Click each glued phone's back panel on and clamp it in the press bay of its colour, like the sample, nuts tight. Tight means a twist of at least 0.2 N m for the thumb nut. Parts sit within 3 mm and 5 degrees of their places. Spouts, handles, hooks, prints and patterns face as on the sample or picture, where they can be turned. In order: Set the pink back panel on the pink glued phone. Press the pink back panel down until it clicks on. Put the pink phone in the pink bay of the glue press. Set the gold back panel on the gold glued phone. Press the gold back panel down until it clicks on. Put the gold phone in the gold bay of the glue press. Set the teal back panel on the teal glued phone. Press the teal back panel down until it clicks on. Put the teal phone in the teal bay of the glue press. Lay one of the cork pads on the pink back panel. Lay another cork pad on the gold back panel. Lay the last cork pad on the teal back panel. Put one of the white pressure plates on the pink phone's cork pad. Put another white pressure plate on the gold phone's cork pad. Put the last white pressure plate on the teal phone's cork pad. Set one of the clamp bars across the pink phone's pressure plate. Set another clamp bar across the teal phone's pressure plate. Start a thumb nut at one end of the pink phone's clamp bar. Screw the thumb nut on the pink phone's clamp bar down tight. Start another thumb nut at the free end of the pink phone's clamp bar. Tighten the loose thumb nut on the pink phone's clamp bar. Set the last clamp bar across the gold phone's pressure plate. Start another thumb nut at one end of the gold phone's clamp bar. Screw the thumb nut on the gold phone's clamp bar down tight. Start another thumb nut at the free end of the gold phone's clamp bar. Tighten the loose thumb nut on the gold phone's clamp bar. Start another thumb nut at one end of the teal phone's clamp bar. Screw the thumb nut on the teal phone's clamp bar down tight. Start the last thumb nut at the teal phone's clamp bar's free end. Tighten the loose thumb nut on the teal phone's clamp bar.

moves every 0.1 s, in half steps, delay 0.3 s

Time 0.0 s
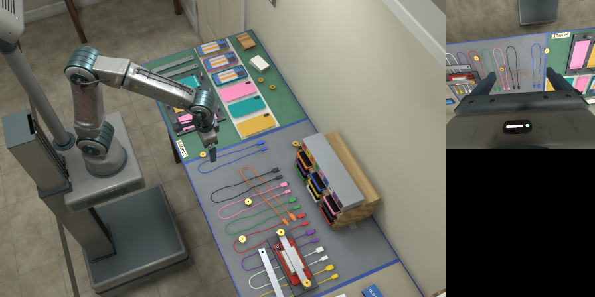C558 R477828447500600499463501593110e394743463

hold
B500500502
B499500507
B498500515
B496500523
B495500531
B494500537
R500500502 B494500544
B493500549
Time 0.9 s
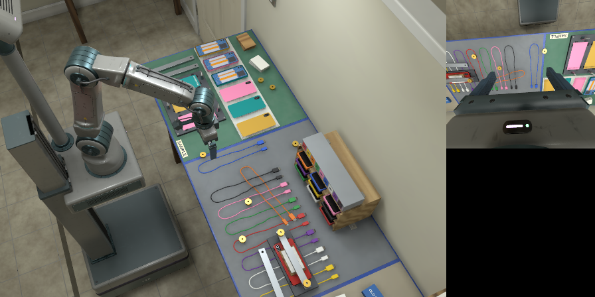C558 R476828452500600500458501591110e392743464

B492500555
B491499560
B490499566
B489499571
R498500500 B489499575
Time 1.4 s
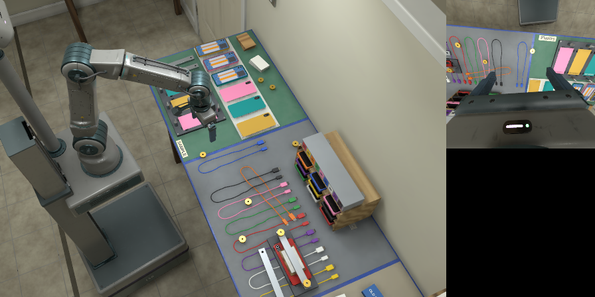C558 R472828471500600500443501582110e388743468

B488499578
B488499581
B487499583
B487499586
R500500502 B487499587
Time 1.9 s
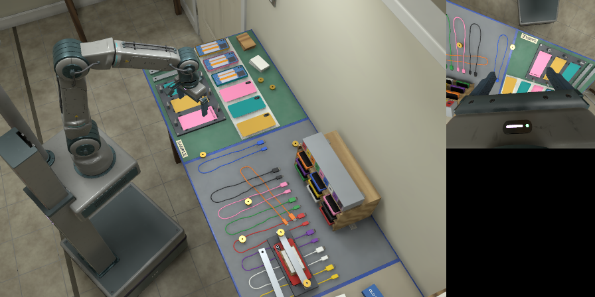C558 R460828498500600500423501564110e379743472

B487499587
B487499586
B487499585
B487499584
B488499582
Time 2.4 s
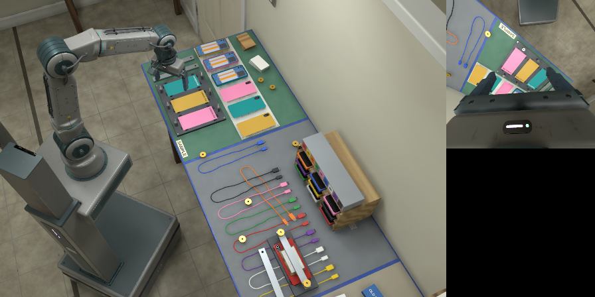C558 R437828523501600500407501537110e368743474

B488499580
B489499576
B489499572
B490499567
R502500500 B490499562
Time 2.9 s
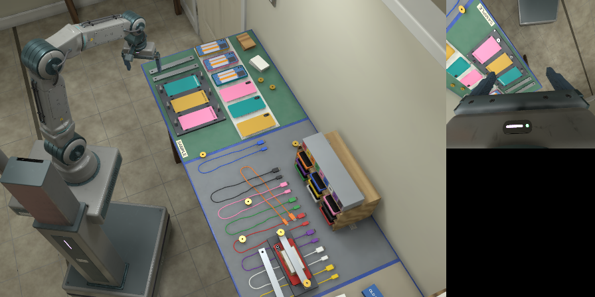C558 R409828540501600500400501507110e358743472

B491499556
B492499550
B494499544
R500500500 B495499538
B495499531
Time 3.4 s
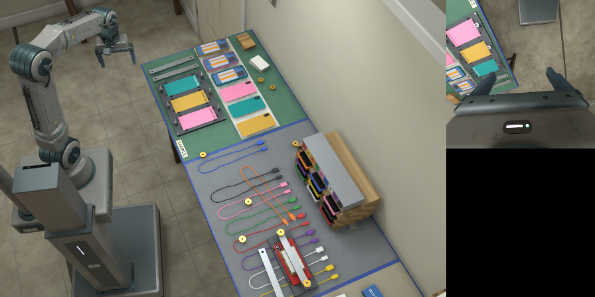C558 R385828546501600500401501484110e352743468

R502500500 B496499524
B497499517
R502500500 B499499510
B502499504
B509499500
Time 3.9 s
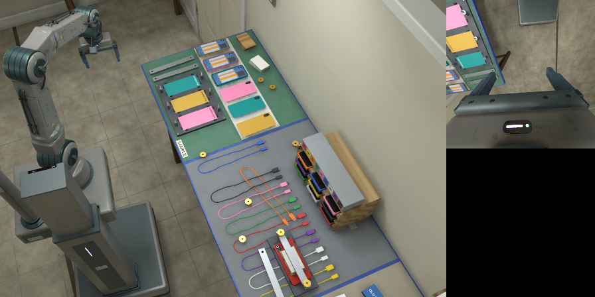C558 R372828547501600500404501472110e349743466

R500500502 B520499500
B532499501
B543500505
B552500506
B559500505
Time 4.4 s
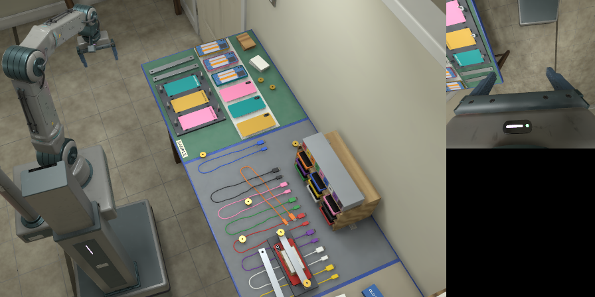C558 R371828552500600501404501472110e347743473

B564500503
B567501504
B567501503
B565501502
B560501501
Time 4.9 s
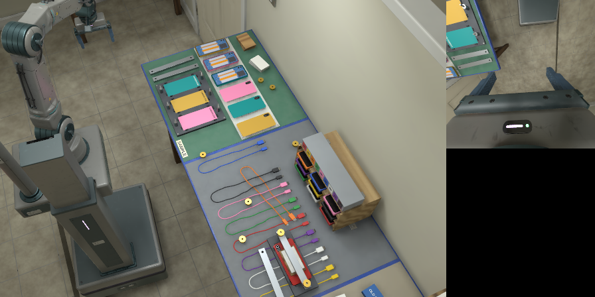C558 R362828581500600500404501472110e338743504

B554501501
B546501500
B536501499
B524501499
B512501498
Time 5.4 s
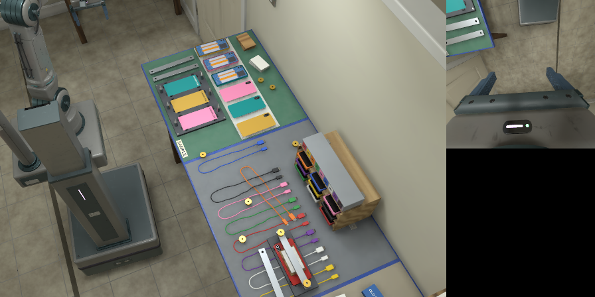C558 R352828612501600500404501471110e329743533

B504501496
B501501491
B503500483
B506500475
B508500468
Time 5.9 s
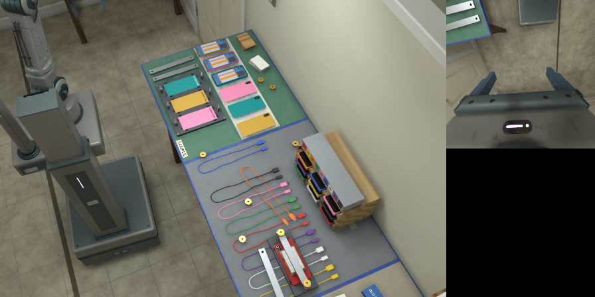C558 R350828621501600500404501471110e327743540

B509500462
R502500500 B511500455
B513500449
B514500443
B515500437
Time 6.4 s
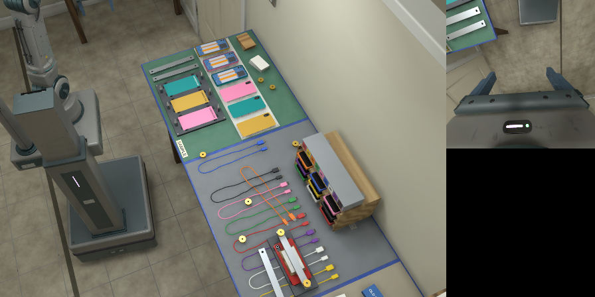C558 R361828621501600500402501482110e330743543

R502500498 B517499431
B518499426
B519499422
B519499419
B520499415
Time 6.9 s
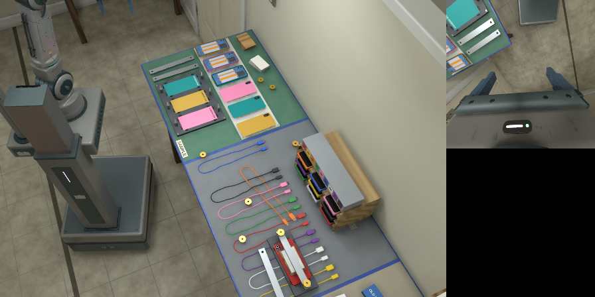C558 R384828618501600500400501504110e337743550

B521498413
B522498412
B522498411
B521498412
B521498412
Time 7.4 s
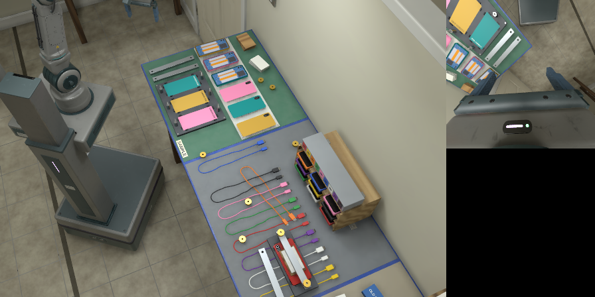C558 R413828607501600500406501533110e348743556

B521498414
B521498417
B520498420
B519498423
B518498427
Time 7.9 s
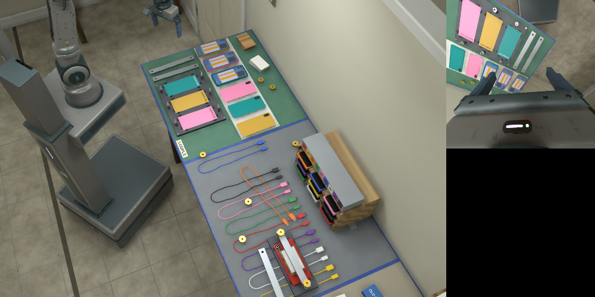C558 R439828586500600500421501561110e361743558

B517499433
B515499439
B514499444
B513499448
B511499455
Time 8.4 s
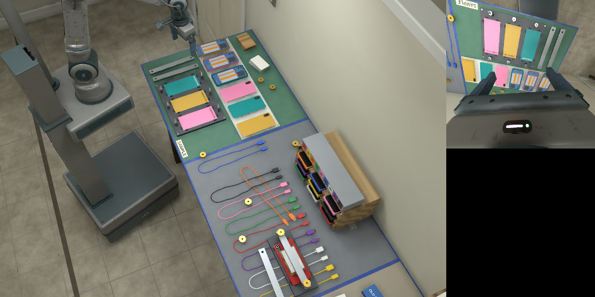C558 R454828563500600500440500580110e371743556

R500500502 B509499462
B508499470
B506499477
B504499485
R498498502 B502499492
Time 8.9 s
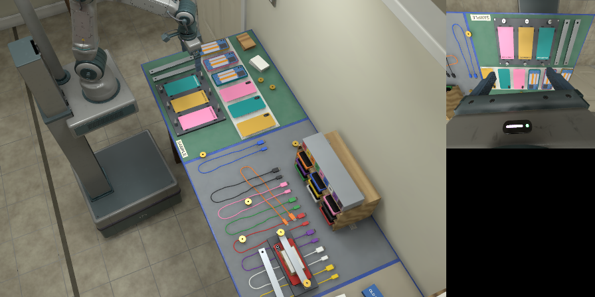C558 R460828546500600500455500589110e377743554

hold
hold
hold
hold
R509514504500500500477 B500500500
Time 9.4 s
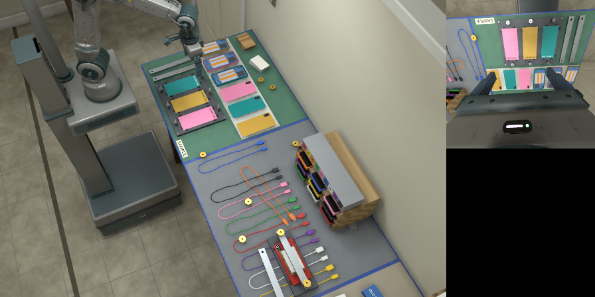C558 R462828543500600500458501591110e378743554

R520530510
R538552519
R552566525500502500500
R556576528
R559580529500502500500
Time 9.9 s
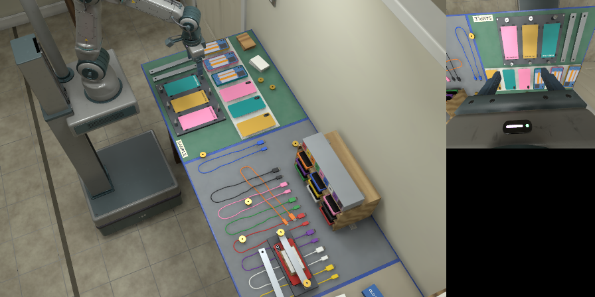C558 R466834545500600500458500591087e384745554

R559580529
R559580529
R559580529502502498500
R559578529
R558578527500502500500
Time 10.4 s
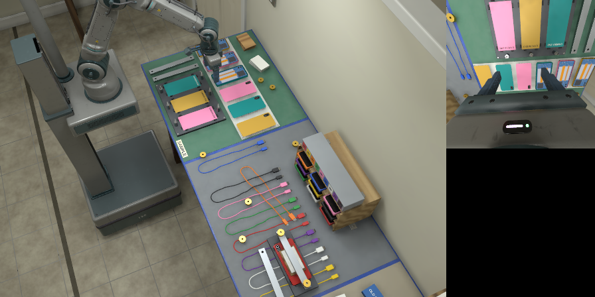C558 R481855553499600500460500591087e405753555

R557580530
R554576528
R550566525500502498500
R538548517
R525532511
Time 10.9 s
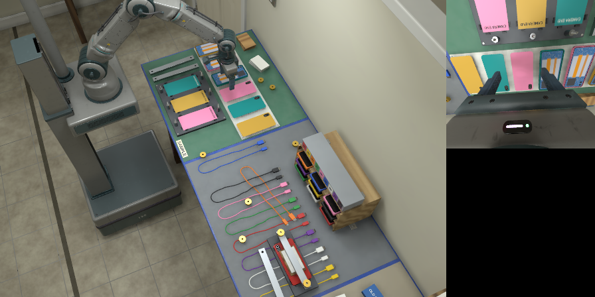C558 R497876561499600500461500592087e425767559

R513518506
R507512505
hold
hold
hold
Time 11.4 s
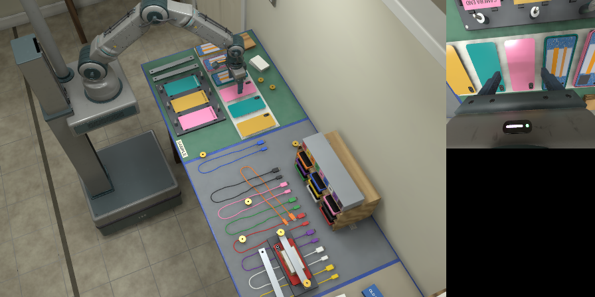C558 R503884564500600500462500592087e432775561

R500500500
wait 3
R500512500500500500497
R500526500
R500540502
R500546502
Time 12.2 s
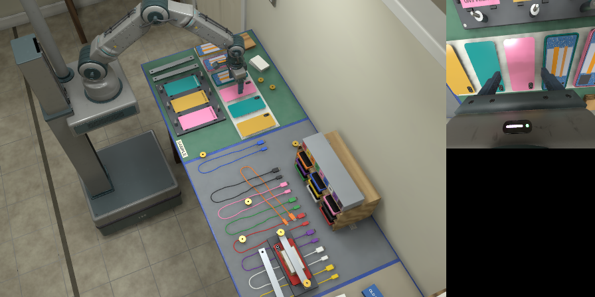C558 R503885564500600500462500592087e432775561

R500540502
R500528500
R500516500
R500510500
R500506500
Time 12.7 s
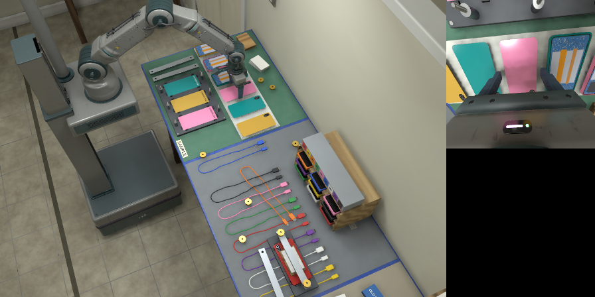C558 R504895564500600500462500592084e436780561

hold
hold
R500498500500500500485
hold
hold
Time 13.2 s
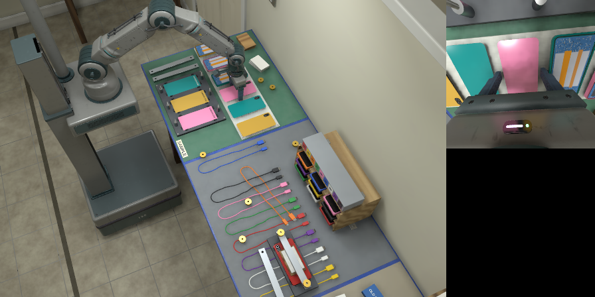C558 R503897564500600500462500592084e437781561

hold
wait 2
R498484502
R494468511
R481462540
R470466567500502500500
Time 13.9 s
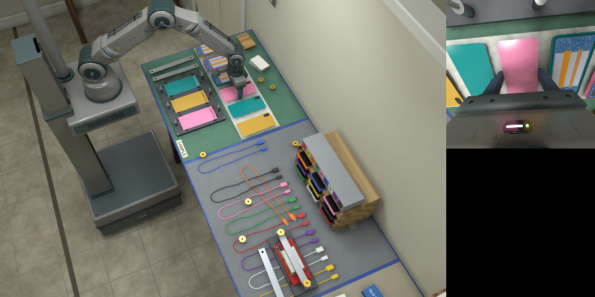C558 R503896564500600500462500592073e436780561

R465474580
R464480576
R472486556
R481490538
R490494522500502500500
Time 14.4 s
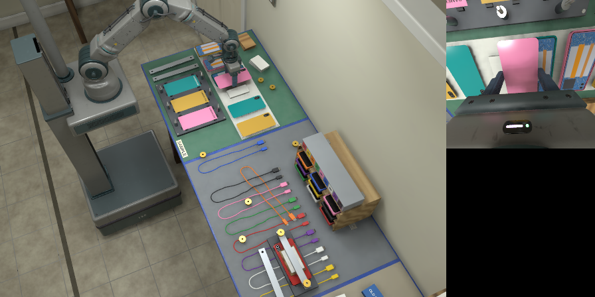C558 R496888580500600500463500593073e429773569

R494498513
R497500507
hold
hold
hold
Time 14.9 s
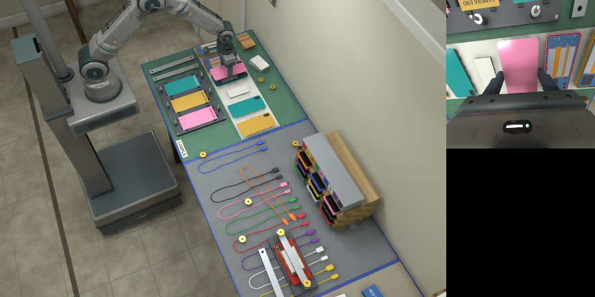C558 R493886587500600500463500593073e427771573

hold
R494502513
R488506533
R477514558
R470518575
R469518579
R471518573500500502500
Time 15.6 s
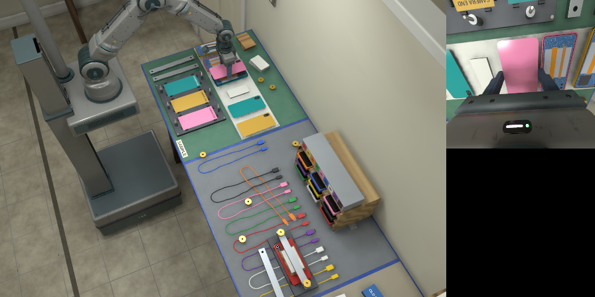C558 R491887591500600500464500593073e426772576

R479520551
R489520527
R496516509
R498512502
R500506502
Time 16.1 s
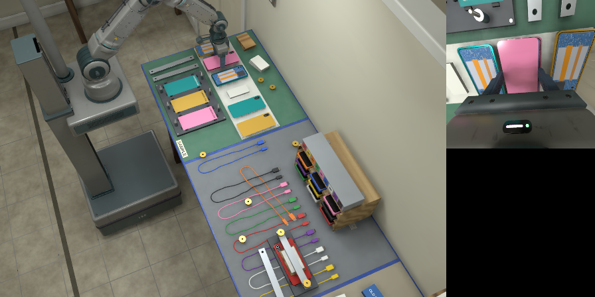C558 R484893608499600500463500593073e425774585

R500502500500498500510
R500502500500498500509
hold
hold
R500500500
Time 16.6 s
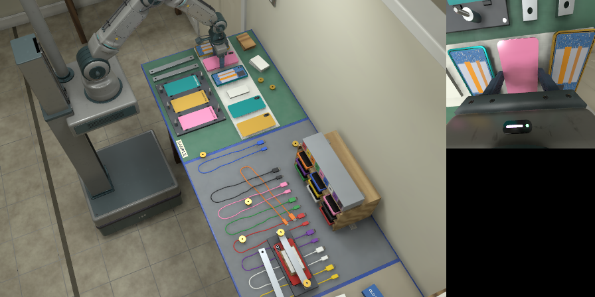C558 R484895609499600500463500593083e426775585

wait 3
R500494500
R500488500
R500486500
R500490500
hold
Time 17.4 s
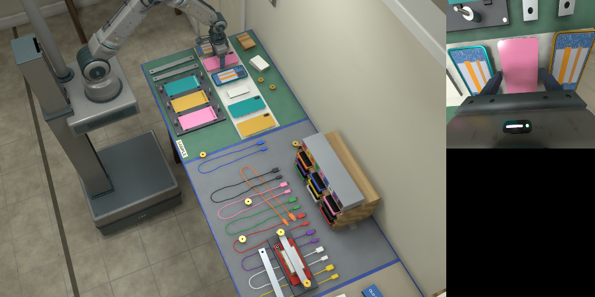C558 R484894609499600500463500593082e425774585

hold
R500500500500500500460
R500500500500500500460
R500500500500500500473
hold
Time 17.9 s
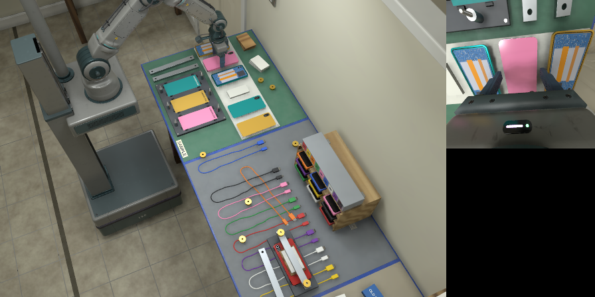C558 R484892609499600500463500593067e425774585

hold
R502506500
R502514500
R502518500
R500518500
R500524500
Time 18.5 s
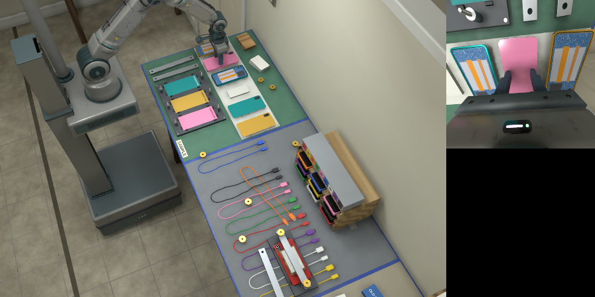C558 R484894609499600500463500593040e426775585

R500532500
R500534500
R500538500
hold
hold
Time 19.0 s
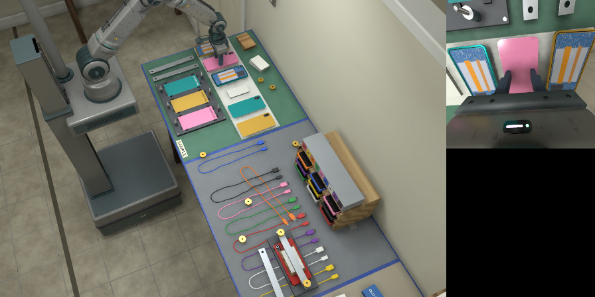C558 R484894609500600500463500593040e426775585

hold
R500528500
R500516500
R500506500
R500496500
R498492498
R498490498502500498540
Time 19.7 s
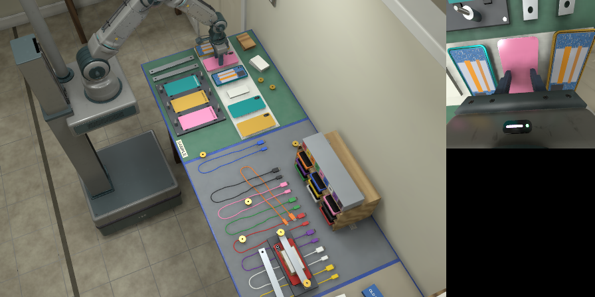C558 R484894609500600500463500593040e426775585

R498494498502500498540
R500498500500500500540
R500500500500500502511
hold
hold
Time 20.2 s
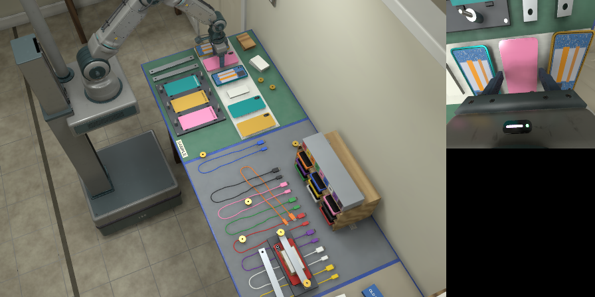C558 R484893609500600500463500593082e425773585

R500502500
R500508500
R500514500
R500516500
R500512500
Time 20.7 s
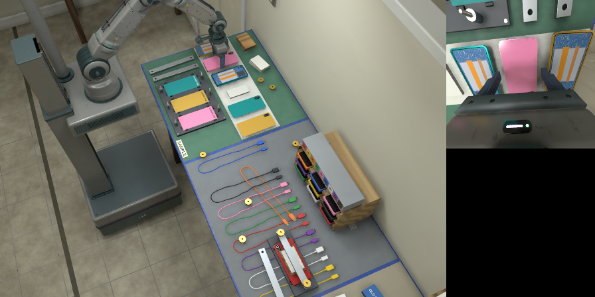C558 R484893609500600501463499593087e425774585

hold
hold
R500500500500500500480
hold
hold
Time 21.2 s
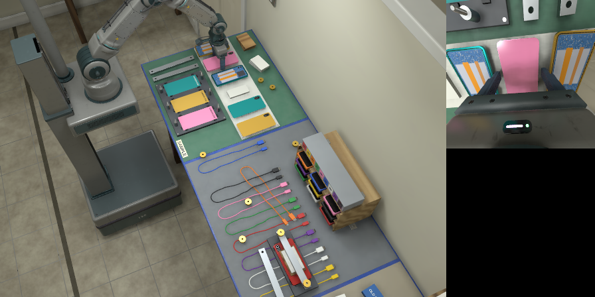C558 R484896609500600501463499593087e426775585

hold
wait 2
R500484500
R499464496
R495440483
R489428463
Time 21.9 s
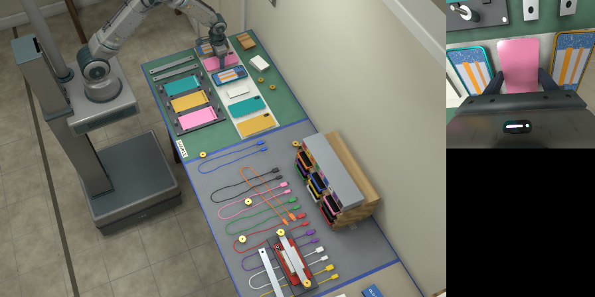C558 R484895609499600500463499593074e426775585

R479444437
R473472414
R468490400
R468494400
R468496400
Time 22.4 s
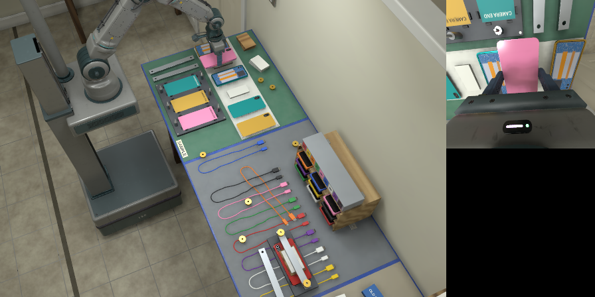C558 R480882596500600501463499593074e418764576

R468498400
R468498400
R468498400
R468498400
R468498400
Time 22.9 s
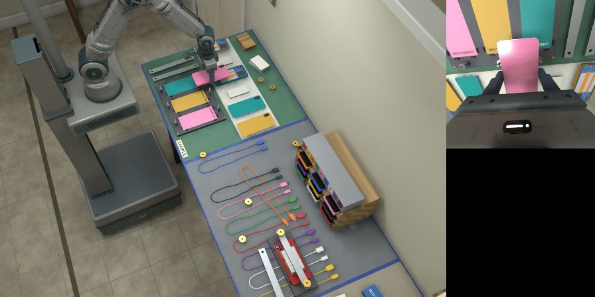C558 R472881569500600501463499593074e412758563

R468496400
R469498402
R469498406500498500500
R473498416
R479502437
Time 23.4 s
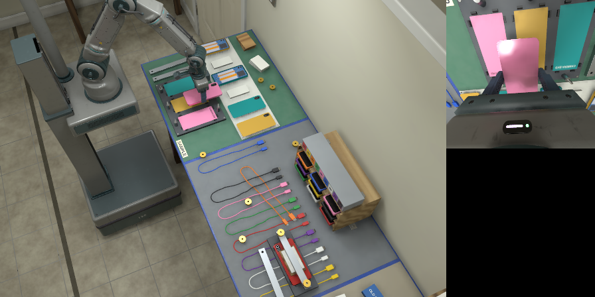C558 R464881543500600501463499593074e408755551

R486506460
R494508481
R499508494
hold
hold
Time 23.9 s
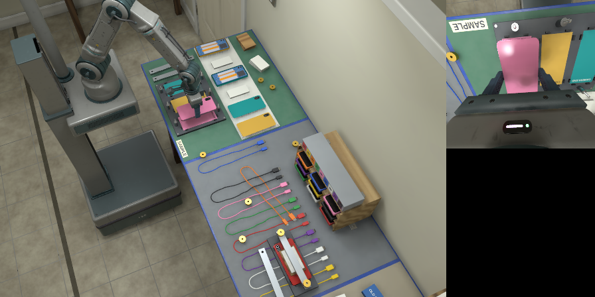C558 R459882528500600501462499592074e406755544

hold
hold
R500500500
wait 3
R500512500
R500528500
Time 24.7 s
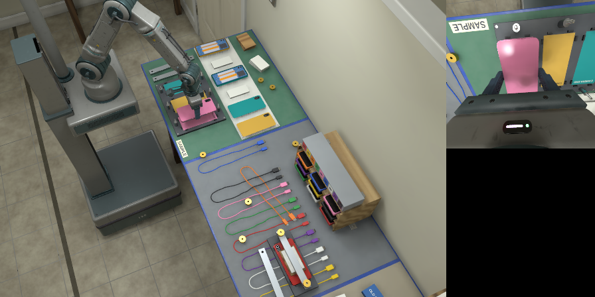C558 R459883528500600501462499592074e407755544

R500544500498500498500
R500550500
R500542500
R500528498
R500516498
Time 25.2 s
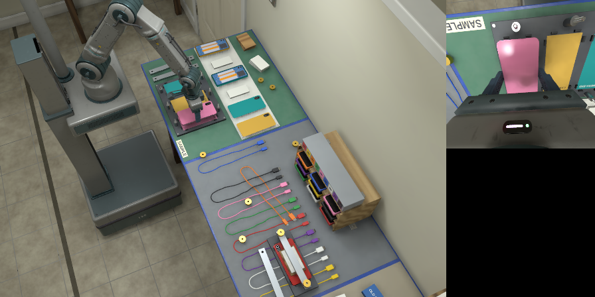C558 R459891528500600499462501592074e413759543

R500508500
R500504500
R500502500500500500510
R500500500500500500509
hold
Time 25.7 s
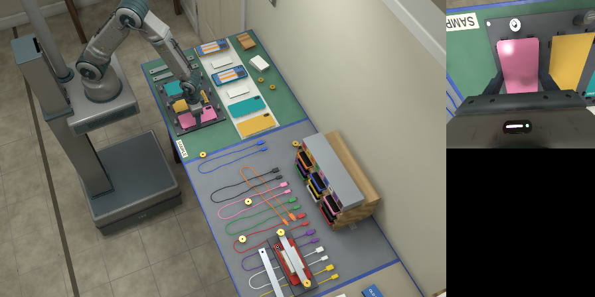C558 R459896528500600500462500592074e416761542

hold
R500500500
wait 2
R506484497
R517468493
R547462481
R577466469500498500504
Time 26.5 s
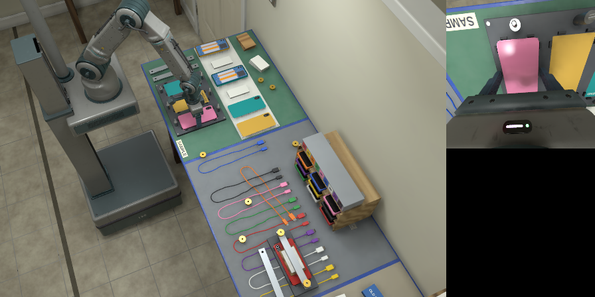C558 R460895527500600500462500592083e416761542

R599476462
R603482466
R606488471
R608492477
R611496484
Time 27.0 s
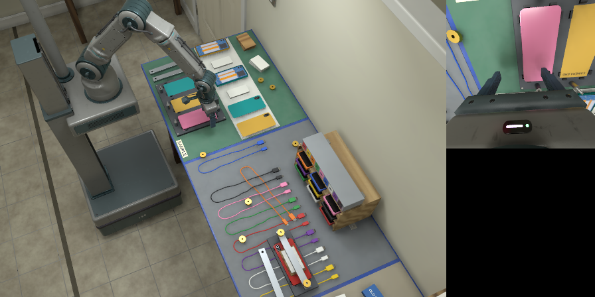C558 R480887520500600500461500592087e421765540

R610496491
R607496495
R600496499
R578498503500498498500
R553498502
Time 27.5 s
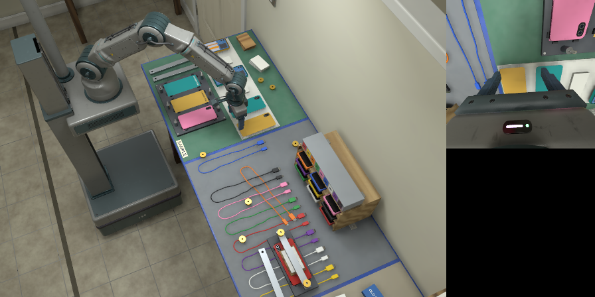C558 R508885516500600500461500592087e435782538

R531498500
R518498500
hold
hold
hold
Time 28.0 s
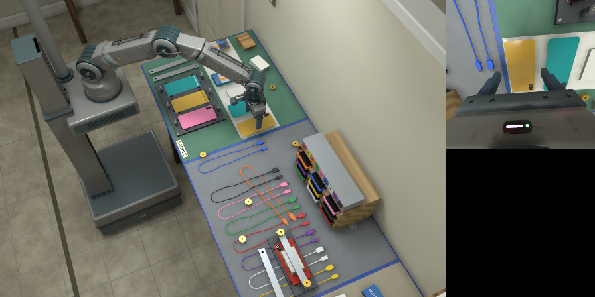C558 R522884517500600500460500592087e442793538

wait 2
R500512500
R500526502
R498542502
R499546504
R500540502
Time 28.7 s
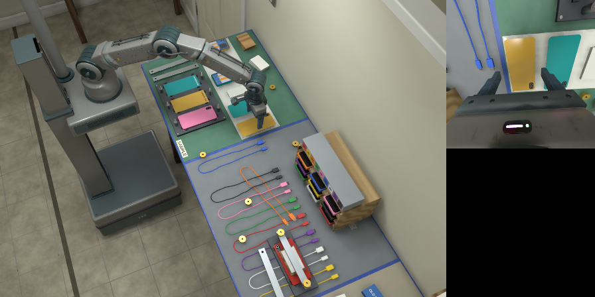C558 R522886517501600499460501592087e443794537

R500526502
R500516500
R500510500
R500506500
hold
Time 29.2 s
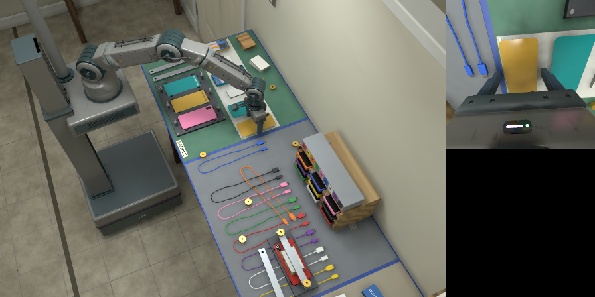C558 R522895518500600500460501592087e445798537

hold
R500498500500500500482
hold
hold
hold
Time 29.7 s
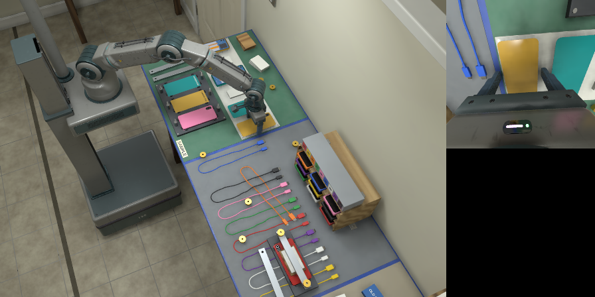C558 R522897518500600500460501592087e445799537

hold
R500500500500500500496
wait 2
R497482505
R493464516
R480456545500502500500
R468460576
R462466595
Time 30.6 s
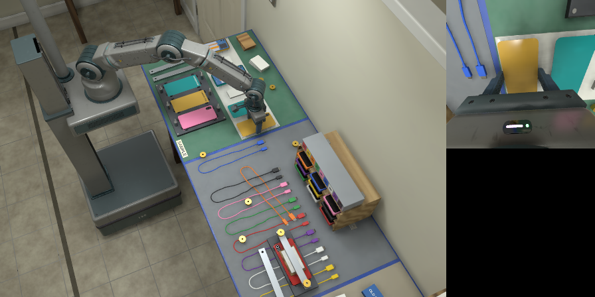C558 R522894518501600500460501592073e444796538

R458474600500502502500
R456482600
R456486600500502500500
R457488602500502500500
R457492602
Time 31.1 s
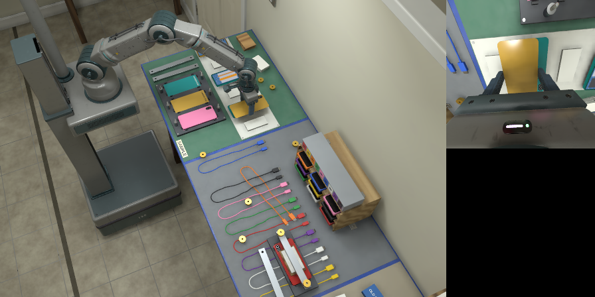C558 R512885540500600500462501592073e436781551

R457496602502502502500
R457500602
R457504602500502500500
R457506602500502500500
R456506600500502500500
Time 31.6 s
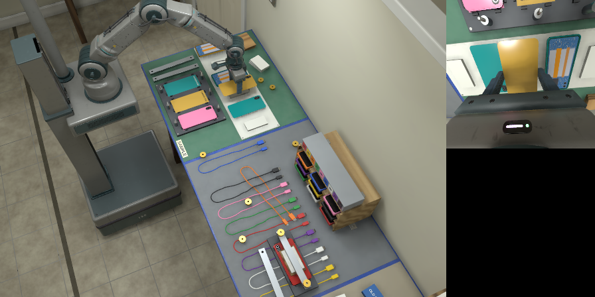C558 R502883564500600500463500593073e430773562

R458508600500502500500
R460508597500502500500
R463506591
R469504569500502500500
R479504547
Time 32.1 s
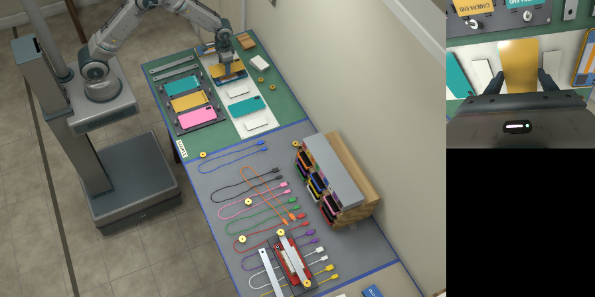C558 R489885594500600500465500594073e423770578

R489502527
R495502515
R497500507
hold
hold
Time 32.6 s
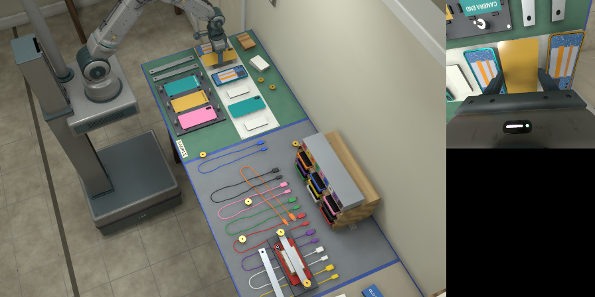C558 R483886608500600500466501594073e421770585

hold
hold
R495502515
R488506533
R479512559
R472516577
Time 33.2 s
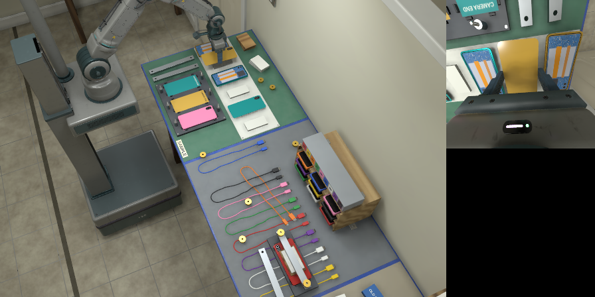C558 R482887610500600500467500594073e421770585

R469518581
R471518573
R481518551
R489518529
R496516511
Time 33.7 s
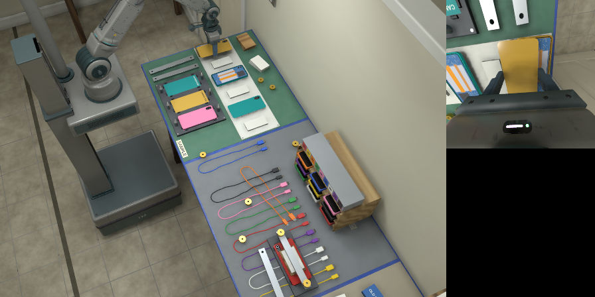C558 R475891628500600500466501594073e418773595

R499512504
R500506500
R500502500500500500510
R500500498500500500509
hold
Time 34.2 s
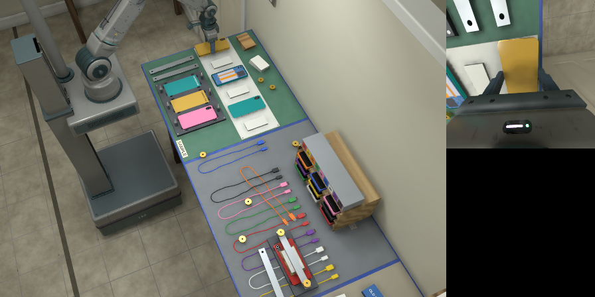C558 R473894632500600500466500594073e419775598

hold
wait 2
R500494500
R500490500
R500490500
R500492500
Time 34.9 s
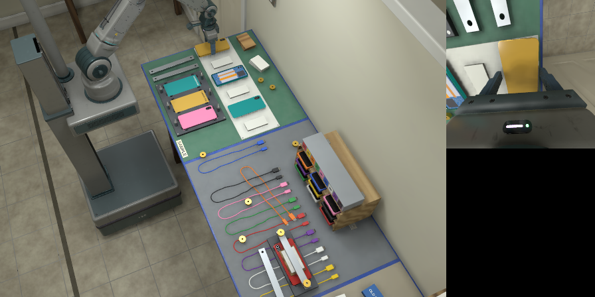C558 R473894632500600500466500594082e419775598

hold
hold
R500500500500500500460
R500500500500500500460
R500500500500500500479
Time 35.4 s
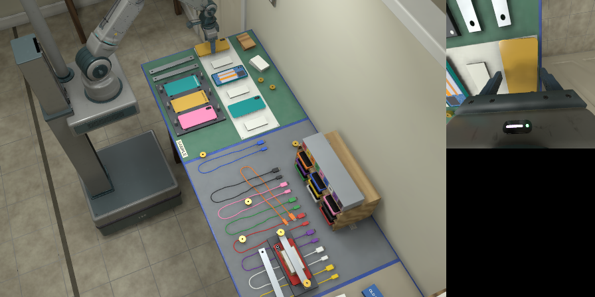C558 R473892632500600500466500594082e418774598

hold
hold
R502506500
R504514499
R502518500
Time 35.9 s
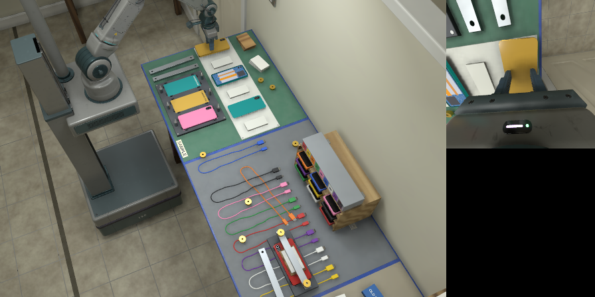C558 R473892632500600500466500594040e418774598

R500518500
R500524500
R500530500
R500536500
R500538500
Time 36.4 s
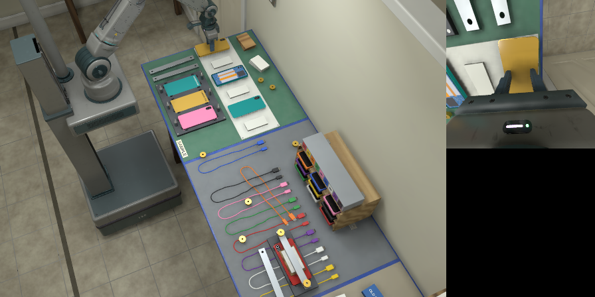C558 R474894632501600500466500594040e419776598

hold
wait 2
R500526500
R500516500
R500506500
R500496500
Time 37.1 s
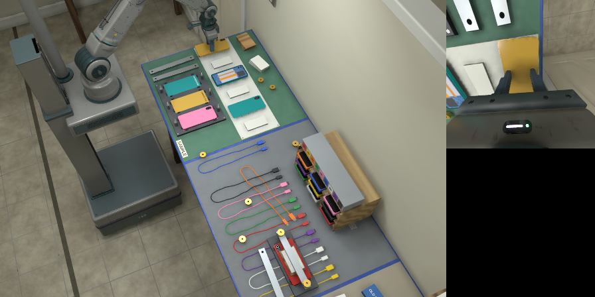C558 R474894632501600500466500594040e419776598

R500492500
R498490500500500500540
R498494500500500500540
R500498502500500500532
hold
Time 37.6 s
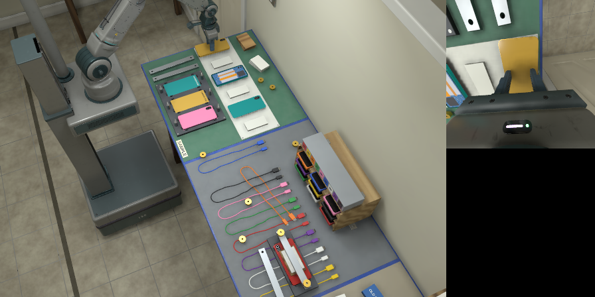C558 R474893632500600500466500594055e419775598

R500500500
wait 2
R500508500
R500514500
R500516500
R500512498
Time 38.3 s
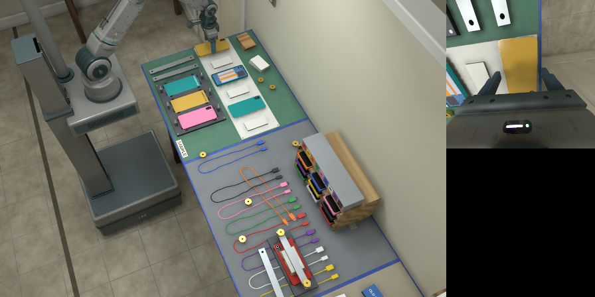C558 R474893632500600500466500594087e419775598

hold
hold
R500500500500500500481
hold
hold
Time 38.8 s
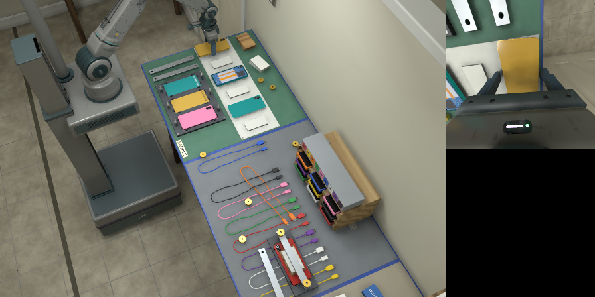C558 R474896632500600500466500594087e420776599

hold
R500500500500500500493
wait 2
R499484496
R495466485
R485458452
R476458421500498500500
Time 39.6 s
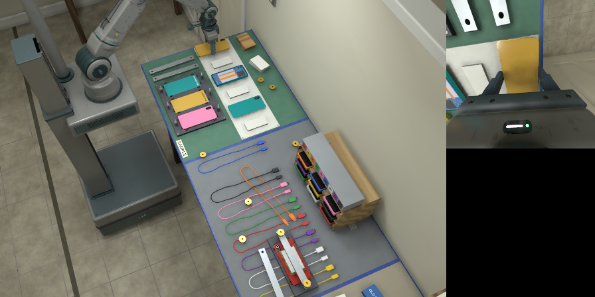C558 R474895632500600500466500594074e419776598

R471464404
R468470398500498500500
R468476398
R467478396
R469484396500498500500
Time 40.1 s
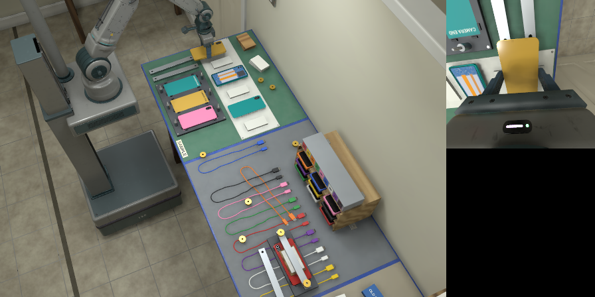C558 R468885612501600500465500594074e412763585

R467488396
R467492396
R467496396498498502500
R467498396
R469498396500498500500
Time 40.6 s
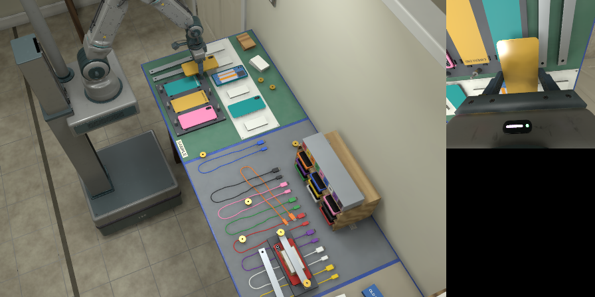C558 R460881584501600500464500593074e405754570

R470496400
R470498408
R478500429498498500500
R487502454
R493506477
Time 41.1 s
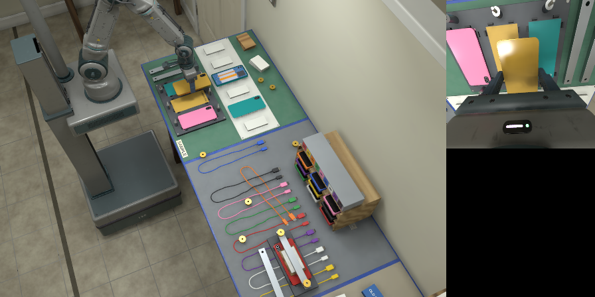C558 R451881557500600501463500593074e400751558

R497510493
hold
R500502500
hold
hold
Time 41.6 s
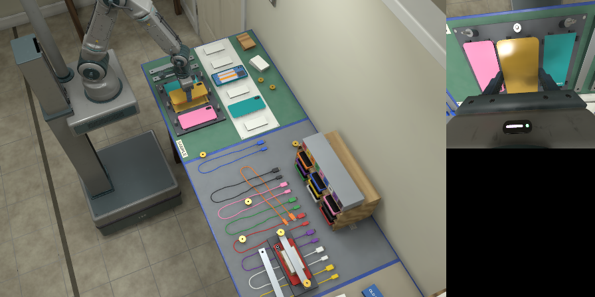C558 R450883551500600500462500592074e401751556

hold
R500512502
R500528502
R500544502
R500548500
R500540500
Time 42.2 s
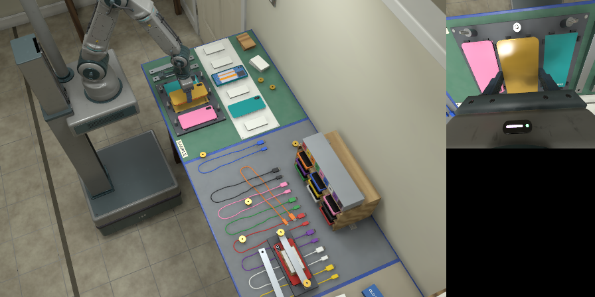C558 R450886551500600500462500592074e404752556

R500526500
R500516500
R500510500
hold
R500500500500500500510
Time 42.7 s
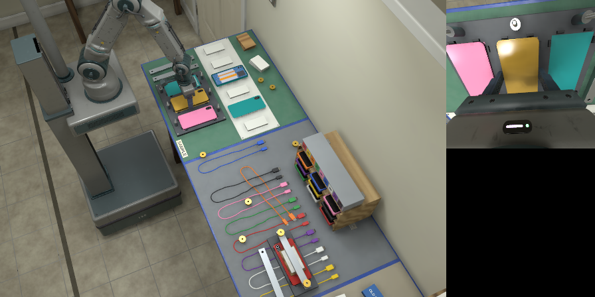C558 R450895551500600500462500592074e412757555

R498500500500500500509
hold
R500500500
hold
hold
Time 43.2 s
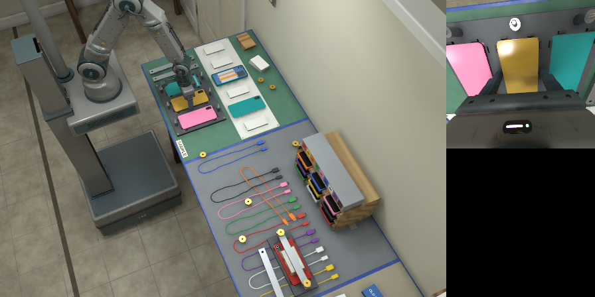C558 R450896551500600500462500592083e413758555

R506484499
R518466497
R547456493
R581456486500500500504
R600462482
R604470482
R607480483
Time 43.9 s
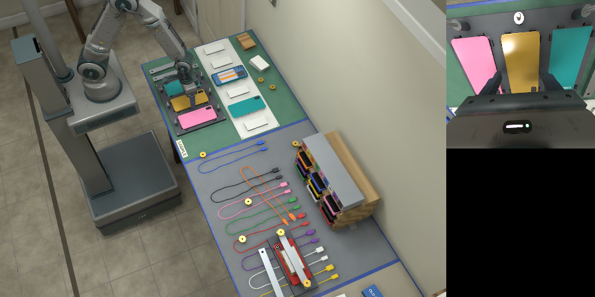C558 R457889550500600500462501592084e410756555

R609490483
R611498482
R609504483
R607508483
R599508485
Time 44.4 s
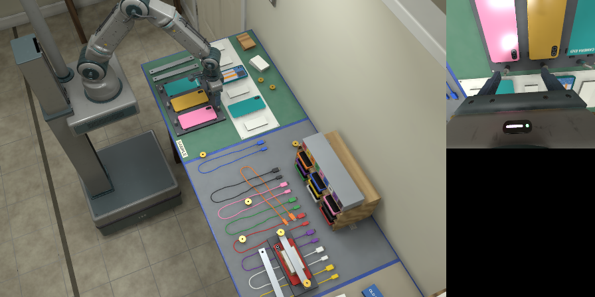C558 R485883545500600500462500592087e423766553

R575506487
R551504492502500498500
R530502496
R518502499
hold
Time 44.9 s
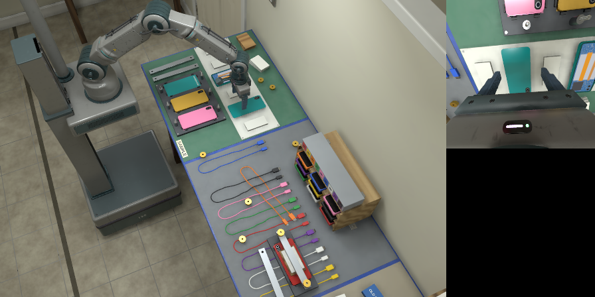C558 R509884542500600500462500592087e436780551

hold
hold
hold
hold
R500512500
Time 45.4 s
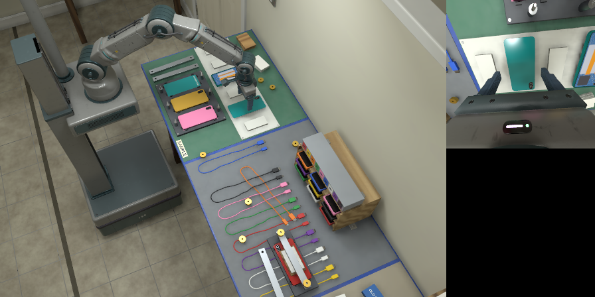C558 R513885541500600500462500592087e437782551

R500526500
R498540502
R498546502
R498538502
R498526502
R500516500
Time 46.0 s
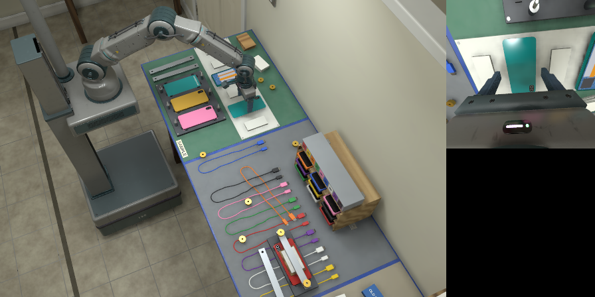C558 R512891542500600500462500592087e439785551

R500510500
R500506500
hold
hold
R500500500498500500482
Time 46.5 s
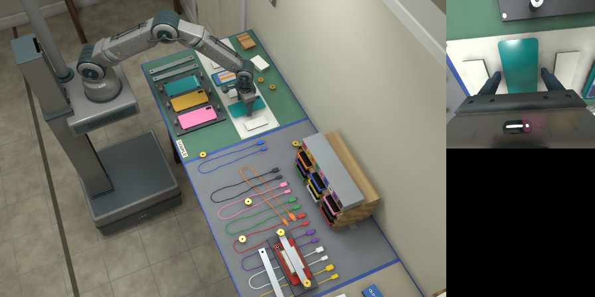C558 R513896542500600500462500592087e441787550

hold
R500500500500500500500
hold
R500500500500500500496
hold
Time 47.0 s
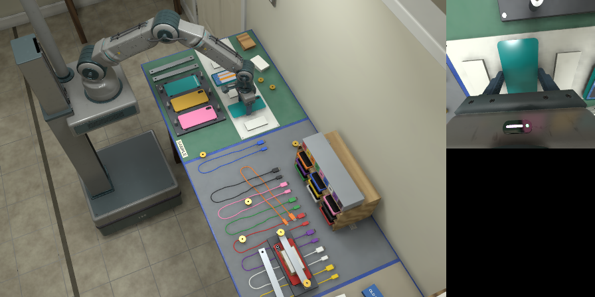C558 R512897542500600499462501592073e441787551

hold
R498484502
R494468511
R483462540
R474468566
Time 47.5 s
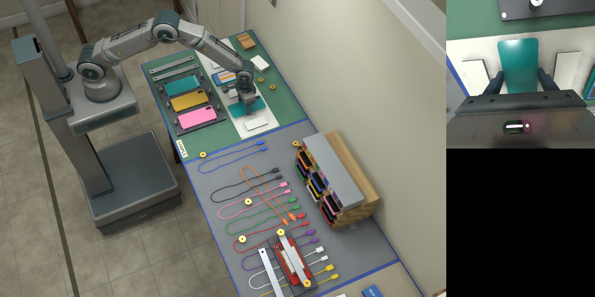C558 R512896542500600500462500592073e441787551

R471474579
R472480575
R479486557
R485492538
R492496520
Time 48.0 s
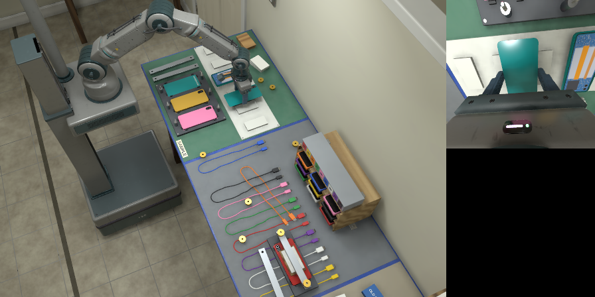C558 R507888556501600500462501592073e434778559

R496496513
R497498507
hold
hold
hold
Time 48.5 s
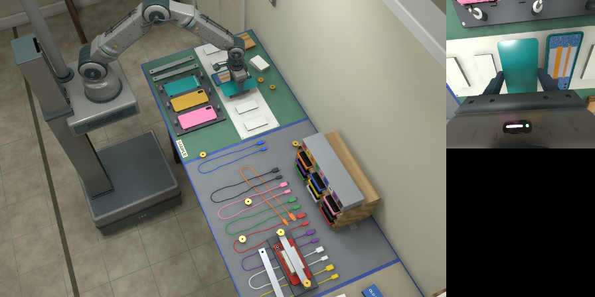C558 R504886564500600500462500592073e433776563

hold
R494502513
R486506531
R477512558
R470516575
R467518580
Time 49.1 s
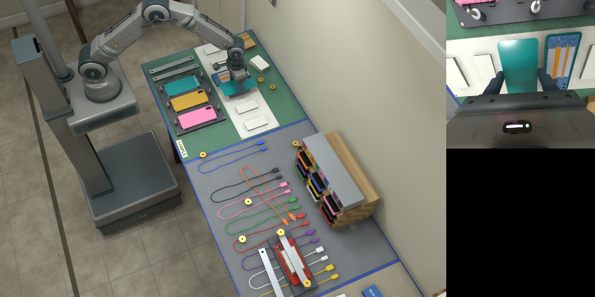C558 R503887566500600500462500592073e432775564

R469518571
R479518549
R487518527
R496516511
R499512504
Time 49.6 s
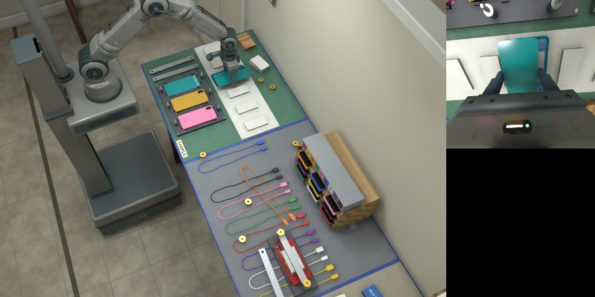C558 R495891584501600500462501592073e430775574

hold
R500502500500500500510
R500502500500500500509
hold
hold
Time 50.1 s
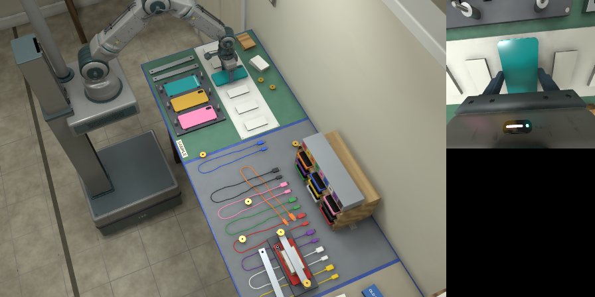C558 R494894586500600500462500592073e431776575

hold
hold
R500494500
R500488500
R500488500
R500492500
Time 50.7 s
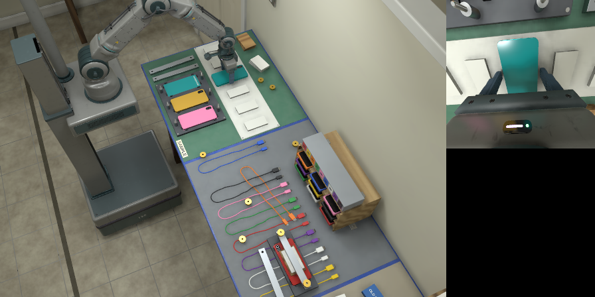C558 R494894586500600500462500592082e431776575

hold
hold
R500500500500500500460
R500500500500500500460
R500500500500500500467
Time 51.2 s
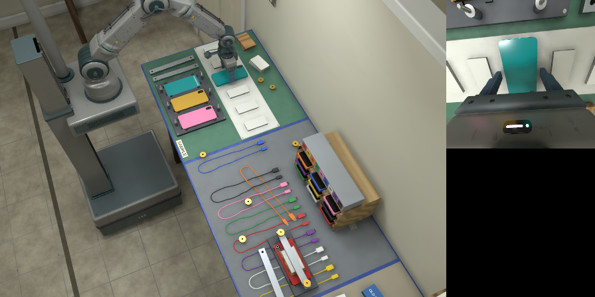C558 R494892586500600500462500592082e430775574

hold
hold
R502506500
R504514499
R502518502
R500518502
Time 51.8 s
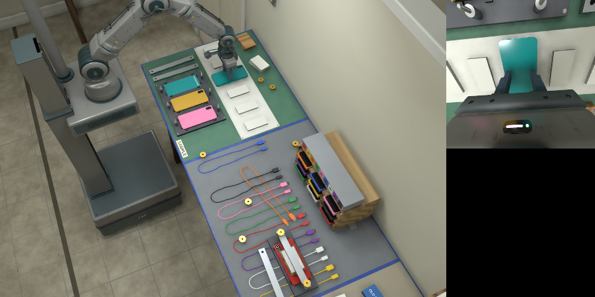C558 R494893586500600500462500592040e430775574

R500524500
R500532500
R500534500
R500538500
hold
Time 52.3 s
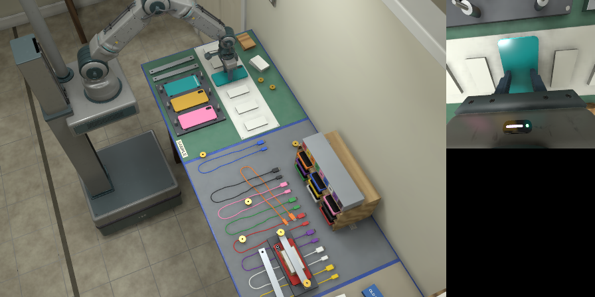C558 R495894586501600500462500592040e431776575

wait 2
R500528500
R500516500
R500506500e498500509
R500496500
R498492500
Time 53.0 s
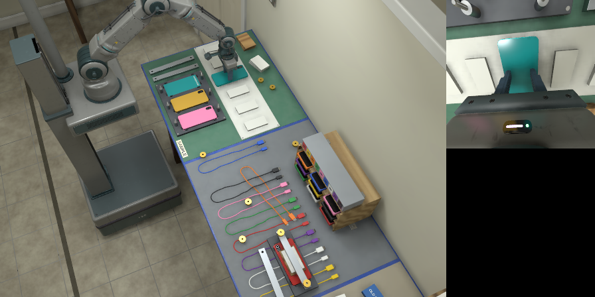C558 R495894586501600500462500592040e431776574

R498490498500500500540
R498494498500500500540
R500498500500500500535
hold
hold
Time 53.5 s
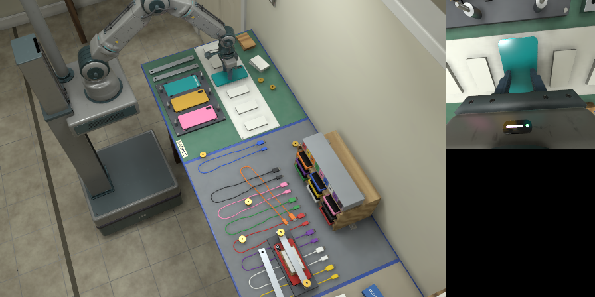C558 R494893586500600500462500592067e430775575

hold
R500502500
R500508500
R500514500
R500516500
R500512500
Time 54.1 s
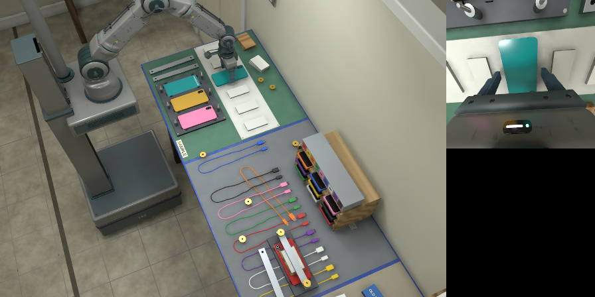C558 R494893586500600500462500592087e430776575

hold
hold
R500500500500500500481
hold
hold
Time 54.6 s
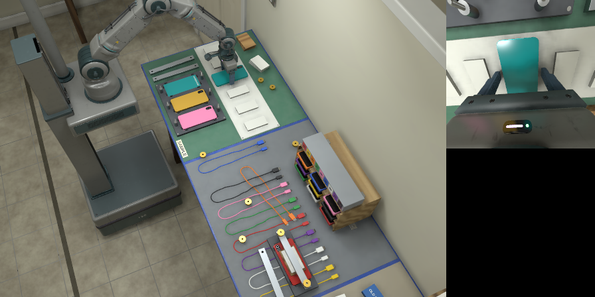C558 R494896586500600500462500592087e431777576

hold
hold
R500500498500500500493
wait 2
R500500500
R500498500
R500482500
R498460500
R479438496
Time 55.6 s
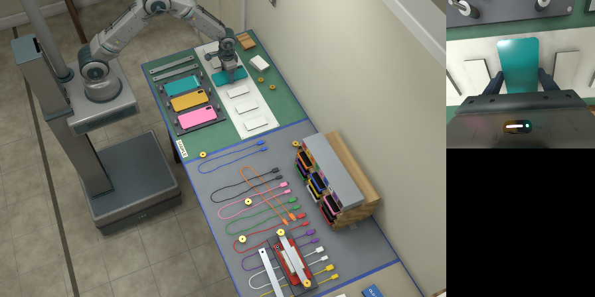C558 R494896586500600500462500592074e431777576

R455430490
R426448484
R404474478
R393492476
R391496476
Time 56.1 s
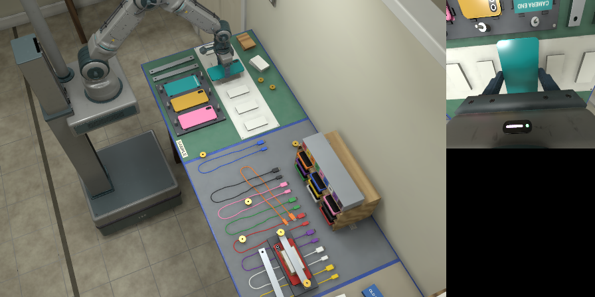C558 R485882584500600500462500592074e420765573

R391496476
R394496478
R398496477
R404498480
R428500484
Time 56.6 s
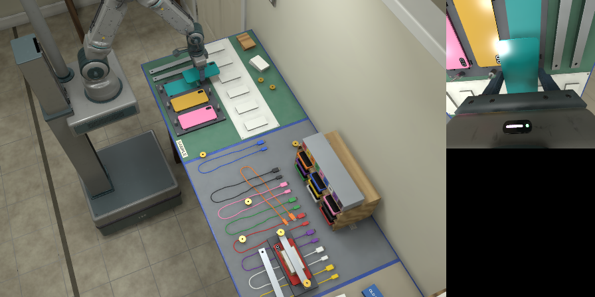C558 R457881578501600500462500592074e403753569

R453504489
R476508494
R491510498
R500506500
hold
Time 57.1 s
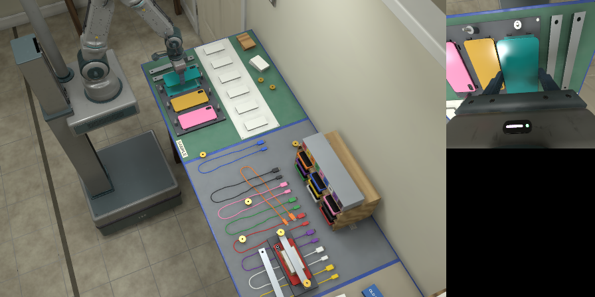C558 R440882574500600500462500592074e394749566

hold
hold
hold
R500512500
R500528502
R500544502
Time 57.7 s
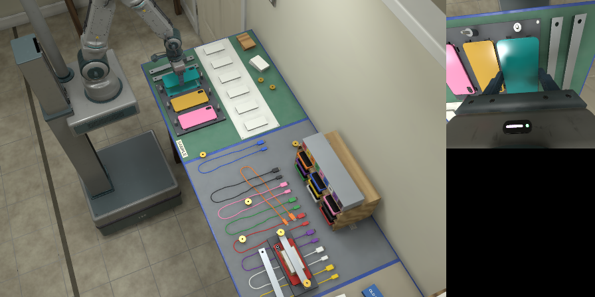C558 R440883574500600500462500592074e395749566

R500548502
R500540500
R500526500
R500516500
R500510500
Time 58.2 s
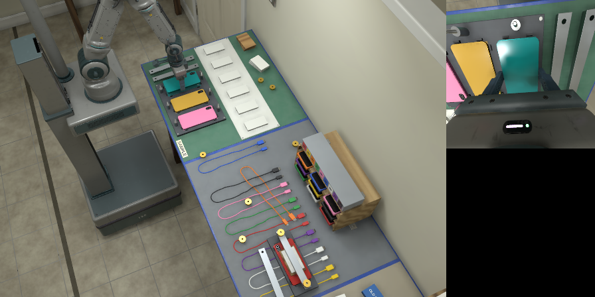C558 R440893574500600500462500592074e405754569

R500504500
R500502500498500502510
R500500500500500500509
R500500500500500500500
hold
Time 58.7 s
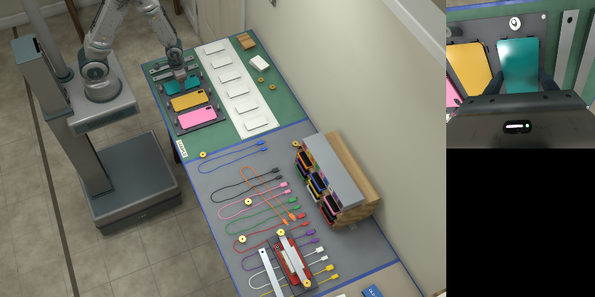C558 R441896574500600500462500592085e408756569

hold
hold
hold
R505482503
R514464511500500500527
R539452531500498498500
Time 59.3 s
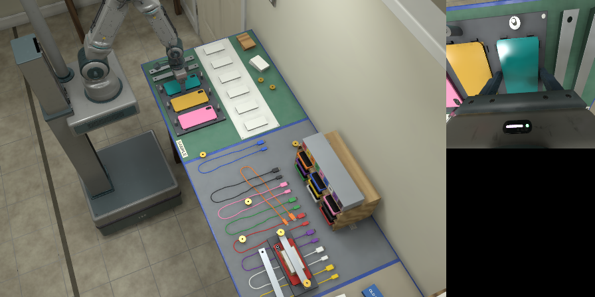C558 R440896574500600500462500592083e408756569

R561452553
R578460566502498500500
R583472569502498500500
R587482571500496500500
R588490574
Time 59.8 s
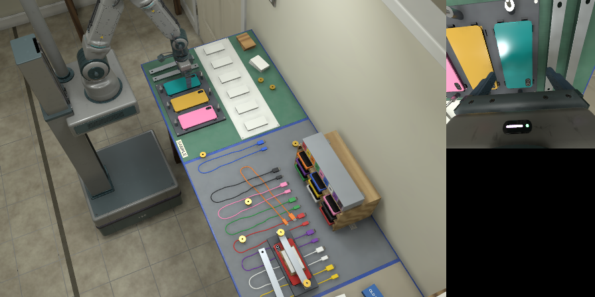C558 R450886583500600499461501592110e404754572

R588498574500498500500
R586502573502496498500
R588504573502496498500
R588504573
R588504573500498500500
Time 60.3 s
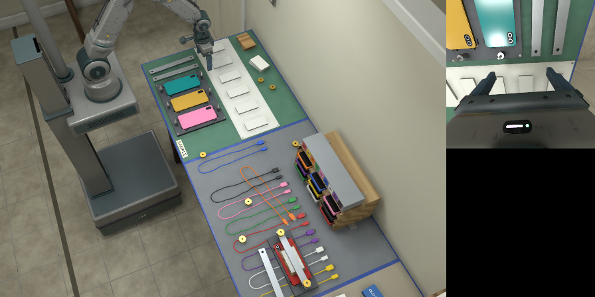C558 R473882602500600500458500591110e415764582

R588504573500496500500
R588504573
R588502573502496498500
R586502573
R581502568
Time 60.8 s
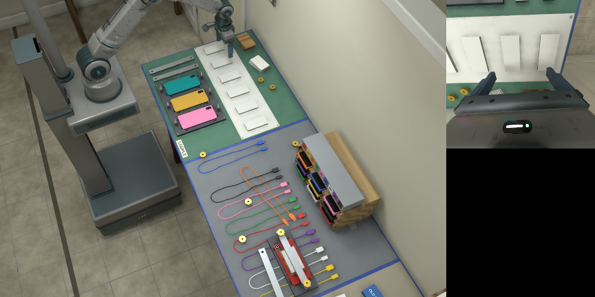C558 R496883622500600499456500590110e428782592

R563502553500498498500
R544500536
R527498521502498498500
R516500511
R507500505
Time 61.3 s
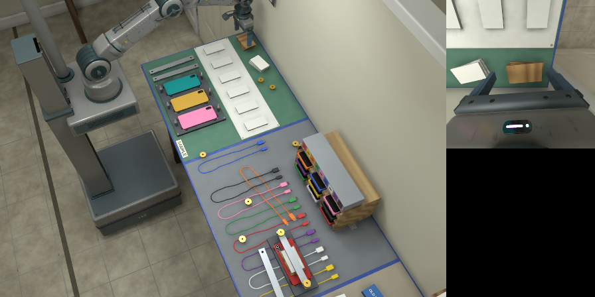C558 R515884638500600499454501589110e439807600

hold
hold
hold
hold
R498518502
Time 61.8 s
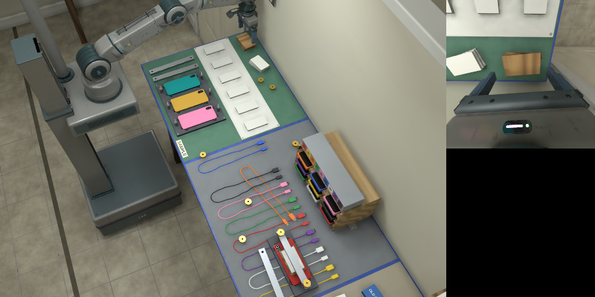C558 R518884641501600500453500588110e440811600

R496538503
R494548503
R496542501
R498528500
R500518500
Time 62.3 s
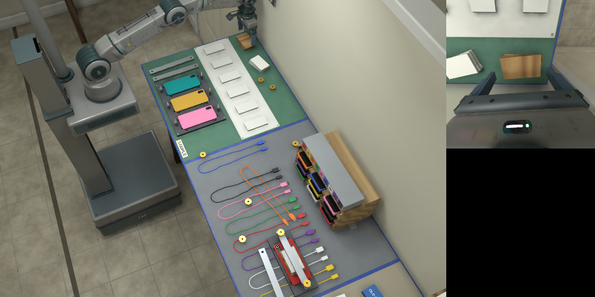C558 R517890641501600500453500588110e440813601

hold
hold
hold
R500500500500502500480
hold
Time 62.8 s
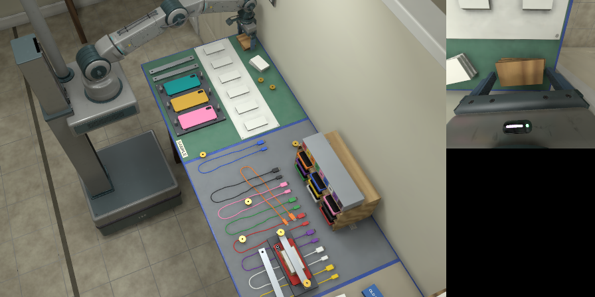C558 R517895641501600500453500588110e441815601

hold
hold
R500500500500500500494
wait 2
R497484493500502500500
R490468482500506500500
R477460454500520500500
R463464426500532502500
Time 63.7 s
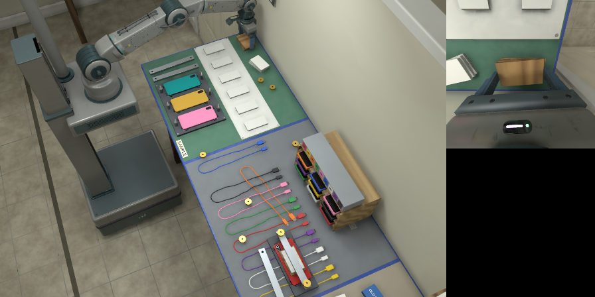C558 R517895641501600500454500589095e440814601

R456468409500538502500
R453474407500538500500
R452480410498538500500
R454482409498540500500
R455484407500540502500
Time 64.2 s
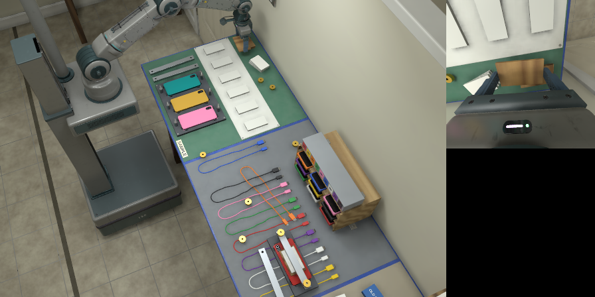C558 R509886625501600500477500597095e433789593

R453488407500538502500
R454490409500538500500
R454492411498538500500
R454494411500538502500
R454498409500538502500
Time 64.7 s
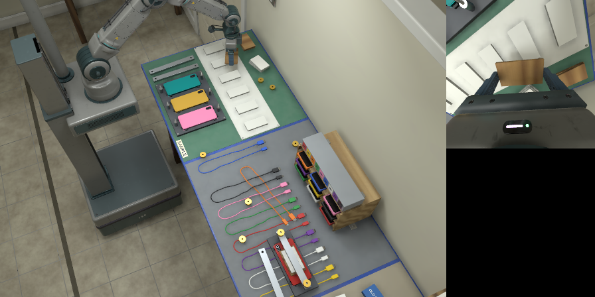C558 R497882600501600500512500599095e424773583

R454500409500538500500
R454500411498538500500
R456500409498540500500
R456502409500540500500
R454500409500538500500
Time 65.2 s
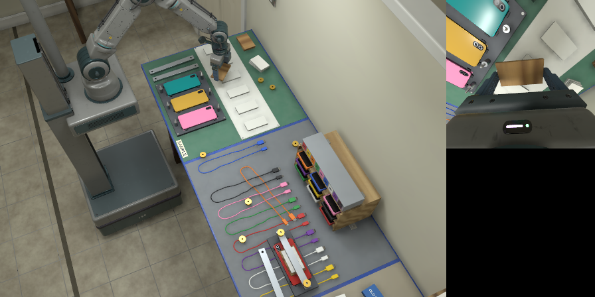C558 R485881576501600500546499589095e418764575

R454500409500538500500
R454502411500538500500
R454506411500538502500
R456512413500536502500
R460518418498534500500
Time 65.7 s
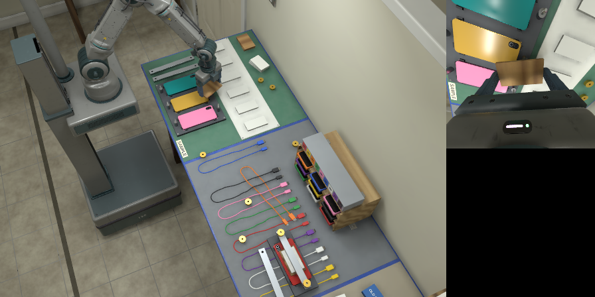C558 R473881552501600500575499566095e413759566

R467520437498528500500
R478516460500518500500
R488512478500510500500
R495508487500506500500
R499504494
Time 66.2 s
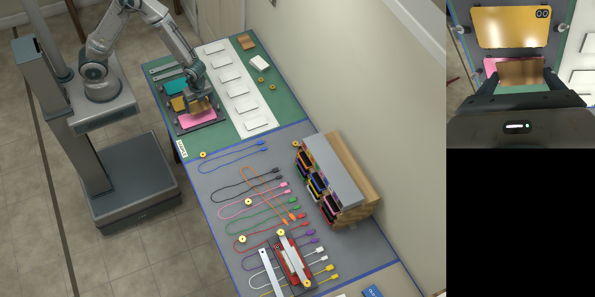C558 R463885532500600500591500541095e414759559

R500502500
hold
hold
hold
R500512498
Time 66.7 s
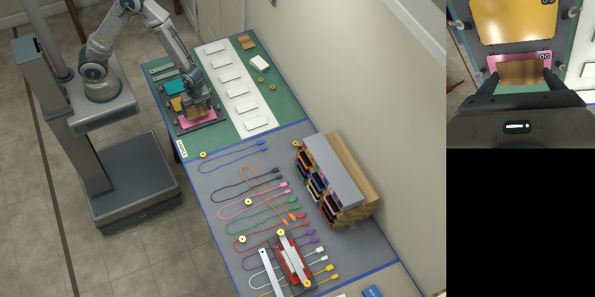C558 R462887529500600500592500538095e415759558

R500524498
R500528498
R500526498
R498518500
R500512500
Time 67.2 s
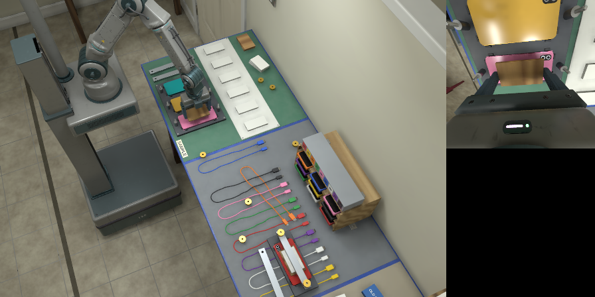C558 R462890529500600500592500538095e418761557

hold
R500502498500500500513
hold
hold
hold
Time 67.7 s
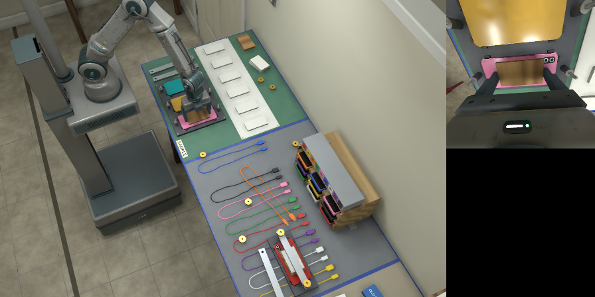C558 R462894529500600500592499538095e420763556

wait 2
R500480502
R503458506
R514446532
R530450561500498500466
R544466587
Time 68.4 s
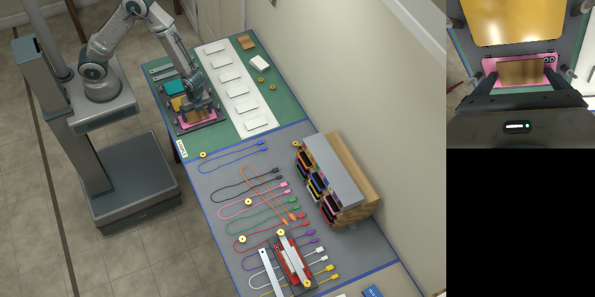C558 R462891529500600500592500538108e417761557

R547484597498498500500
R551496602500496500500
R551498602
R551498602500498500500
R551500602500498500500
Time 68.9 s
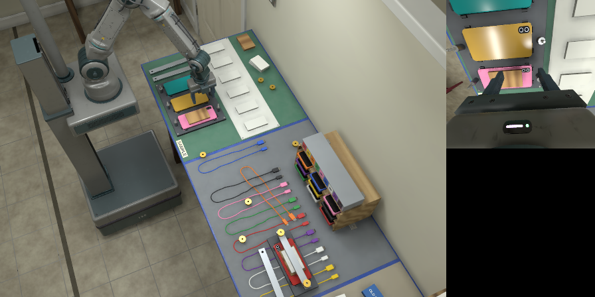C558 R471882548500600499592500540074e414760570

R551500602
R550500600500498500500
R551500602500496498500
R551502602
R551504602502498500500e521544553
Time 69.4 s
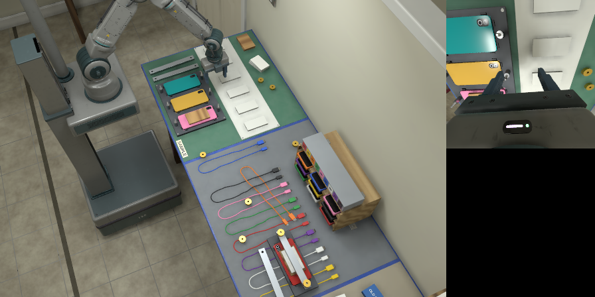C558 R484882576500600500591500541074e418767584

R551506602502496500500e522550551
R551510602
R550510600500498500500
R550510600500498500500
R551510602
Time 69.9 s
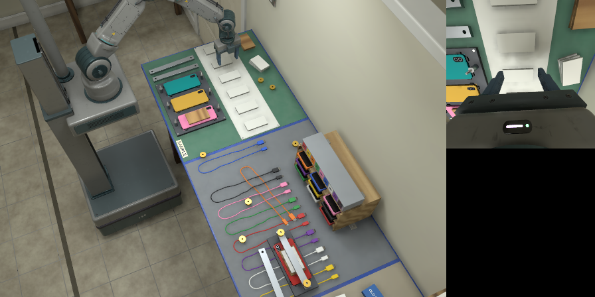C558 R497883604500600500590500544074e423779597

R548510601502496498500
R547510593
R536508570
R528506548
R516500529
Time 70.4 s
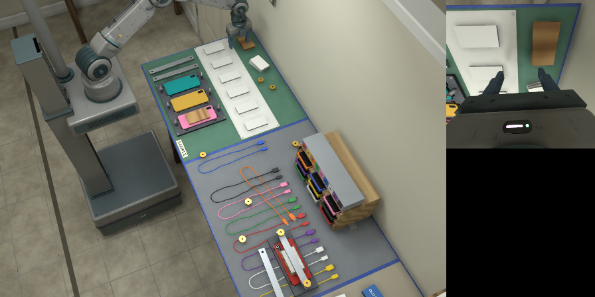C558 R510885630500600500589500546074e431800606

R509500517500498500500
R503500507
hold
hold
hold
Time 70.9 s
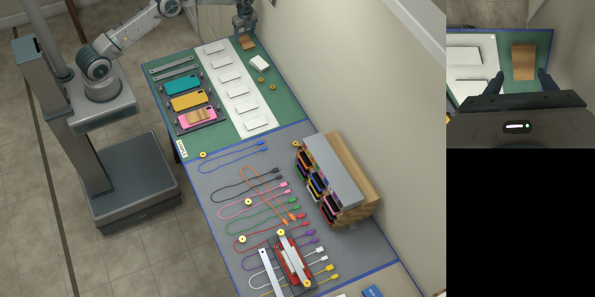C558 R515886640500600499588500547074e435810608

hold
R505518503500506500500
R507536507500510500500
R507546507500508500500
R505540505502504500500
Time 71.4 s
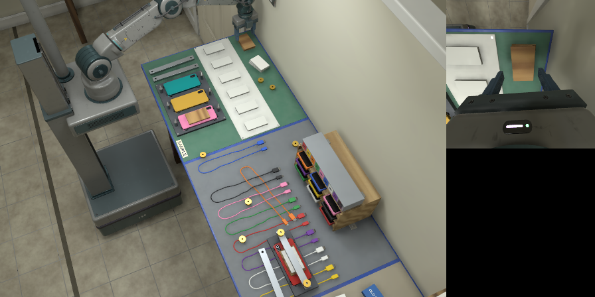C558 R515887641501600500589500546074e436811608

R502528502
R502518500500502500500
hold
hold
hold
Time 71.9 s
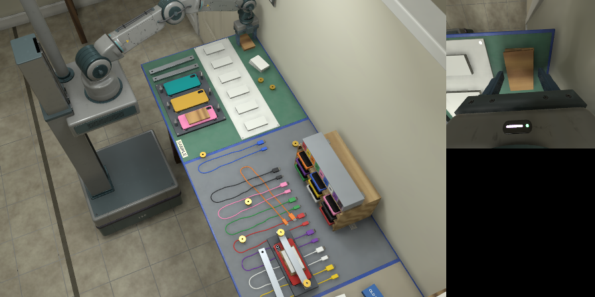C558 R516896642500600500591500542074e437817608

R500500500500500500478
hold
hold
hold
hold
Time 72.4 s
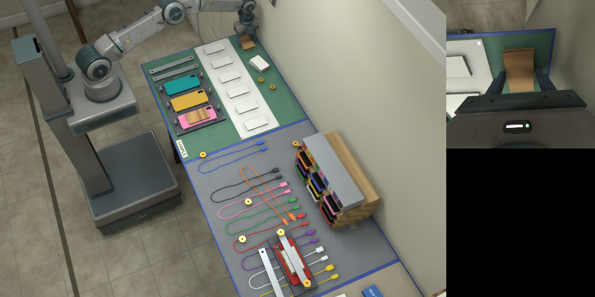C558 R516897642500600500591500541057e438819608

hold
R497480496500498500500
R491462487500494500500
R473452465500482500500
R453458438500470500500
R442464424500462500500
R440474420500460500500
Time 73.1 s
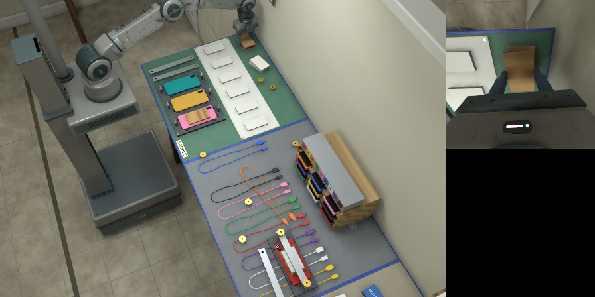C558 R514891638500600500588500547057e435809608

R439482418498460502500
R439484418498460502500
R441486420498462502500
R441490420500462500500
R440492420500460500500
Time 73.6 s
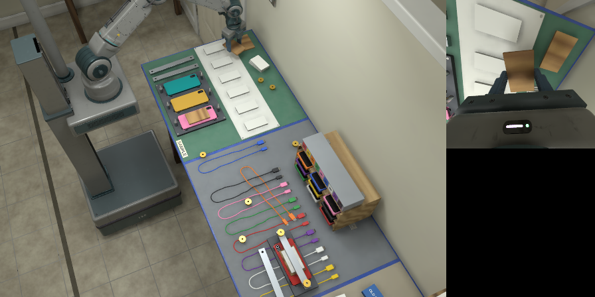C558 R499884618501600500566499575057e424782599

R439492418498460502500
R441496420498460502500
R442498422500462502500
R441498420500462500500
R441498420500460500500
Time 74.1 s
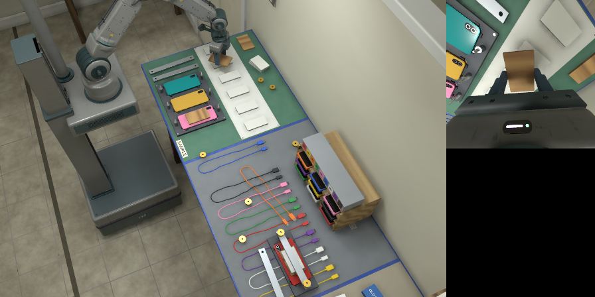C558 R483882596501600500535500594057e417766585

R442498422500460500500
R442500422498462502500
R441500420498462500500
R442504422500460500500
R442510424500462500500
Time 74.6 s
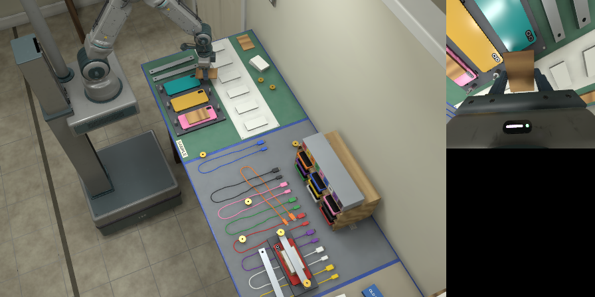C558 R468882574501600500499500600057e410757571

R447516429500464502500
R459518445500472502500
R472516461500480500500
R483512477498488500500
R492510489
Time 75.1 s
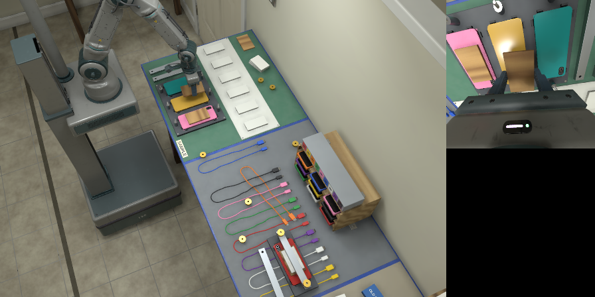C558 R454885555500600501467500594057e405753558

R497506496
R500502498500500500500
hold
hold
hold
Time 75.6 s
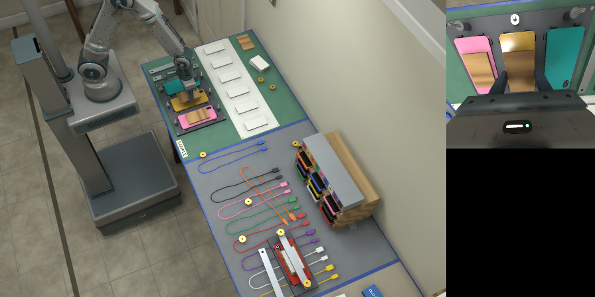C558 R452887552500600500462500592057e406754557

R500512500
R500524500
R500528498
R500526498
R500518500
R502512500
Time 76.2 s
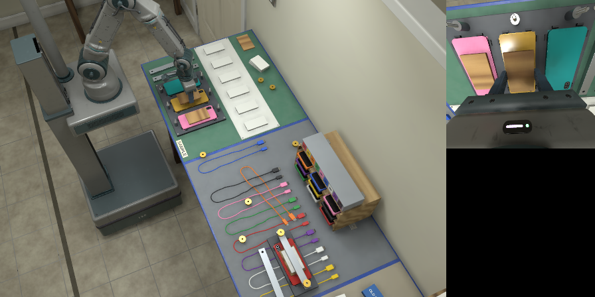C558 R452890552500600500462500592057e409756556

hold
R500502500500500500513
hold
hold
hold
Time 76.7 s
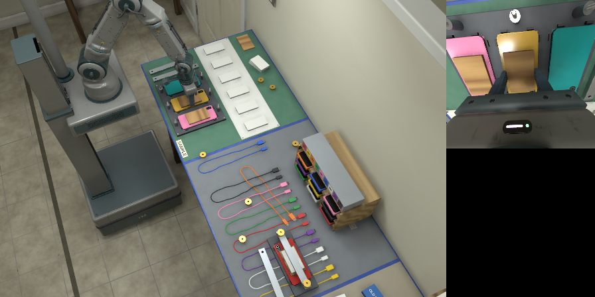C558 R452894552500600500462500592058e412757556

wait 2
R503482504
R509466515
R528458539
R550460566500498500540
R563468581500496500500
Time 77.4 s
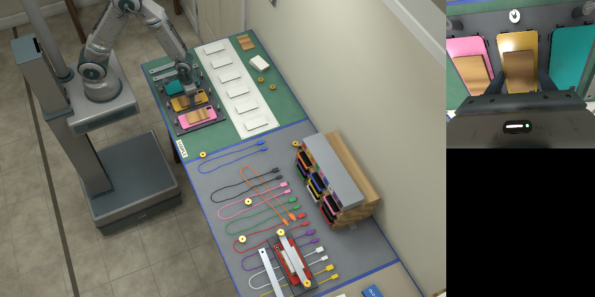C558 R453892552500600500462500592070e409755557

R564476585500496500500
R564484587
R564492589500498500500
R564498589500496500500
R566500589
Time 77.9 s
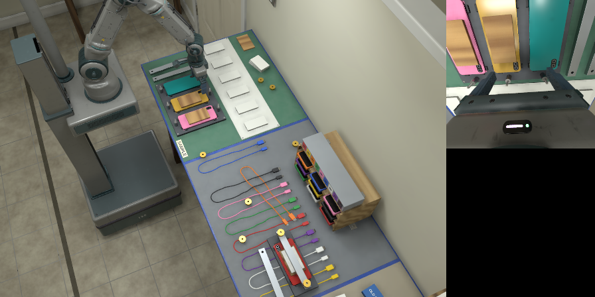C558 R466883571500600500460500592110e411757567

R566502589502498498500
R566504589502498498500
R564504587500496500500
R564506587500496500500
R566510589
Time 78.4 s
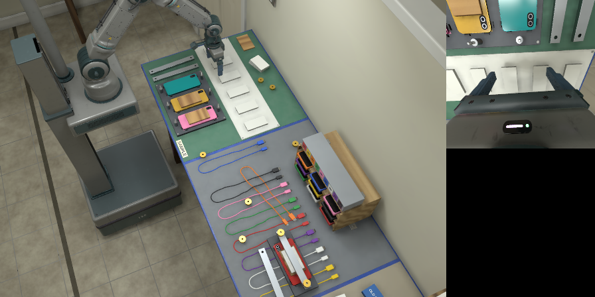C558 R482882593500600500458500591110e418765577

R566512589502498498500
R564514589502496500500
R564514587
R564514585500498498500
R560512578500498498500
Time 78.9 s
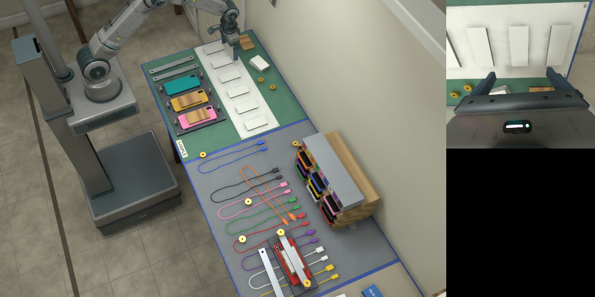C558 R500884619500600500455500590110e431784591

R544508561
R532506541502498498500
R519502525
R511502516
hold
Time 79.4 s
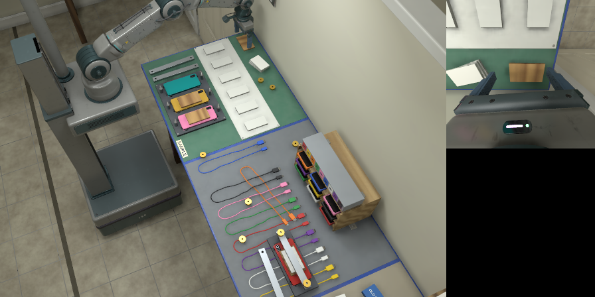C558 R514888639500600499454500589110e439808600

hold
hold
hold
hold
R500508502500504500500
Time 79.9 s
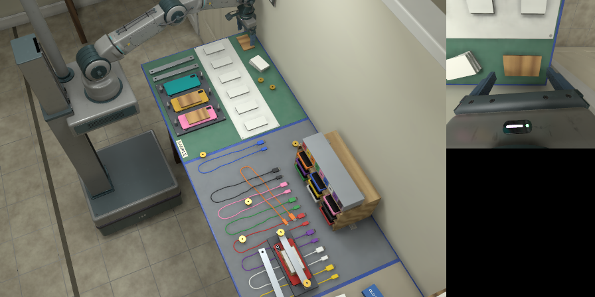C558 R516888642501600500453500588110e440812601

R498518502500510500500
R499532504500514502500
R499540504500514500500
R500538502500510500500
R498526502
R500516500
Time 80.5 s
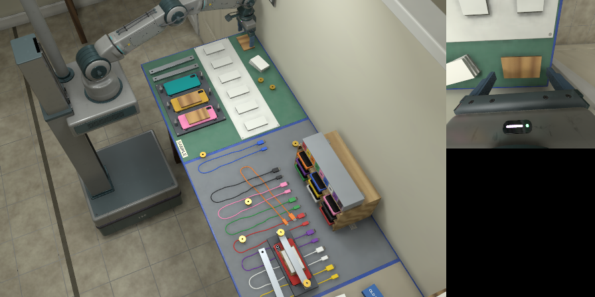C558 R516893642500600500460500592110e440815602

R500510500
R500506500
hold
hold
R500500498500500500480
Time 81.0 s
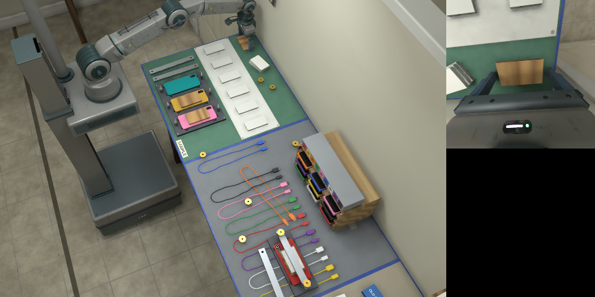C558 R516899643500600500463500593110e441818602

hold
hold
hold
R500500500500500500494
hold
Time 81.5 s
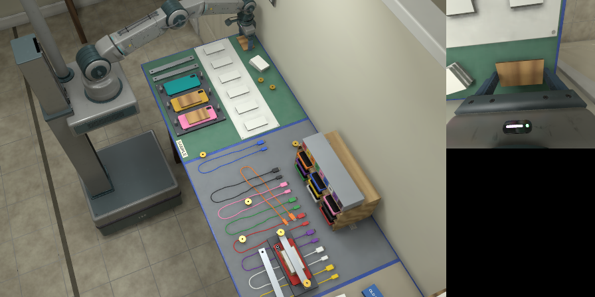C558 R516899642500600500463500593095e441818602

hold
R500482500
R495462497500504500500
R473448485500514500500
R448448472500526500500
R431458460500532500500
R426470457500536500500e446396494
R424480456498538502500
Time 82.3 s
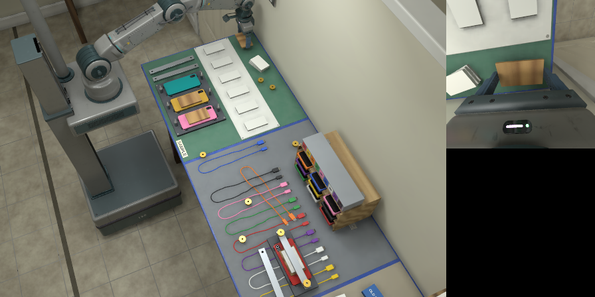C558 R511890640501600500472500596095e436803601

R424482456498538502500
R424486454500536500500
R426488453500538500500
R426492453498538502500
R429494451498536502500
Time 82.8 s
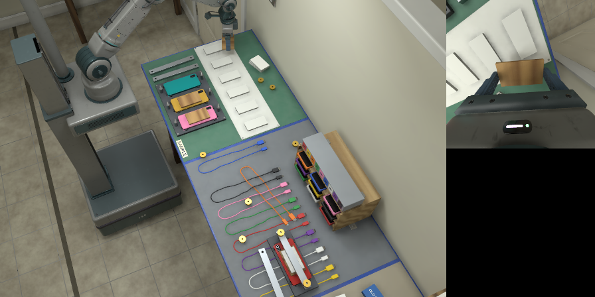C558 R491884628501600501506499600095e422779598

R429496451500536500500
R431496448500538500500
R431500448500538500500
R434502446498536500500
R436504443498536502500
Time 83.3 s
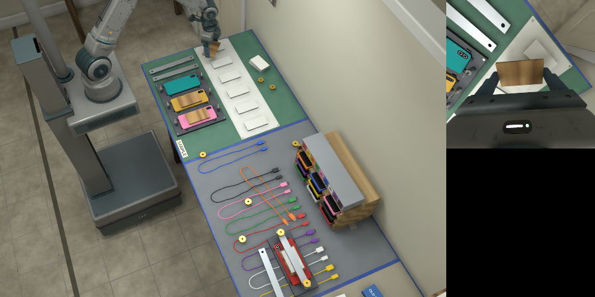C558 R472882615501600501540499592095e410765594

R438506443500536502500
R441508438500538500500
R443508436500538500500
R448508433500536500500
R456508429500536500500
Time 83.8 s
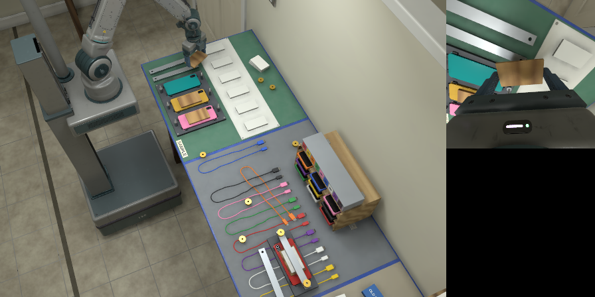C558 R455884599501600500568499573095e401757588

R463508428498536500500
R470506432498532500500
R479504447500524500500
R489504463500516500500
R494504479500510502500
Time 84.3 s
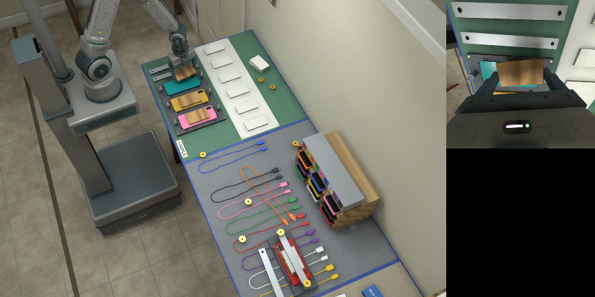C558 R444886581501600500588499547095e397753581

R496502489498506502500
R497500494
R498500498500500500500
R500500500
hold
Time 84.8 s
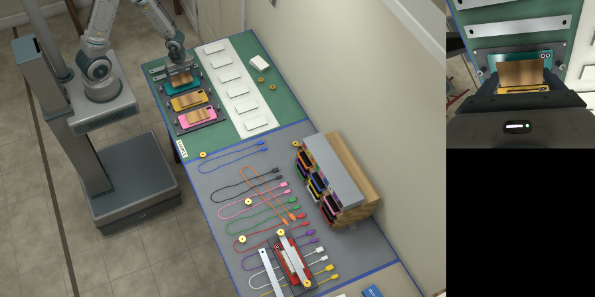C558 R442887575500600500592500539095e397753579

hold
hold
R500512500
R500526502
R500530502
R500526500
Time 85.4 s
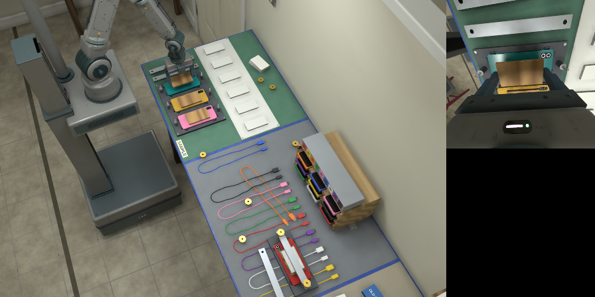C558 R442888575500600500592500539095e398753579

R500518500
R500512500
hold
R500502500500500500513
hold
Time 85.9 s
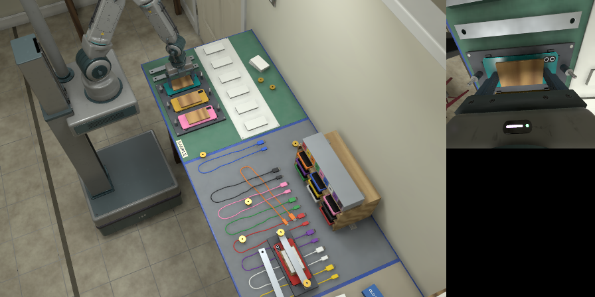C558 R443894575500600500592500539095e404756580

hold
hold
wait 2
R500482500
R504462501
R526448507
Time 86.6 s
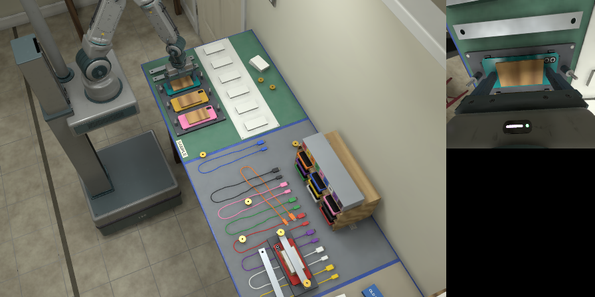C558 R443894575500600500592500539108e404756580

R554448516500496500460
R580464525500494500460
R596484530500492500476
R602498531500492500500
R604502531500492500500
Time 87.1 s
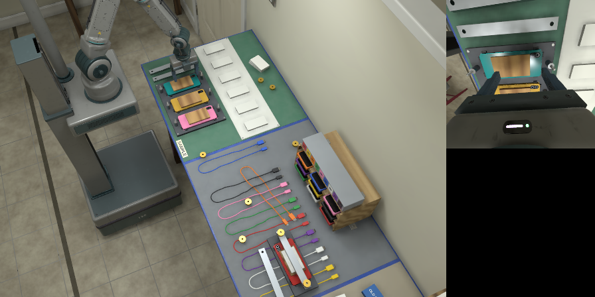C558 R453883579500600500591500541068e399754581

R602500531502492498500
R602500533502492498500
R602502533500492500500
R602504531500492500500
R602504531502492498500
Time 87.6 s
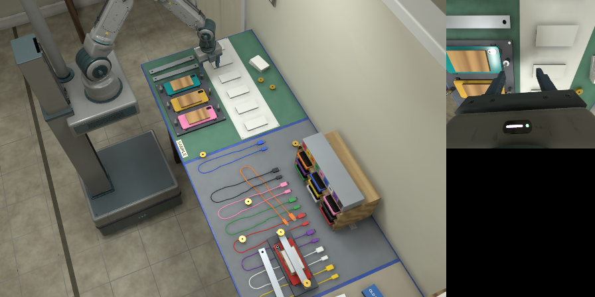C558 R480882587500600500588500548066e414765587

R602504531502492498500
R602504533500492498500
R602504533500492500500
R598504532502492500500
R589504527502492498500
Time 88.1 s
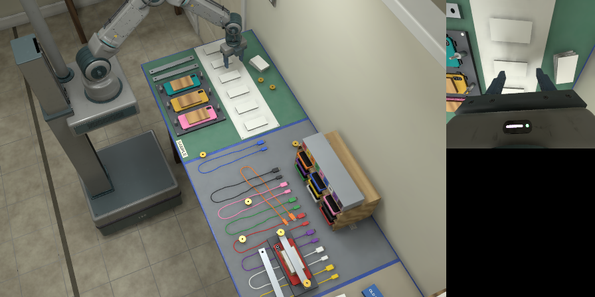C558 R507883596500600500584500554066e430782591

R567502521
R546500515500496498500
R528500507
R517500505
hold
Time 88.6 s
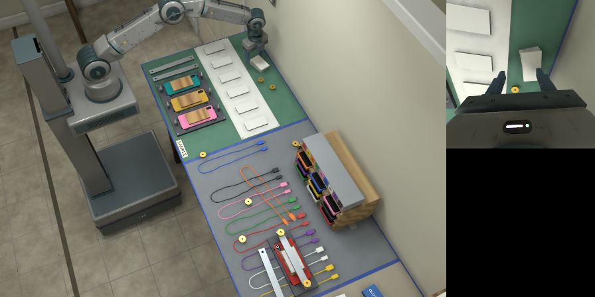C558 R527884603500600500581500559066e442803589

hold
hold
hold
hold
R509518504502500498500
R516536509503500495500
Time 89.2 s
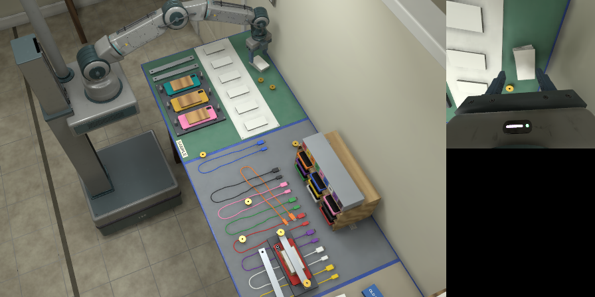C558 R529884603500600500581500559066e444806589

R514548508503500495500
R507542507
R503530504
R502518502500500498500
R502508500
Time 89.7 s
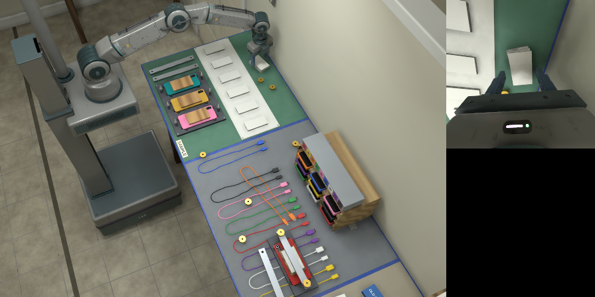C558 R531892605503600502581496559066e446812589

hold
R500500500
R500500500500500500476
hold
hold
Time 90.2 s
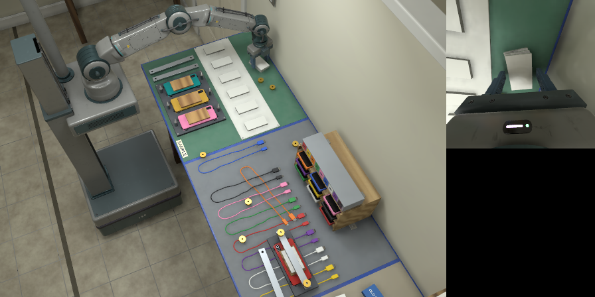C558 R532895605504600502581496559066e446813589

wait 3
R495484495500498500500
R485468487500492502500
R464462462498482502500
R443466440497470505500
R431470428497464505500
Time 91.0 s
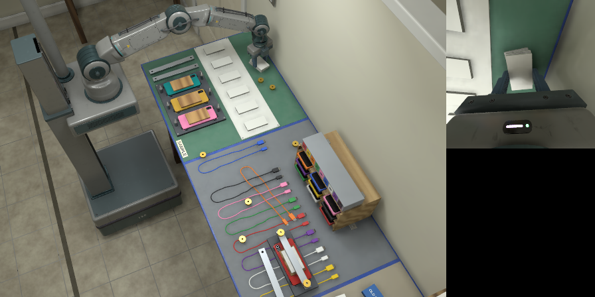C558 R531893604504600502580496560049e445809589

R428474424499462504500
R429480426498462502500
R430484426498462502500
R430488426498462502500
R430490426500464500500
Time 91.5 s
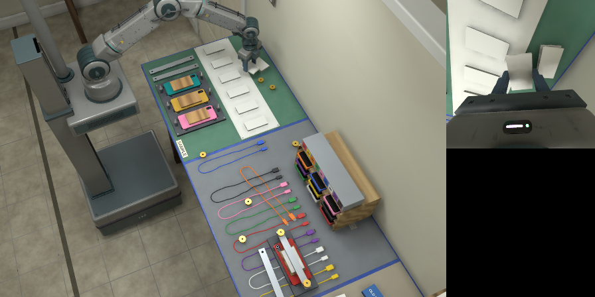C558 R516885588501600501559499581049e435785582

R429492426500464500500
R429494426500462500500
R430496426500462502500
R430496426500462502500
R430496426500462500500e466464460
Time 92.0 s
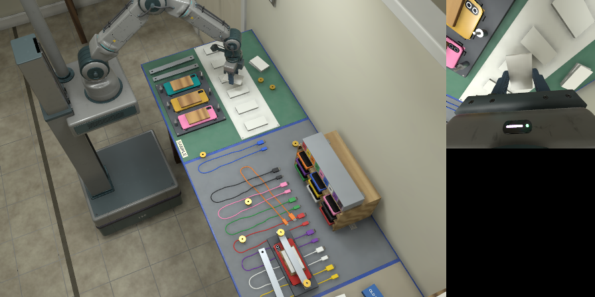C558 R497882568501600500528499596049e426770570

R430498426500462500500e466468460
R430500426498462500500
R430504426498464500500
R433510430500464502500
R439516437500466502500
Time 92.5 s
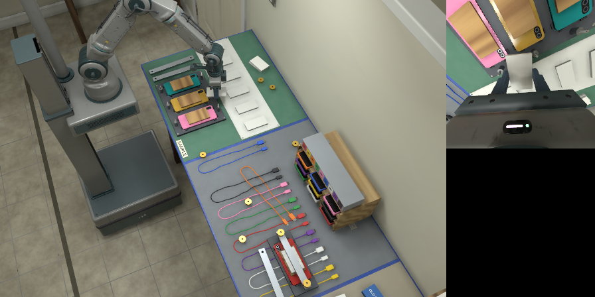C558 R479882548501600501493499600049e416760557

R454516450500474500500
R469512467500484500500
R482508481500490500500
R490504490500494500500
R495500495
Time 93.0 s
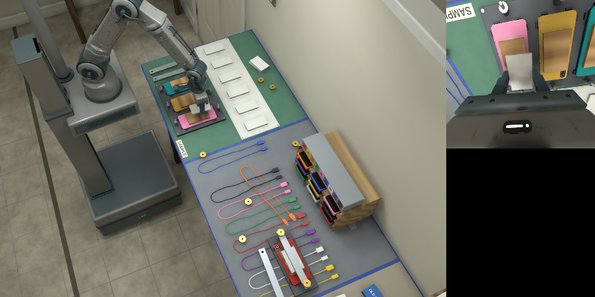C558 R464885531501600501465500594049e411757547

R498500498
hold
hold
hold
R502510498
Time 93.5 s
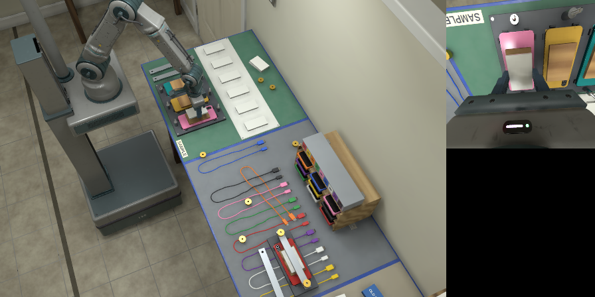C558 R462886529501600501462500592049e411757546

R502520498
R500524498500500498500
R500520500
R500514500
R500510500
hold
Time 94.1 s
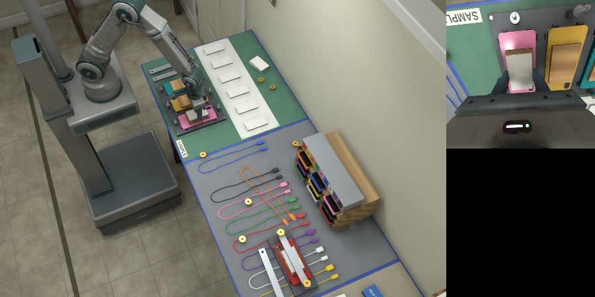C558 R462890529501600500462500592049e414759545

R498500500500500500513
R500500500
hold
hold
hold
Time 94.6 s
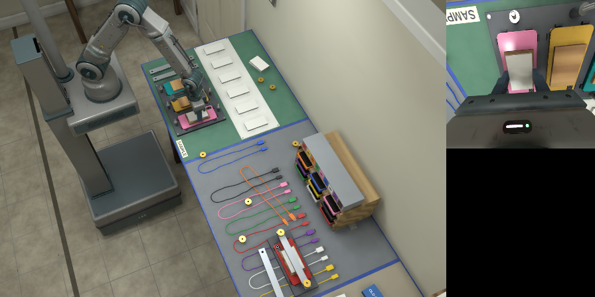C558 R462892529501600500462500592062e415760545

hold
R505484505
R513468514500498500538
R534464538500496500500
R557470562498494502500
R572476578498492502500
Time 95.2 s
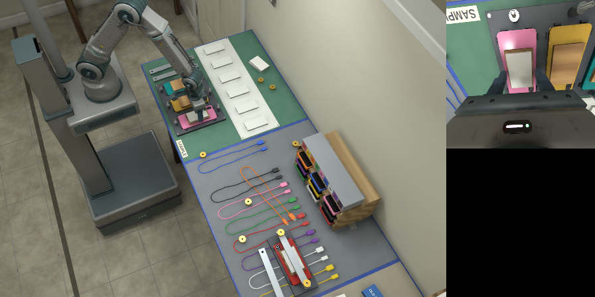C558 R463889530501600500462500592080e413759546

R575484581500492500500
R573492580500492500500
R575496581500492500500
R575502583500492500500
R575504583500492500500
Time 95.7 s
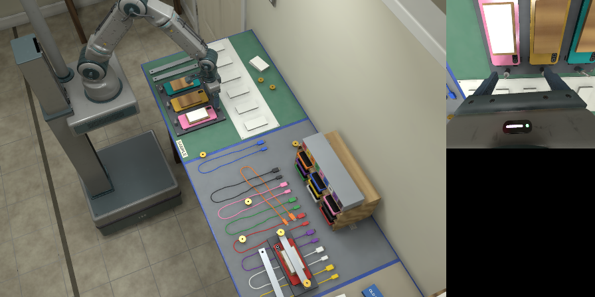C558 R480883549500600500456500590100e419762556

R575506581502492500500
R575506581502492498500
R575506581500494498500
R573506581500492500500
R575508581500492500500
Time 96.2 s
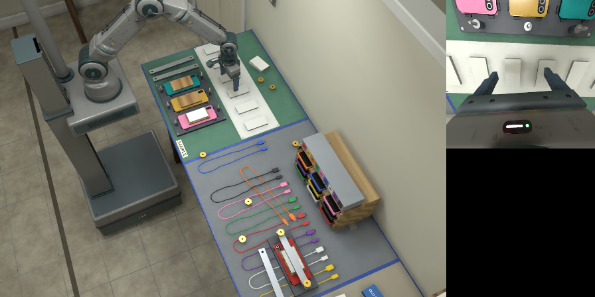C558 R500884572500600500449500586100e430773566

R575508579500492498500
R573508580500492498500
R568508574502494500500
R552506555502496500500
R536502538500496498500
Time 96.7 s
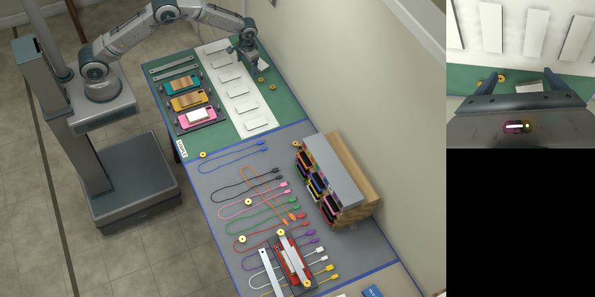C558 R519885593500600499443501582100e441791577

R521500522
R513500514
hold
hold
R500500500
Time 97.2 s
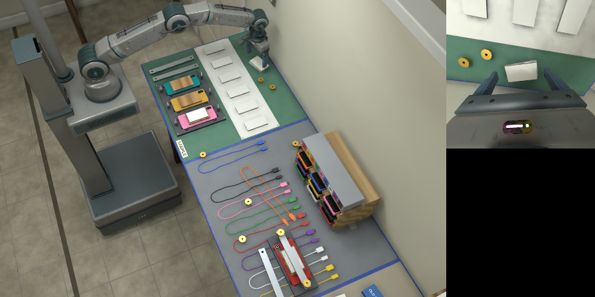C558 R528886603500600499441501581100e446805581

hold
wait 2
R507516503502496500500
R512536508502492500500
R510546508
R505542505500496500500
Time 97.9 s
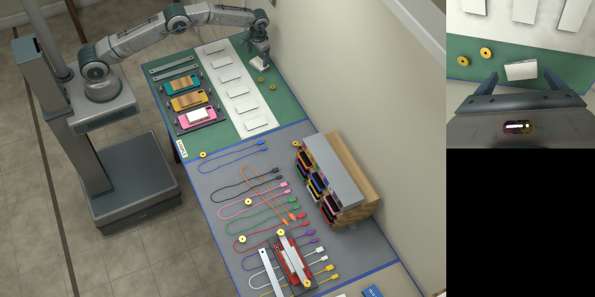C558 R529887603501600500441501581100e446807581

R502528502
R502518500
R500508500
hold
hold
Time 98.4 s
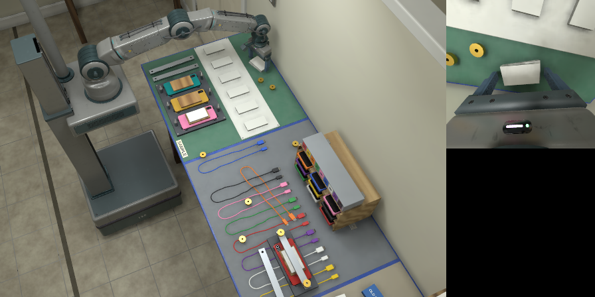C558 R531896605501600500437500578100e449814582

R502498500500500500477
hold
R500500500
hold
R498500500500500500493
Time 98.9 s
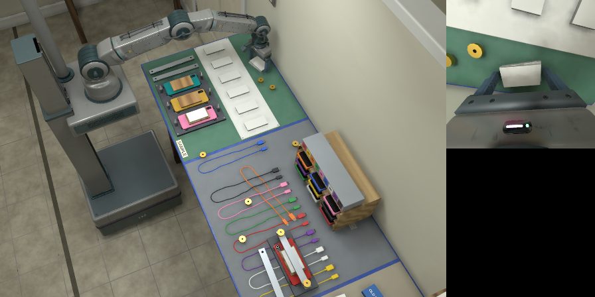C558 R531897605501600500437500578083e449814582

R500500500500500500504
hold
hold
hold
hold
hold
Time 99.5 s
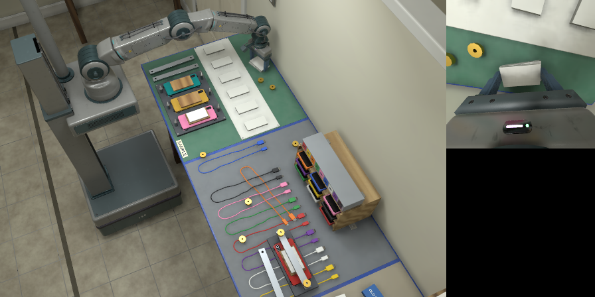C558 R531897605501600500437500578083e449814582

R498482498
R491464494500496500500
R467454478500484500500
R441458459500472500500
R425464448500466500500
R420472444500464502500
R418482447498462502500
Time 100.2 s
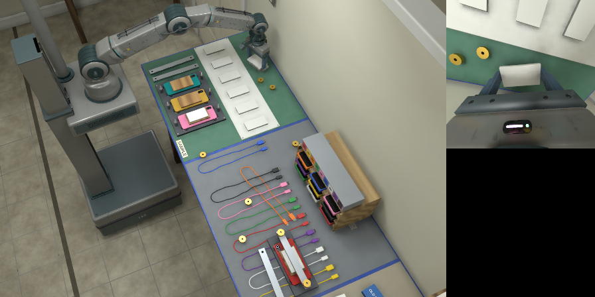C558 R524889600501600500429500571083e444799579

R418486447498462500500
R418486447500464500500
R420488444500464502500
R420492444500462502500
R420494446500462502500
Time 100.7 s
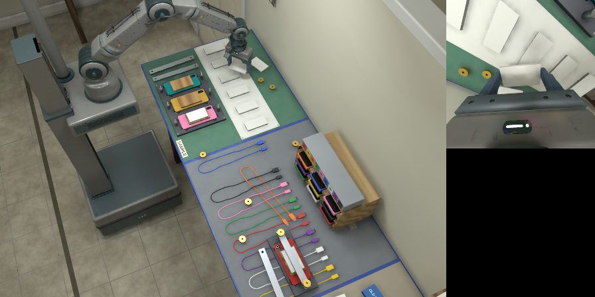C558 R503884586501600500410501543083e432776568

R420492446500464502500
R422492446498464500500
R422494446500462500500
R420498446500462500500
R420500446500464500500
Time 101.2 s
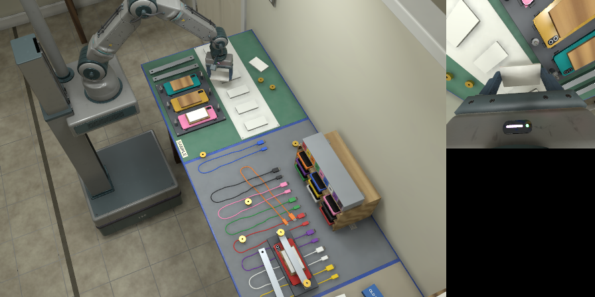C558 R482882571501600500400501509083e420763557

R421504448500464502500
R425506449500464502500
R432510452500468500500
R448510463500476500500
R465510476498484500500
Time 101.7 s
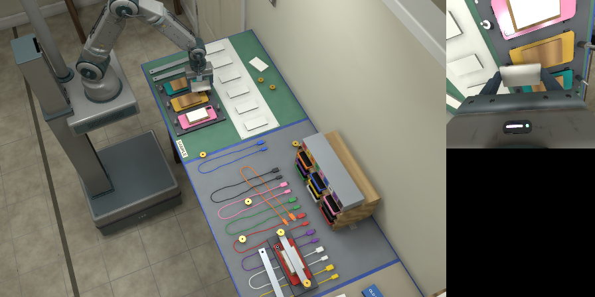C558 R461883557500600501403501475083e407755548

R481510487498492500500
R491510494500496500500
hold
hold
hold
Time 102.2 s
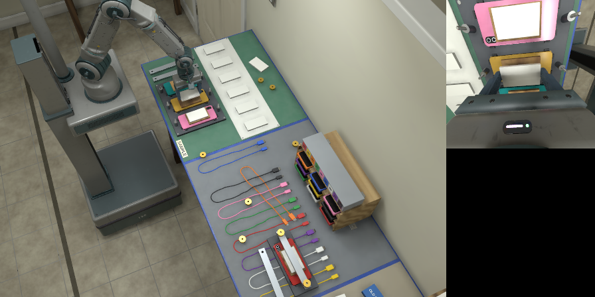C558 R453886551501600500407501462083e404753545

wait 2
R498510500
R498522502
R498526502
R500522502
R500516500
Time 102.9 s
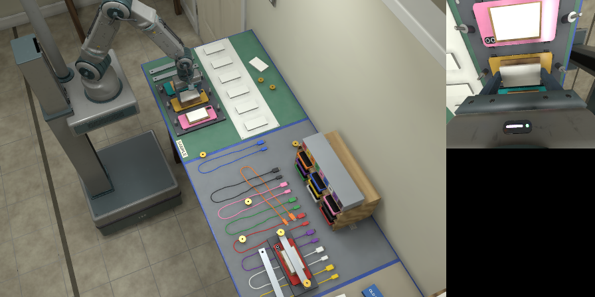C558 R452887550501600500408501462083e406755544

R500510500
hold
R500500500500500500513
R500500500
hold
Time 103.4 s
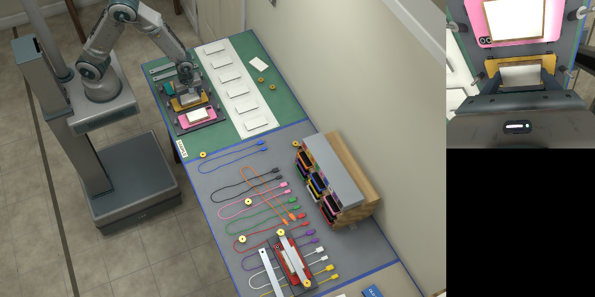C558 R453892551501600500408501462083e410756544

hold
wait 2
R503486506
R507472517500498500500
R523472544500496500500
R539480574500494500470
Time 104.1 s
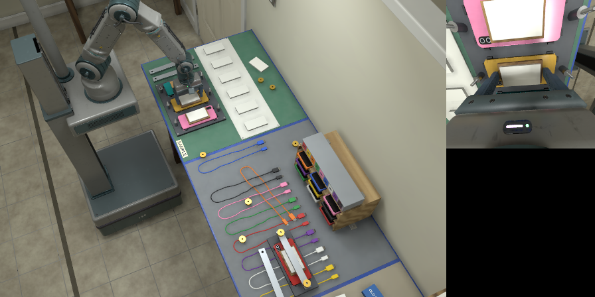C558 R452892551501600500408501462096e409756544

R555486585500492500500
R565488583500492500500
R574492575500492500500
R581494570500492500500
R588494562500492500500e549536531
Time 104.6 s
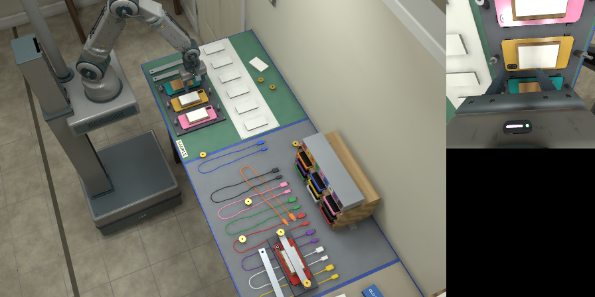C558 R462886567501600500410501457066e412757552

R591494558500492500500
R592500553500492500500
R594504551500492500500
R595506549500492498500
R597508546502492498500
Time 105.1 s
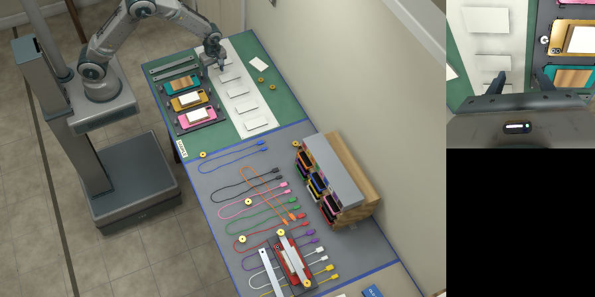C558 R484884584500600500413500451066e425768560

R596512544502494498500
R597514540500494500500
R595514538500492500500
R586512534500494498500
R566508524502496498500
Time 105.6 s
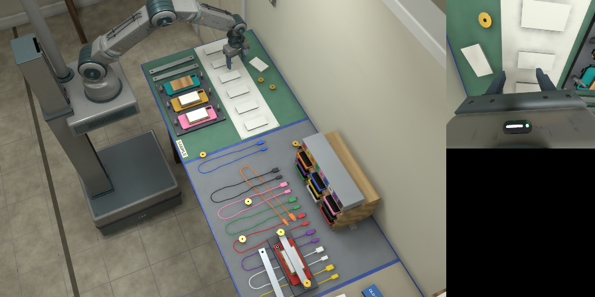C558 R509886597500600500416500445066e441787567

R546504515502496498500
R528502509
R515502505
R506500501
hold
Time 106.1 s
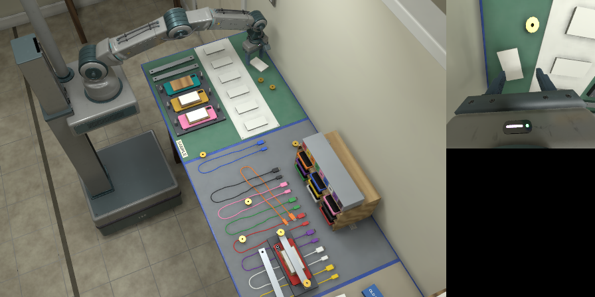C558 R527888604500600500419500441066e448806573

hold
hold
hold
R505508503500496498500
R509518506500490498500
R512530508500486500500
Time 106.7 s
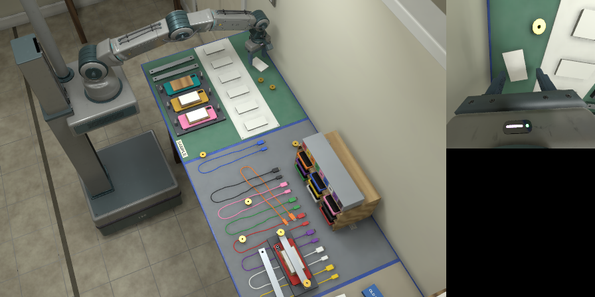C558 R528888604500600500419500441066e449807573

R512538508500486500500
R507534507500490498500
R503526504
R500516500
R500512498
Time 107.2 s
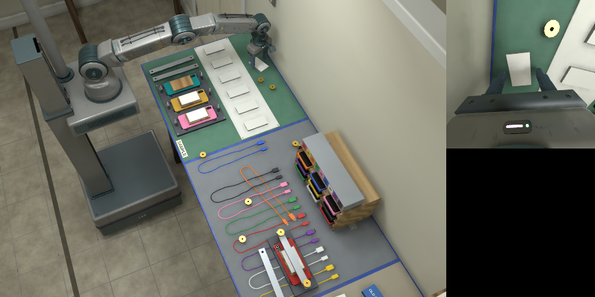C558 R531896606501600500425501433066e450815575

hold
hold
hold
R500500500500500500477
hold
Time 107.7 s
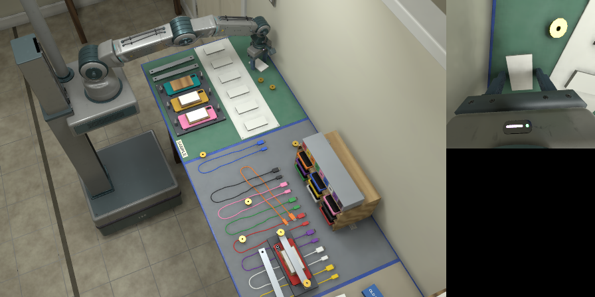C558 R531899606502600500426501433066e451816575

hold
hold
hold
R500500500500500500493
R500500500500500500504
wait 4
R498480500
R494460499500504500500
R476450492500516500500
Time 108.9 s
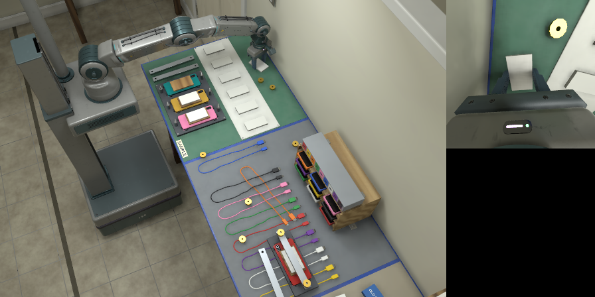C558 R531899606502600500426501433049e451816575

R454458483500528502500
R441466479500536502500
R437476478500538502500
R437482478500538502500
R437484478500538502500
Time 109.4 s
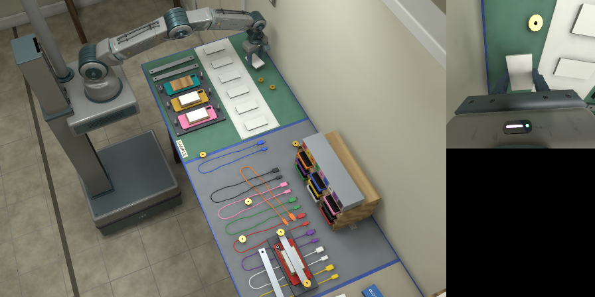C558 R522889603501600500415501447049e446799572

R437486478500540502500
R437488480500540500500
R439490479498538500500
R439492479498538502500
R439492479500538502500
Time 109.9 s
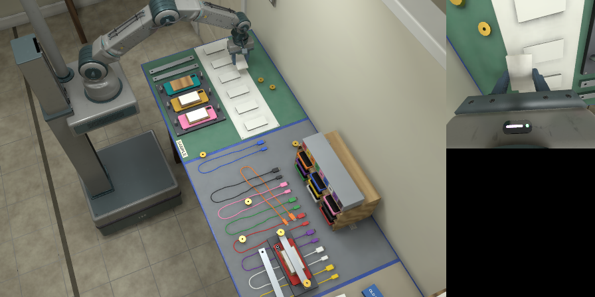C558 R506885597501600500402501481049e436781568

R439492477500538500500
R437492478500538500500
R437494480500538500500
R439496479500538500500
R439496479500538500500
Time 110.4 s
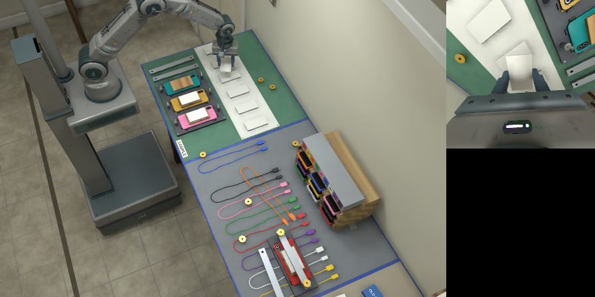C558 R489883591501600500401501517049e425768568

R439494479500538502500
R439496477500538502500
R439498477500538500500
R437498480498538500500
R437498480498538502500
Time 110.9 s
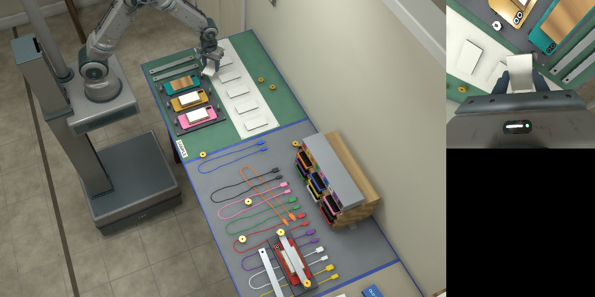C558 R473882586501600500413500550049e414760568

R437500480500538502500
R439504477500538500500
R439506477500538500500
R441506481500538500500
R446508482500536500500
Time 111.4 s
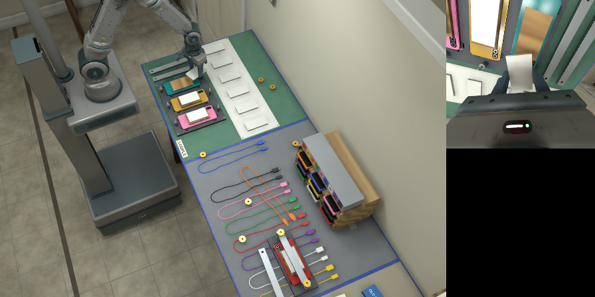C558 R456882580501600500436500577049e404753568

R457508486500526500500
R469508490500516502500
R484508493500510502500
R493510495500506500500
hold
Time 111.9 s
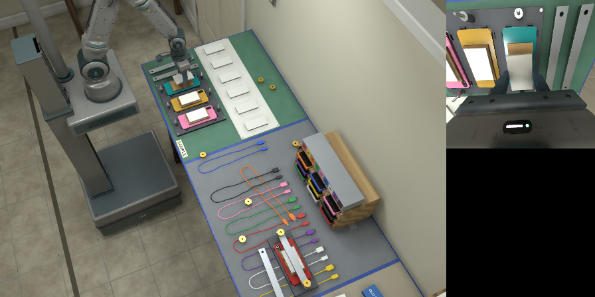C558 R444884576500600500459500591049e399751568

hold
hold
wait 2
R498510500
R496522501
R498526500498498500500
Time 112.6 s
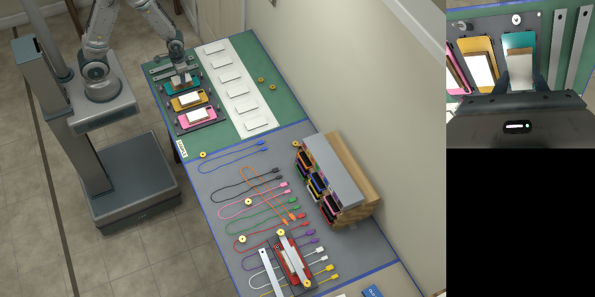C558 R443886575501600500462500592049e399751568

R498522500
R500514500500500500500
R500510500
hold
R500502500500500500513
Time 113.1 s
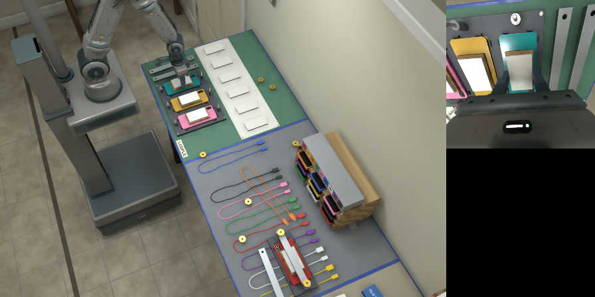C558 R442891575500600499461501592049e404754569

hold
R500500500
hold
hold
hold
R497486505
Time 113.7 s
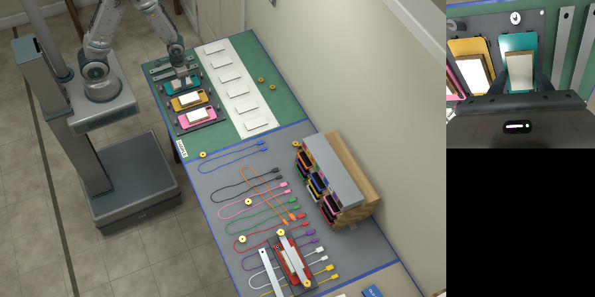C558 R442892575500600500461500592062e405754569

R490472512
R470472536500498500500
R453480562500498500476
R442484577500496500500
R440486577
R443488572500498500500
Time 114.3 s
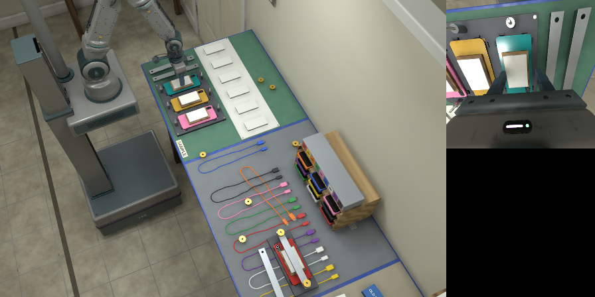C558 R438887580500600500461500592057e397750572

R448490567500498500500
R461492550
R474494534500498500500
R485498519
R492500512
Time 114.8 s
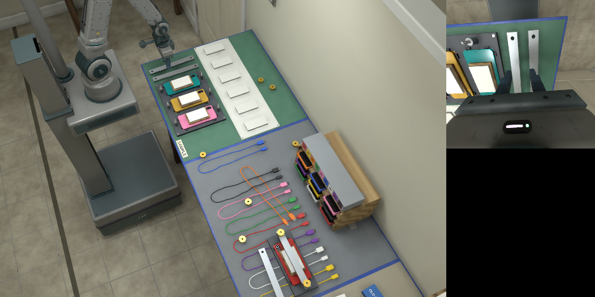C558 R423884600501600499459501591038e386748578

R497500505
hold
hold
hold
hold
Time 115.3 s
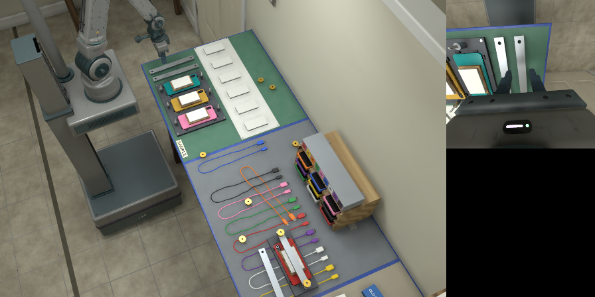C558 R420884604501600499458501591038e385748579

R500514500
R498532500
R498550500
R496558501
R498550500
R500534500
R500520500502500500500
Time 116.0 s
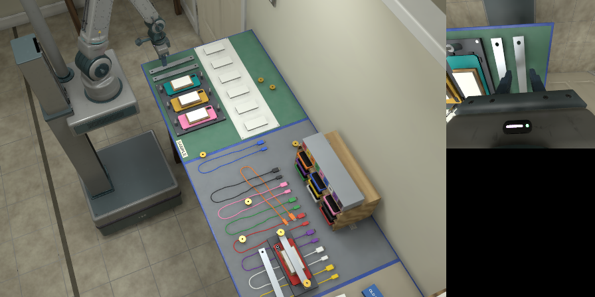C558 R420891604501600499458501591038e393753586

R500512500
hold
hold
R500500500500500500462
hold
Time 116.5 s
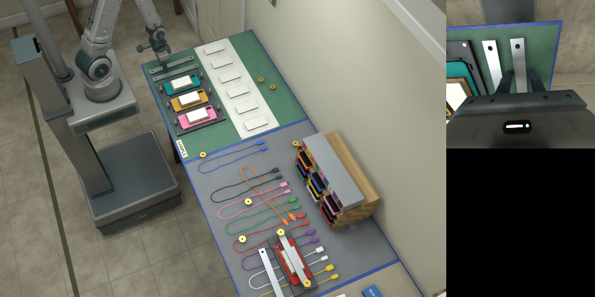C558 R419899604501600500458500591038e398756589

hold
hold
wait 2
R500480498
R505460493
R524446469
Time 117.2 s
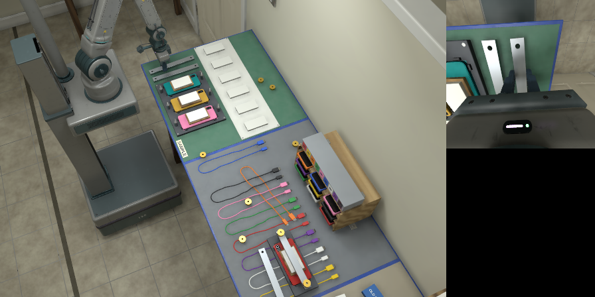C558 R420899604501600500458500591023e398756589

R543442441
R556450422500502500500
R558462411
R557472407500502500500
R557478405
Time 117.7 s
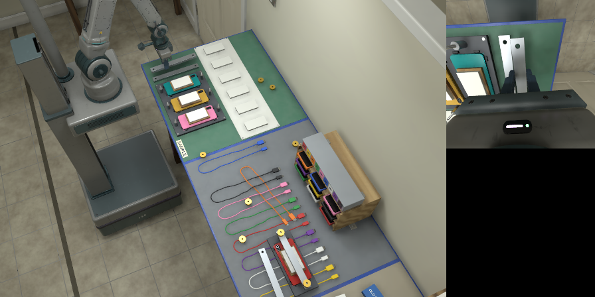C558 R426887595500600500458500591023e392749575

R554484402
R550490401
R547492397500502498500
R545494395
R540494394
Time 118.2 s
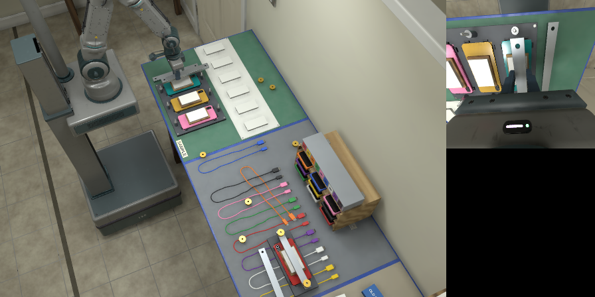C558 R441881570500600500459500591023e395748563

R537494395498502500500
R533494396
R527496401500502500500
R520498423
R512502449e515510485
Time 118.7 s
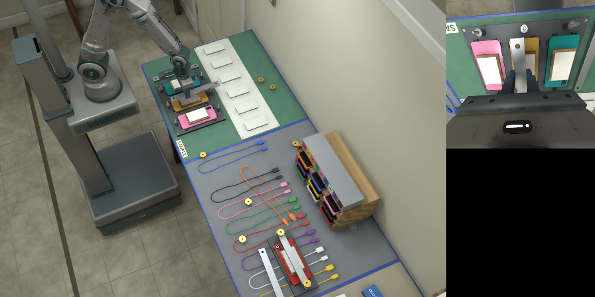C558 R451880545500600500460500592023e400750554

R508506476
R505508493
R500506498
hold
hold
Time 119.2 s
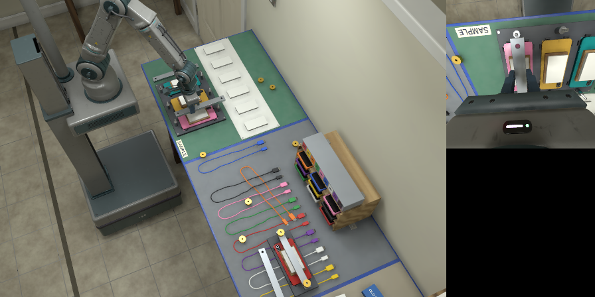C558 R456880527500600500461500592023e405753548

hold
hold
R500506500
R498512498500502498500
R498514498
R498514500
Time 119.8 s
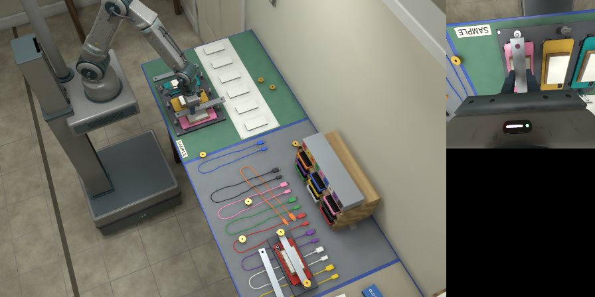C558 R456881527500600500461500592023e406754547

R500514500
R500516500
R498518498
R498522500
R498520500
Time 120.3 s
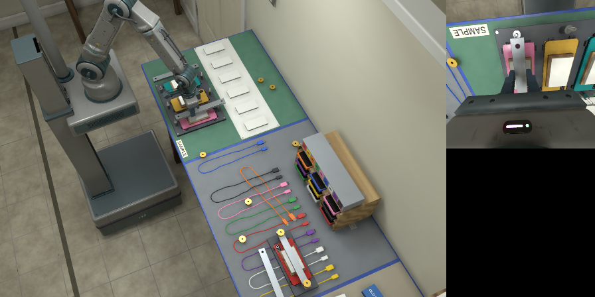C558 R456885527502600500462501592023e408755546

R498514500
R498514500
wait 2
R498500500
R498488500
R500474500
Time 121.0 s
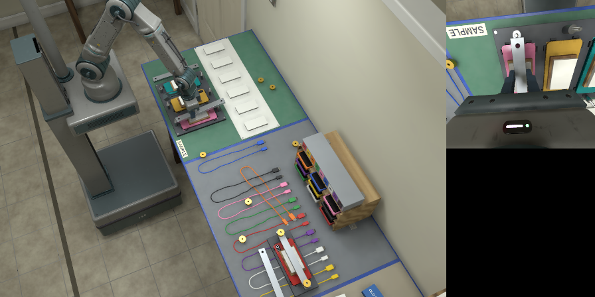C558 R456887527502600500462501592023e409756546

R500468500
R500474500
R502484500
R502490500
hold
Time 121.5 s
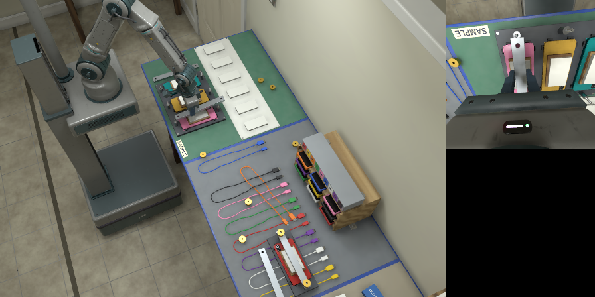C558 R456882527501600500462501592023e406754547

hold
R500500500
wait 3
R493500497499500504500
R487502494498500509500
R484502493496500511500
R484504491494500511500
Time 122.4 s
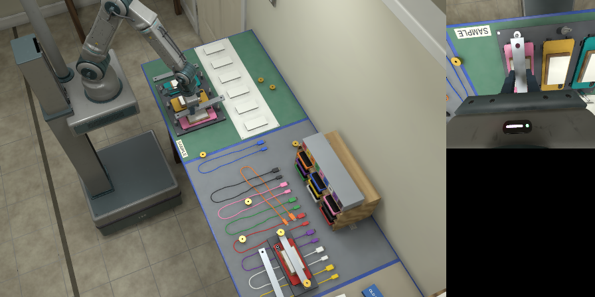C558 R456881526500600500462500592023e405754548

R489508494496500509500
R496512499
R498512500
R498512500
R500518500
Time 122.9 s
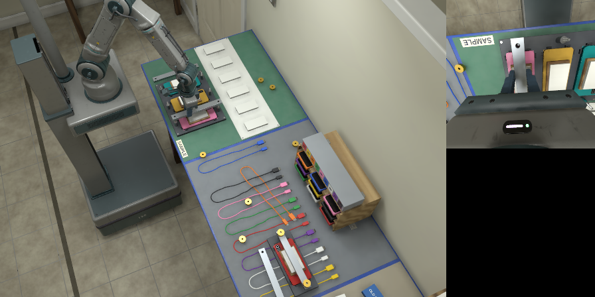C558 R452883525491600496462500592023e408755549

R500522500
R500520500
R500512500
R500506500
hold
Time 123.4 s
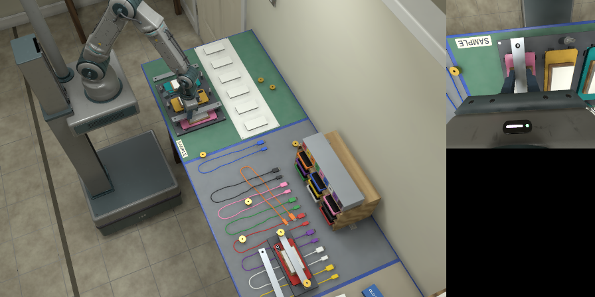C558 R452888525491600496462500592023e412757548

hold
hold
R500500502500500500513
hold
hold
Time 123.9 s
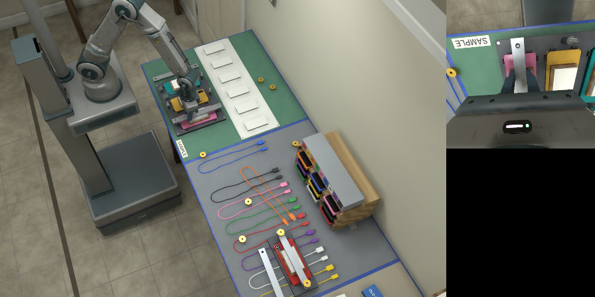C558 R452889525491600496462500592023e413758548

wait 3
R497484505
R495472515502500498500
R483474546504500491500
R472486577506500487500
R465494594504500487500
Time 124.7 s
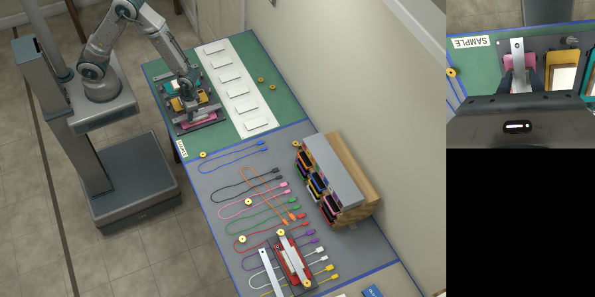C558 R452887526492600496462500592036e410756549

R462496599502500491500
R460498597
R460498596
R462498597
R462498597
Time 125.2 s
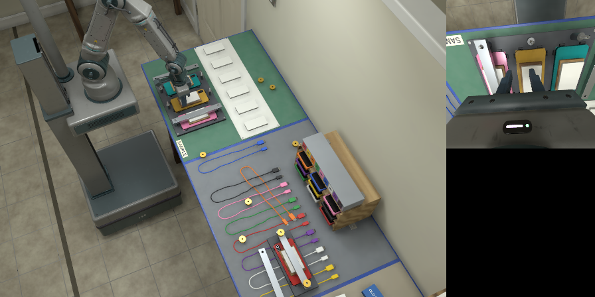C558 R444884547501600499462501592036e398750557

R460498596
R462498595
R463498591
R467498584
R473498562
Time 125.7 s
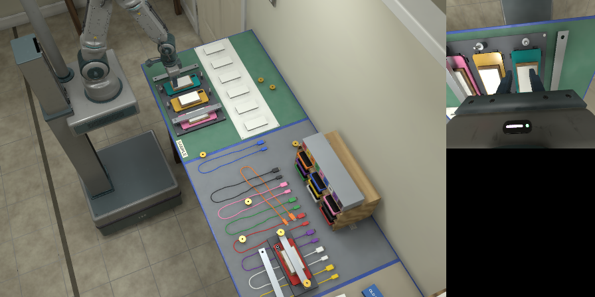C558 R433884573501600499462501592036e391748568

R482498542
R490498524
R495500515
hold
hold
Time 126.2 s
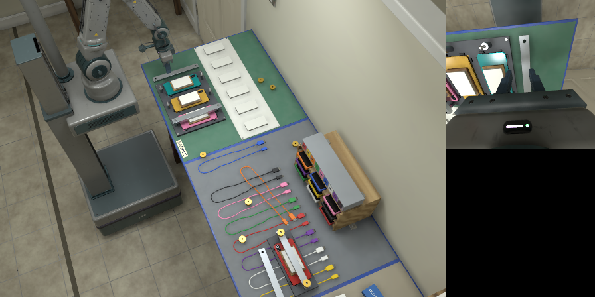C558 R426883590501600500462501592036e387747573

hold
hold
hold
R505514503
R509530506
R516550509
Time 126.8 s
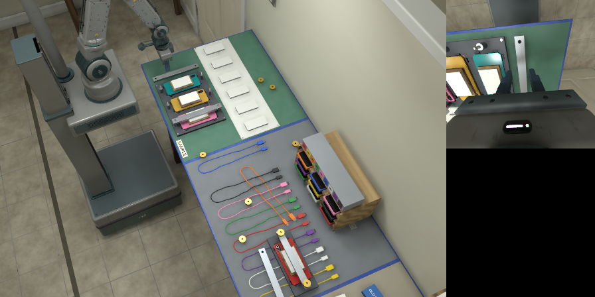C558 R425883591501600500462500592036e387747574

R518558509
R511550506
R505536503
R500522500
R500512498
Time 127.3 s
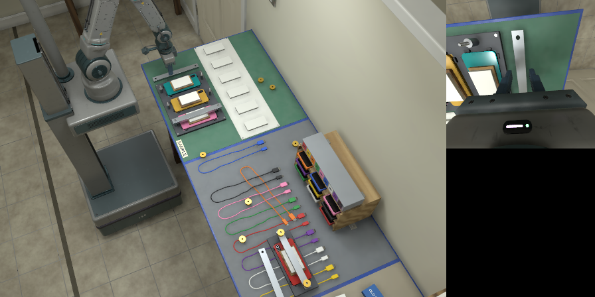C558 R428894593500600500462500592036e400754581

R500506498
R500502500
hold
R500498500500500500464
R500498500
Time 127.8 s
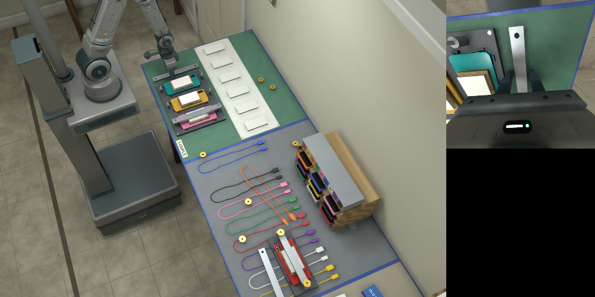C558 R429899593501600500462500592036e404756582

hold
hold
hold
hold
R502482498
R504460491
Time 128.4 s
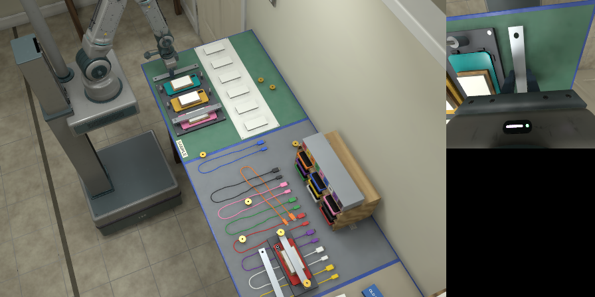C558 R429899593501600500462500592023e403756582

R512444465
R523436439
R530440425
R530448423
R525464438
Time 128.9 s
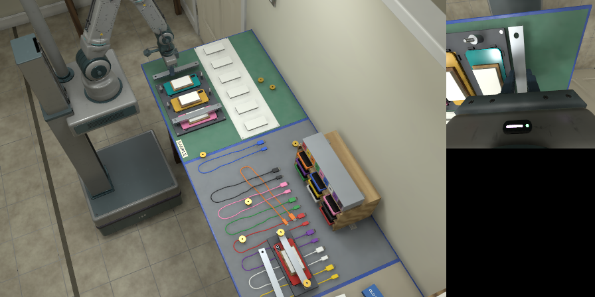C558 R431888587501600500462500592023e395750574

R516478458
R508494480
R503506493
hold
hold
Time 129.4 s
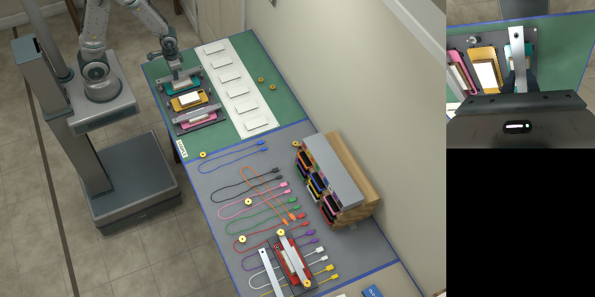C558 R437880573501600500462500592023e390747565

hold
hold
hold
R500508502
R500514502
R500516502
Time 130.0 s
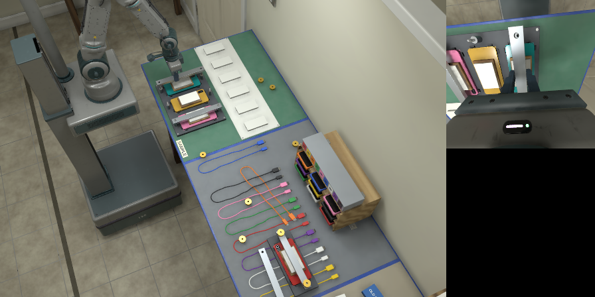C558 R437881573501600500462501592023e391747565

R500516502
R500520500
R500524500
R500520500
R500512500
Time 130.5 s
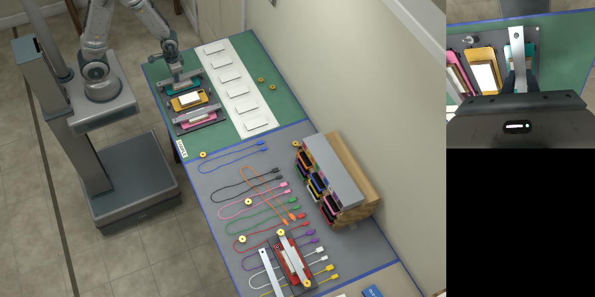C558 R437885573501600500462500592023e396749567

R500506498
hold
hold
hold
R500500500500500500513
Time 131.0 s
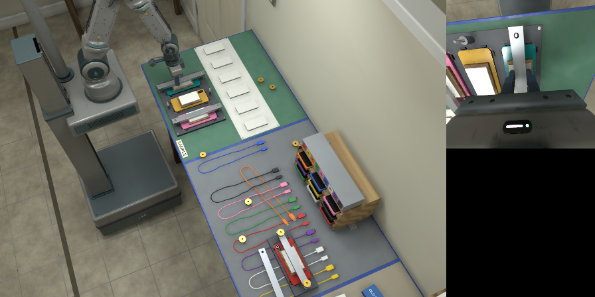C558 R437889573500600500462500592023e399751567

hold
hold
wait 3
R506484501502496500500
R518472500502492500500
R547476499500482500500
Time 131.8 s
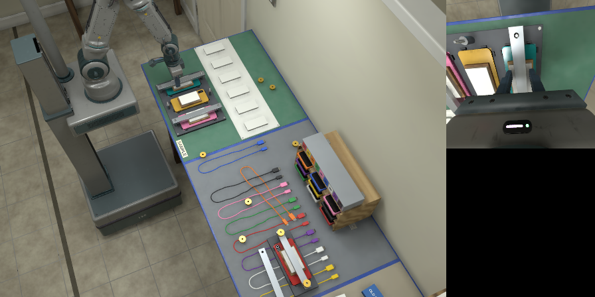C558 R437889573500600500462500592036e399751567

R575490500498470500504
R594498502500464500500
R596498502500464500500
R594498502500464500500
R594500502500462500500
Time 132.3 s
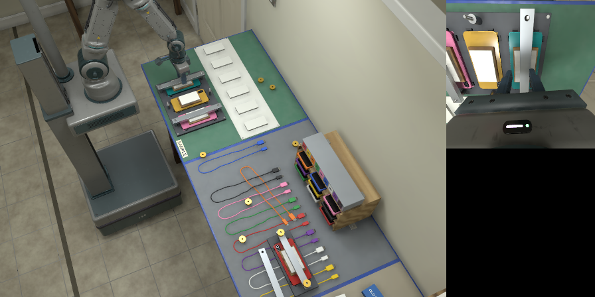C558 R449884573501600500447500585040e403753565

R595500504500462498500
R595498504500464498500
R593500506500464500500e551540498
R595502508500462500500
R596504510500462498500
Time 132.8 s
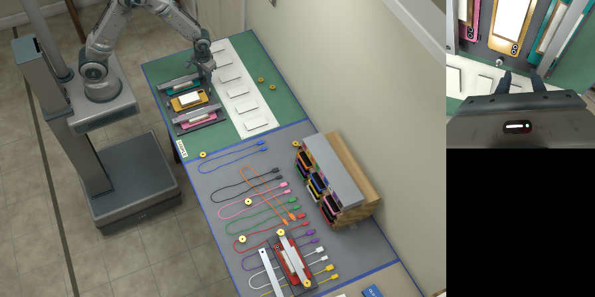C558 R474884574501600500421501562040e417761563

R593504508502464498500
R594506510502464500500
R596508510500462500500
R594510512500462498500
R594510510500464498500
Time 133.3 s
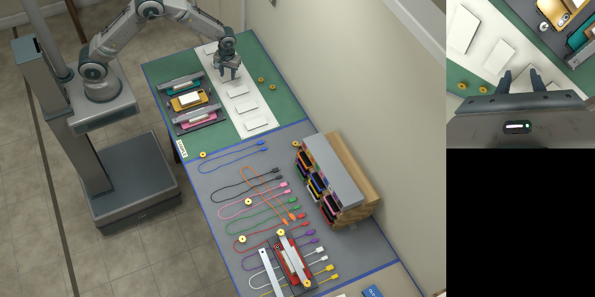C558 R499885576500600500405500532040e432775562

R590510511500466498500
R584510510500468498500
R563506510502476498500
R542502506500484498500
R525500503500490498500
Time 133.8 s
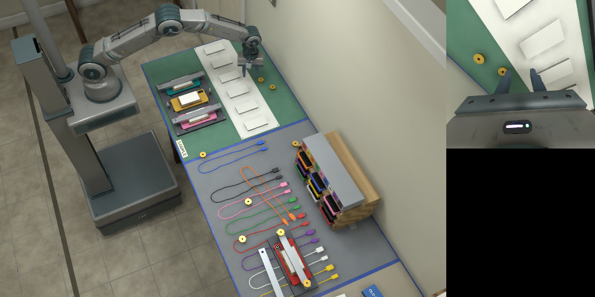C558 R524887579500600500400500499040e446796562

R515502503500494500500
hold
R502500500
hold
hold
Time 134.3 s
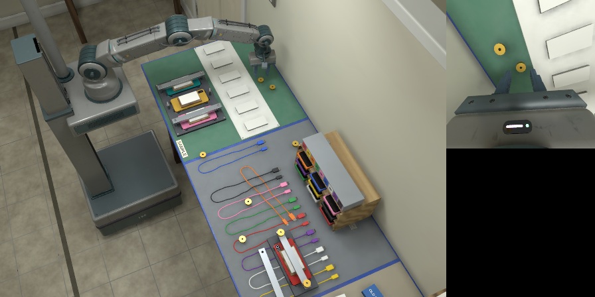C558 R532888580500600500401500487040e449805563

hold
R500516500
R498532500
R496540501
R496534501500502500500
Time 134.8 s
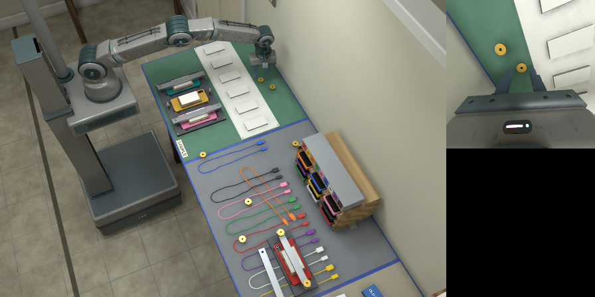C558 R532889580501600500401501487040e449806563

R498524500
R500516500
hold
hold
R500500500500500498460
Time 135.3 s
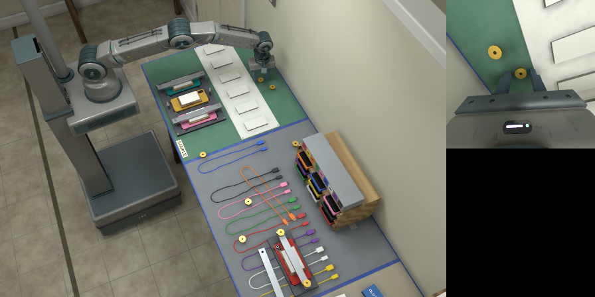C558 R532897581500600500401500488040e450809564

hold
hold
hold
hold
hold
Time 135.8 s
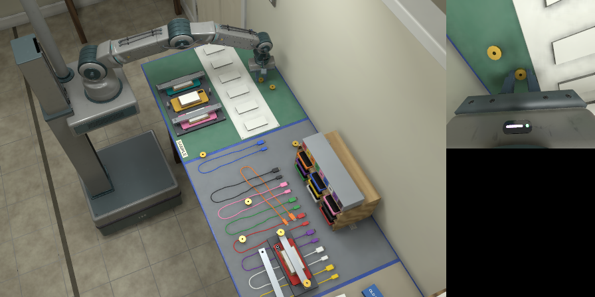C558 R532897581501600500401501488024e450808564

R500480498
R493462493500496500500
R469450476500484500500
R444454454500472502500
R429460440500466502500
R423470438500464500500
R421476440500462500500
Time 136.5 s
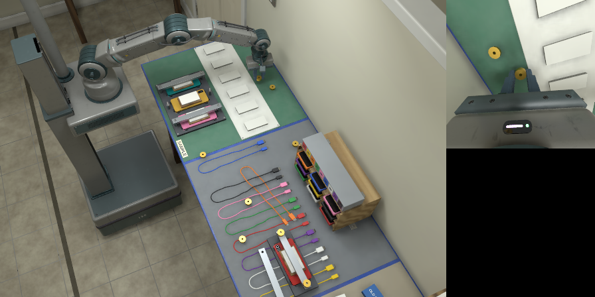C558 R526889576501600500403501477024e446796559

R423476438500462502500
R423478438500462502500
R422478436500462500500
R421478438500462500500
R423478440500462502500
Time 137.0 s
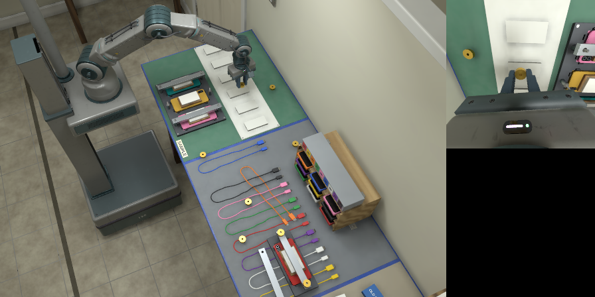C558 R506882559501600500416501445024e432776545

R427480441500464502500
R434484446500468500500
R452494463500478500500
R473504479500486502500
R490510492
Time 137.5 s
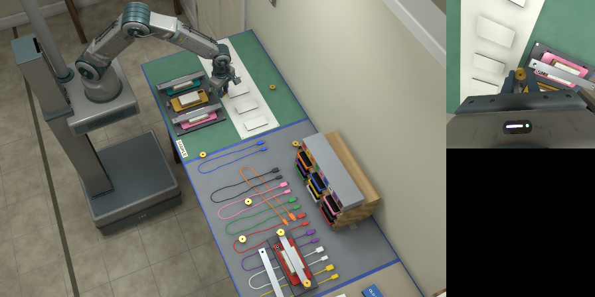C558 R486877542502600500439501421024e417764534

R497512496
hold
hold
R500500500
hold
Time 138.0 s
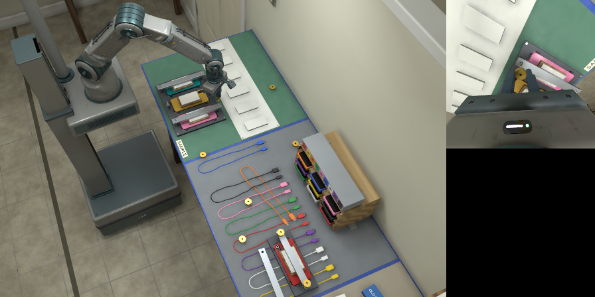C558 R482879540501600500444501417024e415763532

hold
R505508495
R508514490
R509518492
R505516495
R504512497
R502510500
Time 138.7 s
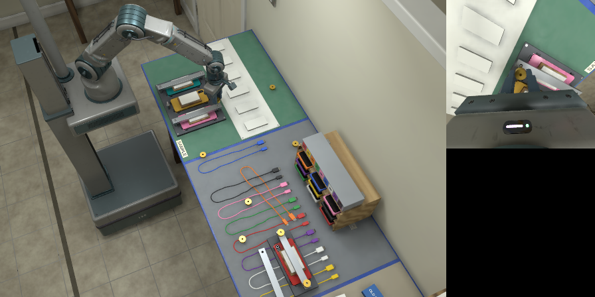C558 R484881538501600500444501417024e417765531

R500510500
R500510500
R500506500
hold
hold
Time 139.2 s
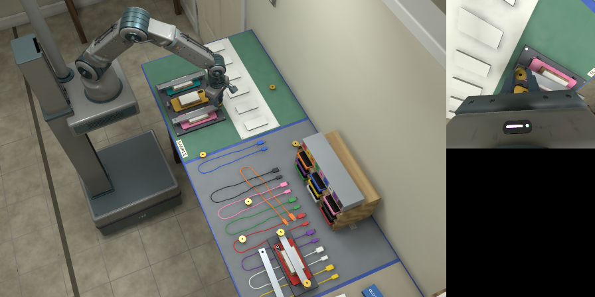C558 R484884538501600500444501417023e419767531

R500502502500544500500
R500502500500588500500
R500502502500608500500
R502502502500610500500
R502502500500610500500
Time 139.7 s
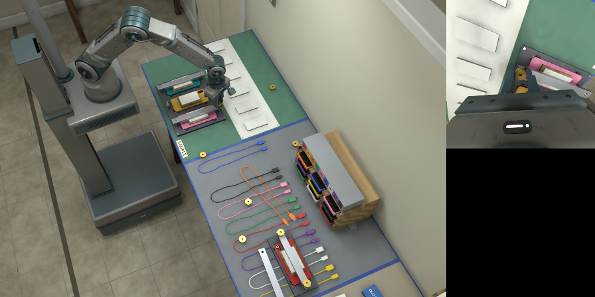C558 R484884538501600500421501438023e419766534

R502502500500608500500
R502502500500608500500
R502502500500610500500
R504502499500610500500
R504502499500610500500
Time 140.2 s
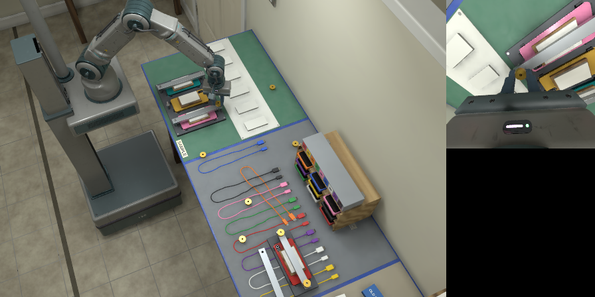C558 R484884538501600500405501532023e421765544

R504502499502610500500
R504502499502610500500
R504502499500610500500
R504502497500608500500e510508543
R504502497500608500500
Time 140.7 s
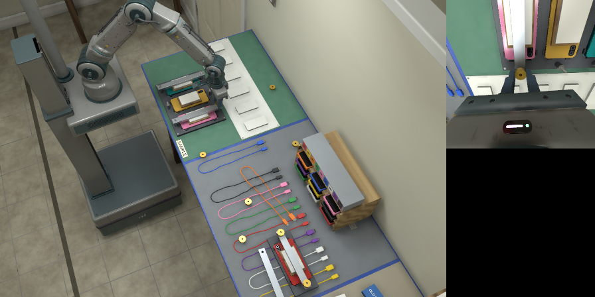C558 R484884538501600500476500597023e422765553

R504502497500610500500
R504502497500610498500
R503500495500610498500
R503500495500610498500
R503500495500610498500
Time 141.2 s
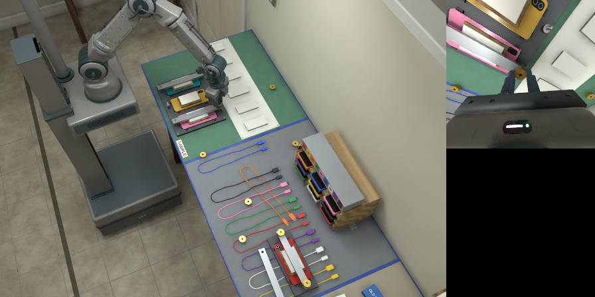C558 R484884538501600500568500573023e424767564

R503500495500610498500
R503500495500610498500
R503500495500610498500
R503500495500610498500
R503500493500610498500
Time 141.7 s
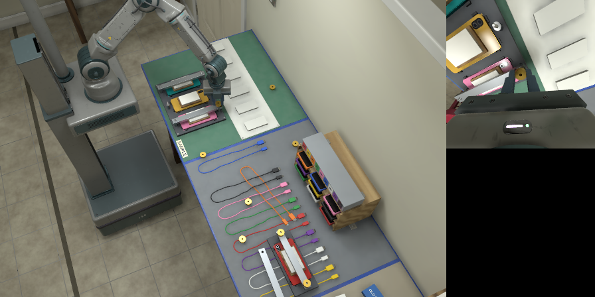C558 R484885538500600500598500482023e426770574

R501500494500610498500
R501500494500610498500
R501500496500602498500
R501498496500564500500
R501498496500524500500
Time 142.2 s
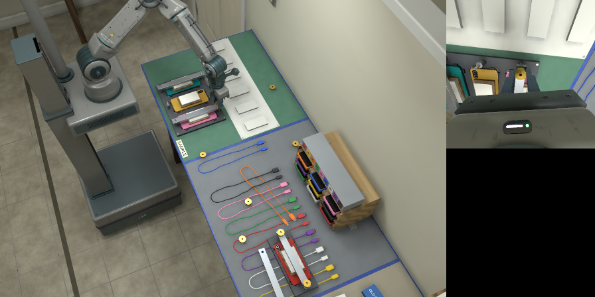C558 R484885538501600501538500408023e427776583

hold
hold
R502498498
R500500500498500500510
hold
hold
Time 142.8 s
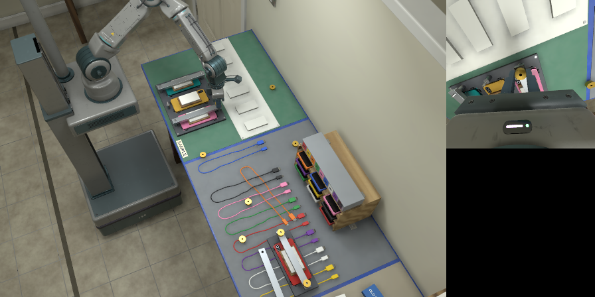C558 R484885538501600501510501401023e428778586

hold
R500500500500494500500
R500500500500456500500
R500500500500416500500e495482474
R500498498500396500500
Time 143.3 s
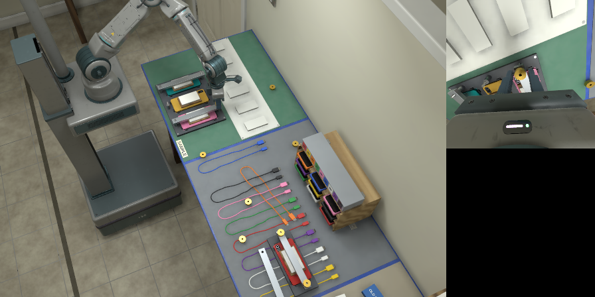C558 R484885538501600500512500401033e428778587

R500498500500392500500
R500500500500392500500
R500500500500392500500
R500500500500392500500
R500500500500392500500
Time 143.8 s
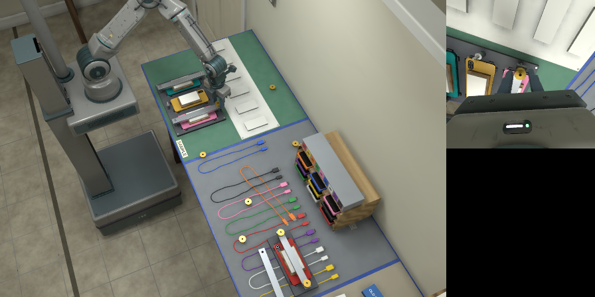C558 R484885538501600500585499447033e426772578

R500500500500392500500
R500500500500392500500
R500500500500392500500
R500500500500392500500
R500500500498392500500
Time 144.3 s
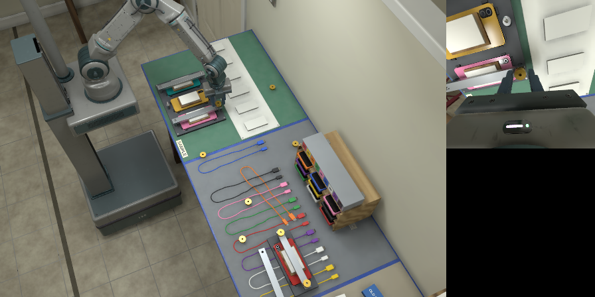C558 R484885538501600500591499542033e424768567

R500500500498392500500
R500500500500392500500
R500500498500392500500e494494469
R500500498500392500500
R500500502500392500500
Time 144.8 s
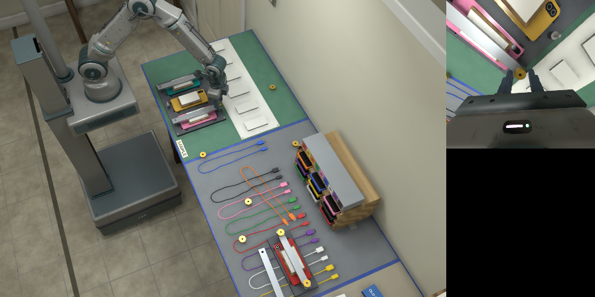C558 R484885538501600500514500599033e423766557

R500500500500392500500
R500500500500392500500
R500500500500392500500
R500500500500392500500
R500500500500392500500
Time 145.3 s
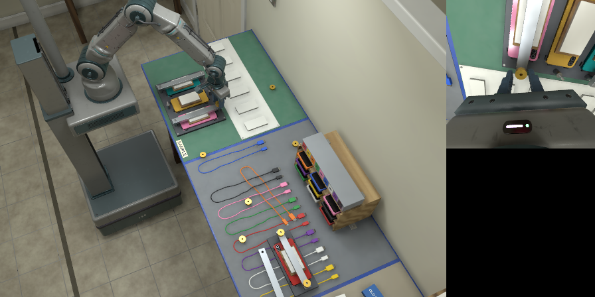C558 R484885538501600500424501565033e422765548

R500500500500392500500
R500500500500392498500
R500500500500398498500
R498500500500430500500
R500500500500466500500
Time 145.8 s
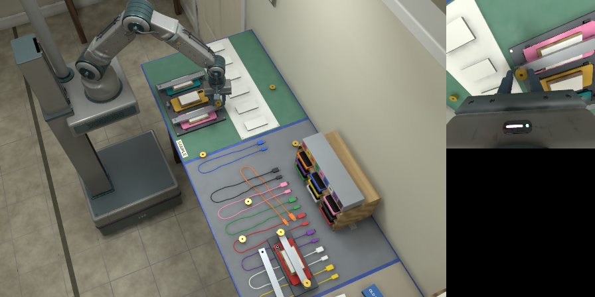C558 R484885538501600500404501472033e420766538

hold
R500500500500498500500
hold
R500500500500500500467
hold
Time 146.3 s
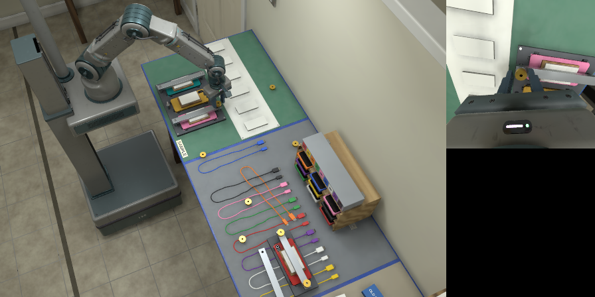C558 R484885538501600500419501441033e420766534

hold
hold
R500500502500524500500
R500500502500568500500
R500500502500598500500
R500500502500608500500
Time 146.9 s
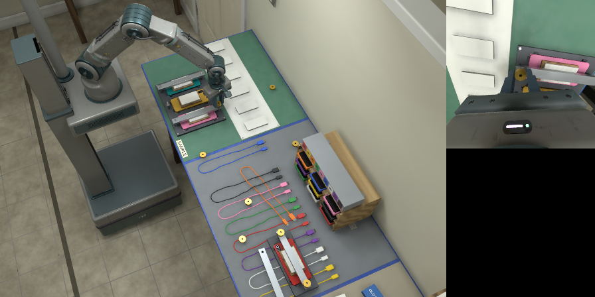C558 R484885538501600500418501443024e420766535

R500500502500610500500
R502500502502610500500
R502500502502610500500
R502500502500610500500
R502500502500612500500
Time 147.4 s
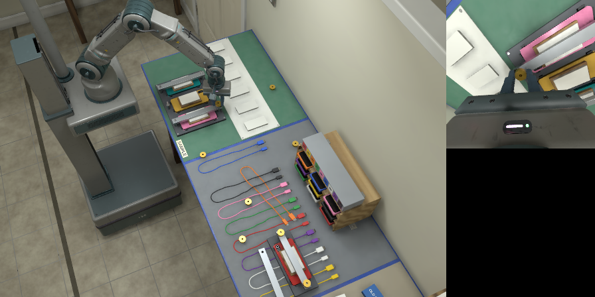C558 R484885538501600500404501528024e421765544

R502500502502612500500
R504500501502610500500
R504500499500610500500e508506543
R504500499502610500500
R504500499502610498500
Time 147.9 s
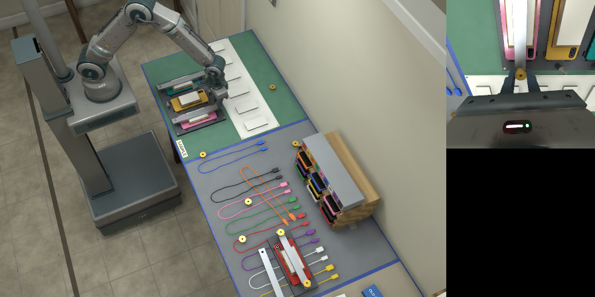C558 R484885538501600500473500596024e422765554

R504500499500610498500
R504500499500612498500
R504500499500612498500
R504498497500610498500
R504498497500610498500
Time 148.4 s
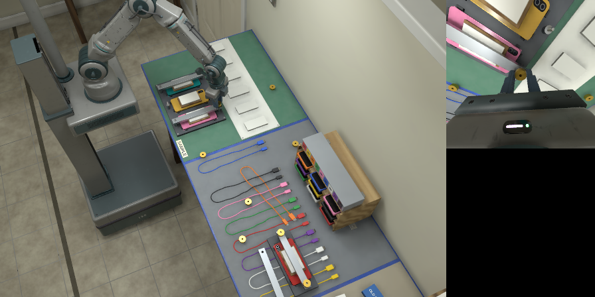C558 R484885538500600500566500575024e424767565

R502498498500610498500
R502498498500612498500
R502498498500610498500
R502498498500610498500
R500498498500610498500
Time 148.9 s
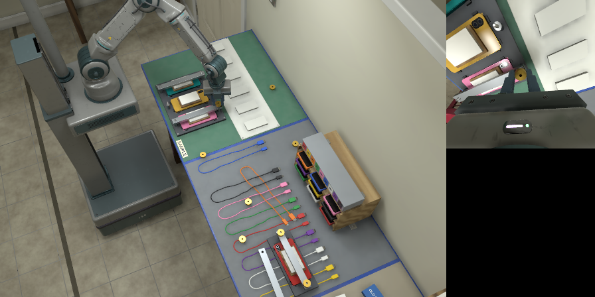C558 R484885539500600500599500483024e426771575

R500498498500610498500
R500498498500610500500e508528543
R500498498500586500500
R500498498500542500500
hold
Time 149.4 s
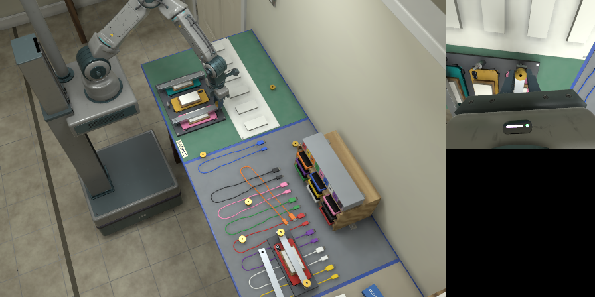C558 R484885539501600500538500407024e428777585

hold
R500498500500500500510
R500498500500500500509
hold
hold
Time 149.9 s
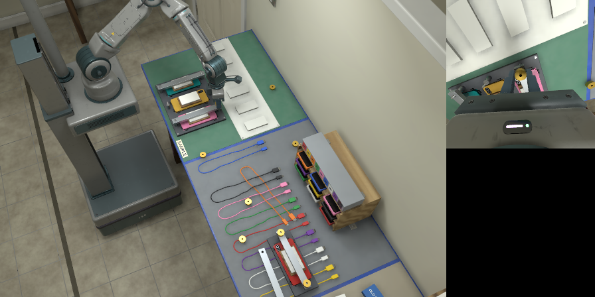C558 R484885538501600500510500401024e428779587

R498500500500492500500
R498500500500456500500
R500500500500416500500
R500500498498396500500
R500500498498392500500
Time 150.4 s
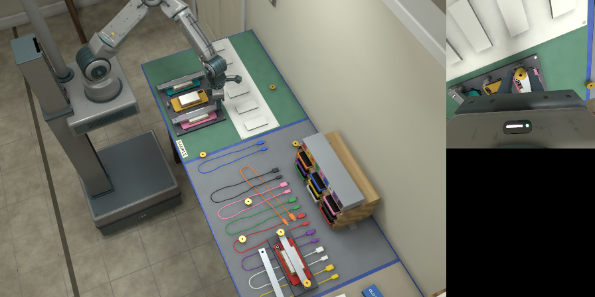C558 R484885538501600500516500401033e428777586

R500500500500390500500
R500500500500390500500
R500500500500392500500
R500500502500392500500
R500500500500392500500
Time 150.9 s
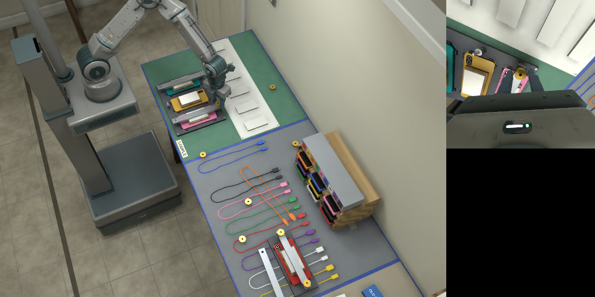C558 R484885538501600500590499456033e426771575

R500500498500392500500
R500500500500392500500e494490469
R500500500498392500500
R500500500498392500500
R500498500500392500500
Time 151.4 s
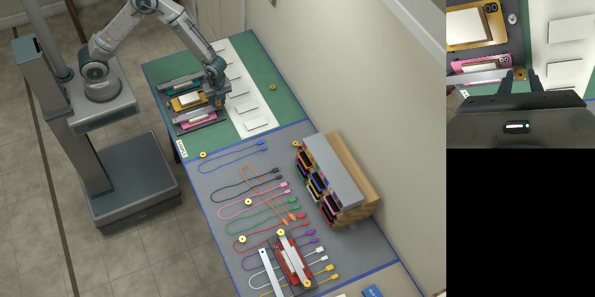C558 R484885538501600500586499551033e424767565

R500500500500392500500
R500500500500392500500
R500500500500392500500
R500500500500392500500
R500500500500392500500
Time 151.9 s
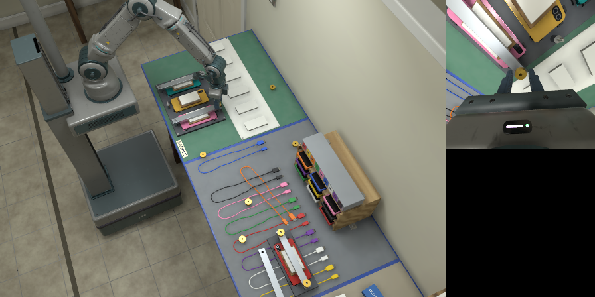C558 R484885538501600500503500600033e423765556

R500500500500392500500
R500500500500392500500
R500500500500392500500
R500500500500392498500
R500500500500392498500
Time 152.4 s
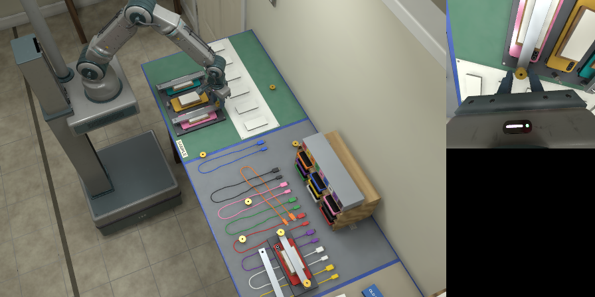C558 R484885538501600500418500557033e421765545

R498500500500392500500
R500500500500400500500
R500500500500432500500
R500500500500466500500
hold
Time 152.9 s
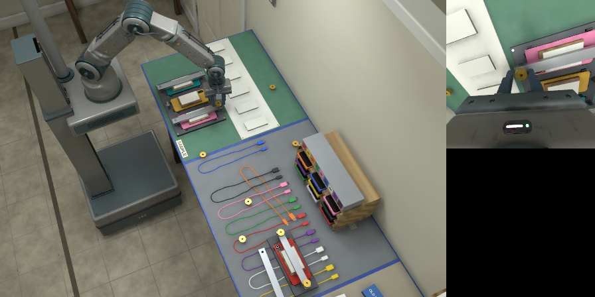C558 R484885538501600500404501471033e420766538

R500500500500498500500
hold
R500500500500500498467
hold
R500500500500500500500
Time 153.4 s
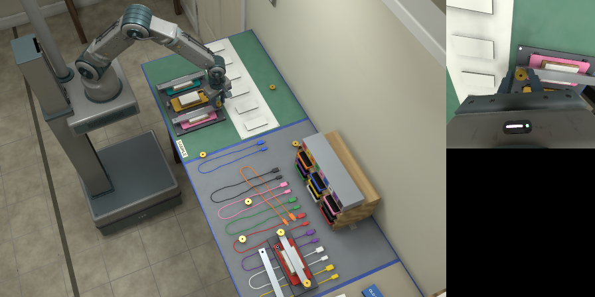C558 R484885538501600500419501441033e420766534

hold
R500500502500524500500
R500500502500568500500
R500500502500598500500
R500500502500608500500
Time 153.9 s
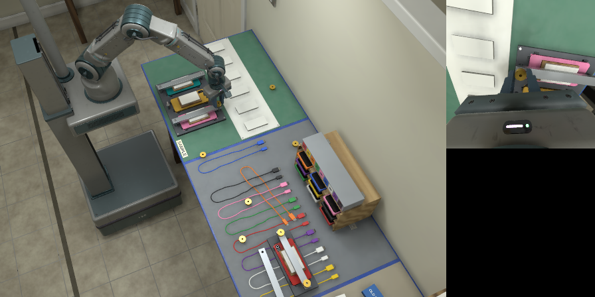C558 R484885538501600500416501446025e420766535

R500500502500610500500
R502500502502612500500
R502500502502612500500
R502500502500610500500e508500543
R502500502500610500500
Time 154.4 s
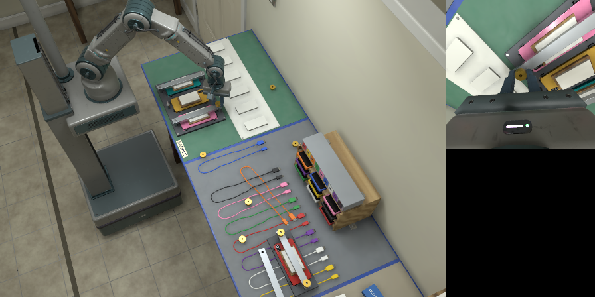C558 R484885538501600500407501538025e421765544

R502500502502612500500
R502500502502612500500
R504500501502610500500
R504500499502610500500
R504500499502612500500
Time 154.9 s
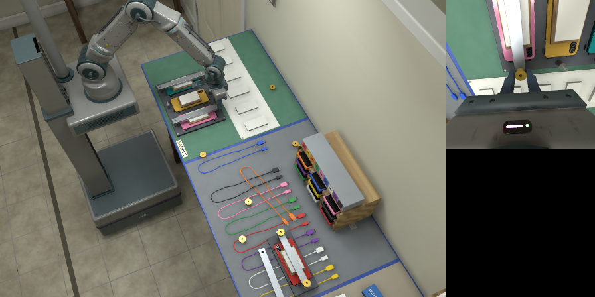C558 R484885538501600500483500598025e423765555

R504500499502612500500
R504500499502610500500
R504500499500610498500
R502500500500612498500
R502500498500612498500
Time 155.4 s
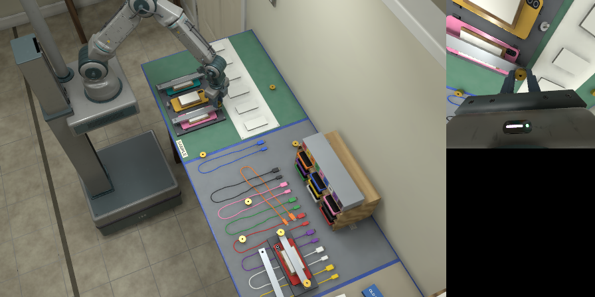C558 R484885538500600500574500568024e424767564

R502500498500610498500
R502498498500610498500e507520546
R502498498500610498500
R500498498500610498500
R500498498500608498500
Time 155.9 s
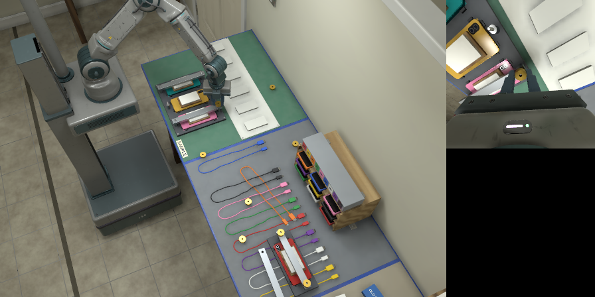C558 R484885539500600500596500473024e426771575

R500498498500608500500
R500498498500610500500
R500498500500586500500
R498498500500542500500
hold
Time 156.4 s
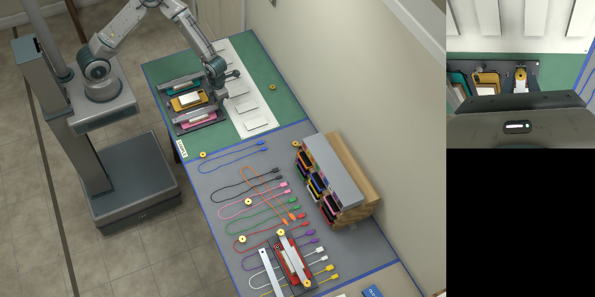C558 R484885539501600500529500404024e428777585

hold
R498498500500500500510
R498498500500500500508
hold
hold
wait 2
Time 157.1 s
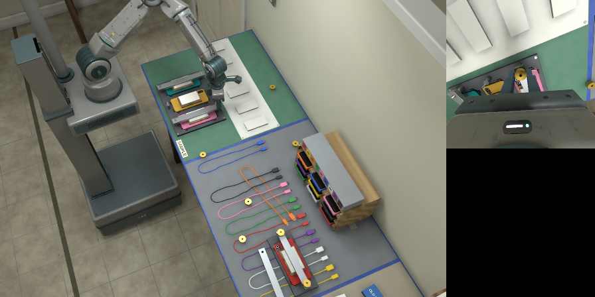C558 R484885538501600500510500401033e428779587

R500500500500492500500
R500500500500456500500
R500500498500416500500
R502500498498396500500
R500500500498392500500
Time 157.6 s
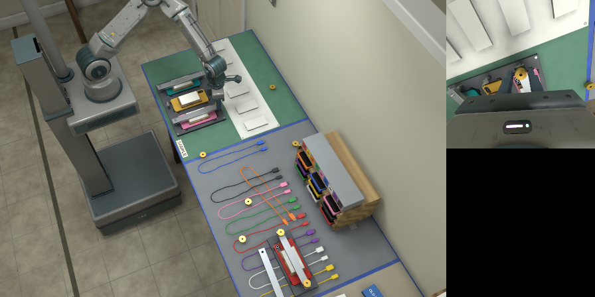C558 R484885539501600500523500403032e428778586

R500500502500392500500
R500500500500392500500e493482465
R500500498500392500500
R500500500500392500500
R500500500500392500500
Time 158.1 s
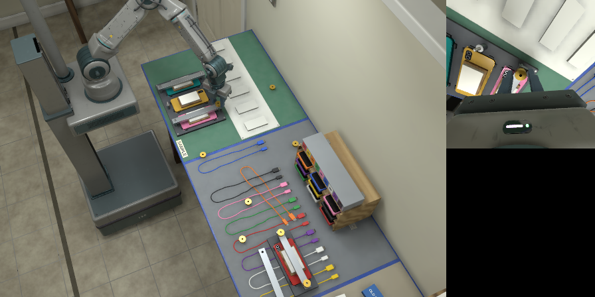C558 R484885538501600500594499465032e426772576

R500500500500392500500
R500500500500392500500
R500498500500392500500
R500500500498392500500
R500500500498392500500
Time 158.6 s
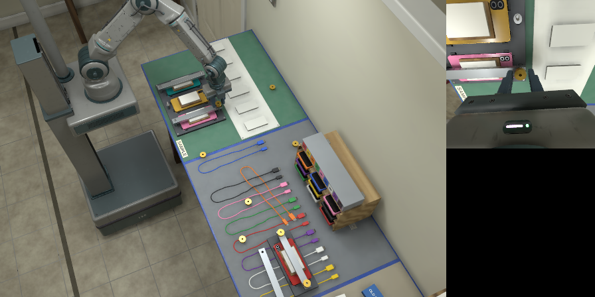C558 R484885538501600500580499560032e424768565

R500500500500392500500
R500500498500392500500
R500500500500392500500
R500500500500392500500
R500500500500392500500
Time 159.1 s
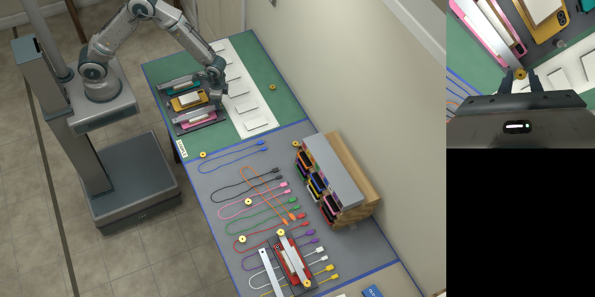C558 R484885538501600500493500600032e423766555

R500500500500392500500
R500500500500392500500e497500472
R500500500500392500500
R500500500500392500500
R500500500500392498500
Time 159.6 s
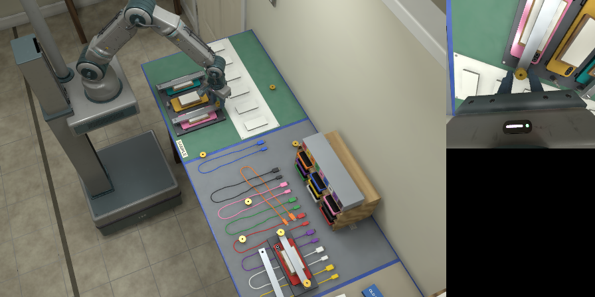C558 R484885538501600500413501549032e422765546

R500500500500392498500
R500500500500398500500
R500500500500430500500
R500500500500466500500
hold
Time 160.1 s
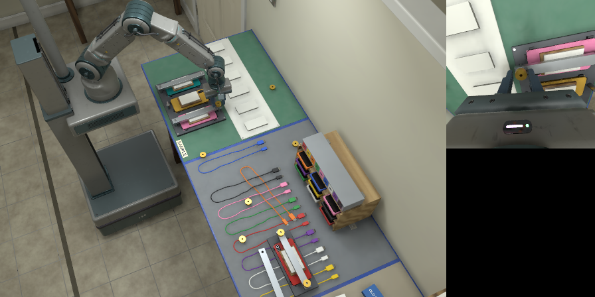C558 R484885538501600500411501454032e420766536

hold
hold
R500500500500500500467
hold
hold
hold
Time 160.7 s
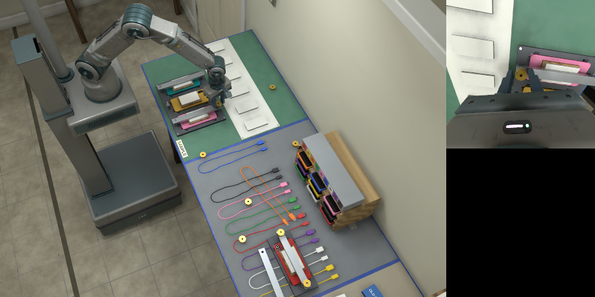C558 R484885538501600500419501441032e420766535

R500500500500524498500
R500500500500568500500
R500500500500598500500
R500500502500608500500
R502500502500610500500
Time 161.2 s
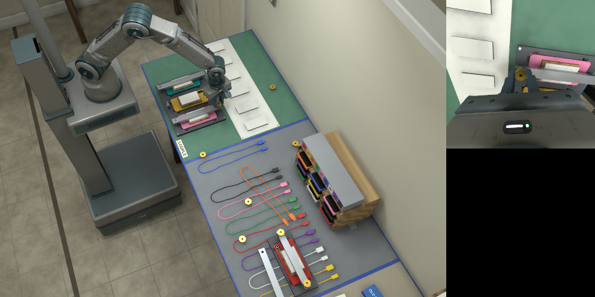C558 R484885538501600500412501452023e420766537

R502500502500610500500
R502500502500608500500
R502500502500608500500
R502500502500610500500
R502500502502610500500
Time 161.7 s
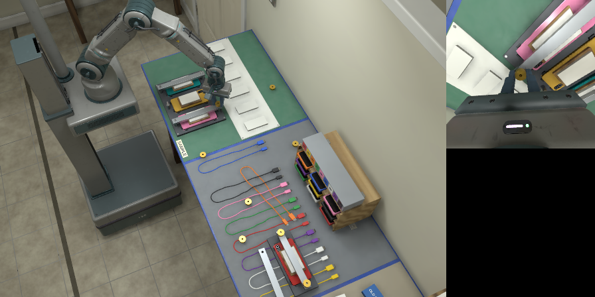C558 R484885538501600500412501548023e422765547

R502500500502610500500
R502500500500610500500
R502500500500610500500
R502500500500610500500
R502500500500608500500
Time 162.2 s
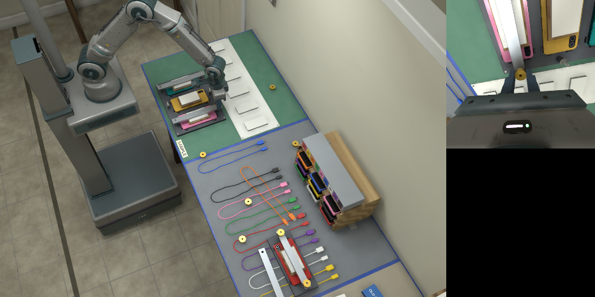C558 R484885538501600500493500600023e423766557

R502500500500608500500
R502500500500610500500
R502500500502610500500
R502500500500610498500
R502500498500610498500
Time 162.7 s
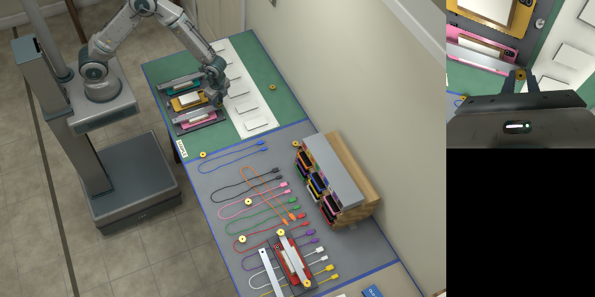C558 R484886538501600500580500559023e425768567

R502500498500610500500e509520545
R502500498500608500500
R500498498500610498500
R500498500500610498500
R500498500500610500500
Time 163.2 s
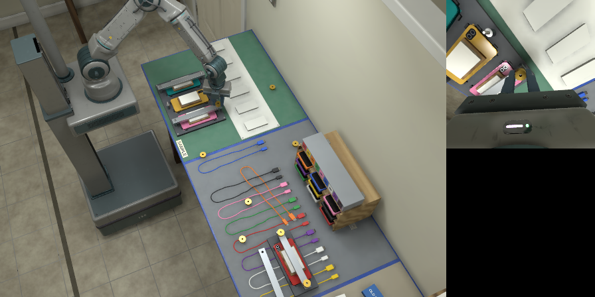C558 R484886539501600500593500464023e427773578

R500498500500608500500
R500498500500584500500
R500498500500542500500
R500498500500512500500
hold
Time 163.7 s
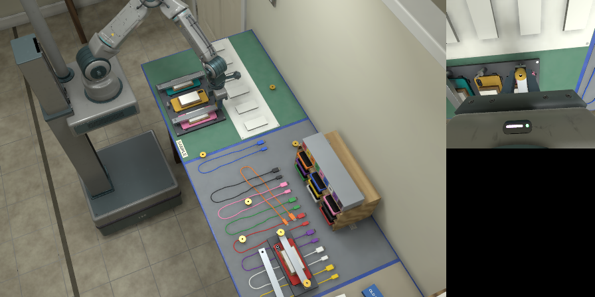C558 R484886538501600500529500404023e428778586

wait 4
R500496500
hold
hold
R500496500500500500510
hold
R498498500
hold
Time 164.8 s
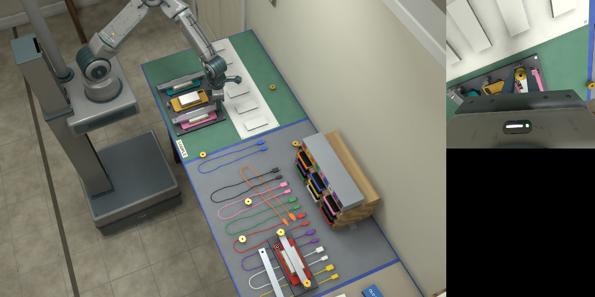C558 R484886538501600500510500401024e429779587

R500500500500476500500
R500500500500436500500
R500500500500406500500
R500500498500396500500
R500500500500394500500e494480469
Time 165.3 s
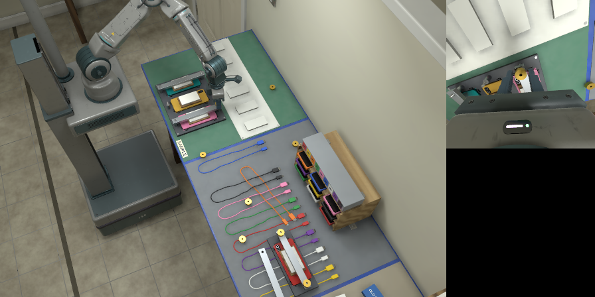C558 R484885539501600500523500403033e428777585

R500500500498394500500
R500500500498394500500
R498500500500394500500
R500498498500396500500
R500500500500396500500
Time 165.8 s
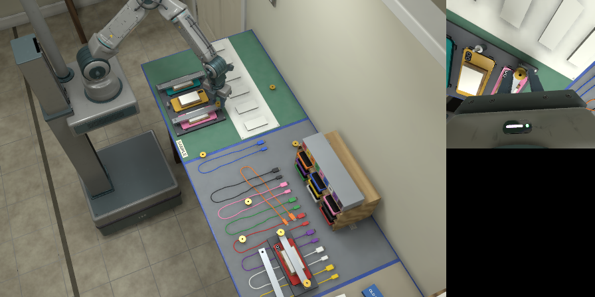C558 R484885539501600500593499462033e426772576

R500500500500394500500
R500500500500394500500
R500498500500396500500
R500500500500396500500
R500500500500394500500
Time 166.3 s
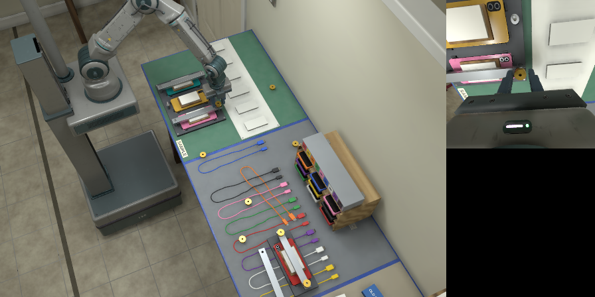C558 R484885538501600500583499555033e424767565

R500500500498394500500
R500500500498396500500
R500500500500396500500
R500498500500394500500
R500498500500394500500
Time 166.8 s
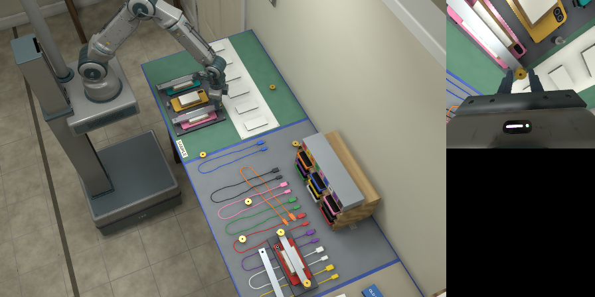C558 R484885538501600500501500600033e423765556

R500500500500396500500
R500500500500396500500
R500500500500394500500
R500500500500394500500e495502473
R500500500500416500500
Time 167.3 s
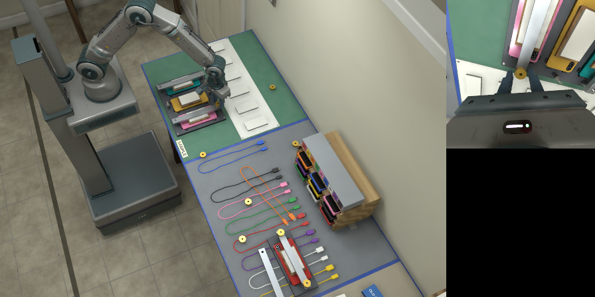C558 R484885538501600500419501558033e421765546

R500500500500450500500
R500500500500480500500
hold
hold
R500500500500500500467
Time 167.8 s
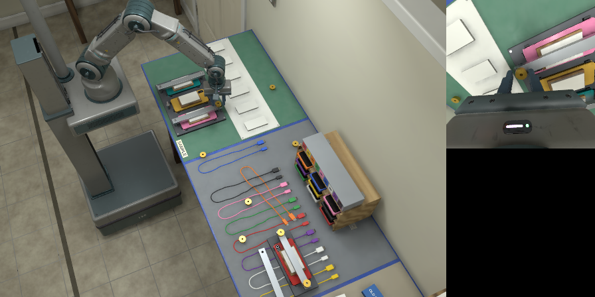C558 R484885538501600500400501491033e421765541

hold
hold
hold
R502500502500508498500
R502500502500544498500
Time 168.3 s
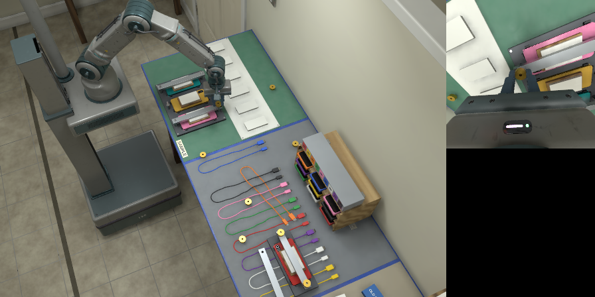C558 R484885538500600500401500490023e421765541

R502500502500584500500
R502500502500606500500
R502500502500610500500
R502500502500610500500
R502500500500610500500
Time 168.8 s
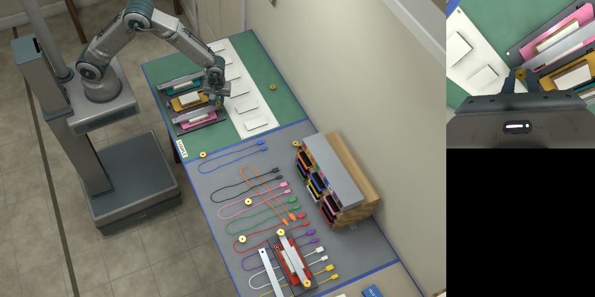C558 R484885538501600500405501530023e421765545

R502500500500610500500
R502500500500612500500
R502500500500612500500
R502500500500610500500
R502500502500610500500
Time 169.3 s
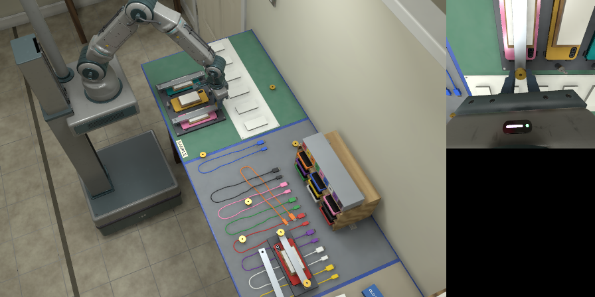C558 R484885538501600500473500596023e423766555

R502500500500610500500
R502500500500612500500
R502500500500612498500
R502500500500610498500
R502498500500610498500
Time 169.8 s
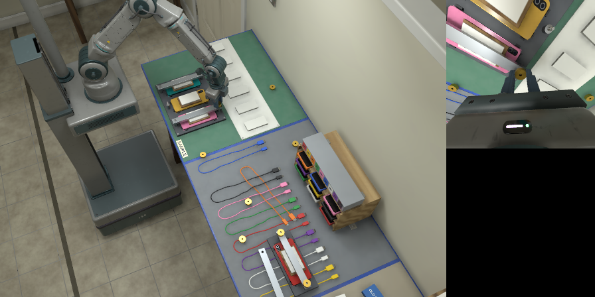C558 R484885538500600500566500575023e424768565

R502498500500610498500
R502498500500608498500
R502498500500608498500
R502498500500608498500
R502498500500610498500
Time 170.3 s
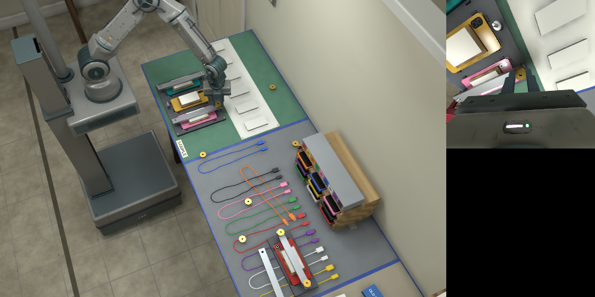C558 R484885538500600500599500483023e426771575

R502498500500606498500e508526543
R500498500500582498500
R500498500500556500500
R498498498500530500500
R498498500500512500500
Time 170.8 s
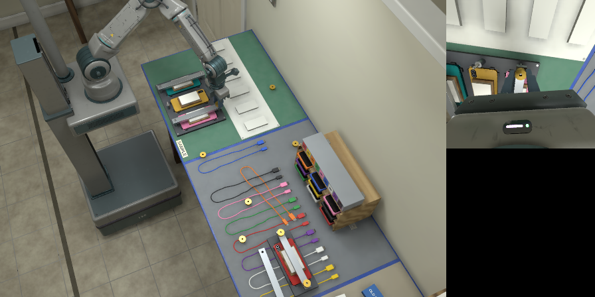C558 R484885539501600500545500411024e428777585

hold
hold
R498500500500502500514
hold
hold
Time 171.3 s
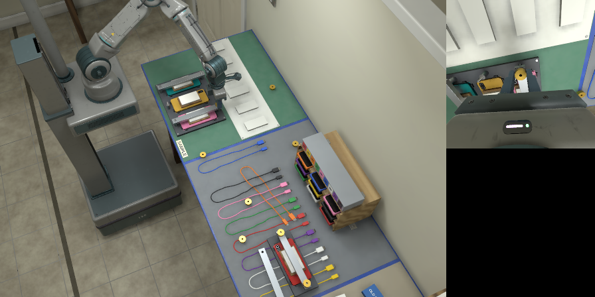C558 R484885539501600500528500404025e428778586

hold
hold
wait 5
R499486494500498500500
R497472482500494500500
R486476452500482500500
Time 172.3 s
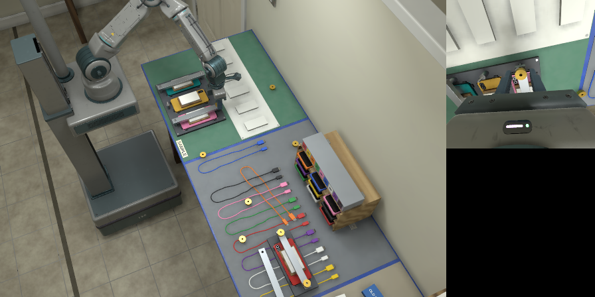C558 R484885539501600500527500404039e428778586

R477492423500470502500
R471504406500464502500
R471510402500464500500
R471512404500464500500
R471512402500462500500
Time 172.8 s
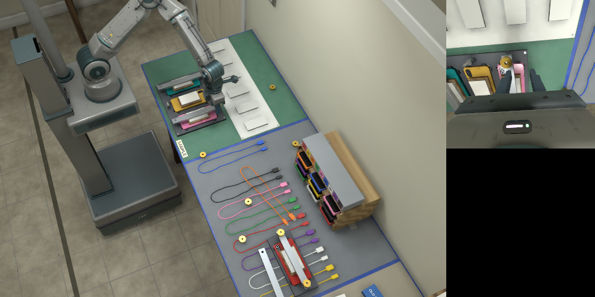C558 R480882524500600500546500411039e429774576

R471514402500462500500
R471514404500464500500
R472512408500464500500
R473512416500466500500
R481510436500476500500
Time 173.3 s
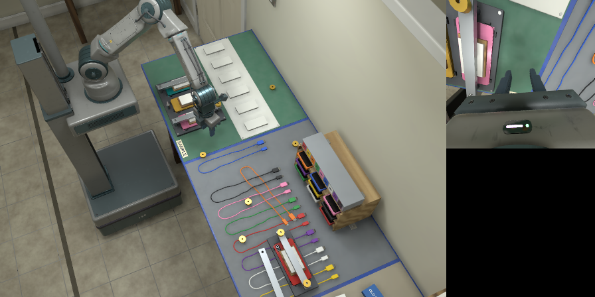C558 R473885498501600500573500431039e432775556

R488506458500484500500
R493504477500490500500
R495502485498494500500
hold
hold
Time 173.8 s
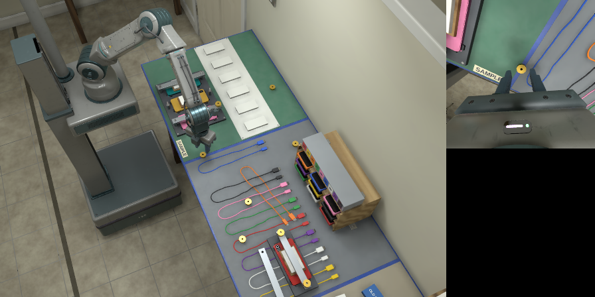C558 R468888482501600501585500448039e433777543

hold
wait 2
R500518502
R500536502
R500542502
R500538502
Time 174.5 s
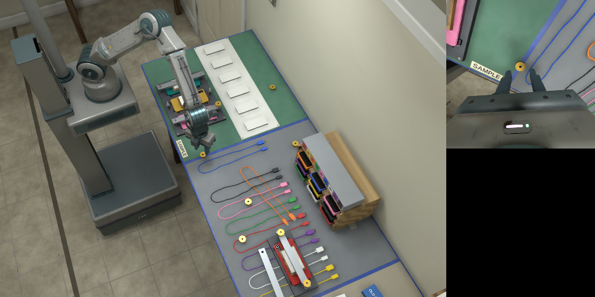C558 R468888482500600500586499449039e433777543

R500526502500498498500
R500516502
R500508500
Re505506503
hold
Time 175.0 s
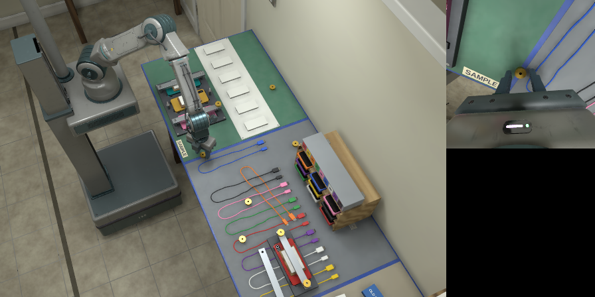C558 R468897482501600500586499449039e436781541

R500498500500500500461
hold
hold
hold
hold
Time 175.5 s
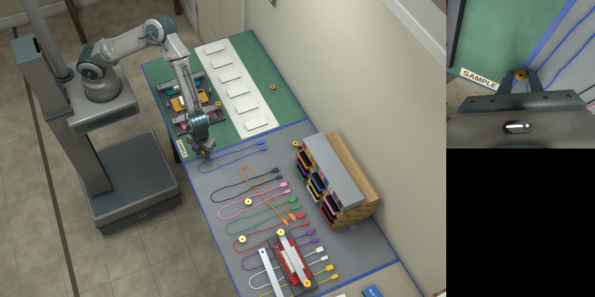C558 R468898482501600500586499449025e436782541

hold
R498480502
R493460507500498500500
R476450531500486500500
R456450557500476500500
R442458577500468500500
R435468582500464502500
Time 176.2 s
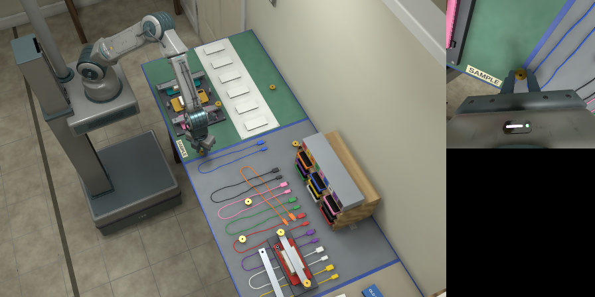C558 R466891485501600500588499453025e432776544

R433474584500462502500
R433476586500462502500
R435478584500464500500
R440480577500466500500
R453484560500474502500
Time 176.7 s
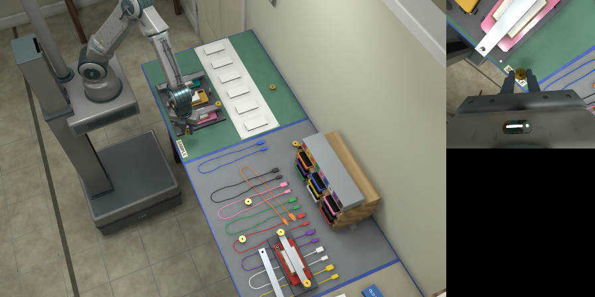C558 R449883506501600500599499484025e414759554

R469490541502482502500
R482494524502490502500
R490496512500486500500
R495498507500452500500
R498500502500414500500
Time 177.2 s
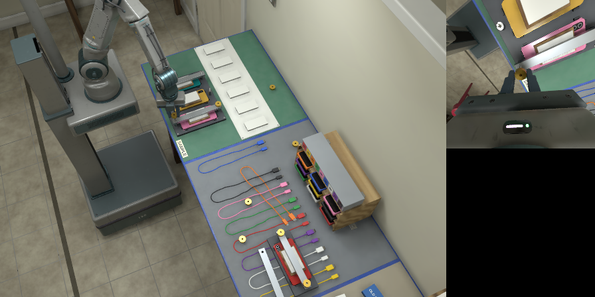C558 R438879520501600500600499505025e400751558

R502500500500394500500
R500500500500390500500
R500500500500390500500
R500500500500390500500
R502500500498388500500
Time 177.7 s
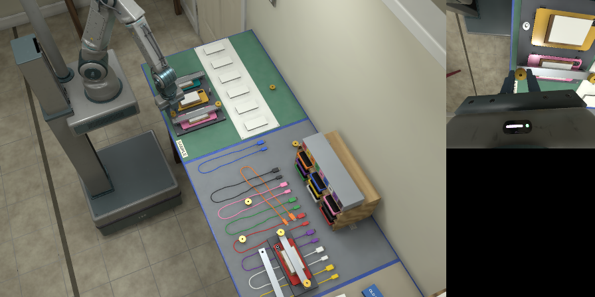C558 R437879521501600500570499571025e397749553

R500498500498388498500
R500498500500390500500
R500500500500390500500
R500500500500388500500
R500500500500388500500
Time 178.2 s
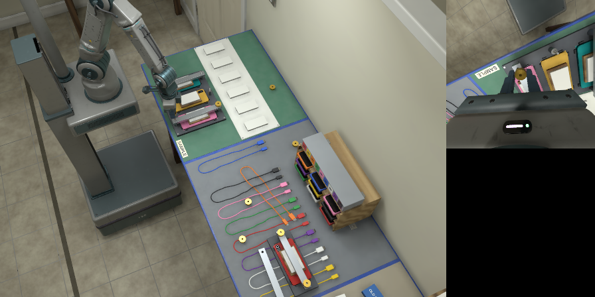C558 R437879521501600500476500597025e394748548

R500500500500390500500
R500500500500390500500
R500500500500388498500
R498500500500388498500
R500500500500390500500
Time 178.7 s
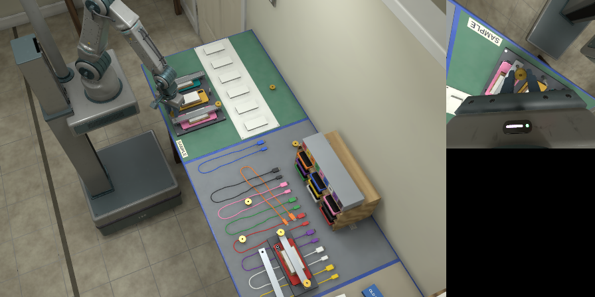C558 R438879521501600500405501530025e392748543

R500500502500396500500
R500500502500426500500
R500498500500462500500
R500498500500486500500
R500500500
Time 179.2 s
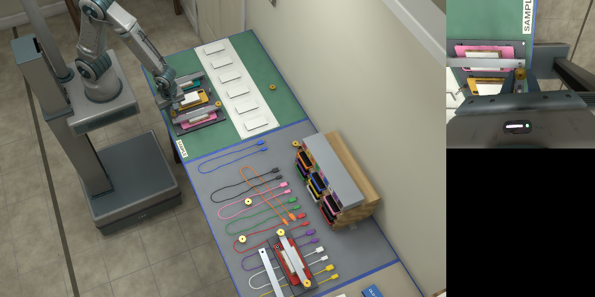C558 R437879521501600500418501443025e390748538

hold
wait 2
R503508495
R506518491
R506520491e523510493
R505516493
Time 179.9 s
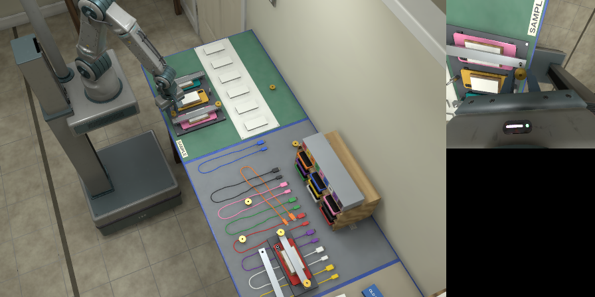C558 R438879521501600500422501438025e390749538

R502512498
R500512498
R500512500
R500510500
R498506500
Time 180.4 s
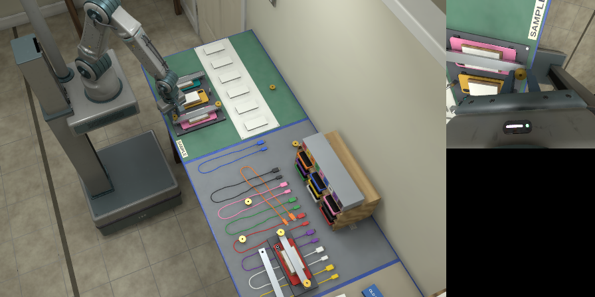C558 R439883519501600500422501438025e395751536

hold
hold
R500504500500544500500
R500504500500588500500
R500504500500608500500
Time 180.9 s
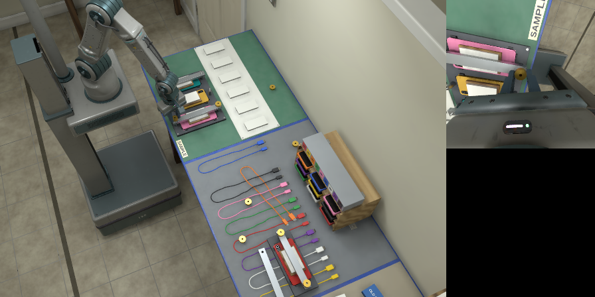C558 R439885519501600500422501438025e396751535

R500504500500608500500
R500504500500610500500
R500504500500610500500
R500504500500610500500
R500504498500610500500
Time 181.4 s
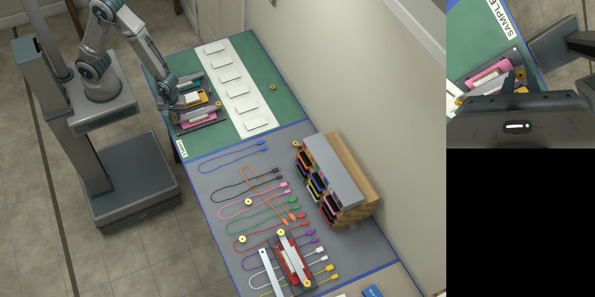C558 R439885519501600500403501522025e398751541

R500504498500610500500
R500504498500610500500
R500504498502610500500
R500504498502612500500e520508531
R500504498500612500500
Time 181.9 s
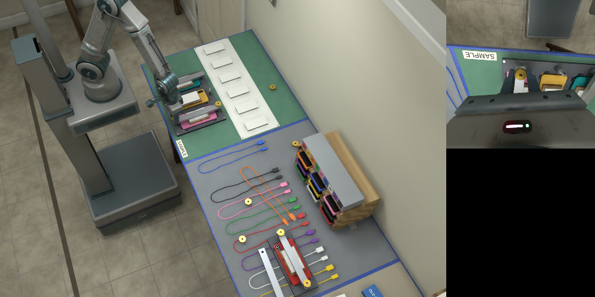C558 R439885519501600500466501594025e401752548

R500504498500610500500
R500502498500610500500
R500502498500610500500
R500502498502610500500
R500502498502610500500
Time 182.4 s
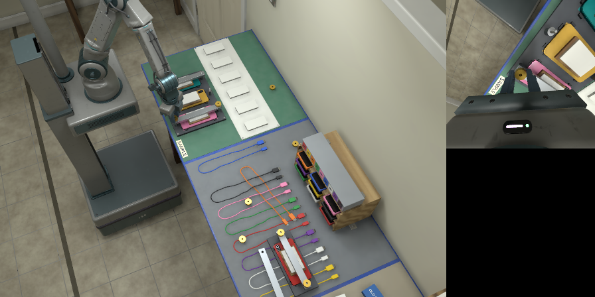C558 R439885519501600500560500580025e405753556

R500502498500610500500
R499502496500610500500
R499502496500610500500
R499502496500612500500
R499502496500612500500e527526546
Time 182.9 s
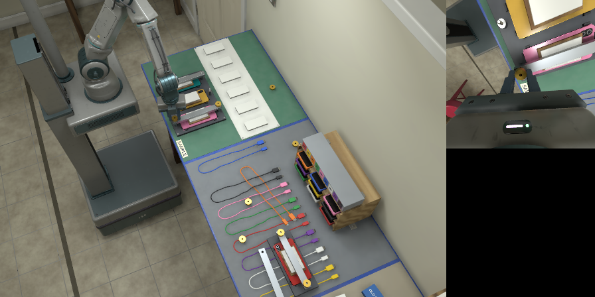C558 R439885519501600500600499493025e410757565

R499502496500610500500
R499502496500610500500
R499502496500610500500
R499502496500610500500
R499500496500604500500
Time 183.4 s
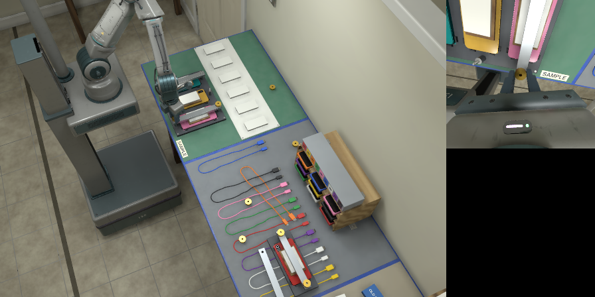C558 R439885520501600501548500412025e416763576

R499500496500566500500
R499500496500526500500
hold
hold
R500500498
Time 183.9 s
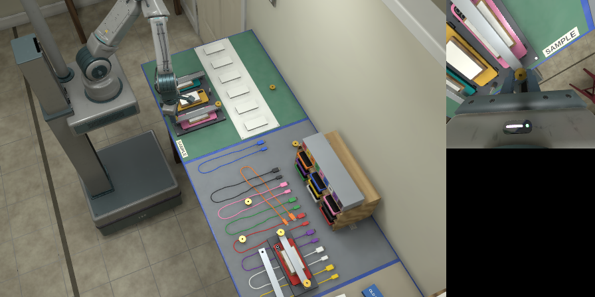C558 R439885520501600500481501402025e420769583

R500500500500500500510
R500500500500500500508
hold
hold
R500500500500494500500
R500500500500456500500e496490489
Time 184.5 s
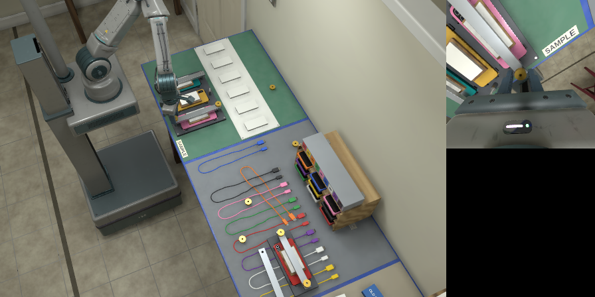C558 R439885519501600500481500402033e420769583

R500500500500416500500
R500500500500396500500
R500500498498392500500
R500500500498392500500
R500500500500392500500
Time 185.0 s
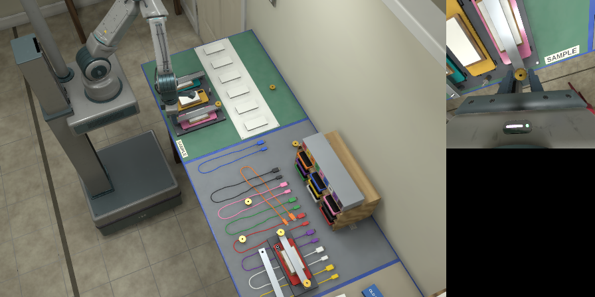C558 R439885519501600500531500405033e418765578

R500500500500392500500
R500500500500392500500
R500500500500392502500
R500498500500392500500
R500500500500392500500
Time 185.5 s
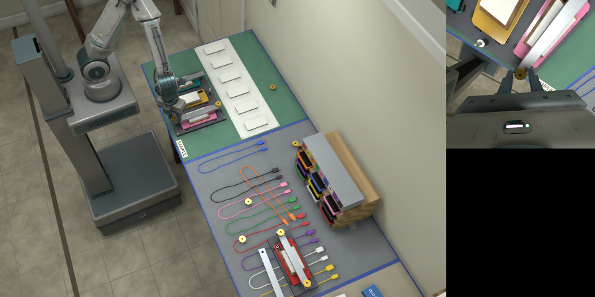C558 R439885519501600500597499474033e411757567

R498500500498392500500
R500500500498392500500e485492474
R500500500500392500500
R500500500500392500500
R500500500500392500500
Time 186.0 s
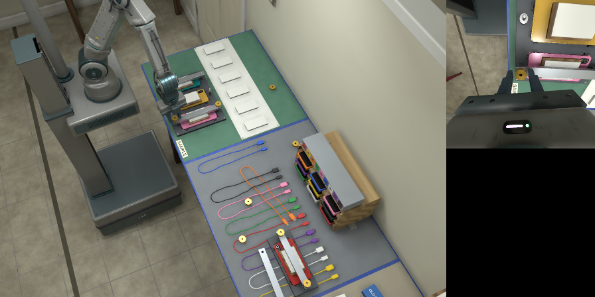C558 R439885519501600500574499567033e406754557

R500500500500392500500
R500498500500392500500
R500498500500392500500
R500500500500392500500
R500500500500392500500
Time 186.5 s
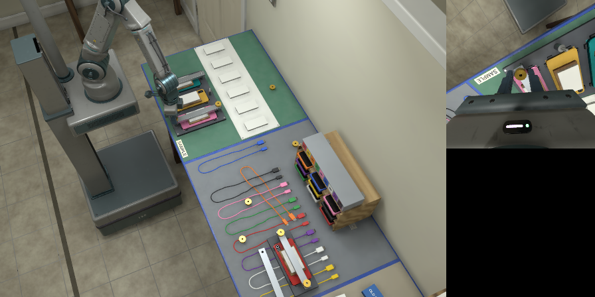C558 R439885519501600500483500599033e402752549

R500500500498392500500
R498500500498392500500
R498500500500392500500e490498482
R500500500500394500500
R500500502500400500500
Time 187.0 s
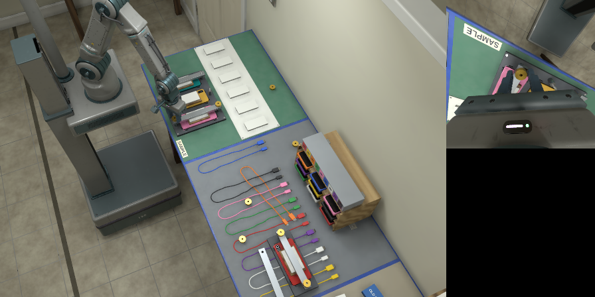C558 R439885519501600500408501539033e399751542

R500500500500430500500
R500500500500466500500
R500500500500488500500
hold
hold
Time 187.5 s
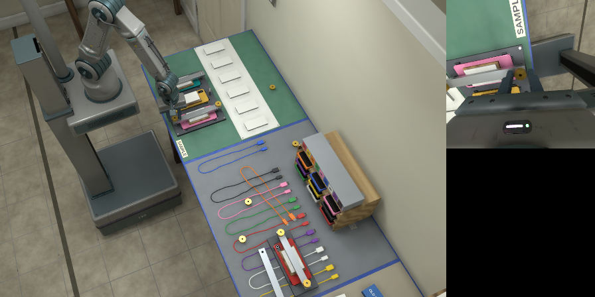C558 R439885519501600500405500469033e397751538

R500500500500502500467
hold
hold
hold
R500500500502508500500
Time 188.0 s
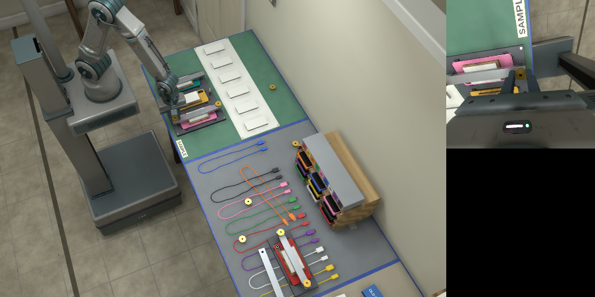C558 R439885519501600500405500468024e397751538

R500500500502544500500
R500500500500584500500
R500500500500606500500
R500500500500610500500
R500500500500610500500
R500500500500608500500
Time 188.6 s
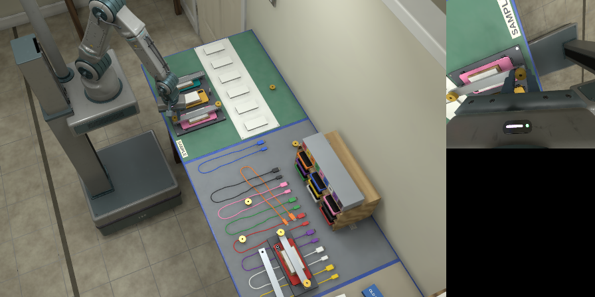C558 R439885519501600500400501509023e398751541

R500500500500608500500
R500500500500610500500
R500500500500610500500
R500500500500610500500e517506533
R500500500502610500500
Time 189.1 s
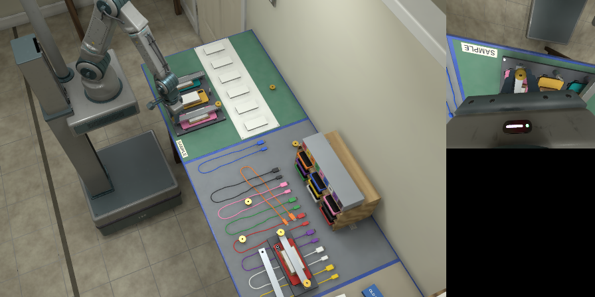C558 R439885519501600500454501589023e401752547

R500500500502608500500
R500500500500608500500
R500500500500610500500
R500500500502610500500
R500500500502608500500
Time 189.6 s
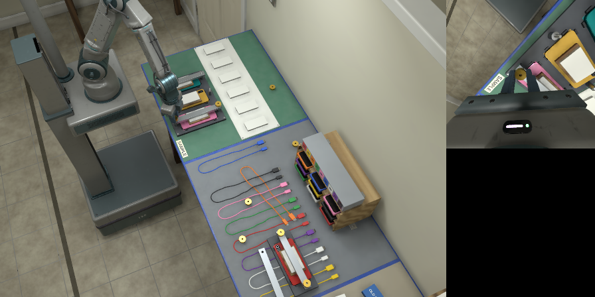C558 R439885519501600500550500586023e405753556

R500500500500608500500e522516539
R500500500500610500500
R500500500500610500500
R500500498500610500500
R500500498500608498500
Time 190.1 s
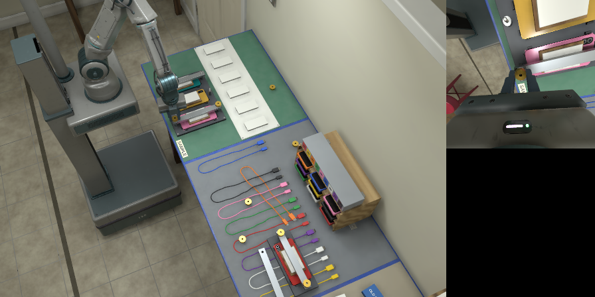C558 R439885519501600500600499503023e411757565

R500500498500608498500e523528546
R500500498500610500500
R500500500500610500500
R500500500500610500500
R500498500500602500500
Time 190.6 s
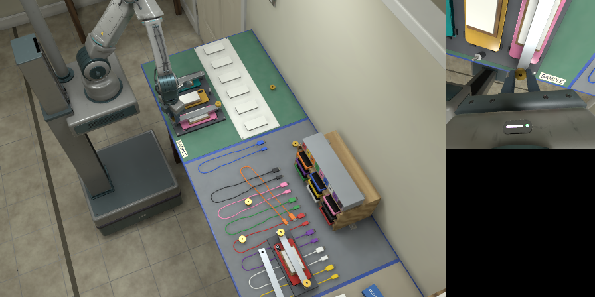C558 R439885520501600500556500417023e417764577

R500498500500564500500
R500498500500524500500
hold
hold
hold
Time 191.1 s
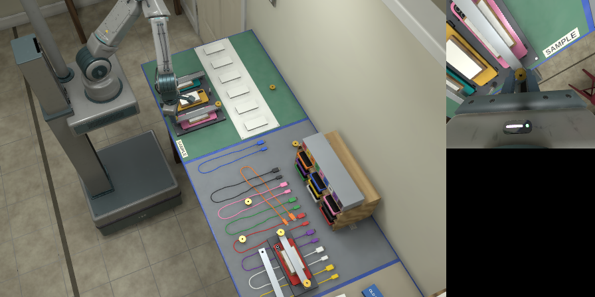C558 R439885520501600500481500402023e421770584

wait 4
R500496500500500500510
hold
hold
hold
R500502500500476500500
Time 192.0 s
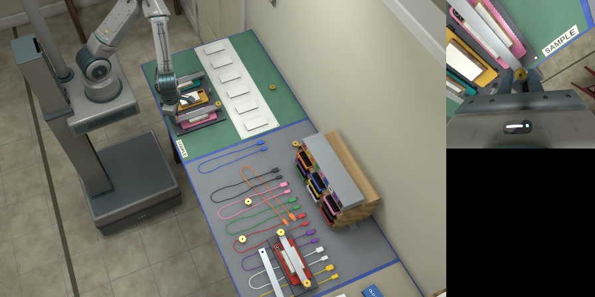C558 R439885520501600500480500402033e421769584

R500502500500434500500
R500500498500402500500
R500498500500392500500
R500498500500392500500e476470462
R500500500500392500500
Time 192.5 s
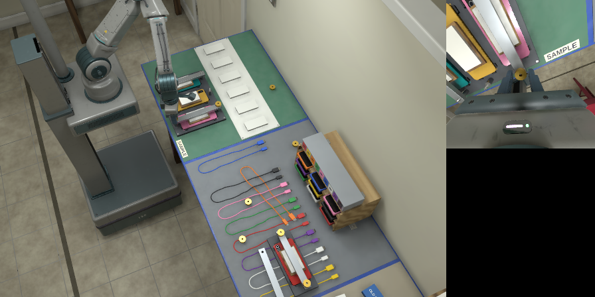C558 R439885519501600500521500402033e418765579

R500500500500392500500
R500500500500392500500
R498500500500392500500
R500500500498392500500
R500498500500392500500
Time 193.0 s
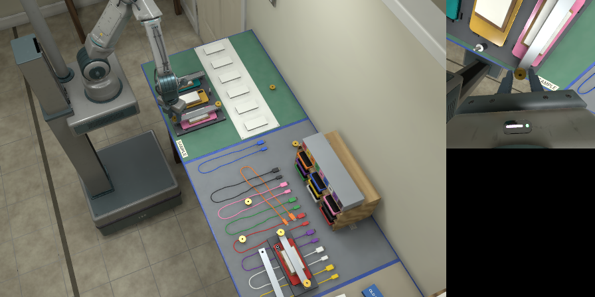C558 R439885519501600500594499465033e412758568

R500498500500392500500
R500500500500392500500
R498500500500392500500e486492472
R500500500500392500500
R500500500500392500500
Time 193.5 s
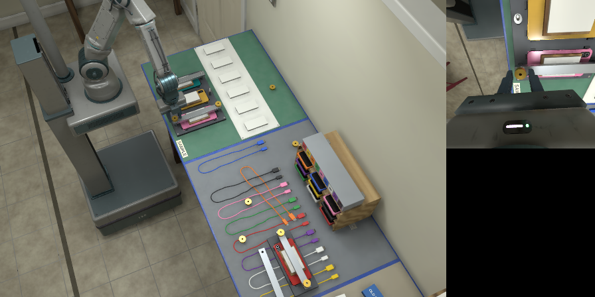C558 R439885519501600500580499560033e406754558

R500500500500392500500
R500500500500392500500
R500500500500392500500
R500498500500392500500
R500498500500392498500
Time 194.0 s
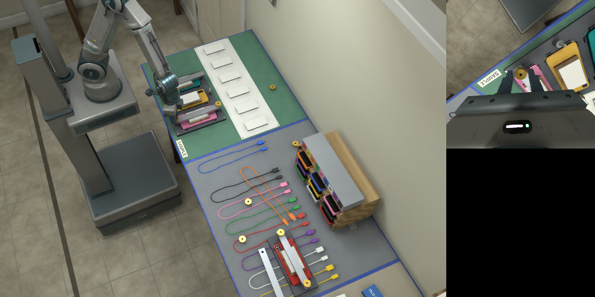C558 R439885519501600500493500600033e403752550

R500500500500392498500
R500500500498394500500
R500500500498394500500
R500500500500392500500
R498500500500392500500
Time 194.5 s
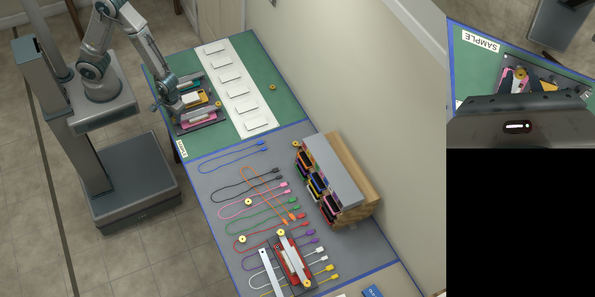C558 R439885519501600500413501549033e399751543

R500500500500412500500
R500500502500450500500
R500500500500480500500e500500502
hold
hold
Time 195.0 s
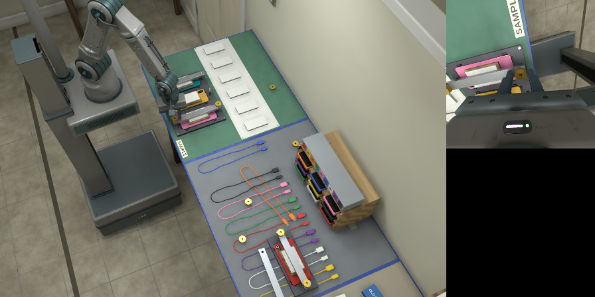C558 R439885519501600500405501470033e397751538

hold
R500500500500500500467
hold
hold
hold
R500500500500524500500
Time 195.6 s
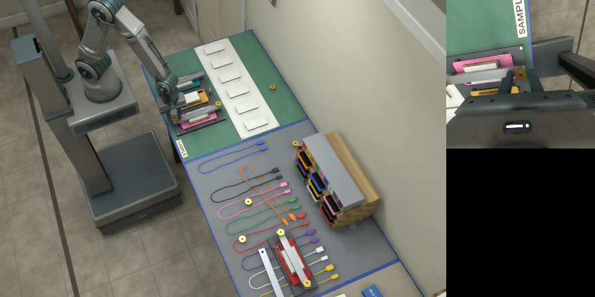C558 R439885519501600500405501468025e397751538

R500500500500568500500
R500500500500598500500
R500500500500608500500
R500500500500610500500
R500500500500610500500
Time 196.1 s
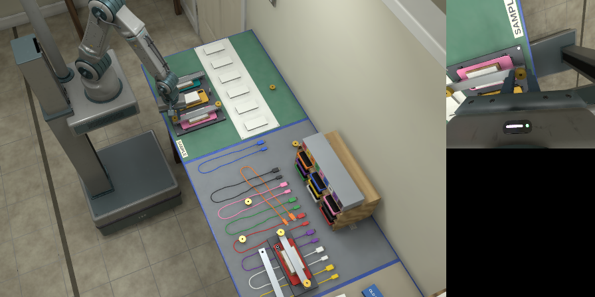C558 R439885519501600500400501499024e398751541

R500500500500608500500
R500500500500608500500
R500500500500610500500
R500500500500610500500
R500500500502610500500e516506531
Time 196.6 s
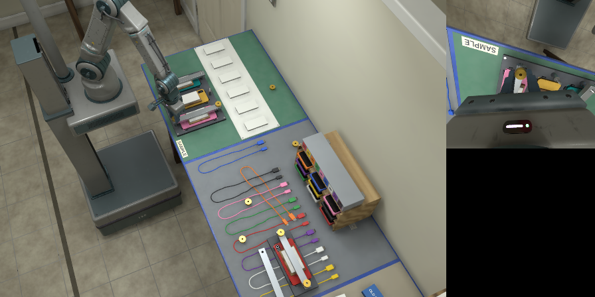C558 R439885519501600500445501584024e401752547

R500500500502608500500
R500500500500608500500
R500500500500610500500
R500500500500610500500
R500500500500608500500
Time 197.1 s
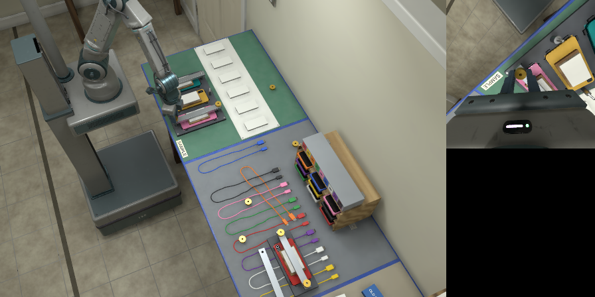C558 R439885519501600500532500595024e404753554

R500500500500608500500
R500500500500610498500
R500500500500610498500
R500500500500610500500
R500500500500610500500e525524546
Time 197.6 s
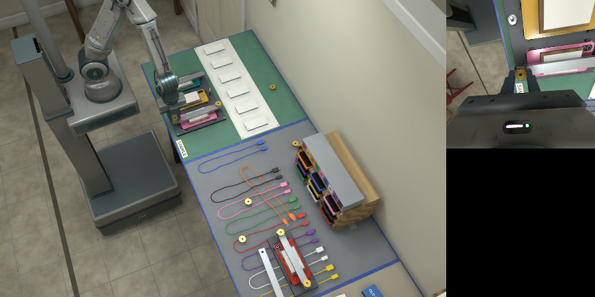C558 R439885519501600500599499513024e410756564

R500500500500608498500
R500500500500608500500
R500500500500610500500
R500500500500610500500
R500498500500608500500
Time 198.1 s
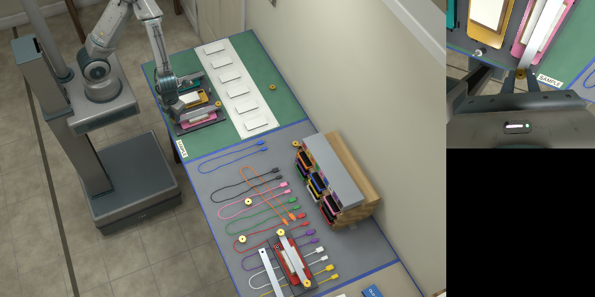C558 R439885520501600500564500423024e416762575

R502498500500584500500e521530537
R502498500500542500500
R502498500500512498500
hold
hold
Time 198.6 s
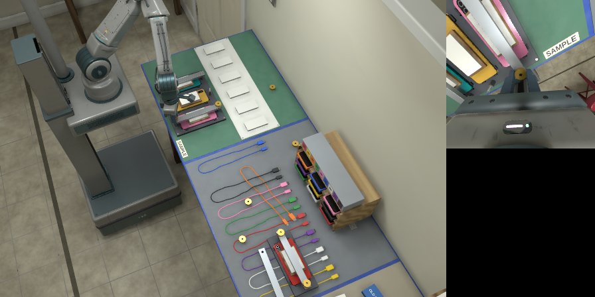C558 R439885520501600500482500402024e421770585

R502498500500498500510
R502498500500498500509
hold
R498500500
R498502500500476500500
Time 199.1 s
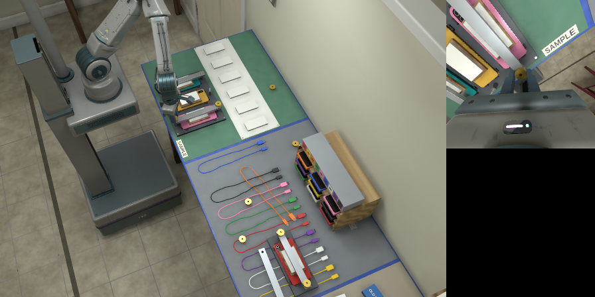C558 R439885519501600500480500402034e421770585

R498502500500434500500
R498500500500402500500
R500498500500392500500
R500500500498392500500
R500500500498392500500e479476463
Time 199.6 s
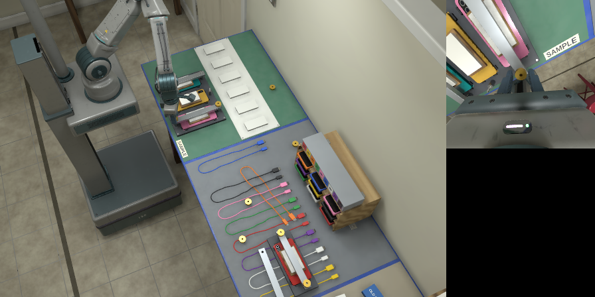C558 R439885520501600500512500401033e418765580

R500500500500392500500
R500500500500392502500
R500500498500392500500
R500500500500392500500
R500498500500392500500
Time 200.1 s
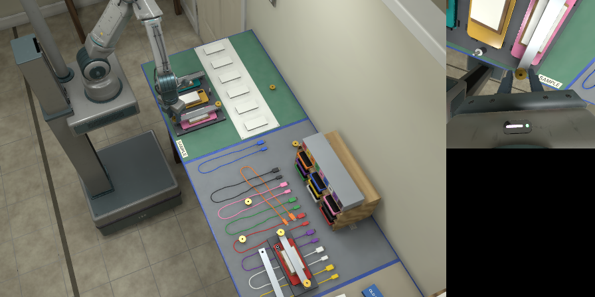C558 R439885520501600500590499456033e412758569

R500498500500392500500
R500500500500392500500
R500500500498392500500
R500500500498392500500
R498500500500392500500
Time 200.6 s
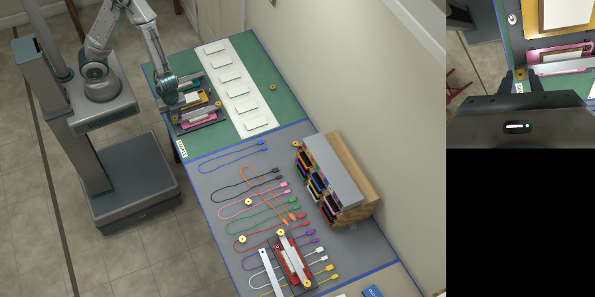C558 R439885519501600500586499551033e407754558

R500500500500392500500e489494474
R500500500500392500500
R500500502500392500500
R500500500500392500500
R500500498500392500500
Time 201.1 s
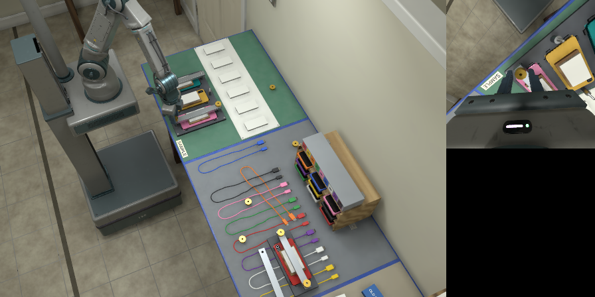C558 R439885519501600500503500600033e403752550

R500500500500392500500
R500500500500392500500
R500500500500392500500
R500500500500392498500
R500500500500394498500
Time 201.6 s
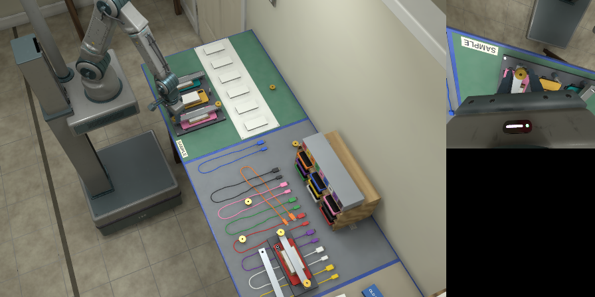C558 R439885519501600500418500557033e400751543

R498500500498414500500e492500489
R500500500498450500500
R500500502500480500500
hold
hold
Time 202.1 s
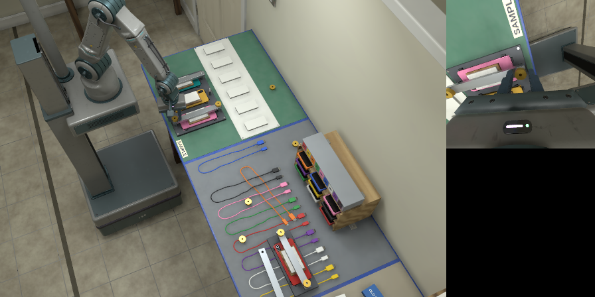C558 R439885519501600500404501472033e397751538

R500500500500500500500
R500500500500500500467
hold
hold
hold
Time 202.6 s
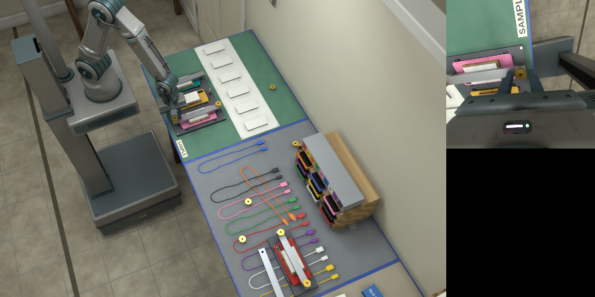C558 R439885519501600500405501468032e397751538

R500500500500524500500
R500500500500566500500
R500500500500598500500
R500500500500608500500
R500500500500610500500
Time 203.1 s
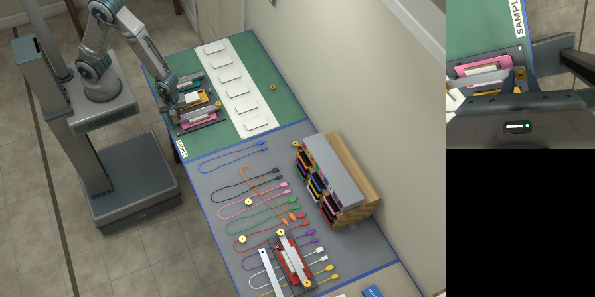C558 R439885519501600500401501489025e398751539

R500500500500610500500
R500500500502610500500
R500500500502608500500
R500500500500608500500e516504531
R500500500500610500500
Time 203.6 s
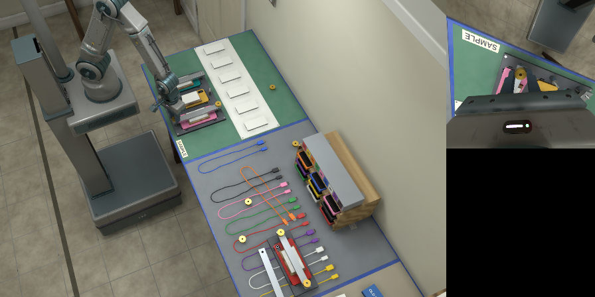C558 R439885519501600500438501578025e401752545

R500500500500610500500
R500500500502608500500
R500500500502608500500
R500500500502610500500
R500500500502610500500
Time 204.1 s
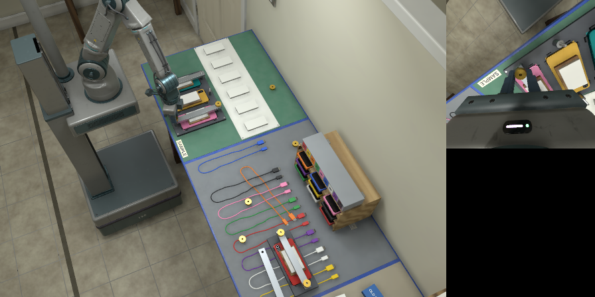C558 R439885519501600500532500595025e404753553

R500500500502610500500e519514537
R500500500502610500500
R500500500500608500500
R500500500500608500500
R500500500500610500500
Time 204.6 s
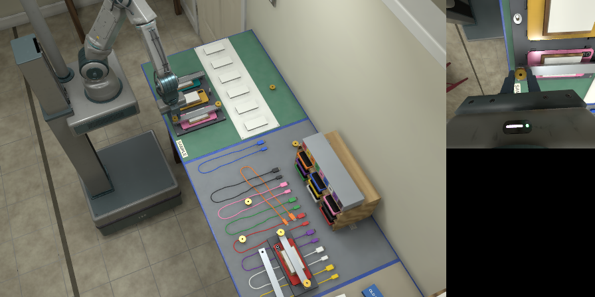C558 R439885519501600500597499523025e409756563

R500500500500610498500
R500500500500608498500
R500500500500608500500
R500500500500610500500e528532548
R500500500500610500500
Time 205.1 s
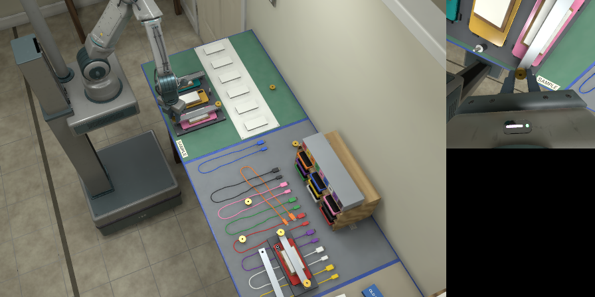C558 R439885519501600500572500430025e415761573

R502498500500608500500
R502498500500584500500
R502498500500542500500
hold
hold
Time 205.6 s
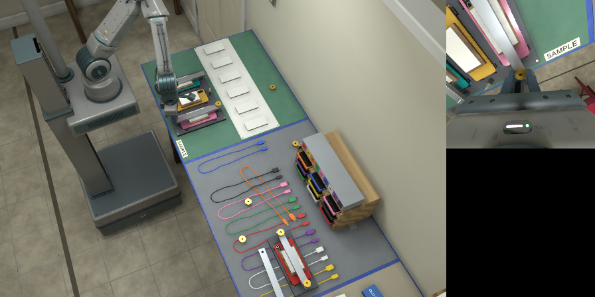C558 R439886520501600500486500401025e421769584

R502498500500500500510
R502498500500500500508
hold
R498500500500498500500
R498502500500492500500
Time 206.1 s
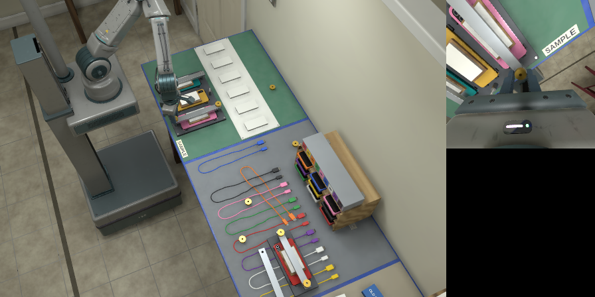C558 R439885519501600500480500402033e421770585

R498502500500456500500
R500500500500416500500
R500498498500398500500e479470465
R500500498498396500500
R500500500498394500500
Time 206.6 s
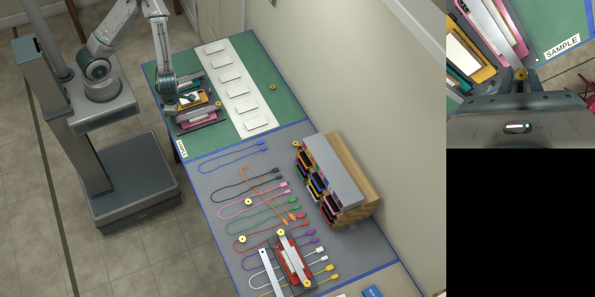C558 R439886520501600500511500401033e419767581

R500500500500394500500
R500500500500394500500
R500500500500396500500
R498498500500396500500
R500500500500394500500
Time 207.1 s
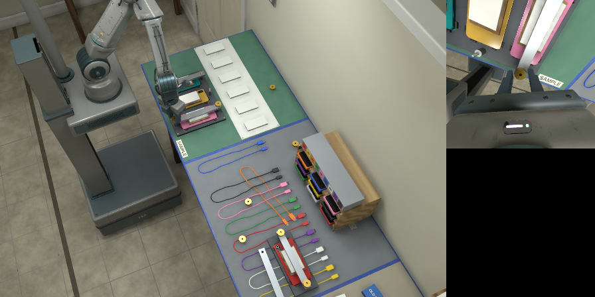C558 R439886519501600500588499453033e413759570

R500500500500394500500
R500500500498396500500e486490472
R500500500500396500500
R500500500500394502500
R500500500500394500500
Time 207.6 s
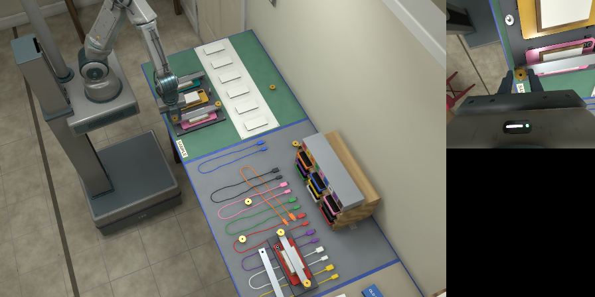C558 R439885519501600500589499546033e408755560

R500500500500396500500
R498500500500396500500
R500500500500394500500
R500500500500394500500
R500500500498396500500
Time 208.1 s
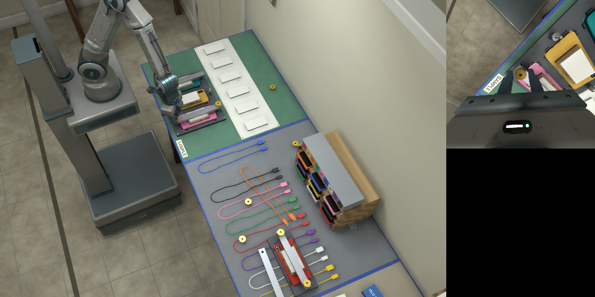C558 R439885519501600500512500599033e404753551

R500500500500396498500
R500500500500396500500
R500498500500394500500
R500500502500400500500e491498483
R498500500500432500500
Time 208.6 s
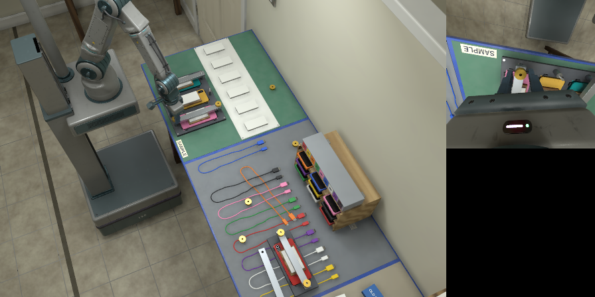C558 R439886519501600500425501566033e401752544

R500500500500468500500
R500500500500490500500
hold
hold
R500500500500500500467
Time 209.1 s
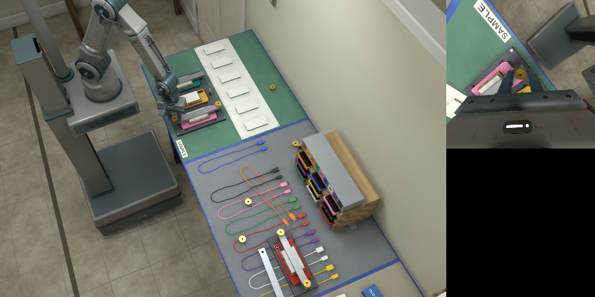C558 R439885519501600500402501519033e399751541

hold
hold
hold
R500500500500508500500
R500500500500544500500
R500500500500584500500
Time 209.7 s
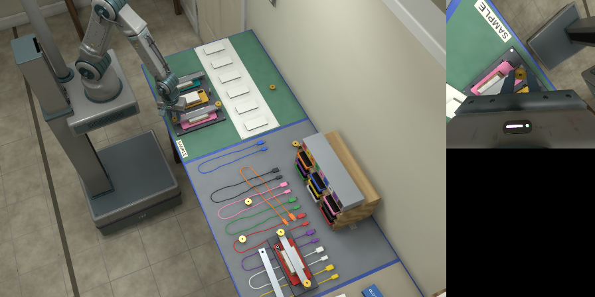C558 R439885519501600500402501519025e399751541

R500500500500606500500
R500500500500608500500
R500500500500608500500
R500500500500608500500
R500500500500610500500
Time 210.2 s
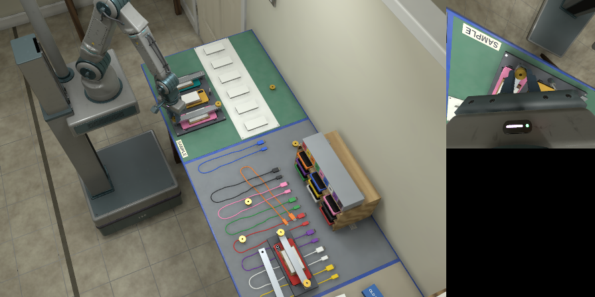C558 R439885519501600500431501572025e401752546

R500500500500610500500
R500500500500608500500
R500500500500608500500e517508535
R500500500502608500500
R500500500502608500500
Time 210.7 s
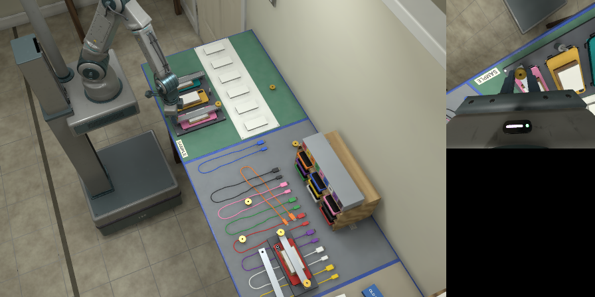C558 R439886519501600500524500597025e405753553

R500500500500608500500
R500500500500608500500
R500500500500608498500e520516539
R500500500500608498500
R500500500500608498500
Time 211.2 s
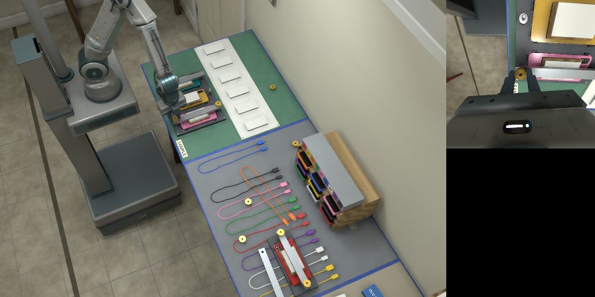C558 R439886519501600500594500533025e409756562

R500500500500608498500
R500500500500608498500
R500500500500610498500
R502500500500610498500
R502500500500604500500e525534546
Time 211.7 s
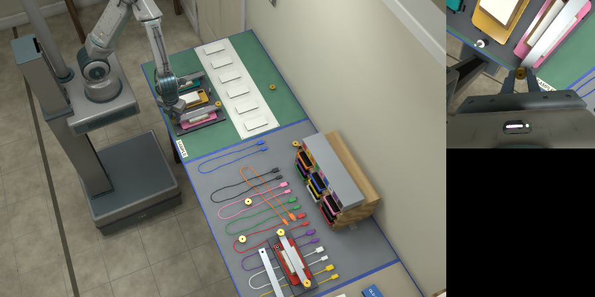C558 R439886519501600500579500438025e415761573

R500500500500580500500
R500500500500550500500
R500500500500526500500
hold
hold
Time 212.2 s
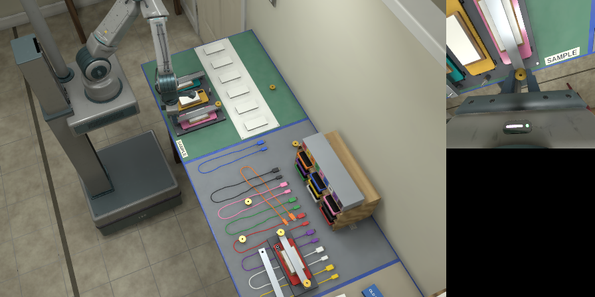C558 R439886520501600500505500400023e420768582

R500500500500502500516
hold
hold
hold
hold
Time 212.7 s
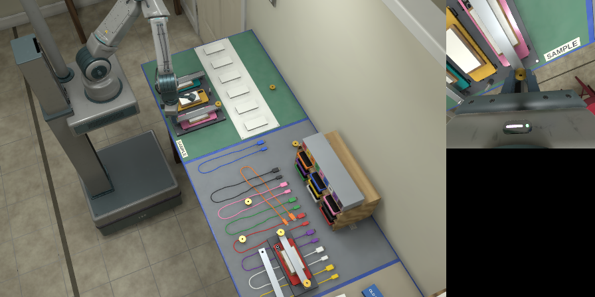C558 R439886520501600500498500400039e420769583

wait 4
R500502500
hold
hold
hold
R501482496
R506466487
R519460462
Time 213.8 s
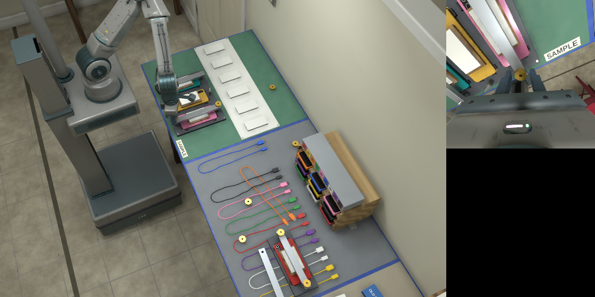C558 R439886520501600500498500400039e421769583

R534462432
R544466414
R545468410
R542472414e539524450
R538474423e534522453
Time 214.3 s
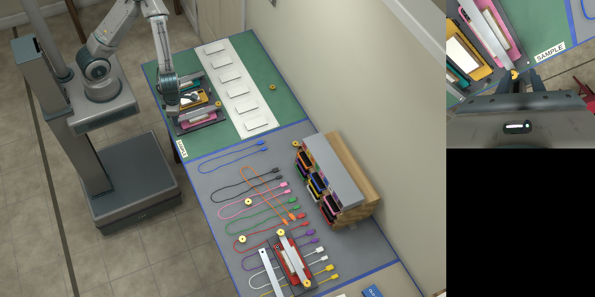C558 R444877509501600500498500400039e423769577

R529480441498500498500e521516463
R519486462e513510475
R510492478
R508496486
hold
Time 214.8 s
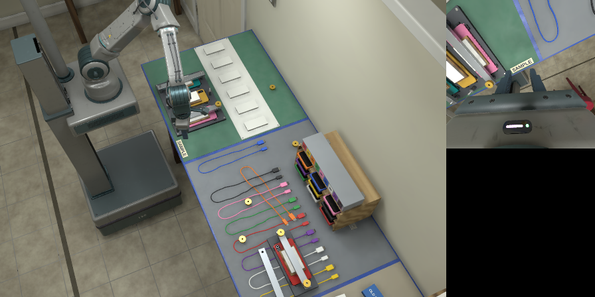C558 R454871490501600500498500400039e431774566

R502498500
hold
hold
hold
B499500504
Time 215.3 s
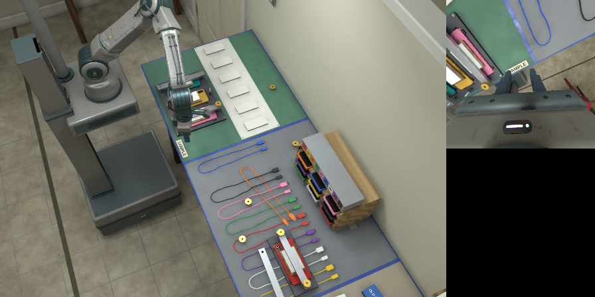C558 R455870488501600499498499400039e431774565

B498500511
B497500520
B496500528
R500500502 B494500535
B493500542
B492500549
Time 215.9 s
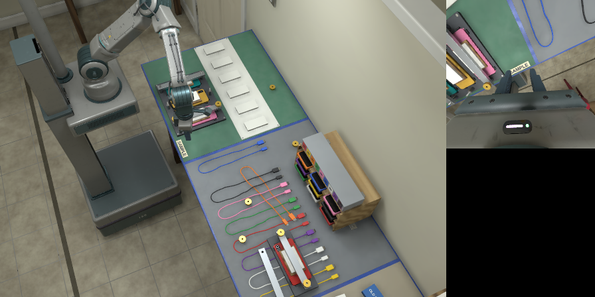C558 R457870491501600499501499400039e429774568

B491499556
B490499561
B489499566
R500500502 B488499570
B488499575
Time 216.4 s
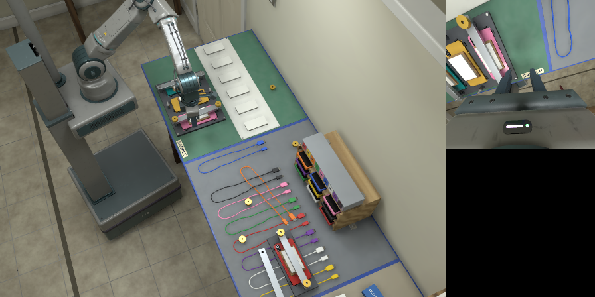C558 R462870510501600499519499402039e421774581

B487499579
B487499582
B486499584
B486499585
B486499586
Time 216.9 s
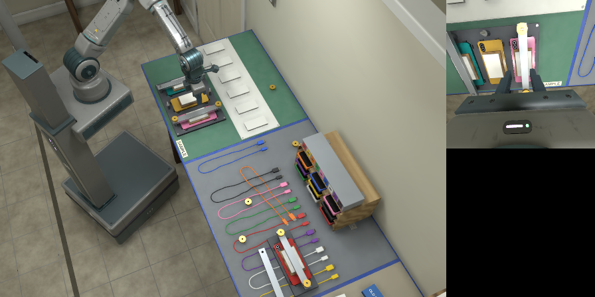C558 R463870539501600500545499411039e403774597

B486499586
B486499585
B486499583
B487499581
B488499578
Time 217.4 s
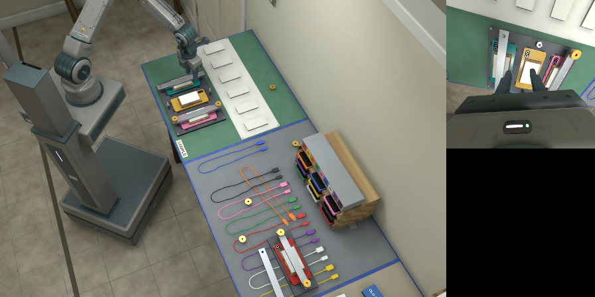C558 R454870572501600500570499429039e379774609

B488499574
B488499569
B489499563
B491499558
B492499552
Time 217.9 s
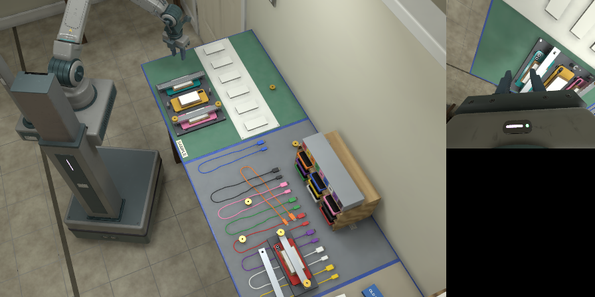C558 R437870598501600500588499452039e356774612

B492499546
R502500498 B493499538
B495499531
B497499523
B498499516
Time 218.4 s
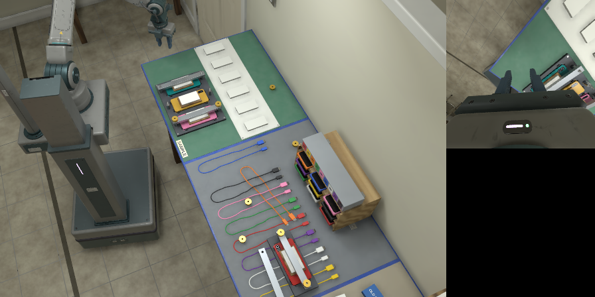C558 R421870613501600501595499470039e340774610

R502500500 B498499508
B497499503
B491499500
B483499499
R499498496 B473499498
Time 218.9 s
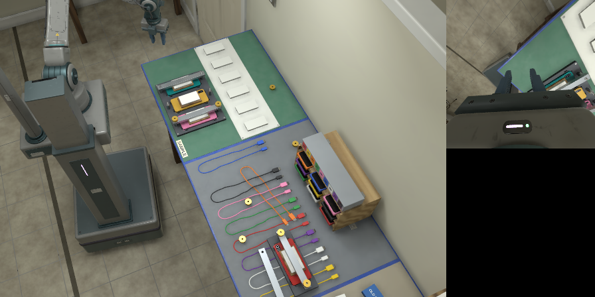C558 R416870616501600501597499477039e336774609

B464500495
B456500494
B450500495
B444500496
B439500496
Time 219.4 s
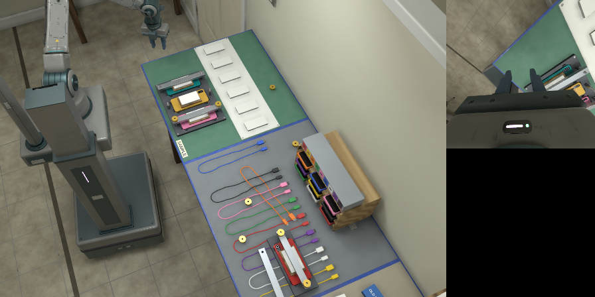C558 R419870604501600501597499477039e339774594

B434501496
B431501496
B429501497
B429501499
B429501499
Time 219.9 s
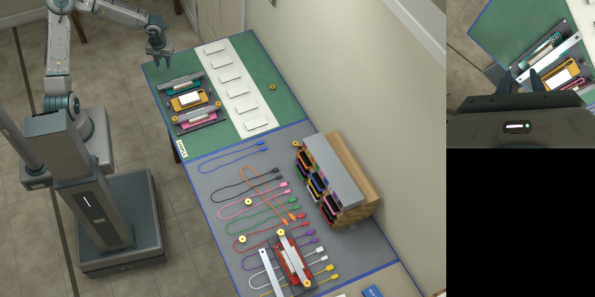C558 R426870573501600501597499477039e347774562

B430501500
B433501500
B437500501
B442500501
B448500501
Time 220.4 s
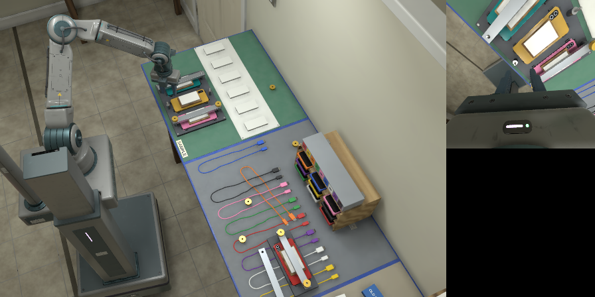C558 R435870535501600501597499476039e355774525

B455500500
B462500501
B470500501
B479500500
B488500500
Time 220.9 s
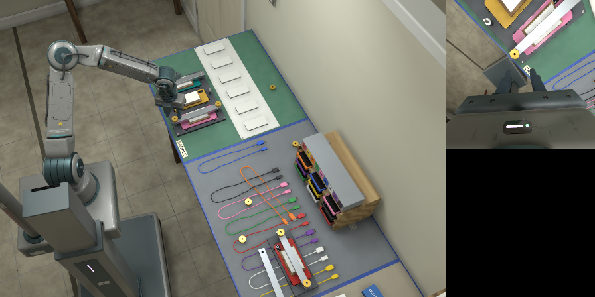C558 R440870508501600501597499476039e360774499

B496500499
B502500495
B504500488
B506500479
B507500471
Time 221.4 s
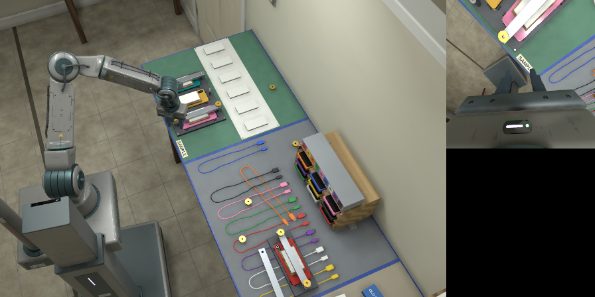C558 R442870500501600501597499476039e362774494

B509500464
B511500457
R502500498 B513500450
B515500444
B516499438
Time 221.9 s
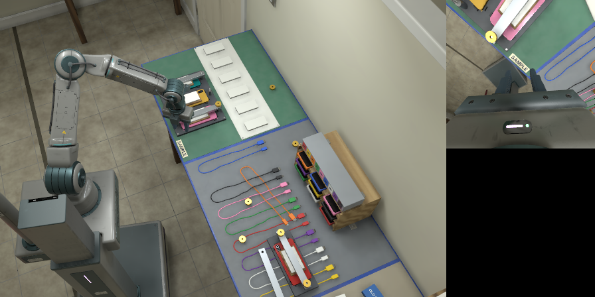C558 R450870495501600501594499467039e371774497

B517499433
B518499428
B520499424
B521499420
R502500500 B522499417
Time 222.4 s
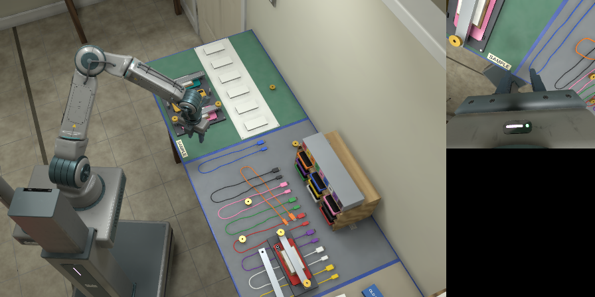C558 R467870481501600500585499447039e391774500

B522498415
B522498413
B522498413
B522498414
B522498415
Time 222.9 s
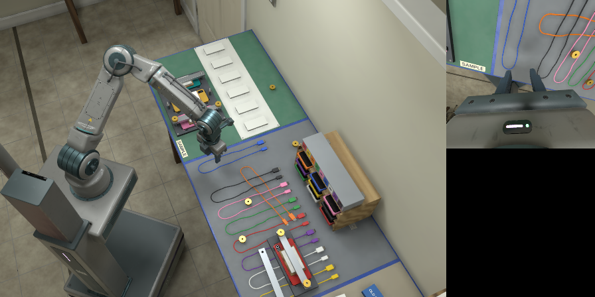C558 R483870457501600500565499424039e417774497

B522498417
B521498419
B520498422
B519498426
B518498432
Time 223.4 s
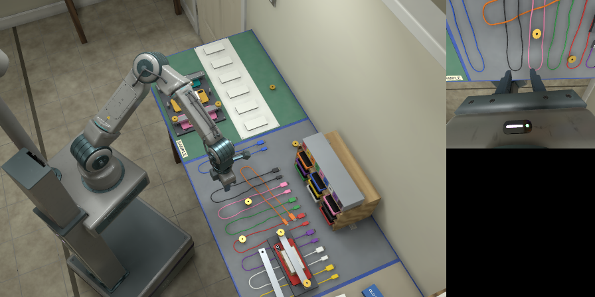C558 R492870427501600500539499408039e441774487

B517498437
B516499442
R500500502 B514499447
B512499453
B510499460
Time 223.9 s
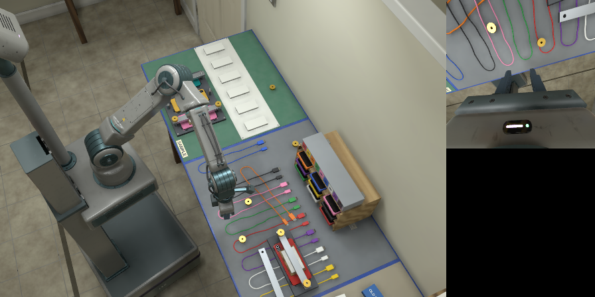C558 R491870402501600499513499401039e457774473

B509499467
B507499474
B505499482
R500500502 B502499490
B503499496
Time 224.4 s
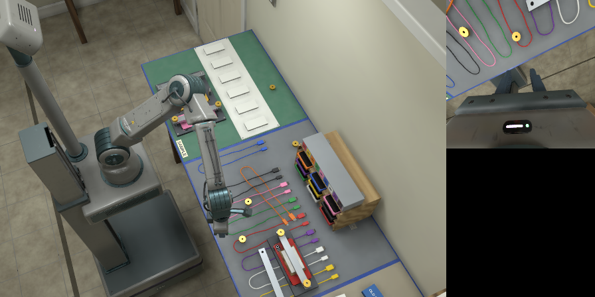C558 R488870387501600499498499400039e465774464

B514499499
B530499500
B542500503
B544500506
B535500505
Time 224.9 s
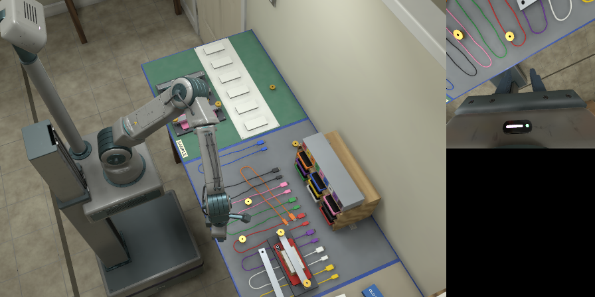C558 R490870385501600499494499400039e471774464

B519500503
hold
hold
hold
hold
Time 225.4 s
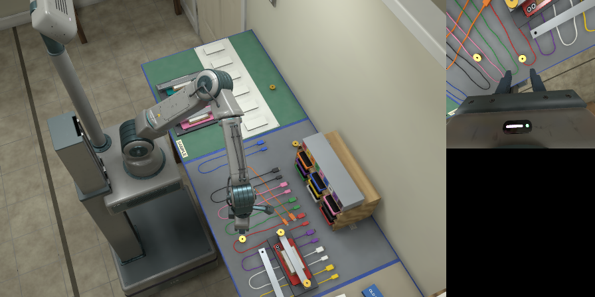C558 R507870393501600499495499400039e485774471

hold
hold
hold
hold
hold
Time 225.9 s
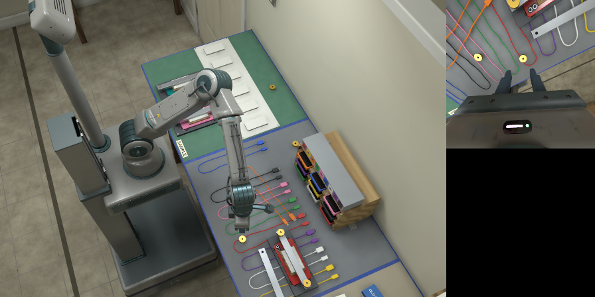C558 R506870393501600499495499400039e484774470

R502502498500494500500
R507502493500486500500
R509504486500476500500
R513506483500468500500
R515508481500462500500
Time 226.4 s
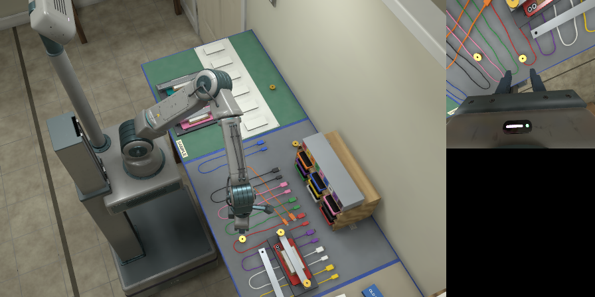C558 R506870392501600499498499400039e484774469

R515508481500462500500
R515508481500462500500
R515508481500462500500
R515508481500462500500
R515508481500462500500
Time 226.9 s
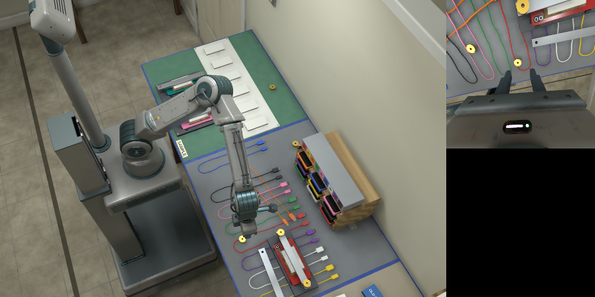C558 R510872388501600500529499404039e485775462

R515506481500462500500
R515506481500462500500
R517508480500462500500
R515508481500462500500
R515508481500462500500
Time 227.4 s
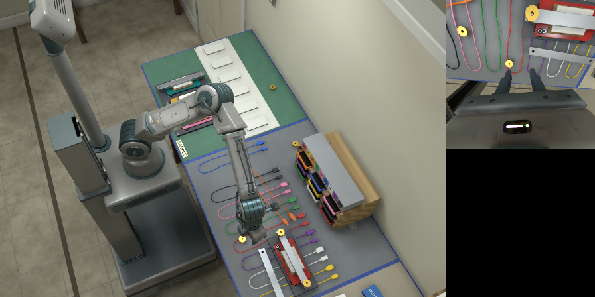C558 R514874383501600500561499420039e485776455

R514508479498462500500e506512480
R515510481498462500500e506514480
R517510480500462500500e504512479
R515508481500462500500
R515508481500462500500
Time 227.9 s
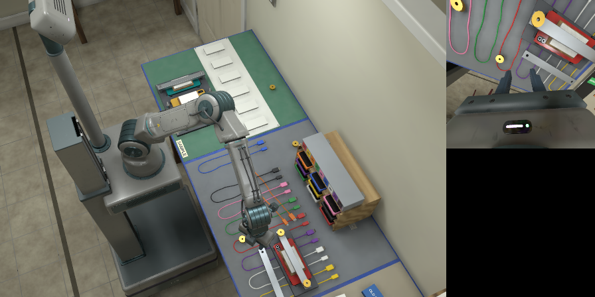C558 R518876378501600500583499444039e486778450

R515508481500462500500
R515508481500464500500
R515508481500464500500
R515508481500462500500
R515508481500462500500
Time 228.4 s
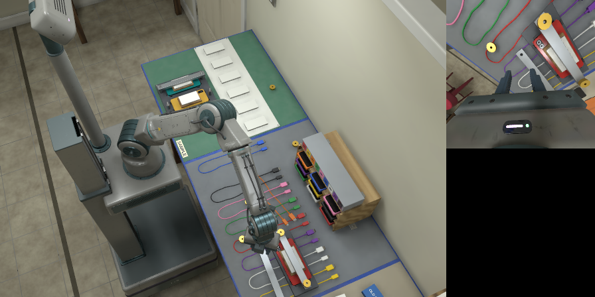C558 R522878372500600500598500479039e487781443

R515510481500462500500
R515510481500464500500
R515508483500466498500
R510506488500474498500
R507506493500482500500
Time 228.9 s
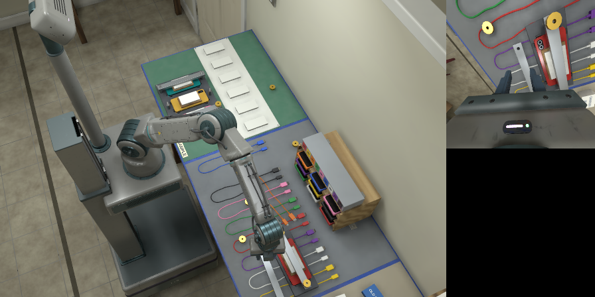C558 R526881367500600500599500514039e487785436

R505508495500490500500
R501508496500496500500
R500504498500498500500
hold
hold
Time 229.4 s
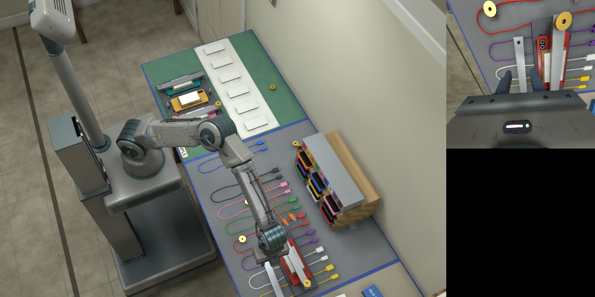C558 R529883364501600500595499532039e487787432

hold
hold
R501514496
R504532491
R507550484
R509558482
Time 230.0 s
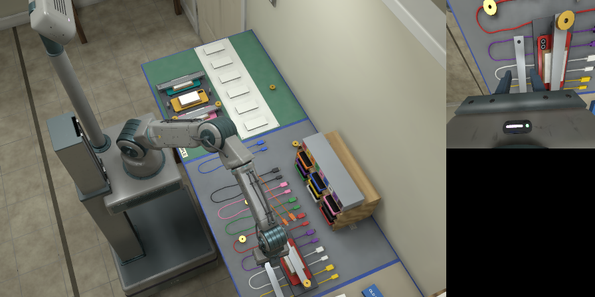C558 R529883364501600500595499533039e488787432

R504552487
R501536496
R500522500
R500514500
hold
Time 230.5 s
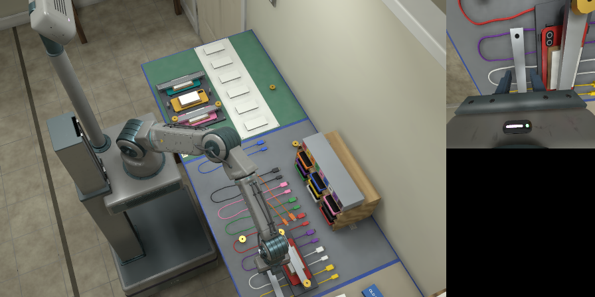C558 R530896361500600500595500533039e491796427

hold
R500498502500500500461
hold
R500500500
hold
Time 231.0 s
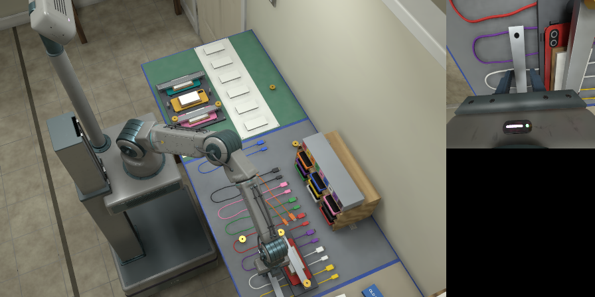C558 R530899361501600500595499533036e491797427

hold
hold
R500480500
R500456500e497480515
R499424504
R499406515500498500500
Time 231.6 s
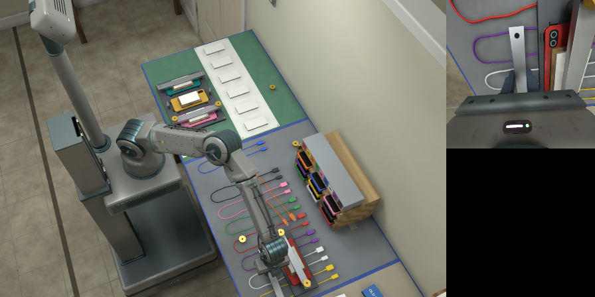C558 R530897361501600500595499533023e491796427

R493426548500490500500
R486460586498480500500
R485486609498476500500
R481494612500474500500
R477498611500474502500
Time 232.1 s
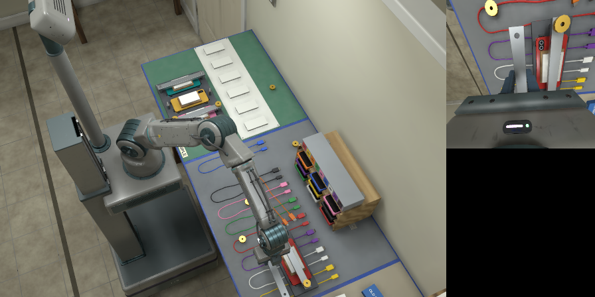C558 R529880370501600500592499539023e486782437

R477498611500474502500
R477498612500474500500
R475498611500476500500
R471498610500476500500
R471498610500474502500e460466555
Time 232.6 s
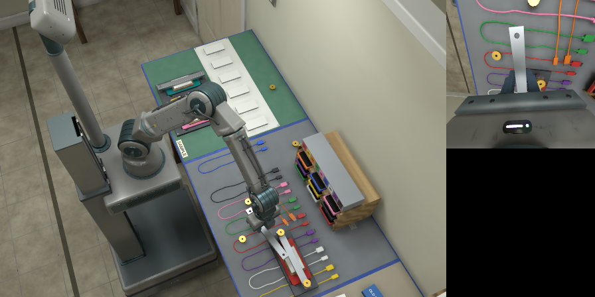C558 R523880400501600499580500560023e478768455

R468498608500474502500e457468551
R466498609500476500500e454470546
R464498607502476500500
R464498607502474500500
R463498605500474500500
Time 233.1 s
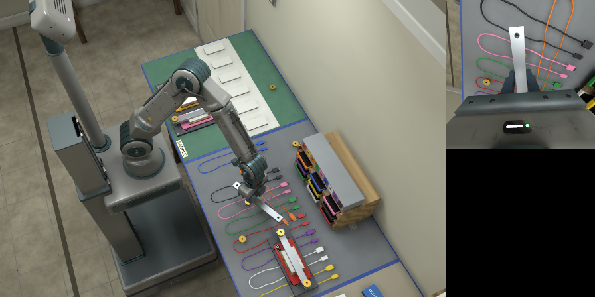C558 R514880429501600499564500577023e466758468

R459498604500474500500
R457498604500474502500
R457498604500476502500
R455498603500476500500
R453498601500474500500
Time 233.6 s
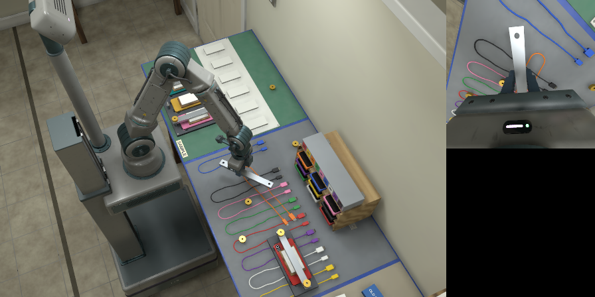C558 R504879457501600500544500590023e453751477

R451498601500474500500
R451498601500474500500
R448498600500476500500
R446498598500476500500
R445498596502474502500
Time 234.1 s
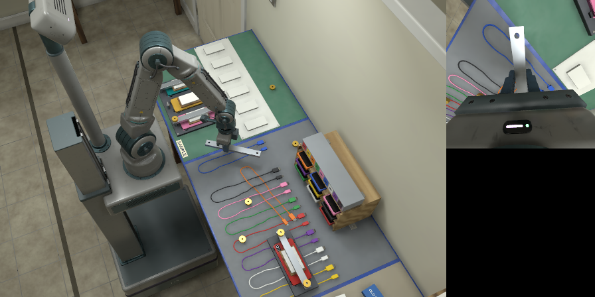C558 R491879485501600499522501598023e441748483

R444498597502474502500
R441498595500474500500
R439500595500474500500
R439500593500476500500
R439498593500476500500e470506534
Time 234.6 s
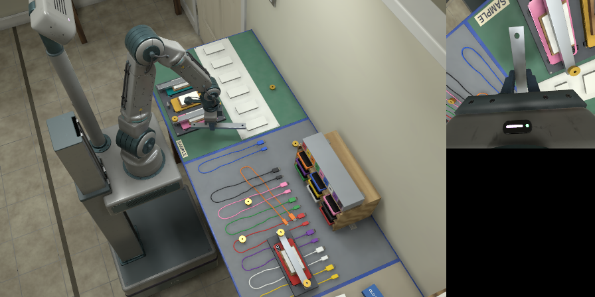C558 R475879511501600499498501600023e432747489

R436498592500474500500e470506534
R434498590502474502500e474508534
R435498586502476502500e476510531
R440500581500478500500e478512531
R453502562500482500500e485512527
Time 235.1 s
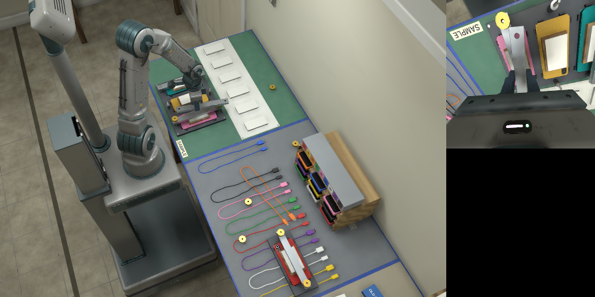C558 R458879536501600499475501597023e424748498

R467504541500488500500
R483506520502494500500
R495508507
R500506500
hold
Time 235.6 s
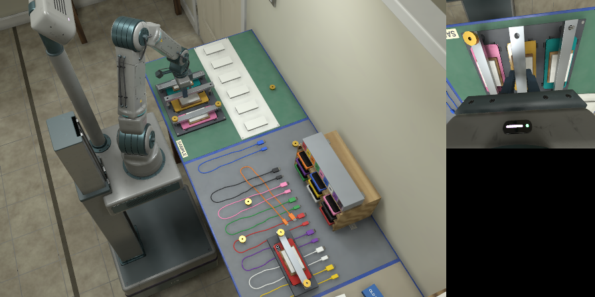C558 R447880550501600499462501592023e420751504

hold
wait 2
R498508500
R496514501
R496518501
R500516500
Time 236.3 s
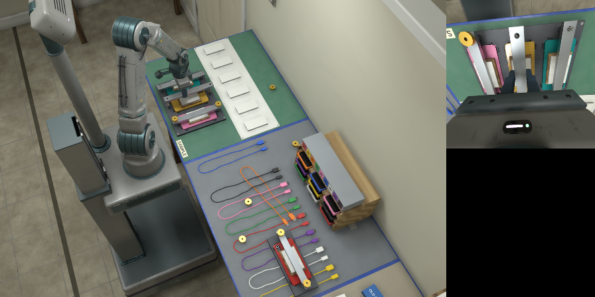C558 R446882550501600500462501592023e421752506

R500520500
R500522500
R500520500
R500514500
R500506500
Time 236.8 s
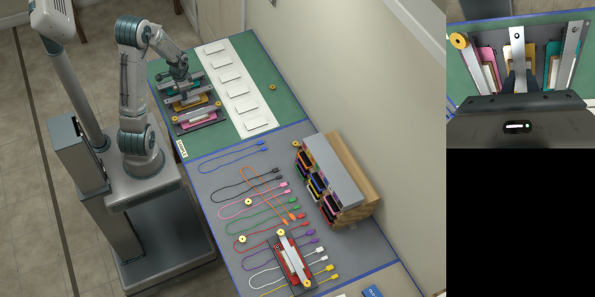C558 R446887550501600500462501592023e422754510

hold
hold
R502500498500500502513
hold
R500500500
hold
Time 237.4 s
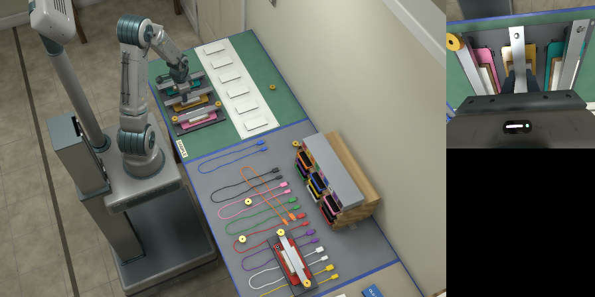C558 R446889550501600500461501592023e423755512

hold
hold
R506482501500498500500
R517468503500494500500
R544470508500480500500
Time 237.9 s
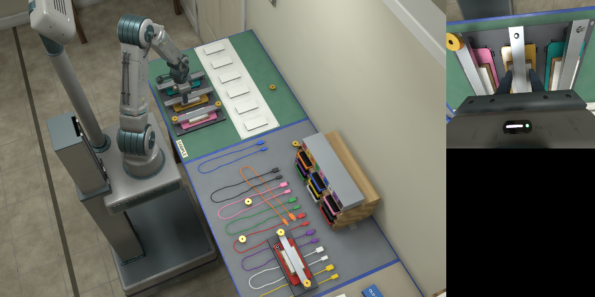C558 R446889550500600500462500592036e423755512

R572484512500468500504
R587492516500462500500
R587494516500462500500
R587494516500462500500
R587496518500462500500
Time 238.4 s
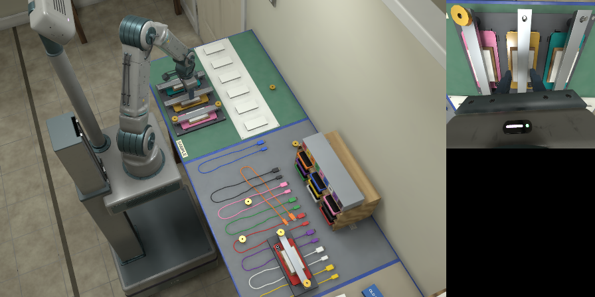C558 R457884553500600500446500584040e430755509

R587498518500460500500
R587500516500460500500
R587502516502460500500
R589502517502462500500
R587504518500462500500
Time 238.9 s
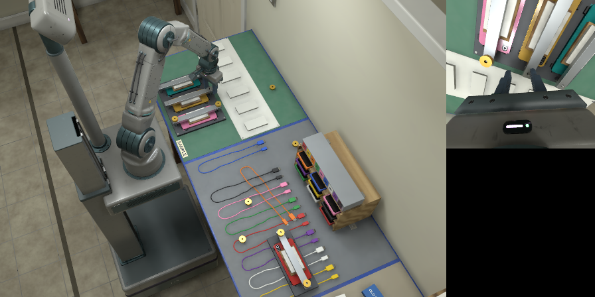C558 R480882557500600500420500560040e444760511

R587506516500460500500
R587508516500460500500e551540508
R587508516500462500500
R587510518502462500500
R587510518502462500500
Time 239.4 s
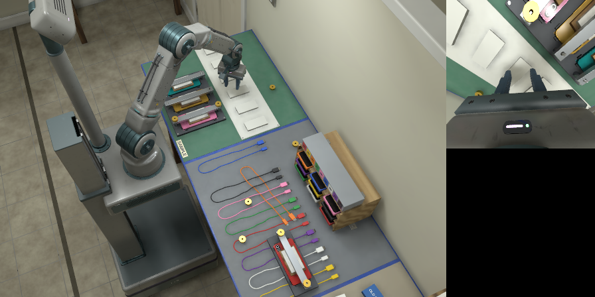C558 R504884562500600500404500527040e459770513

R587510516500462498500
R585510516500460498500
R585510516502462500500
R580508515502466500500
R561506510500474500500
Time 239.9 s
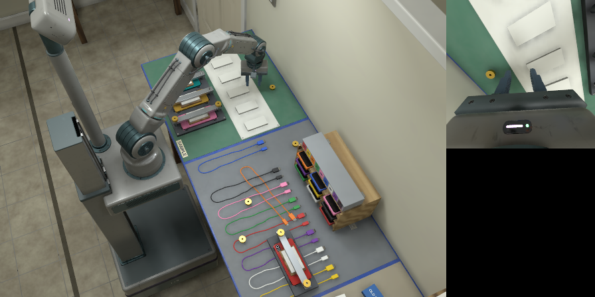C558 R527886566500600499400500492040e474784514

R540504508500480498500
R525502505502488498500
R515502503502494500500
hold
hold
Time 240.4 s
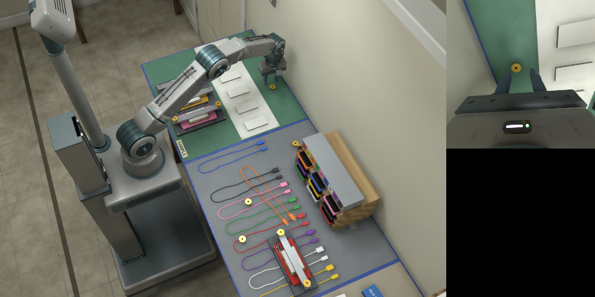C558 R543888569500600500406500467040e482797515

hold
hold
hold
R500518502
R498534502
R498540502
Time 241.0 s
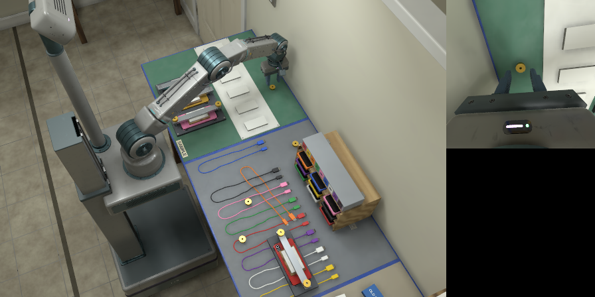C558 R544888570500600500406500465040e483798515

R500534502
R500526500
R500516500
R500506500
hold
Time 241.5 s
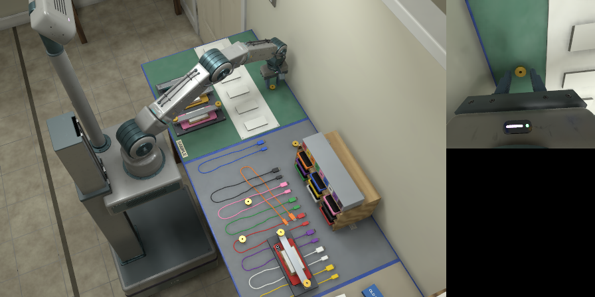C558 R544896570500600500406500465040e484803516

R500500500500498500460
hold
hold
hold
hold
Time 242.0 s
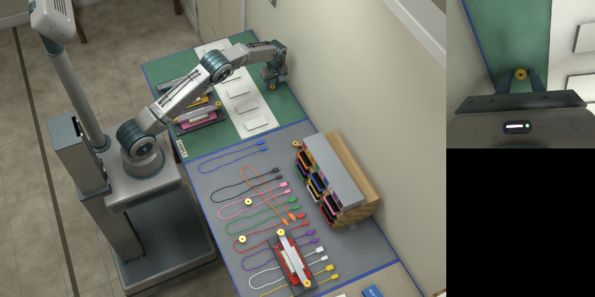C558 R544897570500600500406500465024e484803516

hold
R498482498
R491462498500498500500
R462448495500488500500
R427450492500476500500
R404460488500466500500
R395472486498464500500
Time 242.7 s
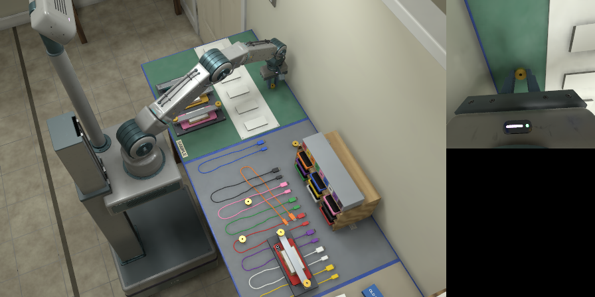C558 R543892570500600500407501463024e482797515

R391480487498462500500
R391482487500462500500
R391484487500462502500
R391486487498462502500
R391486487498462500500
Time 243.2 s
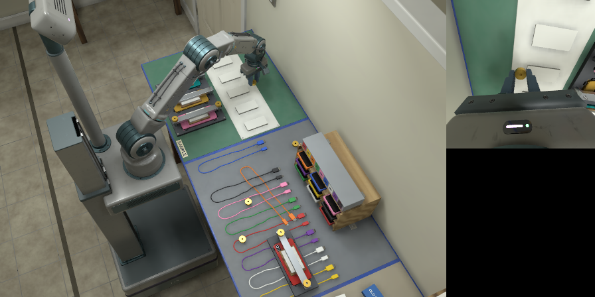C558 R517884567501600500423501436024e469775509

R391486487500464500500
R395486486500464502500
R406488488498466502500e455466488
R427490492498474500500
R450494494500484500500
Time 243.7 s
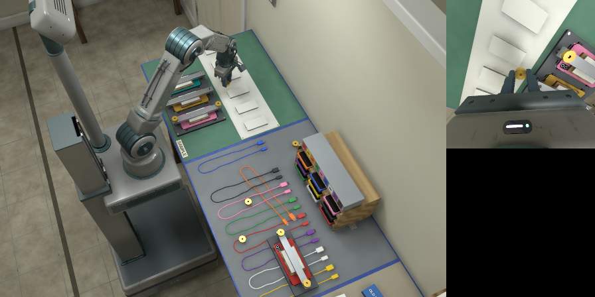C558 R488881563501600500449501414024e457763503

R471496496500490502500
R483496497500488502500
R492498500500454500500
R498500500500416500500
R502500500500398500500
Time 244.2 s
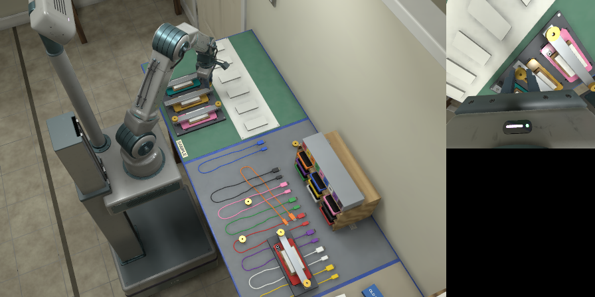C558 R473879561500600500467500406024e451758502

R502500500500400502500
R500500500500430500500
R500500500500464500500
R498500500500486500500
hold
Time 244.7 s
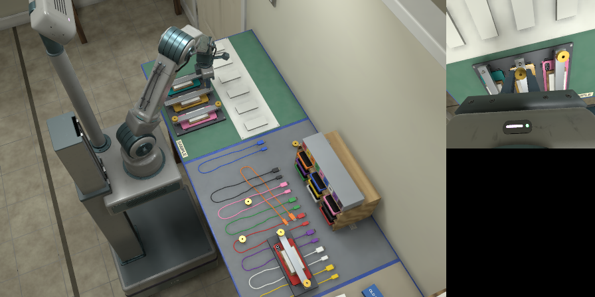C558 R472879561500600500540500408024e457760498

hold
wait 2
R506508501
R513516504
R511518504
R507516503
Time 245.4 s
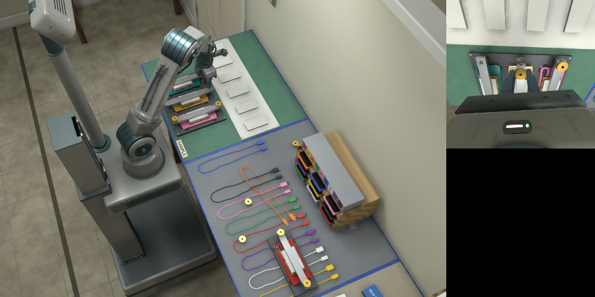C558 R472879561501600500549500413024e458761498

R502512500
R502510500
R500510500
R500510500
R500508500
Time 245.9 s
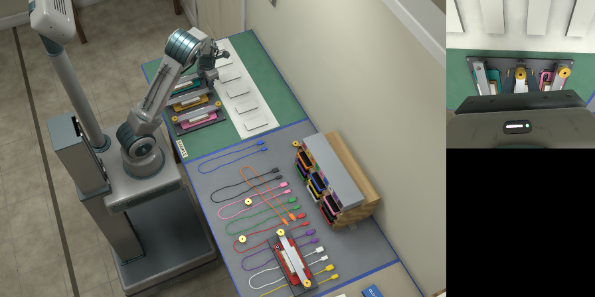C558 R474883562501600500549500413024e461763500

hold
hold
R500504500500544500500
R500504500500588500500
R500504500500608500500
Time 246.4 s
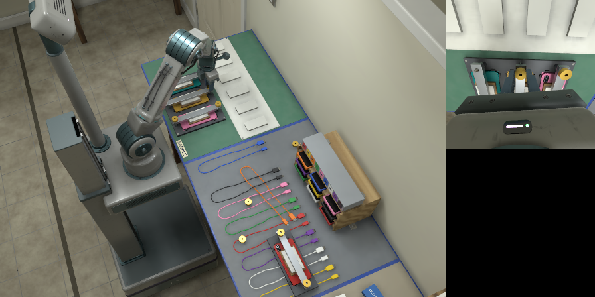C558 R474884562501600500549500413023e461764501

R500504500500610500500
R500504500500610500500
R500502500500610500500
R500502500500610500500e462496526
R500502500500610498500
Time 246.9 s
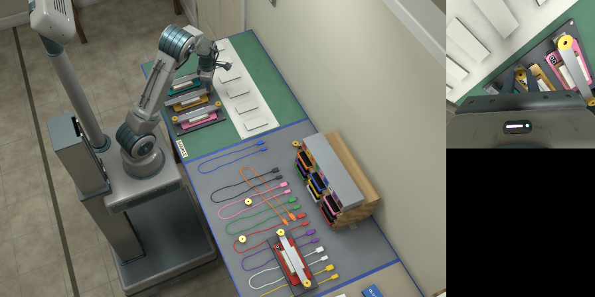C558 R474884562500600500462500407023e454762505

R500502500500610498500
R500502500500610500500
R502502500500610500500
R502502500500610500500
R502502500500610500500
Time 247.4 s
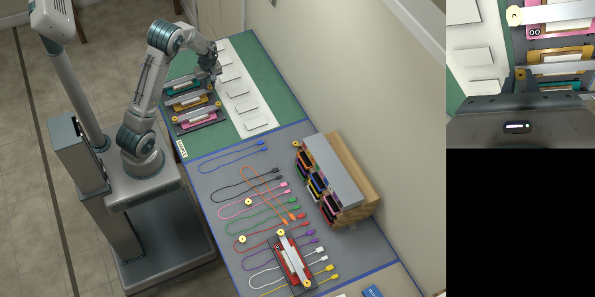C558 R474885562501600500402501482023e445761511

R502502500500610498500
R502502500500610498500
R502502500500610498500
R502502500500610498500
R504502499502610498500
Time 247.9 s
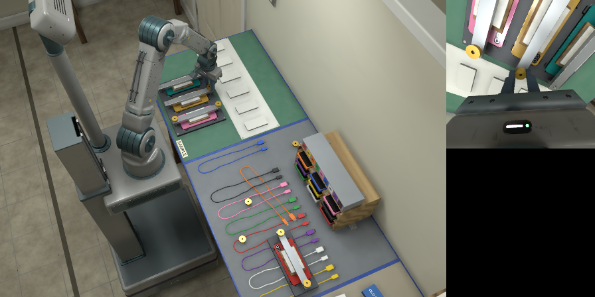C558 R474885562500600500431500573023e437761516

R504502499502610498500
R504502499500610498500
R504502499500610498500e463512528
R504500499500610498500
R504500499500610498500
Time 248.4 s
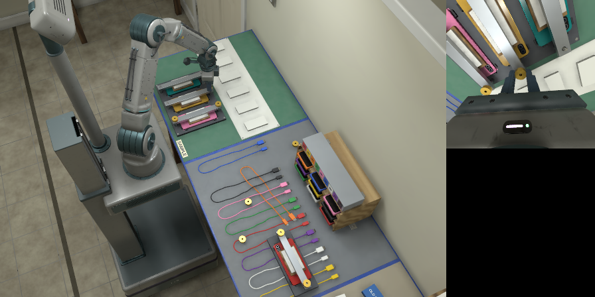C558 R474885562500600500524500597023e429763521

R504500499502610498500
R504500499500610498500
R504500499500610498500
R504500499502610498500
R504500499502602498500e462522526
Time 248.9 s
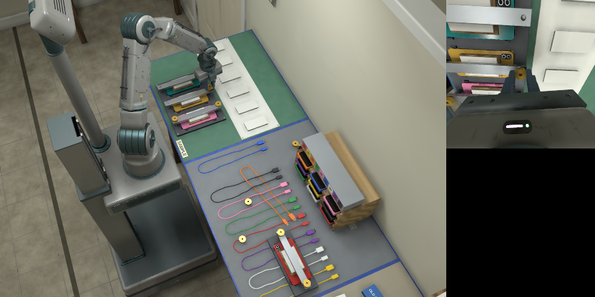C558 R474885562500600500595500533023e421766527

R504500499500566498500
hold
hold
hold
R502500500
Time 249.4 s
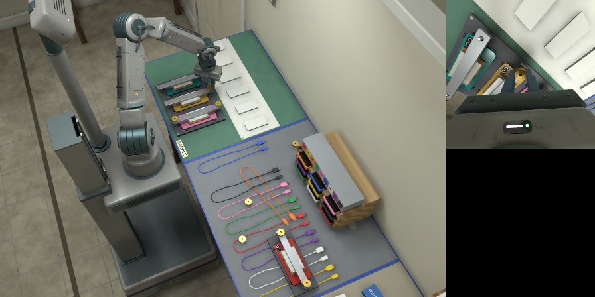C558 R474885562500600500594500465023e414770531

R502500502500500498510
hold
hold
hold
R498500500500494500500
R498500500500456500500
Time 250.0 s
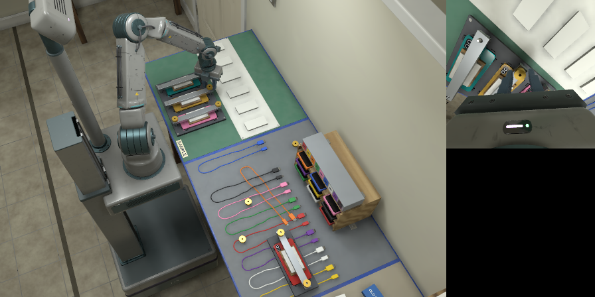C558 R474885562500600500594500465033e413770532

R498500500500416500500
R500500498500396500500
R502500498500392500500
R502500500498392500500
R502498500498392502500
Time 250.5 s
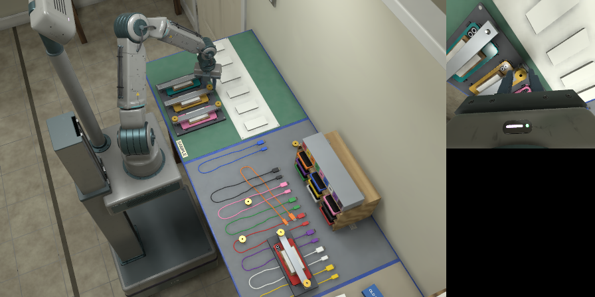C558 R474885562501600500600499505033e418767528

R500500500500392502500
R500500500500392500500
R500500498500392500500
R500500500498392500500
R500500500498392502500e527494482
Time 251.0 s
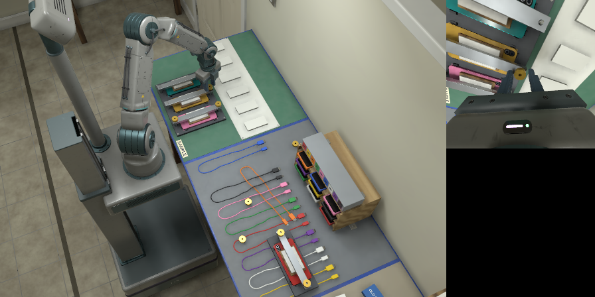C558 R474885562500600500550500587033e427763522

R500500500500392502500
R500500500500392500500
R500498498500392500500
R498500500500392500500
R500500500500392500500
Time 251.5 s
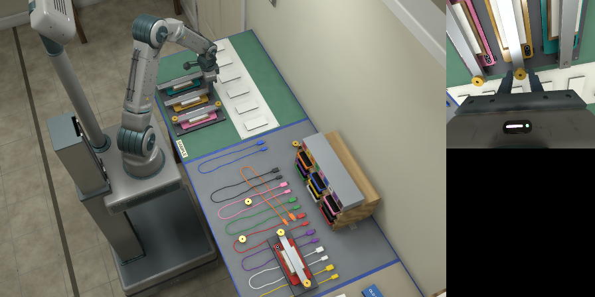C558 R474885562500600500454500589033e436761517

R500500498498392500500
R500500498498392502500
R500500500500392502500
R500500500500392500500e526502485
R500500500500392500500
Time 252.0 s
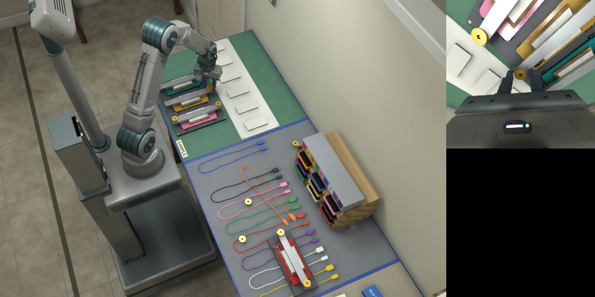C558 R474885562501600500400501510033e444761511

R500500500500392500500
R502500500500392500500
R500500498500392500500
R498500500500392502500
R500500500500398502500e526506485
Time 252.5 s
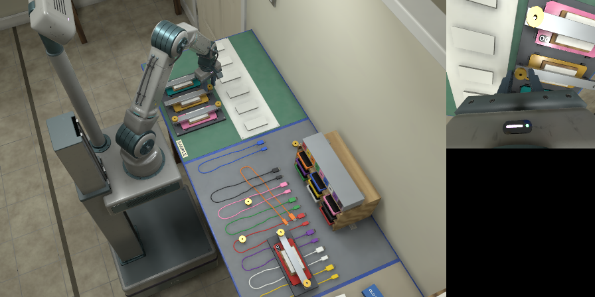C558 R474885562501600500438501422033e452761507

R502500500500432500500
R498500500500466500500
hold
R502500500500498500500
hold
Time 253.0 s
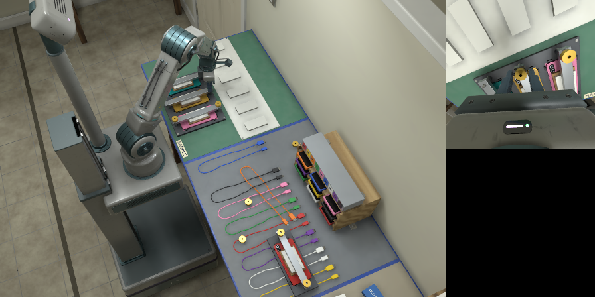C558 R474885562501600500514500401033e457763503

R500500500500500500467
hold
hold
hold
R500500500500524500500
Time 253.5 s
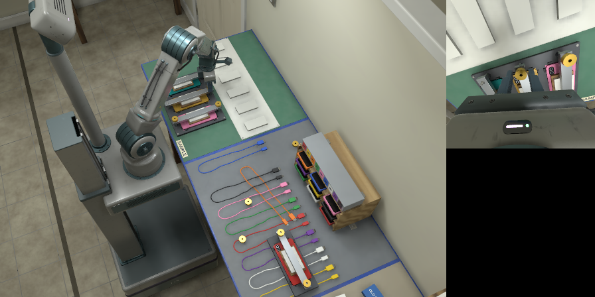C558 R474885562500600500517500401024e458763503

R500500500500568500500
R500500500500598498500
R500500500500608498500
R500500500500610500500
R500500500500610500500
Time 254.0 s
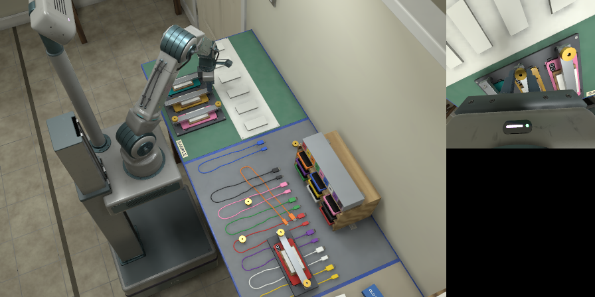C558 R474885562500600500494500400024e456762504

R500500500500610498500
R500500500500610498500
R500500500500608498500
R500500500500608498500
R500500500500610498500
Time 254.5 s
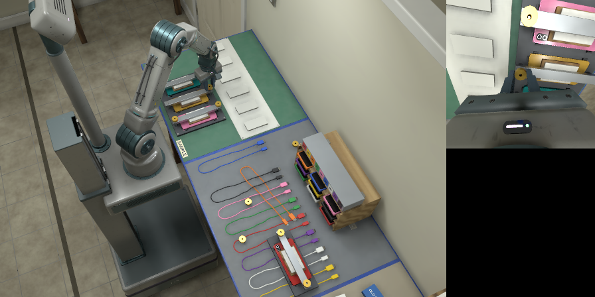C558 R474885562500600500413500451024e448761509

R500500500500610498500
R500500500500608498500
R500500500500608498500
R500500500500610498500
R500500500500610498500e462506524
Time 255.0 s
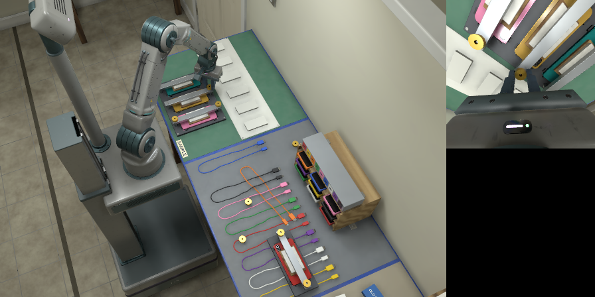C558 R474885562500600500417500556024e439761515

R500500500500610498500
R500500500500608498500
R500500500500608498500
R502500500500610500500
R502500500500610500500
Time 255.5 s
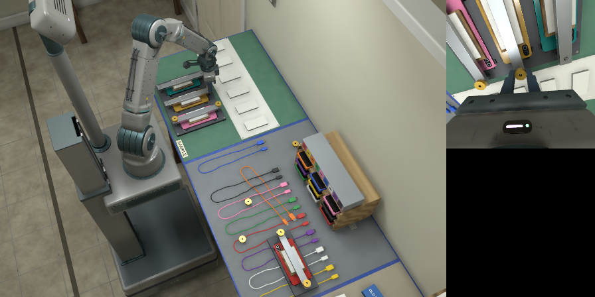C558 R474885562500600500503500600024e430763521

R502500500500608498500
R500500500500608498500
R500500500502610498500
R500500500502610498500e458520526
R502498500500610498500
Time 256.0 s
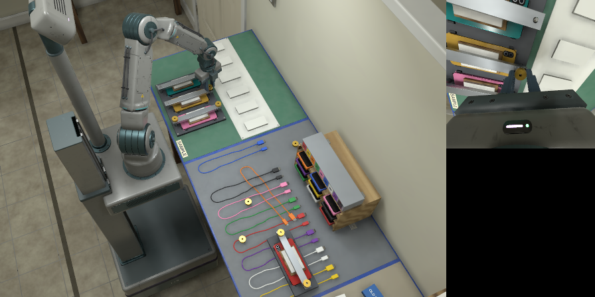C558 R474885562500600500586500551024e421766526

R502498500500586498500
R502498500500542498500
hold
hold
R500498500500500498510
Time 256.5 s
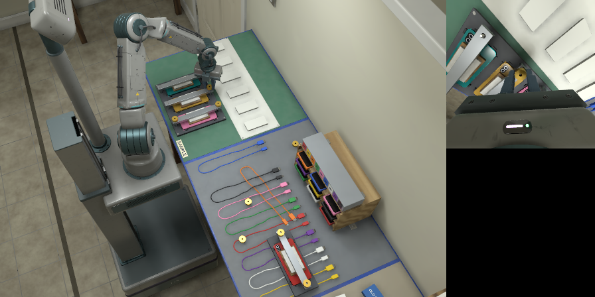C558 R474885562500600500594500466024e414770532

R500498500500500498509
hold
R500500500
R500502500500492500500
R500502500500456500500
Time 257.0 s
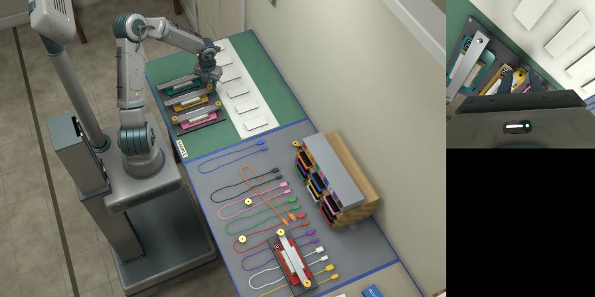C558 R474885562500600500593500464033e413770532

R500500498500416500500
R502498498500396500500
R500500498498392500500
R500500500498392500500
R500500500500392502500
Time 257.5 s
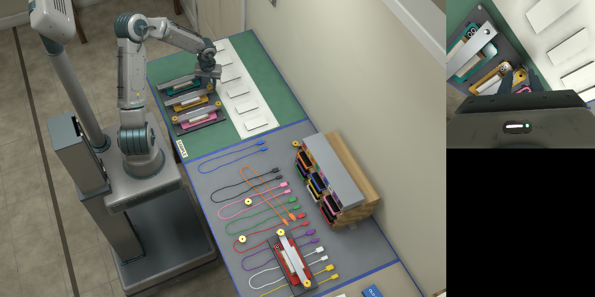C558 R474885562501600500600499505033e418767528

R502498500500392502500
R500498500498392500500e529490480
R498500500498392500500
R498500500500392502500
R502500498500392502500
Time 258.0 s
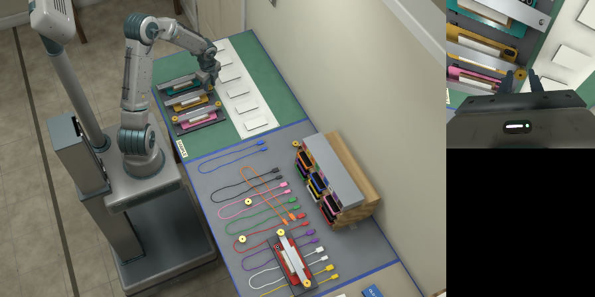C558 R474885562501600500550500587033e427763522

R502500498500392500500
R498500500500392500500e526496485
R500498500498392500500
R500500500498392500500
R500500500500392502500
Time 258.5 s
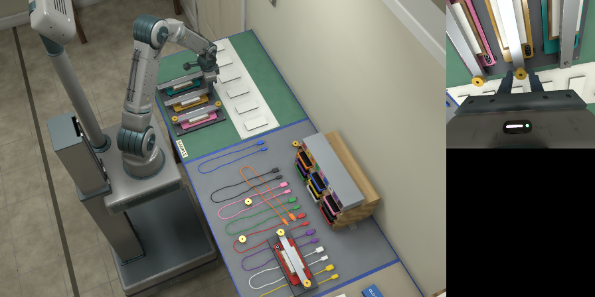C558 R474885562501600500454500589033e436761517

R500500500500392502500
R500500500500392500500
R500500500500392500500
R500500498500392500500
R500500498500392500500
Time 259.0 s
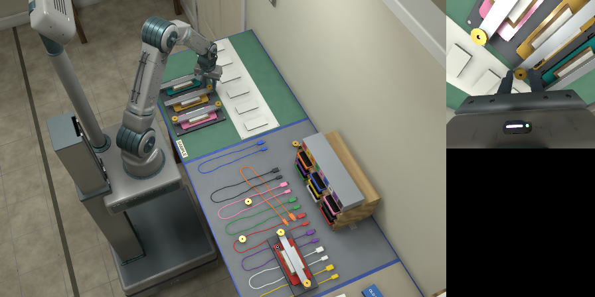C558 R474885562501600500400501510033e444761512

R500500500500392500500e526504485
R500500500498392500500
R500498500498392500500
R500498500500392502500
R500500500500398502500
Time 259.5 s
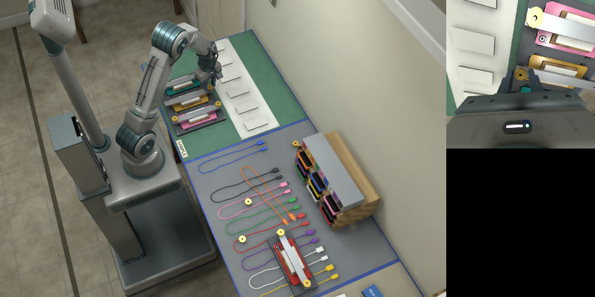C558 R474885562501600500438501422033e451761507

R500500500500430500500
R500500500500466500500
hold
hold
hold
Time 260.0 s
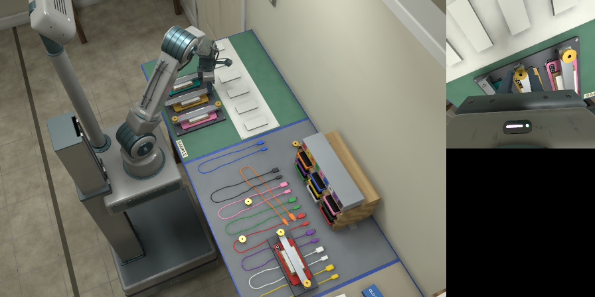C558 R474885562501600500514500401033e458763503

R500500500500500500467
hold
hold
hold
R500500500500524500500
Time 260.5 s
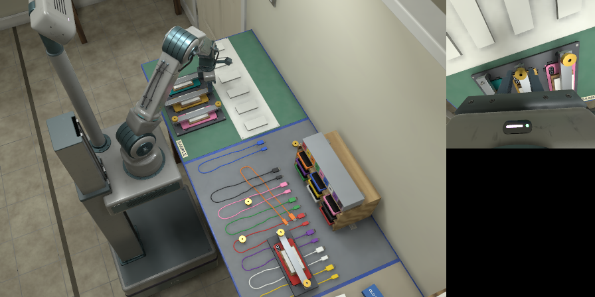C558 R474885562501600500516500401025e458763503

R500500500502566500500
R500500500500598500500
R500500500500608500500
R500500500500610498500
R500500500500610498500
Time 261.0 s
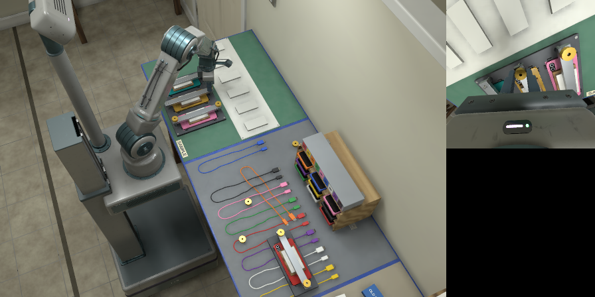C558 R474885562500600500485500401025e455762505

R500500500500610498500e462496524
R500500500500610500500
R500500500500608500500
R500500500500608498500
R500500500500610498500
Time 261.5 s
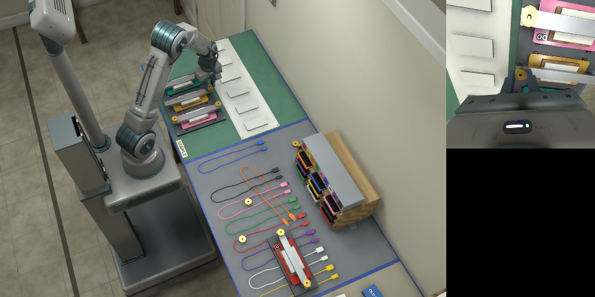C558 R474885562500600500408500460025e446761510

R500500500500610498500
R500500500500608498500
R500500500500608498500
R500500500500610498500
R500500500500610498500
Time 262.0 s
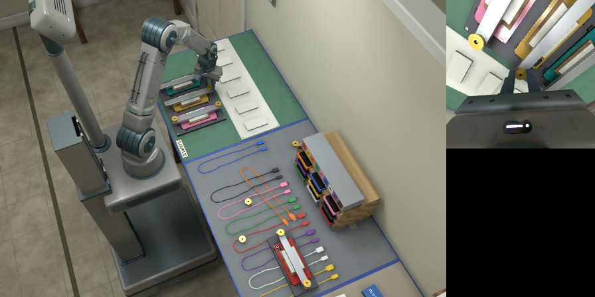C558 R474885562500600500417500556025e439761515

R500500500500610498500e460508526
R500500500500608498500
R500500500500608498500
R500500500500610498500
R500500500500610500500
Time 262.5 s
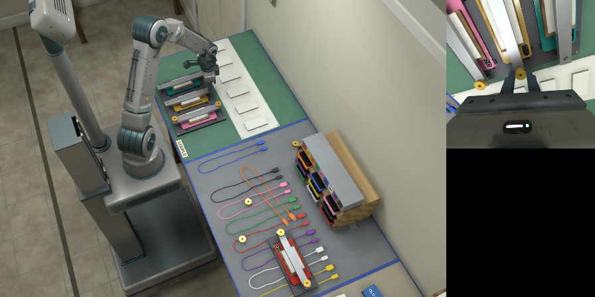C558 R474885562500600500503500600025e430763521

R500500500500608500500
R500500500500608500500
R500500500500610498500
R500500500500610498500
R500500500500610498500
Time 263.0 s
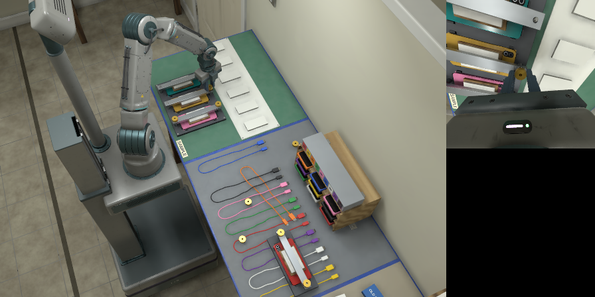C558 R474885562500600500586500551025e421766526

R500498500502586498500
R502498502502542498500
hold
hold
R500498500500500498510
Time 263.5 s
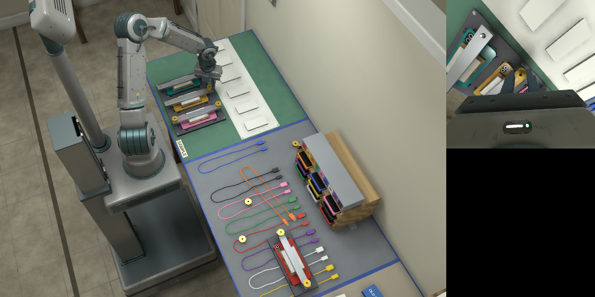C558 R474885562500600500594500466025e414770531

R500498500500500498508
R500500500
R502500500500498500500
R500500500500492500500
R500500500500456500500e509494494
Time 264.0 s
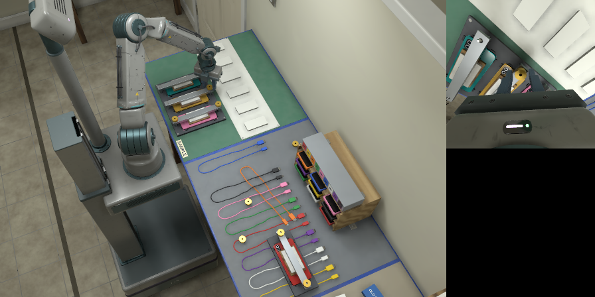C558 R474885562501600500593499464033e414770531

R500500498500416500500
R502500498498394500500
R500500498498390500500
R500500500500392502500
R500500500500392502500
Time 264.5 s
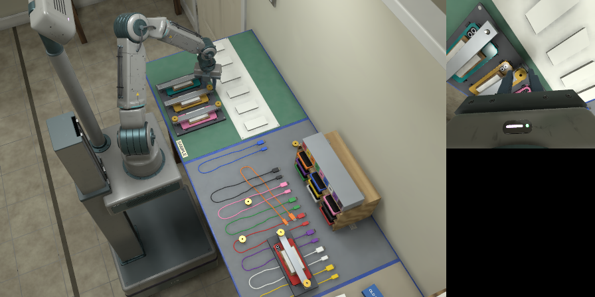C558 R474885562501600500600499505033e418767529

R502500500500392500500
R500500500498392500500
R500500500498392500500
R500500500500392502500
R500498500500392502500e527492480
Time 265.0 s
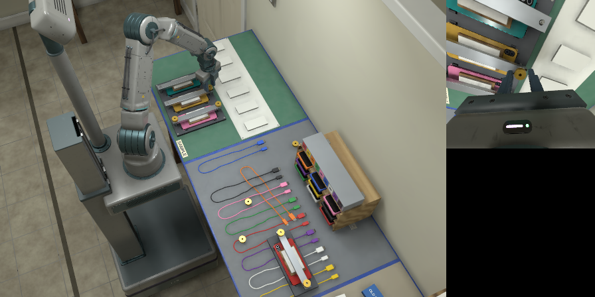C558 R474885562501600500550499587033e427763522

R500500498500392500500
R498500500500392500500
R500500500498392500500
R502500500498392500500
R500500500500392502500
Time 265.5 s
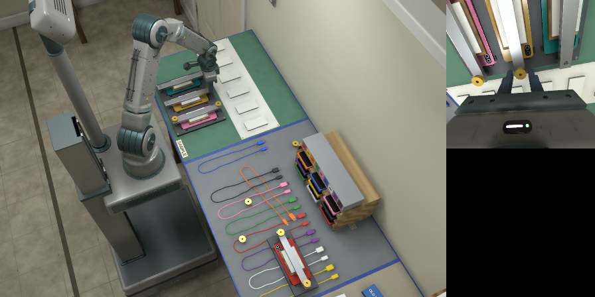C558 R474885562501600500454500589033e435761517

R500500500500392502500
R500500498500392500500
R500500500500392500500
R500500500500392500500
R500500498500392500500
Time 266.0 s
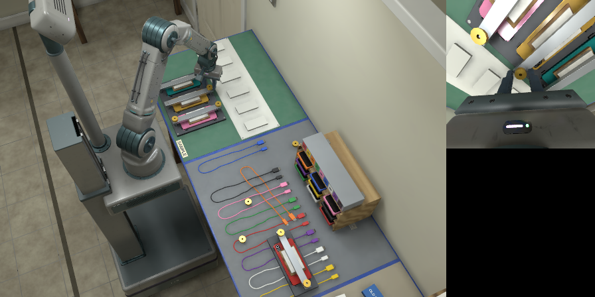C558 R474885562500600500400500509033e444761512

R500500498500392500500e526504485
R500500500500392500500
R500500500498392500500
R500500500498394502500
R500500500500400502500
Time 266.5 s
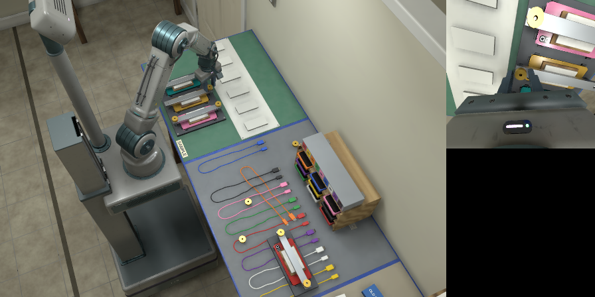C558 R474885562501600500438501421033e452762507

R500500500502430500500
R500498500500466500500
R498500500500488500500
R500500500
hold
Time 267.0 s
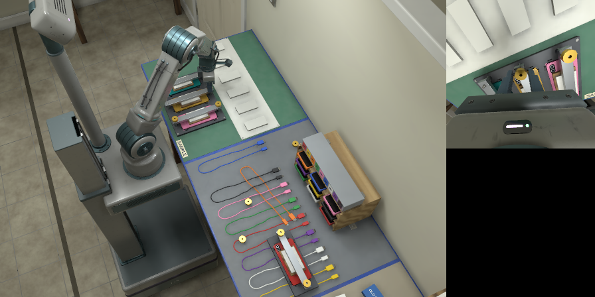C558 R475885562501600500514500401033e458763503

R500500498500502500467
R500500500
hold
hold
R500500500500508500500
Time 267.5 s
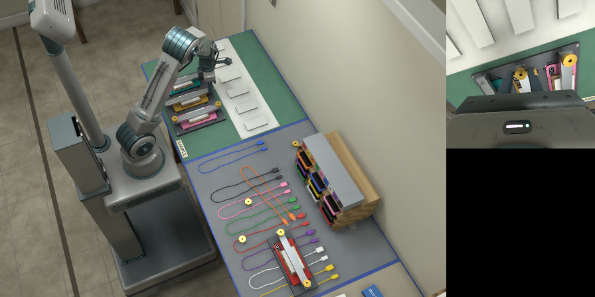C558 R474885562501600500516500401023e458763503

R500500500500544500500
R500500500500584500500
R500500500500606500500
R500500500500610500500
R500500500500610500500
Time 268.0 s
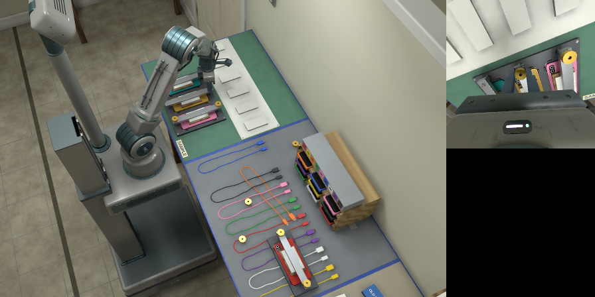C558 R474885562501600500495500400023e456762505

R500500500500610498500e462496524
R500500500500608498500
R500500500500608498500
R500500500500610500500
R500500500500610500500
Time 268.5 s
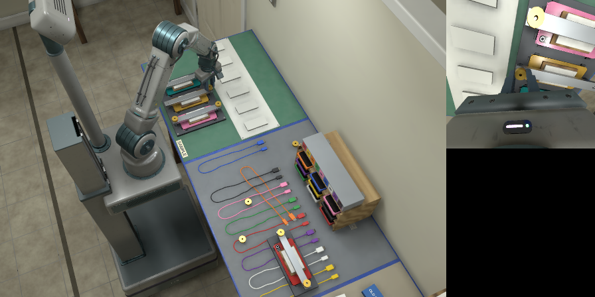C558 R474885562501600500413500451023e447761510

R500500500500608498500
R500500500500608498500
R500500500500610498500
R500500500500610498500
R500500500500610498500e462504524
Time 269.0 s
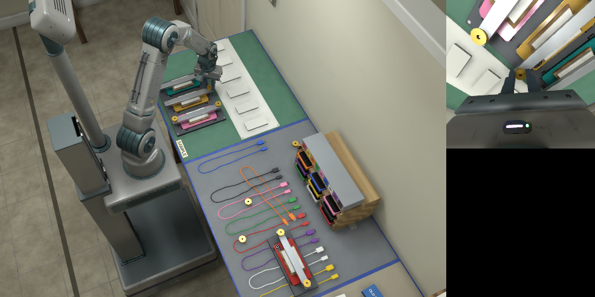C558 R474885562500600500412500547023e439761515

R500500500500608498500
R500500500500608498500
R500500500500610498500
R500500500500610498500
R500500500500608498500
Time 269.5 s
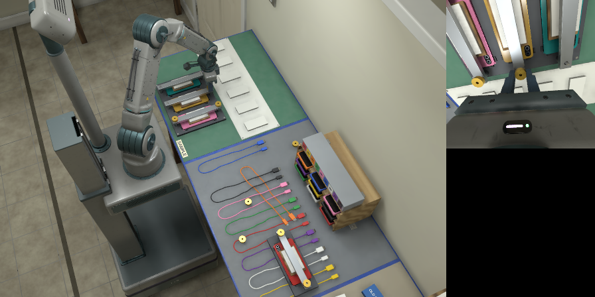C558 R474885562500600500483500599023e432762519

R500500500500608498500
R500500500500610498500
R500500500500610498500e460518526
R500500500502610498500
R500500500502608498500
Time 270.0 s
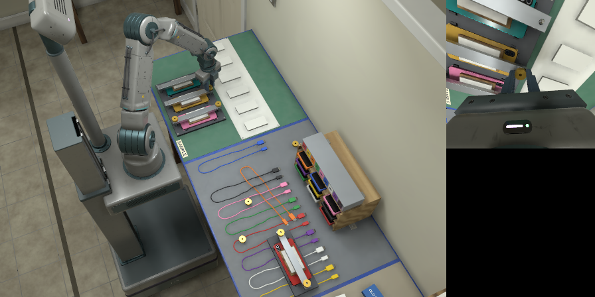C558 R474886562500600500580500559023e422766526

R500498500502602498500
R500498500500564498500
R500498500500524498500
hold
hold
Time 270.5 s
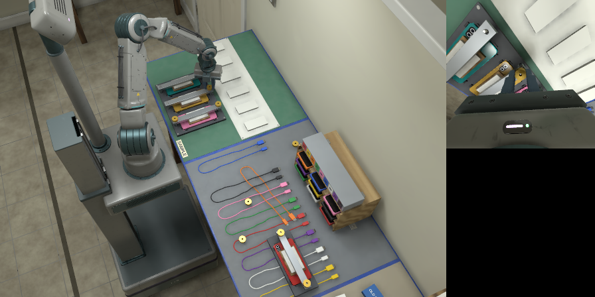C558 R474886562500600500597500475023e415769531

R500498500500500498510
hold
R500500500
hold
R500500500500492500500
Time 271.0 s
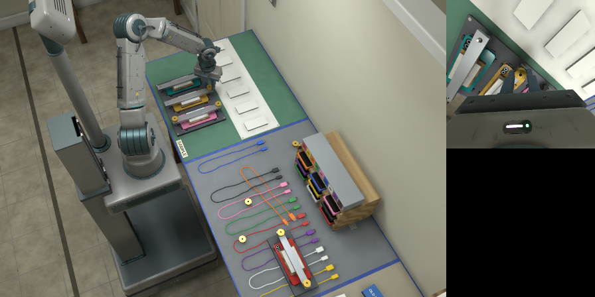C558 R474885562500600500593500464033e413770532

R500500500500456500500
R502500498500418502500
R502500498500398502500e531482480
R500500500500394500500
R500500500500394500500
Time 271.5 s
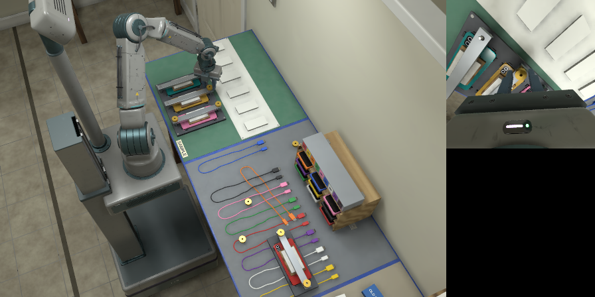C558 R474886562501600500599499485033e417768530

R500500498498396500500
R502498500498396500500
R500498500500394500500
R500500500500394502500
R500500498498394502500
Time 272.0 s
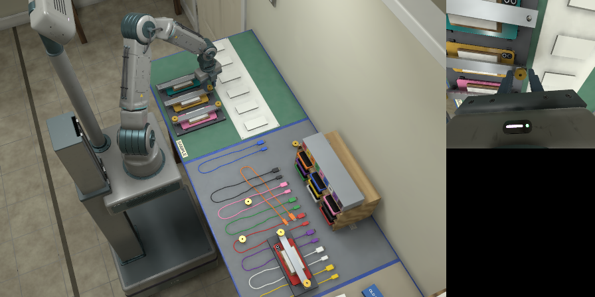C558 R474886562501600500575499566033e423765525

R500500500500396500500
R500500500500396500500
R500500500500396500500
R500498500500394500500
R500498500498394502500e526496485
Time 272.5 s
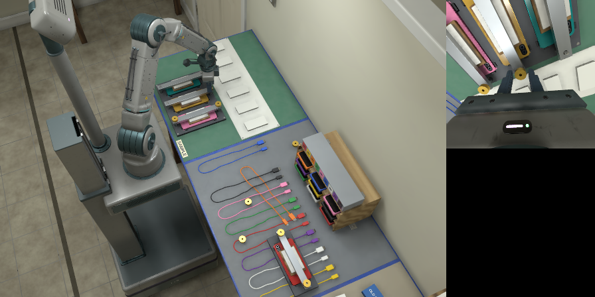C558 R474885562501600500478500598033e434762518

R500500500498394502500
R500502500500396500500
R500500498500396500500
R500498498500394500500
R500500500500394500500
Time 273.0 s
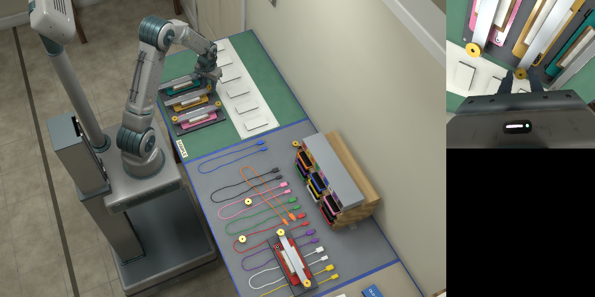C558 R474885562500600500407500537033e441761514

R500500500500396500500
R500500500500396502500
R500500500500394502500
R500500500500400500500
R500500500500432500500e511502492
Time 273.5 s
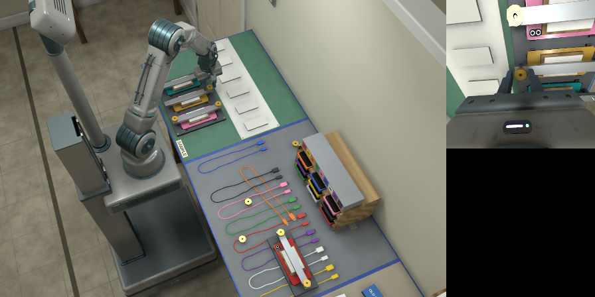C558 R474885562501600500417501444033e450761508

R500500500500468500500
R500500500500490500500
hold
hold
R500500500500500500467
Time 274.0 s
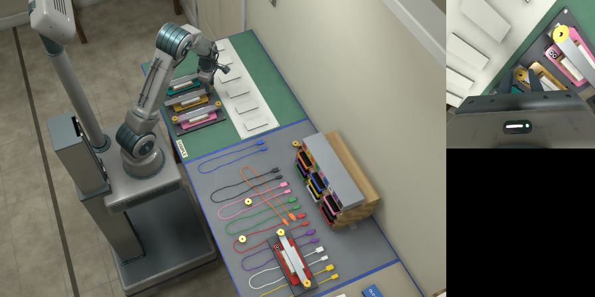C558 R474885562501600500465500406033e453762506

hold
hold
hold
R500498500500508500500
R500500500500546500500
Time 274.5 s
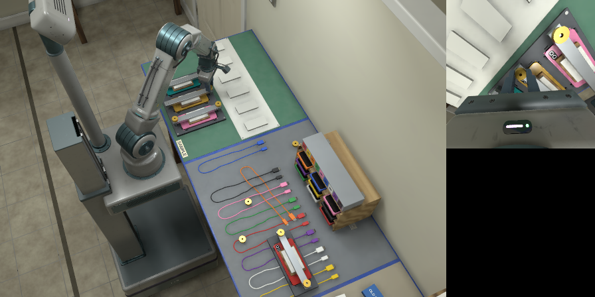C558 R474885562500600500465500406023e453762506

R500500500500586500500
R500500500500604500500
R500500500500608498500
R500500500500608498500
R500500500500608500500
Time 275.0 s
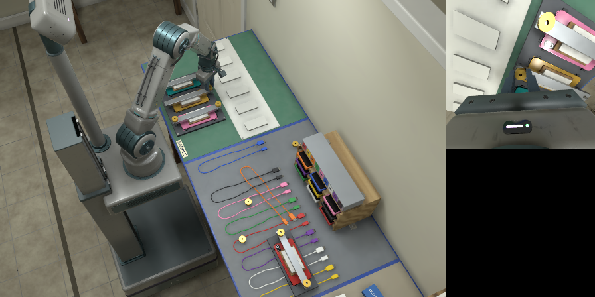C558 R474885562500600500423500436023e449761509

R500500500500608500500
R500500500500608498500
R500500500500608498500
R500500500500608498500
R500500500500608498500
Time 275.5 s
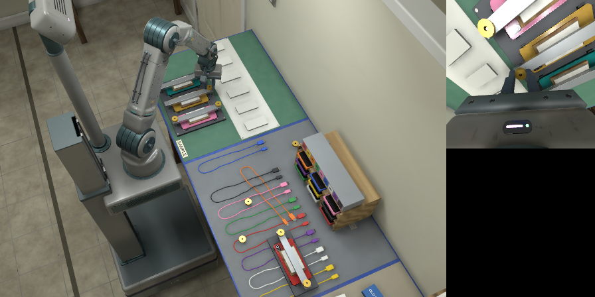C558 R474885562500600500404500530023e441761514

R500500500500610498500
R500500500500610498500
R500500500500608498500
R500500500500608498500e462508524
R500500500500608498500
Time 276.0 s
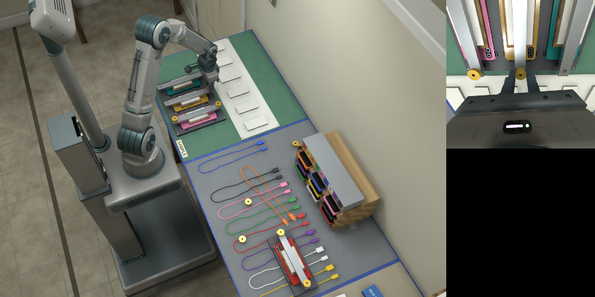C558 R474886562500600500474500597023e434762519

R500500500500608498500
R500498500500608498500
R500498500500608498500
R500498500500608498500
R500498502502608498500
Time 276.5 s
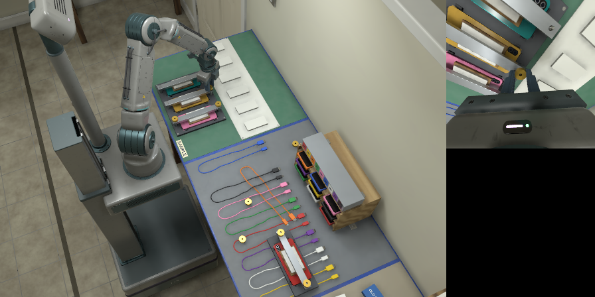C558 R474886562500600500567500575023e425764524

R500498502502606498500
R500498502502584500500e469518520
R502498500502556500500
R502498498500530500500
hold
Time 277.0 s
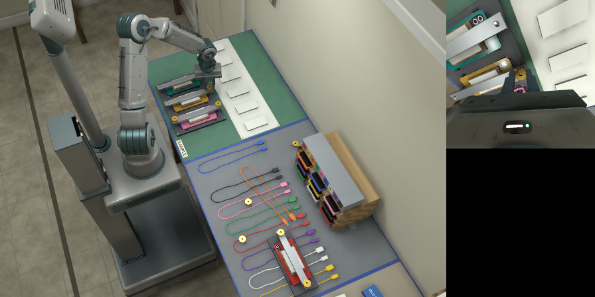C558 R474886562500600500600500494024e416769530

hold
hold
hold
R500498498500522500500
R500498498500538500500
R500498500500530500500
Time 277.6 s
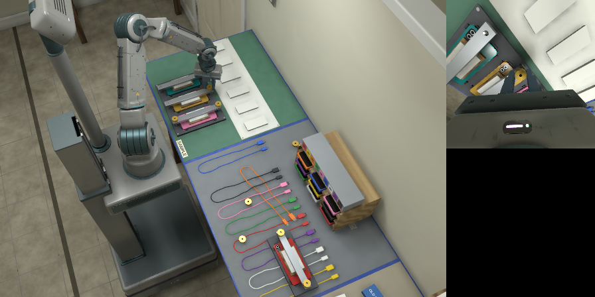C558 R474886562500600500598500482024e415770531

hold
hold
hold
hold
hold
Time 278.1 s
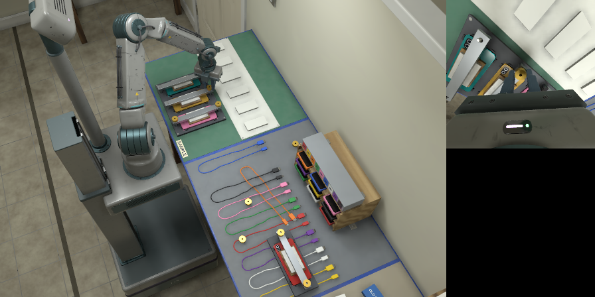C558 R474886562500600500594500465025e413771532

hold
hold
R502498500500502498514
hold
hold
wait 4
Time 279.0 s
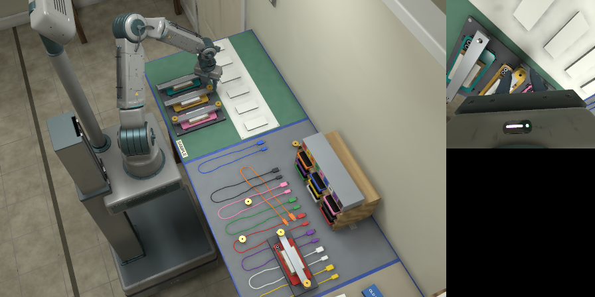C558 R474885562501600500594499465039e413771532

hold
R500500498
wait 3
R505486495500498500500
R516472487500494500500
R542476467500482502500
R569490448500470502500
R585498434500466502500
R587500432502464500500
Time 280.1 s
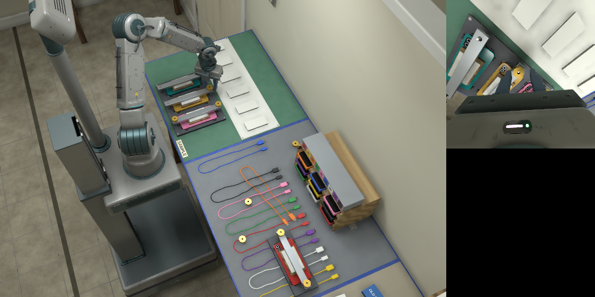C558 R475883561501600500594499467039e413769530

R587502432502464500500
R587504432500464500500
R589504432498464500500
R587504432500464500500
R587504432500464500500
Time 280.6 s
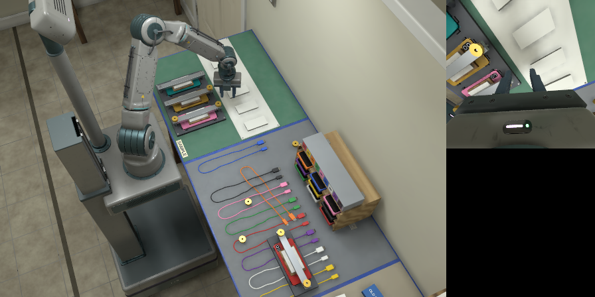C558 R499882543500600501600500500039e436767524

R587504432500464498500
R587506432500464498500e569520476
R587508432500464500500
R587510434500464500500
R587512434500464500500
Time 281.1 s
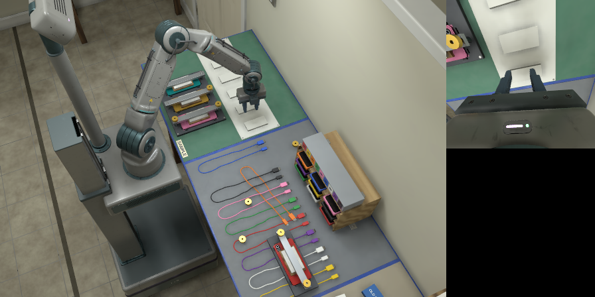C558 R523883525500600500595500533039e455771517

R585512432500464500500
R587512434502466500500
R583512435502466500500
R576512440500468498500
R559510456500476498500
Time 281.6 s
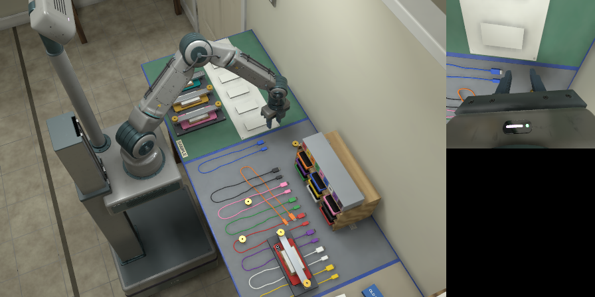C558 R546886507500600500579500562039e475779507

R541506470500484500500
R523502481500490500500
R514502489500494498500
hold
hold
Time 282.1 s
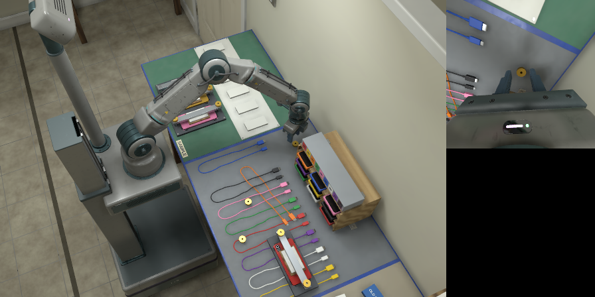C558 R562888495500600500563500578039e486787499

hold
hold
hold
R500516500
R502532500500502500500
R502540500
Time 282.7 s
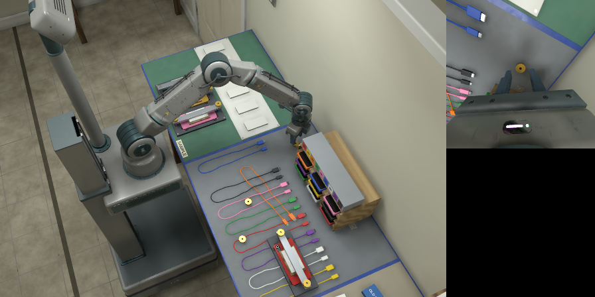C558 R563888494501600500562499579039e486787498

R500536500
R498526498
R500516498
hold
R500502500
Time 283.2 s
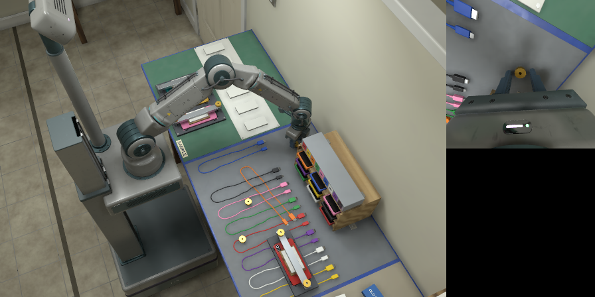C558 R563897494501600500562499578039e489792499

R500500500500500500461
hold
hold
hold
hold
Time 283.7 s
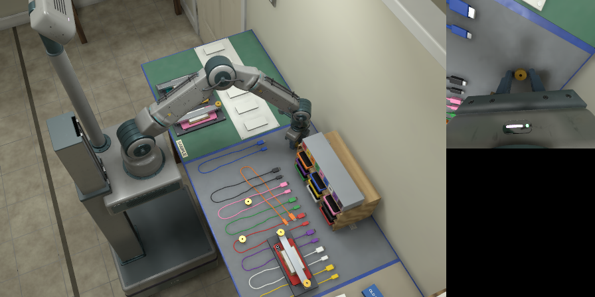C558 R563898494500600500562499578025e489792499

hold
R498480500
R491460504500496500500
R462450514500486500500e463452511
R432452526500474500500
R411460534500468500500
R401468536500464500500
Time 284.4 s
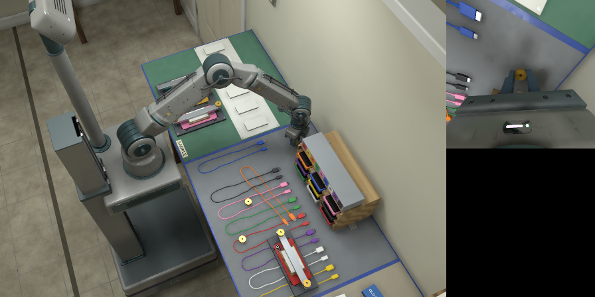C558 R560891495501600500559499581025e485786499

R397476536500462502500
R397480536498462502500
R397484536498462500500
R397486536500462500500
R397488536500462502500
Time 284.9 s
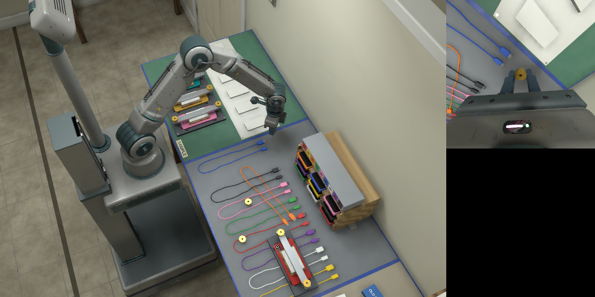C558 R534883504501600500529499596025e467768501

R397490536500462502500
R397492536500464500500
R395494537500464500500
R395496537500462500500
R397498536498462502500
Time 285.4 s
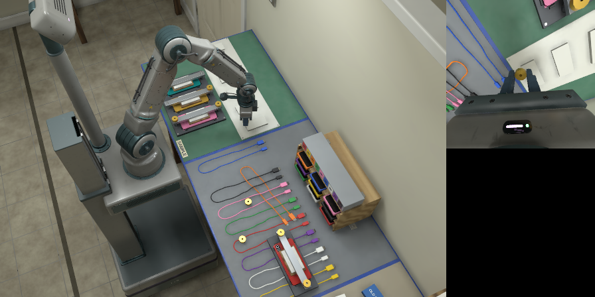C558 R507880514501600501495499600025e450756498

R397498536498462502500
R397498536500462500500
R395496537500462500500
R395496537500462502500
R397498536500462502500
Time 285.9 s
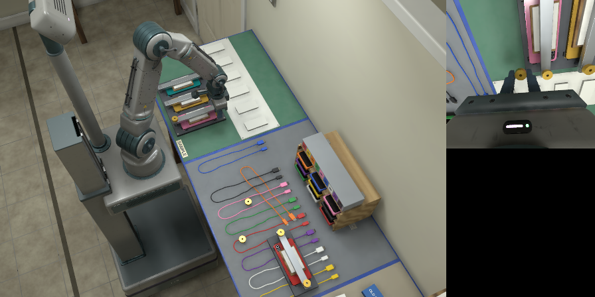C558 R479880523501600500460500592025e436750495

R399498536500462500500
R397498536500462500500
R397498536500462502500
R401498536500464502500
R408498532500466500500
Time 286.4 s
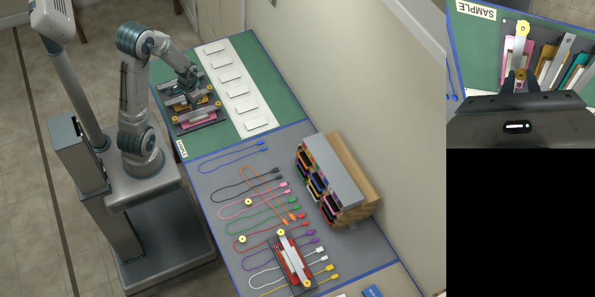C558 R451879533501600500431501572025e424747493

R429498524500474500500
R452498517500482502500
R473500509500490502500
R485500505500488500500
R493500503500452500500
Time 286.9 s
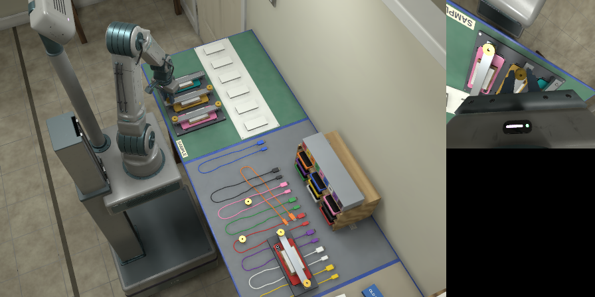C558 R430879540501600500414500551025e418746494

R498500502500412500500
R502500500500394500500e510500498
R500500500500390500500
R500498500500390500500
R502500500500390500500
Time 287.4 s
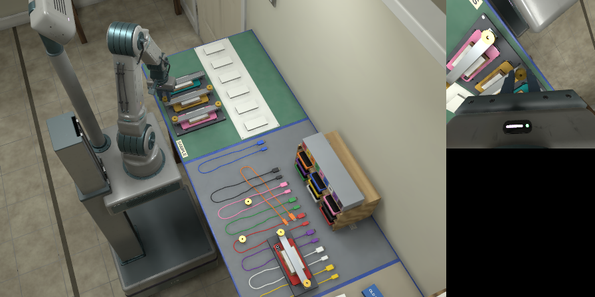C558 R428879541501600501400501499025e419747494

R500500498500390500500
R498500498498390500500
R500498500500390500500
R502500500500390500500
R500500500500390500500
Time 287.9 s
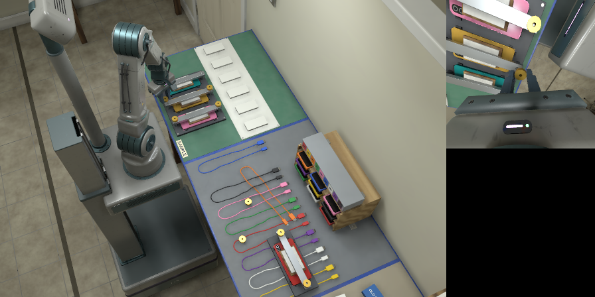C558 R427879541500600500448500415025e423747493

R500500500500388500500e512502498
R500498500500388500500
R500498500500396500500
R500500500500428500500
R500500500500462500500
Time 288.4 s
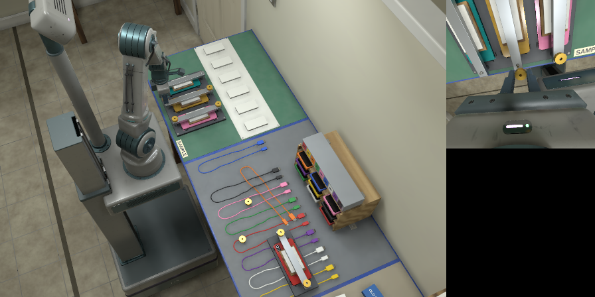C558 R428879541501600500537500407025e427747493

R498500500500484500500
hold
hold
hold
hold
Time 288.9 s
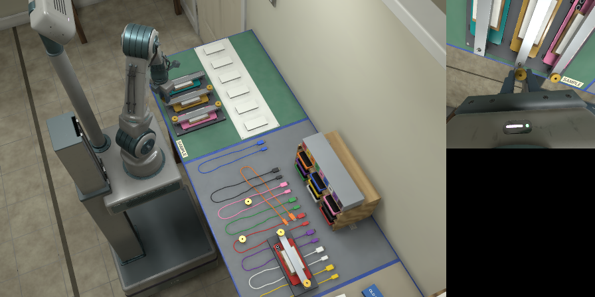C558 R428879541501600500575500434025e429747492

R505508505
R508516511
R508518511
R505516505
R500512502
R500512502
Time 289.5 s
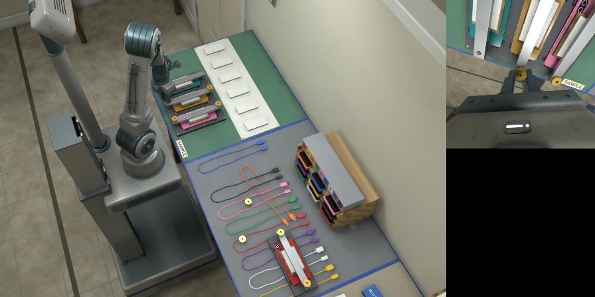C558 R429882543501600500575500433025e432749495

R500512500
R500510498
hold
R500504500
hold
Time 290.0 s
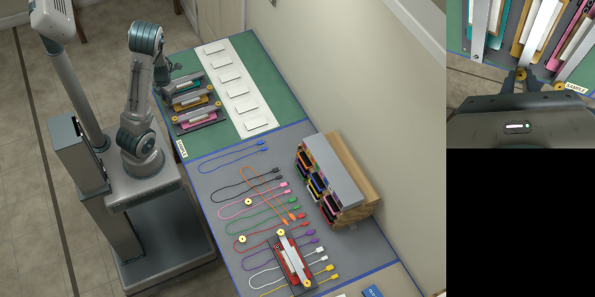C558 R429885543501600501574500433025e433750498

hold
R500504500500544500500
R500504500500588500500
R500504500500608500500
R500504500500610500500
R500504500500610500500
R500504500500610500500
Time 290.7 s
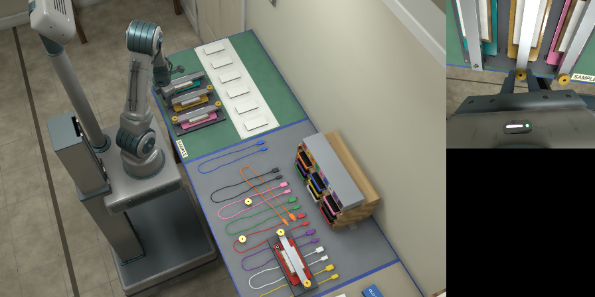C558 R429885543501600500542500409025e429750499

R500504500500610500500
R500504500500610500500
R500502500500610500500e467500508
R500502500500610500500
R500502500500610498500
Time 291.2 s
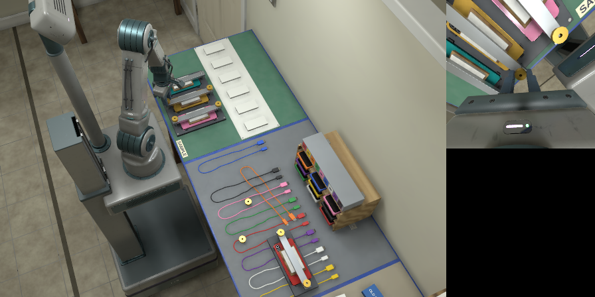C558 R429885543500600500447500415025e423750500

R500502500500610500500
R500502502502610500500
R500502502502610498500
R500502502500610498500
R502502502500612500500
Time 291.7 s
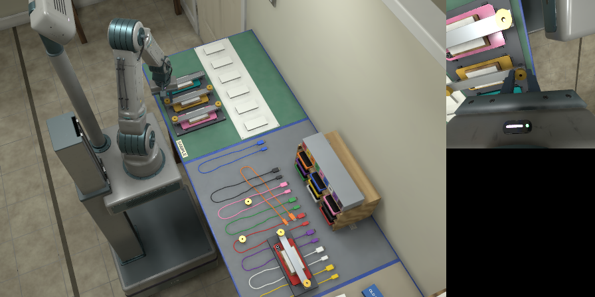C558 R429885543500600500400500498025e416750502

R502502502502612498500
R502502502502610498500
R502502502502610500500
R502502502500610500500e465508511
R502502502500610500500
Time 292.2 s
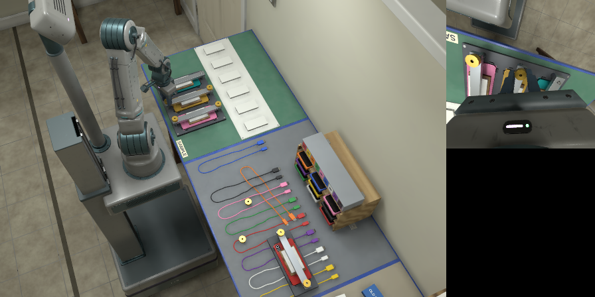C558 R428885543500600500445500583025e409750503

R502502502502610498500
R504502501502610498500
R504502501502610500500
R504502501502610500500
R504502501502610498500
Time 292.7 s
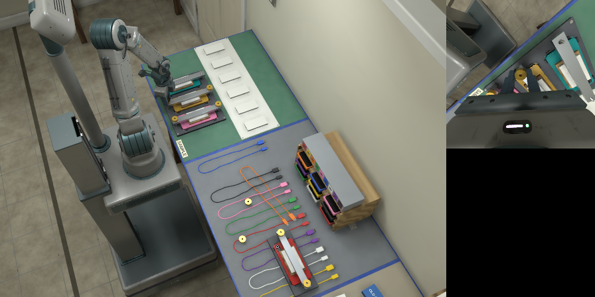C558 R428885543500600500540500592025e401752505

R504500501502610498500
R504500499502604498500e454518513
R504500499502566498500
R504500499502526498500
hold
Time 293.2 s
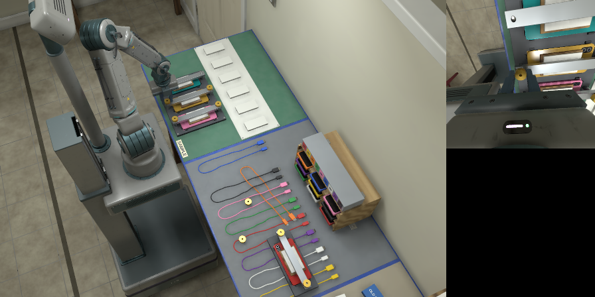C558 R428885543500600500599500517025e391755508

hold
R502500500500500498500
R502500498500500498510
R502500498500500498508
hold
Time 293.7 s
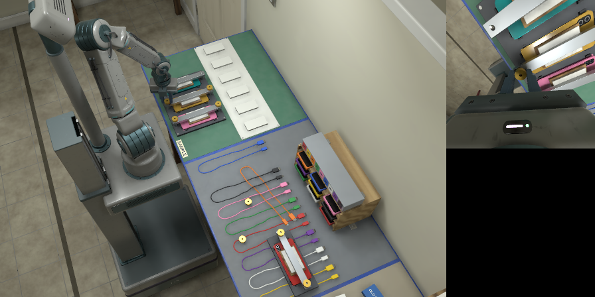C558 R428885543500600500600500497025e390756508

hold
R500500500500492500500
R500500500500456500500
R500500500500416500500
R500500500500396500500
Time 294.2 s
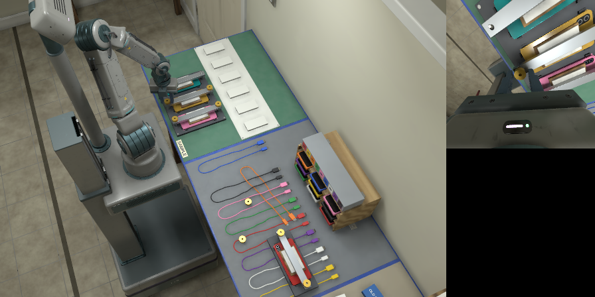C558 R429885543500600500600500499033e389756508

R500500500498392500500
R500500500498392500500
R500500500500392500500
R500500500500392500500
R500500500498392500500
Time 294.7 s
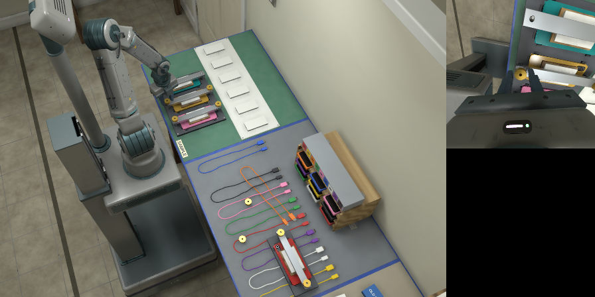C558 R429885543501600500564499577033e399752506

R500498500498392500500e525496493
R500498500500392502500
R500500498500392502500
R500500500498392500500
R500500500498392500500
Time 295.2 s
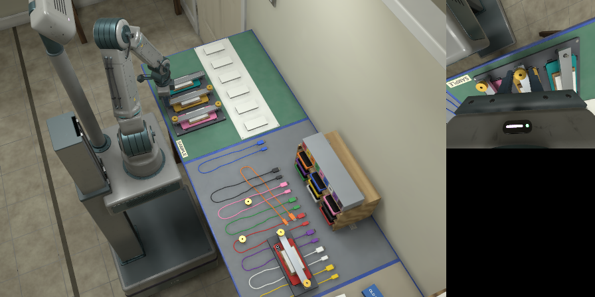C558 R429885543501600501470500595033e408750504

R500500500500392500500
R502500498500392500500
R500500498500392500500
R498500500500392500500e518498497
R500500500500392500500
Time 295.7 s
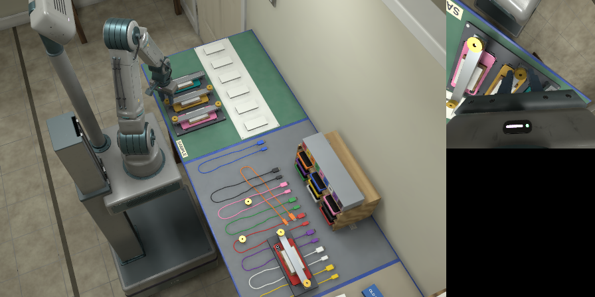C558 R429885543501600500404500526033e415750502

R500498500498392500500
R500498500498392500500
R500500500500392500500
R500500500500392500500
R500500500500394500500
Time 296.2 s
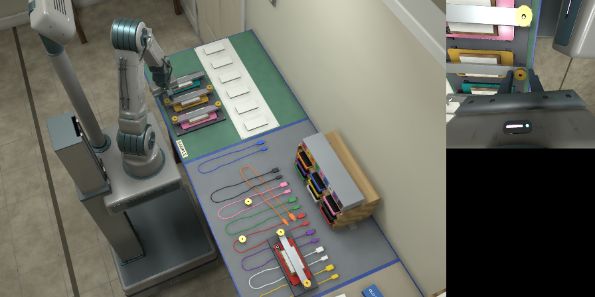C558 R429885543501600500426500433033e421749501

R500500500500394500500
R500500498500392500500e522502496
R500500500500398502500
R500500500500430500500
R502500500500466500500
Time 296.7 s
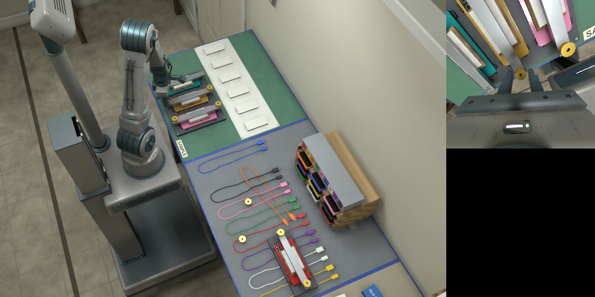C558 R429885543501600501515500401033e428750500

hold
R500500500500498500500
hold
R500500500500500500467
hold
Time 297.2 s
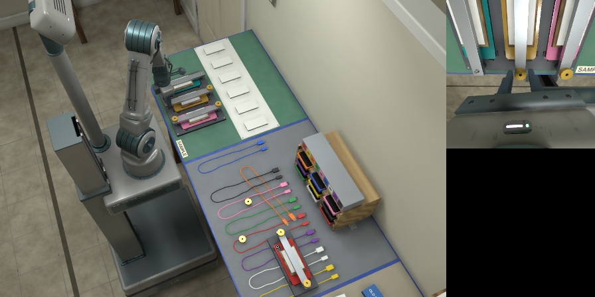C558 R429885543501600501547500412033e430750499

hold
hold
R500500500500524500500
R500500500500568500500
R500500500500598500500
R500500500500608500500
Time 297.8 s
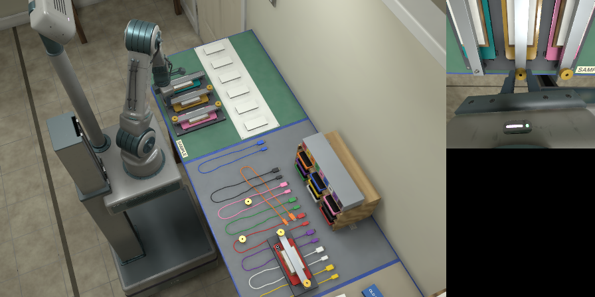C558 R429885543501600500546500411024e430750499

R500500500500610500500
R500500500500610500500
R500500500500608500500e468500504
R500500500500608500500
R500500500500610500500
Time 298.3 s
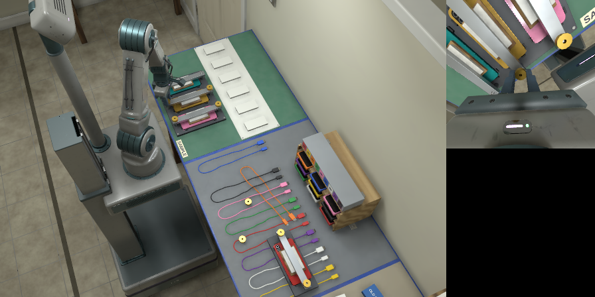C558 R429885543500600500458500409023e424750501

R500500500500610500500
R500500500500608498500
R500500500500608498500
R500500500502610500500
R500500500502610500500
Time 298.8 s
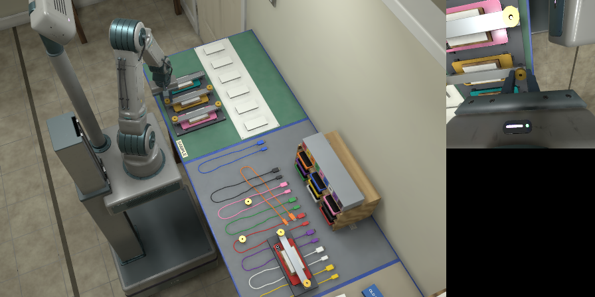C558 R429885543500600500401500487023e417750502

R500500500500610498500
R500500500500608498500
R500500500502608500500e467504508
R500500500502610500500
R500500500500610498500
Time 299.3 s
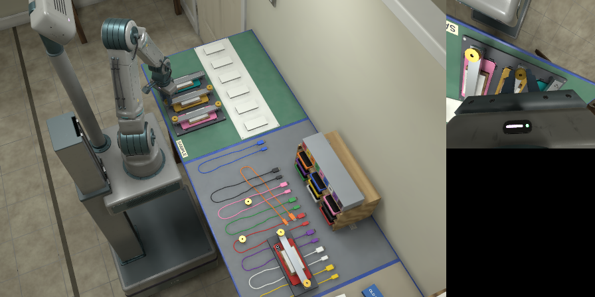C558 R429885543500600500436500577023e410750503

R500500500500608500500
R500500500502608500500
R500500500500610498500
R502500500500610500500
R502500500502610500500
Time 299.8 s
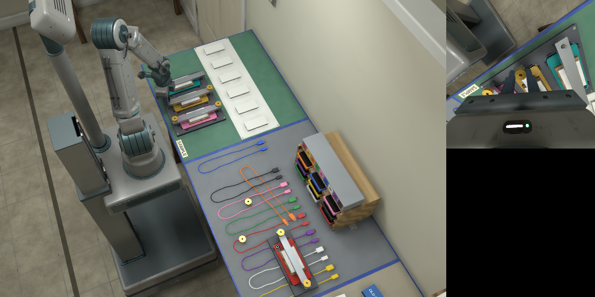C558 R428885543500600500530500595023e402752505

R502500500502608498500
R500500500502608498500
R500500500502586498500e459514508
R500500500502542498500
hold
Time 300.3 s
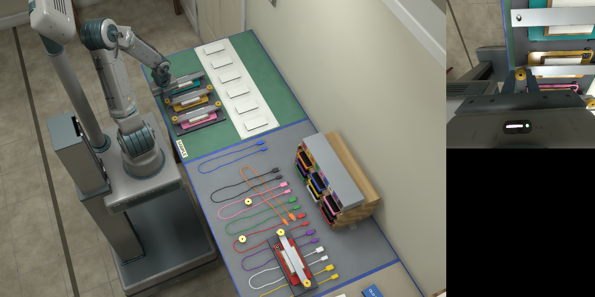C558 R428885543500600500597500526023e392755508

R502500500500500498500
hold
hold
R500500500500500500510
hold
hold
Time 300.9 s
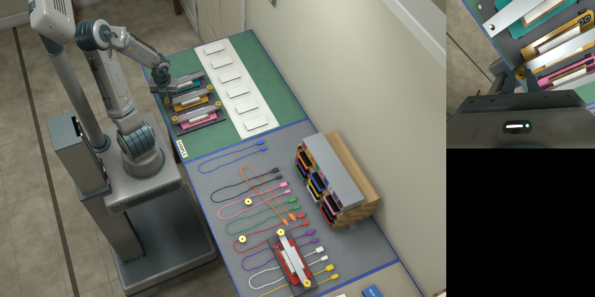C558 R428885543500600500600500497023e389756508

R500500498500500498500
R502500498500476498500
R502500500500434500500
R502500500500404500500
R500498500500392500500
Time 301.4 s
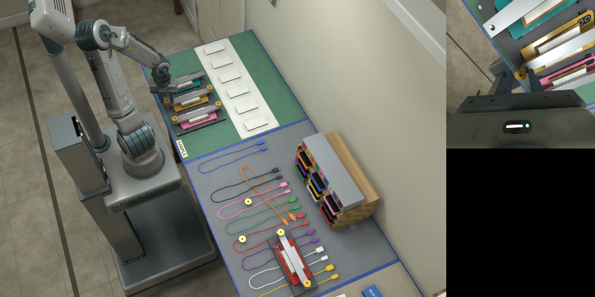C558 R428885543501600500600499498033e390755508

R498498498498392500500
R500500500498392500500
R500500500498392500500
R500500500500392500500
R500500500500392500500e527494493
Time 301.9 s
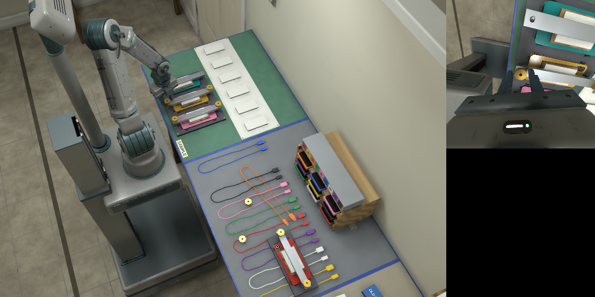C558 R428885543501600500564499577033e400752506

R500500500498392500500
R500500500498392500500
R500500500498392502500
R502500500500392502500
R500498500500392500500
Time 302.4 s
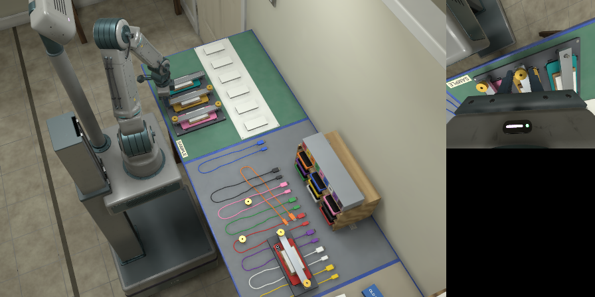C558 R428885543501600500470500595033e408750504

R500500498500392500500
R500500500498392500500e518500497
R502500500498394500500
R498500500500392500500
R500500498500392500500
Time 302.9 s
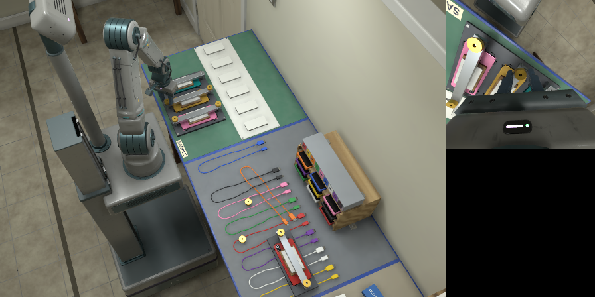C558 R429885543500600501403500526033e416750502

R500500500500392500500
R500500500500392500500
R500500500500392500500
R500500500500392500500
R500500500500392500500
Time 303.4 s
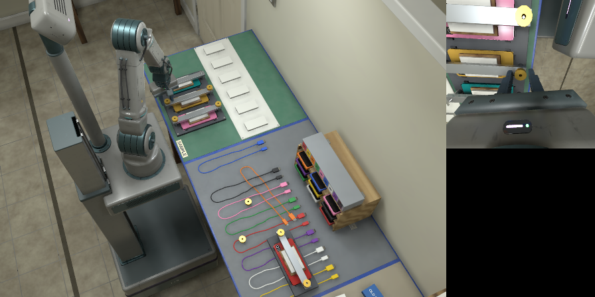C558 R429885543501600500425501433033e422750501

R500500500498392500500e522500498
R500500498498392500500
R500500500500414500500
R502500500500450502500
R500500500500480502500
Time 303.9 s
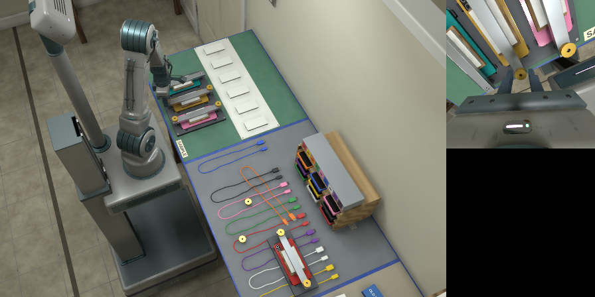C558 R429885543501600500516500401033e428750500

R500500500500494500500
hold
hold
R500498500500502500467
hold
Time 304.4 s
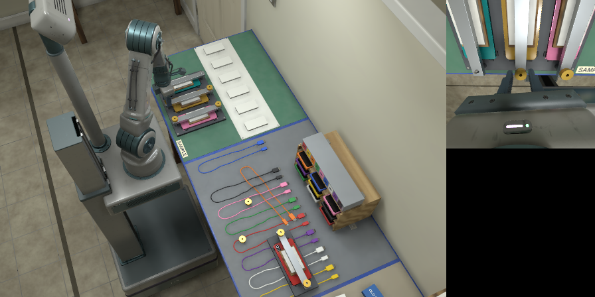C558 R429885543500600500548500412033e431750499

hold
hold
R500500500500524500500
R500500500500566500500
R500500500500598500500
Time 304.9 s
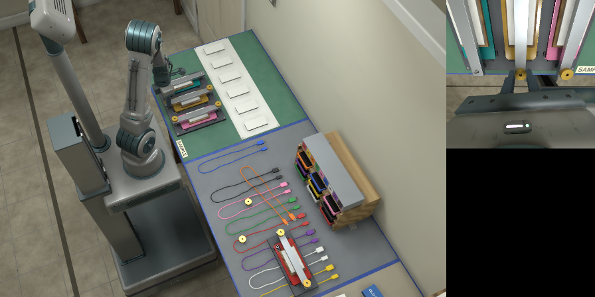C558 R429885543501600500547500412024e431750499

R500500500500608500500
R500500500500610500500
R500500500500610498500
R500500500500608498500e467498507
R500500500502608500500
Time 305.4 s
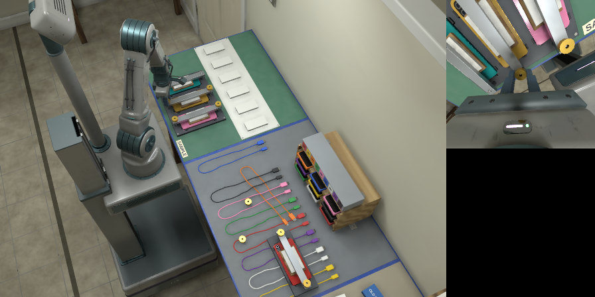C558 R429885543500600500468500405024e425750501

R500500500502610500500
R500500500500610498500
R500500500500608498500
R500500500500608498500
R500500500502610498500
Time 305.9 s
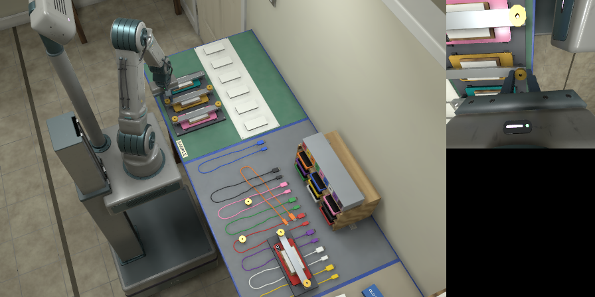C558 R429885543500600500403500477024e418750502

R500500500502610498500
R500500500500608498500
R500500500500608500500e467504508
R500500500500610500500
R500500500500610500500
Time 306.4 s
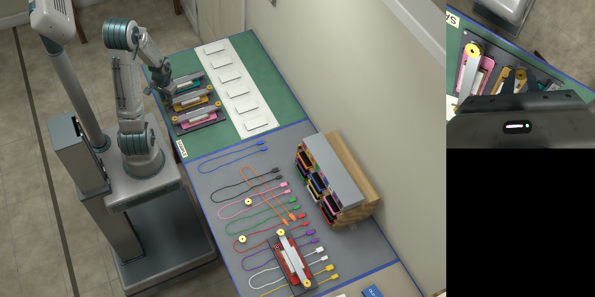C558 R429885543500600500428500570024e412750503

R500500500500608500500
R502500500500608500500
R502500500502610500500
R502500500502610498500
R500500500502610498500
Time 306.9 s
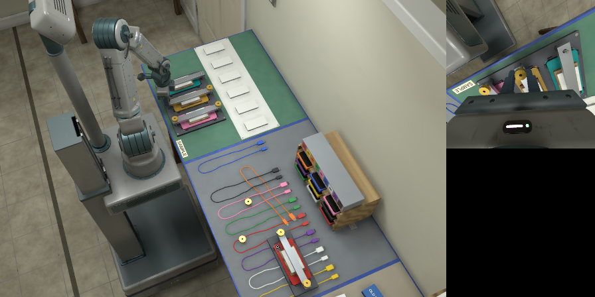C558 R428886543500600500520500598024e404751505

R500500500502610498500e455512509
R500500498502608498500
R500500498502608498500
R502500500502584498500
R502500500500542498500
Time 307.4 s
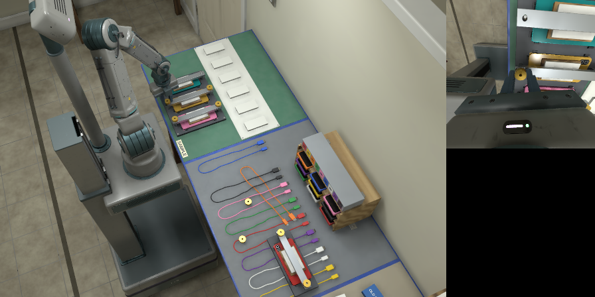C558 R428886543500600500594500535024e394754507

hold
hold
R500500500500500500510
R500500500500500500509
R500500498500492498500
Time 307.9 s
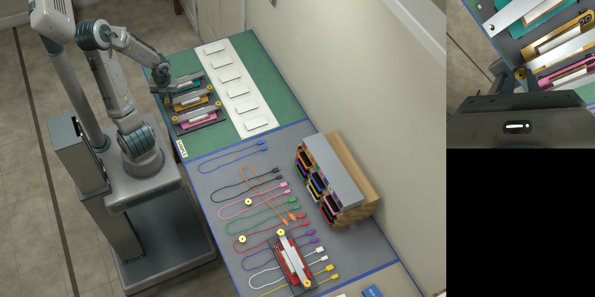C558 R428886543500600500600500497024e390756509

R502500498500456498500
R500500498500416500500
R502500500498396500500
R500498500498392500500e533488492
R498498500500392500500
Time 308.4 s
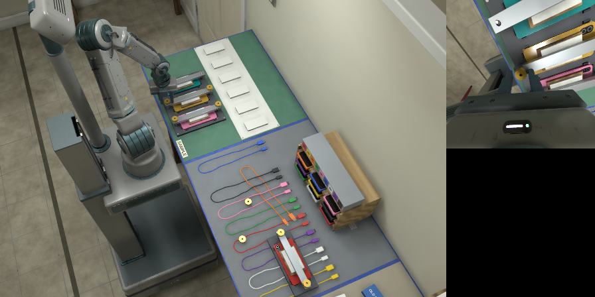C558 R428886543500600500596499527033e393754508

R500500500500392500500
R502500500498392500500
R500500500498392500500
R500500500498392502500
R500498500500392502500
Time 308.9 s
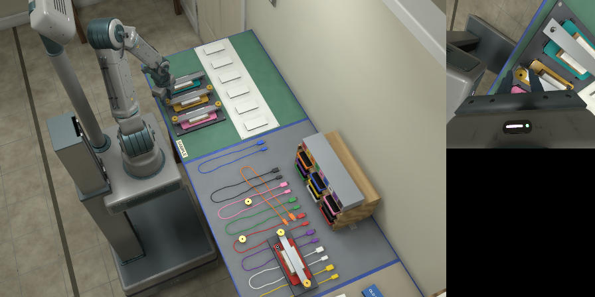C558 R429886543501600500529499596033e403752505

R500498500500392500500
R500500498500392500500e519498494
R500500500498392500500
R500500500498392500500
R500500500500392500500
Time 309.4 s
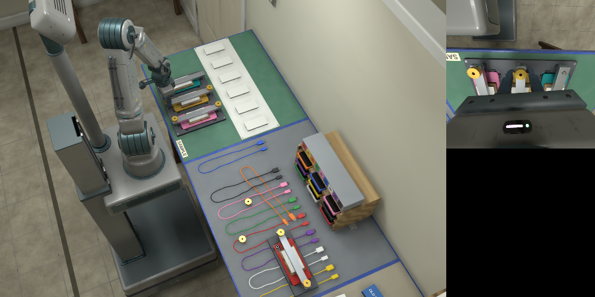C558 R429885543501600501435500576033e411750503

R500500498500392500500
R500500500500392500500
R500500500498392500500
R500500500498392500500
R500498500500392500500
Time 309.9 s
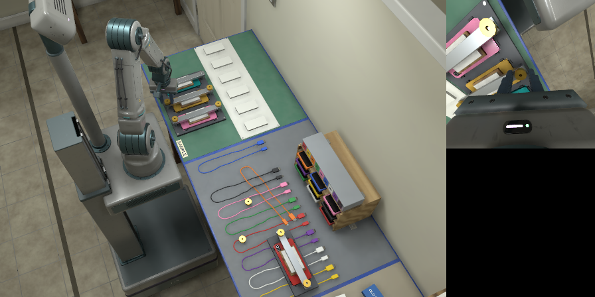C558 R429885543501600501401501487033e417750502

R500498500500392502500
R500500500500392502500
R502500500500392500500e518502497
R500500500500392500500
R498500498500392500500
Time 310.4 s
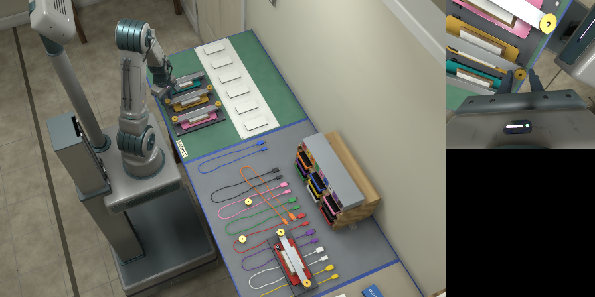C558 R429885543500600500457500410033e425750500

R502500500500400500500
R502500500500432500500
R500500500500466500500
R498500498500488500500
hold
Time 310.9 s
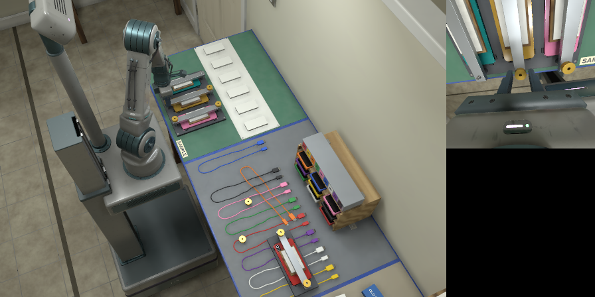C558 R429885543501600500543500410033e430750499

hold
R500500502500502500467
hold
R500500500500500500500
hold
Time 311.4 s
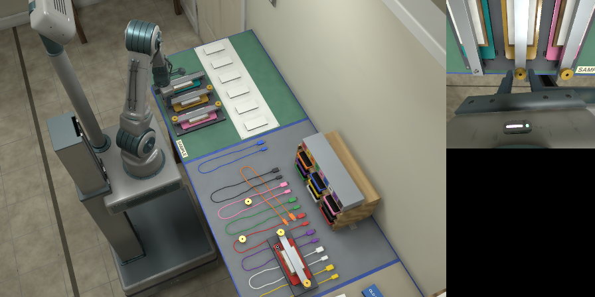C558 R429885543501600500547500412025e430750499

R500500500500506500500
R500500500500544500500
R500500500500586500500
R502500500500606500500
R502500500500610500500
R502500500500610500500
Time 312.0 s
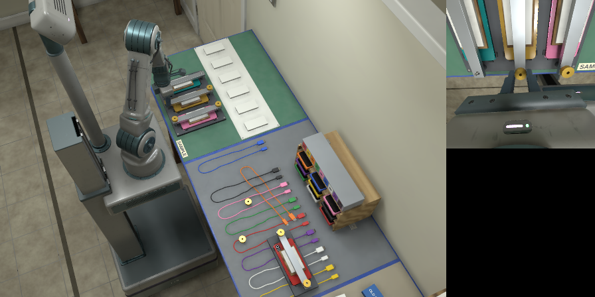C558 R429885543500600500527500404024e428750500

R502500500500610500500
R502500500500610498500
R500500498500608498500e467498507
R500500498500608500500
R500500498500610500500
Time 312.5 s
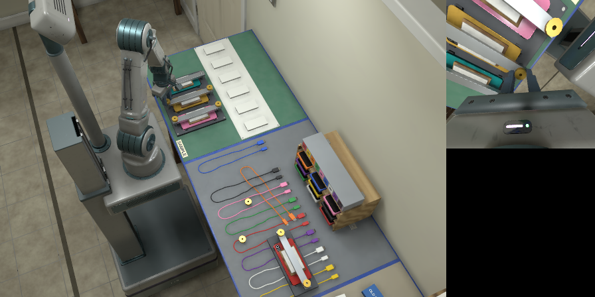C558 R429885543500600500441500419024e423750501

R502500498500610498500
R500500498500608498500
R500500498500608498500
R500500498500610498500
R500500498500610498500
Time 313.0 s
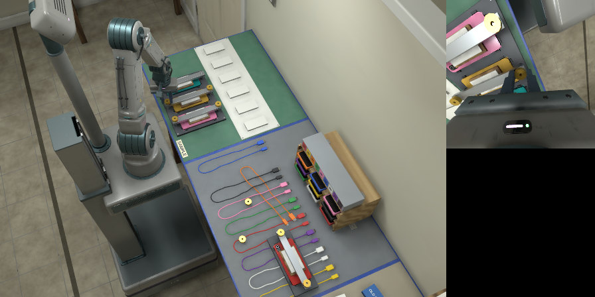C558 R429885543500600500401500517024e415750503

R500500498500608498500e465504507
R500500498500608498500
R500500498500610498500
R500500498500610500500
R500500498500608500500
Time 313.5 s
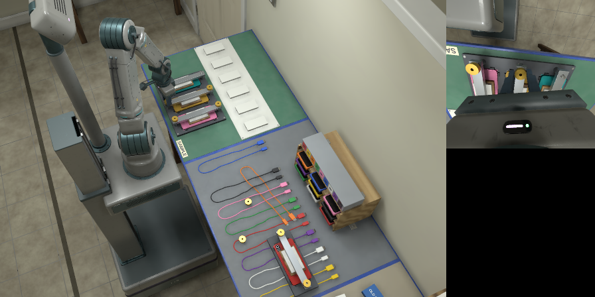C558 R429885543500600500461500592024e408751504

R500500498500608500500
R500500500500610500500e459510510
R500500500502610500500
R500500500502610498500
R500500500502608498500
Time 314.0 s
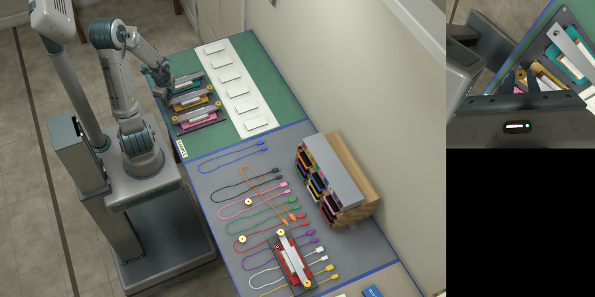C558 R429886543500600500557500582024e399753506

R500500500502602498500
R500500500502564498500
R500500500500524498500
hold
hold
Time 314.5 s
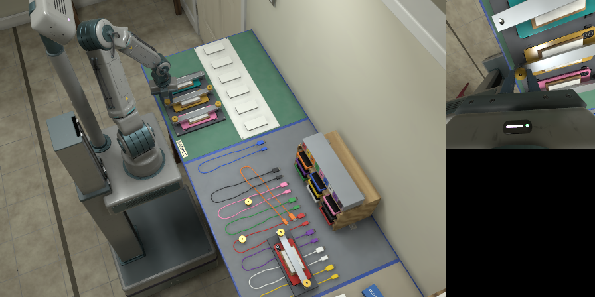C558 R428886543500600500600500501024e390756508

R500500500502498500510
R500500500502498500508
hold
hold
R502500500498494498500
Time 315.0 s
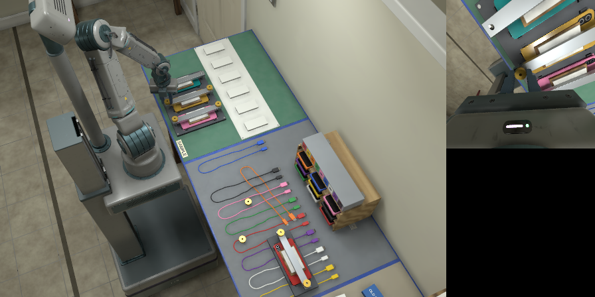C558 R428886543500600501600500497035e390756508

R502500500498458498500
R500500500500418500500
R500498498500398502500
R502498498500394500500e535488491
R500500500498394500500
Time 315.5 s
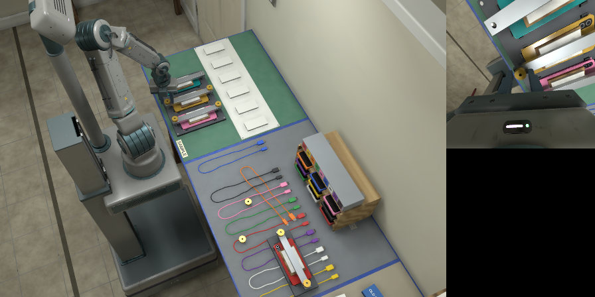C558 R428886543501600500598499518032e393755508

R498500500498394500500
R500500500500396500500
R502500500500396500500
R500500500498396500500
R500500502498394500500
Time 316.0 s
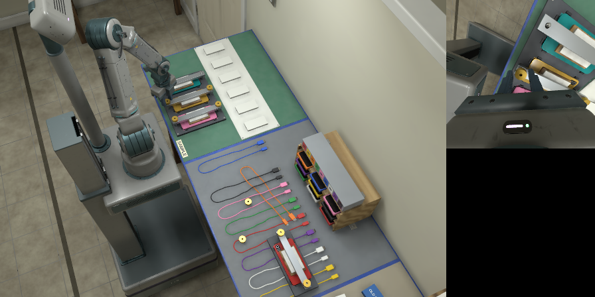C558 R428886543501600500541500591032e402752505

R500500500500394500500
R500500498500396502500
R500498498498396502500
R500498500498394500500e520498496
R500500500500394500500
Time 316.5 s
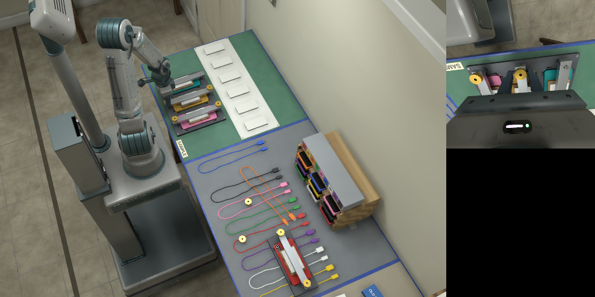C558 R429886543501600501448500585032e411750504

R500502500500396500500
R502500500500396500500
R500500500500394500500
R500500500500394500500
R500500500498396500500
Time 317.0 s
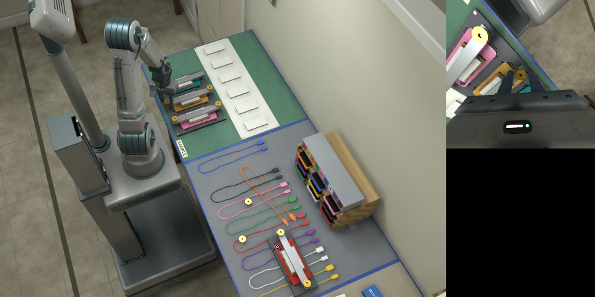C558 R429886543501600500400500505032e417750502

R500500500498396500500
R500500500500396500500e517500495
R500500498500396500500
R500500498500400500500
R500500500500432500500
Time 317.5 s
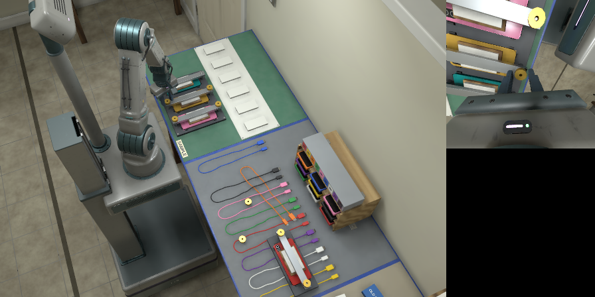C558 R429886543501600500439500421032e424750501

R500500500500468500500
R500500500500488500500
hold
hold
R500498500500502500467
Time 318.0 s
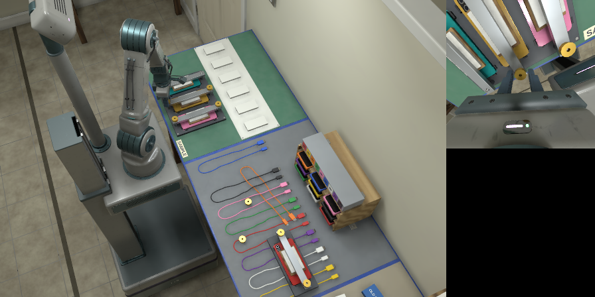C558 R429886543501600500496500400032e427750500

hold
hold
hold
R500500500500508500500
R500500500500544500500
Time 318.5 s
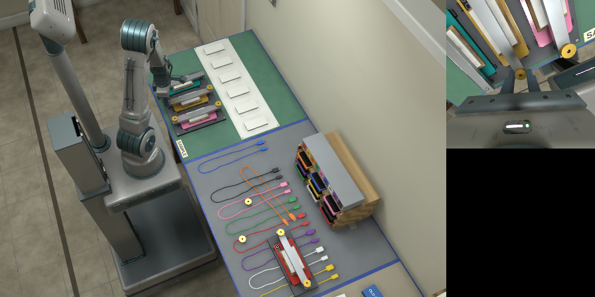C558 R429886543501600500497500400025e427750500

R500500500500584500500
R500500500500604500500
R500500500500608500500
R500500500502608500500
R500500500502608500500
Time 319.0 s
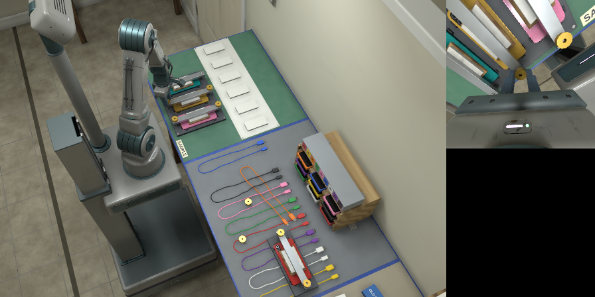C558 R429886543501600500457500410024e424750501

R500500500502610500500e469500506
R500500500502610500500
R500500500500608498500
R500500500500608498500
R500500500500608498500
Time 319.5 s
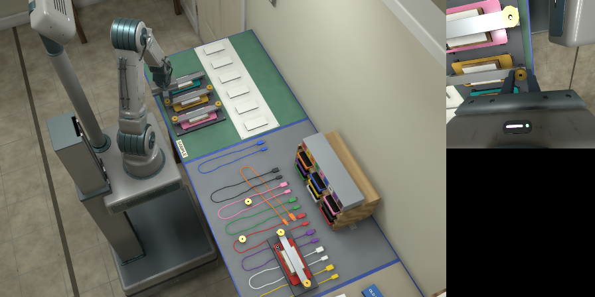C558 R429886543500600500401500488024e417750502

R502500500502608498500
R502500500502608498500
R502500500500608498500
R502500500500608500500
R502500500500608500500
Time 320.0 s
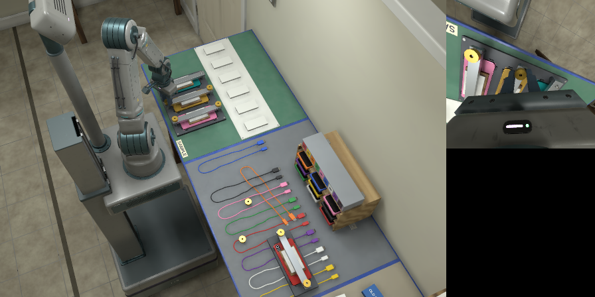C558 R429886543500600501436500577024e410750504

R502500500500608500500e461508510
R502500500500608500500
R502500498500608498500
R502500498502608498500
R502500498502610498500
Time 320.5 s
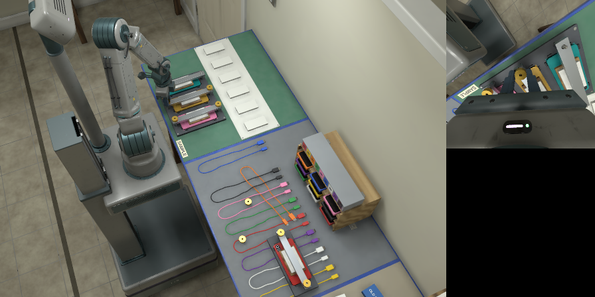C558 R428886543500600500530500595024e402752506

R502500498502604498500
R500500500500580500500
R500500502500552500500
R500500502500526500500
hold
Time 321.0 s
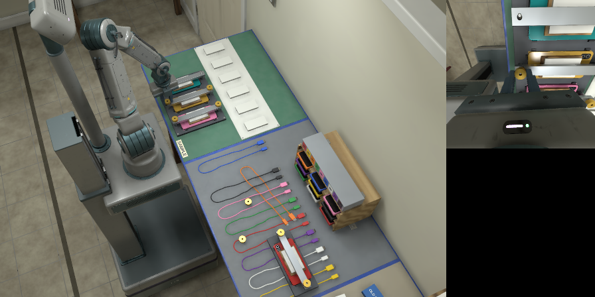C558 R429886543501600500595499531023e393755508

hold
R500500502502502500516
hold
hold
hold
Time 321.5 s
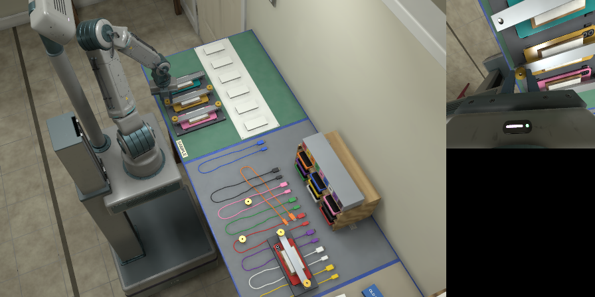C558 R428886543500600500599500515026e391755508

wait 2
R507484495500498500500
R518470490498494500500
R548474474498484500500
R580490460500474500500
R596498451500468500500
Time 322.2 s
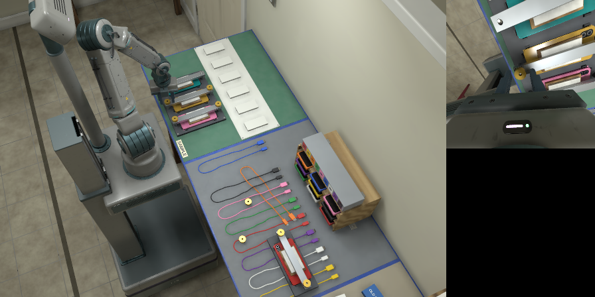C558 R429884543500600501599500515039e392753505

R597500444500466500500
R592500439498466500500
R592500437498466500500
R591500435500466500500
R586500430500468498500
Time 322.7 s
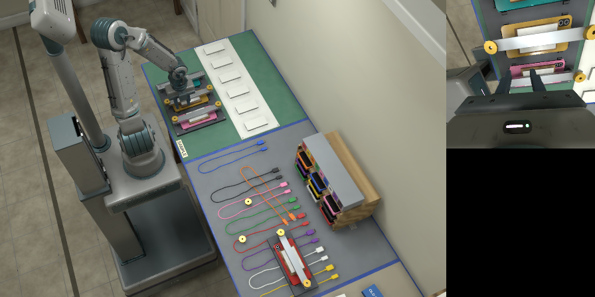C558 R451881531500600500592500540039e410751504

R583500425500468498500e559502490
R579500423500466500500e559504488
R576502418500466500500
R573502414500466500500
R566500412498466500500
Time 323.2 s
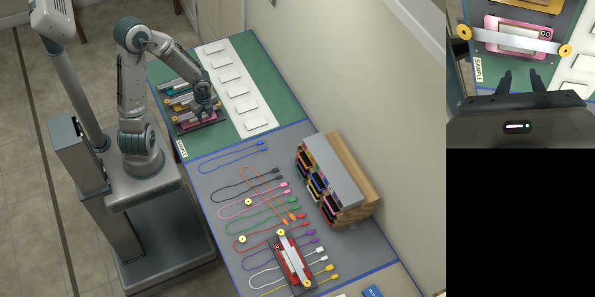C558 R475881513500600500576499565039e427751501

R562502408498466500500
R559504405500468498500
R554506402500468500500
R547506399500466500500
R543508398500466500500
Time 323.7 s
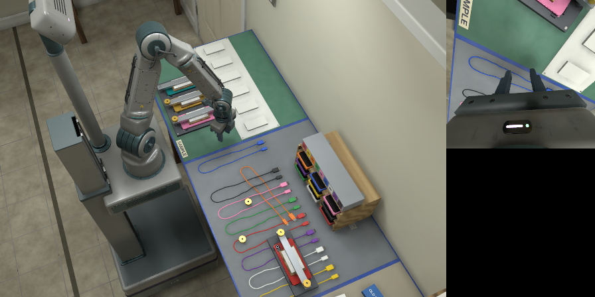C558 R493882490500600500552500585039e444752493

R539510397500466498500
R535512395500466500500e550516454
R530510394500468500500e548516452
R526510393498468500500
R520510394498468498500
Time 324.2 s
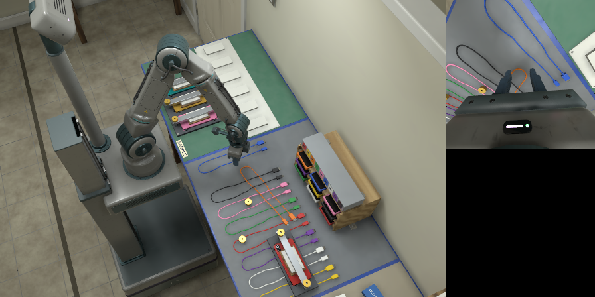C558 R506884462501600500524499597039e458755481

R515512401500470498500
R512508424500476500500
R506506448500484500500
R504502471500490500500
R503500483
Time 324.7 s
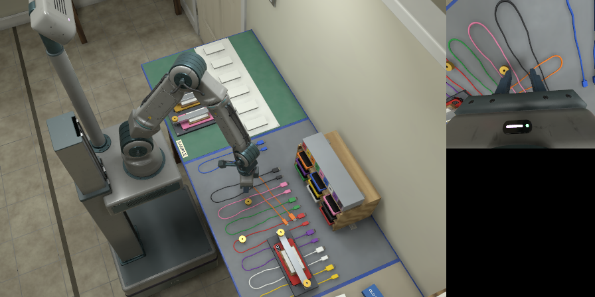C558 R512887435501600500496500600039e468759466

R503500493
R500500498
hold
hold
hold
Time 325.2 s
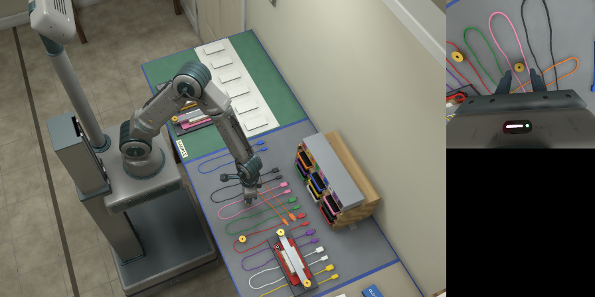C558 R513887429500600500489500599039e469760463

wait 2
R502520498
R503538495
R503544495
R502538498
R500528500
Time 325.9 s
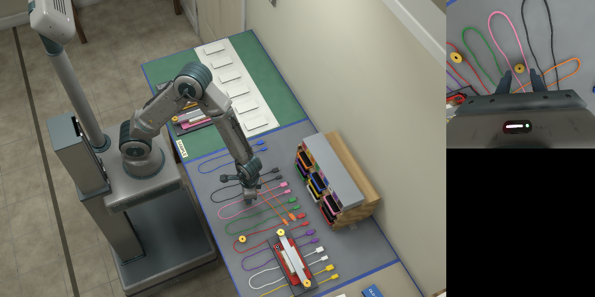C558 R513891429500600500490500599039e472762462

R500518500
hold
hold
R500500500500500500461
hold
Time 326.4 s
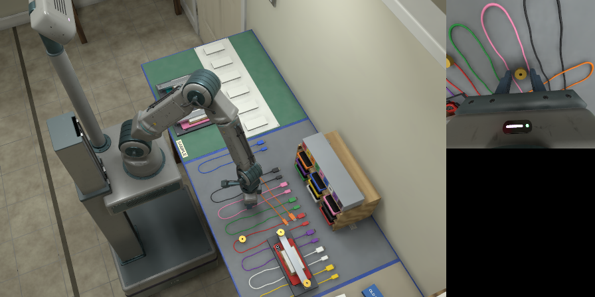C558 R513898428500600500489500599039e476766459

hold
hold
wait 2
R500482502
R498462509500496500500
R489452537500486500500
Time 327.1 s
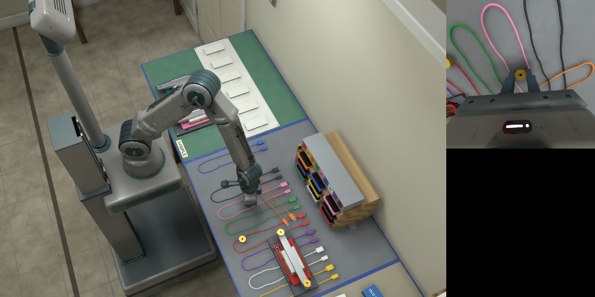C558 R513898428500600500489500599024e476766459

R479452567500476500500
R473460589500468500500
R468472598500464500500
R469480600500464500500
R469482602500464500500e451478542
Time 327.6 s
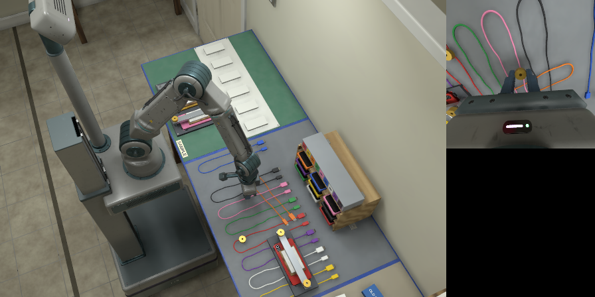C558 R510888438501600500477500597024e465757467

R467484602500462500500
R467486602500462502500
R467488602500464502500
R469490602500464500500
R467492602502462500500
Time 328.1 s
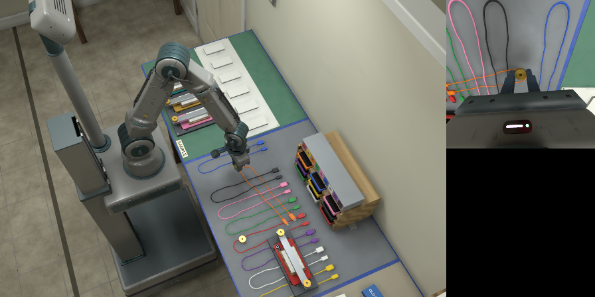C558 R501883465501600500445501584024e452751477

R467494602502462500500
R469494602500462500500
R469496604500464500500
R469498604500464502500
R469498602500462502500
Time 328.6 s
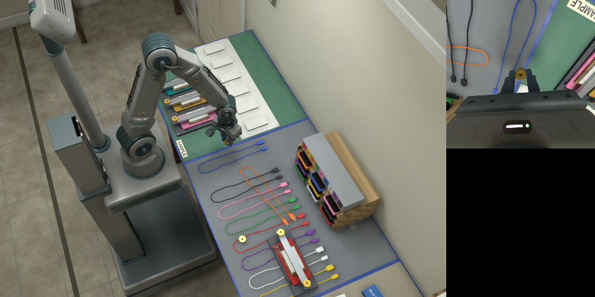C558 R492881492501600500420501560024e443749484

R467498602500462500500
R467498602502462500500
R467498602502464500500e488510541
R469498602500464500500
R467498604500462500500
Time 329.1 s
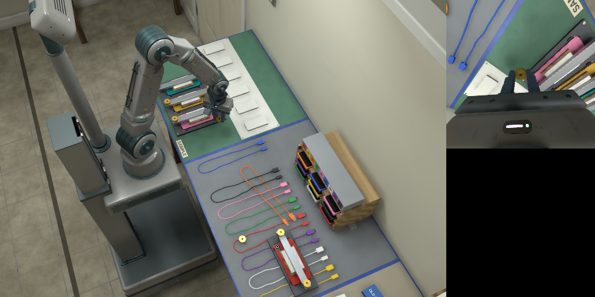C558 R483880520501600499405501530024e440750493

R467498604500462500500
R469498602502462502500
R467498602502462502500
R469500602500464500500
R469498602500464500500
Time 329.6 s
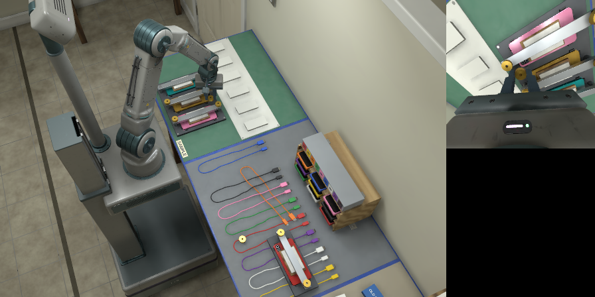C558 R474879548501600500400501495024e438755504

R469498600500464500500
R473498591502466500500
R479500569502476500500
R485500546502484500500
R491498526500490500500
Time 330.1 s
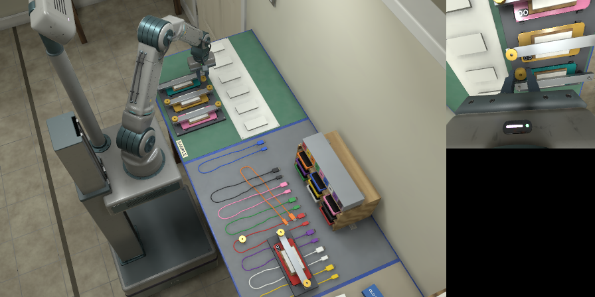C558 R466879574500600499407500462024e438762517

R495498515500486500500e496506509
R499500506500452500500e508504500
R500500500500412500500
R502500498500392502500
R500500500500390502500
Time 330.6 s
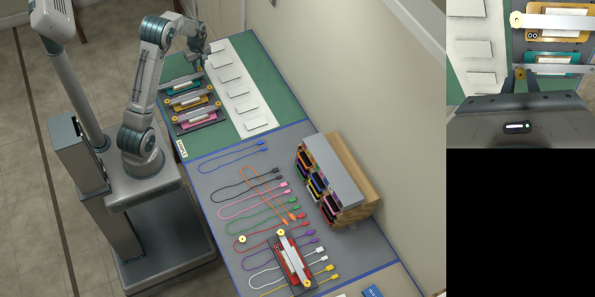C558 R462879584501600500416501446024e438765520

R500500500500390500500
R500498500500388500500
R500498500500388500500e528506488
R500500500500394502500
R498500500500426502500
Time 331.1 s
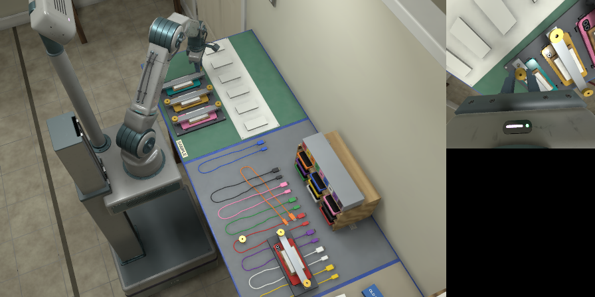C558 R463879584501600500498500400024e448766516

R500500500500462500500
hold
R500498500500496500500
hold
hold
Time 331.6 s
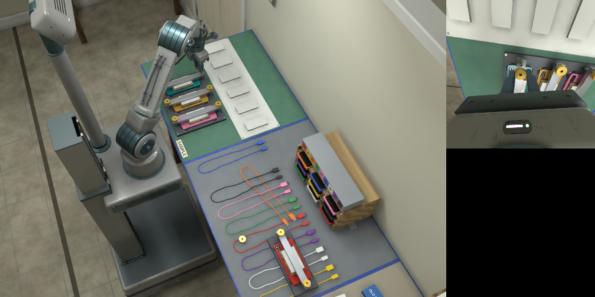C558 R463879584500600500560500420024e452767515

hold
R506508501
R513516502
R513518502
R507514503
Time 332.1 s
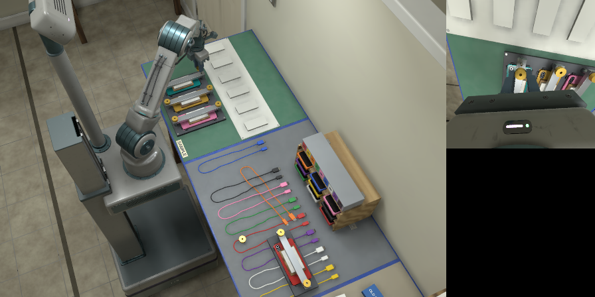C558 R463879584500600500561500421024e453768515

R502512502
R500510500
R500510498
R500510498
hold
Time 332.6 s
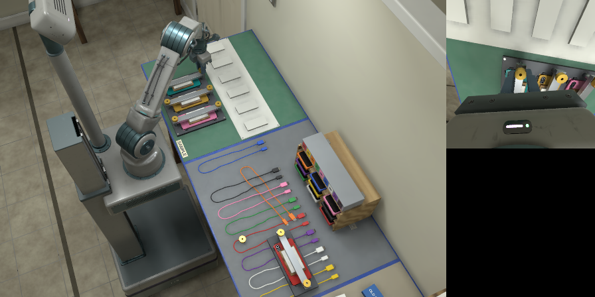C558 R465883585500600500561500421024e454770517

hold
R502502500500544500500
R502502500500590500500
R502502500500608498500
R502502500500610498500
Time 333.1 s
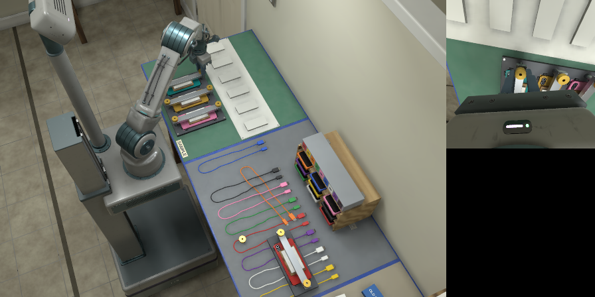C558 R465884585500600500551500414023e454770518

R502502500500610498500e459492518
R502502500500610498500
R504502499500610498500
R504502497500610498500
R504502497500610498500
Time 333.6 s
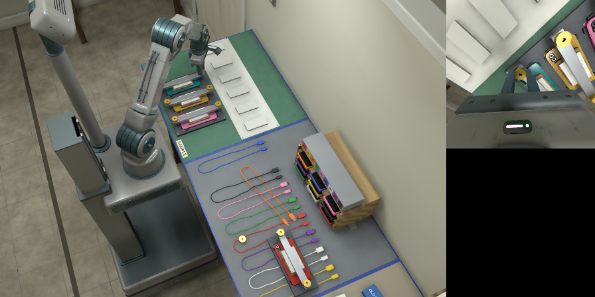C558 R464884585500600500456500410023e444768521

R504502497500610498500
R504502497500608498500
R504502497500608498500e459504520
R504502497500610498500
R504502497500610498500
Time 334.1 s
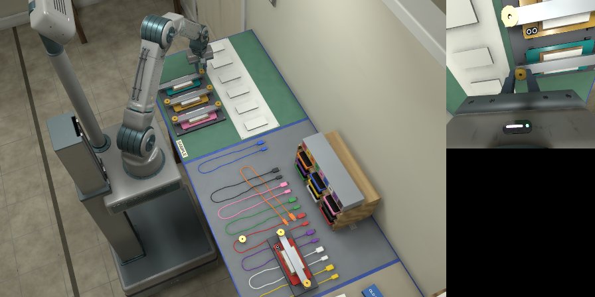C558 R465884585500600501401500488023e436768525

R504502497500610500500
R504502497500610500500
R504502497500610498500
R504502497500608500500
R504502497500608500500e461514520
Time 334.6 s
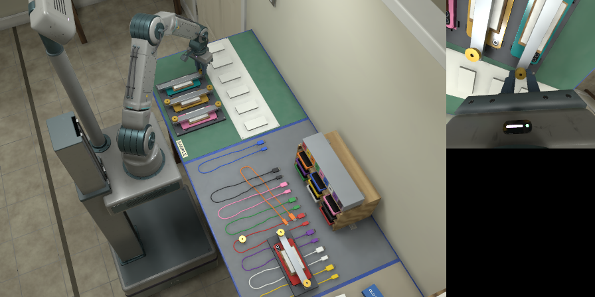C558 R465885585500600501436499577023e427769529

R504500497500610498500
R504500497500610498500
R504500497500610500500
R504500497500608500500
R506500499500608498500
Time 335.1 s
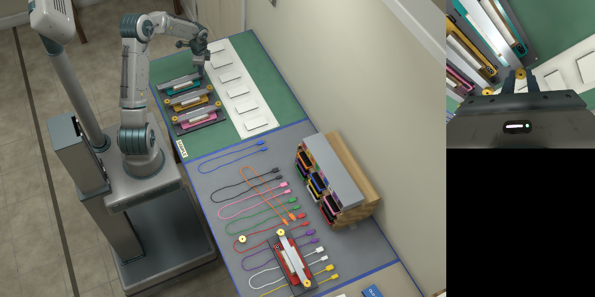C558 R465885585500600501530499595023e417772534

R506500499500610498500
R506500499500610498500e461526520
R506500499500608498500
R506500499500602498500
R506500499500564498500
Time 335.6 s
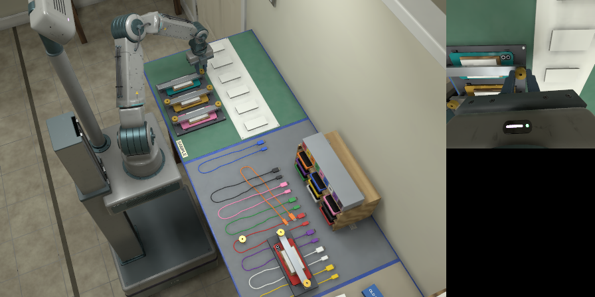C558 R464885585500600500597500526023e408777538

R506500499500524498500
hold
hold
R502500500
R500500502500500498510
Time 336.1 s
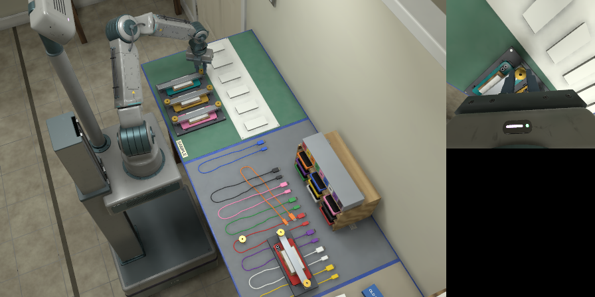C558 R464885585500600500598500478023e404780540

hold
hold
hold
R498498500500492500500
R498500500500454500500
R498500498500414500500
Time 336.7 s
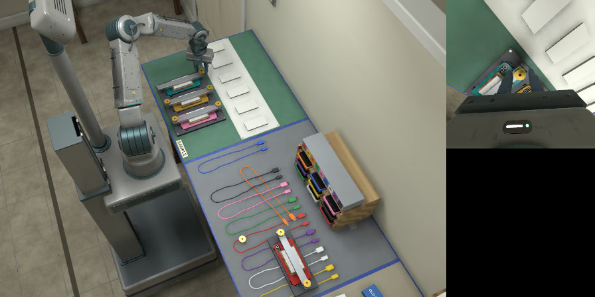C558 R464885585501600500597499478033e404781540

R502500498500396500500e530480486
R502498500498392502500
R500500500498392500500
R502500500500392500500
R502500498500392500500
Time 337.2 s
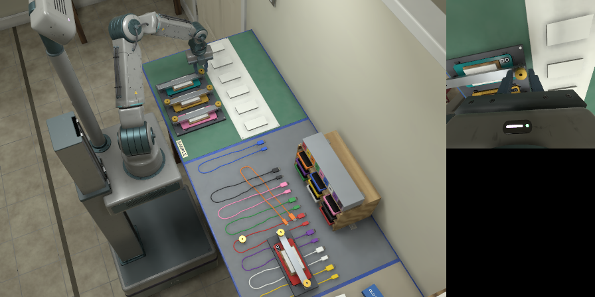C558 R464885585500600500588500547033e409776537

R502500498500392500500
R500500500498392502500
R500500500498392500500e530490488
R500500500500392500500
R500500498500392500500
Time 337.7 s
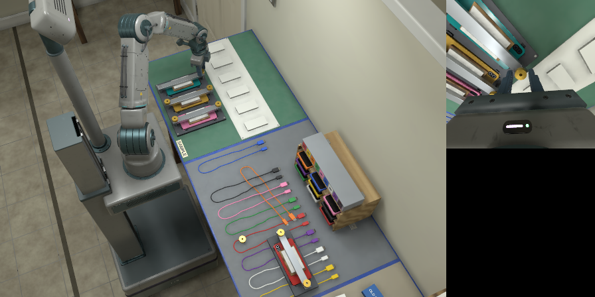C558 R464885585500600500508500600033e420771532

R502498498500392502500
R500500500498392502500
R500500500498392500500
R500500500500392500500e526496489
R500500500500392500500
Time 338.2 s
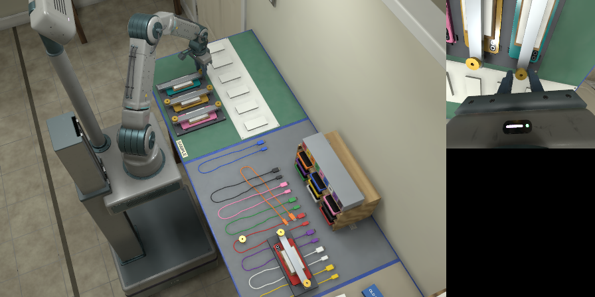C558 R465885585500600500421500561033e429769528

R500500500500392500500
R500500500500392500500
R502500498500392500500
R500500500500392502500
R500500500500392502500
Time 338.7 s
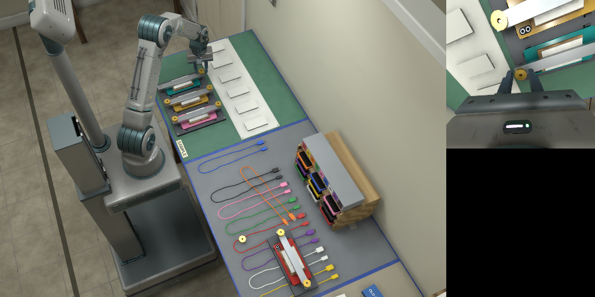C558 R465885585501600500406501467033e437768525

R500500500500392500500
R500500498500392500500e526504489
R500500500500392500500
R500500500500398500500
R502500500500430500500
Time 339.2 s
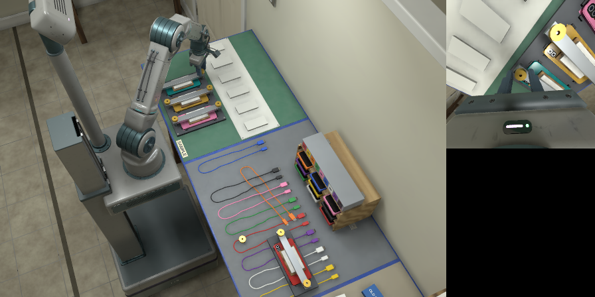C558 R465885585500600500477500403033e446769521

R500500500500466500500
R498498500
hold
hold
R502500500500500500467
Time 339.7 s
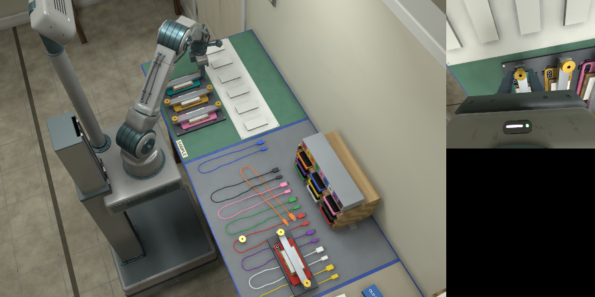C558 R465885585501600500530500405033e451770519

hold
hold
hold
R500500498500508500500
R500500498500544500500
R500500498500586500500
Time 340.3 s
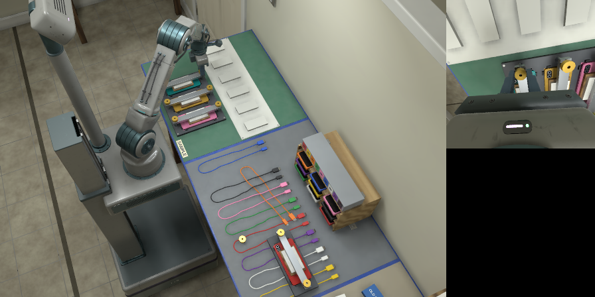C558 R465885585501600500530500405024e451769519

R500500498500606500500
R500500498500610500500
R500500498500610500500
R500500500500610500500
R500500500500608498500e459498518
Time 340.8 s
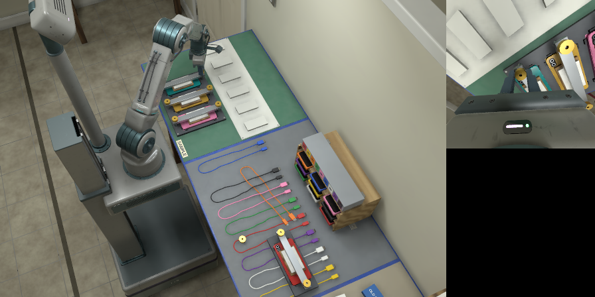C558 R465885585500600500469500405024e445768521

R500500500500608498500
R500500500500610500500
R500500500500610498500
R502500500500610498500
R502500500500610498500
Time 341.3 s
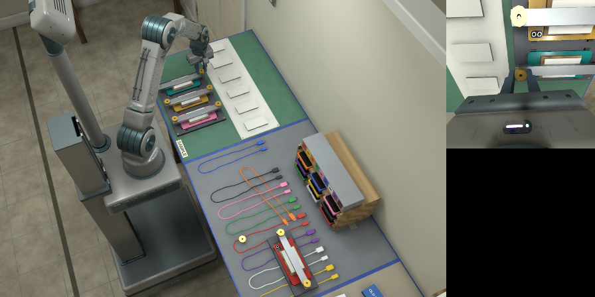C558 R465885585500600500403500475024e436768525

R502500500500608498500e459506518
R502500500500608498500
R502500500500610498500
R502500500500610498500
R502500500500610498500
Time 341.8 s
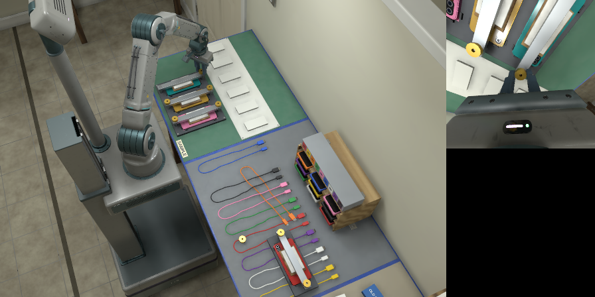C558 R464885585500600500427500569024e426769530

R502500500500608498500
R502500500500608498500
R502500498500610498500e457518519
R502500498500610498500
R502500498500610498500
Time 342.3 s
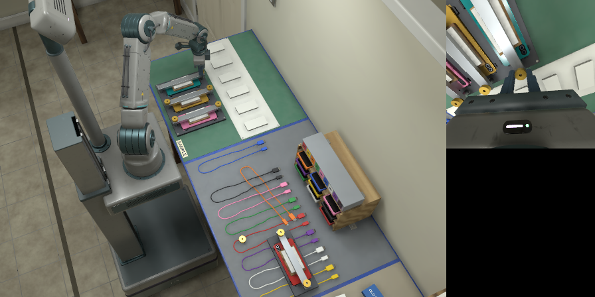C558 R464885585500600500519500598024e418772534

R502500498500608498500
R502500498500608498500
R500500498500610498500
R500500498500602498500e463526517
R500500498500564498500
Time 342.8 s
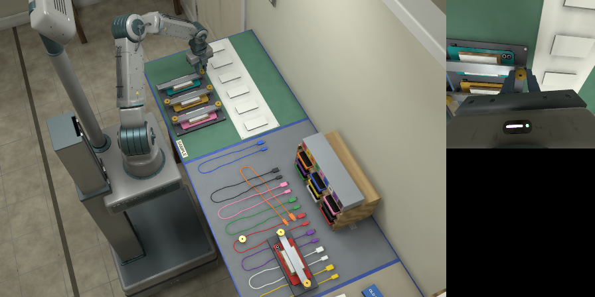C558 R464885585500600500593500537024e408777538

R500500498500524498500
hold
hold
R500500498500500500510
R500500498500500500509
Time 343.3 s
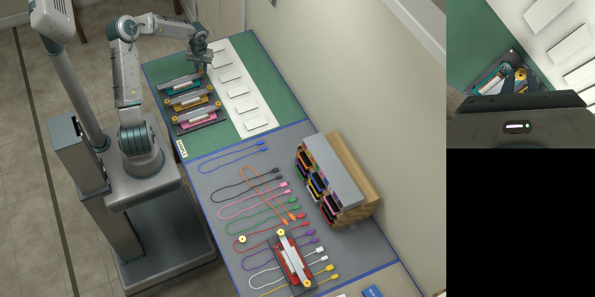C558 R464885585500600500598500478024e403781540

hold
hold
R500500500500492498500
R502500500500456500500
R500498500500416500500
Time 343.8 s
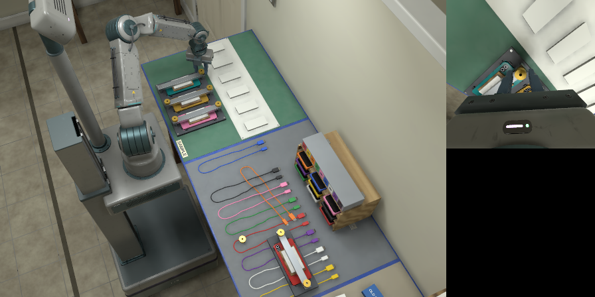C558 R464885585500600500598500478033e403781540

R502498500500396500500
R500500498498392500500e530480486
R502500500498392500500
R502500500500392500500
R500500500500392500500
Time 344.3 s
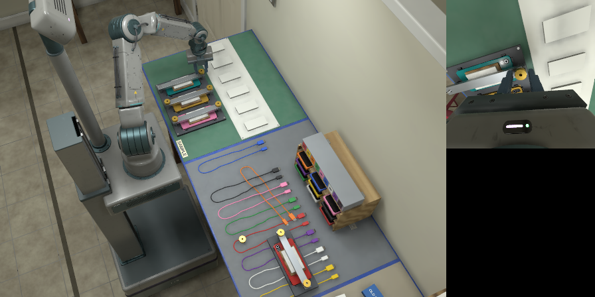C558 R464885585501600500593499538033e410776537

R500500498500392500500
R500500500498392502500e532488486
R502498500498392502500
R500500500500392500500
R500500500500392500500
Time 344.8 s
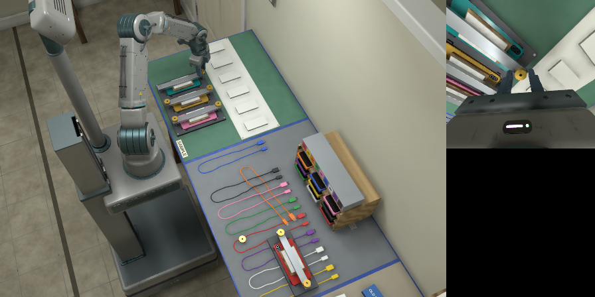C558 R464885585501600500518499598033e419772533

R500500498500392500500
R500500500500392500500
R500500498498392500500
R500498500498392500500e530496488
R500500500500392502500
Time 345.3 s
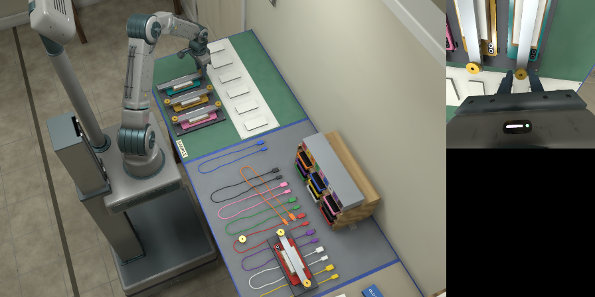C558 R465885585501600500427500569033e428769529

R500500500500392502500
R502500498500392500500
R500500500500392500500
R500500500500392500500e528502486
R500500500500392500500
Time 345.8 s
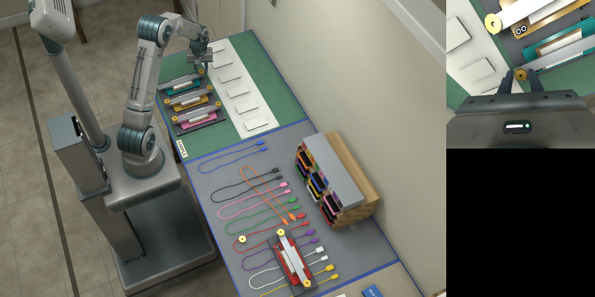C558 R465885585500600500403500476033e438768525

R500500500500392500500
R500500500500392500500
R502500500500392500500
R500500498500398500500
R500500498500430502500
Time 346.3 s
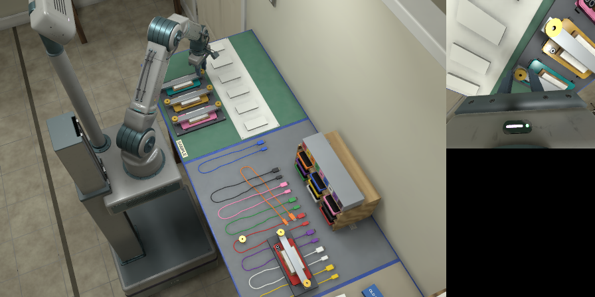C558 R465885585501600500467501406033e446769521

R500500500500466500500
R500500500500490500500
hold
hold
R502500500500500500467
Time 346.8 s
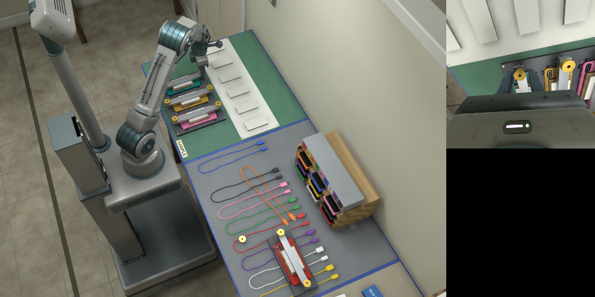C558 R465885585501600500530500405033e452770518

hold
hold
hold
R500498498498508500500
R500500498498546500500e480494510
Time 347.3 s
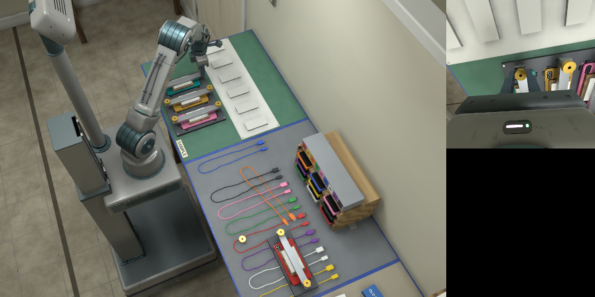C558 R465885585500600501530500405024e452770518

R500500498500586500500
R500500498500604498500
R500500498500608498500
R500500498500610500500
R500500498500610500500
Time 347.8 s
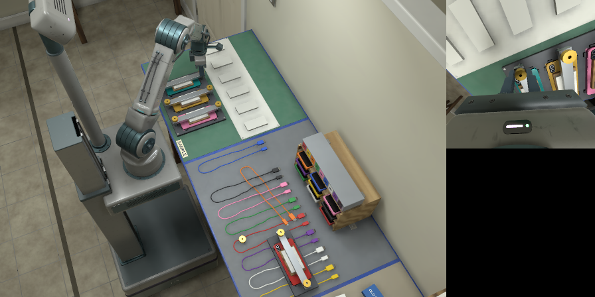C558 R465885585500600500498500400024e449769520

R500500500500610500500
R500500500500610500500
R500500500500610500500e459502518
R500500500500608500500
R502500500500608500500
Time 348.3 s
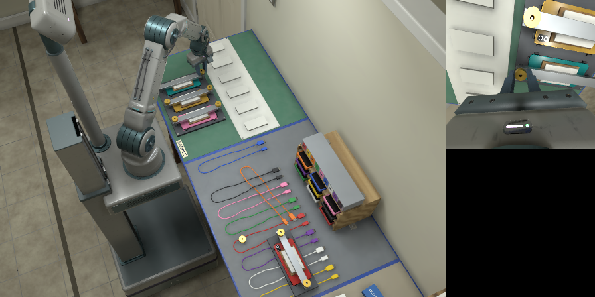C558 R465885585500600501410500457024e438768525

R502500500500610500500
R502500500500610500500
R502500500500610500500
R502500500500610500500
R502500500500608500500
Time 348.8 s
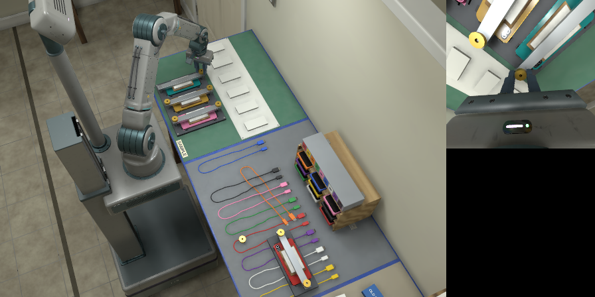C558 R464885585500600501415500553024e428769529

R502500500500608500500e459514518
R502498500500610498500
R502498500500610498500
R502498498500610498500
R502498498500610500500
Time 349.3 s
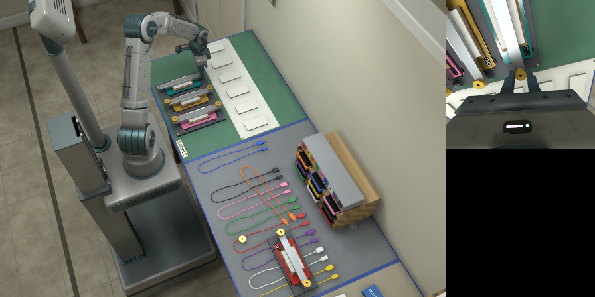C558 R464885585500600500499500600024e418772533

R502498498500608500500
R502498498500608498500
R500498498500610498500
R500498498500610498500e461526518
R500498498500602498500
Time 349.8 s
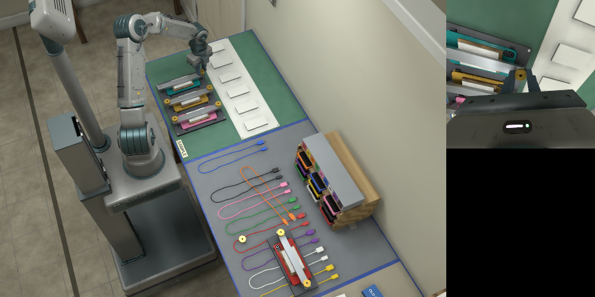C558 R464886585500600500584500554024e410777537

R500498498500564498500
R500498498500524498500
hold
hold
R500498498500500498510
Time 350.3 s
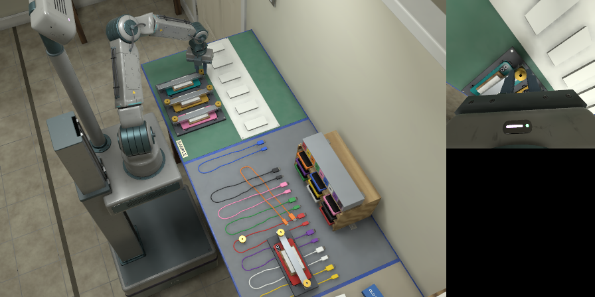C558 R464886585500600500598500478024e404781540

R500498498500500498508
R500498498500492500500
R500500500500454500500
R502500500500414500500
R502500498500396500500e528480486
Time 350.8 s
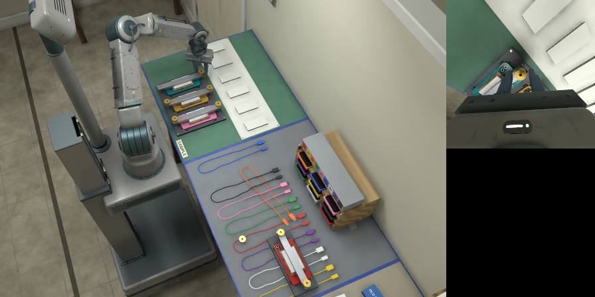C558 R464885585500600500598500478034e403781540

R500500500500392500500
R500500500498392500500
R500498500498392500500
R502500500500392500500
R500500498500392502500
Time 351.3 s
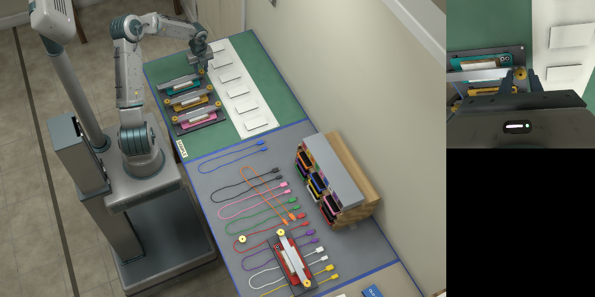C558 R464885585501600500583499556032e411776536

R500500498500392500500
R500498500500392500500e530488486
R500500500498392500500
R500500500498392500500
R500500500500392502500
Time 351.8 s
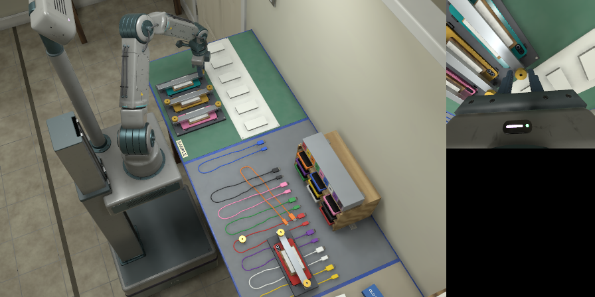C558 R464885585501600501498499600032e421771532

R500500500500392502500
R500498500500392500500
R500498500500392500500
R500500498500392500500e528496488
R502500500500392500500
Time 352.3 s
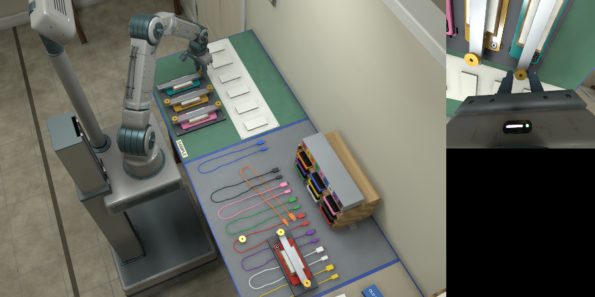C558 R465885585500600500415500553032e430769528

R500500500500392500500
R500500500500392500500
R500500498498392500500
R500500500498392500500
R500500500500392500500
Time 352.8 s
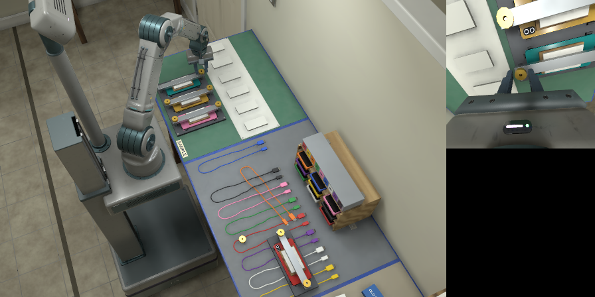C558 R465885585501600501410501457032e439768524

R502500498500392502500e530502486
R500500498500392502500
R500500500500398500500
R500500500500430500500
R500498500500466500500
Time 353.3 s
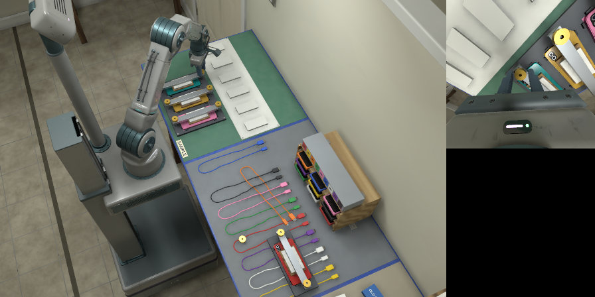C558 R465885585500600500487500401032e448769520

hold
hold
R500500500500500500467
hold
R500500500
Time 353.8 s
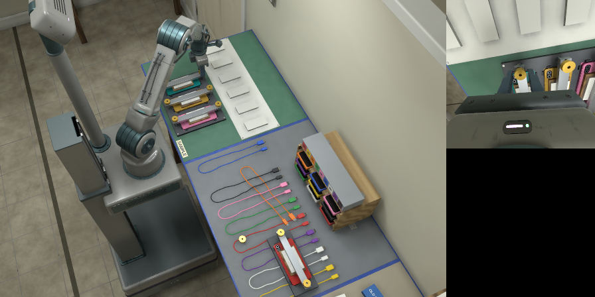C558 R465885585501600500530500405032e451770519

hold
R502500498500508500500
R500500498500546500500
R500500498500586500500
R500500498500606500500
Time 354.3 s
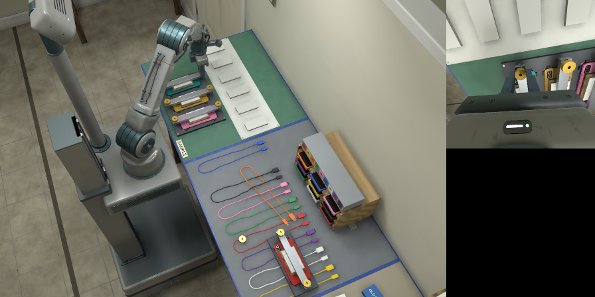C558 R465885585501600500530500405023e451770519

R500500498500610500500
R500500498500610500500
R500500498500610500500
R500500498500608498500e459500518
R500500498500608498500
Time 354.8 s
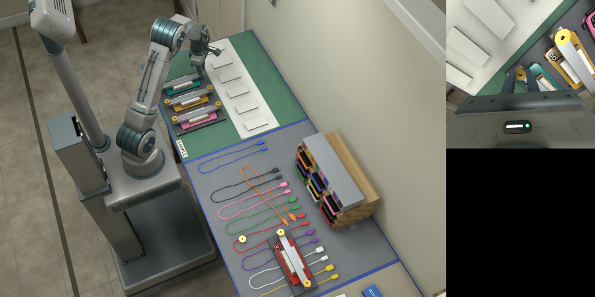C558 R465885585500600500451500413023e443768522

R500500498500610498500
R500500500500610500500
R500500500500610500500
R500500500500608498500
R500500500500608498500e459506518
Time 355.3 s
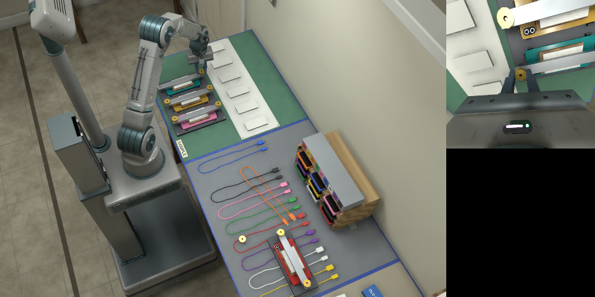C558 R465885585500600500400500495023e434768526

R500500500500610498500
R502500500500610498500
R502500498500610498500
R502500498500610498500
R502500498500608498500
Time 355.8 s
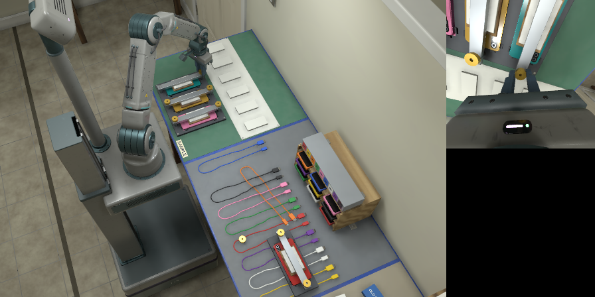C558 R464885585500600500443500582023e424770530

R500500498500608498500e459516518
R500500498500610498500
R500500498500610498500
R500500498500610500500
R500500498500608500500e461522520
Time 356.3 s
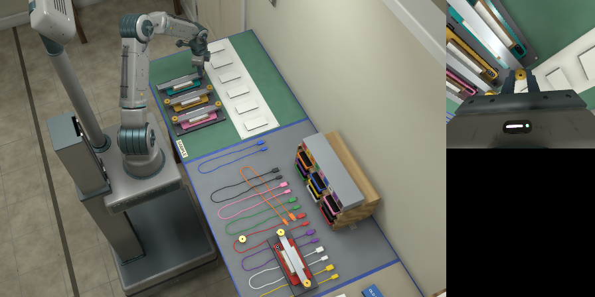C558 R464885585500600500538500592023e415774535

R500500498500608498500
R500500498500610498500
R500500498500602498500
R500498498502564498500
R500498498502524498500
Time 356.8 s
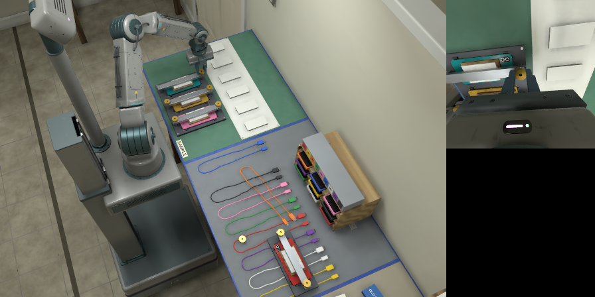C558 R464885585500600500599500517023e406779539

R500498498500504500500
hold
hold
R500498498500498500510
hold
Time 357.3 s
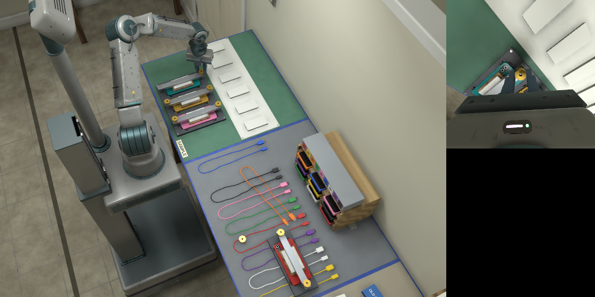C558 R464886585500600501597500478023e403781540

hold
hold
R500500500500494500500
R500500500498458500500
R500500500498418500500
R502500500500398500500e528480486
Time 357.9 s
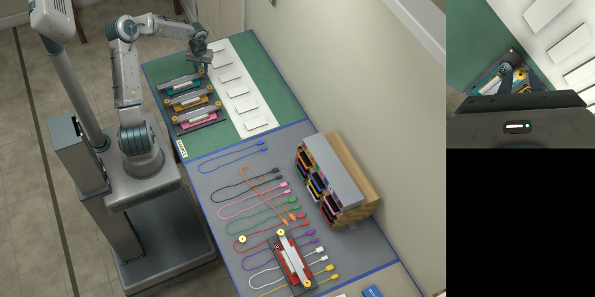C558 R464885585500600501598500479033e403781540

R502500498500394500500
R500500498500394500500
R500500500500394500500
R500500500500396500500
R500500500498396500500
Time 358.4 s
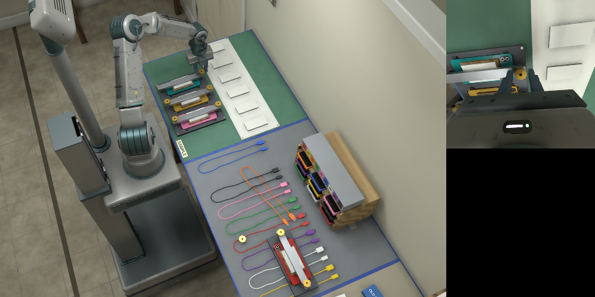C558 R464885585501600500584499554033e411776537

R500500500498394500500e530488486
R500500500500394502500
R500500500500394502500
R502500498500396500500
R500498500500396500500
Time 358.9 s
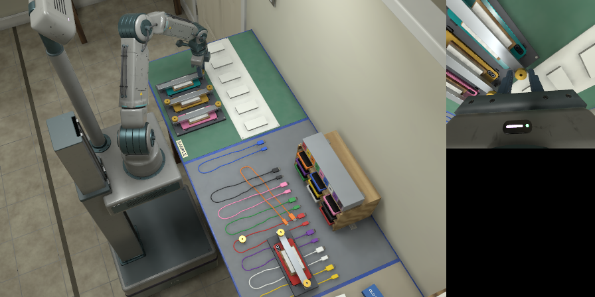C558 R464885585501600500503500600033e420771532

R500500500498394500500
R500500500498394500500e528496488
R500500500500396500500
R500498498500396500500
R502500498500394500500
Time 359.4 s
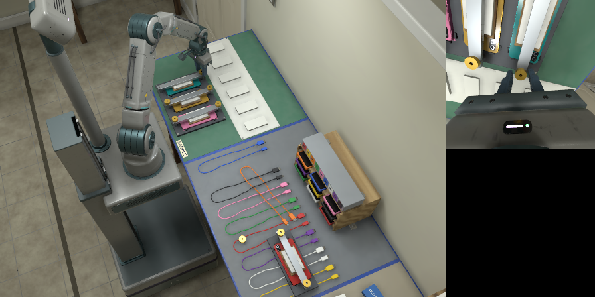C558 R465886585501600500419501559033e429769529

R502500500500394502500
R500500500500396502500
R500500500500396500500e526500489
R500500500500394500500
R500500500500394500500
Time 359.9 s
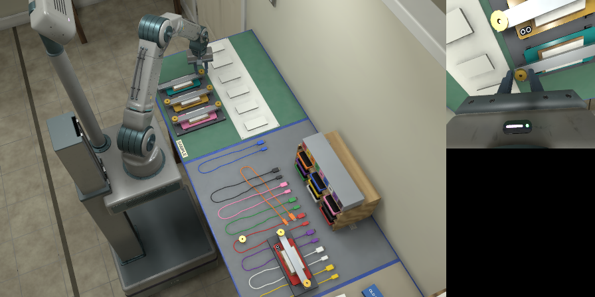C558 R465885585500600500406500466033e439768524

R502500500500402500500
R500500498500432500500
R498500500500466500500
hold
R502500500500498500500
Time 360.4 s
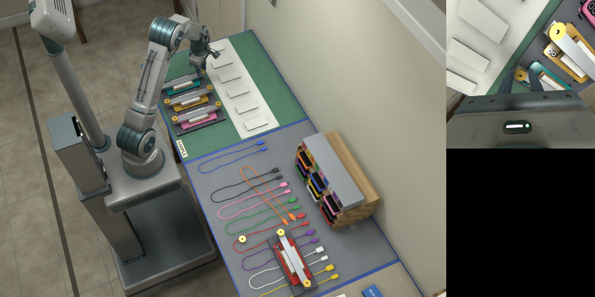C558 R465885585500600500470500405033e446769521

hold
R500500500500500500467
hold
hold
hold
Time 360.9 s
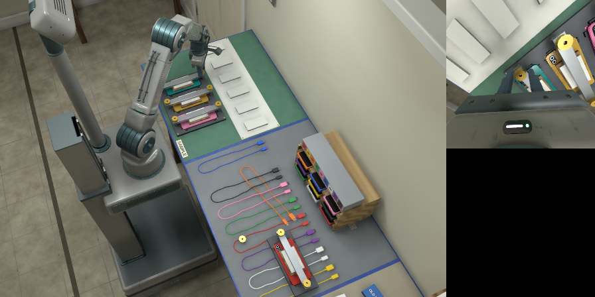C558 R465885585500600500478500402030e447769521

R500500498500524500500
R500500498500568500500
R500500498500598500500
R500500498500608500500
R500500498500608500500e459498518
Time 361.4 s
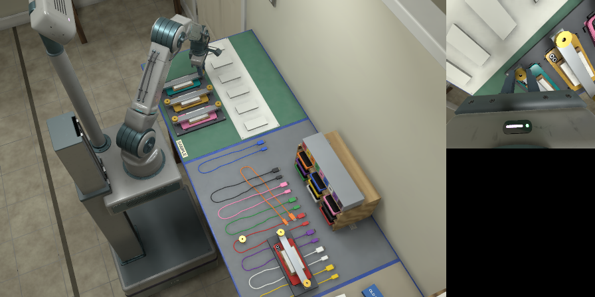C558 R465885585500600500457501410023e445769522

R500500500500608500500
R500500500500608500500
R500500500500608498500
R500500500500608498500
R500500500500610500500
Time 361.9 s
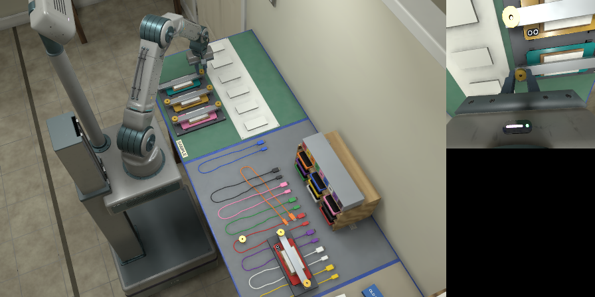C558 R465885585500600501401500486023e435768526

R500500500500610500500
R500500500500608500500
R500500500500608498500
R502500500500608498500e459512518
R502500500500608498500
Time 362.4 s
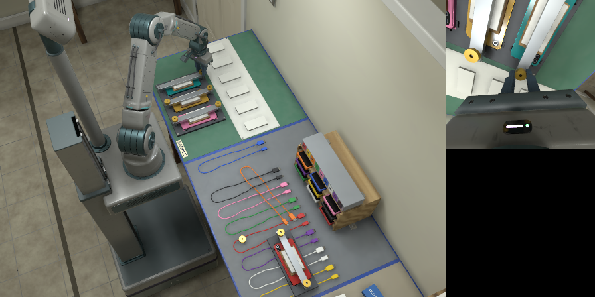C558 R464886585500600500428500569023e428769529

R502500500500608498500
R502500498500608498500
R502500498500608498500
R502500498500610498500
R500500498500610500500e459522518
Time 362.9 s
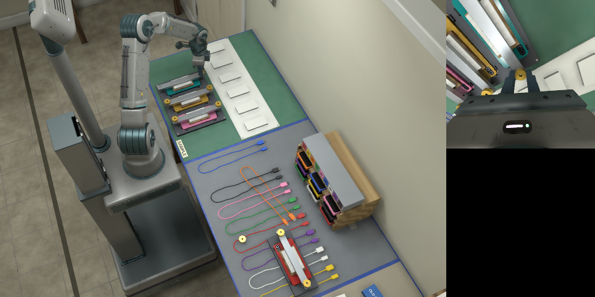C558 R464886585500600500528500596023e417773534

R500500498500608498500
R500500498500610498500
R500498498500596500500
R500498498502570500500
R500500498500542500500
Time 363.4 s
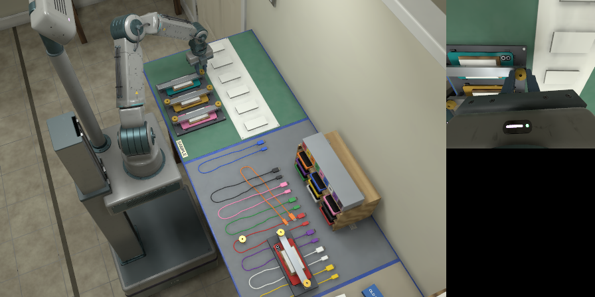C558 R464886585500600500596500529023e407778538

hold
R500500500500506500500
hold
hold
R500500500500502500514
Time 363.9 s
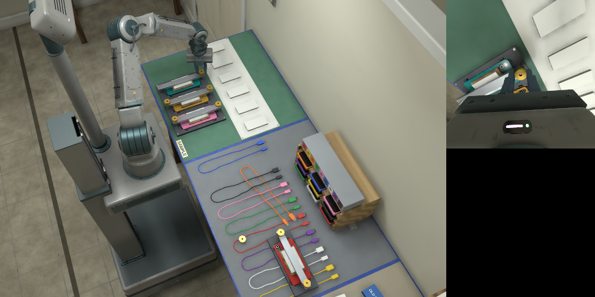C558 R464886585500600500600500497025e405780540

hold
hold
hold
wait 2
R500482492500498500500
R504468479500494500500
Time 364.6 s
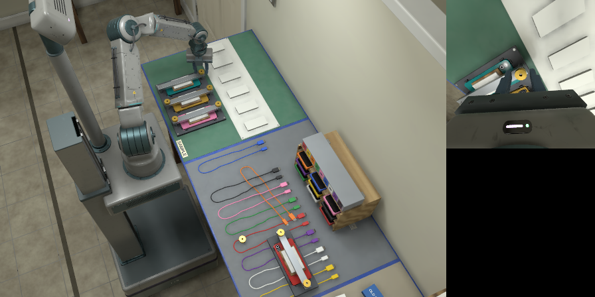C558 R464886585500600500600500496039e405780540

R514472448500482500500
R525488418500468500500
R531496400500462500500e527452460
R529498397500460500500
R527500397500460500500
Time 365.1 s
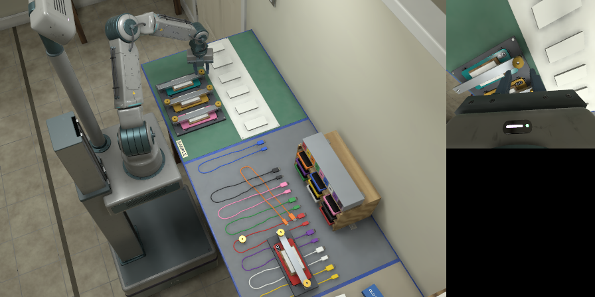C558 R467881575500600500600500509039e407773534

R527500397498460500500
R529498397498462500500
R527500397500462500500
R527500397500460500500
R527500397498460500500
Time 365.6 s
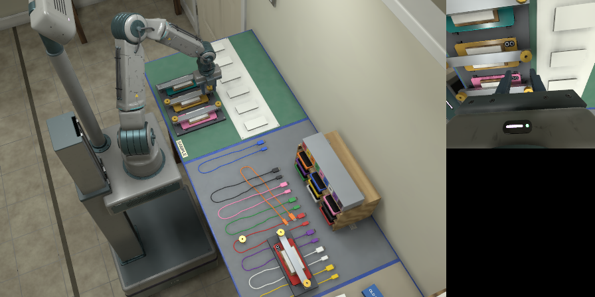C558 R475881548500600501590499544039e417761521

R525500397498460500500
R523500398500462500500
R523500398500462500500e533482451
R522500396498460500500
R523500398498460500500
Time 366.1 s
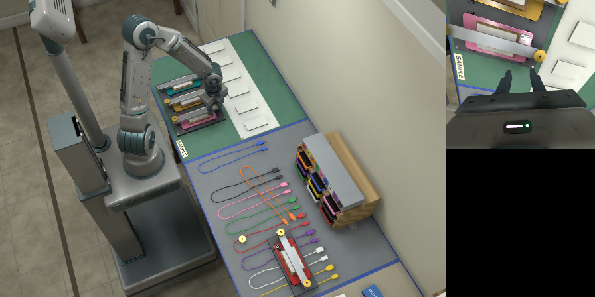C558 R482881520500600501569499573039e429753507

R522500396500460500500
R522502396500460500500
R520502396498460500500
R519502398498460500500
R520502396500462500500
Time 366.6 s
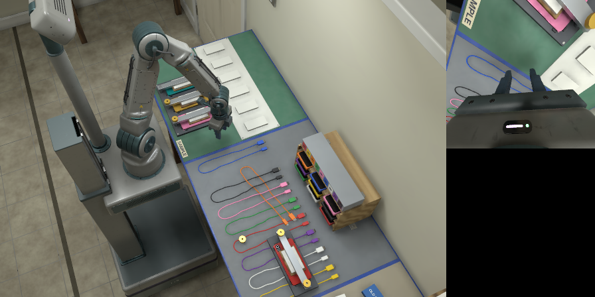C558 R489881492500600501538499592039e439750493

R520502396500462500500
R518504397500460498500
R518506397500460498500
R518506395498460500500e539510458
R518506397498460500500e538512456
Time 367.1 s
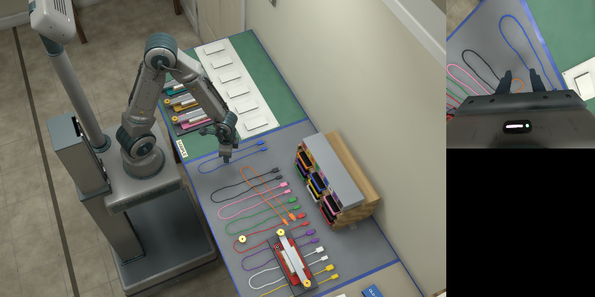C558 R494882465501600501503499600039e448750479

R517508397500460500500e537514448
R514508395500460500500
R514508395500462500500
R517508397500462498500
R514510395498460498500
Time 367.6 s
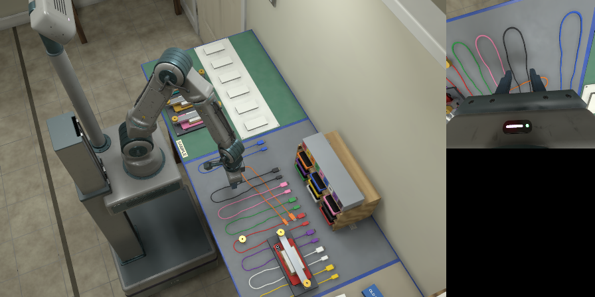C558 R499884437500600501467499594039e458753465

R514508393498460500500
R514508395500460500500
R513508400500462498500
R510508406500464498500
R508506427500472500500
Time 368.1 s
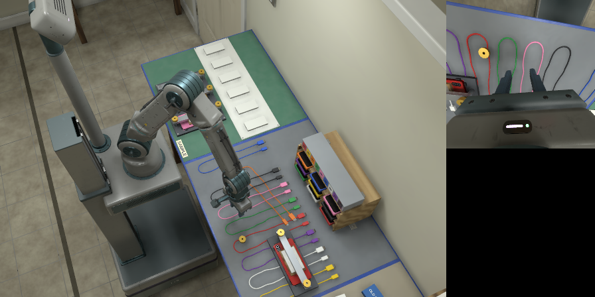C558 R503886409500600501436499576039e465759448

R506504450500482500500e511516473
R504502471498490500500
R501500484498494498500
R500500492
hold
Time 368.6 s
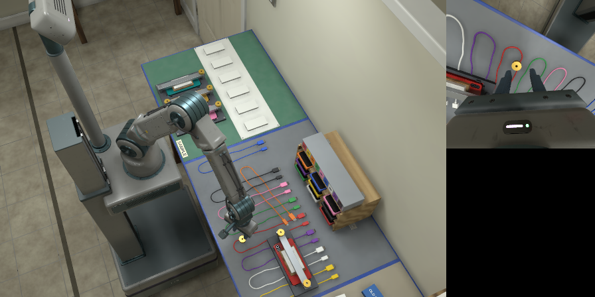C558 R505887391500600501420500560039e468764437

hold
hold
hold
R502518502500498502500
R507536503
R506544501500498502500
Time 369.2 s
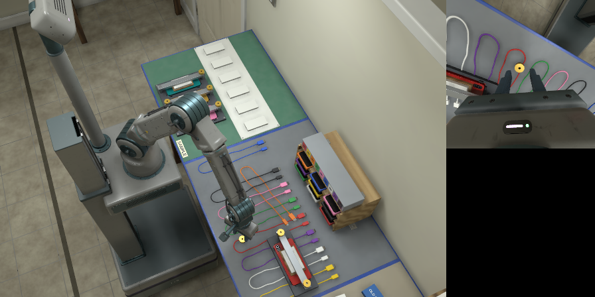C558 R505887390501600500419501559039e468764436

R504540499
R502528500
R500518502
R500506500
hold
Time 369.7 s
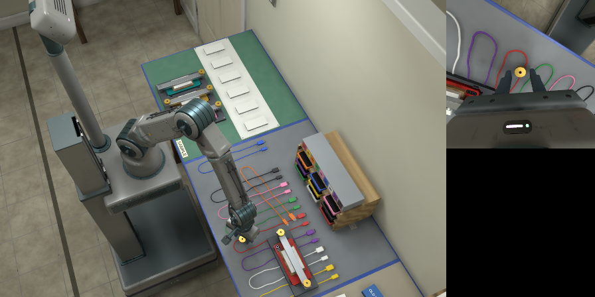C558 R506897390499600501419499558039e473770433

R500500500500500500461
R500500500
hold
hold
hold
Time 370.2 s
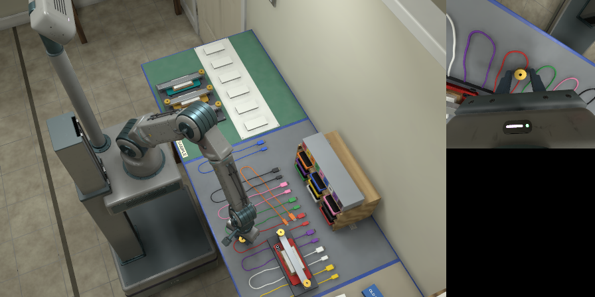C558 R507898390500600500419500558024e473770433

hold
R500480502
R500460508500496500500
R501450538500486500500
R502454573500476500500
R501464598500468500500
R499474608502464500500
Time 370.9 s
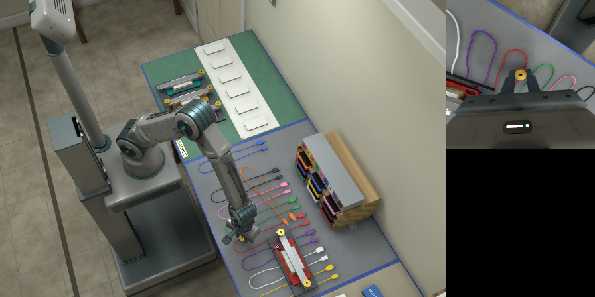C558 R506893392500600500417500556024e470765436

R495482609502464500500
R493484609500464500500
R491484610500464500500
R489486610500464500500
R485488609502464500500e471480549
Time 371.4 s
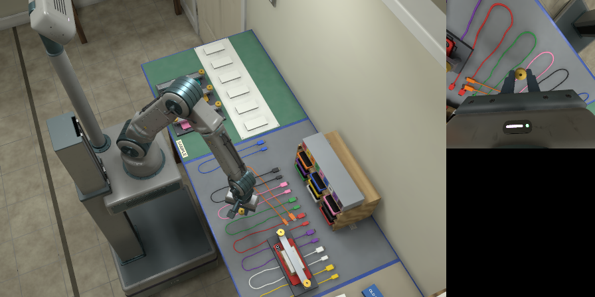C558 R506885418500600500404500529024e461756450

R480490608502464500500
R478490608500464500500
R474490607500464500500
R472492605502464500500
R467494604502464502500
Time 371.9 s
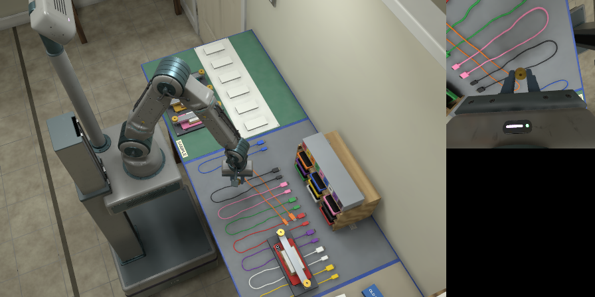C558 R502882448500600500400500496024e452750462

R463494605500464502500
R461496603500464500500
R457496602500464500500
R452498599502464500500
R450498597502462500500
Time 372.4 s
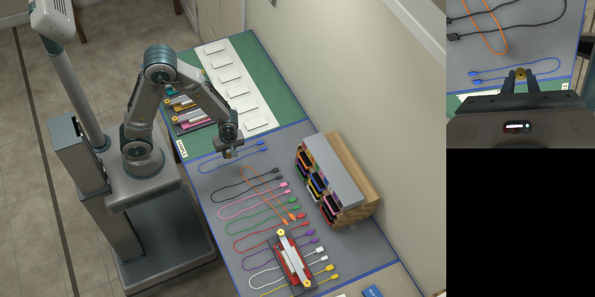C558 R493880476500600500407500463024e445747471

R447498596500462500500
R445498594500464500500
R441498593502464502500
R438496592502464502500
R436496588500464500500
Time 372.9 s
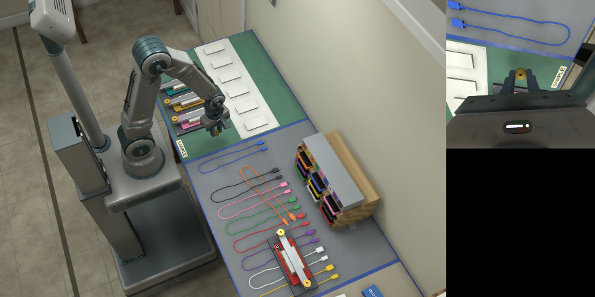C558 R479879502500600500425500434024e439746478

R431498587500464500500
R429500583500464500500
R426498582502464502500
R424498580502464502500
R422498579500464500500
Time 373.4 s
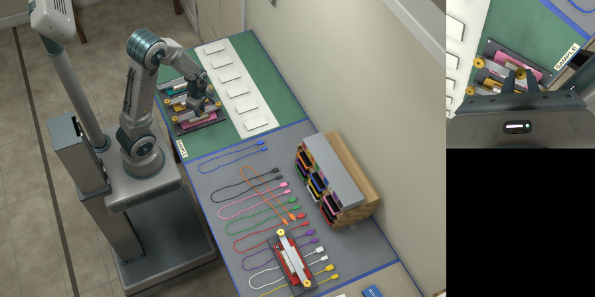C558 R462879526500600500451500413024e435747486

R419498575500462500500e482510542
R419498573500462500500
R416498569500464500500
R417498565500466502500
R422498560502468502500
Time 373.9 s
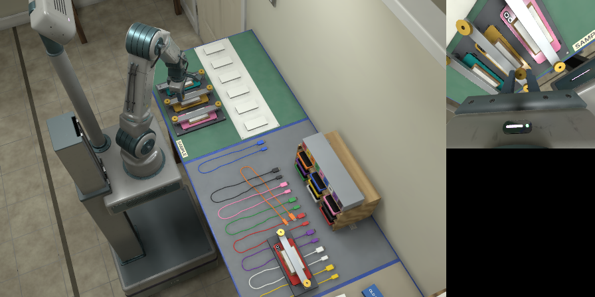C558 R440878547500600500484500401024e431749496

R439498544502474500500
R459498530500482500500
R477498519500490500500
R487500509500488502500
R493500503500454502500
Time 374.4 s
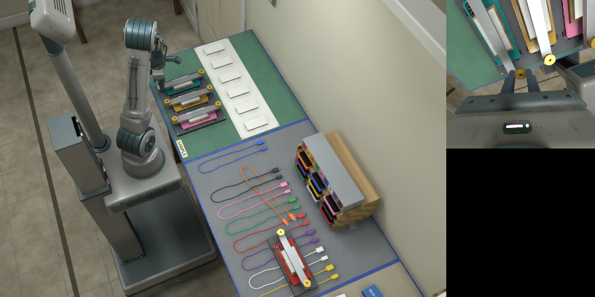C558 R421878562500600501512501401024e428752505

R498500500502416500500
R500500500502396500500
R500500500500400500500e524506499
R500498500500430500500
R500498500500462500500
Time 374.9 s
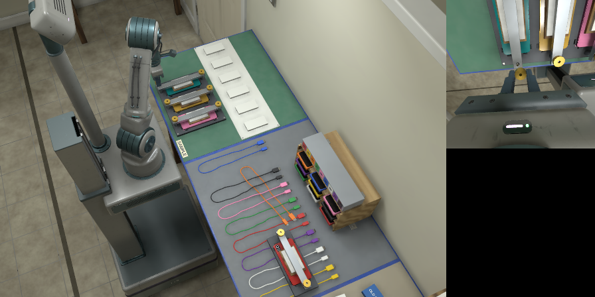C558 R418878564500600501553501415024e432754506

hold
hold
R502500500500500500500
hold
hold
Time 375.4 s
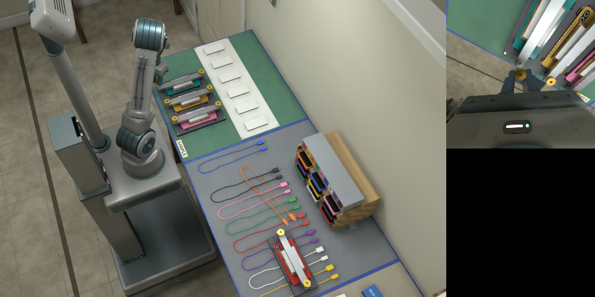C558 R418878564500600501585500447024e434754506

hold
R501508504
R504516509
R504520511
R503518507
R503514504
R500512502
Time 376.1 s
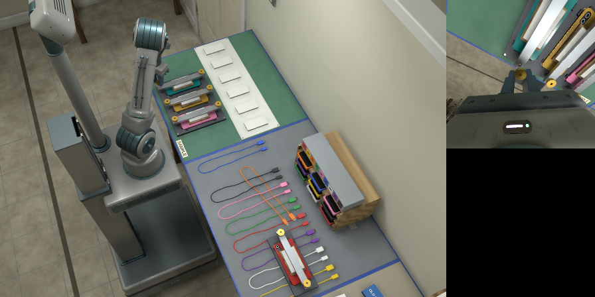C558 R419880565500600501585500447024e435756509

R500510502
R500510500
R500510500
R500508500
R500504500
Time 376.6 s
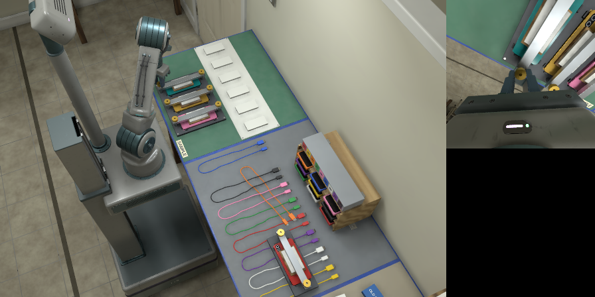C558 R419884566500600501585500447024e436758512

hold
hold
R500504500500544500500
R500504500500588500500
R500504500500608500500
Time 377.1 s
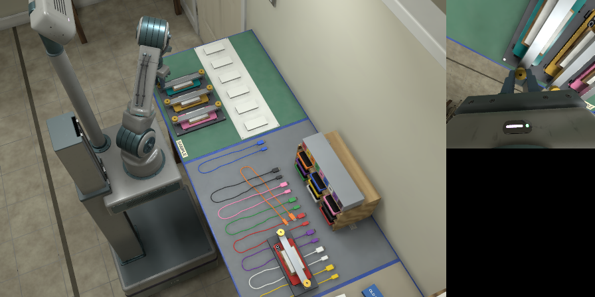C558 R419885566500600501585500447023e436758512

R500504500500610500500
R500504500500610500500
R502504500500610500500
R502504500500610500500
R502504500500610500500
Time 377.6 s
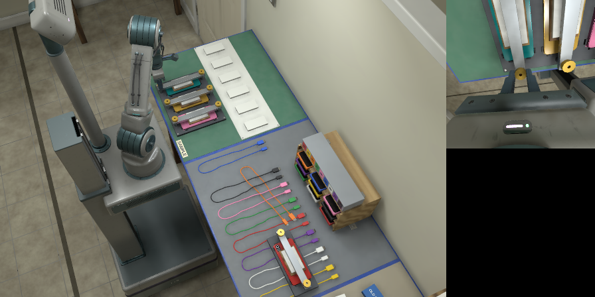C558 R419885566500600501511501401023e428757513

R502502500498610500500e460498506
R502502500498610500500
R502502500500610500500
R502502500500610500500
R502502500500612500500
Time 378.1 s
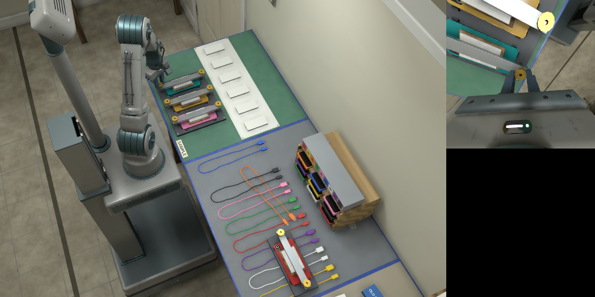C558 R419885566500600501423500436023e418756513

R502502500500610500500
R502502500500610500500
R504502499500610500500
R504502499500610500500
R504502499500610500500
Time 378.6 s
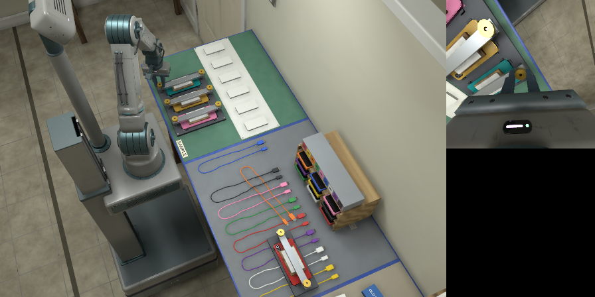C558 R419885566500600501405500531023e410756514

R504502499500610500500e460508506
R504502499500610500500
R504502499500610500500
R504502499500610500500
R504502499500610500500
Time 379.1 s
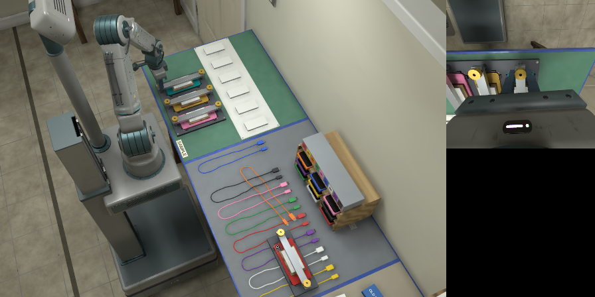C558 R419885566500600500474500597023e401757515

R504502499500610500500
R504500499500610498500
R504500499500610498500e451518508
R504500499500610500500
R504500499500602500500
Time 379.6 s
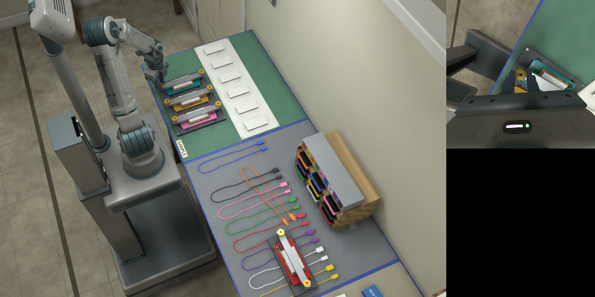C558 R419885566500600501567500574023e392760516

R504500499500566500500
hold
R504500501500506498500
hold
hold
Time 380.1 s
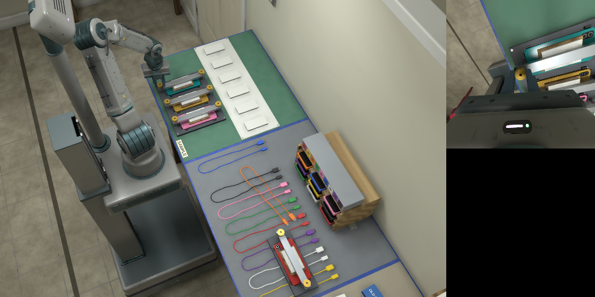C558 R419885566499600500599501515023e384763517

R502500502
R500500502502500500510
hold
R498500500
hold
R500500498500492498500
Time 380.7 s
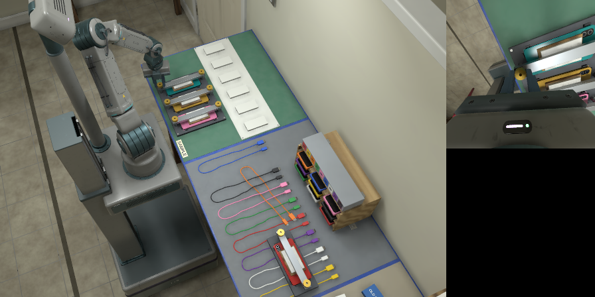C558 R419885566499600501599500514033e383763517

R500500500500456500500
R500500500498416500500
R502500500500396500500
R500500500500392500500
R500500498500392500500e536488495
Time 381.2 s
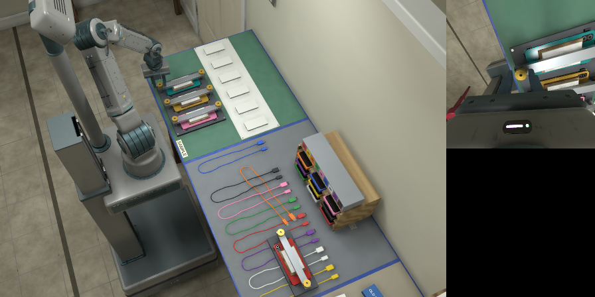C558 R418885566500600501594500535033e387761516

R502500500500392500500
R500500500500392500500
R500498500500392500500
R500498500500392500500
R500498500500392500500
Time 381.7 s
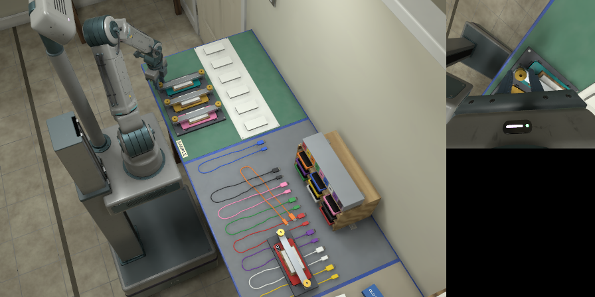C558 R419885566500600501522499598033e397758515

R502500500500392500500
R502500500500392500500
R500500498500392500500e526498499
R500500498500392500500
R500500498500392500500
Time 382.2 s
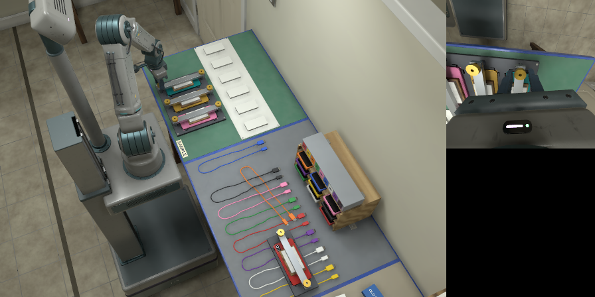C558 R419885566500600501430499571033e407756514

R502500500500392500500
R500500500500392500500
R500500500500392500500
R500500500500392500500
R500500500500392500500
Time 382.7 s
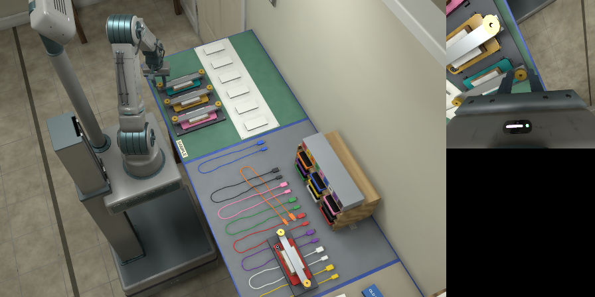C558 R419885566500600501402500480033e416756514

R500498500500392500500
R500498500500392500500e526502497
R500500500502392500500
R500500500502392500500
R502500500500392500500
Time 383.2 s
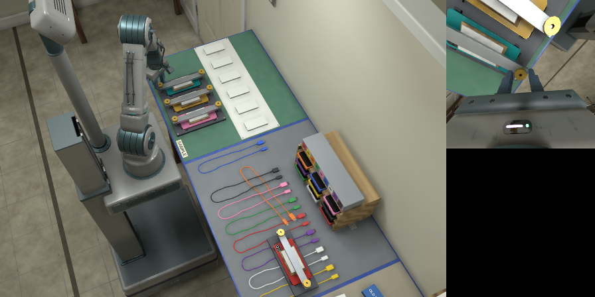C558 R419885566500600500464500407033e424756513

R502500500500398500500
R500500500500432500500
R500500498500468500500
R500500500500488500500
R500500500
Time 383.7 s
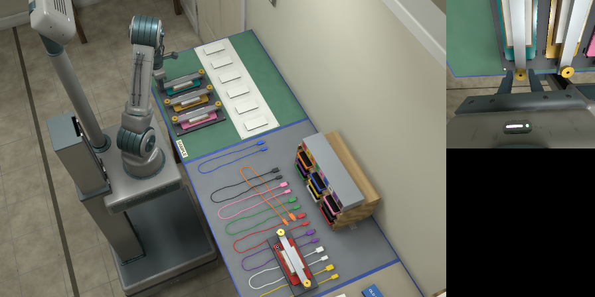C558 R419885567500600501555500417033e432758513

hold
R500498498500502500467
hold
R500500500
hold
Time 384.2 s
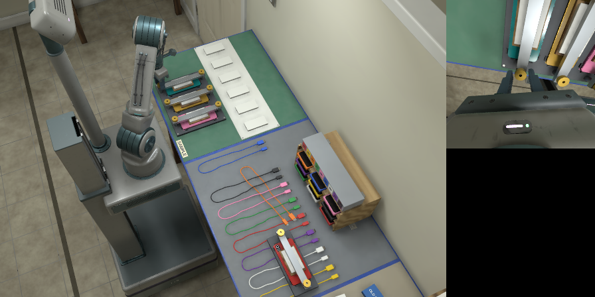C558 R419885566500600500562500422030e433758513

R500500500500508500500
R500500500500544500500
R500500500500584500500
R500500500500606500500
R500500500500610500500e458492502
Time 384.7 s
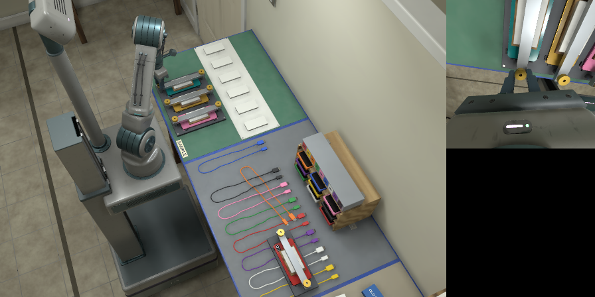C558 R419885566500600500551500414024e432758513

R500500500500610500500
R500500500500608500500
R500500500500608500500
R500500500500610500500
R500500500500610500500
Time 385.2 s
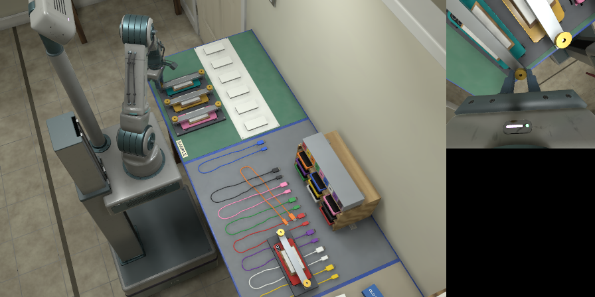C558 R419885566500600501456501410024e422756513

R500500500500610500500
R500500500500610500500
R500500500500608500500
R500500500500608500500
R500500502500610500500
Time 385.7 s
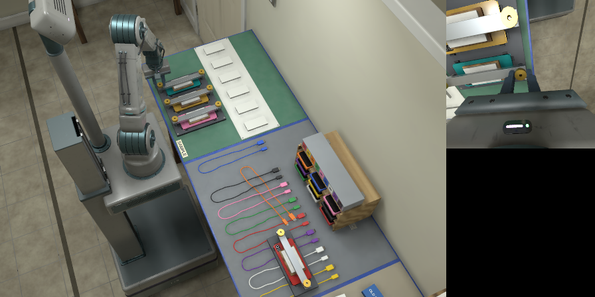C558 R419885566500600501401500490024e414756514

R500500502500610500500e460504504
R500500502500608500500
R500500500500608500500
R500500500500610500500
R500500500500610500500
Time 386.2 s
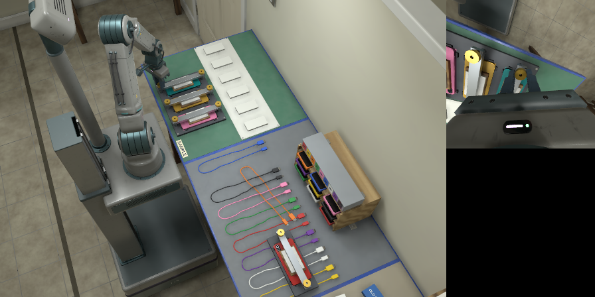C558 R419885566500600500430500572024e406756514

R500500500500610500500
R500500500500610500500
R500500500500608500500e456512505
R500500500500608500500
R500500500500610500500
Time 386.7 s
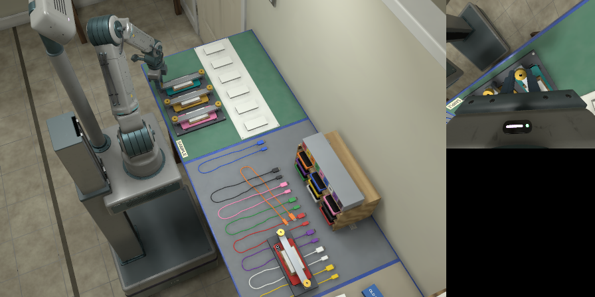C558 R419885566500600500533500594024e395759515

R500500500502610500500
R500500500502602500500
R500500500500564500500
R500500500500524500500
hold
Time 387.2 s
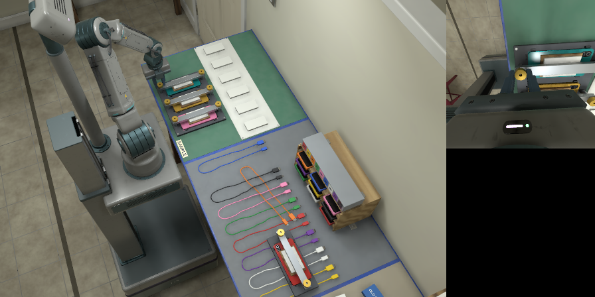C558 R419885566500600501597500524024e384763516

hold
R500500500500498500510
R500500500500498500508
hold
hold
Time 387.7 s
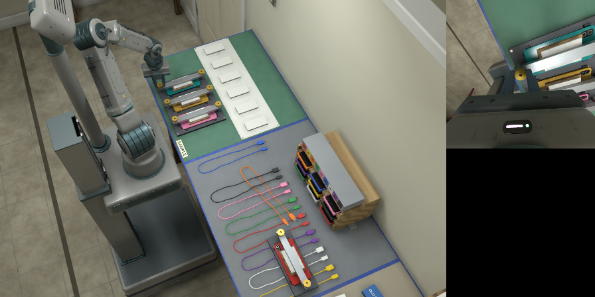C558 R419885566500600501599500514035e383763517

R500500500500476500500
R500500498500434500500
R502498500500404500500
R502498500500394500500e536486495
R500500500500392500500
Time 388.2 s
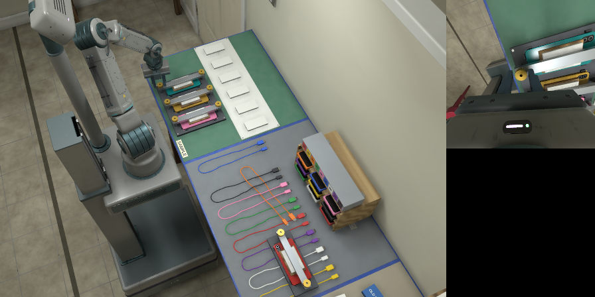C558 R419885566500600501594500535032e386762516

R498500498500392500500
R500500500500392500500
R502500500500392500500
R500500500500392500500
R500500498500392500500
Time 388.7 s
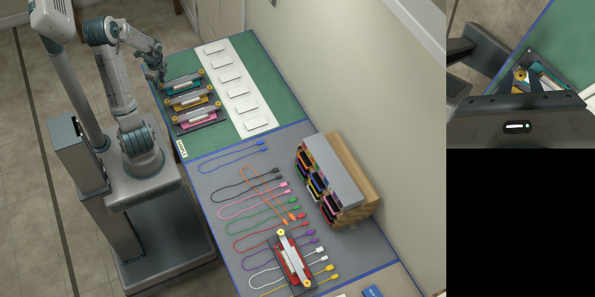C558 R419885566500600501522499598032e396758515

R500500500500392500500
R500500500500392500500
R500500500500392500500e528496499
R502498498500392500500
R500500498500392500500
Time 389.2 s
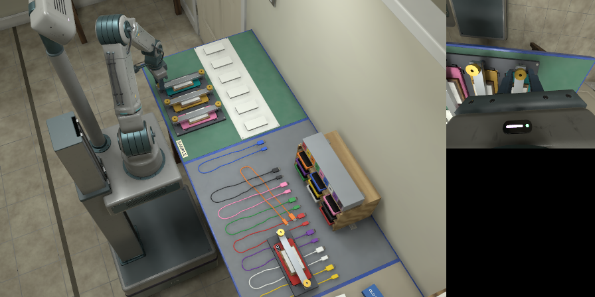C558 R419885567500600501430499571032e406756514

R500500500500392500500
R500500500500392500500
R500500500500392500500
R502500500500392500500
R500500500500392500500
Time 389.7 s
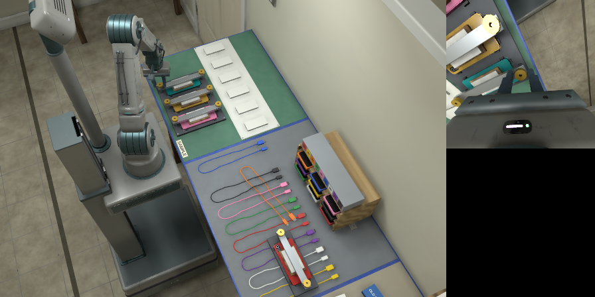C558 R419885566500600501402500479032e415756514

R500500500500392500500e524502497
R500500500500392500500
R500500500500392500500
R502500500500392500500
R500500500502392500500
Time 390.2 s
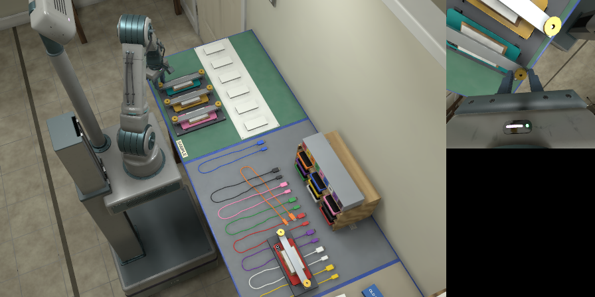C558 R419885566500600500464500407032e423756513

R500500500502392500500
R500500498500414500500
R500500498500450500500
R500498500500480500500
R500498500
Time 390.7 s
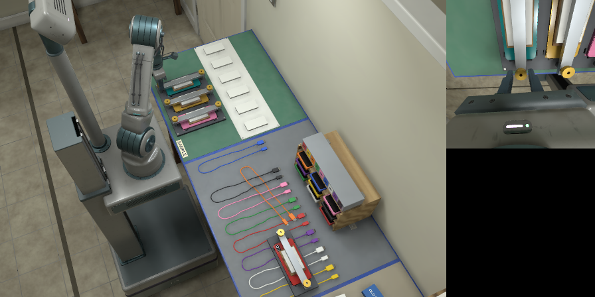C558 R419885566500600501554500416032e432758513

R500500500
R500500500500500500467
hold
hold
hold
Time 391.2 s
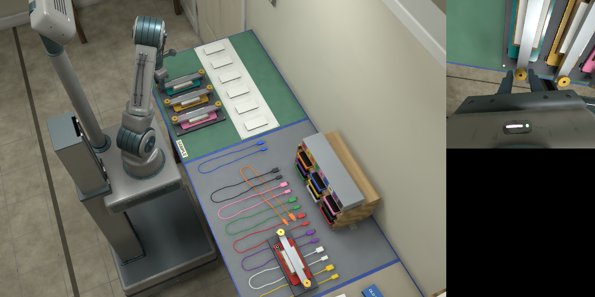C558 R419885566500600501562500421032e433758513

R500500500500508500500
R500500500500546500500
R500500500500586500500
R500500500500606500500
R500500500500608500500e460494504
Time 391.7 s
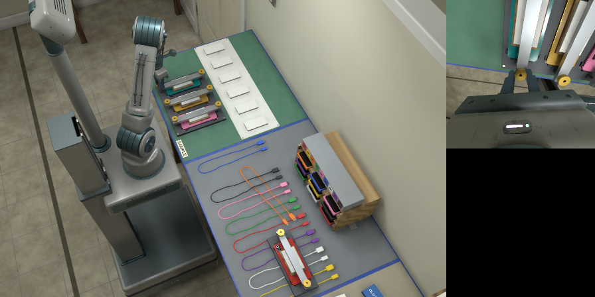C558 R419885566500600501551500414024e432758513

R500500500500608500500
R500500500500610500500
R500500500500610500500
R500500500500608500500
R500500500500608500500
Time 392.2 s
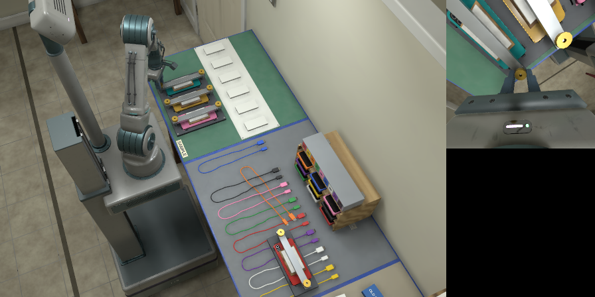C558 R419885566500600501456501410024e422756513

R500500500500610500500
R500500500500610500500
R500500500500610500500e462502503
R500500500500610500500
R500500502500608500500
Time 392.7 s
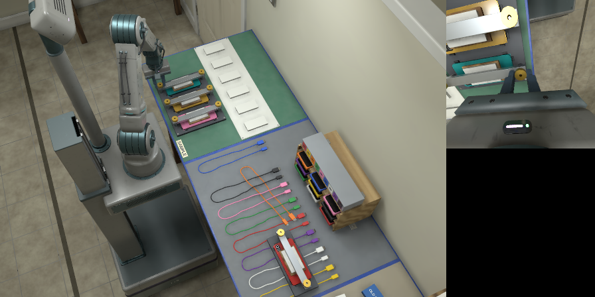C558 R419885566500600501401500489024e414756514

R500500502500608500500
R500500502500610500500
R500500502500610500500
R500500500500608500500
R500500500500608500500e458508504
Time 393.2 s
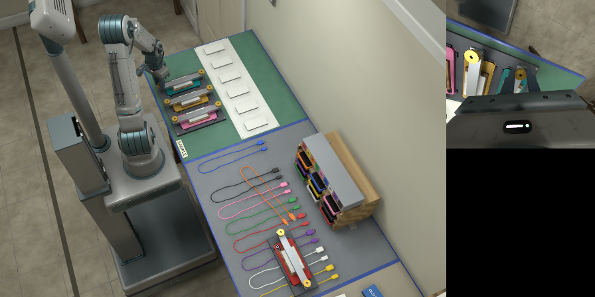C558 R419885566500600500438500578024e405757515

R500500500500610500500
R500500500500610500500
R500500500500608500500
R500500500500608500500
R500500500500610500500
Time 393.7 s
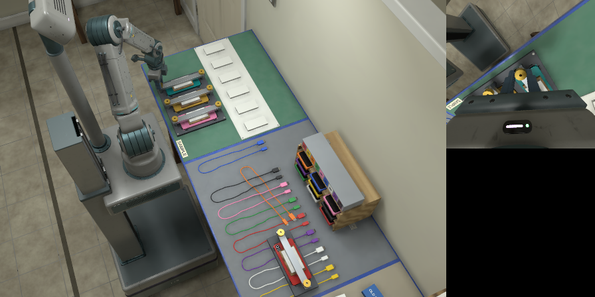C558 R419885566500600500533500594024e395759516

R500500500500610500500
R500500500500602500500
R500500500500564500500e466514503
R500500500500524498500
hold
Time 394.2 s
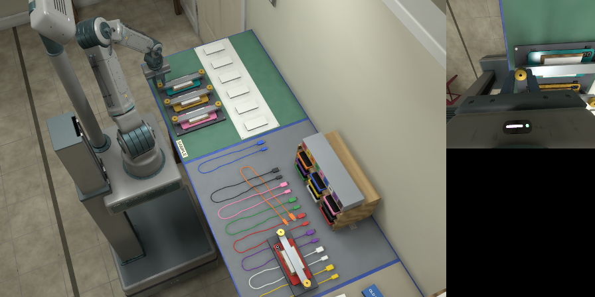C558 R419886566499600501597500524024e385763517

hold
R500500500500498500510
R500500500500500500509
hold
hold
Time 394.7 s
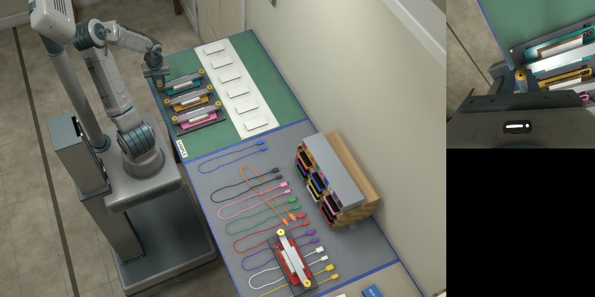C558 R419886566500600500599500514030e382764517

R500500500500492500500
R500500500500454500500
R500500500500414500500
R502498498500396500500
R500498498500392500500
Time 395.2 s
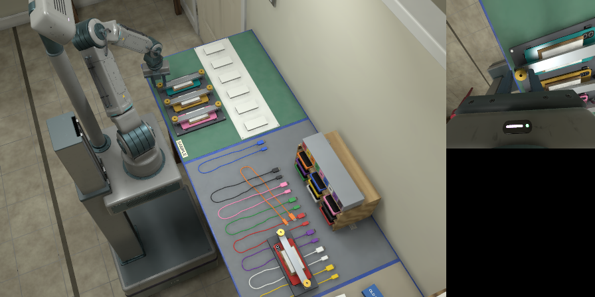C558 R418886567500600500596500527033e384763517

R500500500500392500500
R500500500500392500500
R502500500500392500500
R500498500500392500500
R500500500500392500500
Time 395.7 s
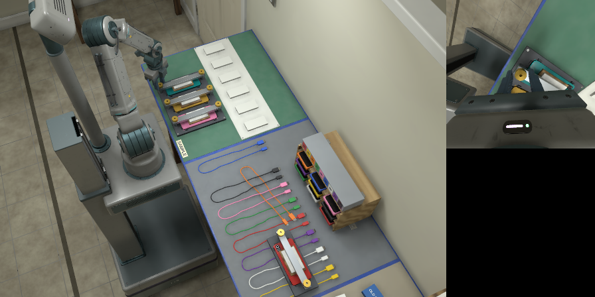C558 R419886566500600500531499595033e395759516

R500500500500392500500e530494498
R502500500500392500500
R500500498500392500500
R500500498498392500500
R500498500498392500500
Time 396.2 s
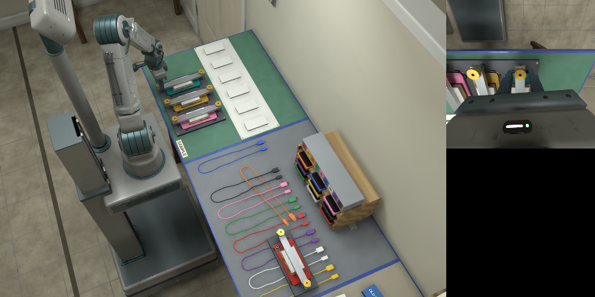C558 R419885567500600501437499578033e404757515

R500498500500392500500
R500500500500392500500
R502500500500394500500
R502500500500394500500e528500497
R500500500500392500500
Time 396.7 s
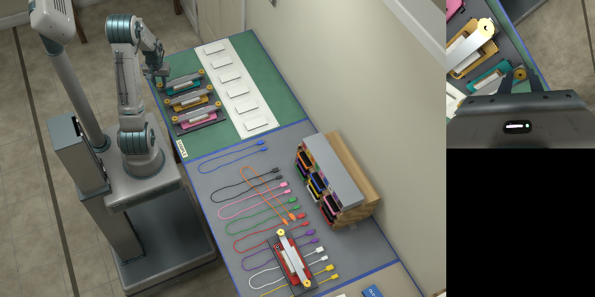C558 R419885566500600501401500489033e414756514

R498500498500392500500
R500500500500392500500
R502500500500392500500
R502498500500392500500
R500498500500392502500e530504498
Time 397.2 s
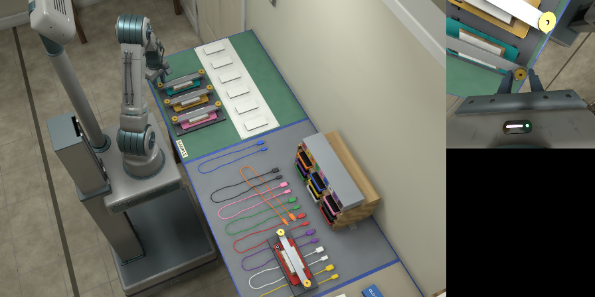C558 R419885566500600501455501411033e422756514

R500500500500392502500
R500500500500398500500
R500500500500430500500
R500500498500466500500
hold
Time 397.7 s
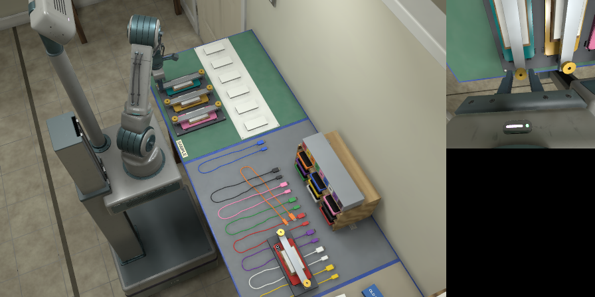C558 R419885567500600500549500413033e431757513

R500500500
hold
R500500500500500500467
hold
hold
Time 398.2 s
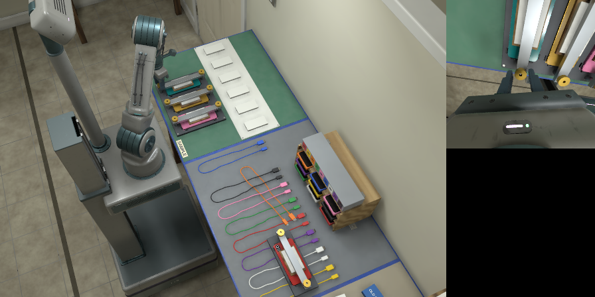C558 R419885567500600500562500421033e432758513

hold
R500500500500524500500
R500500500500568500500
R500500500500598500500
R500500500500608500500
R500500500500610500500
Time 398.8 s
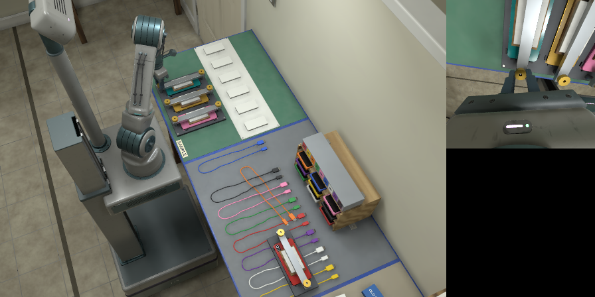C558 R419885566500600500551500414023e431757513

R500500500500610500500
R500500500500608500500
R500500500500608500500
R500500500500610500500e460498504
R500500500500610500500
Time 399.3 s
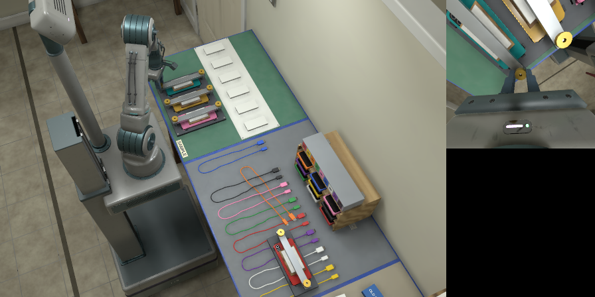C558 R419885566500600501456500410023e422756513

R500500500500608500500
R500500500500608500500
R500500500500610500500
R500500502500610500500
R500500502500610500500
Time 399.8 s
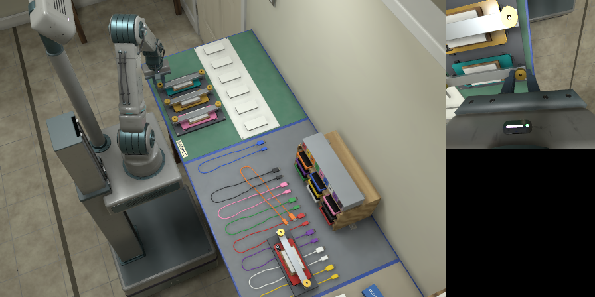C558 R419885566500600501401500489023e413756514

R500500502500608500500
R500500502500608500500
R500500502500610500500
R500500502500610500500e458508504
R500500500500610500500
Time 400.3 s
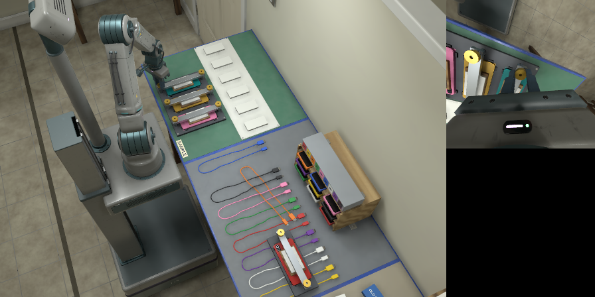C558 R419885566500600501437499578023e404757515

R500500500500608500500
R500500500500608500500
R500500500500610500500
R500500500500610500500
R500500500502610500500e454518505
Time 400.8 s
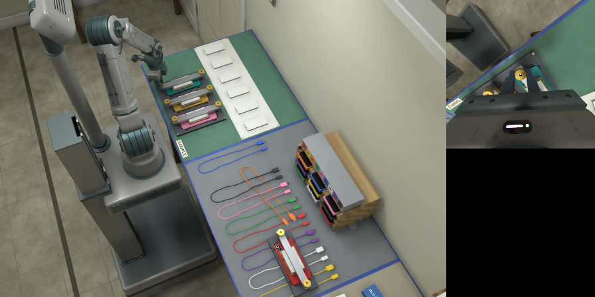C558 R419885566500600500533500595023e394759516

R500500500502608500500
R500500500502584500500
R500500500500542500500
R500498500500512500500
hold
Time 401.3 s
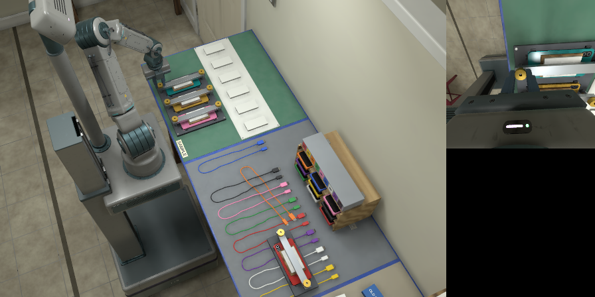C558 R419886566500600500597500525023e383763517

hold
R498498500500500500510
hold
R500500500
hold
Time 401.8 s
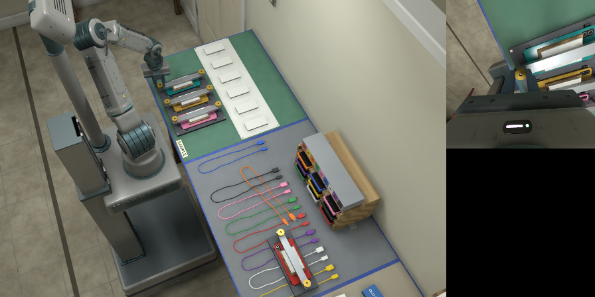C558 R419886566500600500599500514024e382764517

R502500500500476500500
R500500500500434500500
R500500500500406500500
R502500500500396500500
R500500500500394500500
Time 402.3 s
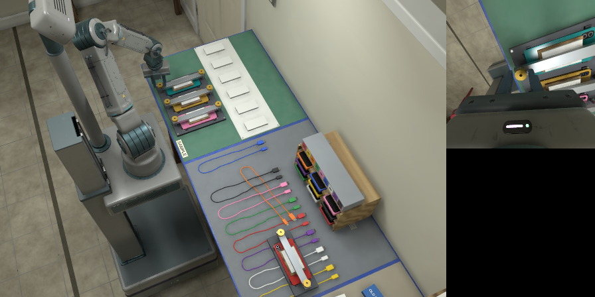C558 R418885567500600500596500526033e385762517

R500500498500394500500e534488495
R500500498500394500500
R500500498500396500500
R502498500500396500500
R502500500500394500500
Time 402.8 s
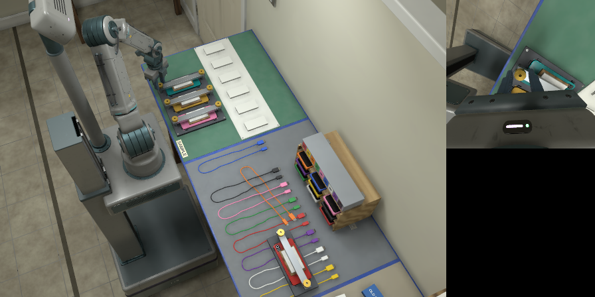C558 R419886566500600501534499594033e395759516

R500500500500394500500
R500500500500396500500
R500500500498396500500
R500500500498396500500
R500500500500394500500e526498497
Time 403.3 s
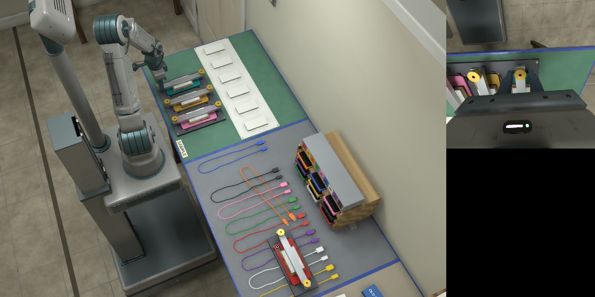C558 R419886567500600501441499581033e405757515

R500498498500394500500
R500498498500394500500
R502500500500396500500
R502500500500396500500
R500500500500394500500
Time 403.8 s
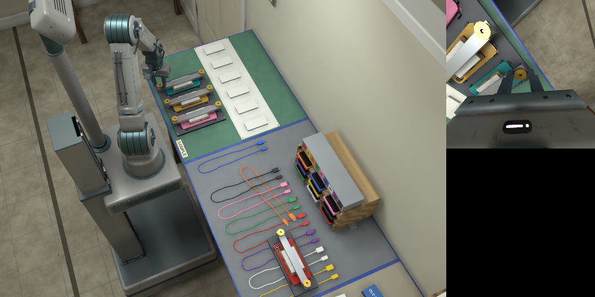C558 R419885566500600500400500497033e413756514

R500500500500394500500
R500500500500396500500
R500500500500396500500e528502499
R500500500500396500500
R500500500500414502500
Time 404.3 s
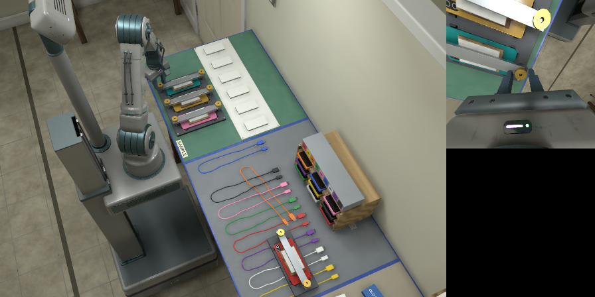C558 R419885567500600501446501416033e422756514

R500500500500450502500
R500500498500480500500
hold
R500500500
R502500500500500500467
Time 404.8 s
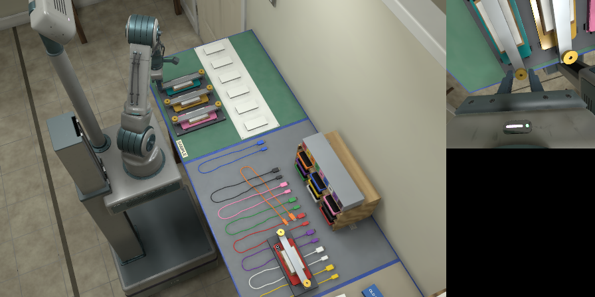C558 R419885567500600501513501401033e428757513

hold
hold
hold
R500500500500508500500
R500500500500546500500
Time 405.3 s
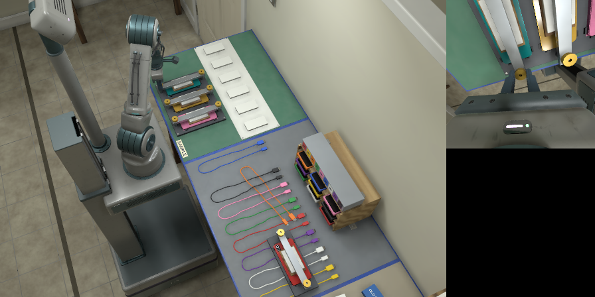C558 R419886566500600500515500401023e428757513

R500500500500586500500
R500500500500604500500
R500500500500608500500e460496502
R500500500500608500500
R500500502500608500500
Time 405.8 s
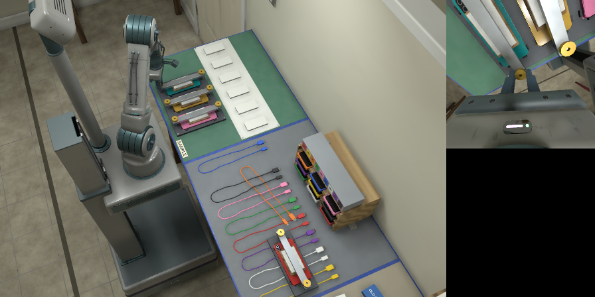C558 R419886566500600500473500404023e424756514

R500500502500608500500
R500500502500608500500
R500500502500608500500
R500500502500610500500
R500500502500610500500
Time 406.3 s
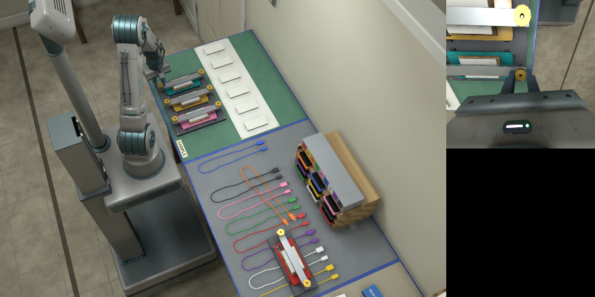C558 R419886566500600501405500470023e414756514

R500500502500608500500
R500500502500608500500
R500500502500608500500e458506504
R500500502500608500500
R500500502500608500500
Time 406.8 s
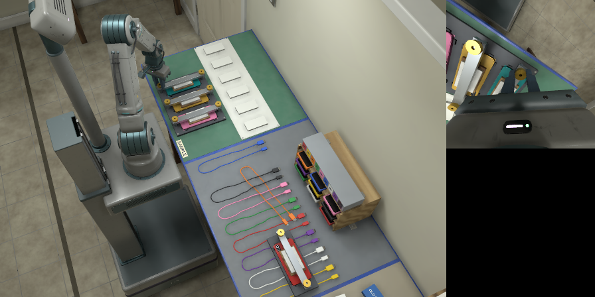C558 R419886566500600501423499564023e406757515

R500500502500608500500
R500500502500608500500
R500500502500610500500
R500500500500610500500
R500500500500608500500
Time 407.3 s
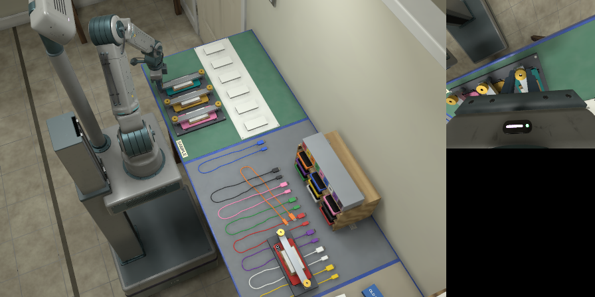C558 R419886566500600501513499599023e396759516

R500500500500604500500
R500500500500582500500e462514503
R500500500500556500500
R500500500500530500500
hold
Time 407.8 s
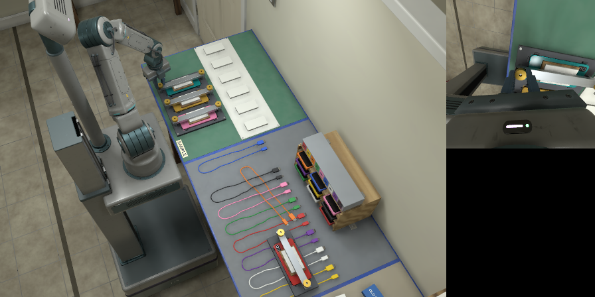C558 R419886567500600500588500548024e386762517

hold
R500500498500504500515
hold
hold
hold
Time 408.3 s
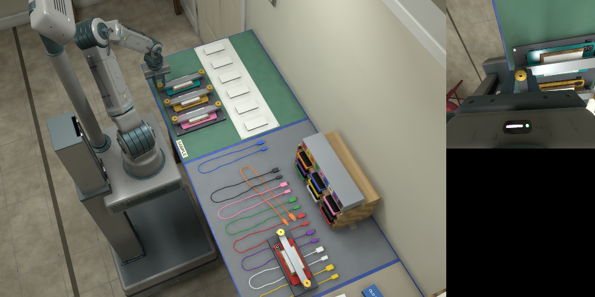C558 R419886567500600501595500532024e384763517

hold
hold
R500482500
R498460498
R489432496
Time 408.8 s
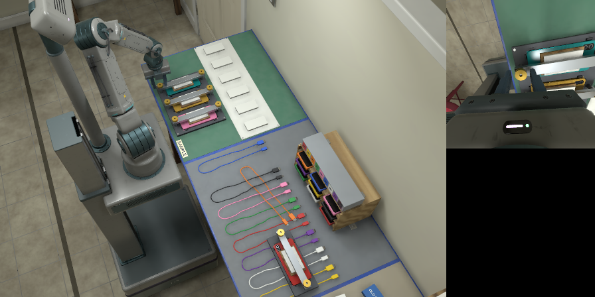C558 R419886566500600501595500531039e384763517

R482418493
R487442494e509470453
R495480497e521484482
R500498500500500500540e523490493
R491470498500500500540e511484475
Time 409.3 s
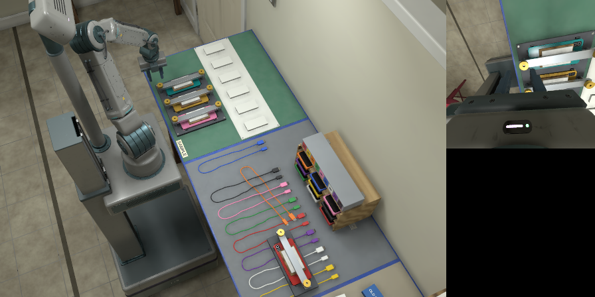C558 R416870565500600501595500531039e385755505

R480436492500500500540
R478432490500500500530
R486450492
R493470497
R494482499
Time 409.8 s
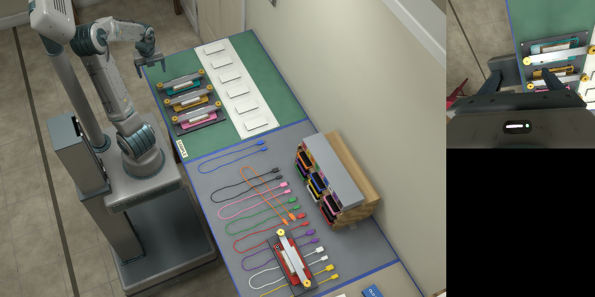C558 R413860564500600501595500531110e389750496

hold
hold
hold
hold
hold
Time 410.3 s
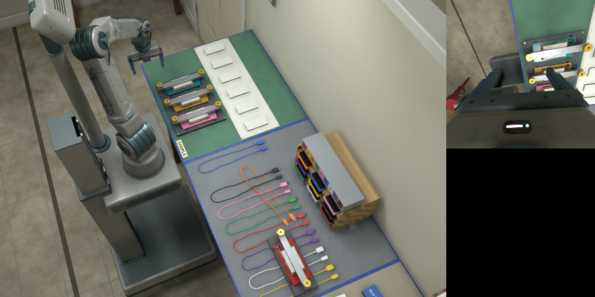C558 R412856564500600501595500531110e390749493

hold
hold
hold
hold
hold
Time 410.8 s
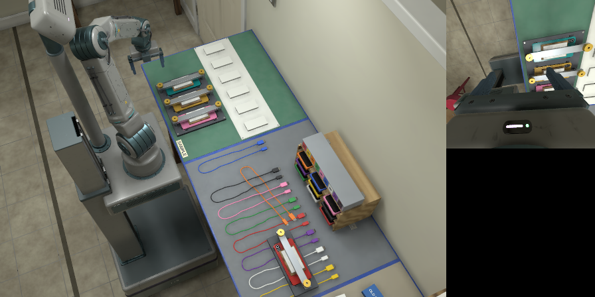C558 R412856564500600501595500531110e390749493

hold
hold
hold
hold
hold
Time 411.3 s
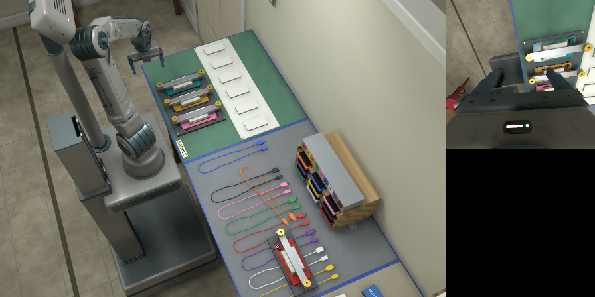C558 R412856564500600501595500531110e390749493

done
